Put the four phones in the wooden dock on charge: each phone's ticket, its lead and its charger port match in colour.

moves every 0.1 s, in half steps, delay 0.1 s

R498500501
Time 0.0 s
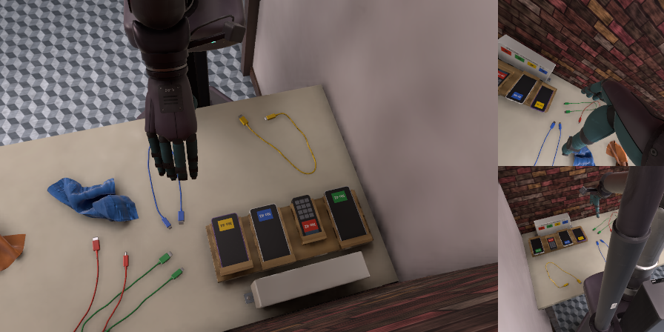C567 R480645321500600500511500401096t515488623i521606624m504606625r487607622l472604602e460552425

B501495500
B502483500
B504467500
B506453500
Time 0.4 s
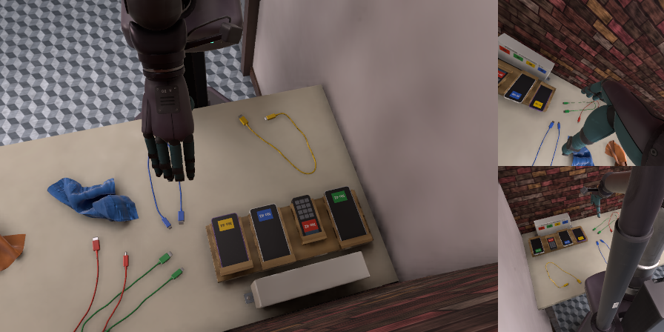C567 R477645320499600500511500401096t515488623i521606624m504606625r487607622l472604602e458552425

B507445500
B507445500
B506452500
B504465500
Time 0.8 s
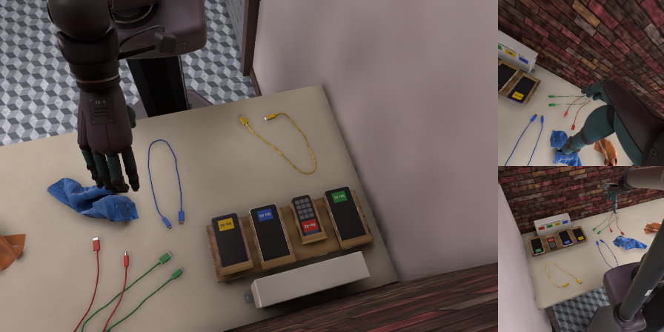C567 R453645315500600500511500401096t515488623i521606624m504606625r487607622l472604602e437552420

B502481500
hold
hold
R503498503
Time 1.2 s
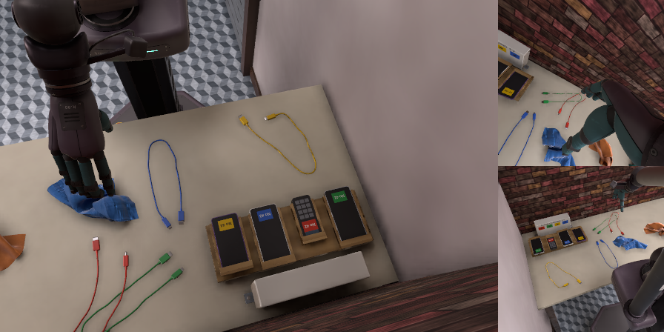C567 R447645313500600500511500401096t515488623i521606624m504606625r487607622l472604602e427552417

hold
hold
hold
hold
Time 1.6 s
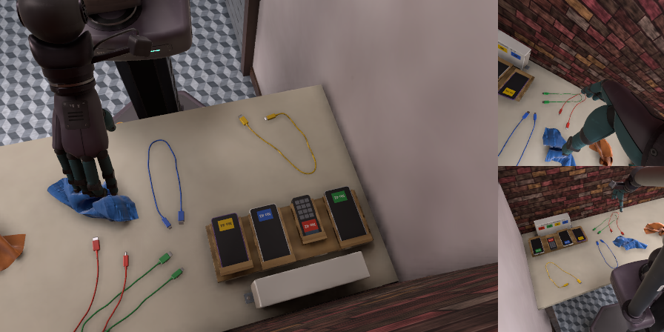C567 R447645314500600500511500401096t515488623i521606624m504606625r487607622l472604602e428552418

hold
hold
Ri499500500m500491500r500498500
Ri497500500m500470494r500475500l501490505
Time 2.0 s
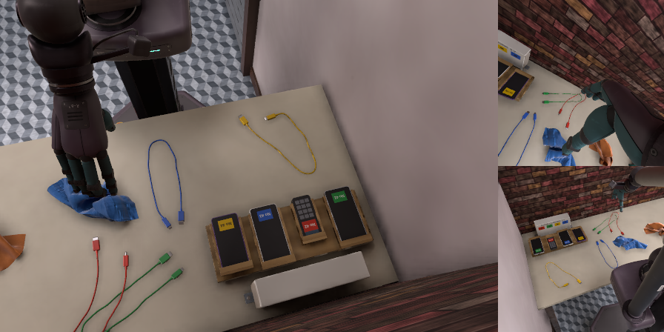C567 R447645313500600500511500401096t515488623i521606624m504606625r487607622l472604602e428552418

Ri495500500m501447474r501445484l504460505
Ri495500500m502448453r502440459l507437484
Rm502468456r502460446l506447458
Rl503474456
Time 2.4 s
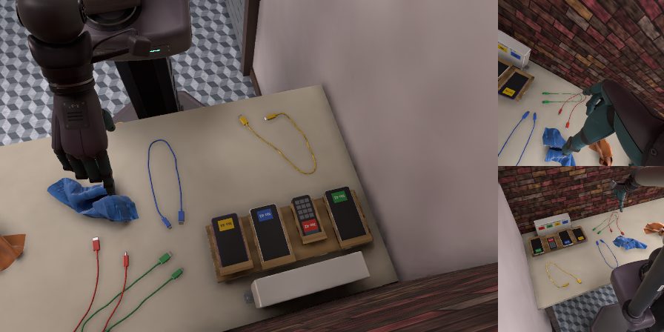C567 R447645313500600500511500401073t515488623i516605624m505548591r489546595l477552600e428552418

Rl501496471
hold
Rr500500498
Rl500500498
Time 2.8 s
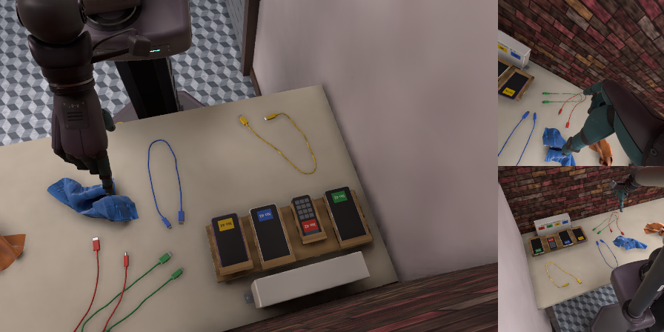C567 R447645313500600500511500401072t515488623i515605624m506543575r490540567l479539561e428552418

hold
hold
hold
hold
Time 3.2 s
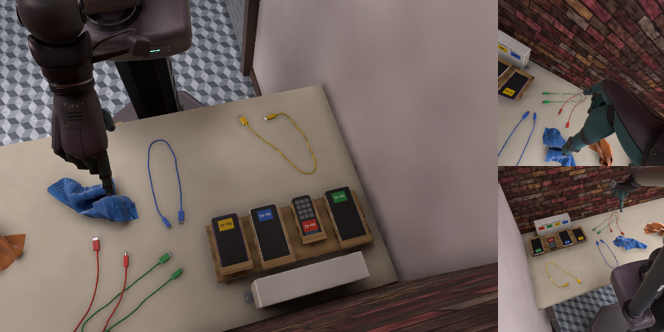C567 R447645313500600500511500401072t515488623i515605624m506543575r490540566l478539560e428552418

hold
hold
hold
hold
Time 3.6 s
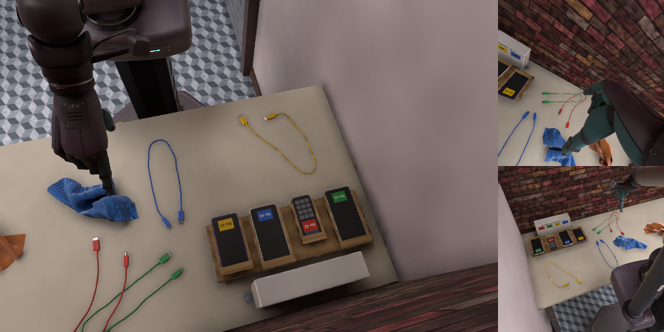C567 R447645313500600500511500401072t515488623i515605624m506543575r490540566l478539560e428552418

hold
hold
hold
hold
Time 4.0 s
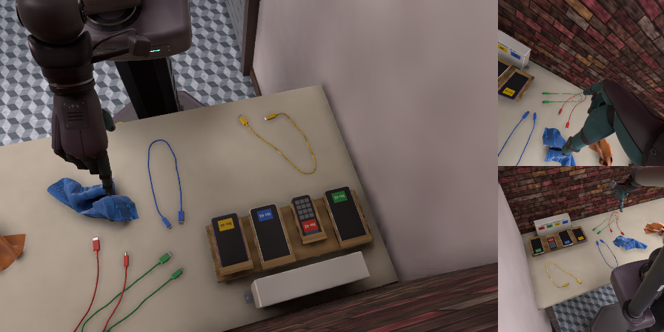C567 R447645313500600500511500401072t515488623i515605624m506543575r490540566l478539560e428552418

hold
hold
hold
hold
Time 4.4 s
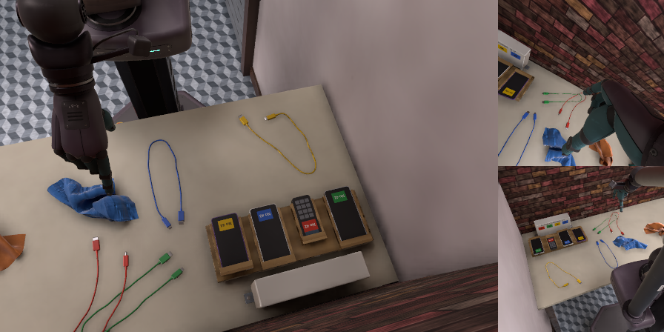C567 R447645313500600500511500401072t515488623i515605624m506543575r490540566l478539560e428552418

hold
hold
hold
hold
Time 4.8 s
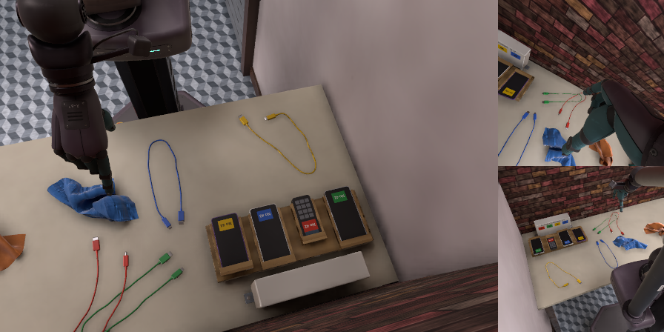C567 R447645313500600500511500401072t515488623i515605624m506543575r490540566l478539560e428552418

hold
hold
hold
hold
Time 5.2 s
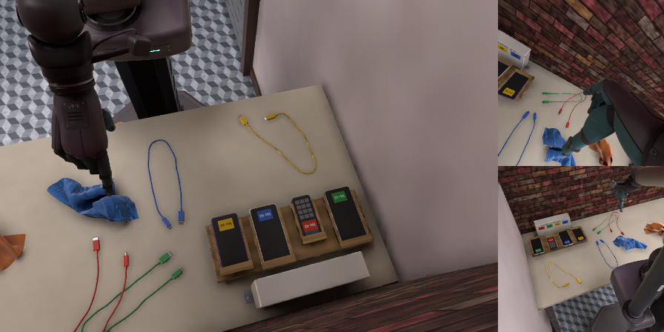C567 R447645313500600500511500401072t515488623i515605624m506543575r490540566l478539560e428552418

hold
hold
hold
hold
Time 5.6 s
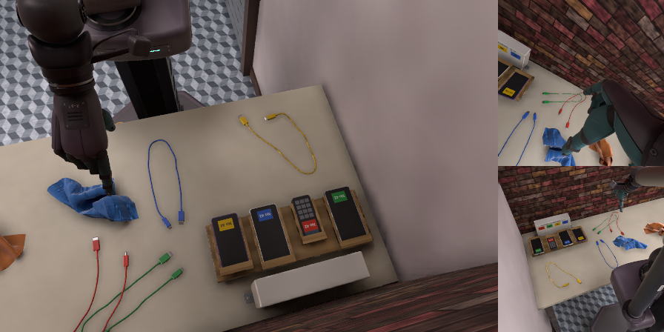C567 R447645313500600500511500401072t515488623i515605624m506543575r490540566l478539560e428552418

hold
hold
hold
hold
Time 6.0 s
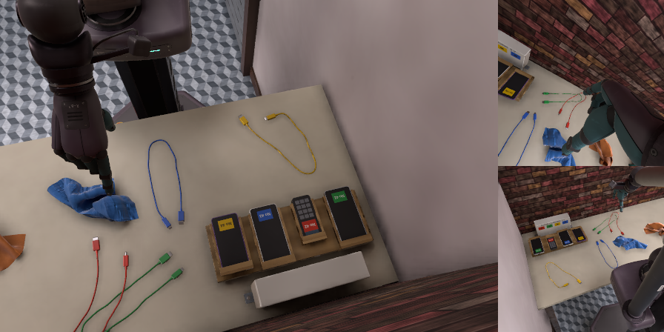C567 R447645313500600500511500401072t515488623i515605624m506543575r490540566l478539560e428552418

hold
hold
hold
hold
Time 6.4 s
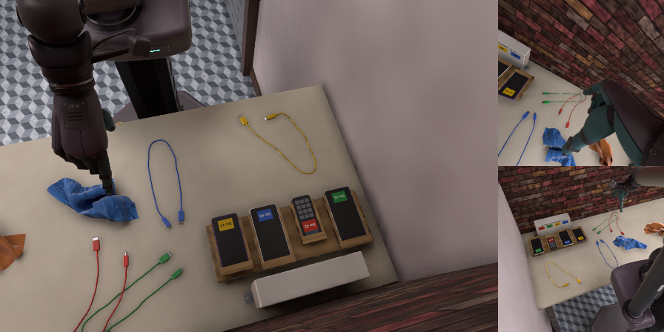C567 R447645313500600500511500401072t515488623i515605624m506543575r490540566l478539560e428552418

hold
hold
hold
hold
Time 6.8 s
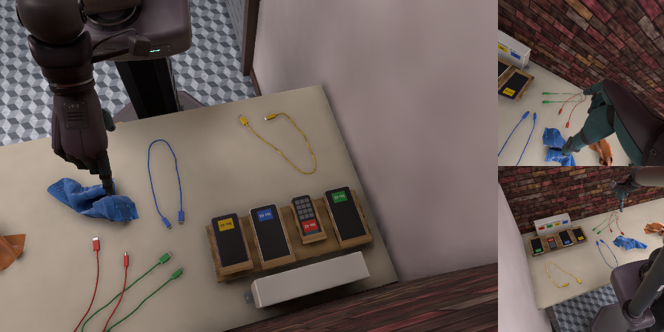C567 R447645313500600500511500401072t515488623i515605624m506543575r490540566l478539560e428552418

hold
hold
hold
hold
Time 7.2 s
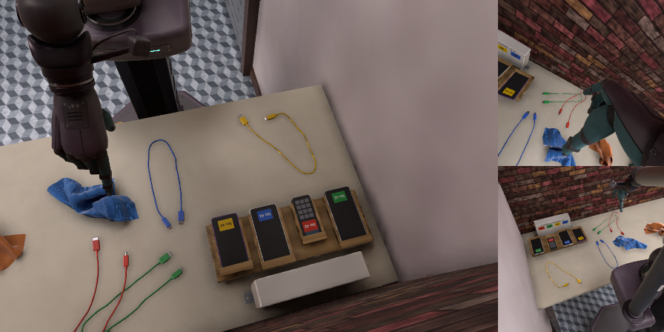C567 R447645313500600500511500401072t515488623i515605624m506543575r490540566l478539560e428552418

hold
hold
hold
hold
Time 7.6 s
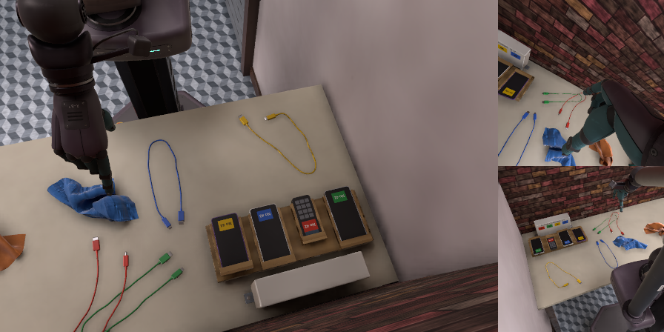C567 R447645313500600500511500401072t515488623i515605624m506543575r490540566l478539560e428552418

hold
hold
hold
hold
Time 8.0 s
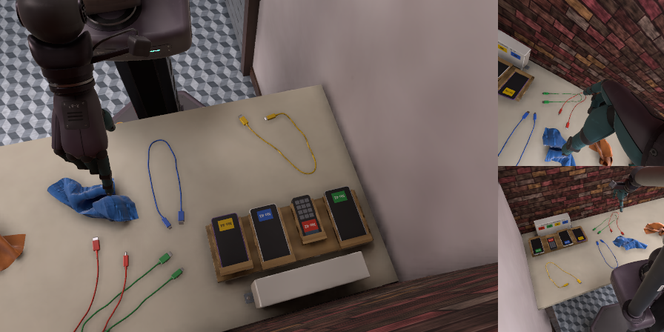C567 R447645313500600500511500401072t515488623i515605624m506543575r490540566l478539560e428552418

hold
hold
hold
hold
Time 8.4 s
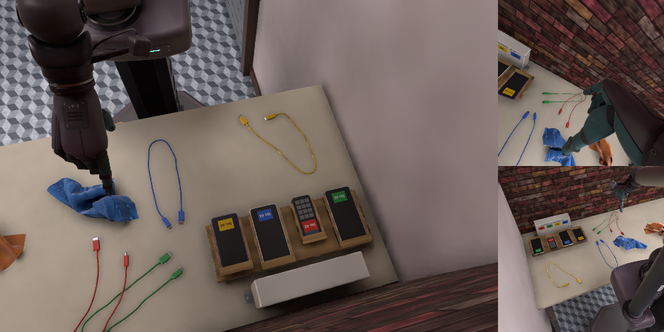C567 R447645313500600500511500401072t515488623i515605624m506543575r490540566l478539560e428552418

hold
hold
hold
hold
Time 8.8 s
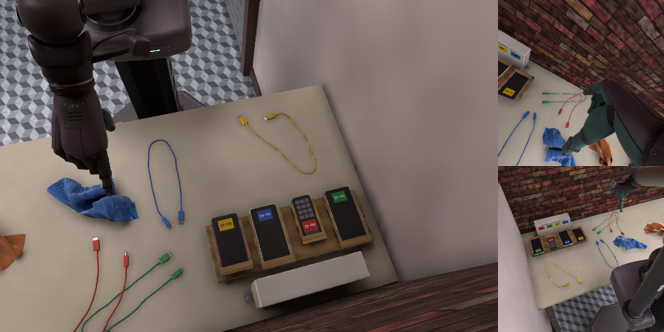C567 R447645313500600500511500401072t515488623i515605624m506543575r490540566l478539560e428552418

hold
hold
hold
hold
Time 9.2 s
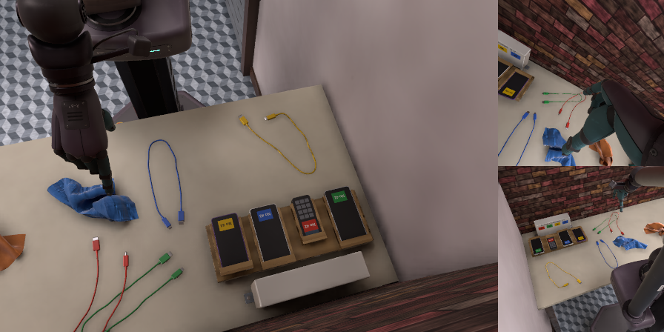C567 R447645313500600500511500401072t515488623i515605624m506543575r490540566l478539560e428552418

hold
hold
R518514518498498501500t500505502i500490502
R541532539500498503500t500512501i500483498
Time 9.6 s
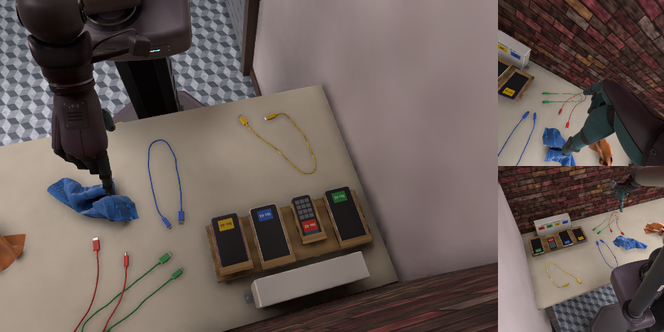C567 R447645313500600500511500401072t515488623i515605624m506543575r490540566l478539560e428552418

R569554562500494506500t500511501i500484497
R586566576498492510500t500511499i500487489
R599576584498490513500t500510494i501488484
R604578587498490513500t500512488i501489487
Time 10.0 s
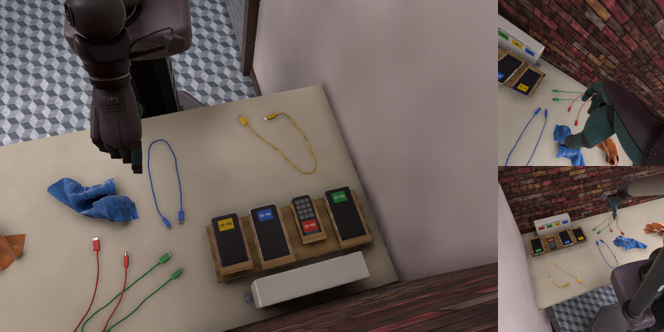C567 R459654323496600500514500401047t515502624i515584618m506543575r490540566l478539560e428552419

R604580587499490511500t500512484i501490493
R604580587496490511500t501511487i501492499
R603582589496490511500t501512493
R604582587496490511500t500505499i500499499
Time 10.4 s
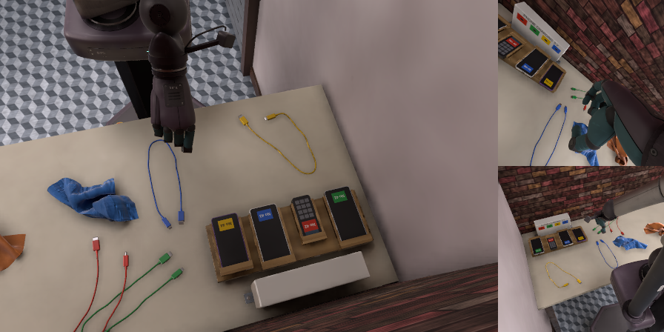C567 R476668338488599498521501402025t516517608i517571608m506543575r490540566l478539560e431552412

R603582589496490511500t500506498i501492497m500500498r500500499l501501498
R603582589496490511500t500502499i500499500m500500499r501500500l501500500
R601582590496488511500
R600584588496488511500i500501501r500500501
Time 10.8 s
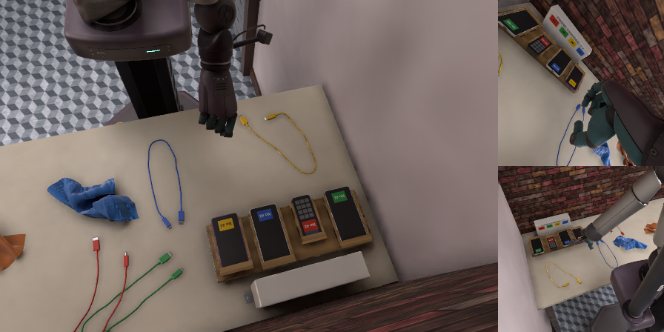C567 R494682353481598495527500404016t516524606i517567607m506543573r490540565l479539559e445555399

R598586590496488511500t501501500i500501500m500500501
R597586591496490511500
R595588589496490511500
R591588588495490510500
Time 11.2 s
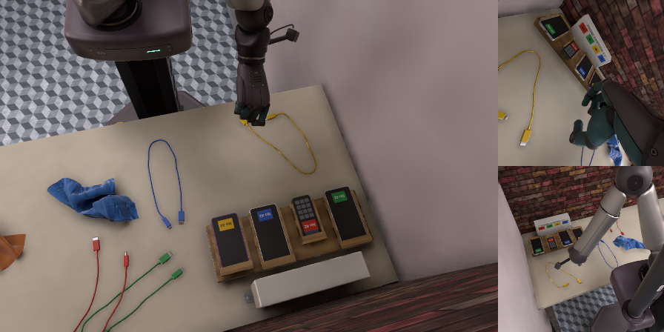C567 R511696367474596491533500406016t517524606i517568607m506543574r490540566l479539560e468566391

R581584578495490510500
R570578569497492508500
R551566551498494504500
R534554534500496503500
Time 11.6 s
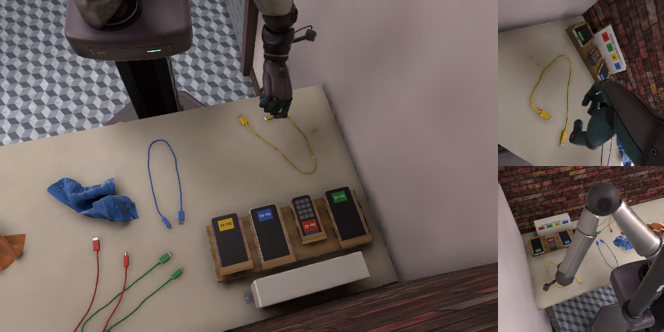C567 R525710380469594487538500407016t517525606i517569607m506543574r490540566l479539560e488581392

R517534517
hold
hold
hold
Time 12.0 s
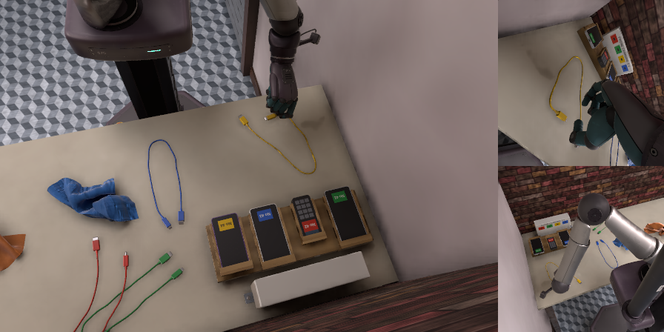C567 R528716383468594487539500408016t517525606i517569607m506543574r490540566l479539560e495588394

hold
hold
hold
R498496501
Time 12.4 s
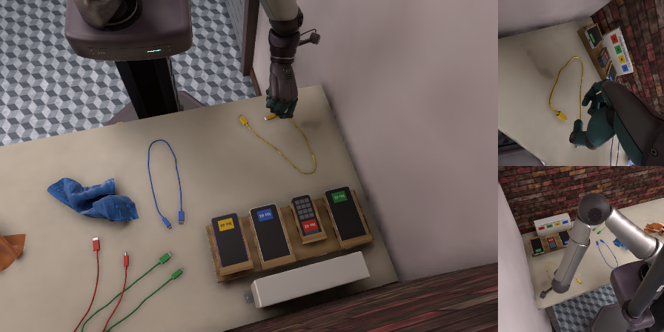C567 R528716383468594487539500408016t517525606i517569607m506543574r490540566l479539560e495588394

hold
hold
R496498501
hold
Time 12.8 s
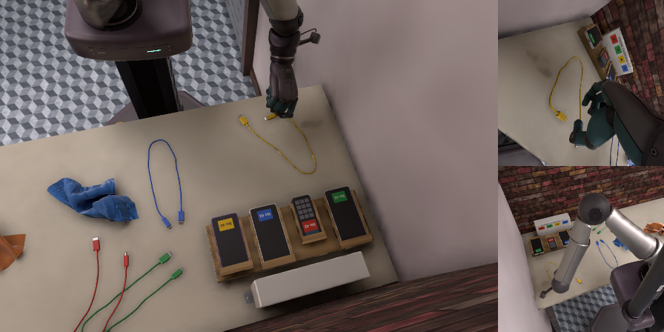C567 R528716383468594487539500408016t517525606i517569607m506543574r490540566l479539560e495588394

hold
hold
hold
hold
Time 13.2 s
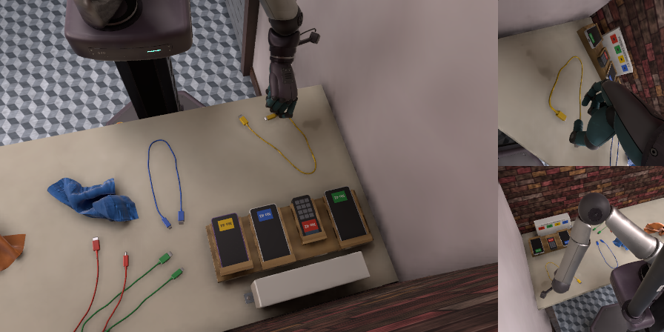C567 R528716383468594487539500408016t517525606i517569607m506543574r490540566l479539560e495588394

hold
hold
R498516501t500503500i500497500
R498534504t500502500i500498500
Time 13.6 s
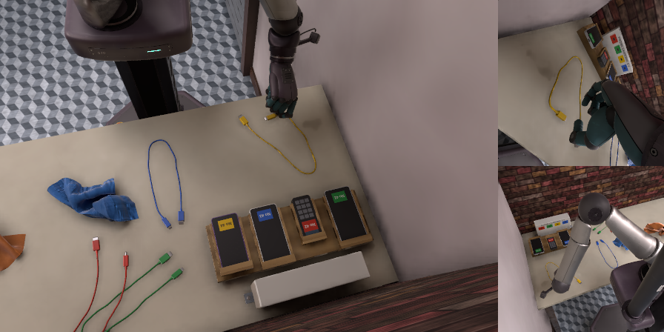C567 R528716383468594487539500408016t517525606i517569607m506543574r490540566l479539560e495588394

R498550504t500506498i501494498m500500497r500500498l500501498
R497554505499498498500t500501500i500498500m500500499r500500499l500501500
R498550504t500505498i501495498m500500498r500500498l500501498
R498542504t500499501i500500501m500500502r500500501l500500501
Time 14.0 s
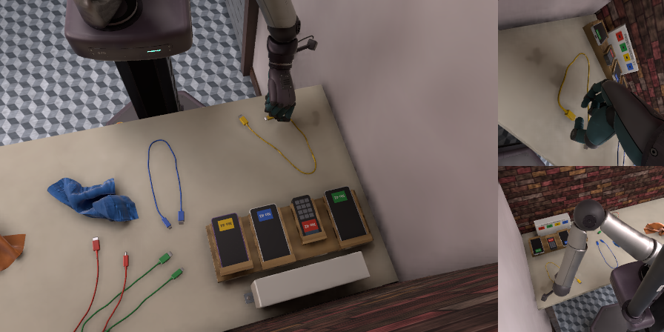C567 R528724383469594486539500408010t517529605i518564607m506543573r490540565l479539559e499593395

R498528501i500502501
hold
hold
hold
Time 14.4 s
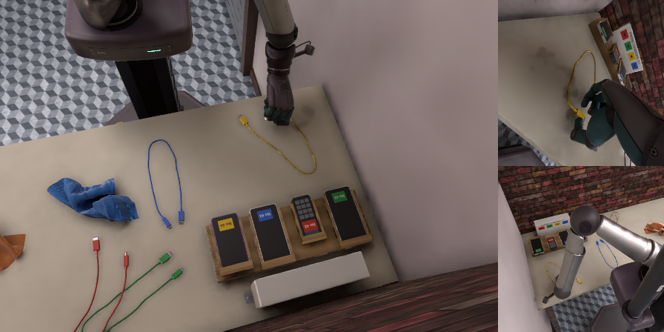C567 R528729384469594486540500408011t517528606i518566608m506543574r490540566l478539560e502598396

hold
R498500501
R498504501
R498508501
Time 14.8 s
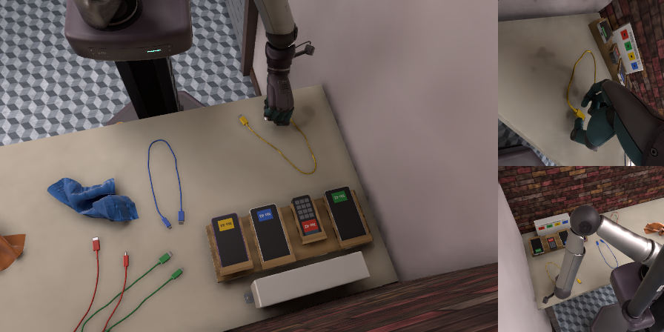C567 R528729384469594486540500408011t517528606i518566608m506543574r490540566l478539560e502598396

R498510501
R498512501
R498512501
R498510501
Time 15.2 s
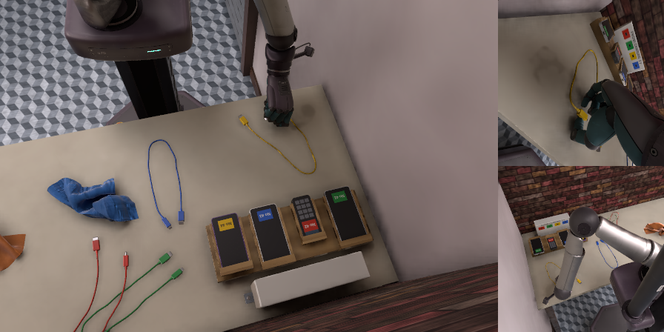C567 R528731384469594486540500408011t517528606i518566607m506543574r490540566l478539560e503599396

R498498501
hold
hold
Ri499500501
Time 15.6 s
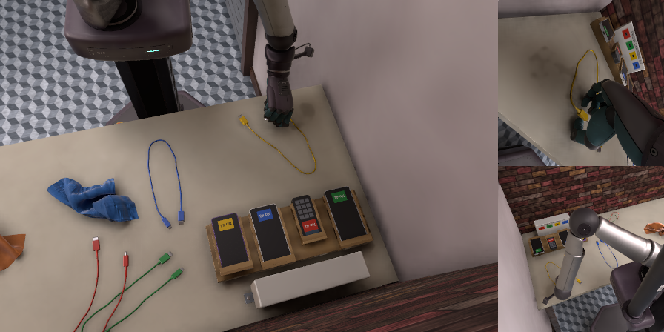C567 R528731384469594486540499408011t517528606i518566607m506543574r490540566l478539560e503599396

hold
hold
Rt500503500i500497500
Rt500505500i500495500
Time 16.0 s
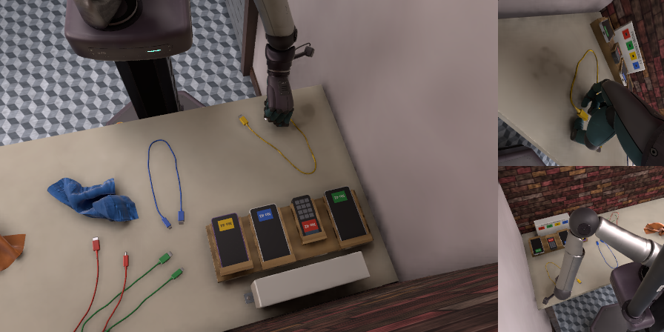C567 R528731384469594486540500408011t517528606i517566608m506543574r490540566l478539560e503599396

hold
R498500501501500502500i500495500
Rt500502500i500495500
Ri500495500
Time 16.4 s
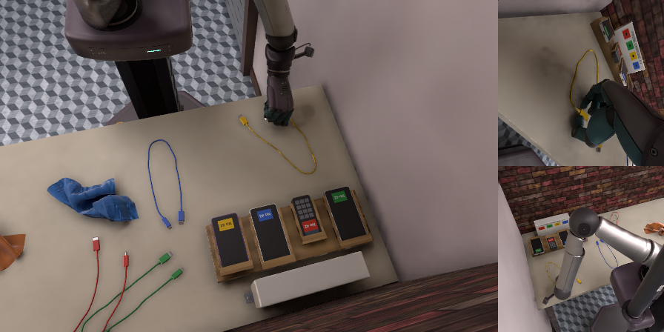C567 R528731384469594486540500408004t517533606i518560608m506543574r490540566l478539560e503599396

Rt500502500i500495500
Rt500499500i500499500
Rt501502498i501497498m500500498r500500499l500500499
Rt501505497i501495497m500500497r500500497l501500497
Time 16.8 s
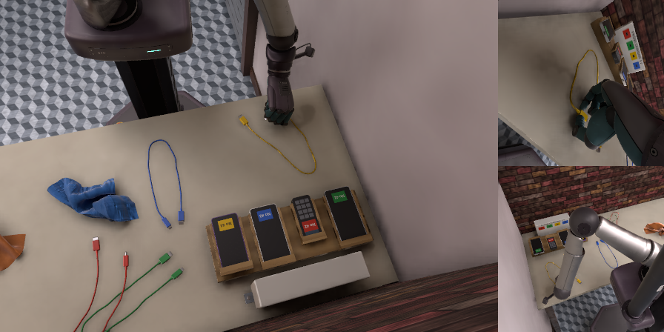C567 R528730384469594487540500408002t517533607i518558608m506543574r490540566l478539560e503599396

Rt501507496i501494496m500500497
Rt500505498i501495498m500500497r500500497
R497502500t500502499i501497499m500500497r500500497l501500498
Rm500500497l500500498
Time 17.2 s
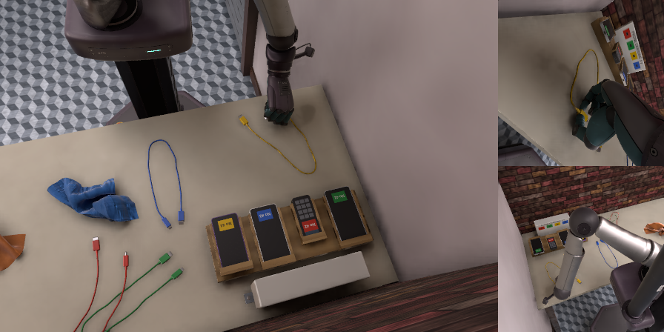C567 R528731384468594487540500408001t518534606i519557607m506543571r490540562l479539557e503599396

Rt500503499i500496499m500500497r500500497l500500498
Rt500504498i500495498m500500497r500500497l500500498
Rt500505498i501494498m500500497l501501498
Ri501494497m500500497r500501498l501501498
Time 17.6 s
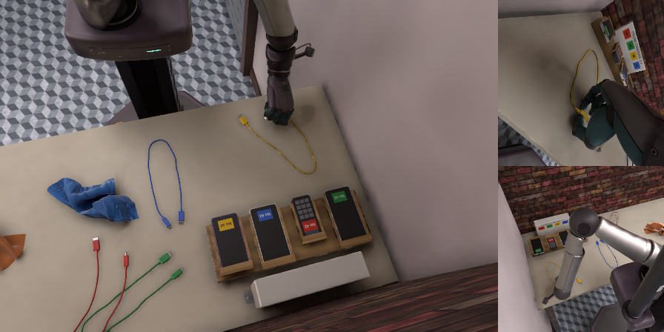C567 R528731384469594487540500408001t518534606i518557607m506543567r490540559l479539554e503599396

Rt500506497i501493497r500501498l500501498
Rt500507497m500501498
Rr500501499
Rl500501499
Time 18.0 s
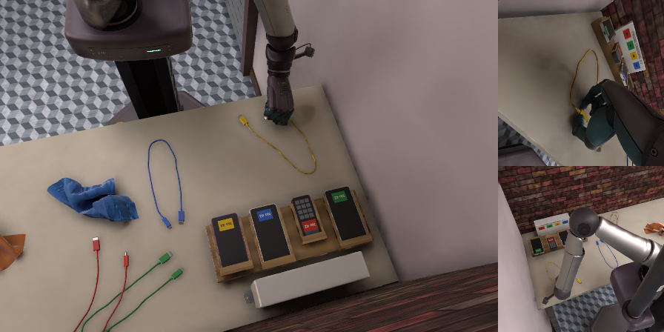C567 R528731384469594487540500408001t518534606i518557607m506544564r490541557l479541552e503599396

Rm500501499r499501499
R497498500t501508496i502492496r499501499
R496484498t501513493i502487493
R495464497t502515492i503485491r500501500
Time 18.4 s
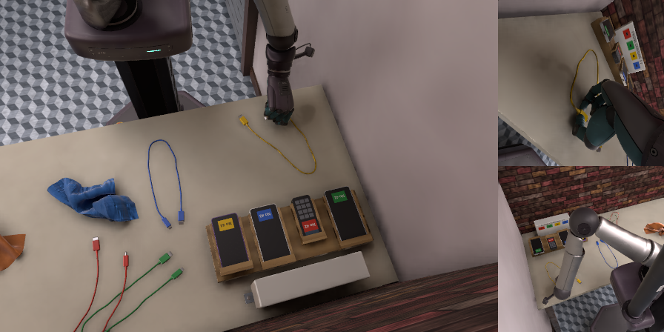C567 R528731384469594487540500408002t518534606i519557608m506545563r490542556l478542551e503599396

R484442485500494500500t501513494i501487493
R472428471499486498500t501508497i497492496r500501499
R457430450499472498500t502507497i500492496
R445442433500458500500
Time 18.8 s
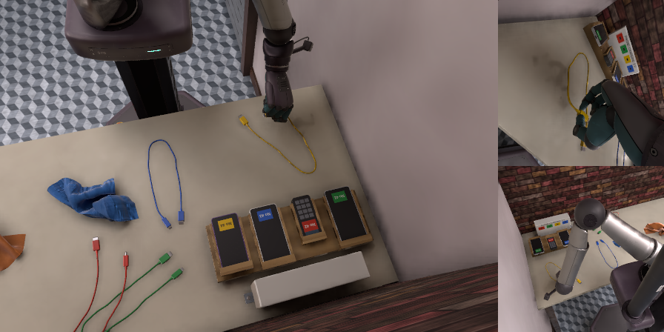C567 R526721381470594485544500410002t517534606i518557609m506545563r490543556l478542551e498592395

R435460421498446501500
R430474418498440501500t501509495i502491494e437454454
R427488418500436500500t501511494i502489493
R427496421500436500500t501512493i502488492
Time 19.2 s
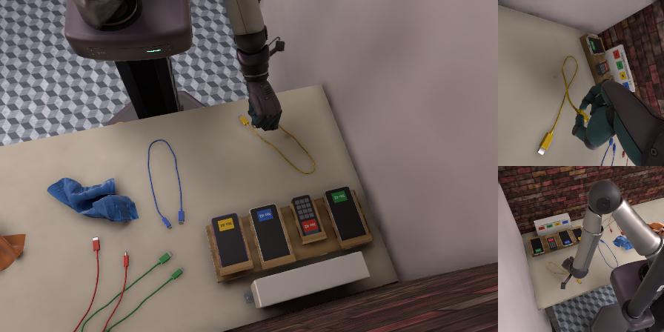C567 R515715367475594476569499428002t518534606i518557608m506545563r490543556l478542551e487581391

R437500433500446500500t501514492i503486491
R451502450500458500500t502515492i503485490
R467502462500468500500t503516491
R470506468501472502500t503513494i501487492e447508432
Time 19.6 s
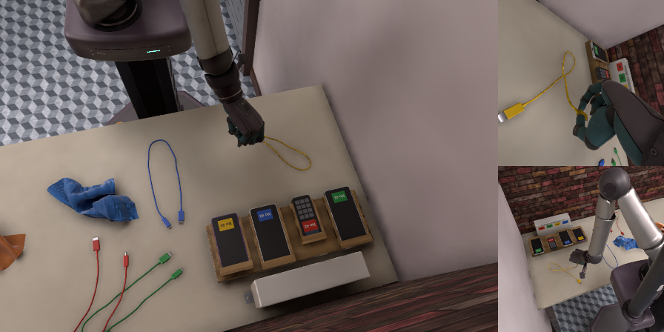C567 R506715356483594470587500452001t517534606i519557608m506545563r490543556l478542551e477578378

R473506468500474500500t502509496i502491495m500500499e411518400
R471508469501474502500t501508496i502493495e370536367
R475504468502476499500e331554355
R478500469502478499500t501510495i502491494e316568368
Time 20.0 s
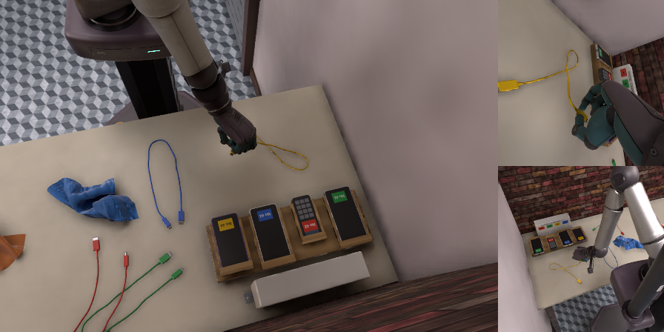C567 R501716351487594468594502466002t518534606i519557608m506545562r490543556l478542551e464581363

R481498466500480497500t501511494i502489493m500500501e315578392
R483498465499480498500t501513493i502488492e333576422
R483500465497478497500t501514493i500486491e351572446
R477506451499468498500t502512494i497488492e347572466
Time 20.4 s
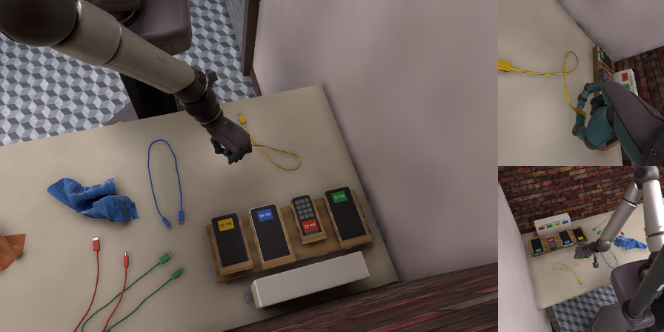C567 R499716345491594467597501478001t517535606i521557608m506545563r490543556l478542551e434592343

R471510430500454497500t502507497i502492496m500500499e344568484
R469516408500444497500t501508496i501491495e368552497
R474518399499440498500t502510495i500490493e416534504
R484520405500450500500t501512494i501488493
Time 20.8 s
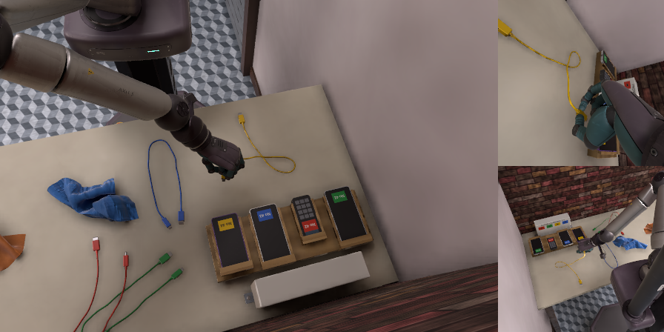C567 R495718333501594466600500503002t518534607i519556608m506545562r490543556l478542551e409603339

R495520417500462500500t502514492i502487491m500500501
R502516435500478500500t502515492i500486490
R504512452t503516491i499485489
R504508470t502511495i500489493
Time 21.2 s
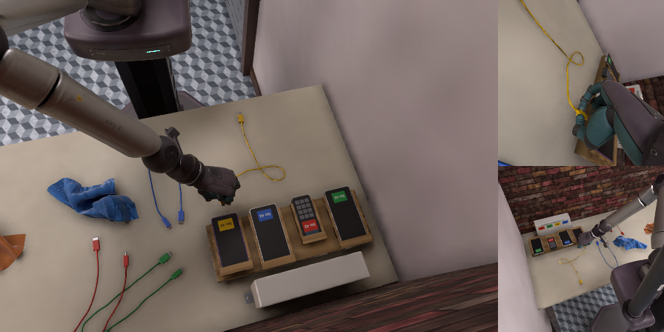C567 R494722319508594466597500524001t518534606i519557608m506545563r490543556l478542551e406605339

Rt501507497i501493496m500500499
Rt501508496
hold
hold
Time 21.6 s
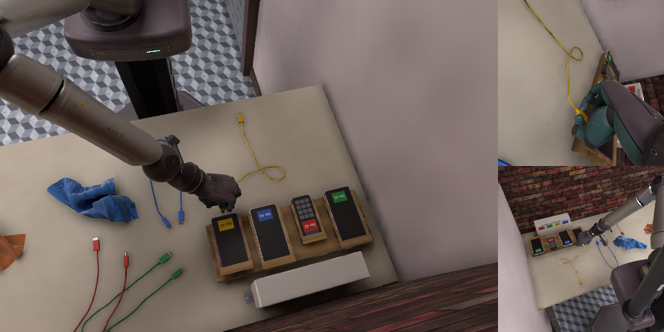C567 R495723316508594466597500525002t519534607i519557608m506545562r490543556l478542551e408607338

hold
hold
hold
R498500504
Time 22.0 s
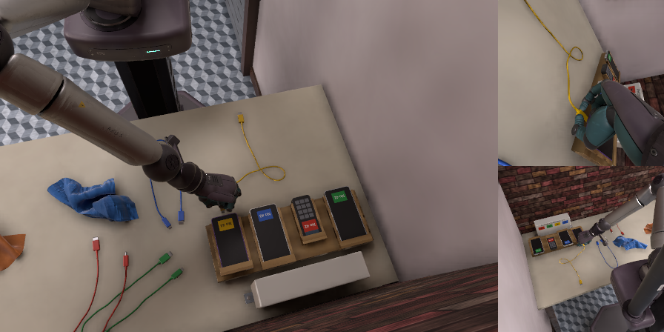C567 R495723316508594466597500525002t519534607i519557608m506545562r490543556l478542551e408607338

hold
hold
hold
hold
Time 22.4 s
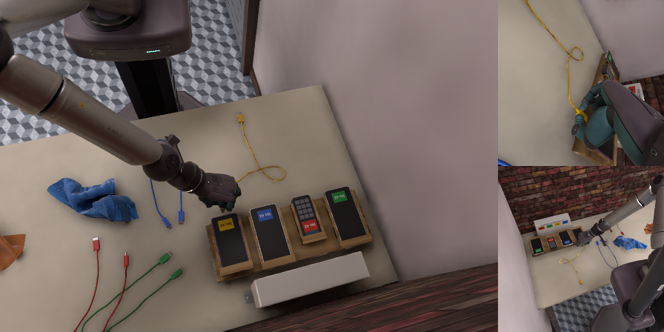C567 R495723316508594466597500525002t519534607i519557608m506545562r490543556l478542551e408607338

R500498500502498499500
R502498499506492500500e527484501
R503496497508486503500
R506494495511482506500
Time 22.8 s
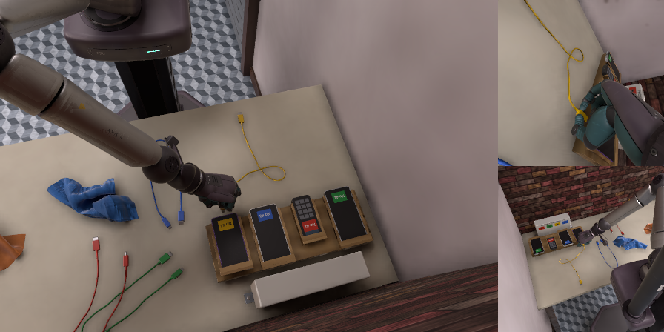C567 R495723316509594468596500527002t519534607i519557608m506545562r490543556l478542551e408606338

R506494495510484505500
R503494492508490503500
R501496492
R501498492e520494501
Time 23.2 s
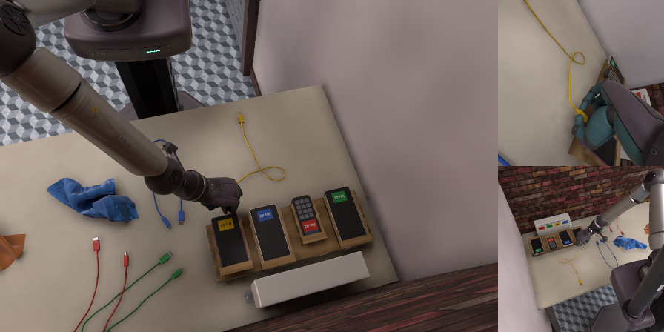C567 R496722315509596474594501535002t519534607i519557608m506545562r490543556l478542551e418601339

R501500492t500508496m500500501e517496501
R502498490e518496500
R501498489t499509496i502491495e518496500
R501498486t499511495i502490494e518496500
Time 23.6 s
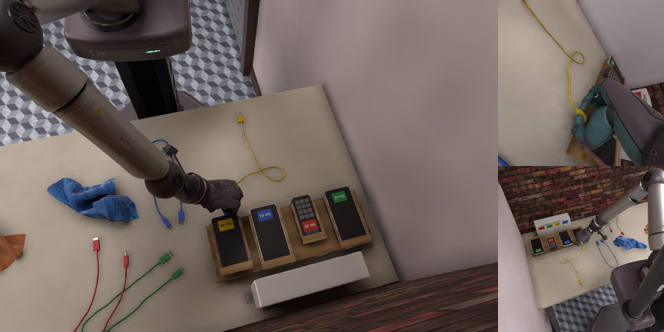C567 R496722314509596475593501535002t519534606i519556608m506545563r490543556l478542551e421600339

R501500486t499513494i502488493e516498500
R498500501t499514492i502487491e494502500
R497500505
hold
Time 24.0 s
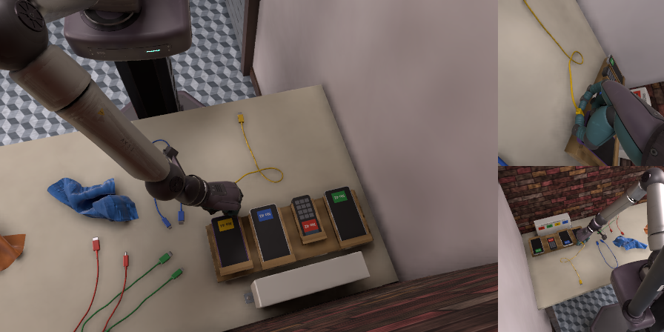C567 R496722313509596475594501535001t518534606i521556608m506545563r490543556l478542551e423600339

Rt502514493
hold
hold
Rt502511494i501489493
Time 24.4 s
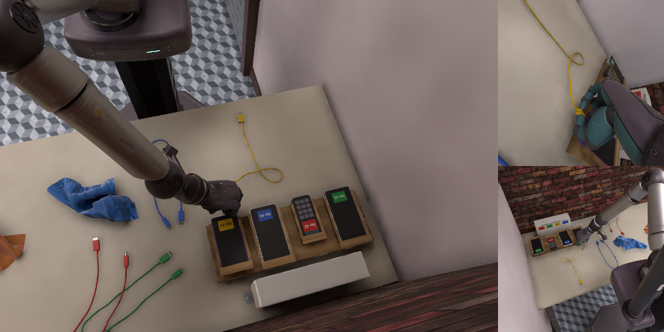C567 R496722314509596475594501535001t517534607i520557608m506545563r490543556l478542551e421600339

Rt502509496i500491495
R497498505t502507497i500492496
R495498510t502507496
R495496510t501508496e500494503
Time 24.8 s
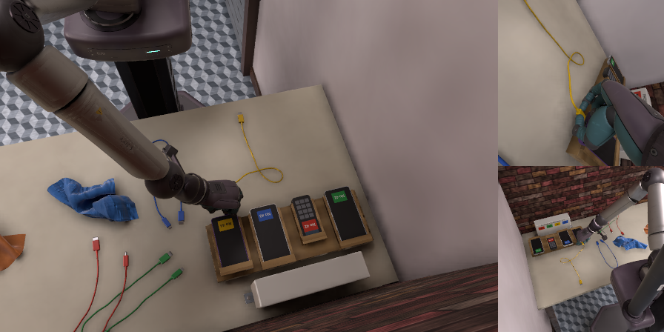C567 R496722314509596475594501535002t518534607i518556608m506545563r490543556l478542551e421600339

R497494508e505490503
R497492505e507490505
Re505494503
hold
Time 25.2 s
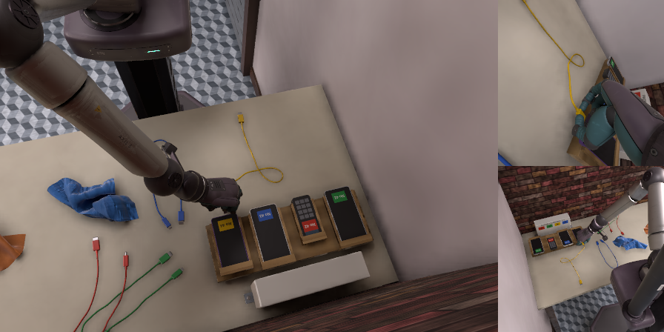C567 R496721315509596475594501535002t518534607i518556608m506545563r490543556l478542551e421599339

hold
hold
hold
hold
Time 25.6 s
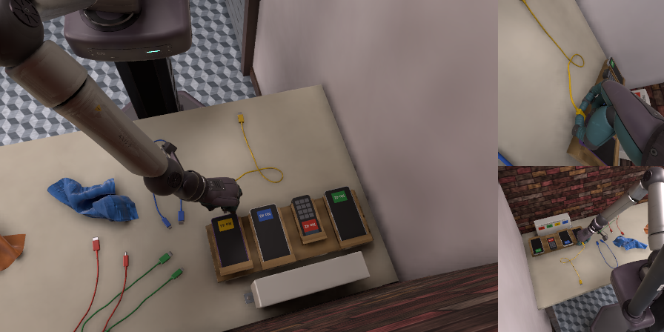C567 R496721315509596475594501535002t518534607i518556608m506545563r490543556l478542551e422598340

hold
R498500501497500497500
R497502503491502492500e465518493
R496504501482504489500
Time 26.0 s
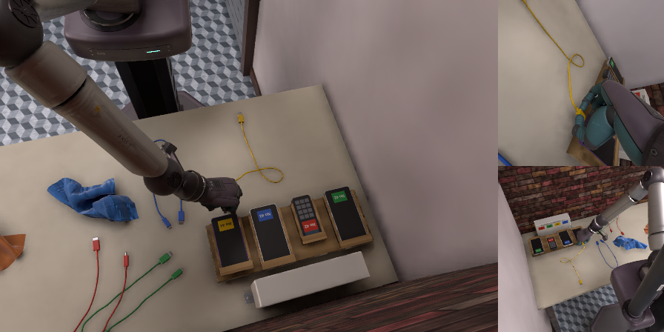C567 R496722315509596474594501535002t518534607i518556608m506545563r490543556l478542551e421599340

R493504501479506484500
R493504501476508484500
R492502499477508483500
R495500497479506484500
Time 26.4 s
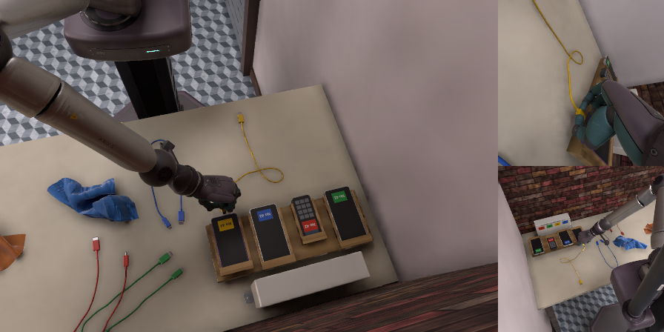C567 R495722315516591462595497532002t518534607i518556608m506545563r490543556l478542551e407608338

R498500494485504489500
R501498492
R502498490
R502498490
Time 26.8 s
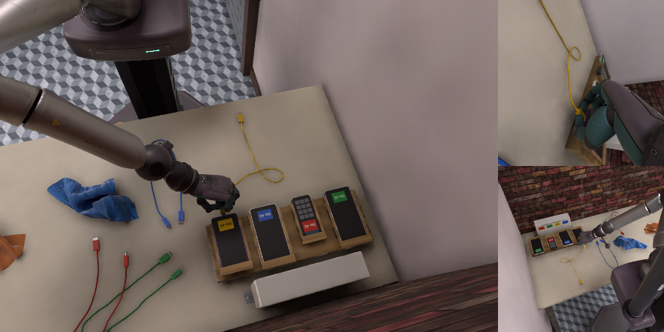C567 R495722313520587455595494530002t518534607i518556608m506545563r490543556l478542551e393621339

R502500490
R502500490t500510495i502491495
R504500489t500512494i502489494
R502500487t500513493i502488492
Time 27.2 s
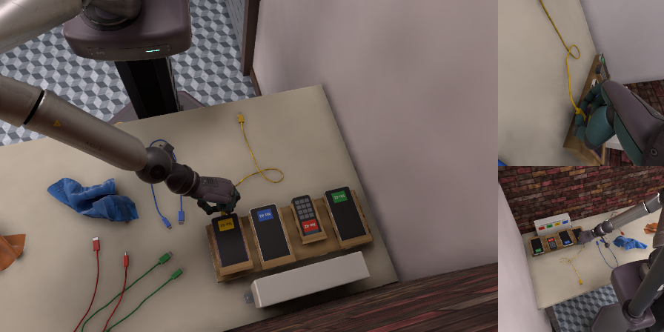C567 R495722312520587455595494530002t519534607i519556608m506545563r490543556l478542551e394621339

R498498501t501515492i503486491
Rt501516491
R500500506i500486491
hold
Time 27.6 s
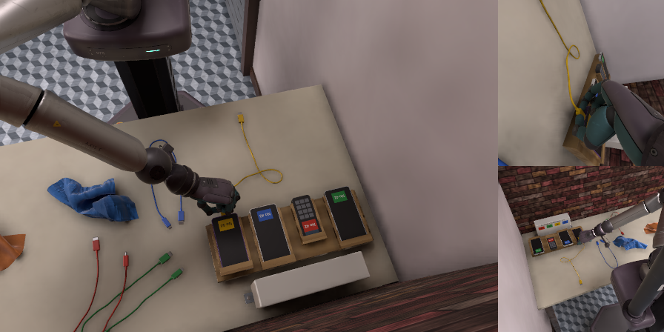C567 R495722311520587455595494530002t518534607i519556608m506545563r490543556l478542551e394620339

hold
hold
Rt502515492i503487492
Rt501511494i502490494
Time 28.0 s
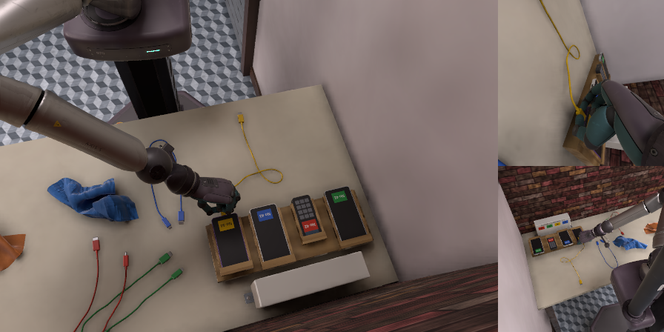C567 R495722312520587455595494530002t518534607i518556608m506545563r490543556l478542551e394620339

R500498503t500504498i500496498
R498498504t500499500i500501500
Rt500496501i500503500
R497496505t500494501i499505500
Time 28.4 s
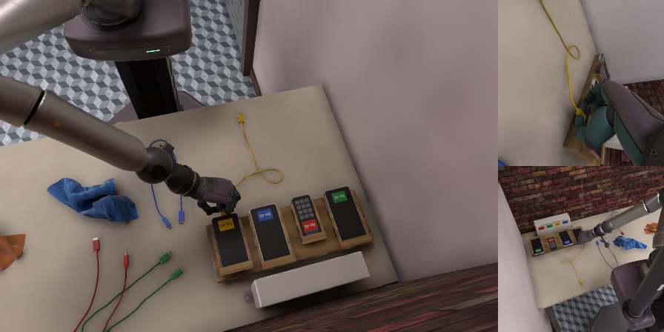C567 R495722312520587455595494530003t518533607i518557608m506545563r490543556l478542551e394620339

R490474513t499490499i498513499m500499505r500498504l500499504
R477448520500498500500t499494499i498511499m500498507r500499503l500499503
R442430513503492503500i499507500m500498507r500498507l501498506
R406434501505482506500i500501500m500500506r500499504l500499503
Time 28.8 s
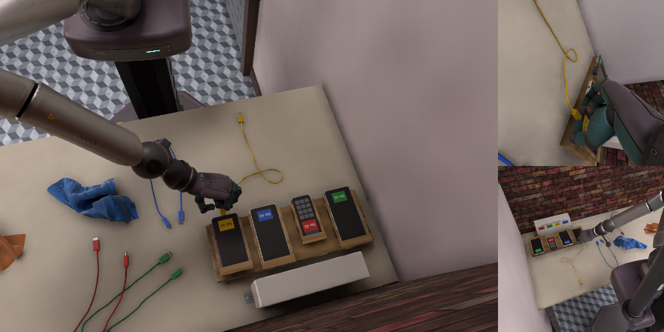C567 R493717314520587455595494531017t517524606i517569607m506544568r490542559l478541554e392617340

R374458482509468511500m500500505l500500503e559348550
R362486468515458514500r500500502l500500502e594382530
R370514462516454518500r500500502e612432501
R386532463516456518500r500500502e609480480
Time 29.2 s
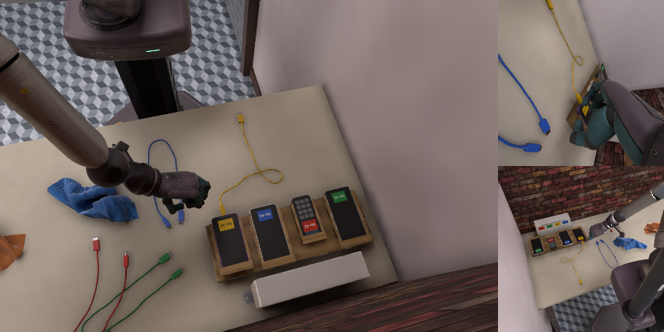C567 R474712311523590463588497547017t517524606i517569608m506543574r490541563l478540558e399594348

R421542476510468515500r500500502l501500501e585512470
R453546485507480508500r500500502e552528468
R479534494e526526478
R492520499501496502500e511516488
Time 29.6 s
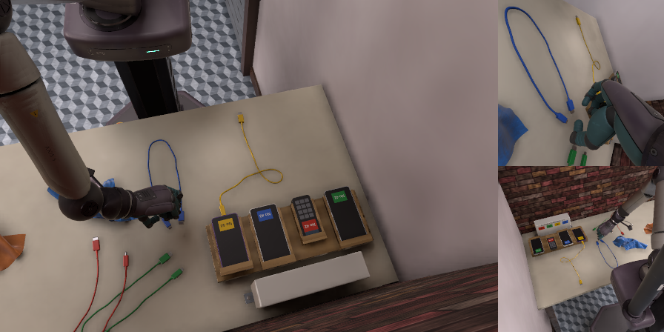C567 R461718307522594473579500562017t517524606i517569608m506543574r490540565l479540559e413593344

R496506501l500499501e505506496
Re502500499
hold
hold
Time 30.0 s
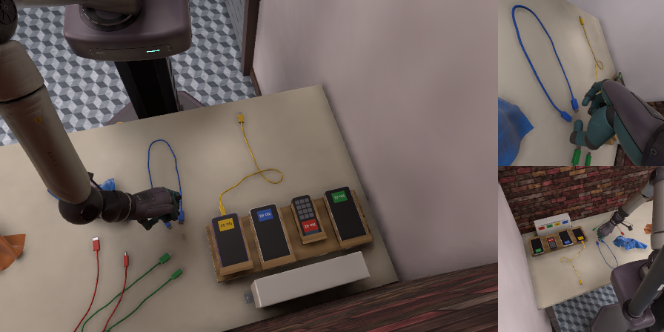C567 R460720307522594473578500563017t517524606i517569608m506543574r490540566l479539560e414595343

hold
hold
R494520502t500504500i500497500
R490540503498500501500t500502499i500498499l500501499
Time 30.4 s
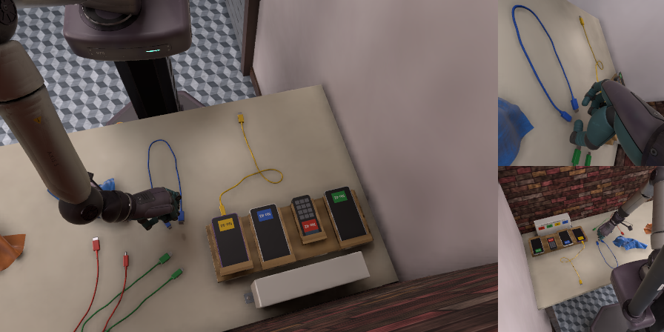C567 R460720307522594473578500563017t517524606i517569608m506543574r490540566l479539560e414595343

R490554503t500503500i500497500
R494552502t500501499i500498499
R502538499t501501501i500499501l501500500
R506524495t500501499i500498499
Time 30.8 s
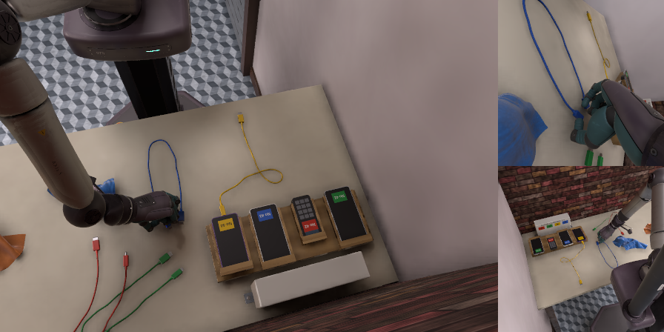C567 R459728307521594473578500563012t517528606i517566607m506543574r490540566l478539559e414600340

R505510493t500499500i500500501
R503504497t500500501
Rt500500501
Rt500504501i500496501
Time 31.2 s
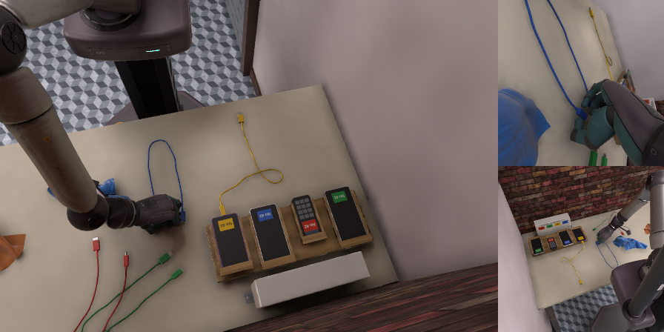C567 R460731306521594473578501563011t517528606i518565607m506543574r490540566l479539559e414603338

Rt500505500
Ri500495500
Rt500503499i500495500
Ri500495500
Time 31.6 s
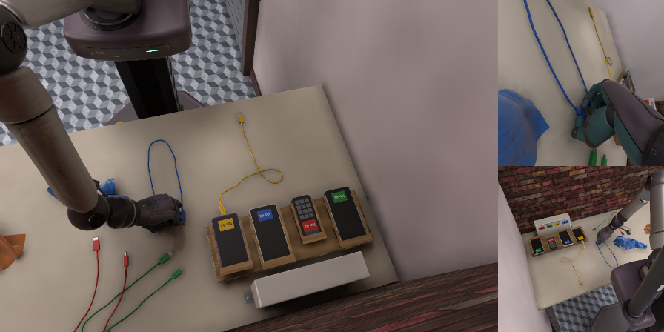C567 R460731306521594473578500563005t517532607i518561608m507543574r490540566l479539559e414603338

Rt500502500i500495501
Rt500502500i500496500
Rt500500499i500499499
Rt501503497i501497497m500500498r500500498l500500498
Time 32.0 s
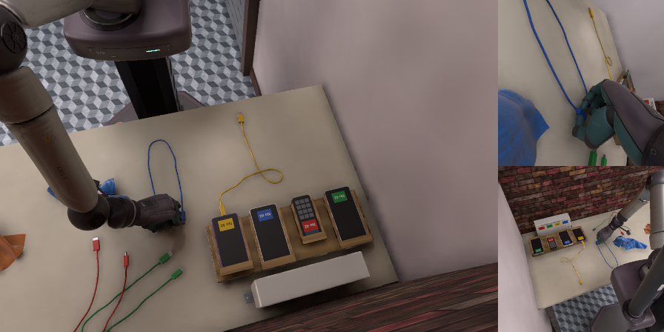C567 R460730306521594473578500563002t517533607i518557608m507543574r490540566l479539559e414603338

Rt501506496i501494496m500500497r500500497
Rt501505498i501496498m500500497l501500497
Ri501495499m500500497r500500497
Rt501505498i501494498m500500497r500500497l501500498
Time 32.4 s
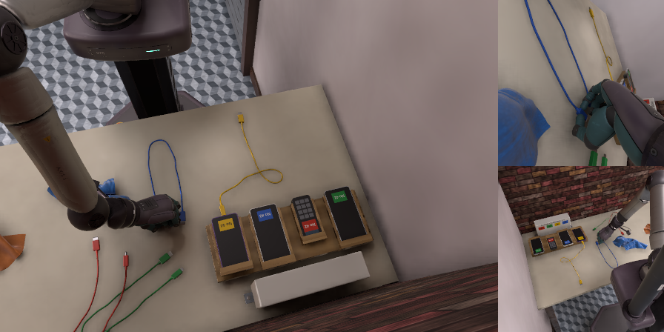C567 R460731306521594473578501563001t518534606i519557607m507543571r490540563l479539557e414603338

Rt501506497m500500497l500500498
Ri501493497m500500497r500500497l500500498
Rt500508497i501492497m500500497l500500498
Rm500500497r500501497l500501498
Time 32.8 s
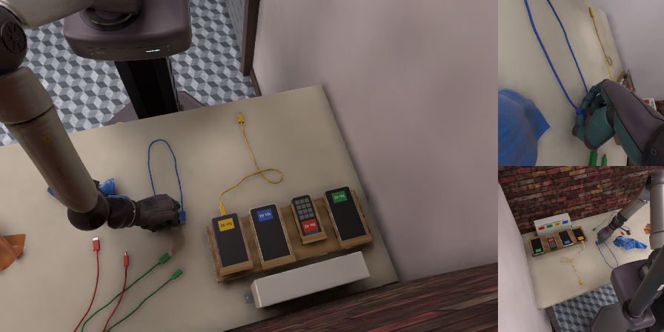C567 R460731306521594473578501563001t518534606i519557607m507543567r490540560l479540554e414603338

Rm500500497l500501498
R500500500t501508496i502492496m500501498r500501498
R498486501t502513493i503487493r500501499l500501499
R500468503t502516491i503485491m500501499r499501499l500501499e498476513
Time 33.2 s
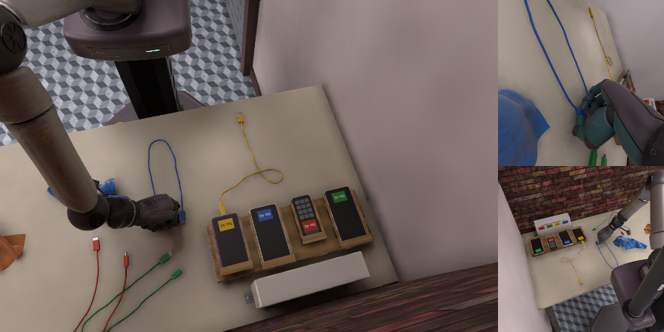C567 R460730306521594473578501563001t518534606i519557608m507544564r490541558l479541552e414603338

R503442513m500501499r499501499e497452527
R507422526500504500500t501511494i502489494r499501499l500501499e499432538
R514416554500508500500t500508496i501492496m500501499r500501499e499418551
R522422581500512500500t501508496r500501499e496414559
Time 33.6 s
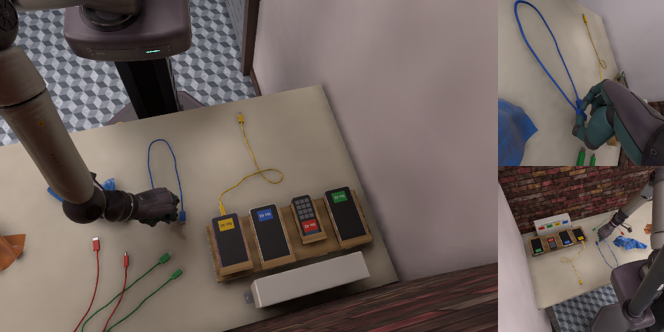C567 R460721308521594472579501562002t517534606i518557608m507545563r490542557l478542551e414596342

R533442606500516500500e489426557
R542464619500518500500e482444547
R562484615500520500500e484472527
R580498603502520499500e483498504
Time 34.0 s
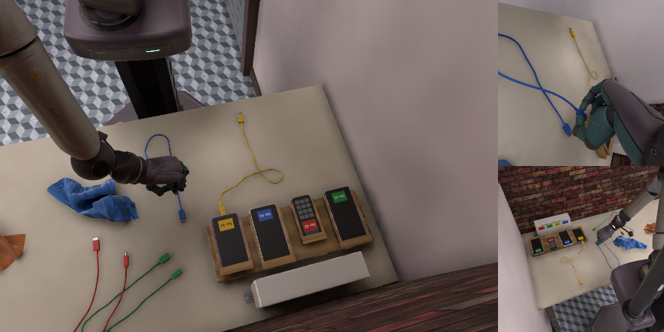C567 R466712325518594470584501554002t517534606i518557608m507546562r490543556l478542551e412583351

R602506579502520499500e484528482
R616512556502520499500e478560459
R628518532500518500500t501509496e468598438
R631520514500518500500t501510495i502490494
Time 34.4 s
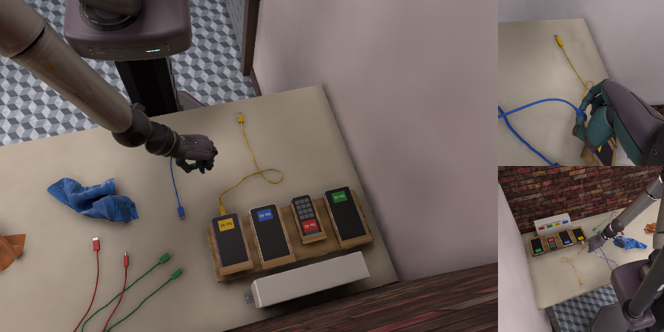C567 R484713338514594469590501544002t517534606i518557608m507546562r490543556l478542551e410586350

R630522491500520500500t502512494i503488493
R623522471502520499500t502514493i503487492
R609524451500520497500t502515492i503486491
R590526442499518498500t502517491i503484490
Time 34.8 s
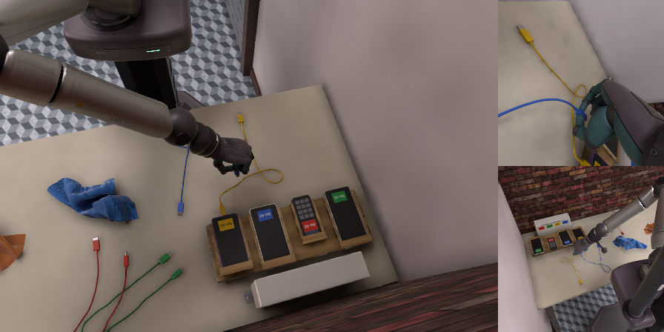C567 R505717336510594469594501533002t517534607i518557608m507546562r490543556l478542551e405609338

R564526437499516498500
R544522438
R527518448t502516491i502485490
R516512460499502498500t502511494i501489493
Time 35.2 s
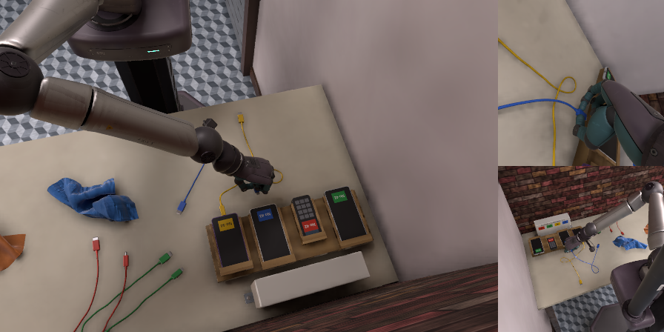C567 R516722326508594468597501526001t517535607i520556609m507546562r490543556l478542551e414619333

R508506475t501507496i500492495
Ri501492495
hold
Rt502508496
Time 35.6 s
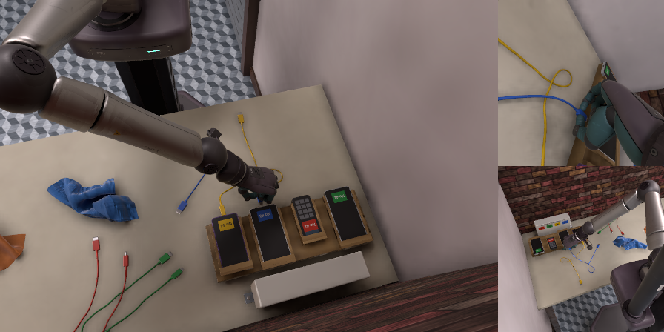C567 R518723321508594467597500525002t517534607i518556608m507546562r490543556l478542551e420617333

hold
hold
hold
hold
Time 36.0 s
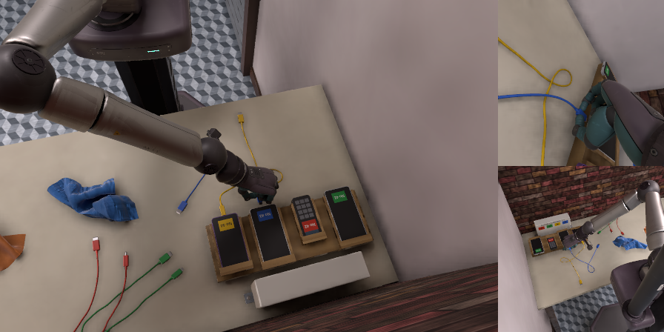C567 R518723321508594467597500525002t518534607i519556608m507546562r490543556l478542551e420617333

R497498503502498499500e504492502
R497496500503494495500
R499494496504490489500
R501492492504492489500
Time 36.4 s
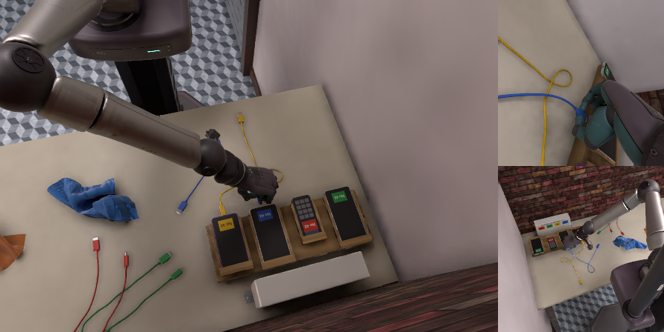C567 R518723321510594469596499527002t518534607i519556608m507546562r490543556l478542551e420616333

R501494492
R501494492
R502498493
R503498492
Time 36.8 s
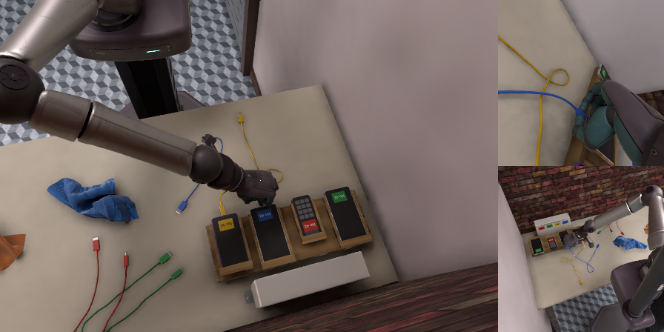C567 R519722319515594470595494530002t518534607i519556608m507546562r490543556l478542551e412625332

R502498490
R501498489
R501498489t500510495i502491494
Rt500511494i502489493
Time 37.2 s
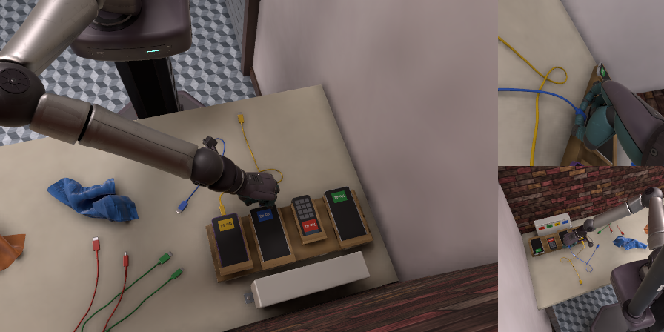C567 R519722318515594470595494530002t519534607i519556608m507546562r490543556l478542551e412627332

Rt500513493i502488492
R499498496t500515492i502487491
R498498501t501516491i503485490
hold
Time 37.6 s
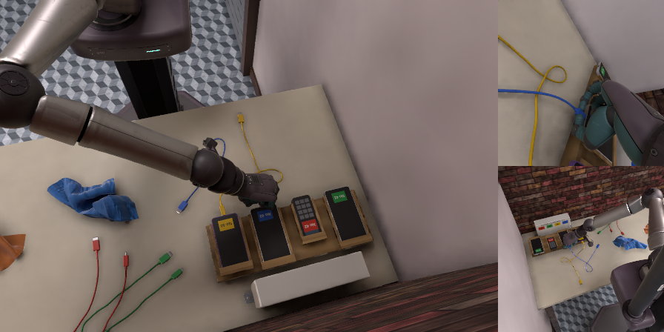C567 R519722317515594470595494530002t519534606i521556608m507546562r490543556l478542551e411628332

hold
hold
hold
hold
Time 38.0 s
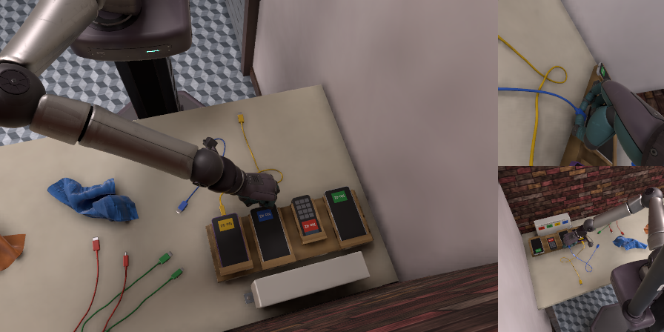C567 R519722318515594470595494530002t518534607i519556608m507546562r490543556l478542551e412627332

hold
hold
Rt501516491
R497498503t500508497i501492496
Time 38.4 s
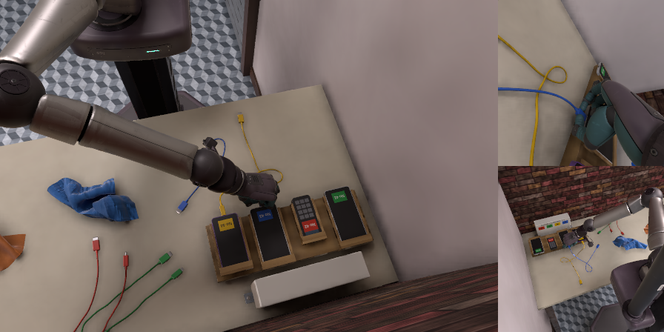C567 R519722318515594470595494530002t518534607i519556608m507546562r490543556l478542551e412627332

Rt500499500i500500501
R497498505t500497500i500502500
R495494507t500495500i499505499
R490476513t499490500i498513499m500499503r500499502l500499502
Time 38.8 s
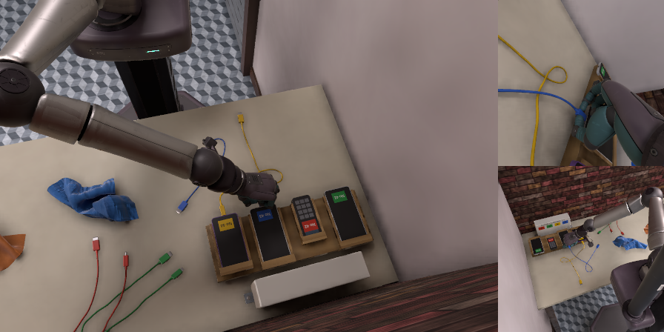C567 R519722318515594470595494530005t518532607i518558609m507546562r490543556l478542551e412627332

R482456518t499493499m500499506r500499504l500499503
R467444520497506500500t499496500i499508500r500497505l501498506
R453446516494512500500i500502500m500500506r500499506l500499503e510378533
R451460523497512500500m500500505r500500504l501498504e544358542
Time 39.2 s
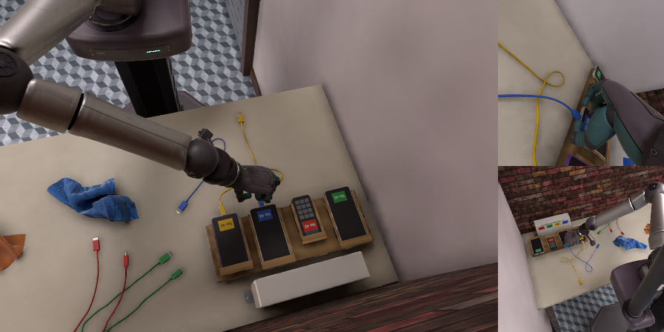C567 R515716320514594469596495528018t517524606i517570608m507545568r490540560l478540555e410620333

R461478525500510500500m500499505r500500504l501499503e568372545
R468486512497514500500r500500502l501499503e583390545
R473492497494518500500r500500502e581410542
R471490488490520501500l500500501e572426541
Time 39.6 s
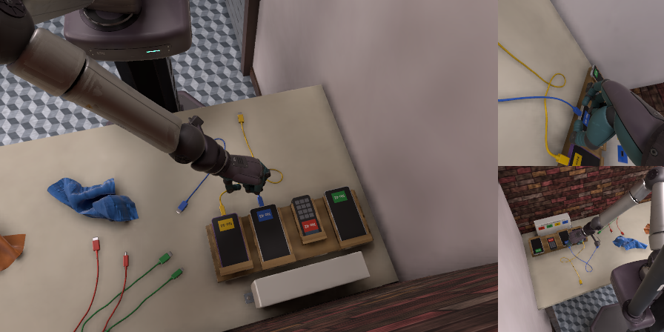C567 R509712324513594468597494522017t517524607i517569608m507544573r490540565l479539559e419598340

R470490489490520501500r500500501l500500501e560444536
R473492497493516501500m500500501e547458531
R473492499494516500500
R460494500490526501500
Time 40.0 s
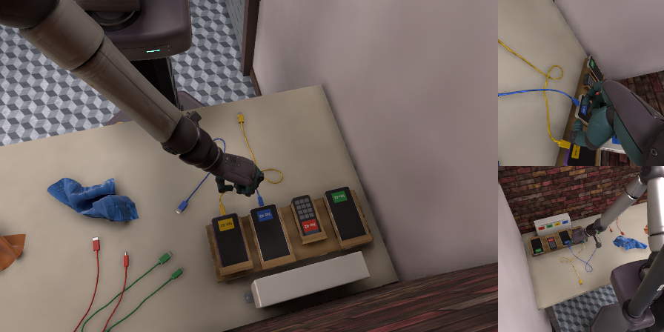C567 R505710321509592462599496512017t517524607i517569608m507543574r490540566l479539560e429587346

R438496498486540502500
R418498494480554504500
R406500489477562507500
R405506487477564510500
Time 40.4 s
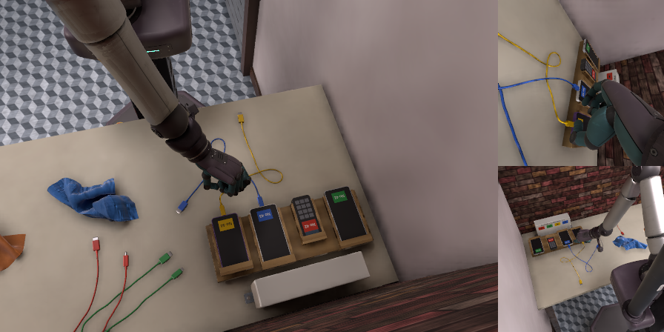C567 R494710321498589454599496489017t517524607i517569608m507543574r490540566l479539560e442580354

R405512487478564511500
R409524489482558513500
R413534491485550513500
R431542493488536510500
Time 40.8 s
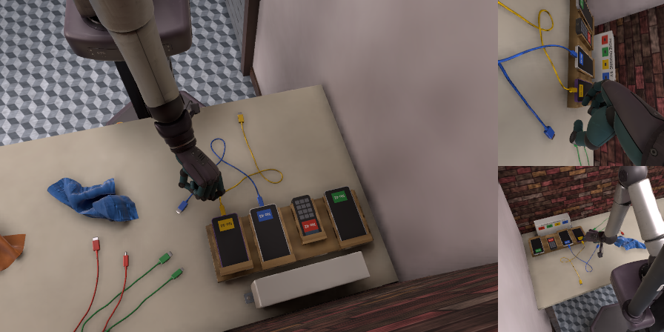C567 R478712318475582449589499455017t517524607i517569608m507543574r490540566l479539560e455580358

R453546498492522507500
R474536501497512503500
hold
hold
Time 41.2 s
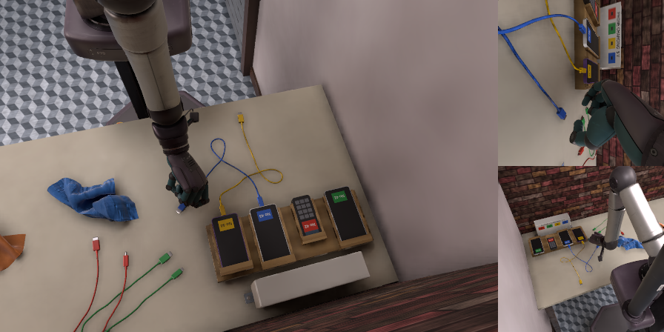C567 R470719317465579449582500443017t517524607i517569608m507543574r490540566l479539560e462588354

hold
hold
R498520501500498500500t500502500i500498500
R497538500t500503499i500497499m500500499
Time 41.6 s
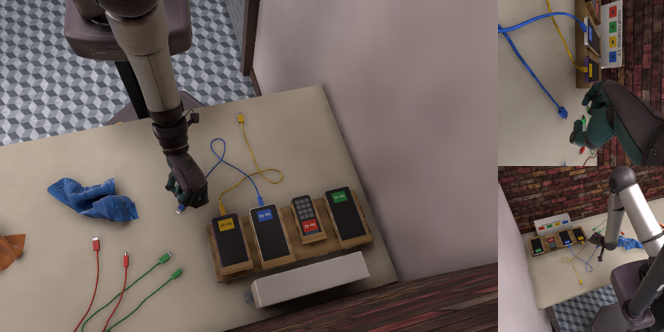C567 R470719317465579449582500443017t517524607i517569608m507543574r490540566l479539560e462589354

R494552500t500501500i500499500m499500500
R494548500t500503499i500498499m500500499r500500499l500500499
R497538500t500499500i500500501m500500501r500499500l501500500
R498526501t500501499i500498499m500500499r500500499
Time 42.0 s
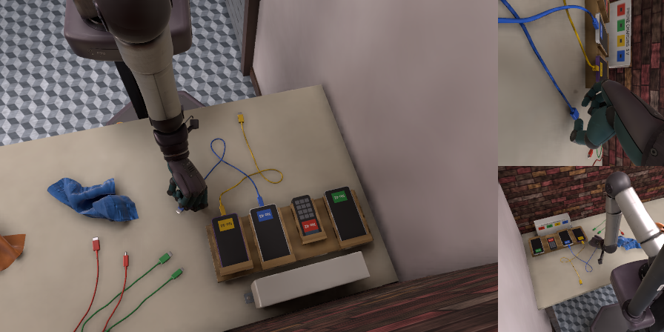C567 R469727317465579449582500443013t517527606i517567607m506543574r490540566l478539559e464596350

R498514501t500499500i500501500m500500501r500500501l500500501
hold
Ri500501501
Rt500504501i500496501
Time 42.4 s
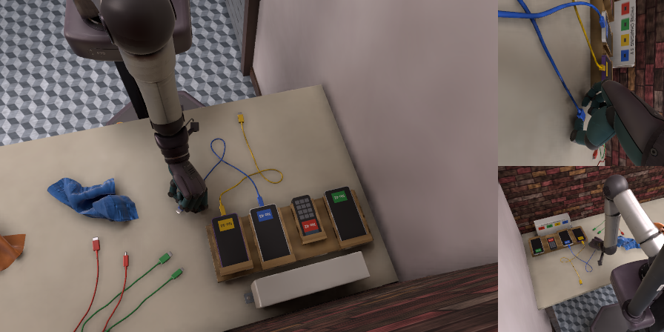C567 R469730317465579449583500444014t517527606i517567607m506543575r490540566l478539560e465600348

hold
Ri501495500
Rt501503500i501495500
Ri501495500
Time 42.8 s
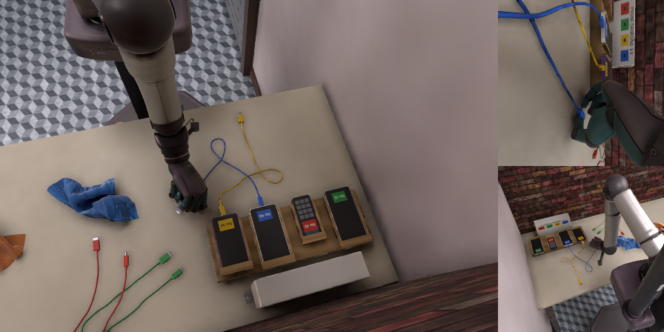C567 R469730317465579449583500444008t517530607i518564608m506543575r490540566l478539560e465600348

Ri500495500
Rt500502500i500495500
Rt500499499i500499499
Rt501502498i501497498m500500498r500500499l501500499
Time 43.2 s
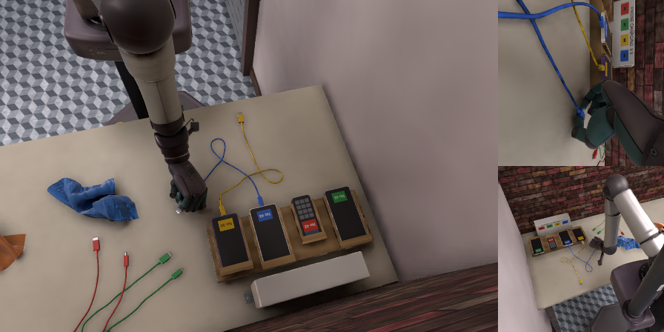C567 R469730317466579449583500444004t517532607i518559608m506543575r490540566l478539560e465600348

Rt501505497i501495497m500500497r500500497l501500497
Rt501507497i501493497
Rt500503499i500496499m500500497r500500497
R498500501t500505498i501494498m500500497r500500497l501500497
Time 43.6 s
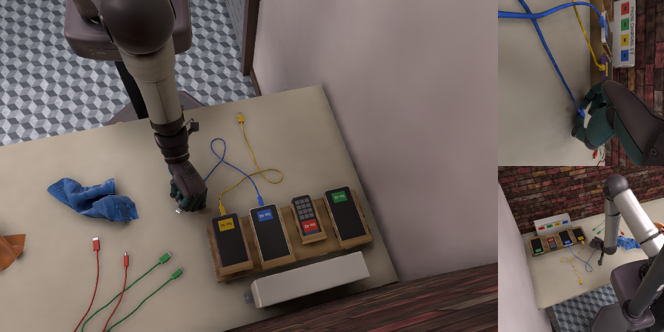C567 R469730317465579449583500444003t518533606i518559607m506543572r490540564l479539557e465600348

Rt500506497i501493497m500500497
Ri501492496m500500497r500500497
Rm500500497r500500497l500500498
Rm500500497l500500498
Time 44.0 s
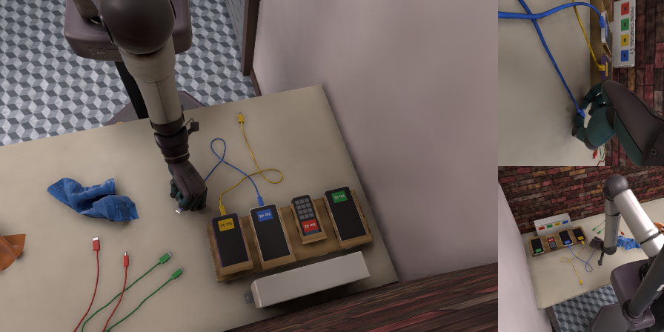C567 R469730317465579449583500444003t518533606i518559608m507544568r490540561l479539555e465600348

R498496501t501509496i502490495m500500497r500501497l500501498
R498480501t501514492i503485491m500500497
R501458502500498500500m500501498l500501499e483458517
R504430499500494500500t501511495i502488494m500501498r500501498l500501499
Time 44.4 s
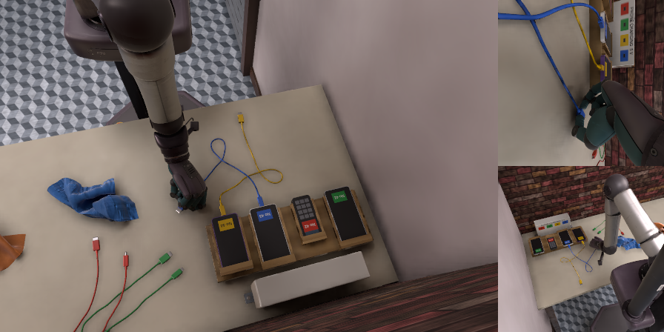C567 R469729317465579449583500444003t518533606i519559608m507544564r490541558l479540553e465599348

R510410494500488500500t500507497i500492496
R522392486500478500500m500501499r499501499l500501499
R537388476500468500500t501507497r499501499l500501499
R558398460500460500500r499502499
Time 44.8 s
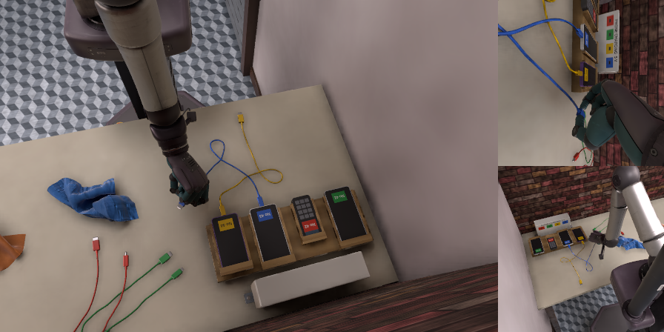C567 R472714315470579447587500451004t517533606i518559608m507545563r490542556l478541551e459585355

R578418449500456500500i502491496
R595444439500454500500t501509496i502490495
R607466437500452500500t501511494i503488493
R614488439499452498500t501513493i502487492
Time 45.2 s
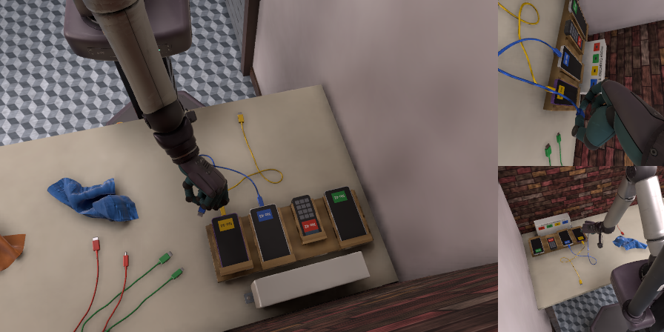C567 R486701306484579441597501474004t518533607i519559608m507545563r490543556l478542551e451574363

R615504441499452498500t501514492i502486491
R612520440499454498500t502516492i500485490
R603530438499454498500i501484490
R583536437499458498500t502516491e410616395
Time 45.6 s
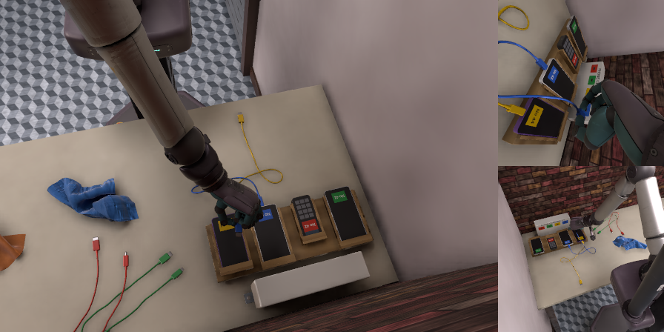C567 R507702295501579438600501502004t518533607i518559608m507545563r490543556l478542551e447580355

R562536437500462497500e369648391
R540530436500472497500
R525522437500482497500
R514514446497492497500
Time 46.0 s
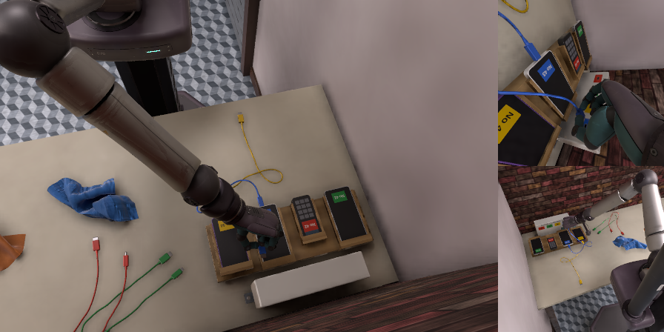C567 R518708285513579440597501523004t518533607i518558608m507545563r490543556l478542551e430601338

R507510459
R503504479
Rt501515492i503486491
R500500500t500510495i502490494m500500499
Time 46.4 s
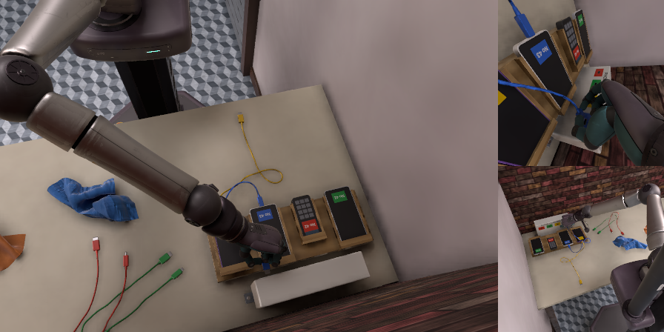C567 R520710278515578440597500525004t518533607i518558608m507545563r490543556l478542551e416622332

Rt500507496i502492496
hold
hold
Rm500500501
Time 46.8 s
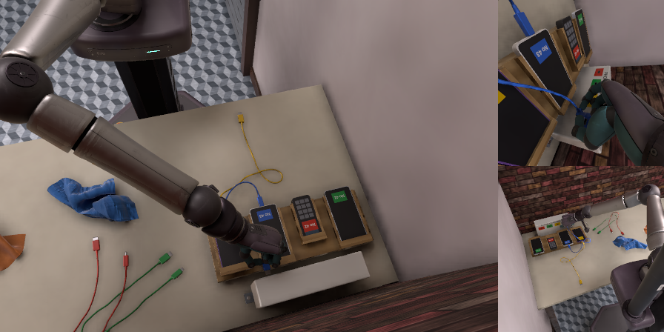C567 R520710278516578440597500525004t518533607i519559608m507545562r490543556l478542551e416623332

hold
hold
R497496500502500499500
R497492497
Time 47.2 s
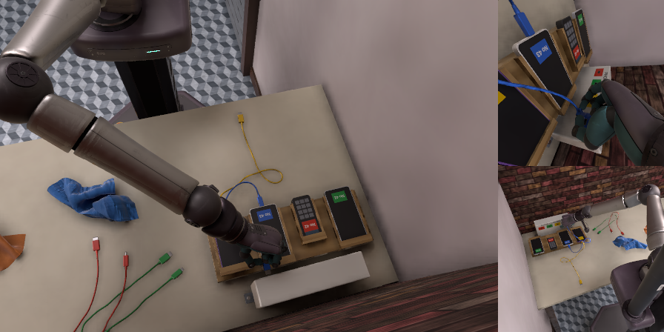C567 R520710278516578440597500525004t518533607i519559608m507545563r490543556l478542551e416623332

R498492494502502496500
R501494492
R501496489
R501498489
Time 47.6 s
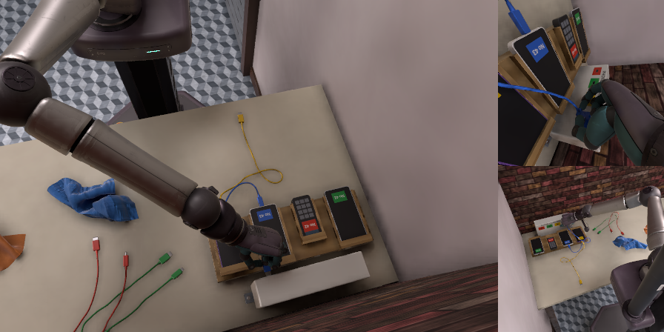C567 R520709277517578440597498525004t518533607i519559608m507545563r490543556l478542551e414625331

R501498492
hold
Rt501509496i501490494
Rt500510495i501489493
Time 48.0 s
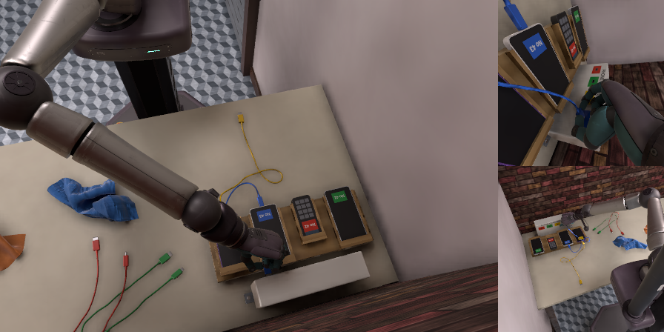C567 R520709276517579440597498525004t518533606i519559608m507545563r490543556l478542551e414628331

Rt501512494i502487492
Rt501514493i503486491
Rt501515492i503485490
Rt501516492i503484490
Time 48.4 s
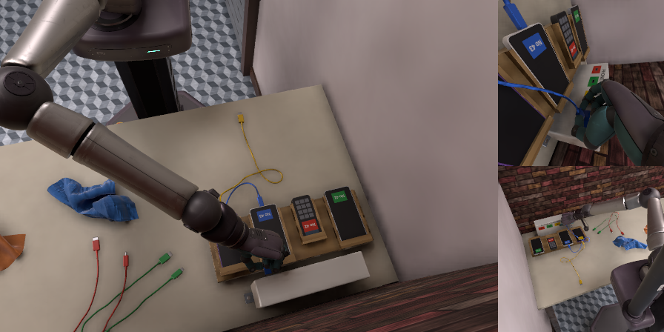C567 R521709276517579440597498525004t518533607i518559608m507545563r490543556l478542551e414628331

R497498497
R498498494
R498498489
R498496486
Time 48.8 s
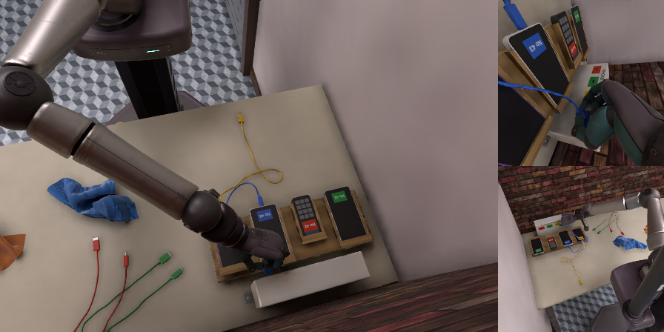C567 R521709276517579441597498525004t518533607i518559608m507545563r490543556l478542551e414628331

R498496483
R498498483
R498500483
R499498480
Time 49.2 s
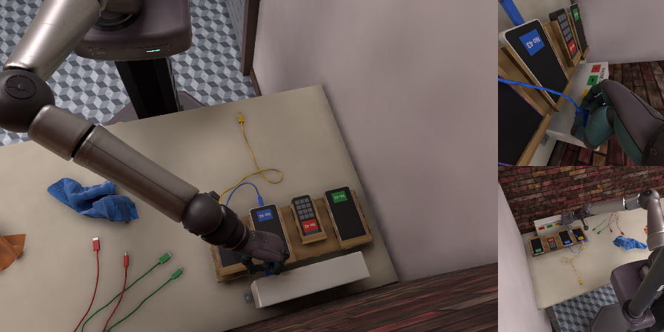C567 R521709274517579440597498525004t520533606i518559608m507545563r490543556l478542551e414630331

R499498480
hold
hold
hold
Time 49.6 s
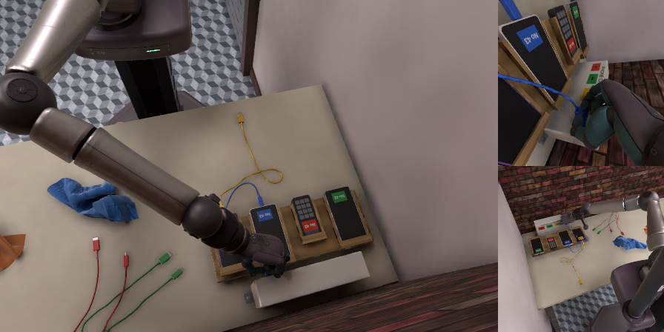C567 R521709273517579441597498525004t520533606i518559608m507545563r490543556l478542551e414632331

hold
R496498495t499510495i502490495
R493500501t500502499i500498499
R494500502t500498500i500502500
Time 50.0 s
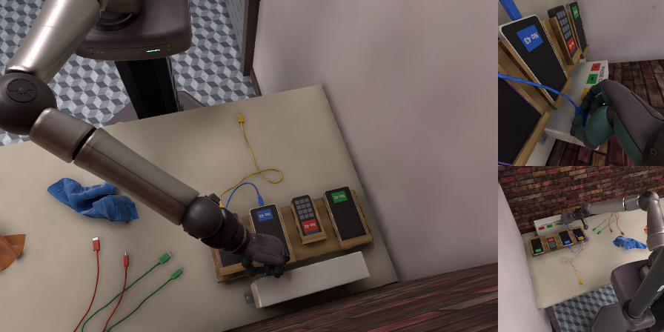C567 R521709273517579440597498525004t521533606i519559608m507545563r490543556l478542551e414632331

R494496505t500495501i499504500
R493474516t499491501i499509500m500499502r500499501l500499501
R490450538501500502500t498493501i499510499m500499505r500499502
R488430571507500502500t497496500i499507500m500500506r500498506l501498505e491398521
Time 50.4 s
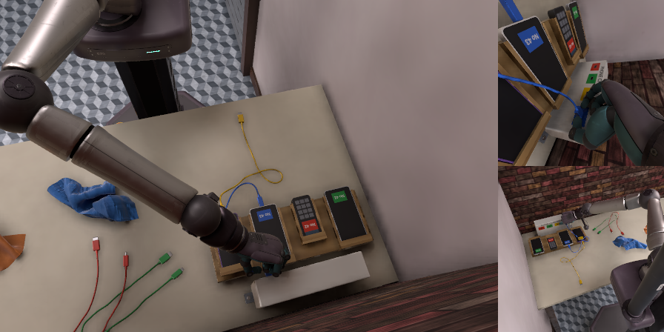C567 R520707274516578440597498524013t520527607i518565608m507545564r490543556l478541551e413630331

R485428602514502504500i500502500m500500506r500499504l501499504e492382531
R482446629525502508500m500500506r501498504l501498504e492394533
R479468642535504510500i500499500m500499505r500499505l500499504
R480490649543504510500l500500504
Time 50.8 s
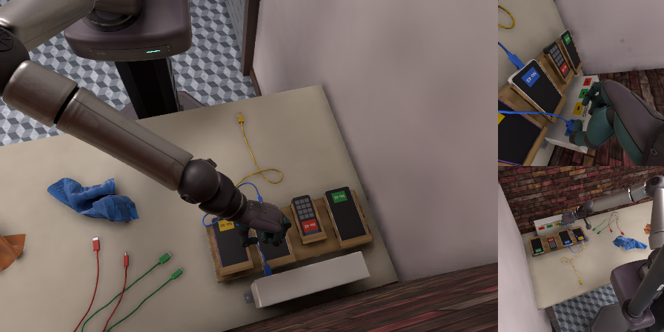C567 R518697291514584447597498524017t518524607i517570608m507544572r490540561l479539556e412611336

R480504652546504511500r500501503
R481514653547504512500r500500502
R481520653547504512500l501500501
R482526650547504512500e493506498
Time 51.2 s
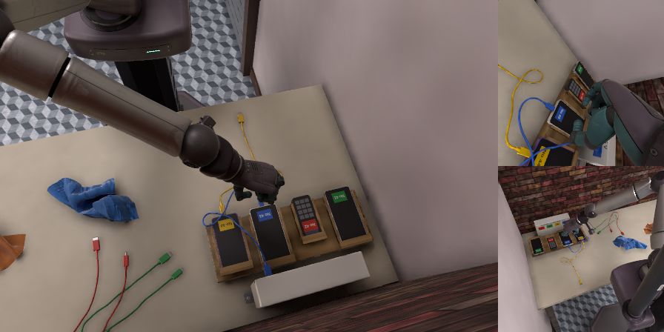C567 R515698317507595470598499521017t517524607i517569608m507544574r490540566l478539559e411602339

R480530649548504509500
R479536647548504509500
R479538647548504509500m500500501
R480546646548504509500
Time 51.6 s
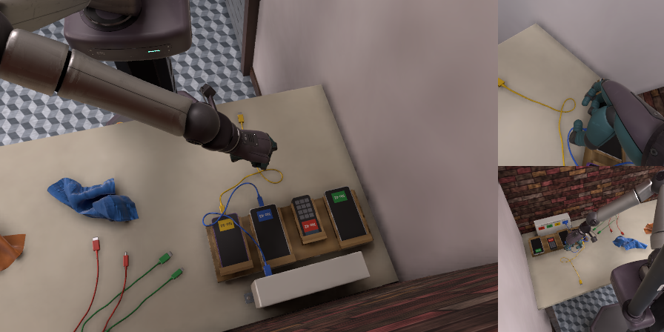C567 R511704343501600497598499518017t517524607i517569608m507544574r490540566l479539560e410603339

R481550640548504509500
R484556622542504509500
R487558601535504507500
R489558570525502505500
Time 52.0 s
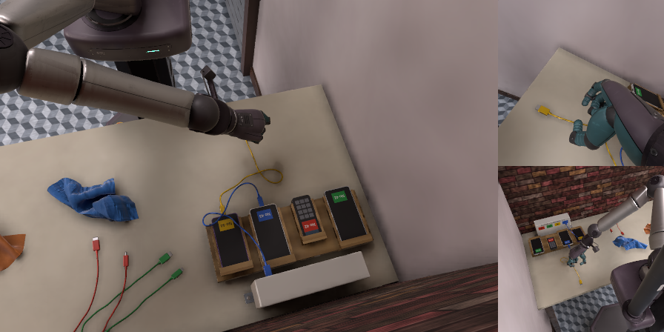C567 R509712367496597523599500516017t517524607i517569608m507544575r490540566l479539560e413610336

R491552545
R494534521506500500500
hold
R500504503
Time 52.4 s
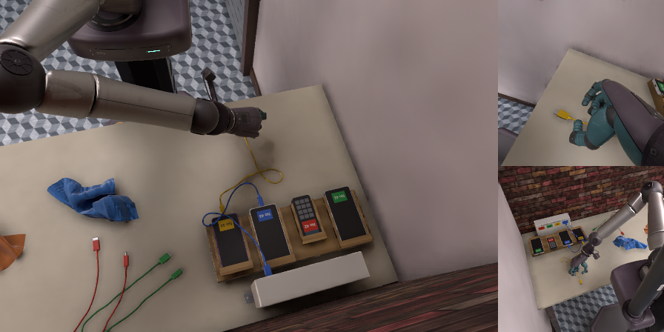C567 R507720374495595532599500515017t517524607i517569608m507544575r490540566l479539560e416618333

R498500501500500500500
hold
hold
R496510514t499502499i500498499m500500499
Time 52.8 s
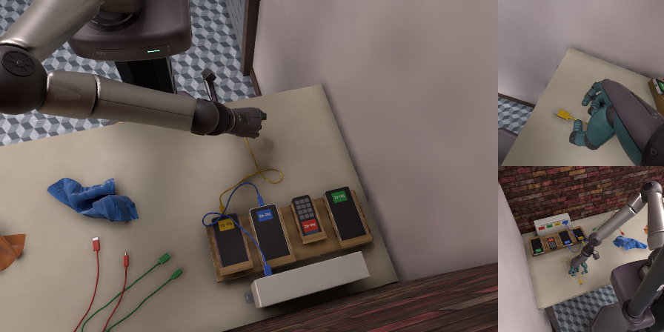C567 R508721374495595532599500515017t517524607i517569608m507544575r490540566l479539560e416618333

R494522524t500505499i501496499m500500498r500501498l500500498
R492534531t500502499i500499499m500500499r500500499l500500499
R492538528t500504499i500497499m500500499r500500498l500500499
R494538521t500499501i500501501m500500501r500500501l500500501
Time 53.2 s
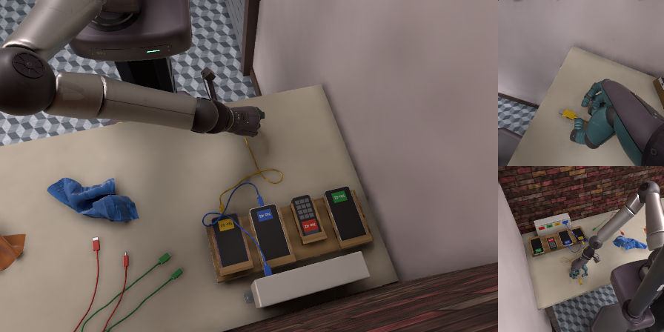C567 R507725378495595532599500515013t517527606i517567607m507544573r490540565l479539559e419619332

R496534514t500499501
R498526507
R498518504
hold
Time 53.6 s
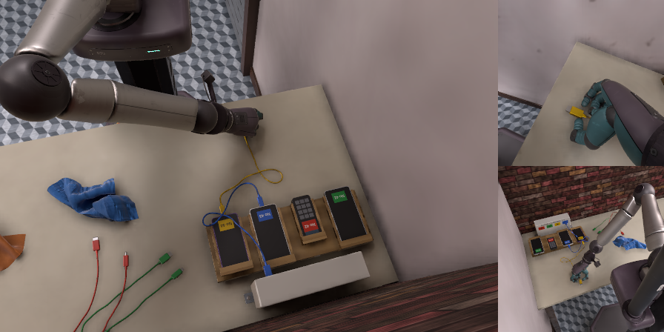C567 R506730380495595532599500515013t517527607i518567608m507544574r490540566l479539560e423621331

hold
hold
Rt500505500i500495500
hold
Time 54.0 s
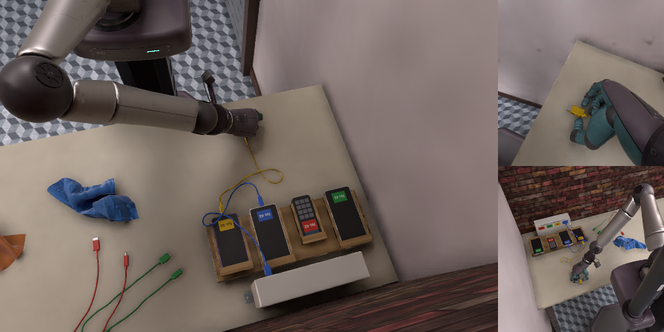C567 R506731380495595532599500515014t517527606i518567608m507544574r490540566l479539560e424622331

Ri500495500
Ri501495500
Ri501495500
Rt500497500i501495500
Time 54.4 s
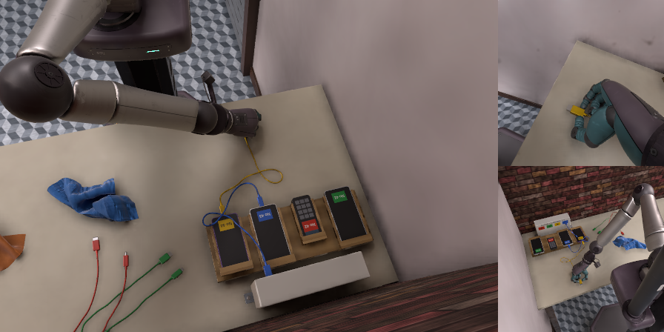C567 R506731380495595532599500515006t518531606i518561608m507544574r490540566l479539560e424622331

Rt500498500i500499500
Rt500502499i500498499m500500499r500500499l500500499
Rt500507497i500496497m500500497r500500497l500500497
Rt501508497i501494496l501500497
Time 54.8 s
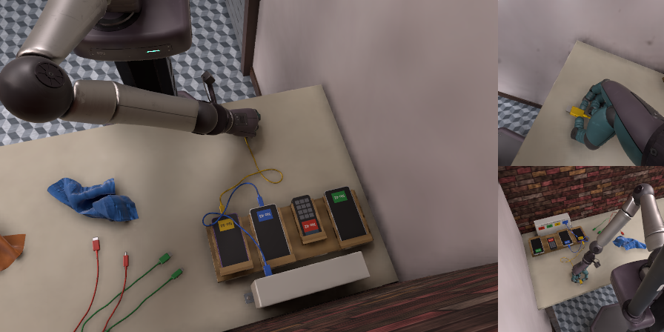C567 R507731380495595532599500515005t518531606i518559608m507544574r490540565l478539559e424622331

Rm500500497r500500497
Rt500504499i501494498m500500497r500500497l501501498
Rt500502500i501496499m500500497l501500498
Rm500500497r500500497l500500498
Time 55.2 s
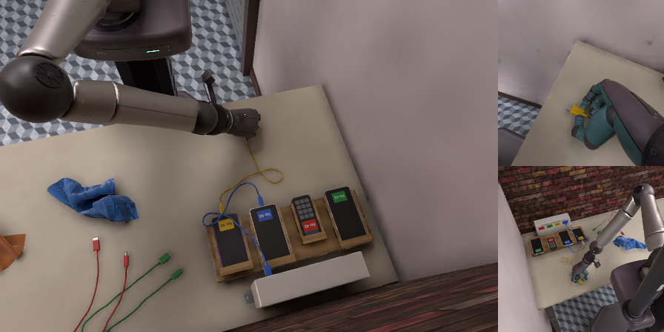C567 R506731380495595532599500515004t518533606i518559608m507544570r490540562l479540556e424622331

Rm500500497r500500497l500500498
Rt499502499m500500497r500501498
R498498501t499503498i500495497m500501498l500501499
R498482501t500505497i501492496m500501498r500501499l500501499
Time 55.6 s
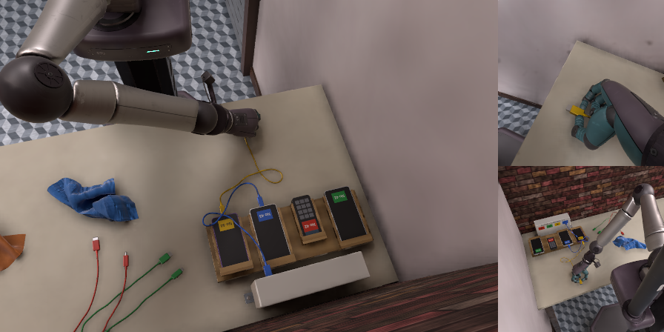C567 R506731380495595532599500515004t518533606i519559608m507544566r490541559l479540554e424622331

R499462498t500506497m500501498r500501498l500501498
R499442496500508500500i502491496
R499432490500518500500
R500428482500532500500t500507497m500500499r499501499l500501499
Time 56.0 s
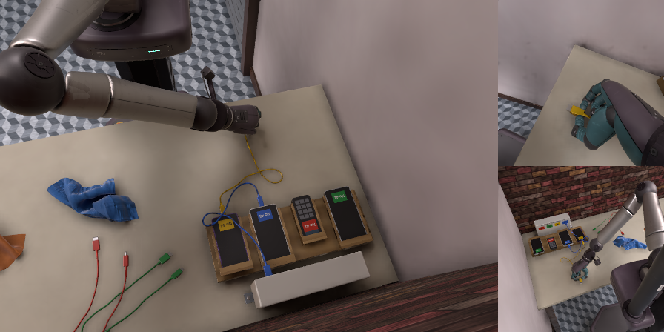C567 R507725379496595532599500513004t518533606i519559608m507545564r490542557l478541552e422618332

R500430476500546500500
R500436469500556500500
R501440462500560500500
R502446453500562500500e551388575
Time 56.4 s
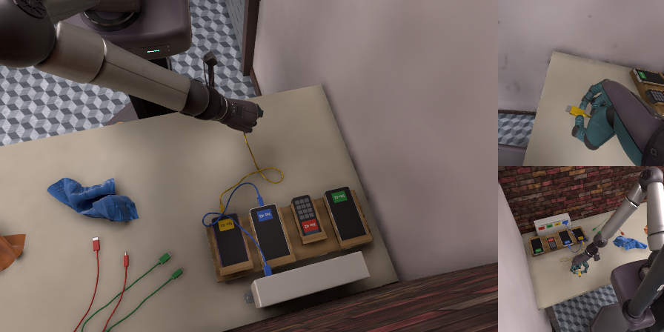C567 R507713375504595532599501486004t518533607i519559609m507545563r490542556l478542551e425598339

R503452448499562498500e551402575
R504458441499562498500e554418572
R505464438499562498500t500508496i501490494r500501499e553434568
R504472434500564500500t500507497i501491495e555446561
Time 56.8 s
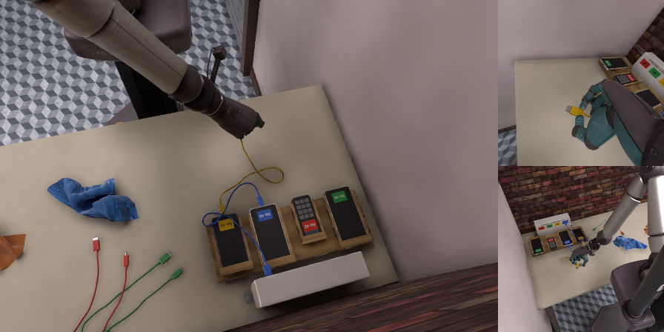C567 R508706365515595529588500452004t518533607i519559609m507545563r490542556l478542551e434581352

R504478434500564500500t500508496
R505482432498564501500
R507486431498562501500t501509495i502489493
R508488433498562501500t501511494i502487492
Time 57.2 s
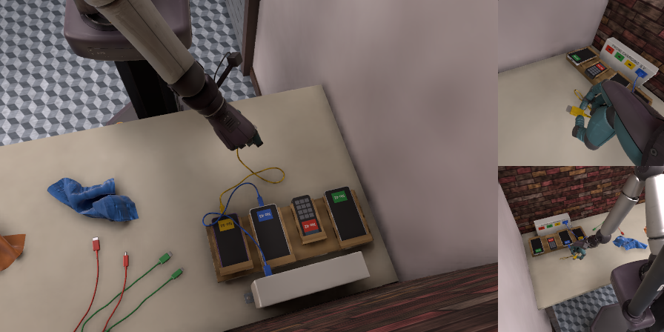C567 R510702354525595521564501423004t517533607i518559609m507545563r490543556l478542551e443573361

R508490433500562500500t501513493i503486491
R511490433497562500500t501514492i503484490
R511492433498562501500t502516491i504483489
R514494433498564501500
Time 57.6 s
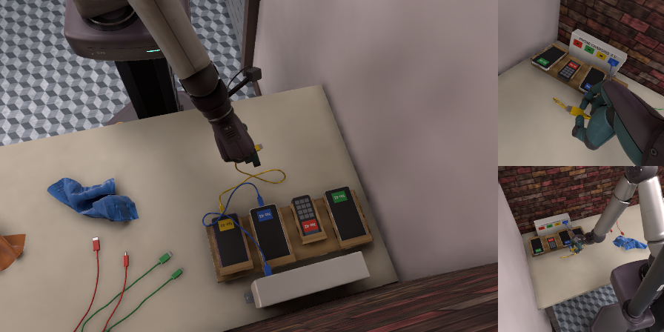C567 R512701341531595511532501405004t517533606i519558609m507545563r490543556l478542551e454570369

R515496434498564501500
R516498436498564501500
R518498435498562501500
R521500435500562500500e575530538
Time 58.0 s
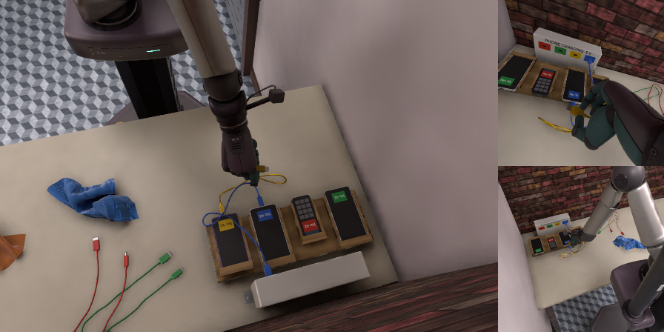C567 R514700329532595499496500400004t518533607i518558609m507545563r490543556l478542551e467571379

R525500437499564498500e560536514
R526506438500564500500t501514492i503485490
R527508440500564500500t500509495i502489493m500500499
R529512441500564500500t500507497i502491495
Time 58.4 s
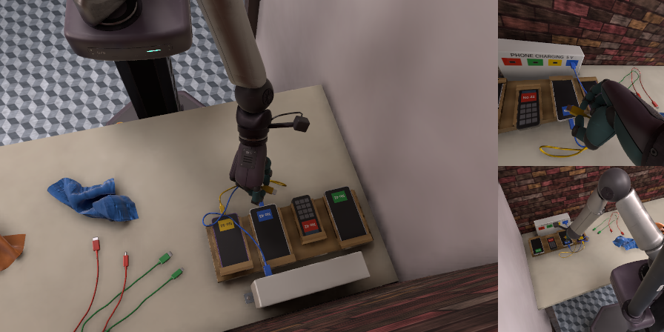C567 R519701317529595487460500408004t518533607i519558609m507545563r490543556l478542551e478576382

R529514441500564500500
R530516443500564500500
R529516441500564500500t500508496i501490494
R529516441500564500500t501510495i502488493
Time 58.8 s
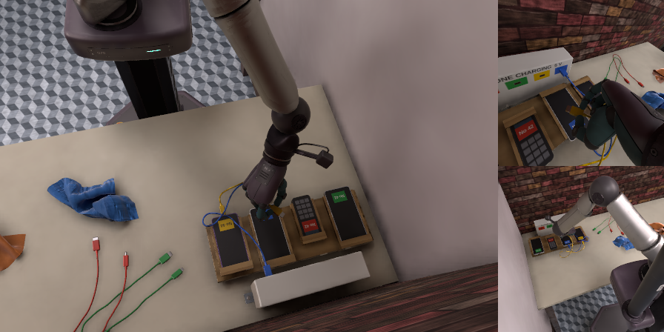C567 R524703306522595477429499429004t518533607i519558609m507545562r490543556l478542551e483586375

R527518440500562500500t501512494i502487492
R526518438500560500500t501513493i503485491m500500501
R525520437499554498500t501515492i501484489e534618460
R522520439499542498500t502516491e528616465
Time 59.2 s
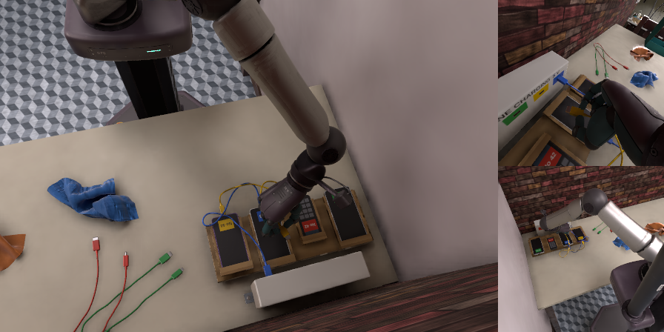C567 R529707296512595471409499459004t517533607i519558609m507545562r490543556l478542551e489602366

R519520442499530498500e521610472
R515516450
R509512461
R505506478
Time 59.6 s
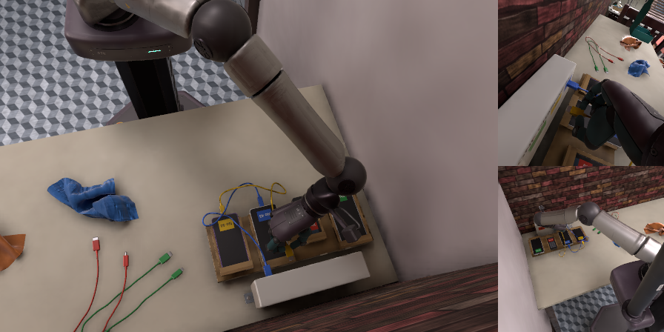C567 R532710286507595469403499475004t517533607i519558609m507545563r490543556l478542551e493620361

Rt502514492i503485490
Rt501509495i502489493m500500499
Rt501507496i502491494
hold
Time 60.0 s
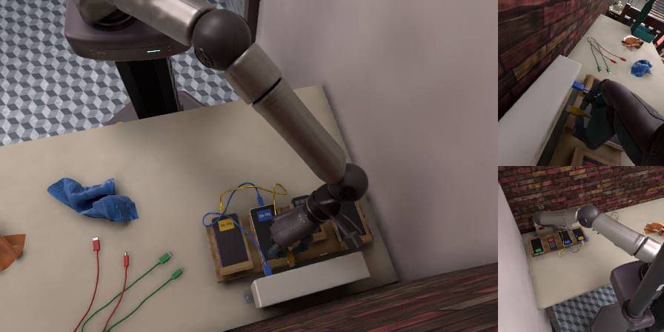C567 R532711284508595469403500475004t518533607i518558609m507545563r490543556l478542551e493624360

hold
Ri501491495
hold
R499498498500502503500
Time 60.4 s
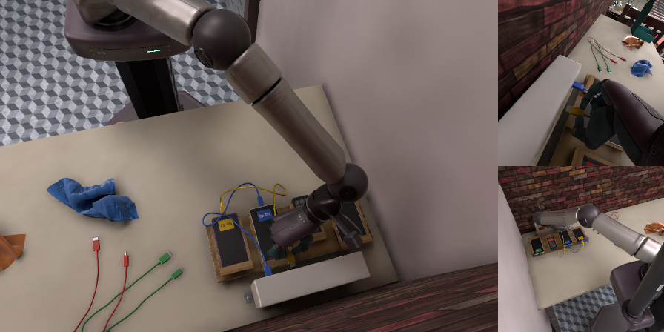C567 R532711284508595469403500475004t518533607i519558608m507545562r490543556l478542551e493624360

R499498498495504510500
R499498496492504515500
R502498496492504518500
R500498494493504514500
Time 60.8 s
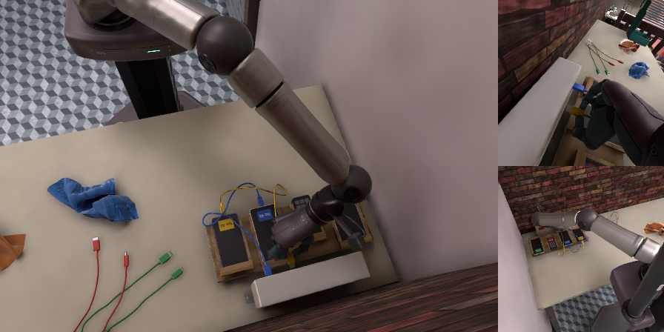C567 R532711283502594466403493477004t518533607i519558609m507545562r490543556l478542551e494628361

R499498493
R499496490
R499496490498500501500
R499498493
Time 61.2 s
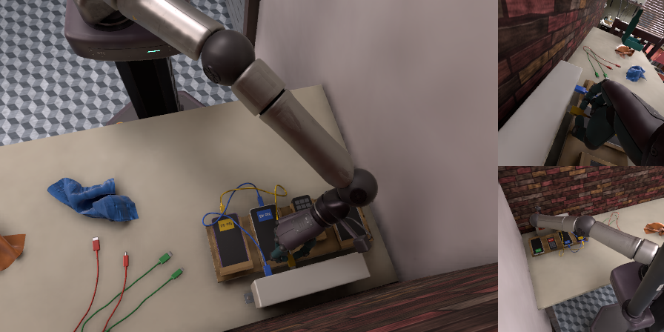C567 R533711281497593464403488478004t518533607i519558609m507545562r490543556l478542551e496637361

R498498494i502490494m500500501
Rt501509495i502489493
Rt501511495i502487492
Rt502512494i502486491
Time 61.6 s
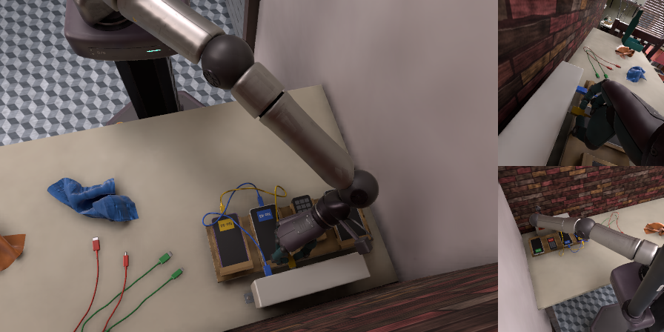C567 R533711281496593464403488478004t517533606i519559608m507545563r490543556l478542551e496641361

Rt502514493i502484490
Rt503515492i504483489
R497498497500500497500
R499496493500500494500
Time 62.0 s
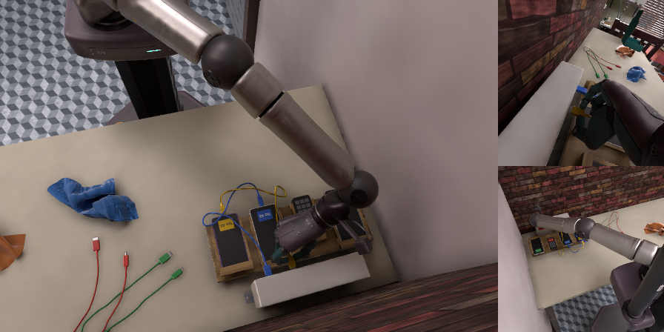C567 R533711280496593464403488478004t517533606i519559609m507545563r490543556l478542551e496641361

R499496490502500493500
R500494487501500492500
R500496487502500490500
R500496487502500490500
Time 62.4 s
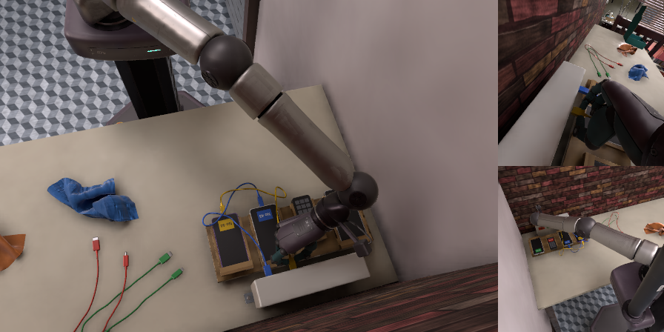C567 R533711279500594465403491479004t516533606i518559609m507545563r490543556l478542551e495640360

R500496487502500490500
R500496484502498490500
hold
hold
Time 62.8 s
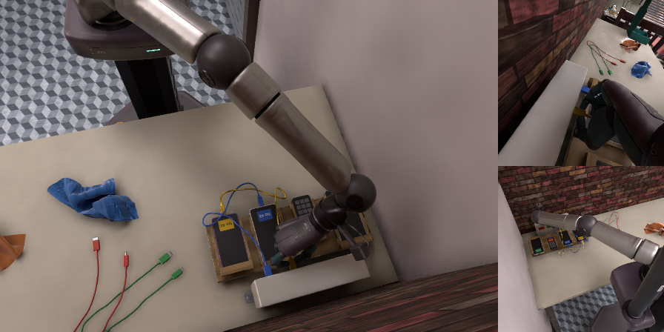C567 R534711278504594467402497478003t514533606i518559609m507545563r490543556l478542551e494638359

Rt505516491
hold
hold
hold
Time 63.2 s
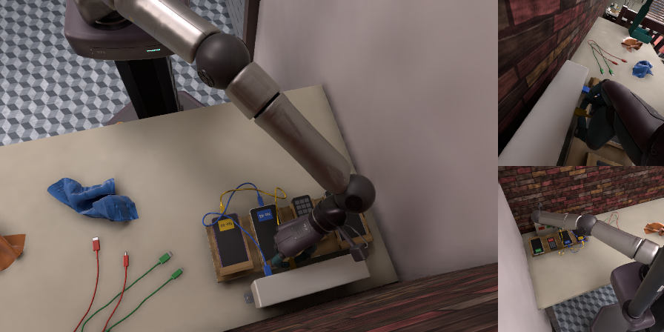C567 R534711278505594467402497478003t514534606i518559609m507545563r490543556l478542551e494638359

hold
hold
hold
R496496498t504510495i503488494
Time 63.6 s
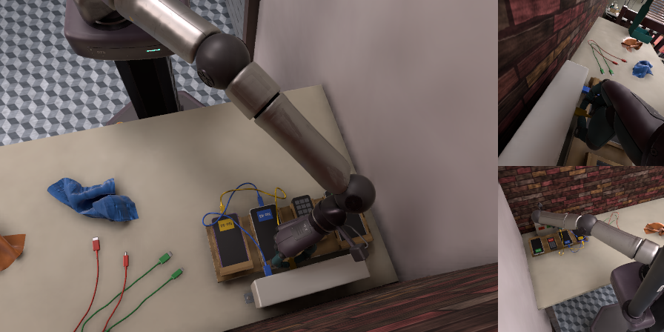C567 R534711278505594467402497478003t514534606i518559609m507545563r490543556l478542551e494638359

R494496505t501502499i501497499
R494496508t500498500i500501500
R494492508t499496501i498504500
R488476513t499493500i498509499m500500501r500499501l500500501
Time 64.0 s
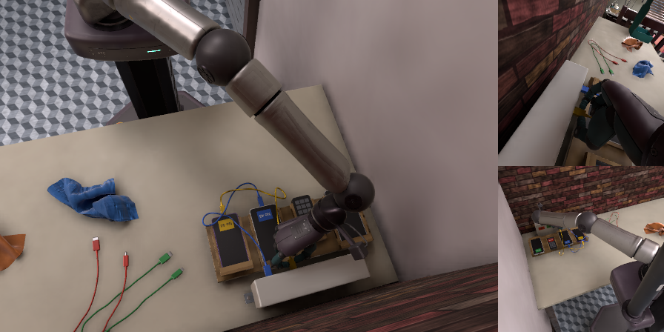C567 R534711279505594466403498478005t514532606i519560609m507545563r490543556l478542551e494634359

R481458521t501492499i498511499m500499505r500498504l501498503
R471444528500494500500t503493500i499507499m500498507l501497504
R458444531500484500500t503498500m500498508r500499507l500499503e479374518
R445452528500466500500i500499500m500500506r500499505l500499502e467358526
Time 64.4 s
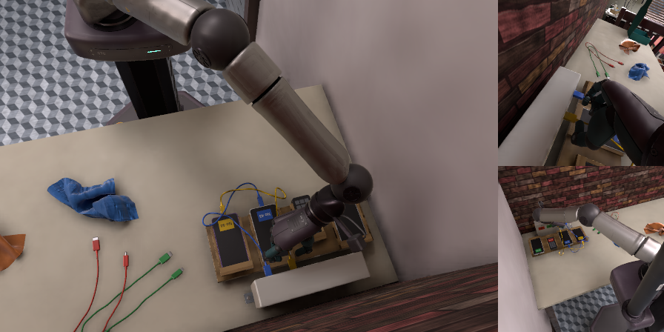C567 R531704282506594466403498476018t515524606i517570608m507543569r490541559l479540554e492623359

R436462526502452499500r500499504l500500502e455358531
R427472526502440499500m499501502r500500502
R423480524501434502500r500500502l501500502
R422486522501432502500m500500501r500500502
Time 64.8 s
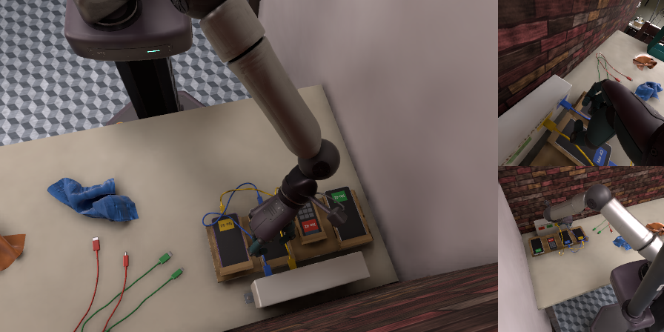C567 R521698286516594469413498450017t517525606i517569608m506544573r490540564l478540556e485599364

R423492521501430502500m500500501l500500502
R421496518501430502500l500500502
R425500517501432502500
R432500513500442500500
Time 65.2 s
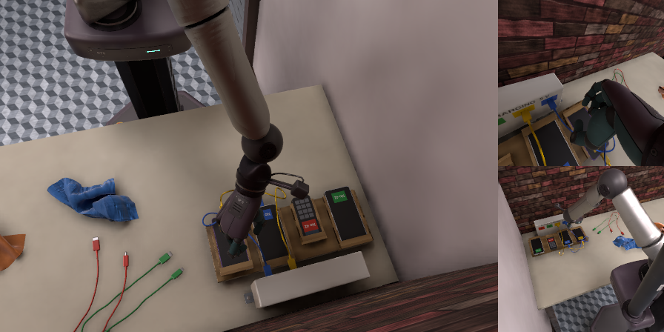C567 R508697289525594478440497420016t517525606i517569608m506544574r490540566l478539559e475583369

R445502510502452499500
R453502509503460500500
R453504506501460502500
R449506505501458502500
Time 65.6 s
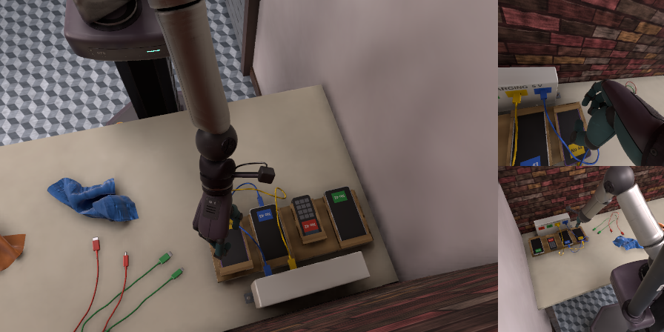C567 R500697291530594487466498406016t517525606i517569608m506544574r490540566l478539559e471578371

R444506503500452500500
R442504500500446500500
R439504497500442500500
R438504492499438498500
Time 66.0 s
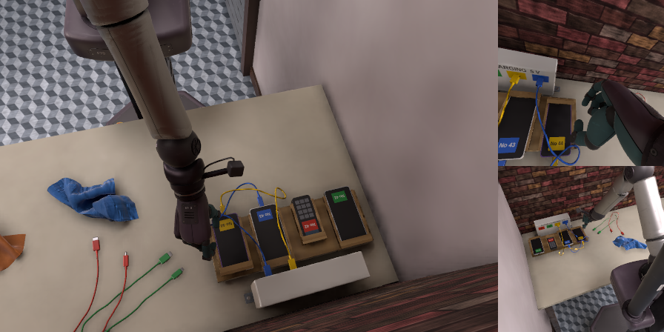C567 R490699291532595497493499400016t517525606i517569608m506544574r490540566l478539559e451576361

R434508491499436498500
R429508488497432500500
R426510482497430500500
R426510479497430500500
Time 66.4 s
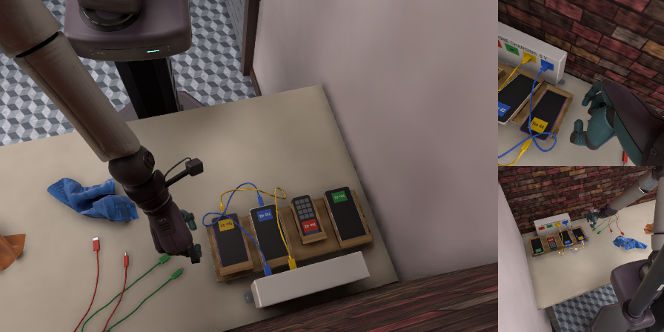C567 R480701291530595509530499404016t517525606i517569608m506544574r490540566l478539559e419582351

R427512476497430500500
R428514475497430500500
R430516473497430500500e401620493
R430520473500430500500e434614488
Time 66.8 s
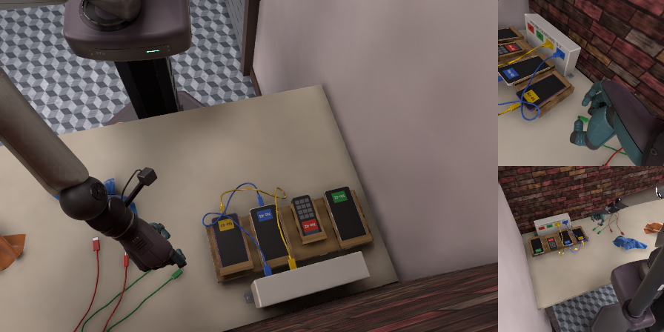C567 R467703287524595519565499424016t517525606i517569608m506544574r490540566l478539559e389600349

R433520474500430500500
R434522475500430500500
R435524477500432500500
R439528478498432501500
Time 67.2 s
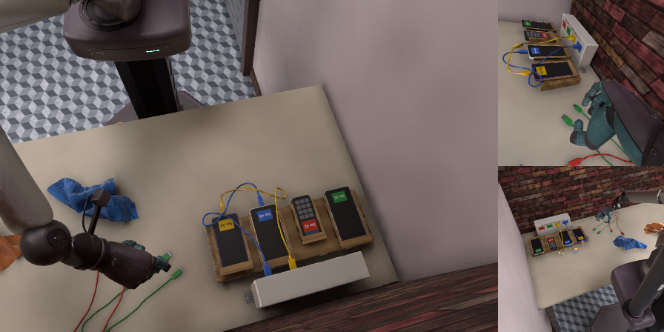C567 R455707282514595526590499456016t517525606i517569608m506544574r490540566l478539559e380618347

R442530479498430501500
R443534480498432501500
R445540482500440500500
R450544485500454500500
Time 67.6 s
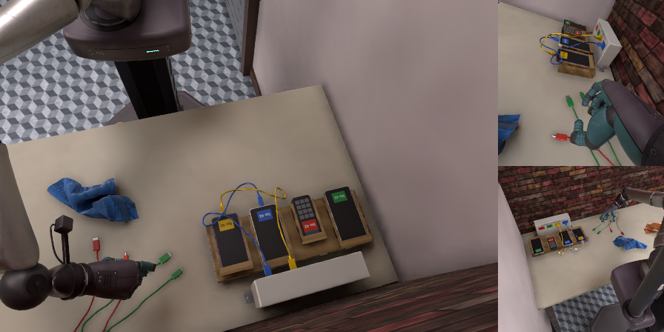C567 R445712279503596529600499495016t517525606i517569608m506544574r490540566l478539559e387631340

R464546489498470501500
R476540494500484503500
R489526499
R496512501
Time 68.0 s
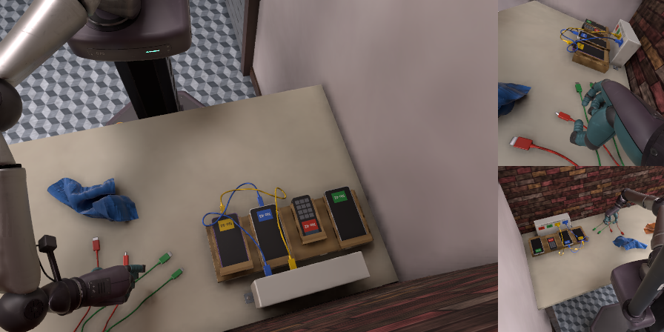C567 R438720276498596529599499512016t517525606i517569608m506544574r490540566l478539559e395641336

hold
hold
hold
hold
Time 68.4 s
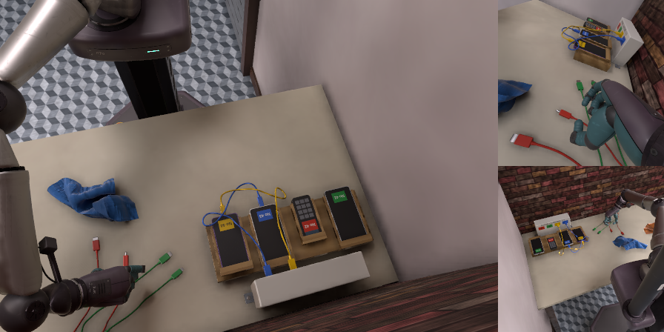C567 R438721276497596529599499512016t517525606i517569608m506544574r490540566l478539559e396642335

R499508511t501503500i501497500
R498520523t501502500i501497499
R498532528t501503500i500497500
R497538527t500502499i500497499m500500499r500500499
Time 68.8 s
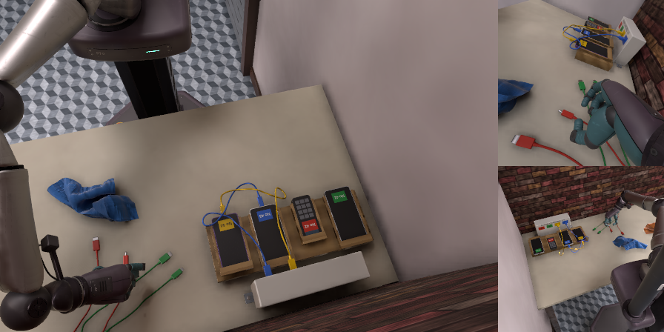C567 R438723278497596529599499512013t517527606i518566608m506544574r490540566l478539559e395642336

R499538520t500501500i500499500m501500500r500501500
R498534513t500501499i500497499m500500499r500500499
R501526507t500500501i500501500m500500501r500500501
R501518504
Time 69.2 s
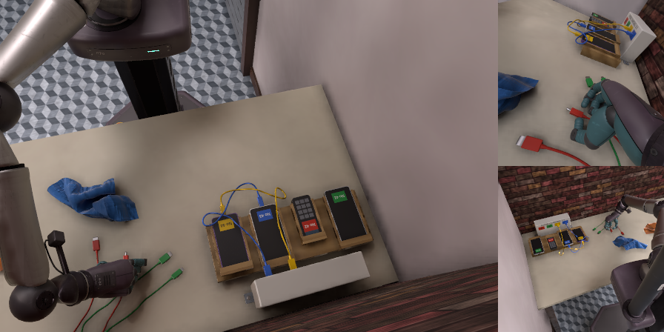C567 R438729281497596529599499512010t517528606i518564607m506543574r490540566l478539559e393644337

hold
hold
hold
Rt500505500i500495500
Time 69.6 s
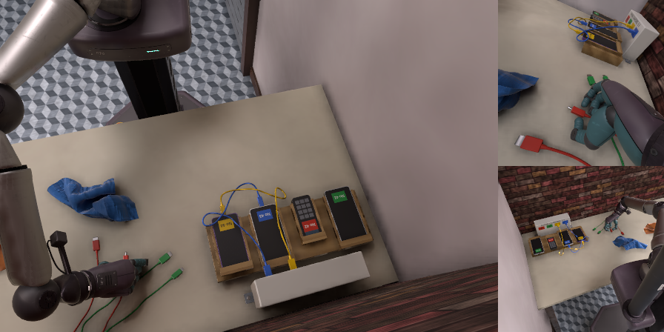C567 R438731281497596529599499512011t517529606i518566607m506543575r490540566l478539559e393645337

hold
hold
Ri501495500
Ri501495500
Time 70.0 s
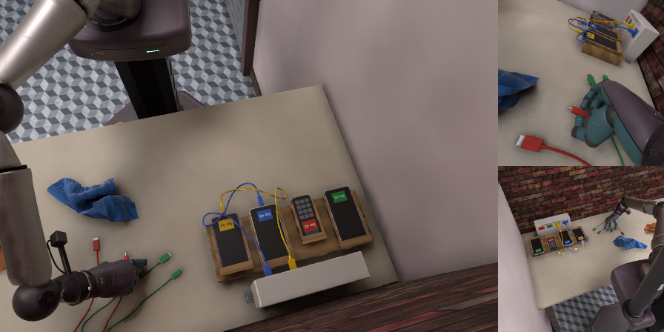C567 R438731281497596529599499512005t518533606i518561608m506543575r490540566l478539559e393645337

Rt500497500
Rt500496500
Rt500501499i500498499m500500499r500500499
Rt500506498i500495497m500500497r500500497l500500498
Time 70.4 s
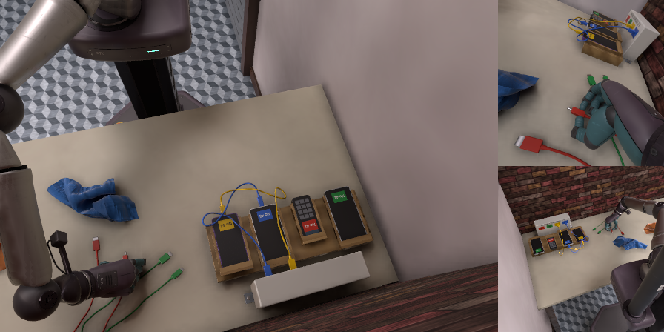C567 R438731281497596529599499512004t518531606i519557608m506543575r490540566l478539559e393645337

Rt501509497i501494496l501500497
Rm500500497r500500497
Rt500505499i501495498m500500497r500500497l501501498
Rt500502499i501497499m500500497r500500497l500500498
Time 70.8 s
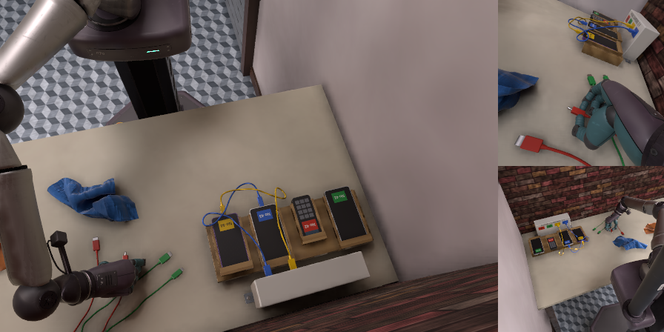C567 R438731281497596529599499512001t518534606i519557607m506544571r490540563l479540556e393645337

Rm500500497r500500497l500500498
Rm500500497r500500497l500500498
Rm500500497r500501498l500501498
hold
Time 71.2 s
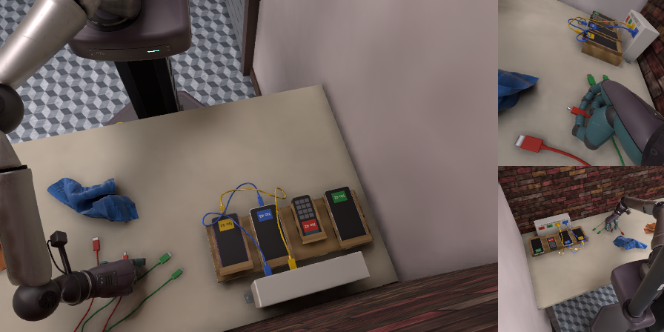C567 R438731281497596529599499512001t518534606i519557608m506544567r490540560l479540554e393645337

hold
Ri500496498m500501499r500501499
Rt500502499
R500484503t500505498i501494497
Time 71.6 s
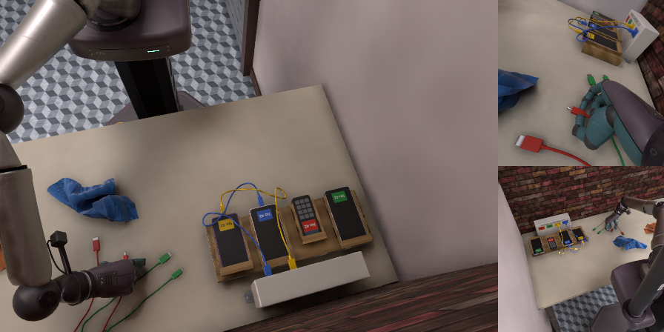C567 R438731281497596529599499512001t518534606i519557608m506544565r490541559l479541553e393645337

R504466505t500506497i501493496m500500499r499501498l500501499
R510442512499506498500t500507497i501492496m500500498e469458513
R518428524499514498500l500501498
R527426540500528500500r500501499
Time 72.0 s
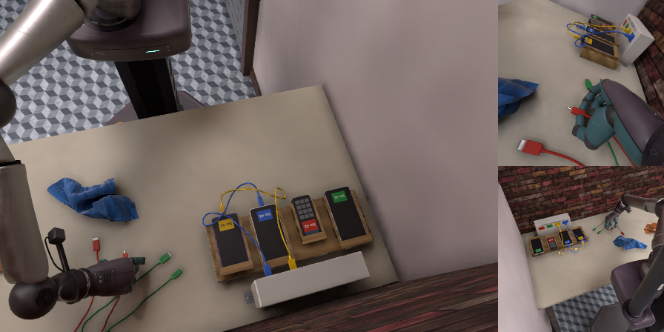C567 R439725282498596529599499511001t518534606i518557608m506544564r490542557l478542552e391642338

R534432552500542500500
R543444563500554500500
R547452570500560500500
R551462575502562499500t501509496i502490495
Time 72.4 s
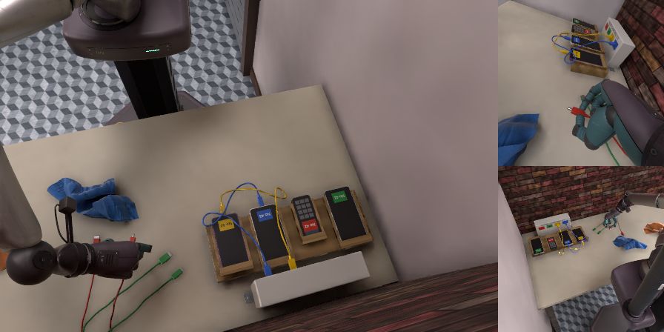C567 R445715290504596528599500486001t517534606i518557608m506544563r490543556l478542551e380628345

R554470578502562499500m500501499
R555478579500562497500t501507497i502492495
R555482579499562498500i502491495
R557484578499564498500t501508496
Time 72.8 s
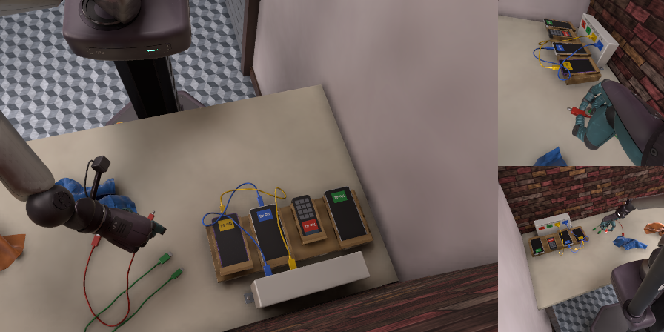C567 R455710303514596525588499452002t518534606i519557608m506545562r490543556l478542551e373613354

R558486577500564500500t501510496i501490494
R562490576502564499500t501511494i501488492
R565492573500562500500t501513493i502487491
R568494570499562498500t501515492i502486490
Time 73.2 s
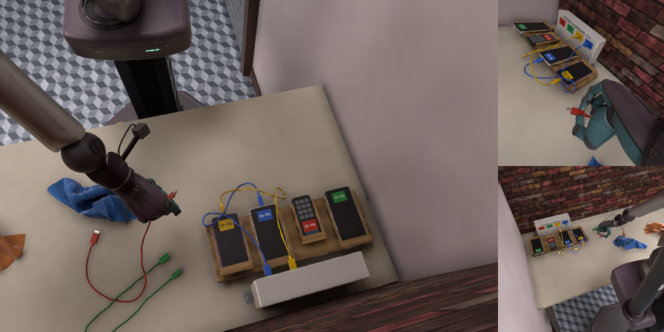C567 R465708315523595519564500423001t518534606i522556608m506545562r490543556l478542551e381596357

R569494568499562498500t502516491i498485489
R570496563500562500500
R571498561498562501500t504516491
R574500558498564501500
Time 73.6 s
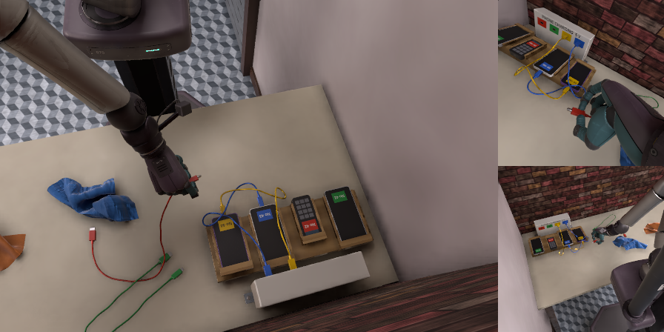C567 R477707326529595510532500405001t516534606i520556608m506545562r490543556l478542551e403584353

R576502558498564501500
R578506557500564500500
R579508556500562500500
R581510552501562502500
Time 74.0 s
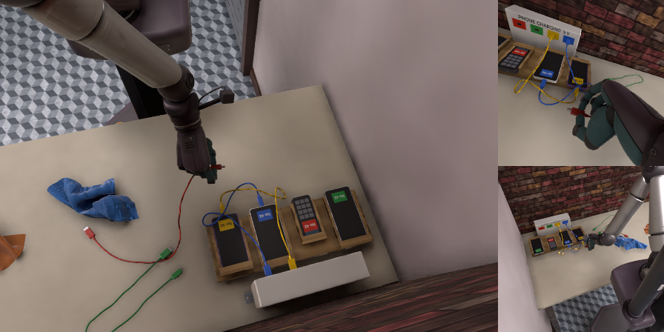C567 R491708335531595498496499400002t517534606i520556608m506545562r490543556l478542551e430582350

R583510550501562502500
R583512547501562502500
R584514546500562500500e613562503
R586516539500564500500
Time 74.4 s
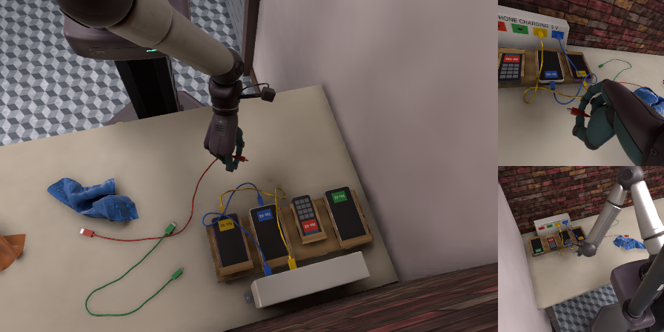C567 R505710342528595488461500408002t517534606i520556608m506545562r490543556l478542551e453589349

R588518532500564500500
R589520521500564500500
R590522510502562499500
R588526495502562499500
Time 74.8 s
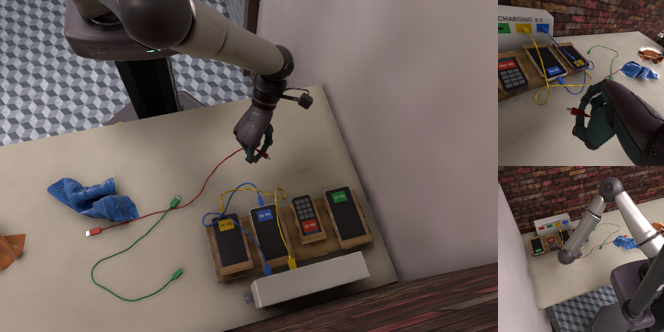C567 R520713346521595478430499429002t517534606i520556608m506545562r490543556l478542551e470600351

R584528478502562499500
R574530460500560500500
R565528444499556498500
R550526439499542498500
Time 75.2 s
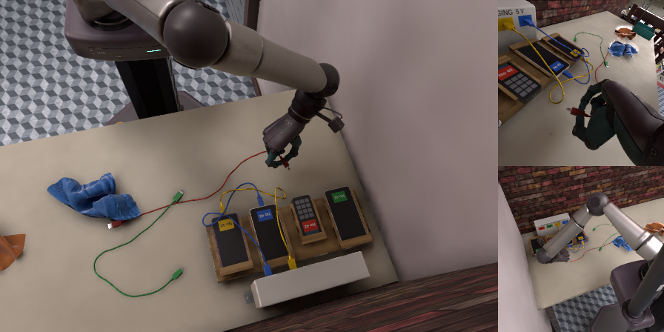C567 R534718342512595473409500459002t518534606i520556608m506545562r490543556l478542551e483614353

R537522436499528498500
R522516446499514498500
R514510459t504515492i502485490
R508506475499502498500t503511495i501489493r500501499
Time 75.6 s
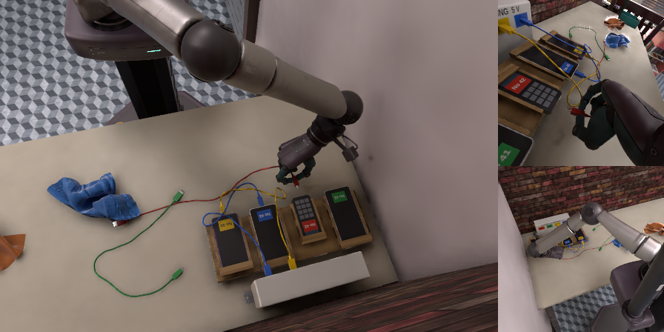C567 R540722332507595471403500474002t518534606i520556608m506545562r490543556l478542551e488625355

Rt502507497i500492495
Ri501493495
hold
hold
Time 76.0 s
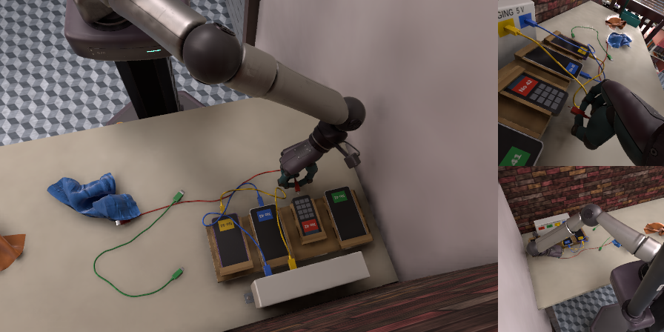C567 R541723329508595470403500475002t519534607i519556608m506545562r490544556l478542551e489627355

hold
hold
hold
hold
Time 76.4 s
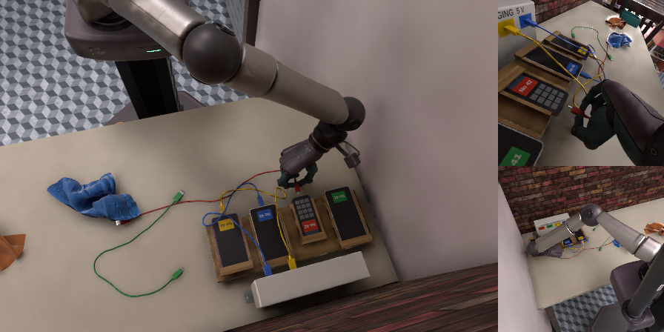C567 R541723329508595470403500475002t519534607i519556608m506545562r490544556l478542551e489627355

hold
R498498501500498500500
R497498500500494500500
R496498498500490500500
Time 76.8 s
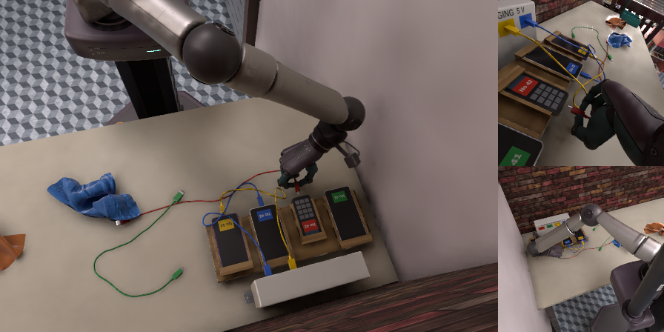C567 R541723329508595470403500474002t519534607i519556608m506545562r490544556l478542551e489627355

R495496497500486500500
R496496495499488498500
R499496493
R499498490499496498500
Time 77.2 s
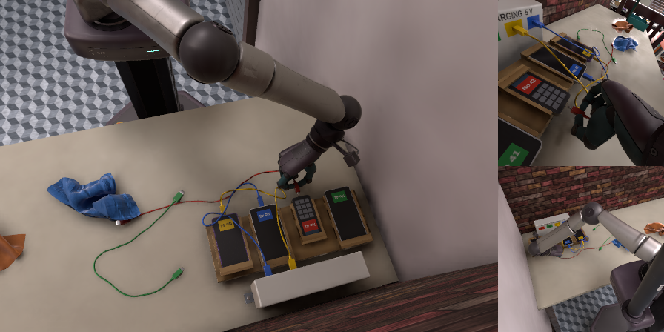C567 R541723329510595471405500468002t519534607i519556608m506545562r490544556l478542551e488625354

R501498489
R501498489
R501498489500500500500
R501498489
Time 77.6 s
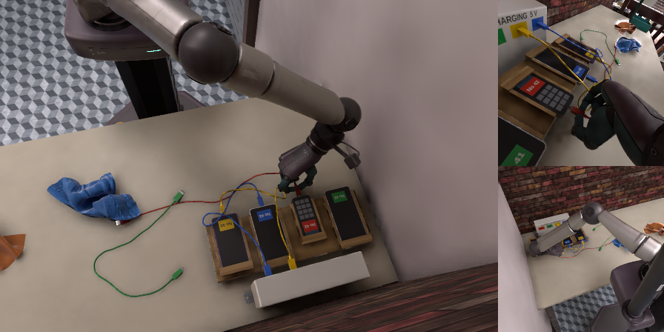C567 R541723327511595471406500467002t519534607i519556608m506545562r490544556l478542551e488625354

R501498489
R502498490t500510495i502491495
Rt500511494i502490494
R499498496t501513493i503488493
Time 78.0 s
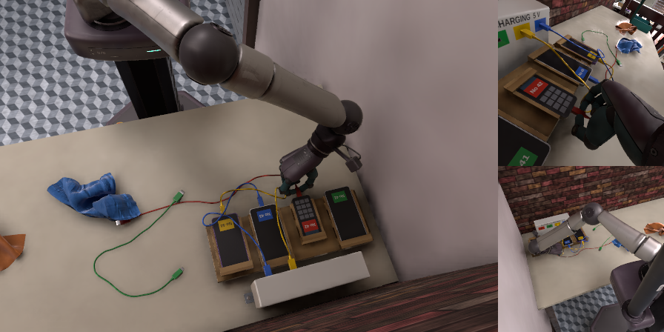C567 R542723325510595471406500466002t518534607i519556608m506545562r490544556l478542551e488626354

Rt502514492i503487492
Rt501516491i503485491
Rt502517490
Ri503485490
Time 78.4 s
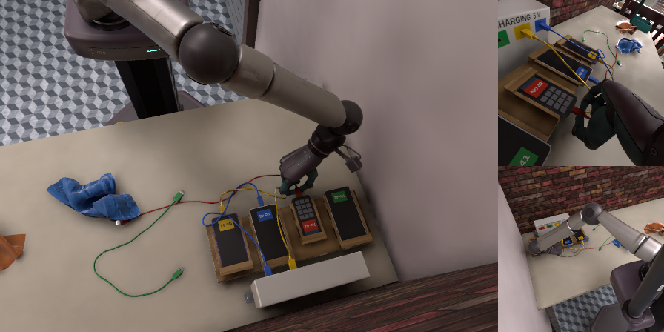C567 R542723325511595471406500466002t518534607i519556608m506545562r490544556l478542551e488626354

Rt501513493i502488493
R497498500t500504498i500496498
R497498503t500499500i499501500
R498498504t501496502i498503500
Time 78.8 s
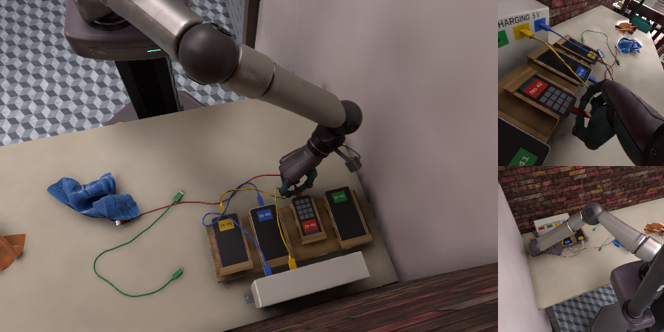C567 R541723325511595471406500467002t517534606i520557608m506545562r490544556l478542551e488626354

R497494505t501494502i499505500
R492472512t499489499i498513499m500499505r500498504l500498504
R482448518500498500500t499493499i498510500m500499506r500497506l500499503
R462426517500490500500t499497499r500499504l501498506
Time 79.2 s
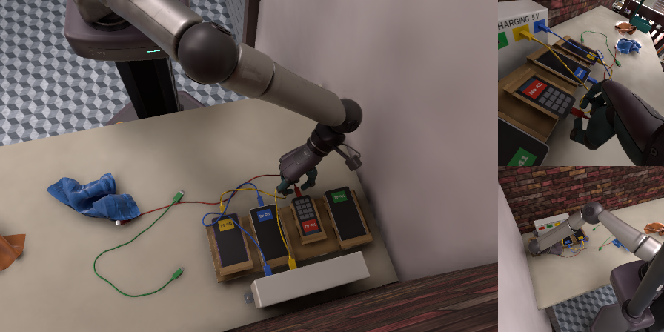C567 R541721326511595471406500467014t518526607i518565608m506545565r490542558l478541552e487625354

R440422510500480500500i500501500m500500506r500499505
R421430494500464500500m500500505r500499505l500500503
R406442483501450502500m500499505l500500502
R399458471501440502500r500500502l500500502
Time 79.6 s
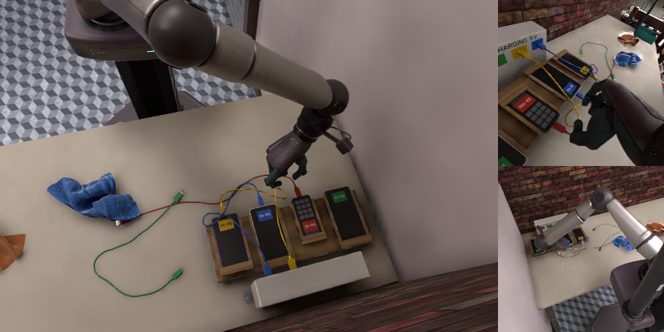C567 R531708327515595472411500454017t517525607i517569608m506544572r490540564l478540557e478611351

R398470464501434502500r500500501l501499502
R398480455500432500500m500500501
R400488448500432500500e375438489
R402492442500432500500e373450493
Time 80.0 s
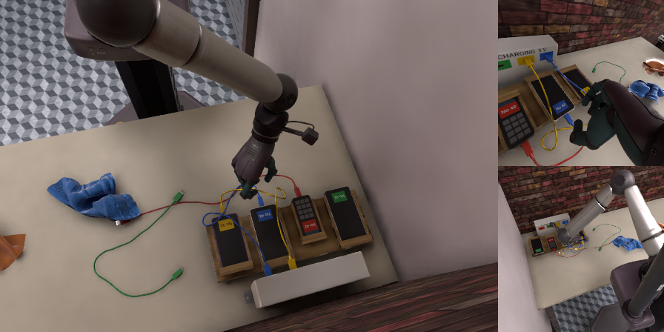C567 R515704320524595480435500424016t517525607i517569608m506543574r490540566l479539559e459595347

R407498438500432503500
R412502431500432503500
R416506427500434500500
R418508423500434500500
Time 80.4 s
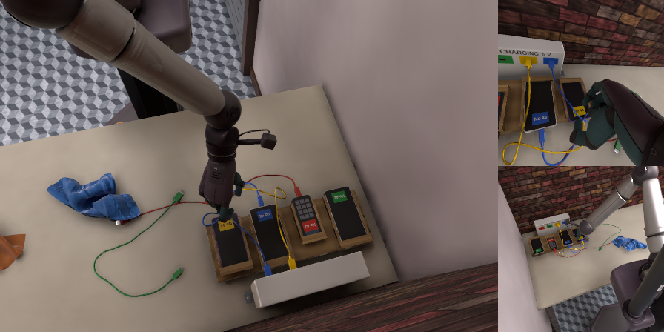C567 R500704310528595491470500405016t517525607i517569608m506543574r490540566l479539559e438588347

R421510423500432500500
R425512419500432500500
R427516418500432500500
R428520417500434500500
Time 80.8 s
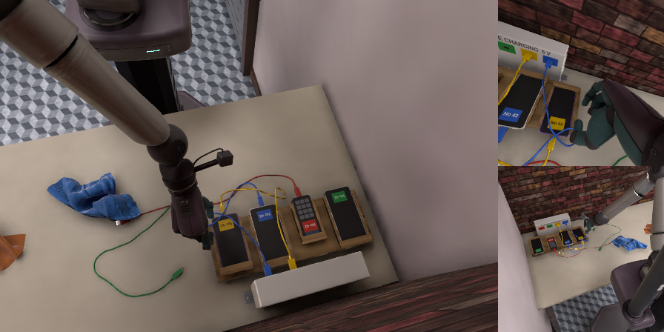C567 R487706297529596503509500400016t517525607i517569608m506543574r490540566l479539559e420587347

R430522415499432498500
R431526417499432498500
R432530418499434498500
R435536424500440500500
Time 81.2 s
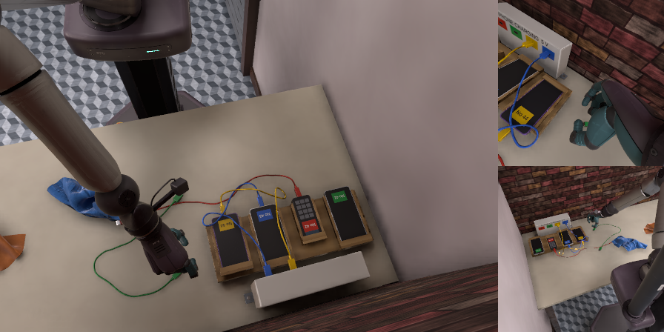C567 R476710283526596514547500412016t517525607i517569608m506543574r490540566l479539559e409594344

R443544433500450500500e487586464
R455546451500466500500
R472546471500480500500
R487530488
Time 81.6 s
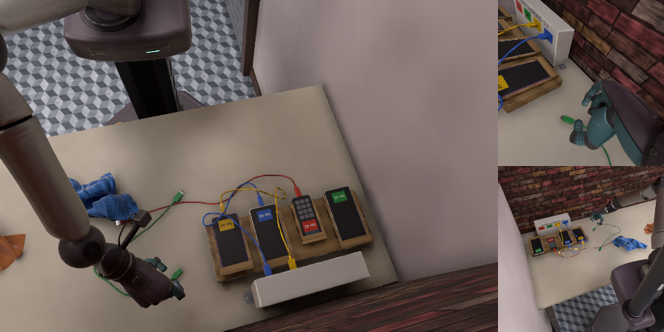C567 R466717272521596521569500428016t517525607i517569608m506543574r490540566l479539559e405608338

hold
hold
hold
hold
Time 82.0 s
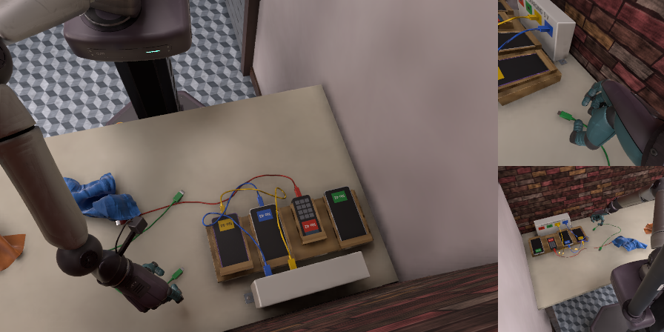C567 R465720271520596521571500430016t517525607i517569608m506543574r490540566l479539559e405612337

hold
R501498502
hold
hold
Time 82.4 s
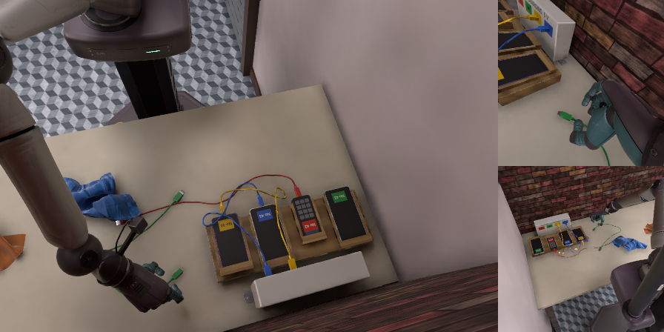C567 R465720271520596521571500429016t517525607i517569608m506543574r490540566l479539559e405612337

hold
R507510508t500501499i500499499
R513524515499498498500t500504499i500496499m500500499r500500499l500500499
R517536520t500501500i500499500m499500500r500500501l500500501
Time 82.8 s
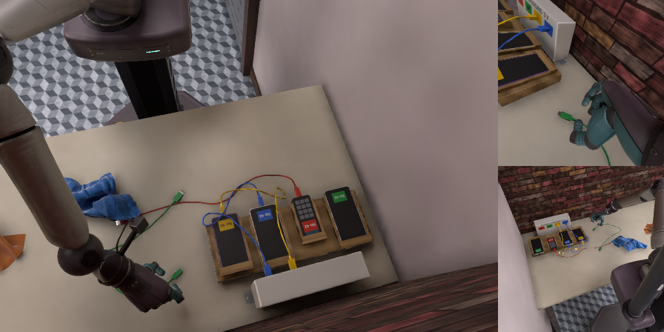C567 R465721271520596521571500429016t517525606i517568607m506543574r490540566l479539559e405613337

R513540518t500504499i500497499m500500498r500500499l500500499
R509538513t500501501i500499501m500500501r500500501l500500501
R505534509t500501500i500498500m501500500r500500499l500500499
R502526506t500499501i500501501m500500501r500500501l500500501
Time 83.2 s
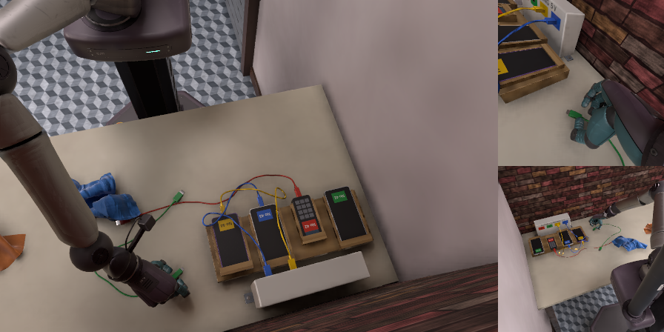C567 R468728274521596521572500430011t517529606i517566607m506543573r490540566l479539559e404617336

R500518503i500500501
Ri500501500
R498504501
hold
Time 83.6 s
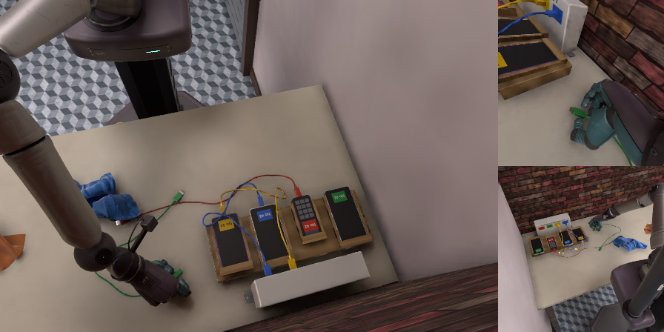C567 R468731274521596521571500430012t517528607i517566608m506543574r490540567l478539560e404620335

Rt500505500i500495500
hold
hold
Ri501495500
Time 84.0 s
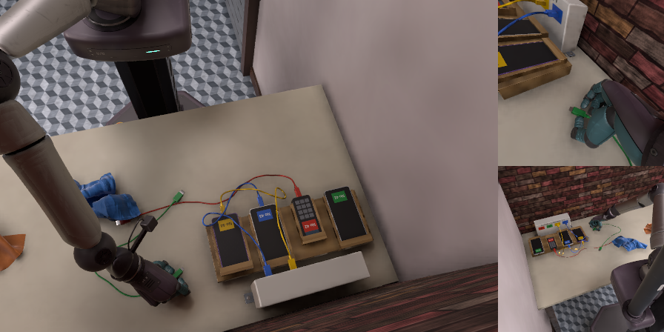C567 R468731274521596521571500430007t518531607i518562608m506543574r490540567l478539560e404620335

Ri501495500
Rt500498500i501495500
Rt500496500i501495500
Rt500499500i500499500
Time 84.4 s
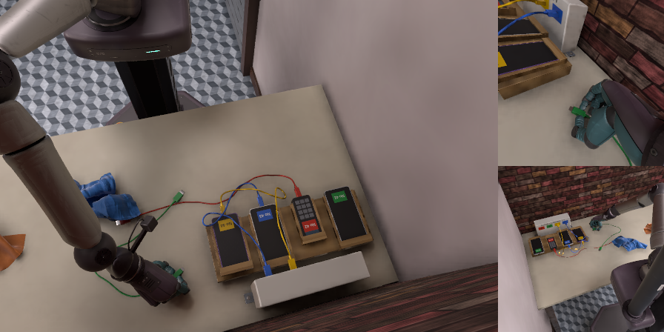C567 R468731274521596521571500430003t518532606i519558608m506543574r490540567l478539560e404620335

Rt500503499i500498498m500500499r500500498l501500499
Rt500506498i500498497m500500497r500500497l501500497
Ri500497498
Rt500503499m500500497r500500497l501500497
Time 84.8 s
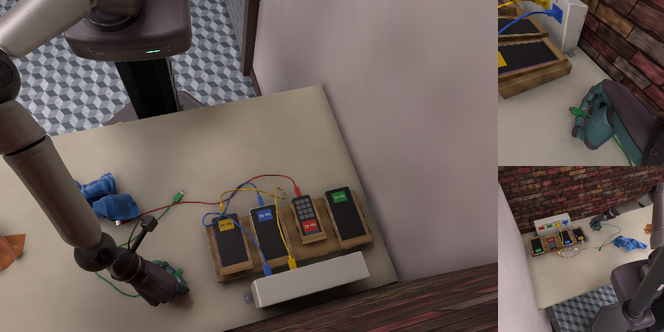C567 R468731274521596521571500430002t518533606i519557607m506543572r490540564l479539558e404620335

Rm500500497r500500497l501500497
Rm500500497r500500497
Rm500500497r500500497l500500498
hold
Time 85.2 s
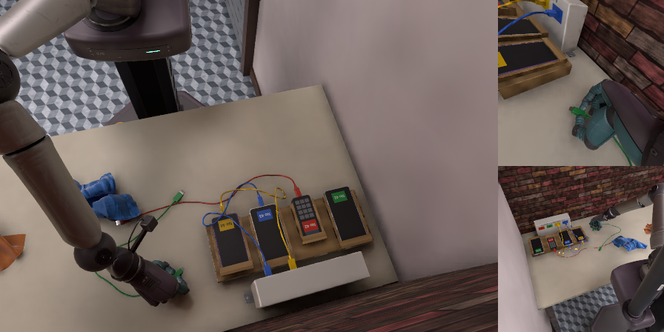C567 R468731274521596521571500430001t518534606i518557608m506544569r490540561l479539555e404620335

R500496503i501495498m500500497r500501498l500501499
R501482502l500501499
R501462504m500501498r500501498l500501499
R502436511499504498500m500501498l500501499
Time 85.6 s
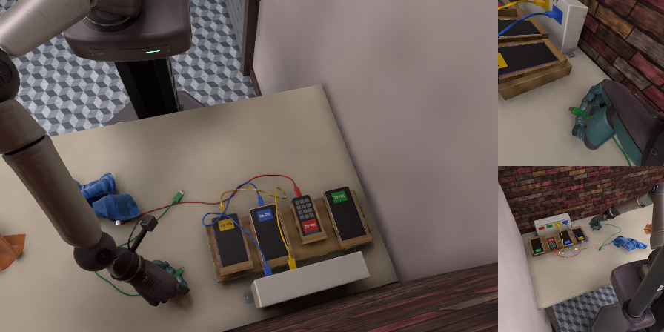C567 R468730274521596521571500430001t518534606i519557608m506544565r491541559l479540553e404620335

R504418526500510500500
R507406552500522500500r499501499l500501499
R513404576500532500500
R516418605500542500500t500503498
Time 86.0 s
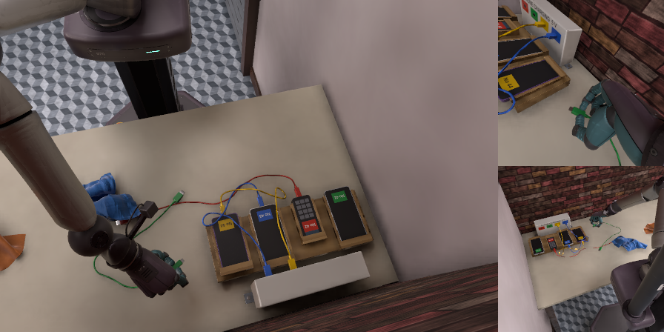C567 R469717279522596519566499425002t518534606i519557608m506545564r490541558l478541552e403608339

R516438623500546500500t500504498i501494497r500501499l500500499
R521460638502548499500t500505497i501493496m500500499
R526476641502548499500t500506497i501492496r500501499e462472535
R539488641503548500500t500507496i502491495r500501499e476496512
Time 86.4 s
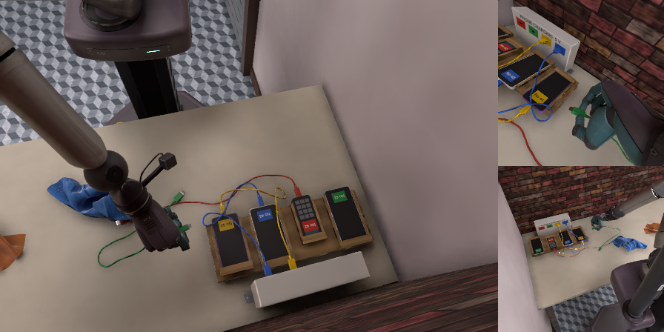C567 R473706299527596512543499410002t518534606i518557608m506545563r490542557l478541551e398592350

R551494636501548502500t500508496e505512488
R567500627501548502500
R580502618500548500500t501508496l500501500
R594506606500548500500
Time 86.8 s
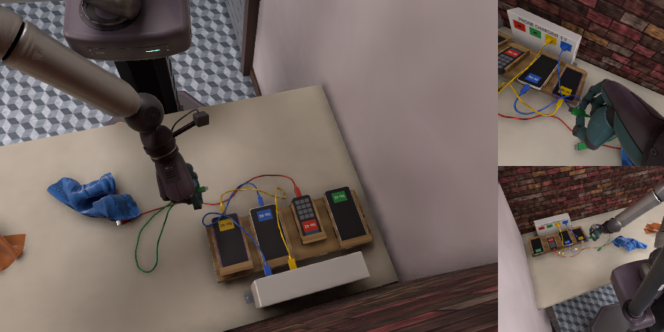C567 R482705321529595505516500401001t517534606i519557608m506545563r490543556l478541551e397593349

R603508596500548500500
R613512585498548501500e677564443
R617514578498548501500e685570457
R622518572501548502500e689578477
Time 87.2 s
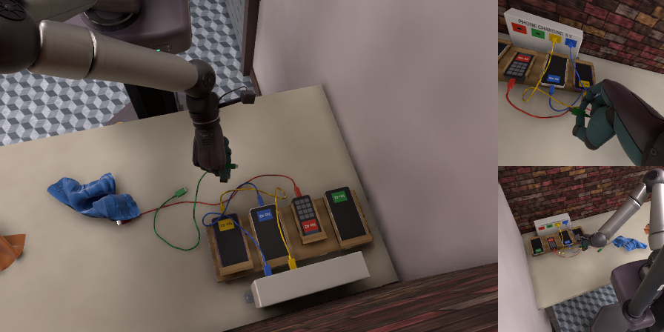C567 R500707336530595496488500401001t517534606i519557608m506545563r490543556l478542551e420601338

R624520568500548500500e686578498
R624528565500548500500t501507497e680580516
R623536563500548500500t501506497i501492495e671584533
R613546558500548500500i501491495e653586543
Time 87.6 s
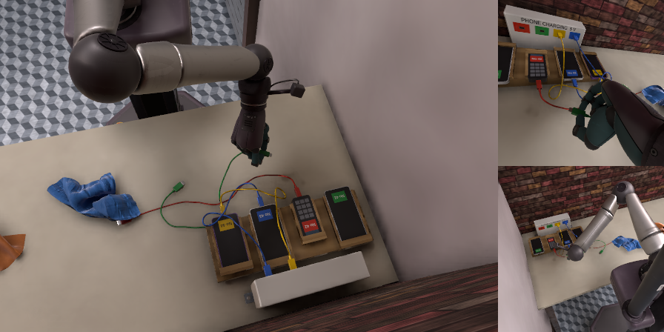C567 R521711347527595488461500408001t517534606i519557608m506545563r490543556l478542551e451614336

R601554553500544500500t501508496i501490494
R581560542500536500500
R561564532500526500500
R538562520500516500500
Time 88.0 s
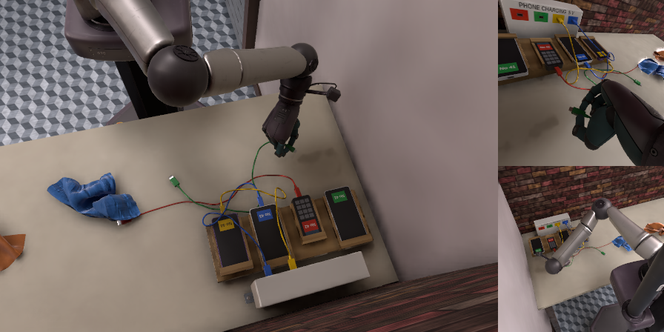C567 R538720355523596482439500421002t517534606i518557608m506545563r490543556l478542551e475628344

R520554511
R508540506t501505498i502493496
R503528503t500502499i501495497
hold
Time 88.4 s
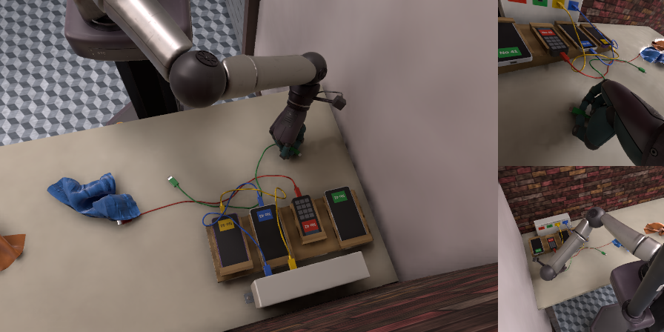C567 R542730356522596481435500424002t518534606i519557608m506545563r490543556l478542551e483636348

hold
Rl501499500
hold
hold
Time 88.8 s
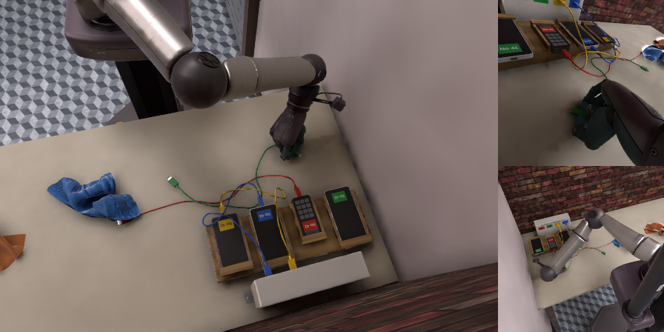C567 R542731356522596481435500424002t517534606i518557608m506545563r490543556l478542551e483638349

hold
hold
R496498501
hold
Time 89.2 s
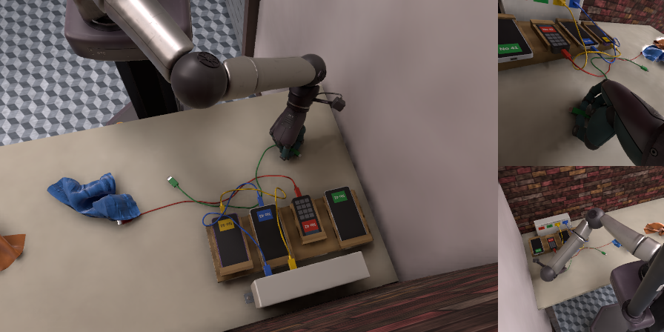C567 R542731356522596481435500424002t517534606i518557608m506545563r490543556l478541551e483638349

hold
hold
hold
R498500501t500502499i500497498
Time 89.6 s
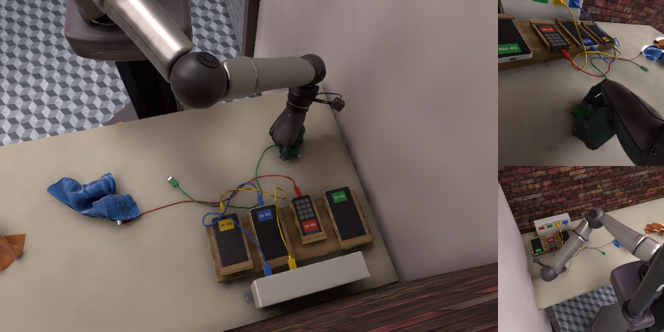C567 R542731356522596481435500424002t517534606i518557608m506545563r490543556l478541551e483638348

Rt500501500i500499500
R498490501t500498500i500502500
R497478503t500496500i500504500
R498466501t500493500i499508499m500500501r500500501l500500501
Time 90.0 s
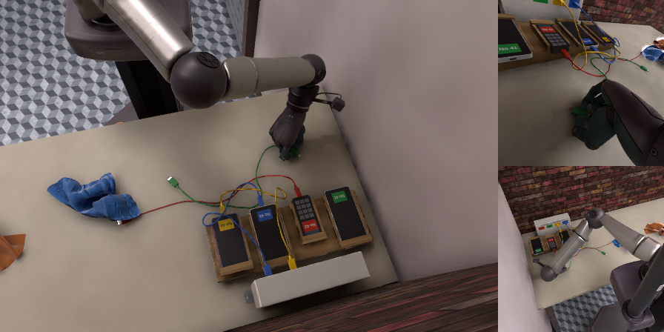C567 R542730356522596481435500424003t517533607i518558608m506545563r490543556l478541551e483638349

R498464501t500491501i499511499m500499505r500497503l500500503
R498470501501490502500t500494501m500500506r500498506l500499503
R498482501503478503500t500498500m500500506r500499504l501498506
R497488500504456507500i500501500m500500506r500500503l500499503e474478482
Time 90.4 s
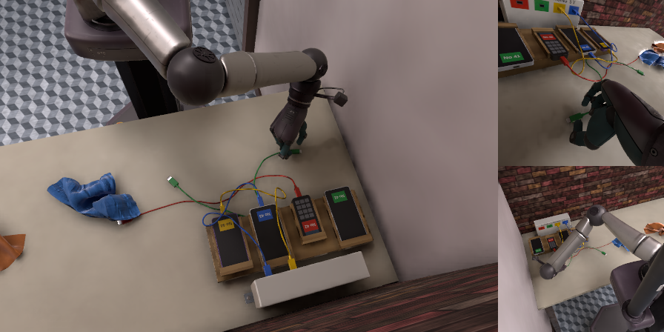C567 R542725356522596482437500422017t517524607i517569607m506544568r490541560l478541554e482634348

R496490498506438510500m500499505r500500502l500500503
R496490498506424513500r500500502l500500502
R499490498506418516500m500500502r500500502
R499492498502414517500r500500502
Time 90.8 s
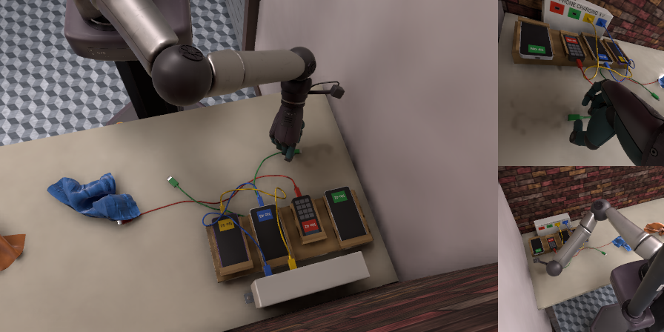C567 R542724356521598493469500405016t517525607i517569607m506543573r490541563l478540558e477629345

R500490500500414518500r500500502l501500501e455456481
R497490500499414517500
R498490501497414518500
R500490500493414516500r500499501
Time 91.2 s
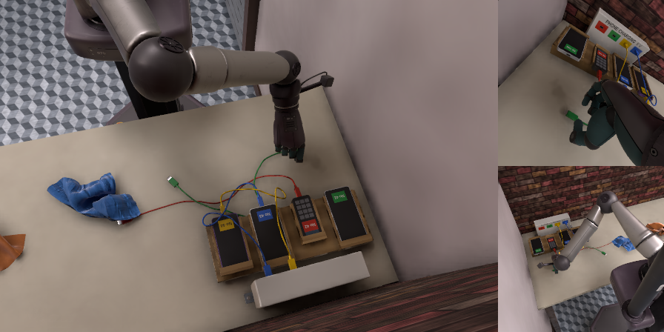C567 R542723356511599502518500402016t517525607i517569607m506544574r490541565l479540559e470621342

R500492500492414515500
R500492500490416513500e462462493
R498492501490416513500e468468496
R500490503486416512500e470466499
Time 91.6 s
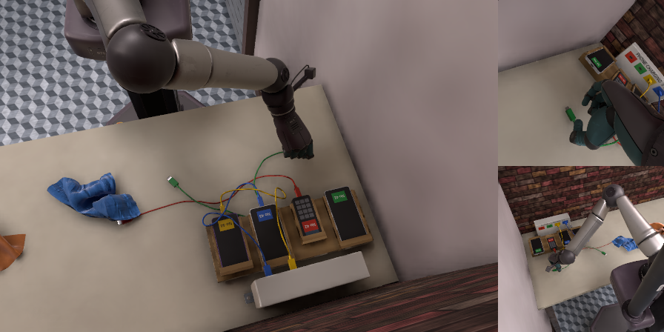C567 R542722356501600500564500423016t517525607i517569607m506544574r490540566l479540559e464614341

R500490503485414510500e477462504
R500490503484414509500e480462507
R498490501484414506500
R500492503483416504500
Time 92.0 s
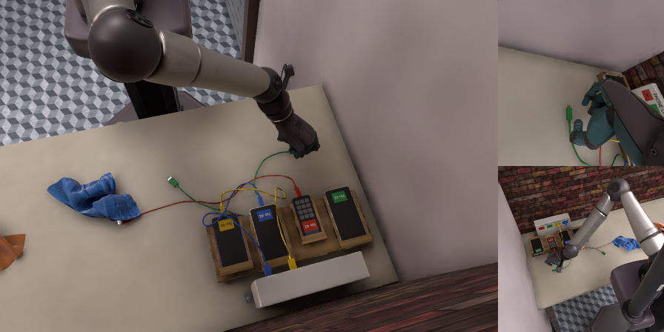C567 R542720356497600491593500463016t517525607i517569607m506544574r490540566l479540559e459608341

R498490504483416502500
R498492504482416500500
R497492505483414499500
R497496505483414496500
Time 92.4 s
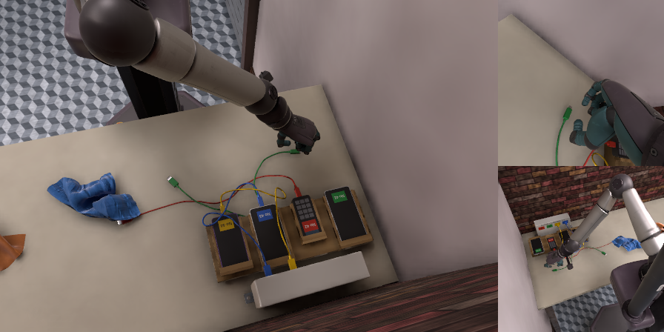C567 R542719356503598480599500512016t517525607i517569607m506544574r490540566l479540559e458602344

R497500505484414493500
R495504504485418492500
R497506503488424492500
R497506503491440492500
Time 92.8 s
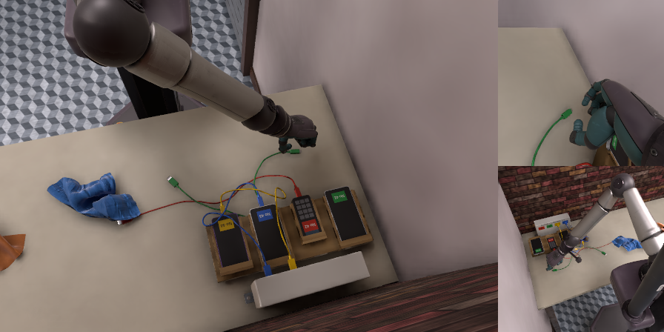C567 R543719356517595475581500558016t517525607i517569607m506544574r490540566l479540559e456601343

R497504503495458494500e497518490
hold
hold
R498500501
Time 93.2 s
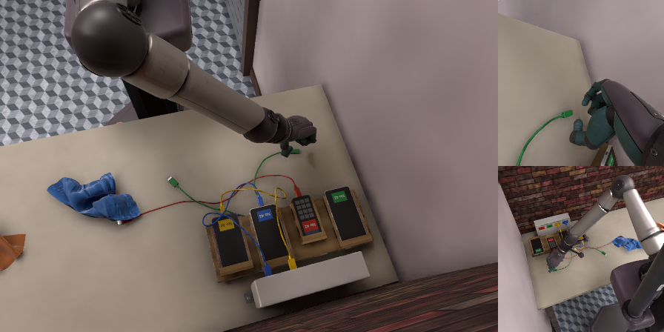C567 R543720356526594477565500576016t517525607i517569607m506544574r490540566l479540559e455604341

R498500501500500500500
hold
hold
R498502501500494500500t500502499i500499500
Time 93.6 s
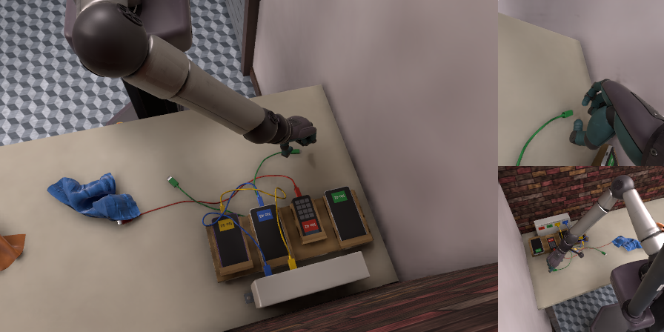C567 R543720356526594478565500576016t517525607i517569607m506544574r490540566l479540559e455605341

R500508500500484500500t500503499i500498500m500500499r500500499
R500512500500468500500t500503500i500497501m499500500r500501500
R500514500500454500500t500502499i500498499m500500499
R498514501500444500500t500501500i500498500m500500501r500500501
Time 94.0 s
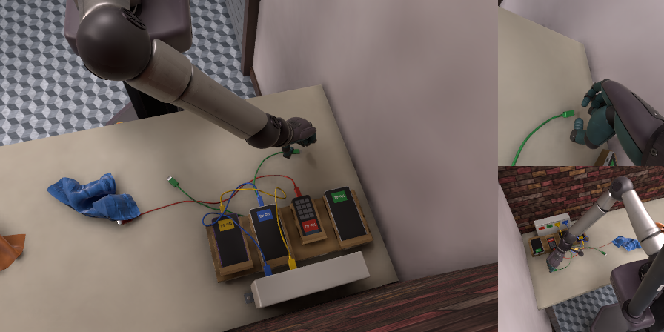C567 R543722356528594481556500583013t517528606i517567608m506544574r490540566l479540559e456606341

R500514500500438500500t500501499i500497499m501500500r500500499
R500516500500436500500t500499501i500500501m500500501r500499500
R499514498500436500500t500501500i500498500m500500499r500500499e542536506
R498514501500442500500t500500501i500501501m499500500r500500501
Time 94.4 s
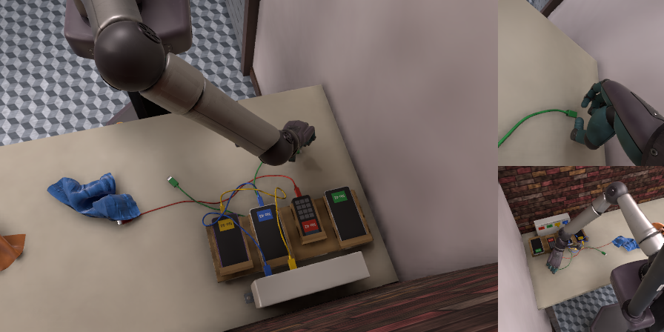C567 R544724357534594492524500597011t517528606i518565608m507543574r490540566l479540559e460612340

R497514500500450500500
R498516501500466500500i500501500m500500501
R498516501500480500500
R498514501
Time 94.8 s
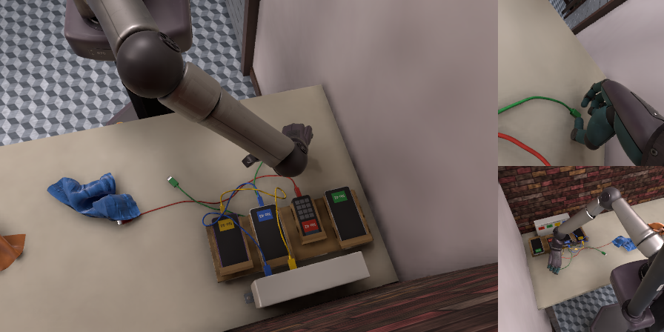C567 R544727357535594502496500600011t517529607i518566608m506543574r490540566l479540559e466617341

R498512501
R498512501
R498512501t500505500i500495500
hold
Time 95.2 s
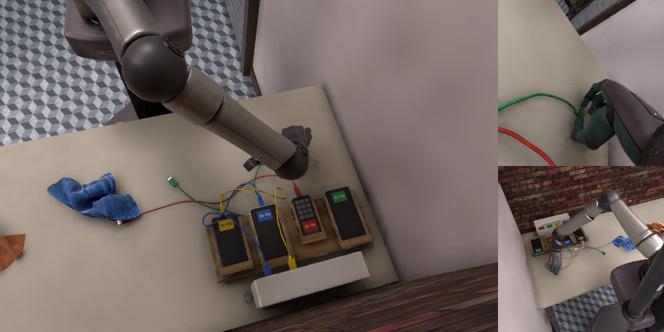C567 R544730357535594502494500600011t517529607i518566608m506543574r490540566l479540559e468620341

hold
Ri500495500
Rt500501500i500495500
Rt500501500
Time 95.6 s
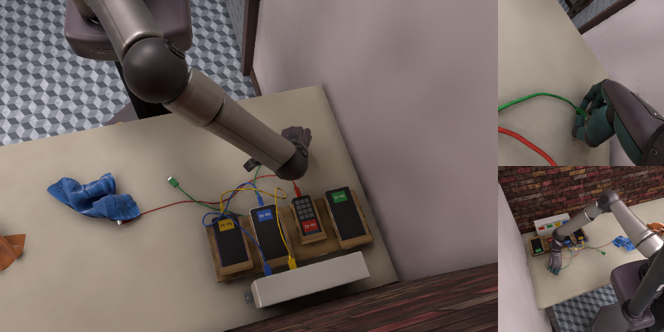C567 R544731357535594502494500600003t517534607i518560608m506543574r490540566l479540559e468621341

R498500501t500500499i500499500
Rt500501498i500498498m500500499r500500499
Rt501504497i501495497m500500497r500500497l500500498
Rt501506497i501493497
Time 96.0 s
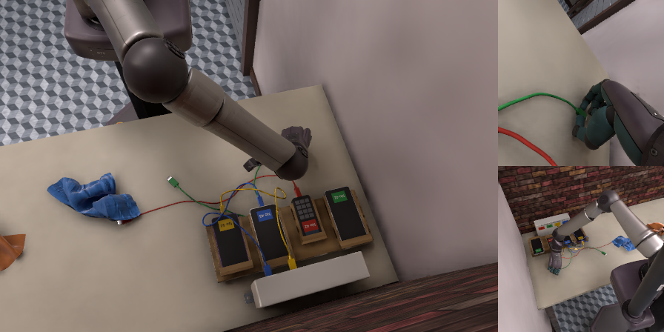C567 R544731357534594502494500600002t517534606i518558607m506543574r490540566l479540559e468621341

Rt501505498i501495498m500500497r500500497l500500497
Rt500503499i500496499m500500497r500500497
Rt500502499i500497499m500500497r500500497l501500498
Rm500500497r500500497l500501498
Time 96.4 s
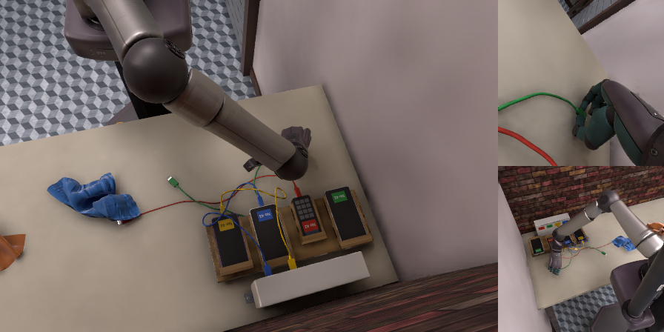C567 R544731357535594502494500600001t518534606i518557607m506543570r490540562l479540556e468621341

Rm500500497r500500497l500501498
Rm500500497r500501498l500501498
Rm500501498
R498490501t500504499i501495498m500501498r499501499
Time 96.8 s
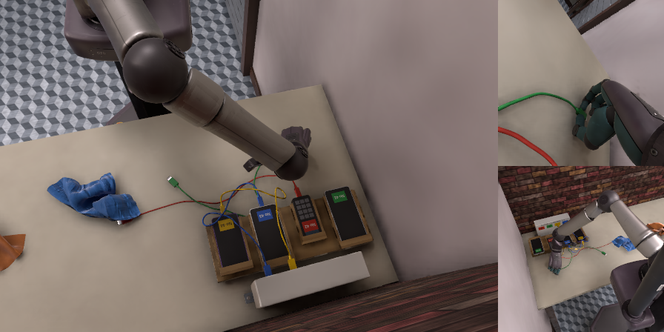C567 R544731357535594502494500600001t518534606i518557607m507544566r491541559l479541554e468621341

R498476501t500506498i501494497m500501498r499501498l500501499
R501462502500502500500l500501498
R503452500500506500500t501507497i502492496m500500498r500501498
R506450498500516500500
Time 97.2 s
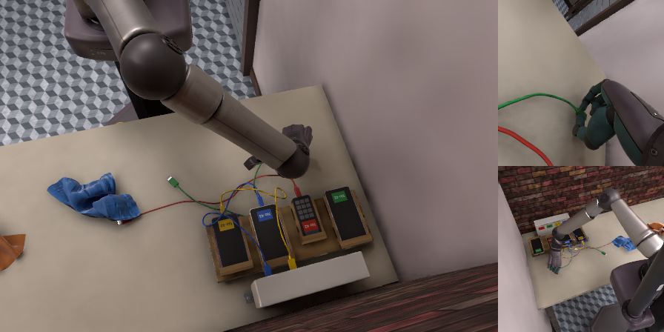C567 R544727357534594502495500600002t517534606i518557608m507545564r490542557l478542552e467619341

R509450492500530500500r500501499
R515456490500546500500
R522460486500556500500
R530470482500562500500
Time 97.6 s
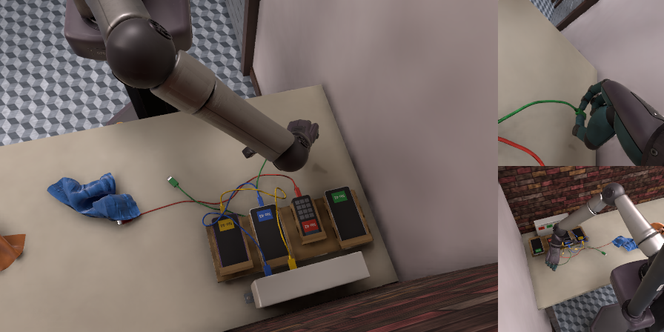C567 R546719355534594496513500599001t518534606i520557608m507545563r490542556l478542551e464612342

R534480478500564500500
R537490476500564500500
R539500477500564500500
R537506476500564500500
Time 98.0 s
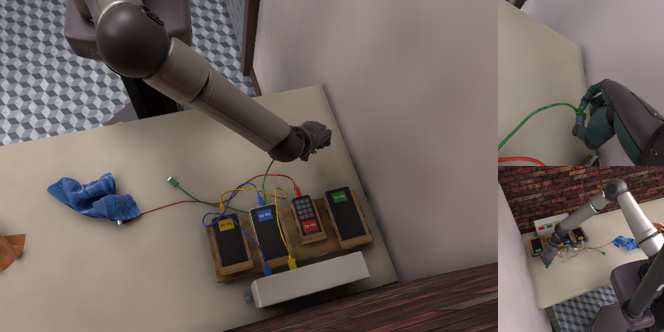C567 R552716351529594484549500587001t518534606i520557608m507545563r490542556l478542551e462607343

R537510476500566500500t501509496i500491495r500501499
R535512473500566500500t502511495i501490494
R533512471499566498500t502512494i502488493
R531512468500564500500t502514493i503487492
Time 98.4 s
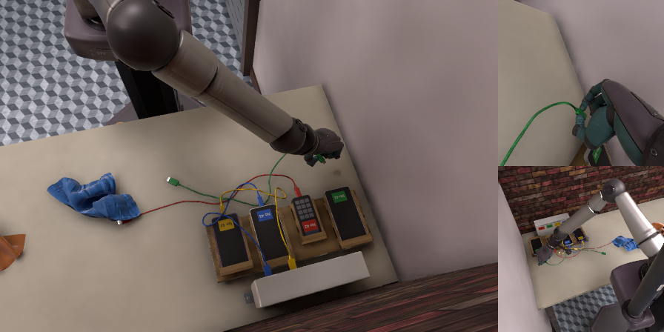C567 R558718346521594475578500563001t518534606i519557608m507545563r490543556l478542551e465606345

R529512467500560500500t502516492i503485491
R528510465500552500500t502516491i504485490
R524512464499540498500t502514492i503486491m500501500
R518510463499526498500t501513493i503488492
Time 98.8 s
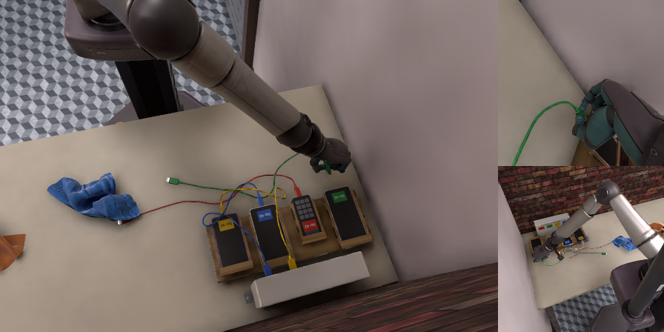C567 R563721340511595470594500533001t518534607i518557608m507545563r490543556l478542551e473605350

R514510464t501511494i502489493l500500499
R508506472t501507496i502492495m500500499
R504504486
hold
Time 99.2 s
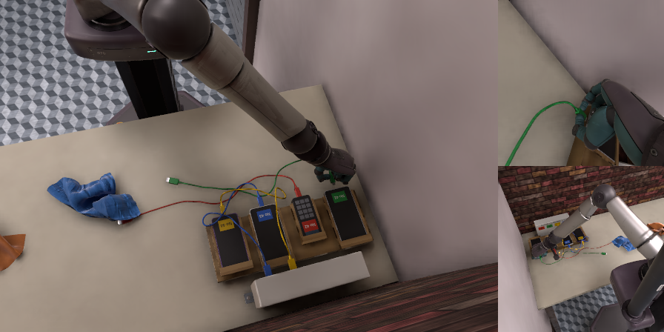C567 R566723334508595468597500525002t518534606i518557608m507545562r490543555l478542550e477607351

Rt500507497
hold
hold
R499498498
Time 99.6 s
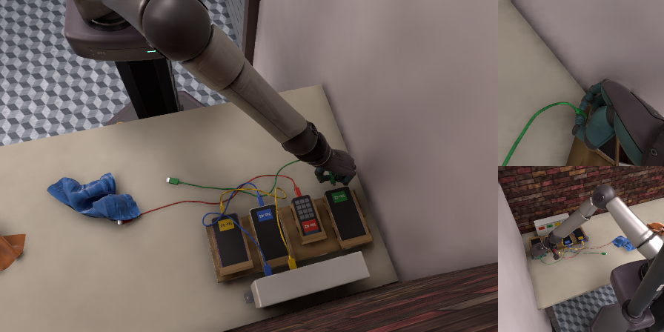C567 R566723333509594468597500525002t518534606i519557608m507545562r490543555l478542550e477607351

R500496494
R502496490
R504496489
R502498490
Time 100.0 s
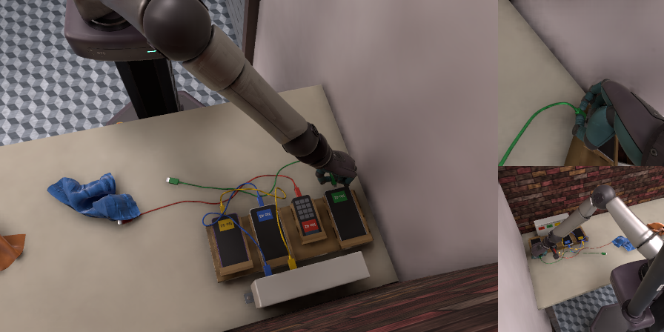C567 R566722332509594468597500525002t518534606i519557608m507545562r490543555l478542550e477607351

R501498492
R501498492
R501498489t501508496m500500501
R501498486t501510495i501490494l500500501
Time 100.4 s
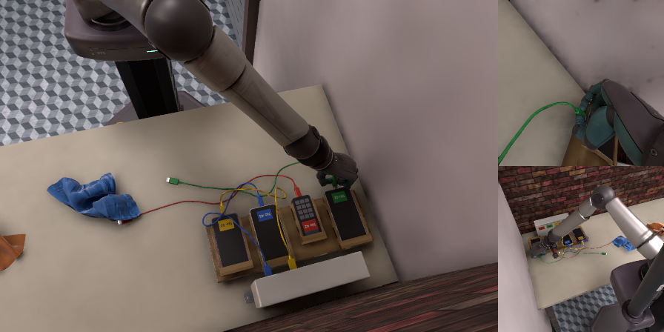C567 R567722331509595469597500526002t518534606i519557608m507545562r490543555l478542550e478608352

R501498483t501512494i502489493
R497498503t500514493i502487492
hold
Ri497487491
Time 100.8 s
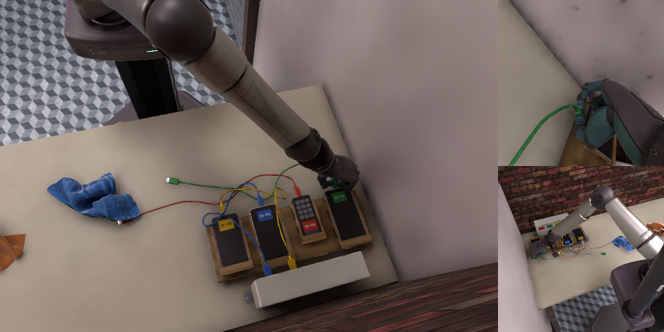C567 R567723330509594468597500525001t518535606i523556608m507545563r490543556l478542551e478608352

Rt502513493
hold
hold
Rt501512494i502489493
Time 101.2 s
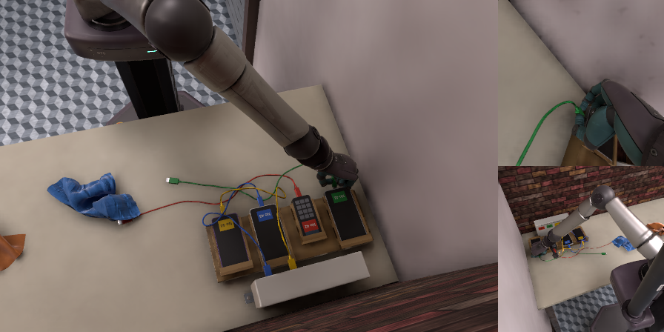C567 R567723331509594468597500525002t518534607i518557608m507545563r490543556l478542551e478608352

Rt501509496i502491495l501500500
Rt500507497i501493496
hold
hold
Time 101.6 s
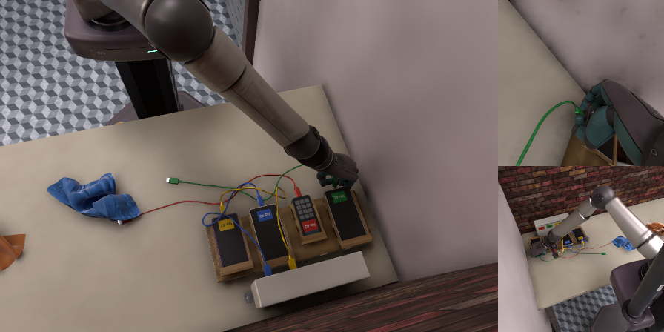C567 R567723331509594468597500525002t519534607i518557608m507545563r490543556l478542551e478608352

hold
R497498505
R495498510497500500500
R494498511486498496500
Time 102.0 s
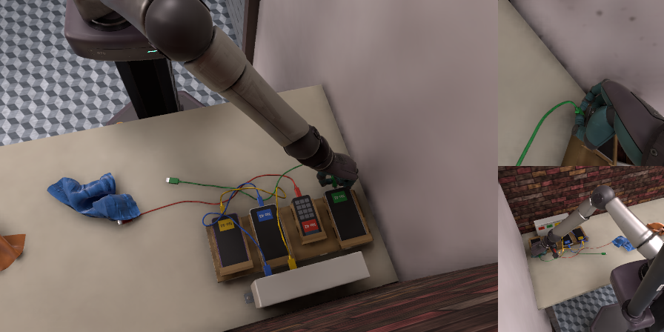C567 R567723331509594468597500525002t518534607i518557608m507545563r490543556l478542551e478608352

R494500511472494489500
R492500507464492486500
R494498505463492484500
R497494503471496488500
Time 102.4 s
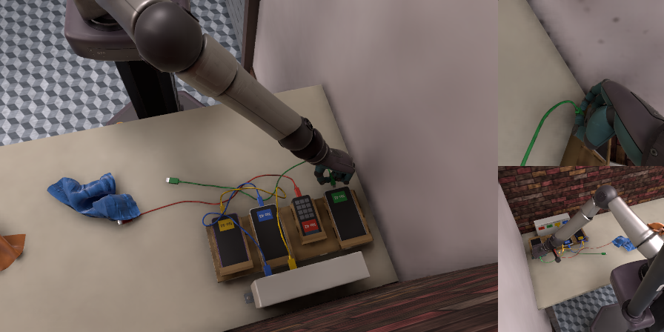C567 R566723332514588455596499528002t518534607i518557608m507545563r490543556l478542551e474610348

hold
hold
hold
hold
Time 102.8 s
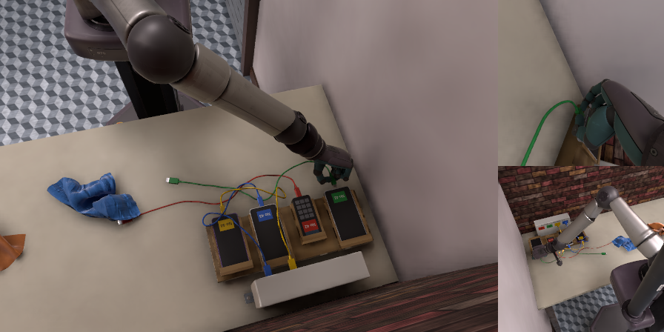C567 R566722332519583447595498530002t518534607i518557608m507545563r490543556l478542551e471613345

hold
hold
hold
R497498500
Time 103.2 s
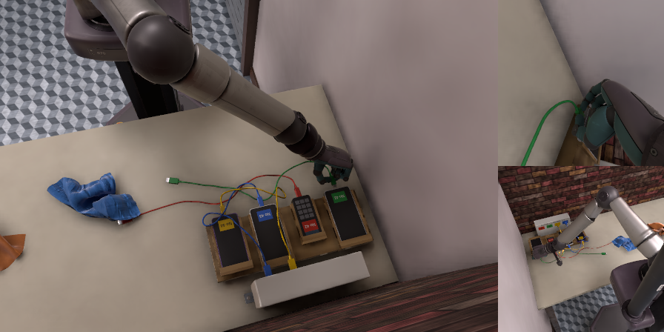C567 R566722332519583447595498530002t518534607i518557608m507545563r490543556l478542551e471613345

R497498497
R498498494
R499498493
R501498492
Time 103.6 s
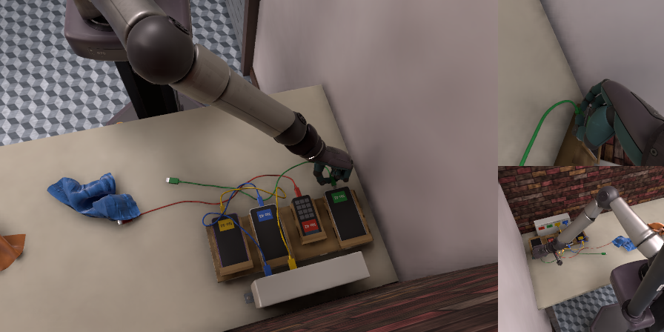C567 R566722331519583447595498530002t518534607i518557608m507545563r490543556l478542551e470613345

R501498492
R502498490
R501498489
R501498489i502492495
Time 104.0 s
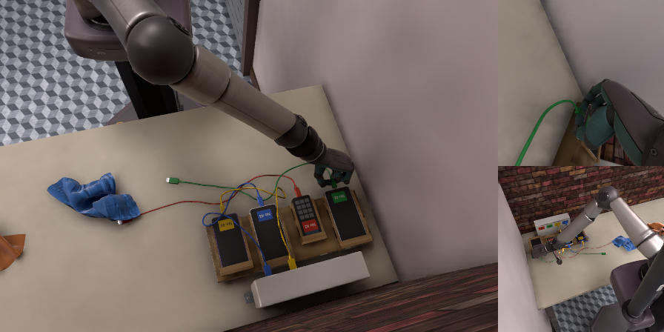C567 R567722330519583447595498530002t518534607i518557608m507545563r490543556l478542551e470614345

R501498492t500510496i502490494
Rt500511495i502489493
Rt500513494i503487492
R498498501t500515492i503486491
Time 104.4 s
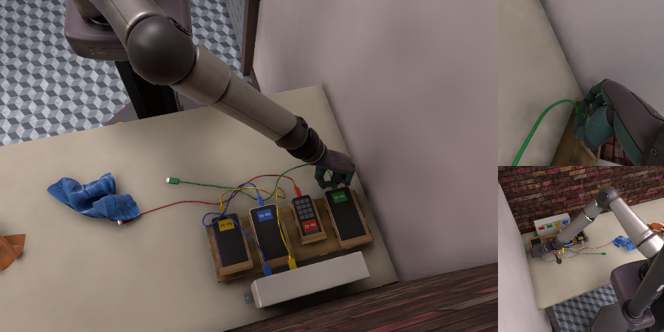C567 R567722329519583447595498530002t519534607i518556608m507545563r490543556l478542551e471614345

Rt500516492
Ri503486490
hold
hold
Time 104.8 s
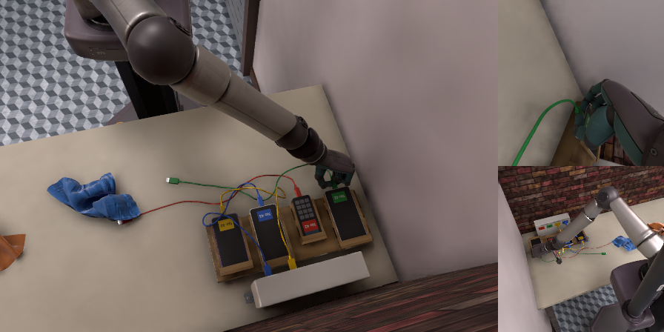C567 R567722329518583447595498530002t519534607i519557608m507545563r490543556l478542551e471614345

hold
Rt500516491i503485489
Rt500509496i501491495
R497498503t500501500i500499500
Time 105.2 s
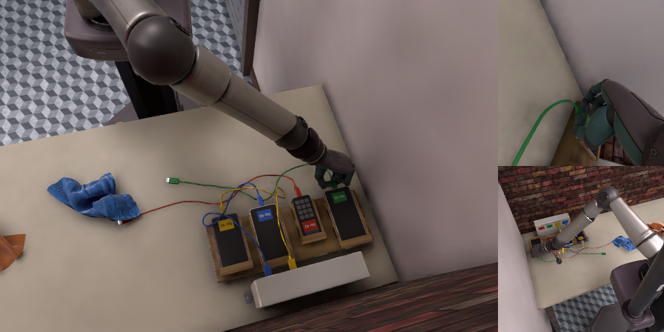C567 R567722329518583447595498530002t519534607i519557608m507545563r490543556l478542551e471614345

R495498504t500498500i500502500
Rt500496500i500504500
R491488508t499491499i499511499m500499502r500499502l500499501
R477466517t499491499i499512499m500499506r500498504l501498503
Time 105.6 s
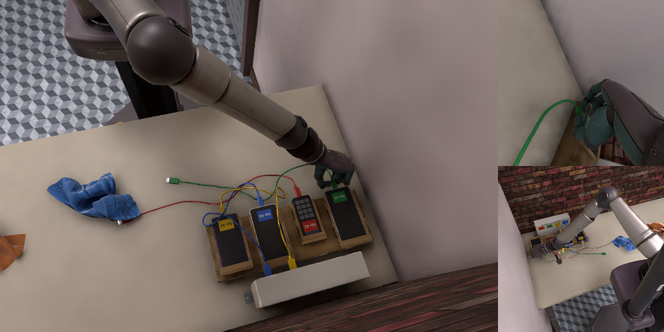C567 R567722329518583447595498530006t519532607i518560608m507545563r490543556l478542551e470614345

R456448522500504500500t499494500i499508500r500497505l501497504
R429444522500514500500t499498500m500500506r500498506l501499505
R408452519500530500500m500500506r500499504
R394464512498548501500l500499503e477430525
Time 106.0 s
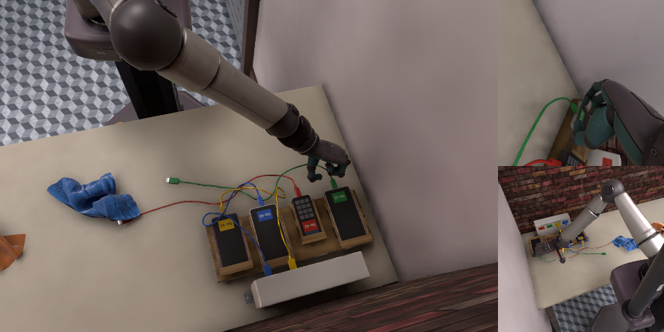C567 R559714332516583446597497526017t517524606i517569608m507544570r490540562l479539556e467606345

R389474509498562501500r500500502l500500502e492442531
R385482504497570503500r500500502l500500502e502454530
R384488503497574503500m500500501r500500502l500500502e508464528
R382492501497574503500r500500502e508474522
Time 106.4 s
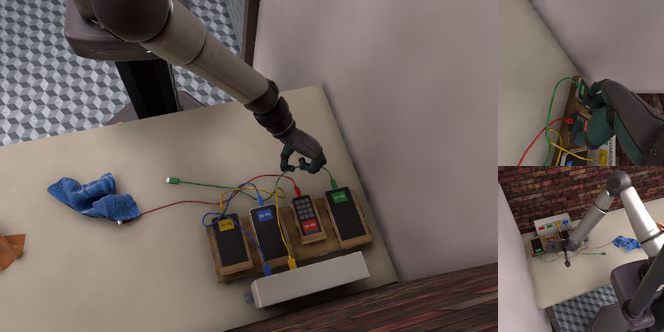C567 R540710333497582443600498491017t517524606i517569608m507544573r490540564l479539559e463595349

R384496500497576503500e513486518
R382498498497576503500e510490512
R384500497498576504500e509496508
R383500495498574504500e505500503
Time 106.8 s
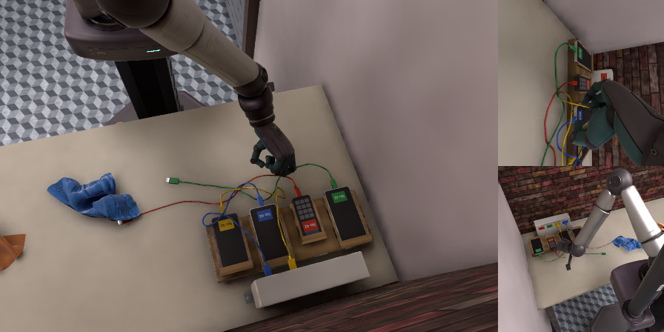C567 R520709333473582449587498450017t517524606i517569608m507544574r490540566l478539560e464592352

R383502495498574504500e500504497
R383504495498574504500e496508493
R384508497498576504500e492512488
R384510497498576504500
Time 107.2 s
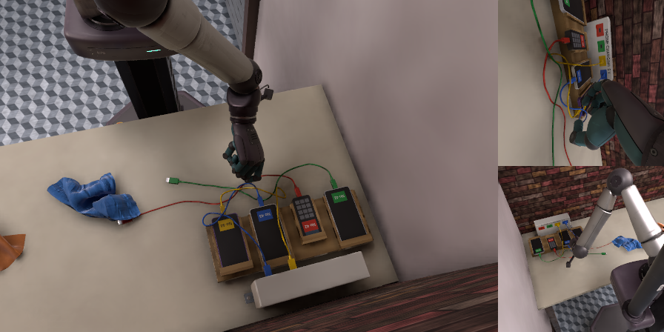C567 R499710333453581465558499419017t517524606i517569608m507544574r490540566l478539560e463591352

R385512496500576503500
R385514496501574504500
R387518494501572504500
R390524497501564504500
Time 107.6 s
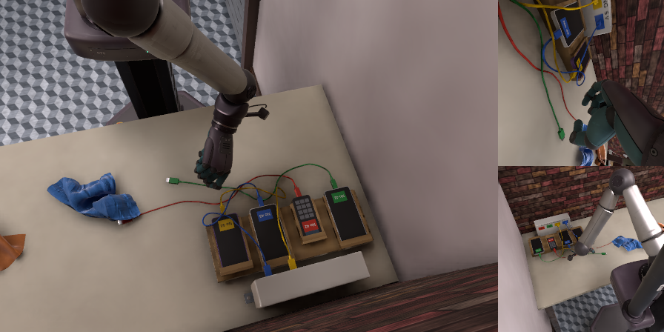C567 R480712333441580488519500402017t517524606i517569608m507544574r490540566l478539560e460593349

R404530498500552503500
R428536499500534500500
R455534499500518500500
R477524501
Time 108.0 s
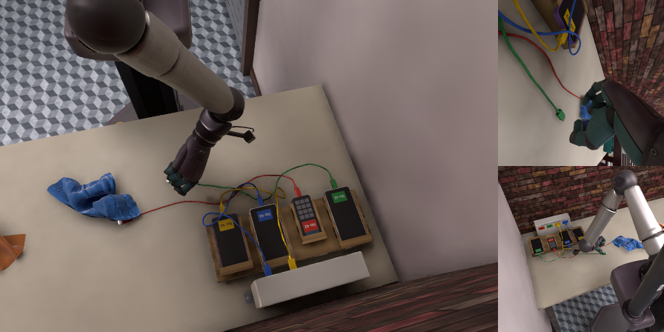C567 R464717333439579506490500401017t517524606i517569608m507544574r490540566l478539560e455597345

R490510501
hold
hold
hold
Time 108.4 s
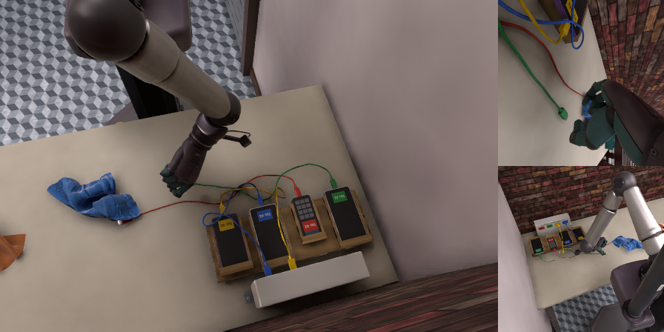C567 R463720333439579507488500401017t517524606i517569608m507544574r490540566l478539560e455599344

R495518504
R494536505t500503500i500497499m500500499r500500499l500500499
R494550505t500501500i500499500m500499500r499500500l501500500e513548481
R495548504t500503499i500497499m500500499r500500499l501500499
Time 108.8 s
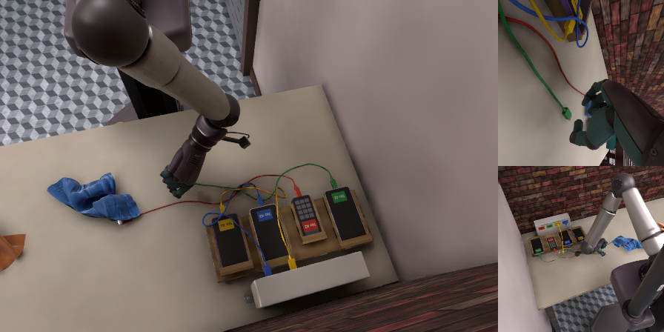C567 R462723333439579507488500401015t517526606i517568607m507544574r490540566l478539559e456601343

R497538503t500499500i500500501m500500501r500500501l501500500
R497526503t500502500i500498500m500500499r500501500
Rt500500501i500500501m500500501r500500501
R498506501
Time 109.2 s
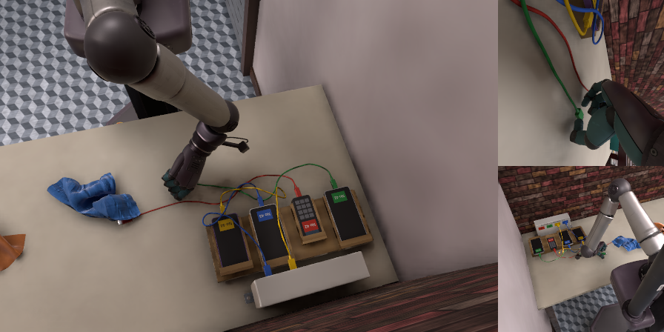C567 R462729334439579507489500401013t517527606i517567608m507544574r490540566l479539559e458608341

Ri500501500
Rt500505500i500495500
hold
Ri501495500
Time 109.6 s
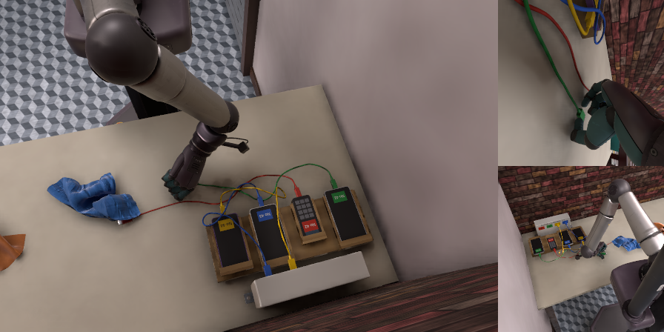C567 R462730334439579507489500401011t517529607i517565608m507544574r490540566l479539559e458609340

Ri501495500
Ri501495500
Rt500501500i500495500
Ri500497500
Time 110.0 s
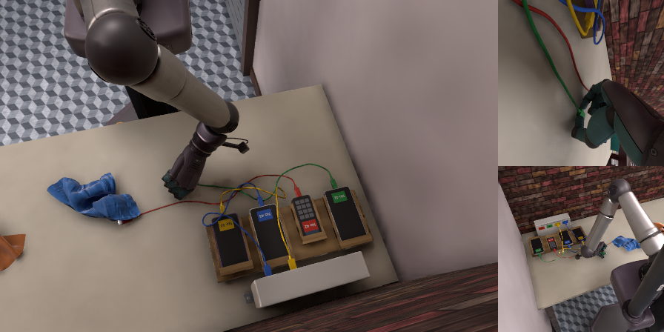C567 R462730333439579507489500401005t517532607i518560608m507544574r490540566l479539559e458609340

Rt500501499i500498499m500500499r500500499
Rt501504497i501495497m500500497r500500497l500500498
Rt501507496i501493496
Rm500500497r500500497l501500497
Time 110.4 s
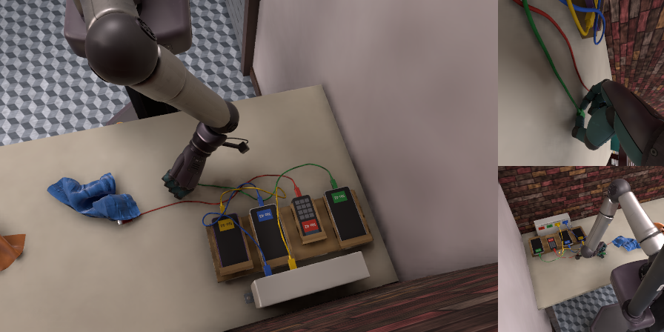C567 R462730333439579507489500401004t517533606i518559607m507544573r490540565l479539558e458609340

Rt501507497i502492497m500500497r500500497
Rm500500497r500500497l501501497
Rm500500497r500500497
Rt500507497i501492496m500500497r500500497l500500498
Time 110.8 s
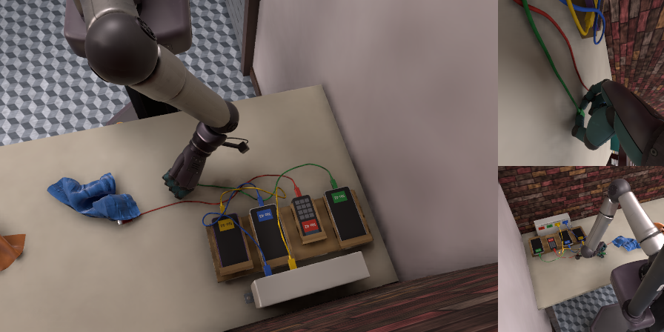C567 R462730333439579507489500401003t518533606i519559608m507544569r490540561l479539555e458609340

Rm500500497r500500497l500500498
hold
R497490503t501511495i502488494m500500497r500501498
R498470501t502515492i503485491l500501499
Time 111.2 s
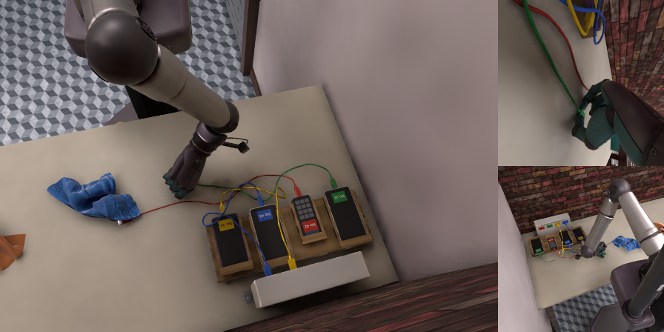C567 R462730333439579507489500401003t518533606i519559608m507544566r491540558l479540553e458609340

R501442504500498500500t501513493i502486492m500501498
R503416510500492500500t501510495i501490494m500501498r499501499l500501499
R511400528500480500500t500507497i502492496l500501499
R522392550500466500500r499501499
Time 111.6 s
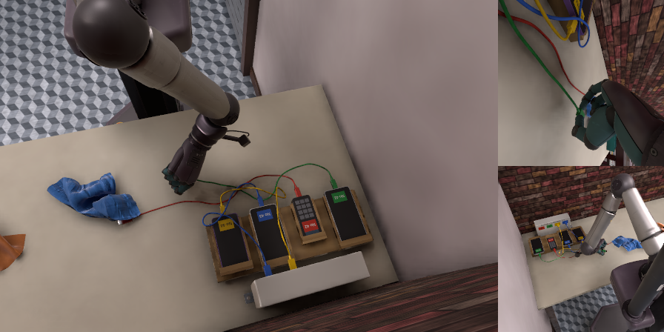C567 R463720334439579506491500400004t518533606i519559608m507545563r490541557l479541552e456602343

R540408577500456500500r500501499l500501499
R556438599500450500500t500508496i501491495r500502499e535454549
R576468604500448500500t501510495i501489494e559488539
R597484591500448500500t501512494i502488493e573508532
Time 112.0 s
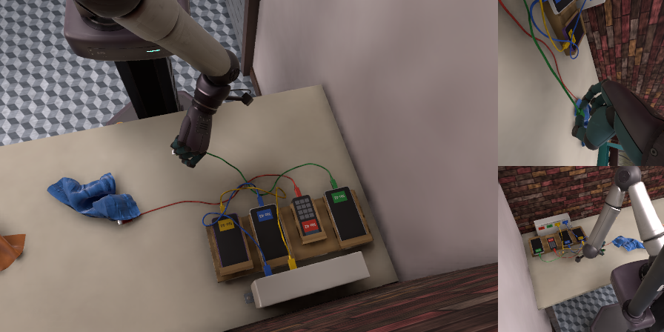C567 R470706346440579490516500401004t518533606i519559608m507545562r490542556l478542551e457587352

R617488568500448500500t501513493i503486492e571510534
R628488545500448500500t501509496i502490495e560508533
R634484524500446500500t501507497i500492496e545502530
R638482508500446500500i502492495e532500522
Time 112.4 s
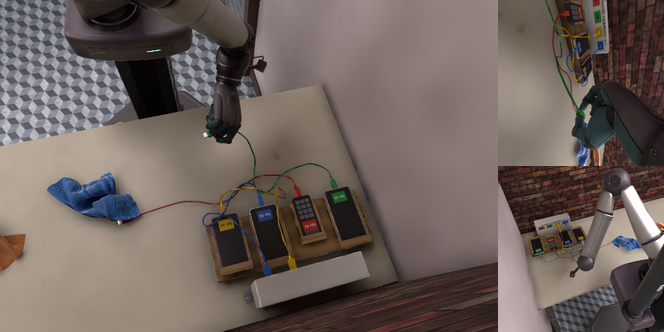C567 R490704356445579472545500411004t518533607i519559608m507545562r490543556l478542551e468588358

R638480495500446500500t500509495i501490494e521498516
R639480484500448500500t501511494i502489493e513500510
R634482469500446500500t501513493i502487492
R630484454499446498500t501514492i503486491
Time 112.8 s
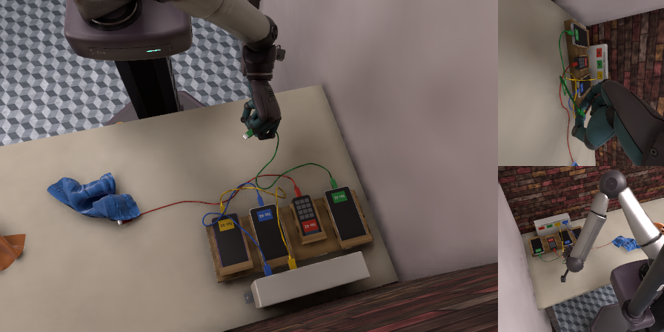C567 R514701355456578457571501429004t518533607i519559608m507545562r490543556l478542551e473588361

R616488432500446497500t501516492i503484490
R602492410500446497500t501516491
R578498388500446497500
R555504374499446498500e445516452
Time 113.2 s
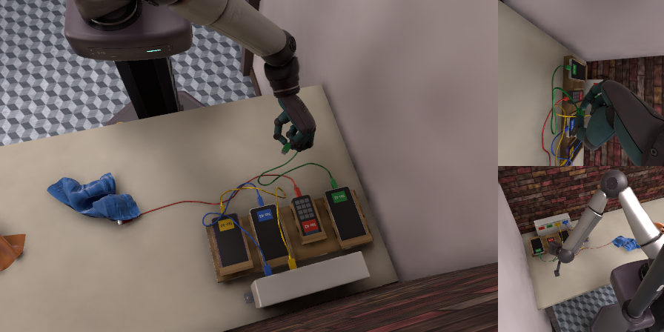C567 R535699343471579445589501454004t518533607i518559608m507545562r490543556l478542551e471589360

R533510364499446498500e435522443
R518514358502446499500e428528438
R509518357502446499500e428538438
R505522359502446499500e430552437
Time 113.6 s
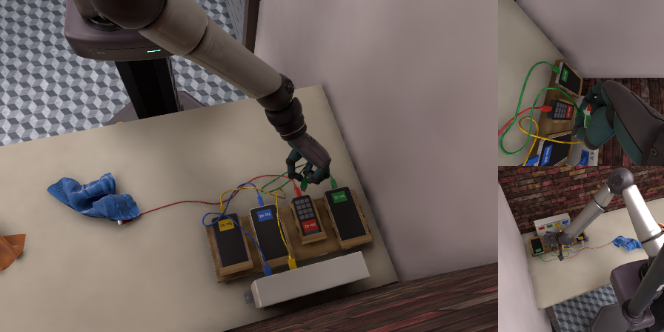C567 R543701320490579439599500484004t518533607i518559608m507545562r490543556l478542551e462592352

R506524366499448498500e438566437
R505526374499450498500e446574441
R505528393500458500500e461578449
R504526410500470500500e477570461
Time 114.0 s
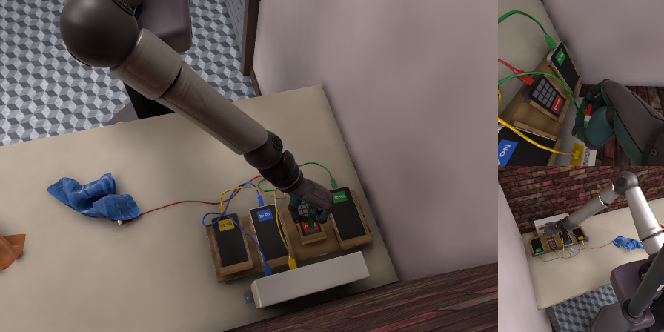C567 R546705298509578438599500514004t518533607i518559608m507545562r490543556l478542551e452600342

R505522429502482499500
R507516449
R504510470t501515492i503485490
R501504486t500510495i502489493
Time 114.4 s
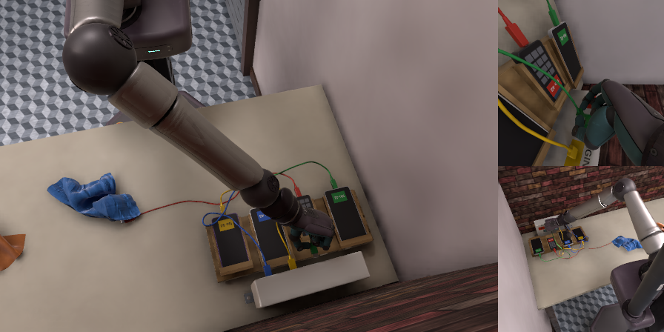C567 R547709286515579440597500525004t518533607i518559608m507545562r490543556l478542551e450610337

Rt500507497i501491495
hold
hold
R500498500
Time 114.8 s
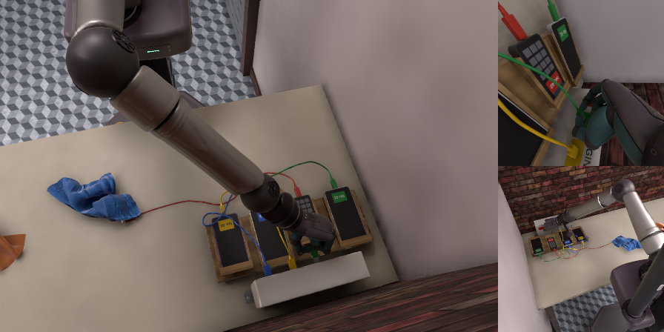C567 R547710285515579440597500525004t517533607i518559608m507545562r490543556l478542551e451612337

R500498497
R500498494
R501498492
R502498490
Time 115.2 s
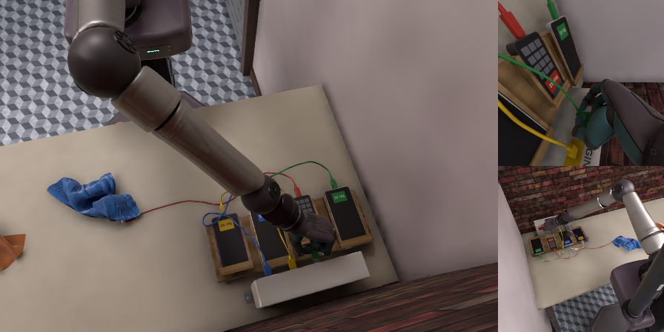C567 R548710284515579440597500525004t517533607i518559608m507545562r490543556l478542551e451612337

R502498490
hold
Rt500508496
Rt500510495i502489494
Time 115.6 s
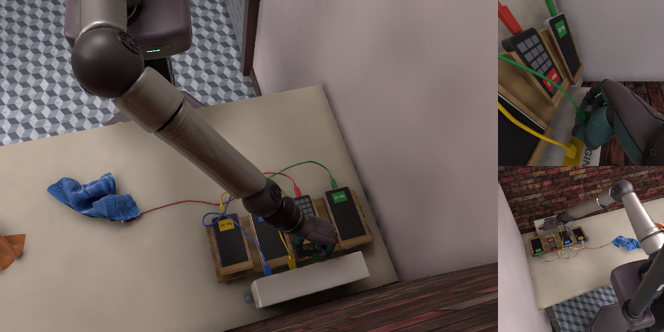C567 R548710283515579441597500525004t518533607i518558608m507545562r490543556l478542551e453612337

Rt500512494i502488493
R497498497t500514493i503486492
Rt500515492i503485491
Rt501516491i504484490
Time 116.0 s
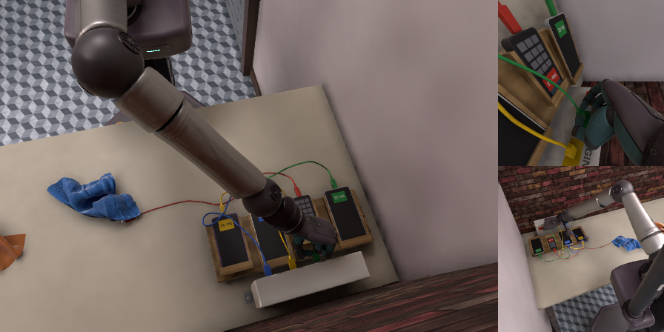C567 R548710283515579441597500525004t518533607i518558608m507545562r490543556l478542551e453612337

Rt501517491
R498498494i503484489
R499496490
R498496486
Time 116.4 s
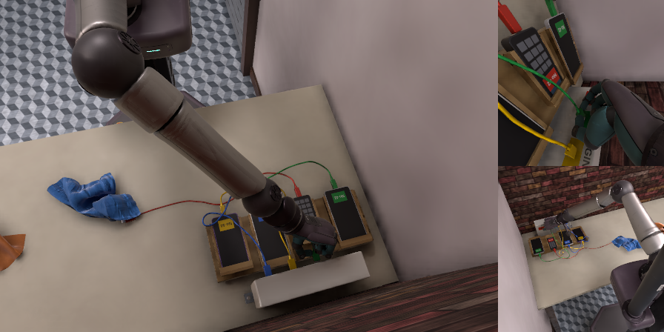C567 R548710283515579441597500525004t518533607i518558608m507545562r490543556l478542551e453612337

R498496483
R499498480
R499498480
R499498480
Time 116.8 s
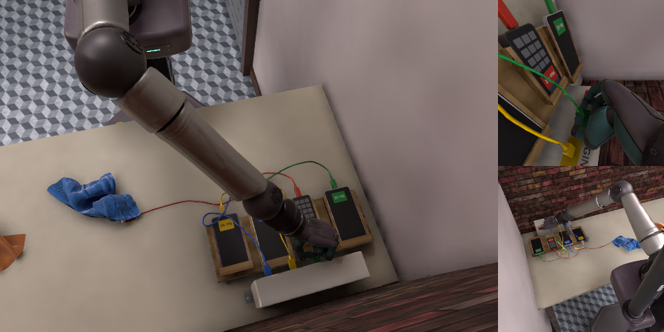C567 R549710281515579441597500525004t519533607i519558608m507545562r490543556l478542551e453613337

R499498480
R499498480
R499498480
Rt500517491i503484491
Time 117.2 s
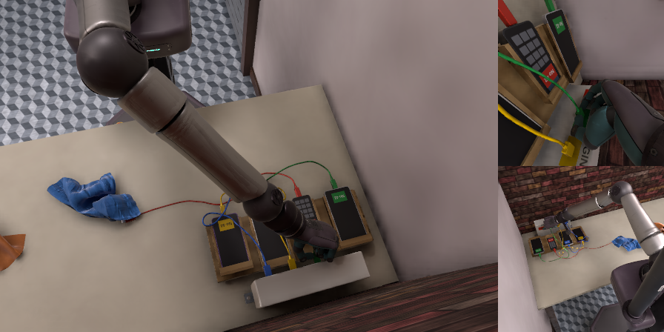C567 R549709281515579441597500525004t519533606i519558607m507545562r490543556l478542551e454613337

hold
hold
R495498491t500515493i503486493
R494498500t499506497i501494497
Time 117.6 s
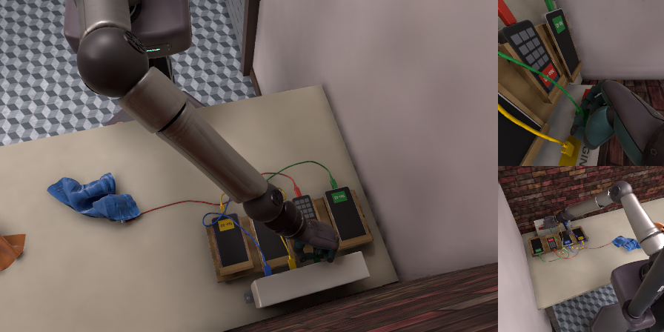C567 R549709281516579441597500525004t520533606i518558608m507545562r490543556l478542551e454613337

R493500501t500499500i500501500
R491496502t500496501i500503500
R485474513t500494502i499505500
R473448523t498491501i498510500m500499504r500499504l500499503
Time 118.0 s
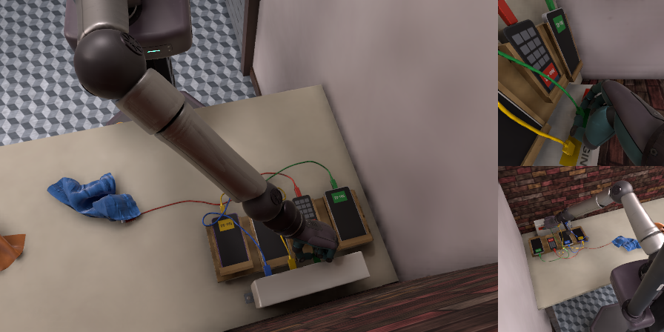C567 R548709281515579440597500525007t520531607i518561608m507545562r490543556l478542551e453613337

R443428541499510498500t498495499i499510499m500499506
R408430550500522500500t498498499i500506500m500501507r500498507l501498506
R377448550500540500500i500501500m500500506l500499504
R358470546500554500500t499501500m500500506r500500503l500500503e432420535
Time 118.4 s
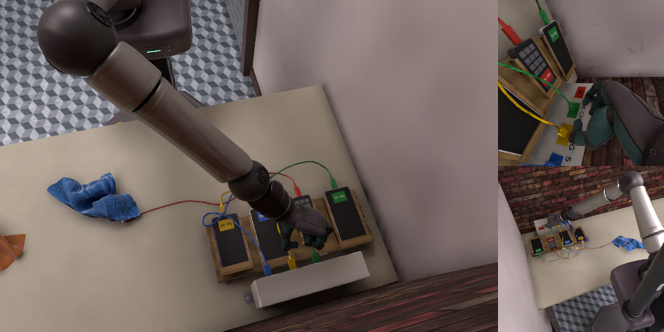C567 R538699287511578439598500518018t518524607i517570608m507545569r490541561l478540555e445602339

R349490542500566500500r500500502l500500502e444436533
R347502539500570500500r500500502
R345512538500572500500
R344518536500572500500r500500502l501500501e470474518
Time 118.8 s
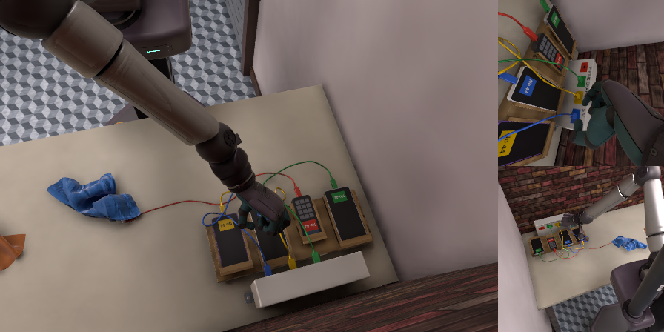C567 R512697294489579439598499481016t517525607i517569608m507544574r490541564l478540558e434590345

R344524536500572500500r500499501e474484509
R346528535500572500500e479494503
R346532535500572500500l500499501e483504496
R348538535501572502500e484512490
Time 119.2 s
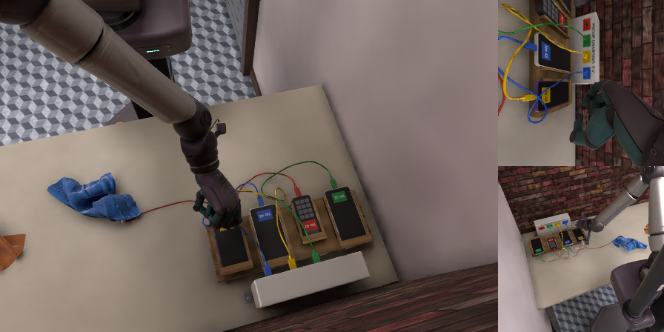C567 R486701300466579449582498443016t517525607i517569608m507544574r490540566l479540559e428586347

R350544534501572502500e484524485
R356550534501572502500e486534478
R372556529498566501500e488546471
R393560526498558501500e490554467
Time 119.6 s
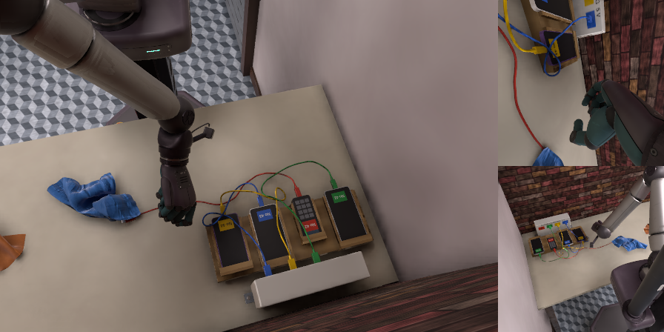C567 R460708307449579467553499415016t517525607i517569608m507544574r490540566l479539560e425589345

R425560517500540500500
R454554511501524502500
R477536507
hold
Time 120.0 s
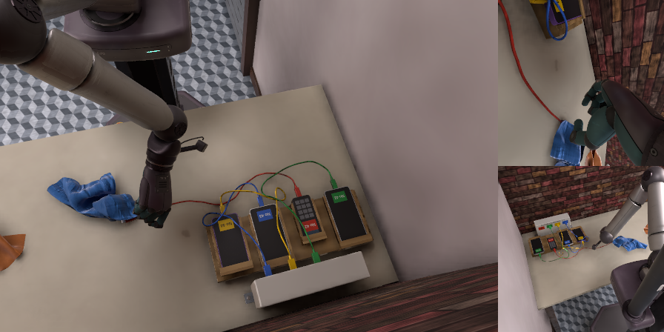C567 R448718310442579480532499405016t517525607i517569608m507544574r490540566l479539560e423598340

hold
hold
R499518508t500505500i500495500
R500536516
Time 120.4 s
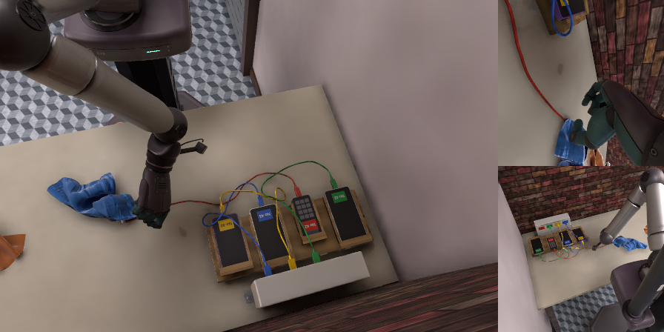C567 R447719310442579480531499405016t517525607i517569608m507544574r490540566l479539560e423600339

R502550517i500495500
R502548514i500495500
R499540508i500495500
R500528506t500501500i501495500
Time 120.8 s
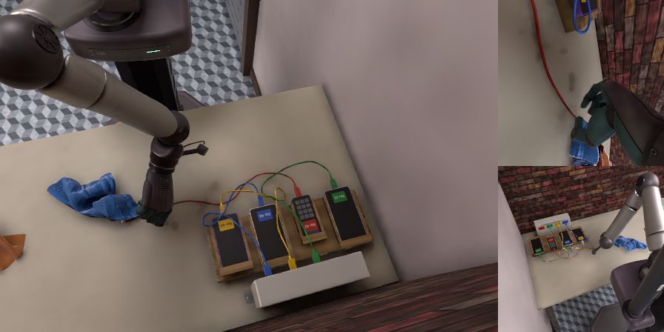C567 R448727313442579480531499405008t517530607i518563608m507544574r490540566l479539560e426606336

R500516503t500502500i501495500
R498506501t500504500i500495500
R502500493500502500500t500504500i500495500e495506497
R507498484500504500500t500504500i500495500
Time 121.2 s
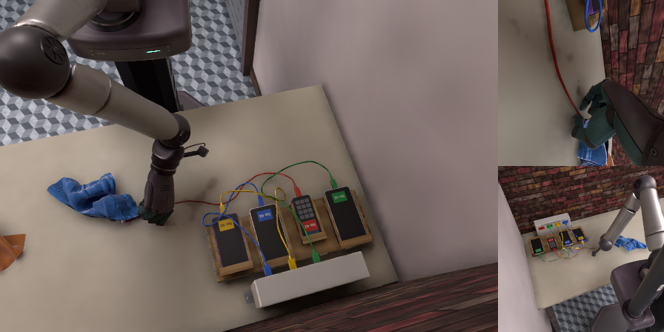C567 R448730313442579480531499405002t517533607i518557608m507544574r490540566l479539560e427610334

R512500468500510500500t500503500i501495500
R519500457500514500500t500503499i501495499
R525500449500516500500t500503500i501495499
R527498445500518500500t500503500
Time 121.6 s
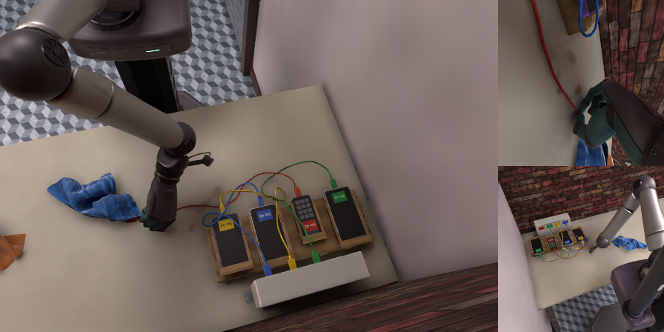C567 R450730307440579484526500403000t517537606i520550607m507544574r490540566l479539560e427611334

R527498442500518500500t500504500
R526498441500518500500t500502499
R524500445500518500500t501504497i501496497m500500499r500501499l500500499
R522500449499516498500t501507496i501493495m500500497r500500497l501500497e510524494
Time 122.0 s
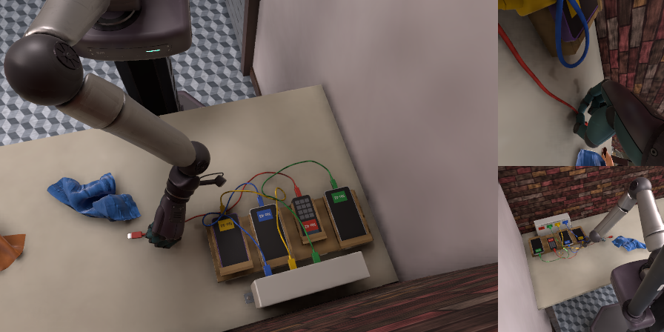C567 R455730298439579490515500401000t517537607i520550608m507544574r490540566l479539560e431613333

R517500459499512498500
R514500467499508498500m500500497r500500498
R507500481500504500500t500503498i499498497m499500500l501500500
Rt499494500i497509500m499499502r500500502l500500501
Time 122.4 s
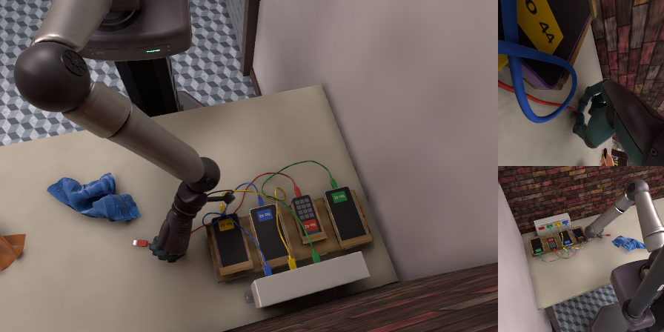C567 R458729291439579494508499400000t518537607i521550608m507544570r490540563l479539557e433616333

Rt499490500i497517501m500499504l500500502
Rt500488501i498516500m500500502
Rt500491501i498512500m500500502r500500502l500500502
Rt500496500
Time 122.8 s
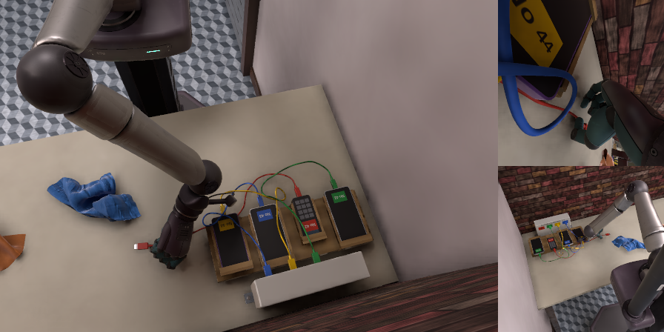C567 R458730290439579495508500400012t517527607i518565607m506543574r490540565l479539559e433616332

hold
R498496501
R497486500
R493470501500502500500
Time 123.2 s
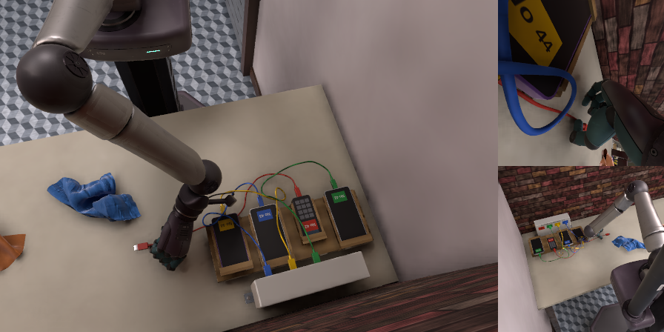C567 R458730290439579495508500400016t517525607i517569607m506543574r490540566l479539560e433616332

R481456503500508500500
R470448505500514500500
R454454508500524500500
R446466507500530500500
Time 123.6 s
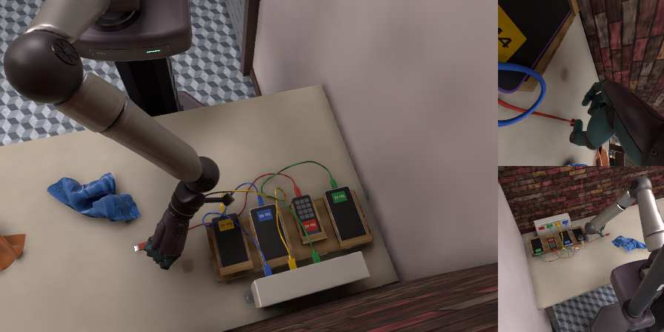C567 R455723290438579498503500400016t517525607i517569607m506543575r490540566l479539560e431611334

R444482509500528500500
R451492508500522500500
R467496505
R483498504
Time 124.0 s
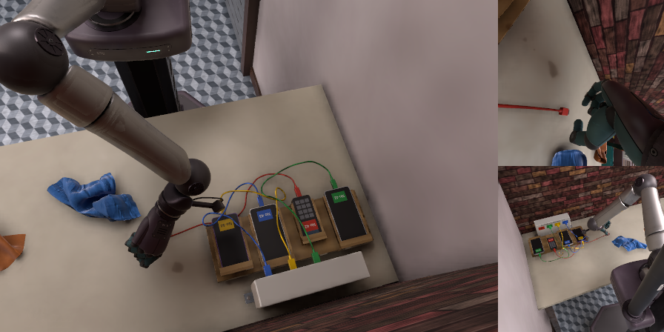C567 R446720292439579507488500401016t517525607i517569607m506543575r490540566l479539560e427608335

hold
hold
hold
R501506502500494500500t500501500
R503512500500484500500t500503499i500498499m500500499r500500499l500500499
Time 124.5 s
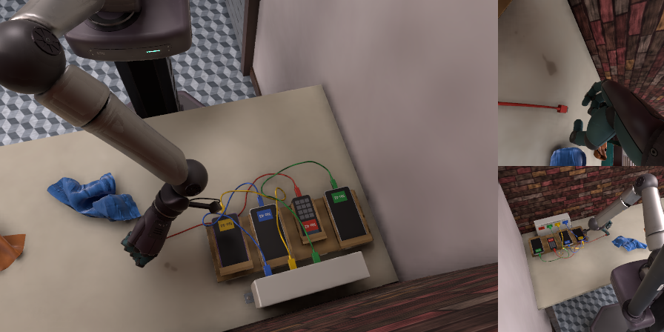C567 R445720292439579508487500401016t517525607i517569607m506543575r490540566l479539560e426608335

R504518502500468500500t500501500i500500501m500501500r500501500l500501500e489504499
R504520502500456500500t500502499i500498499m500500499r500500499l500500499
R503522503500446500500t500504499i500496499m500500497r500500497l500501498
R500520503502444499500t500499500i500499500m500500501r499500500l500500501
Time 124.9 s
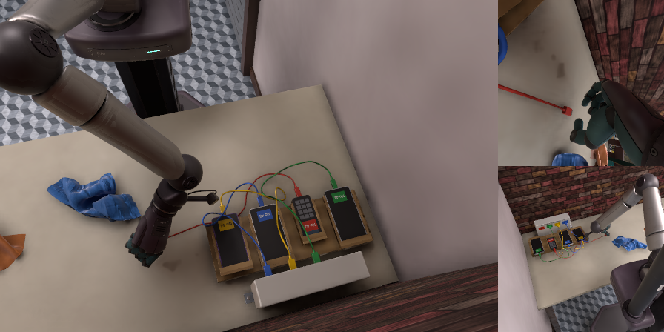C567 R446723292438579497505500400014t517527606i517568607m506544574r490540566l479539559e425608335

R501520504500452497500t500499501m500500501r500500501l500500501
R500520503500464497500r500500502
R500520503499478498500
R498520501
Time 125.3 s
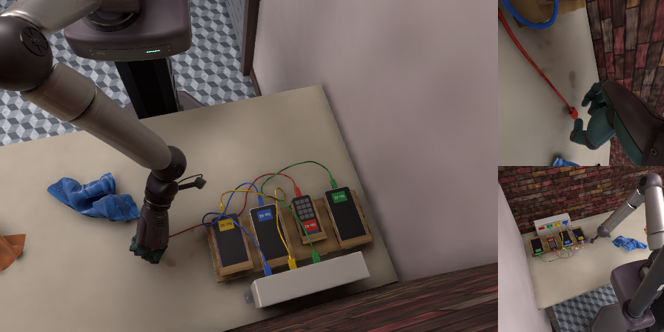C567 R447726291442579481531500405013t517527607i517567608m506543574r490540566l478539560e422607336

R501518502
R500516500t500505500i500495500
R498512501
hold
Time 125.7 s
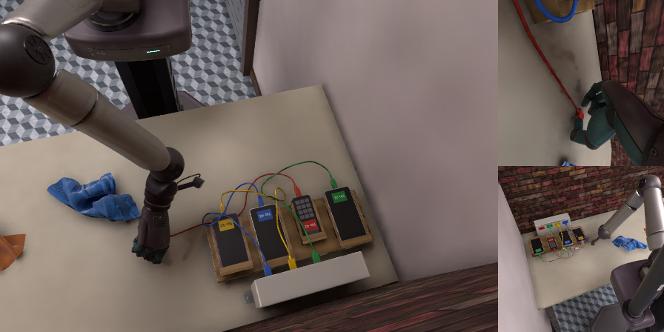C567 R447730291442579479534500406011t517529607i517565608m506543574r490540566l478539560e422609335

R498500501t500502500i500495500
Ri501495500
Rt501501500i501495500
Rt501503500i501495500
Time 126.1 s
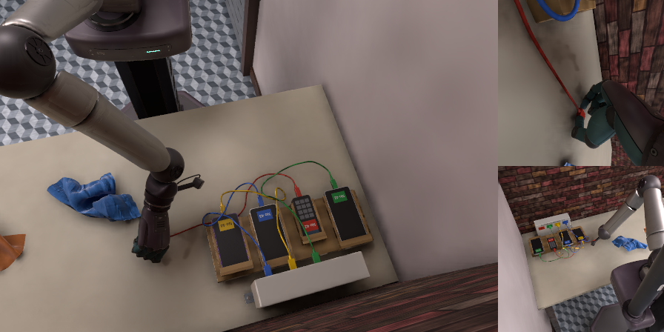C567 R447730291442579479534500406005t517532607i518560608m506543574r490540566l478539560e422610335

Rt500501499i500498499
Rt501504497i501496497m500500497r500500497l501500498
Rt501507496i501494496
Rt501504498i501496498m500500497r500500497l501501497
Rt500501499i500498499m500500497r500500497l501500497
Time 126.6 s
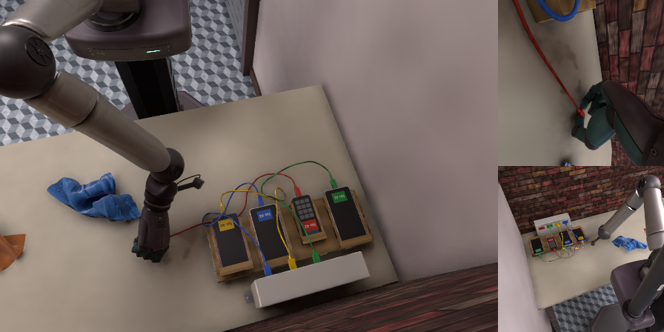C567 R447730291443579479534500406003t518533606i519559607m506543572r490540564l479539558e422610335

Rm500500497r500500497
Rm500500497r500500497l500500498
Rm500500497r500501497l500500498
Rm500500497l500501498
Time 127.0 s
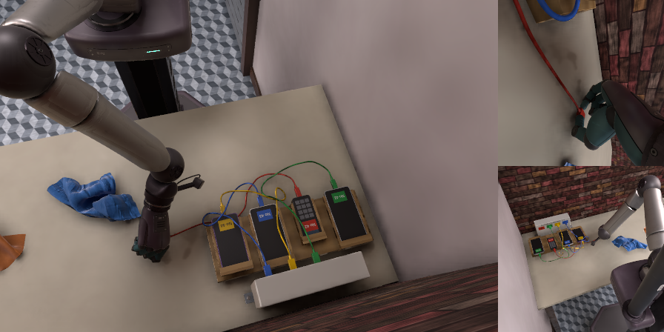C567 R447730291443579479534500406003t518533606i518560607m506543568r490540560l479540555e422610335

Rm500501498
R501492507t500503499i501495498r499501499l500501499e496498501
R506480516t500504498i501494497m500501498r499501499l500501499e495486504
R516466534500498500500t500505498r500501498l500501498e502476509
R527456559500494500500t500506497i501492496m500501498r500501498e509464513
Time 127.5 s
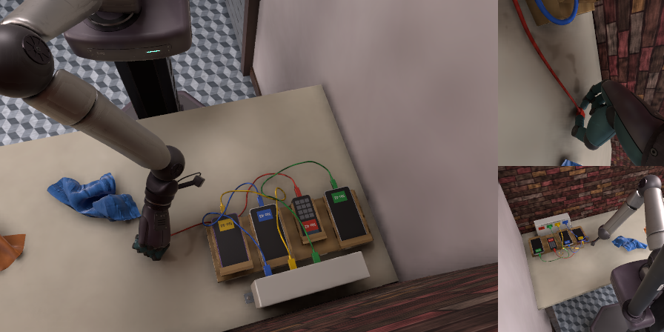C567 R447728292443579479534500406004t518533606i518559607m506545565r490541558l478541553e421610335

R539456585500486500500e516460515
R549456606500478500500m500500499r500501499e524462516
R559458615500472500500t500507497i502491496e531466515
R569460617500468500500t500509496i502490495e542472512
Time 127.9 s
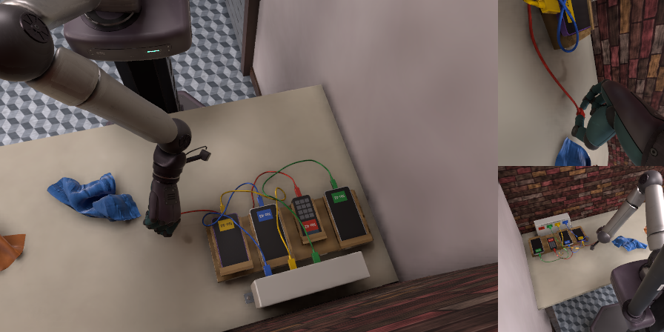C567 R455721306445579474542500409004t518533606i518559608m506545563r490542556l478541551e424603337

R579464614500466500500t500511495i502488494e553480510
R588466612500466500500t501512494i503487493e563486509
R598466605500466500500t501514493i503485491e572490510
R606466602500466500500t501510495i501489493e577492513
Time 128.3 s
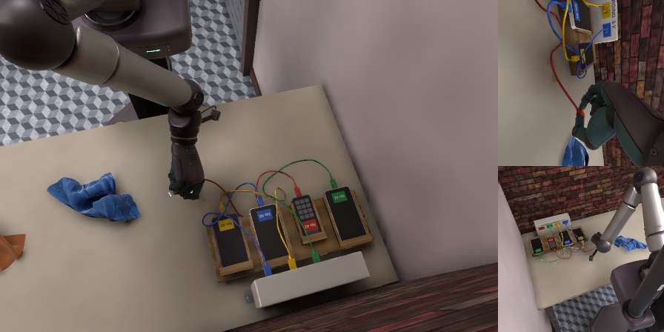C567 R469715325451579463559499420003t518533606i523558608m506545563r490543556l478541551e432599339

R614466592500466500500t501507497i495493496m500500499r499501499l500501499e582494516
R621468586500466500500t502506497e586496521
R631468569500466500500e581494523
R639468554502466499500e569492525
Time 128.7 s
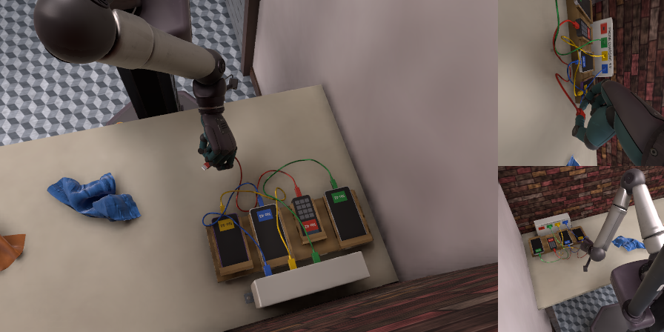C567 R489709340459579454574499433004t518533607i519559608m506545562r490543555l478542550e446598341

R644468532502464499500e555492524
R645468512502464499500e544494520
R644470492500464500500t500508496i501492495m500500501e534496515
R641470479500466500500t500509495i501490494e526500512
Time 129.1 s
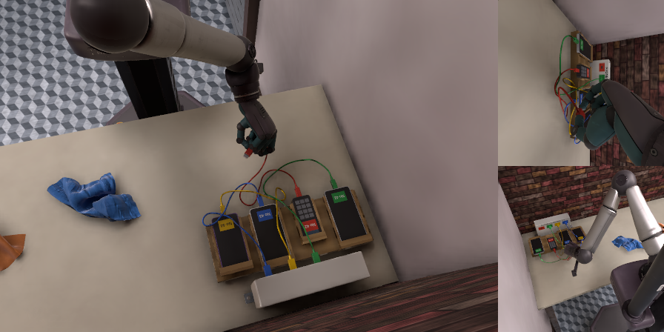C567 R514704344469579447586500449004t518533607i519559608m506545562r489543555l478542550e456597346

R633472468500464500500t500511494i502489493e519502507
R625472461500464497500t501513493i503487492e514506504
R617476452500464497500t501514492i503486491e510510499
R608480444500464497500t501516492i503484490e509516495
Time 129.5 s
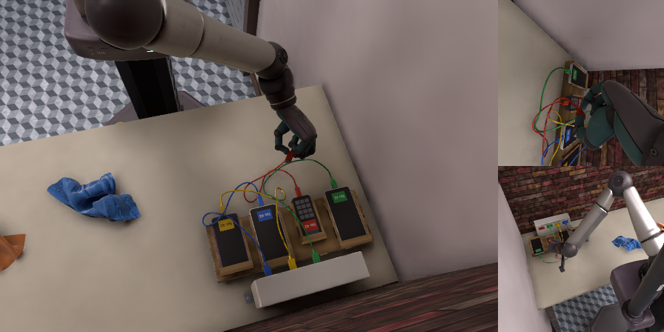C567 R537700339480579442595501468004t518533606i520559608m506545563r489543555l478542550e461597347

R597486432499464498500e505520490
R584492423499464498500t502515492e502524487
R564502408499464498500e492530481
R542512395500466497500e482532476
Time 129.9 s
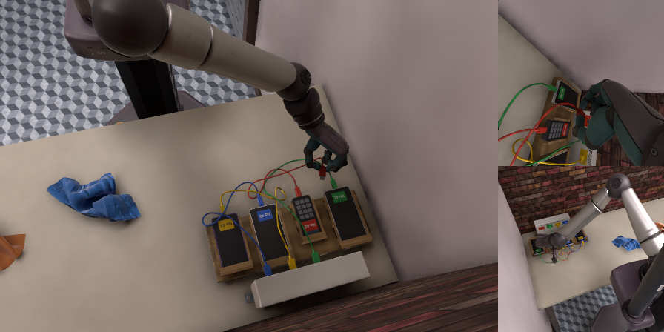C567 R554698327492579439599500488003t517533606i519559608m506545563r489543555l478542550e462599346

R523522385502466499500e479536473
R510528380502464499500
R503532384500464500500
R501534394499466498500
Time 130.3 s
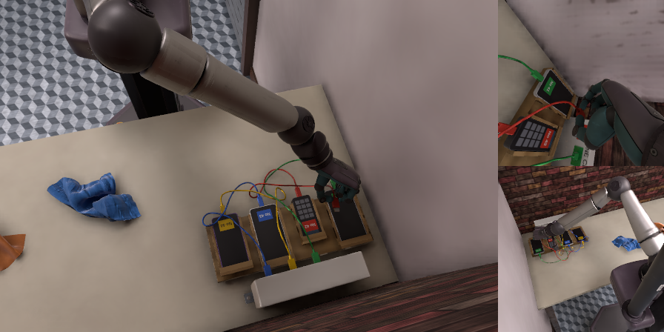C567 R560702309505580440600500509003t517533607i519559608m506545563r489543555l478542550e460604343

R501532409499472498500
R501528425500480497500
R501520443
R499516459t502511494i502488492m500500499
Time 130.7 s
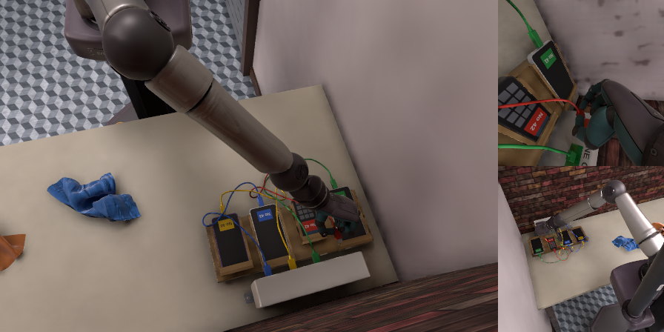C567 R561708293515579441597500524004t517533607i519559608m506545563r489543555l478542550e464608343

R500508476t502506497i501492495
R500502487t501506497
hold
hold
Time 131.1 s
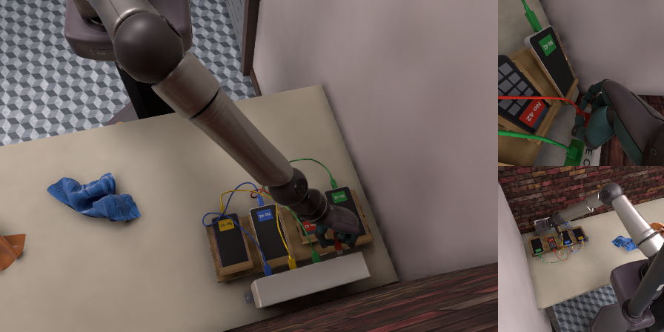C567 R561709289516579441597499525004t518533607i519559608m506545562r489543555l478542550e467611344

hold
R496504498505496503500
R498502494510494505500e557490538
R499498490510494505500
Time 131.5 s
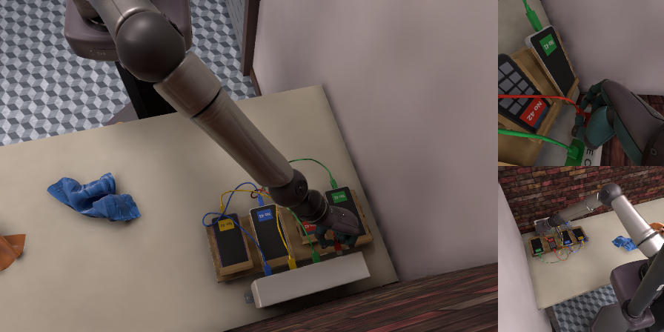C567 R561710288515580443597500526004t518533607i519559608m506545562r489543555l478542550e468611344

R502492490
R500494487
R501496489
hold
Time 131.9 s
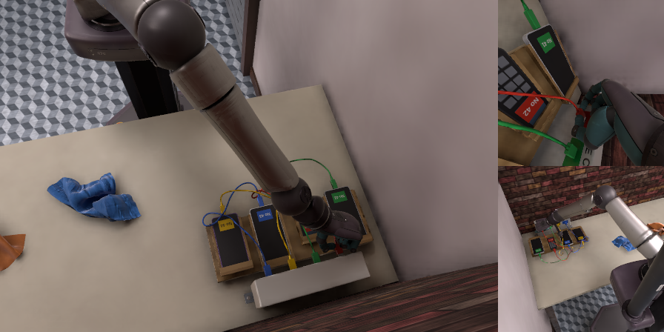C567 R562710286515583446596501528004t518533607i519559608m506545562r489543555l478542550e475610349

R499498496t500507497i501491495m500500501
Rt500509496i502490494
Rt500511495i502489493
Rt500513494i502487492
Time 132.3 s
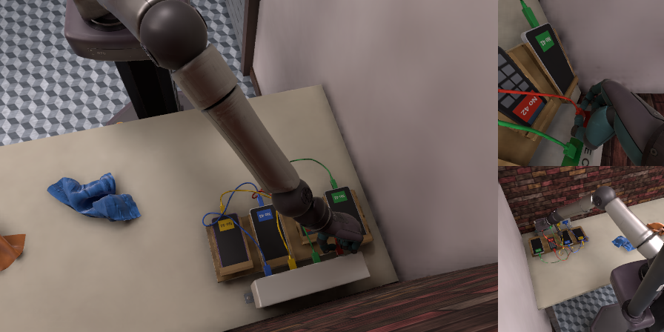C567 R562710286515583446596501528004t519533607i519558608m506545563r489543555l478542550e476610349

Rt500514493i502486491
Rt500516492i501485490
hold
R499498496
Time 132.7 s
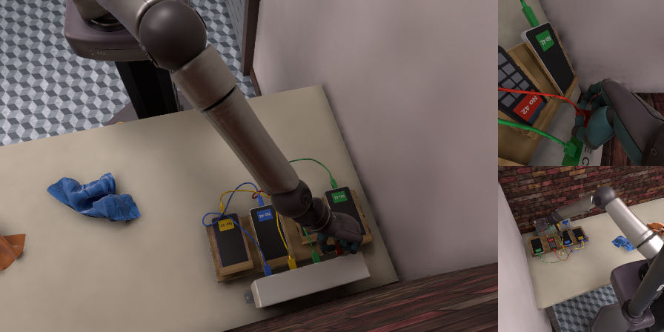C567 R562710286515583446596500528004t518533607i519558608m506545563r489543555l478542550e475610349

R498496491t502516491
R498496489
R500496484
R498498483
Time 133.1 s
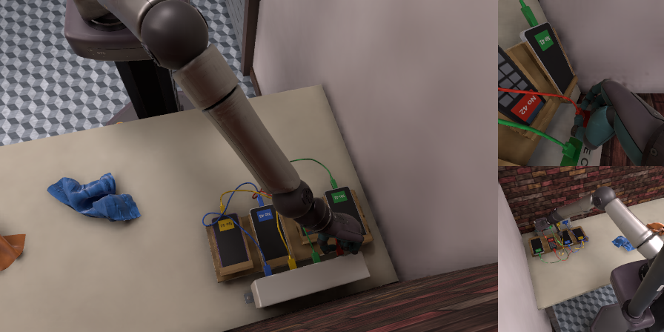C567 R562710286515583446596500528004t520533607i518558608m506545563r489543555l478542550e476611349

R498498483
R497498481
R497498481
R496498483
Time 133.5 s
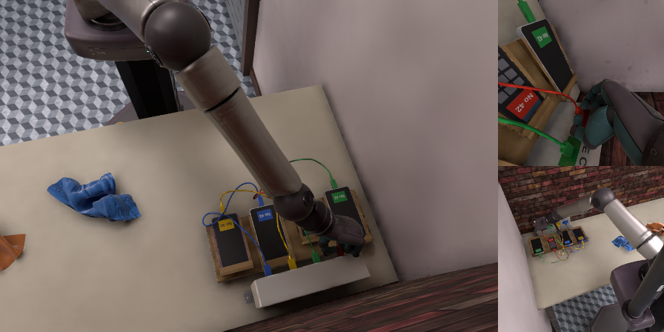C567 R563710284515583446596500528004t521533606i518558607m506545563r489543555l478542550e477612350

R495498485
Rt498516492
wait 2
R495498494t498511495i502489494
R492498499t499503499i500496499
R493498501t500499500i500501500
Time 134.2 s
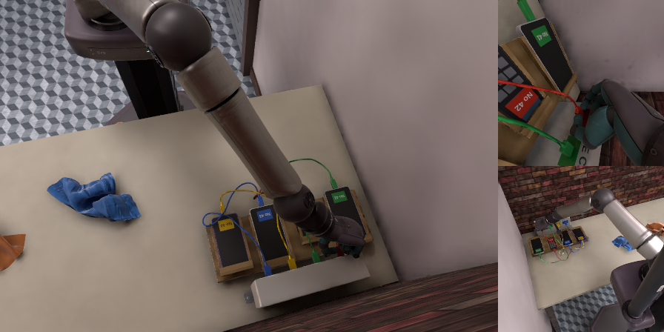C567 R563710284515583446596501528004t521533606i518558607m506545563r489543555l478542550e477612350

R491494502t501496501i500503500
R489474512t500494501i499506500
R487444527t498491501i499511500m500499505r500499502l501498503
R478412551t497495500m500498507r500498506l501498506e475408529
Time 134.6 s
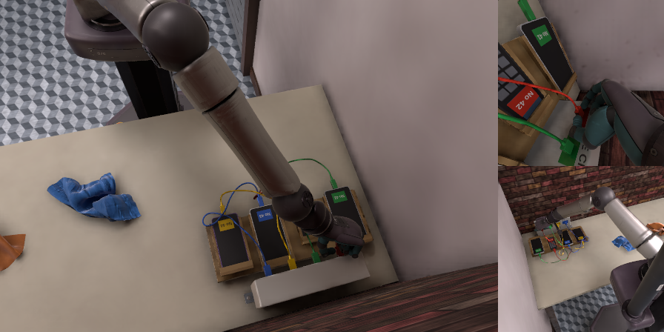C567 R562709284515582445596501527009t521529607i518562608m506545563r489543555l478542550e476610349

R466392571t497498499i499505500m500499508r501496506l501497505e463386543
R453392590m500500506r500498506l500499505e444378545
R441402603i500499500m500500504r500500504l500499504e427384544
R432420617m500500503r500501504e407400533
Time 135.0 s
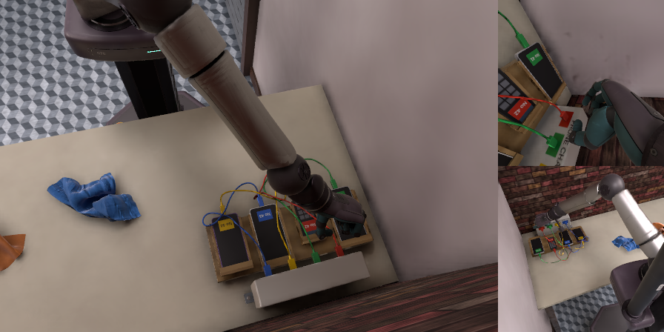C567 R557693294515582445596500527017t518524607i517570608m506543571r490540562l479539556e469593355

R427438626t499500500r500500502e390422516
R423456635r500500502
R423466637
R421476639
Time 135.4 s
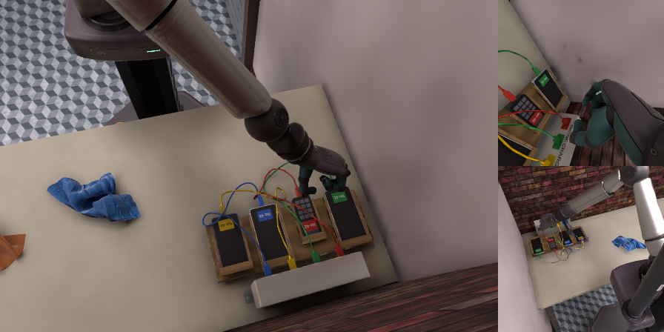C567 R546681314515582445596500527017t517525606i517569608m506543574r490540565l478539559e451578358

R424484636
R431500625e421510481
R442514608e442524476
R459530578e466538463
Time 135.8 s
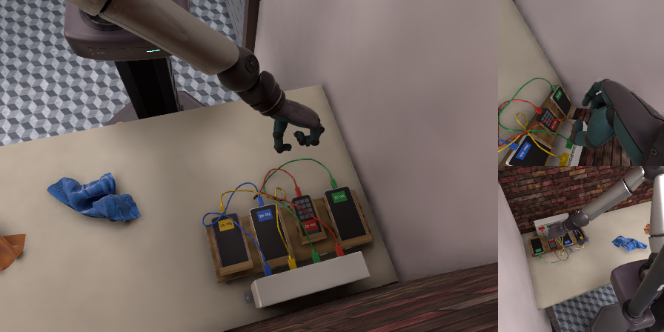C567 R534678337515582445596501528017t517525606i517569608m506543574r490541566l478539559e432577355

R475536548
R488528523
hold
hold
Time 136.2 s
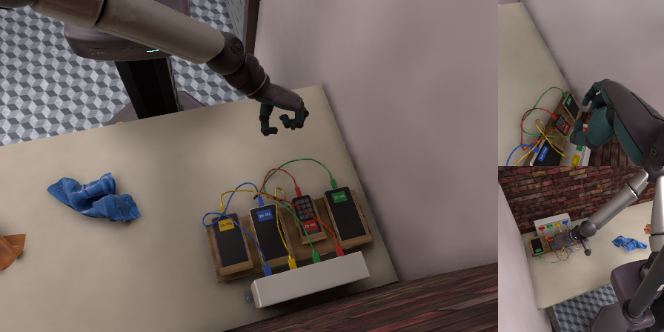C567 R529684347515582445596500528017t517525606i517569608m506543574r490541566l478539559e428583349

hold
hold
hold
hold
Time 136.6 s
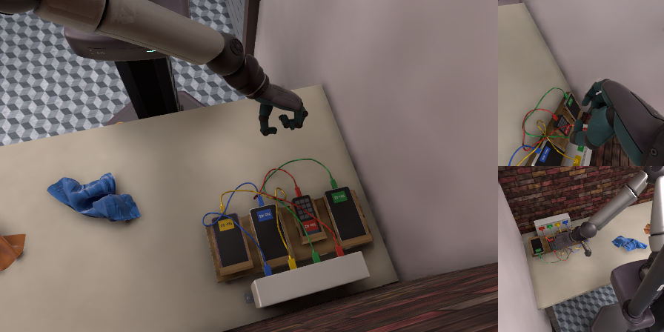C567 R529684347515582446596500528017t517525606i517569608m506543574r490541566l478539559e428584349

R497498503
hold
hold
hold
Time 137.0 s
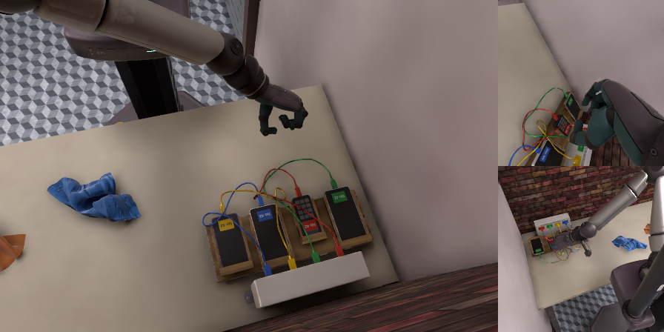C567 R529684347515582446596501528017t517525606i517569608m506543574r490541566l478539559e428584349

done
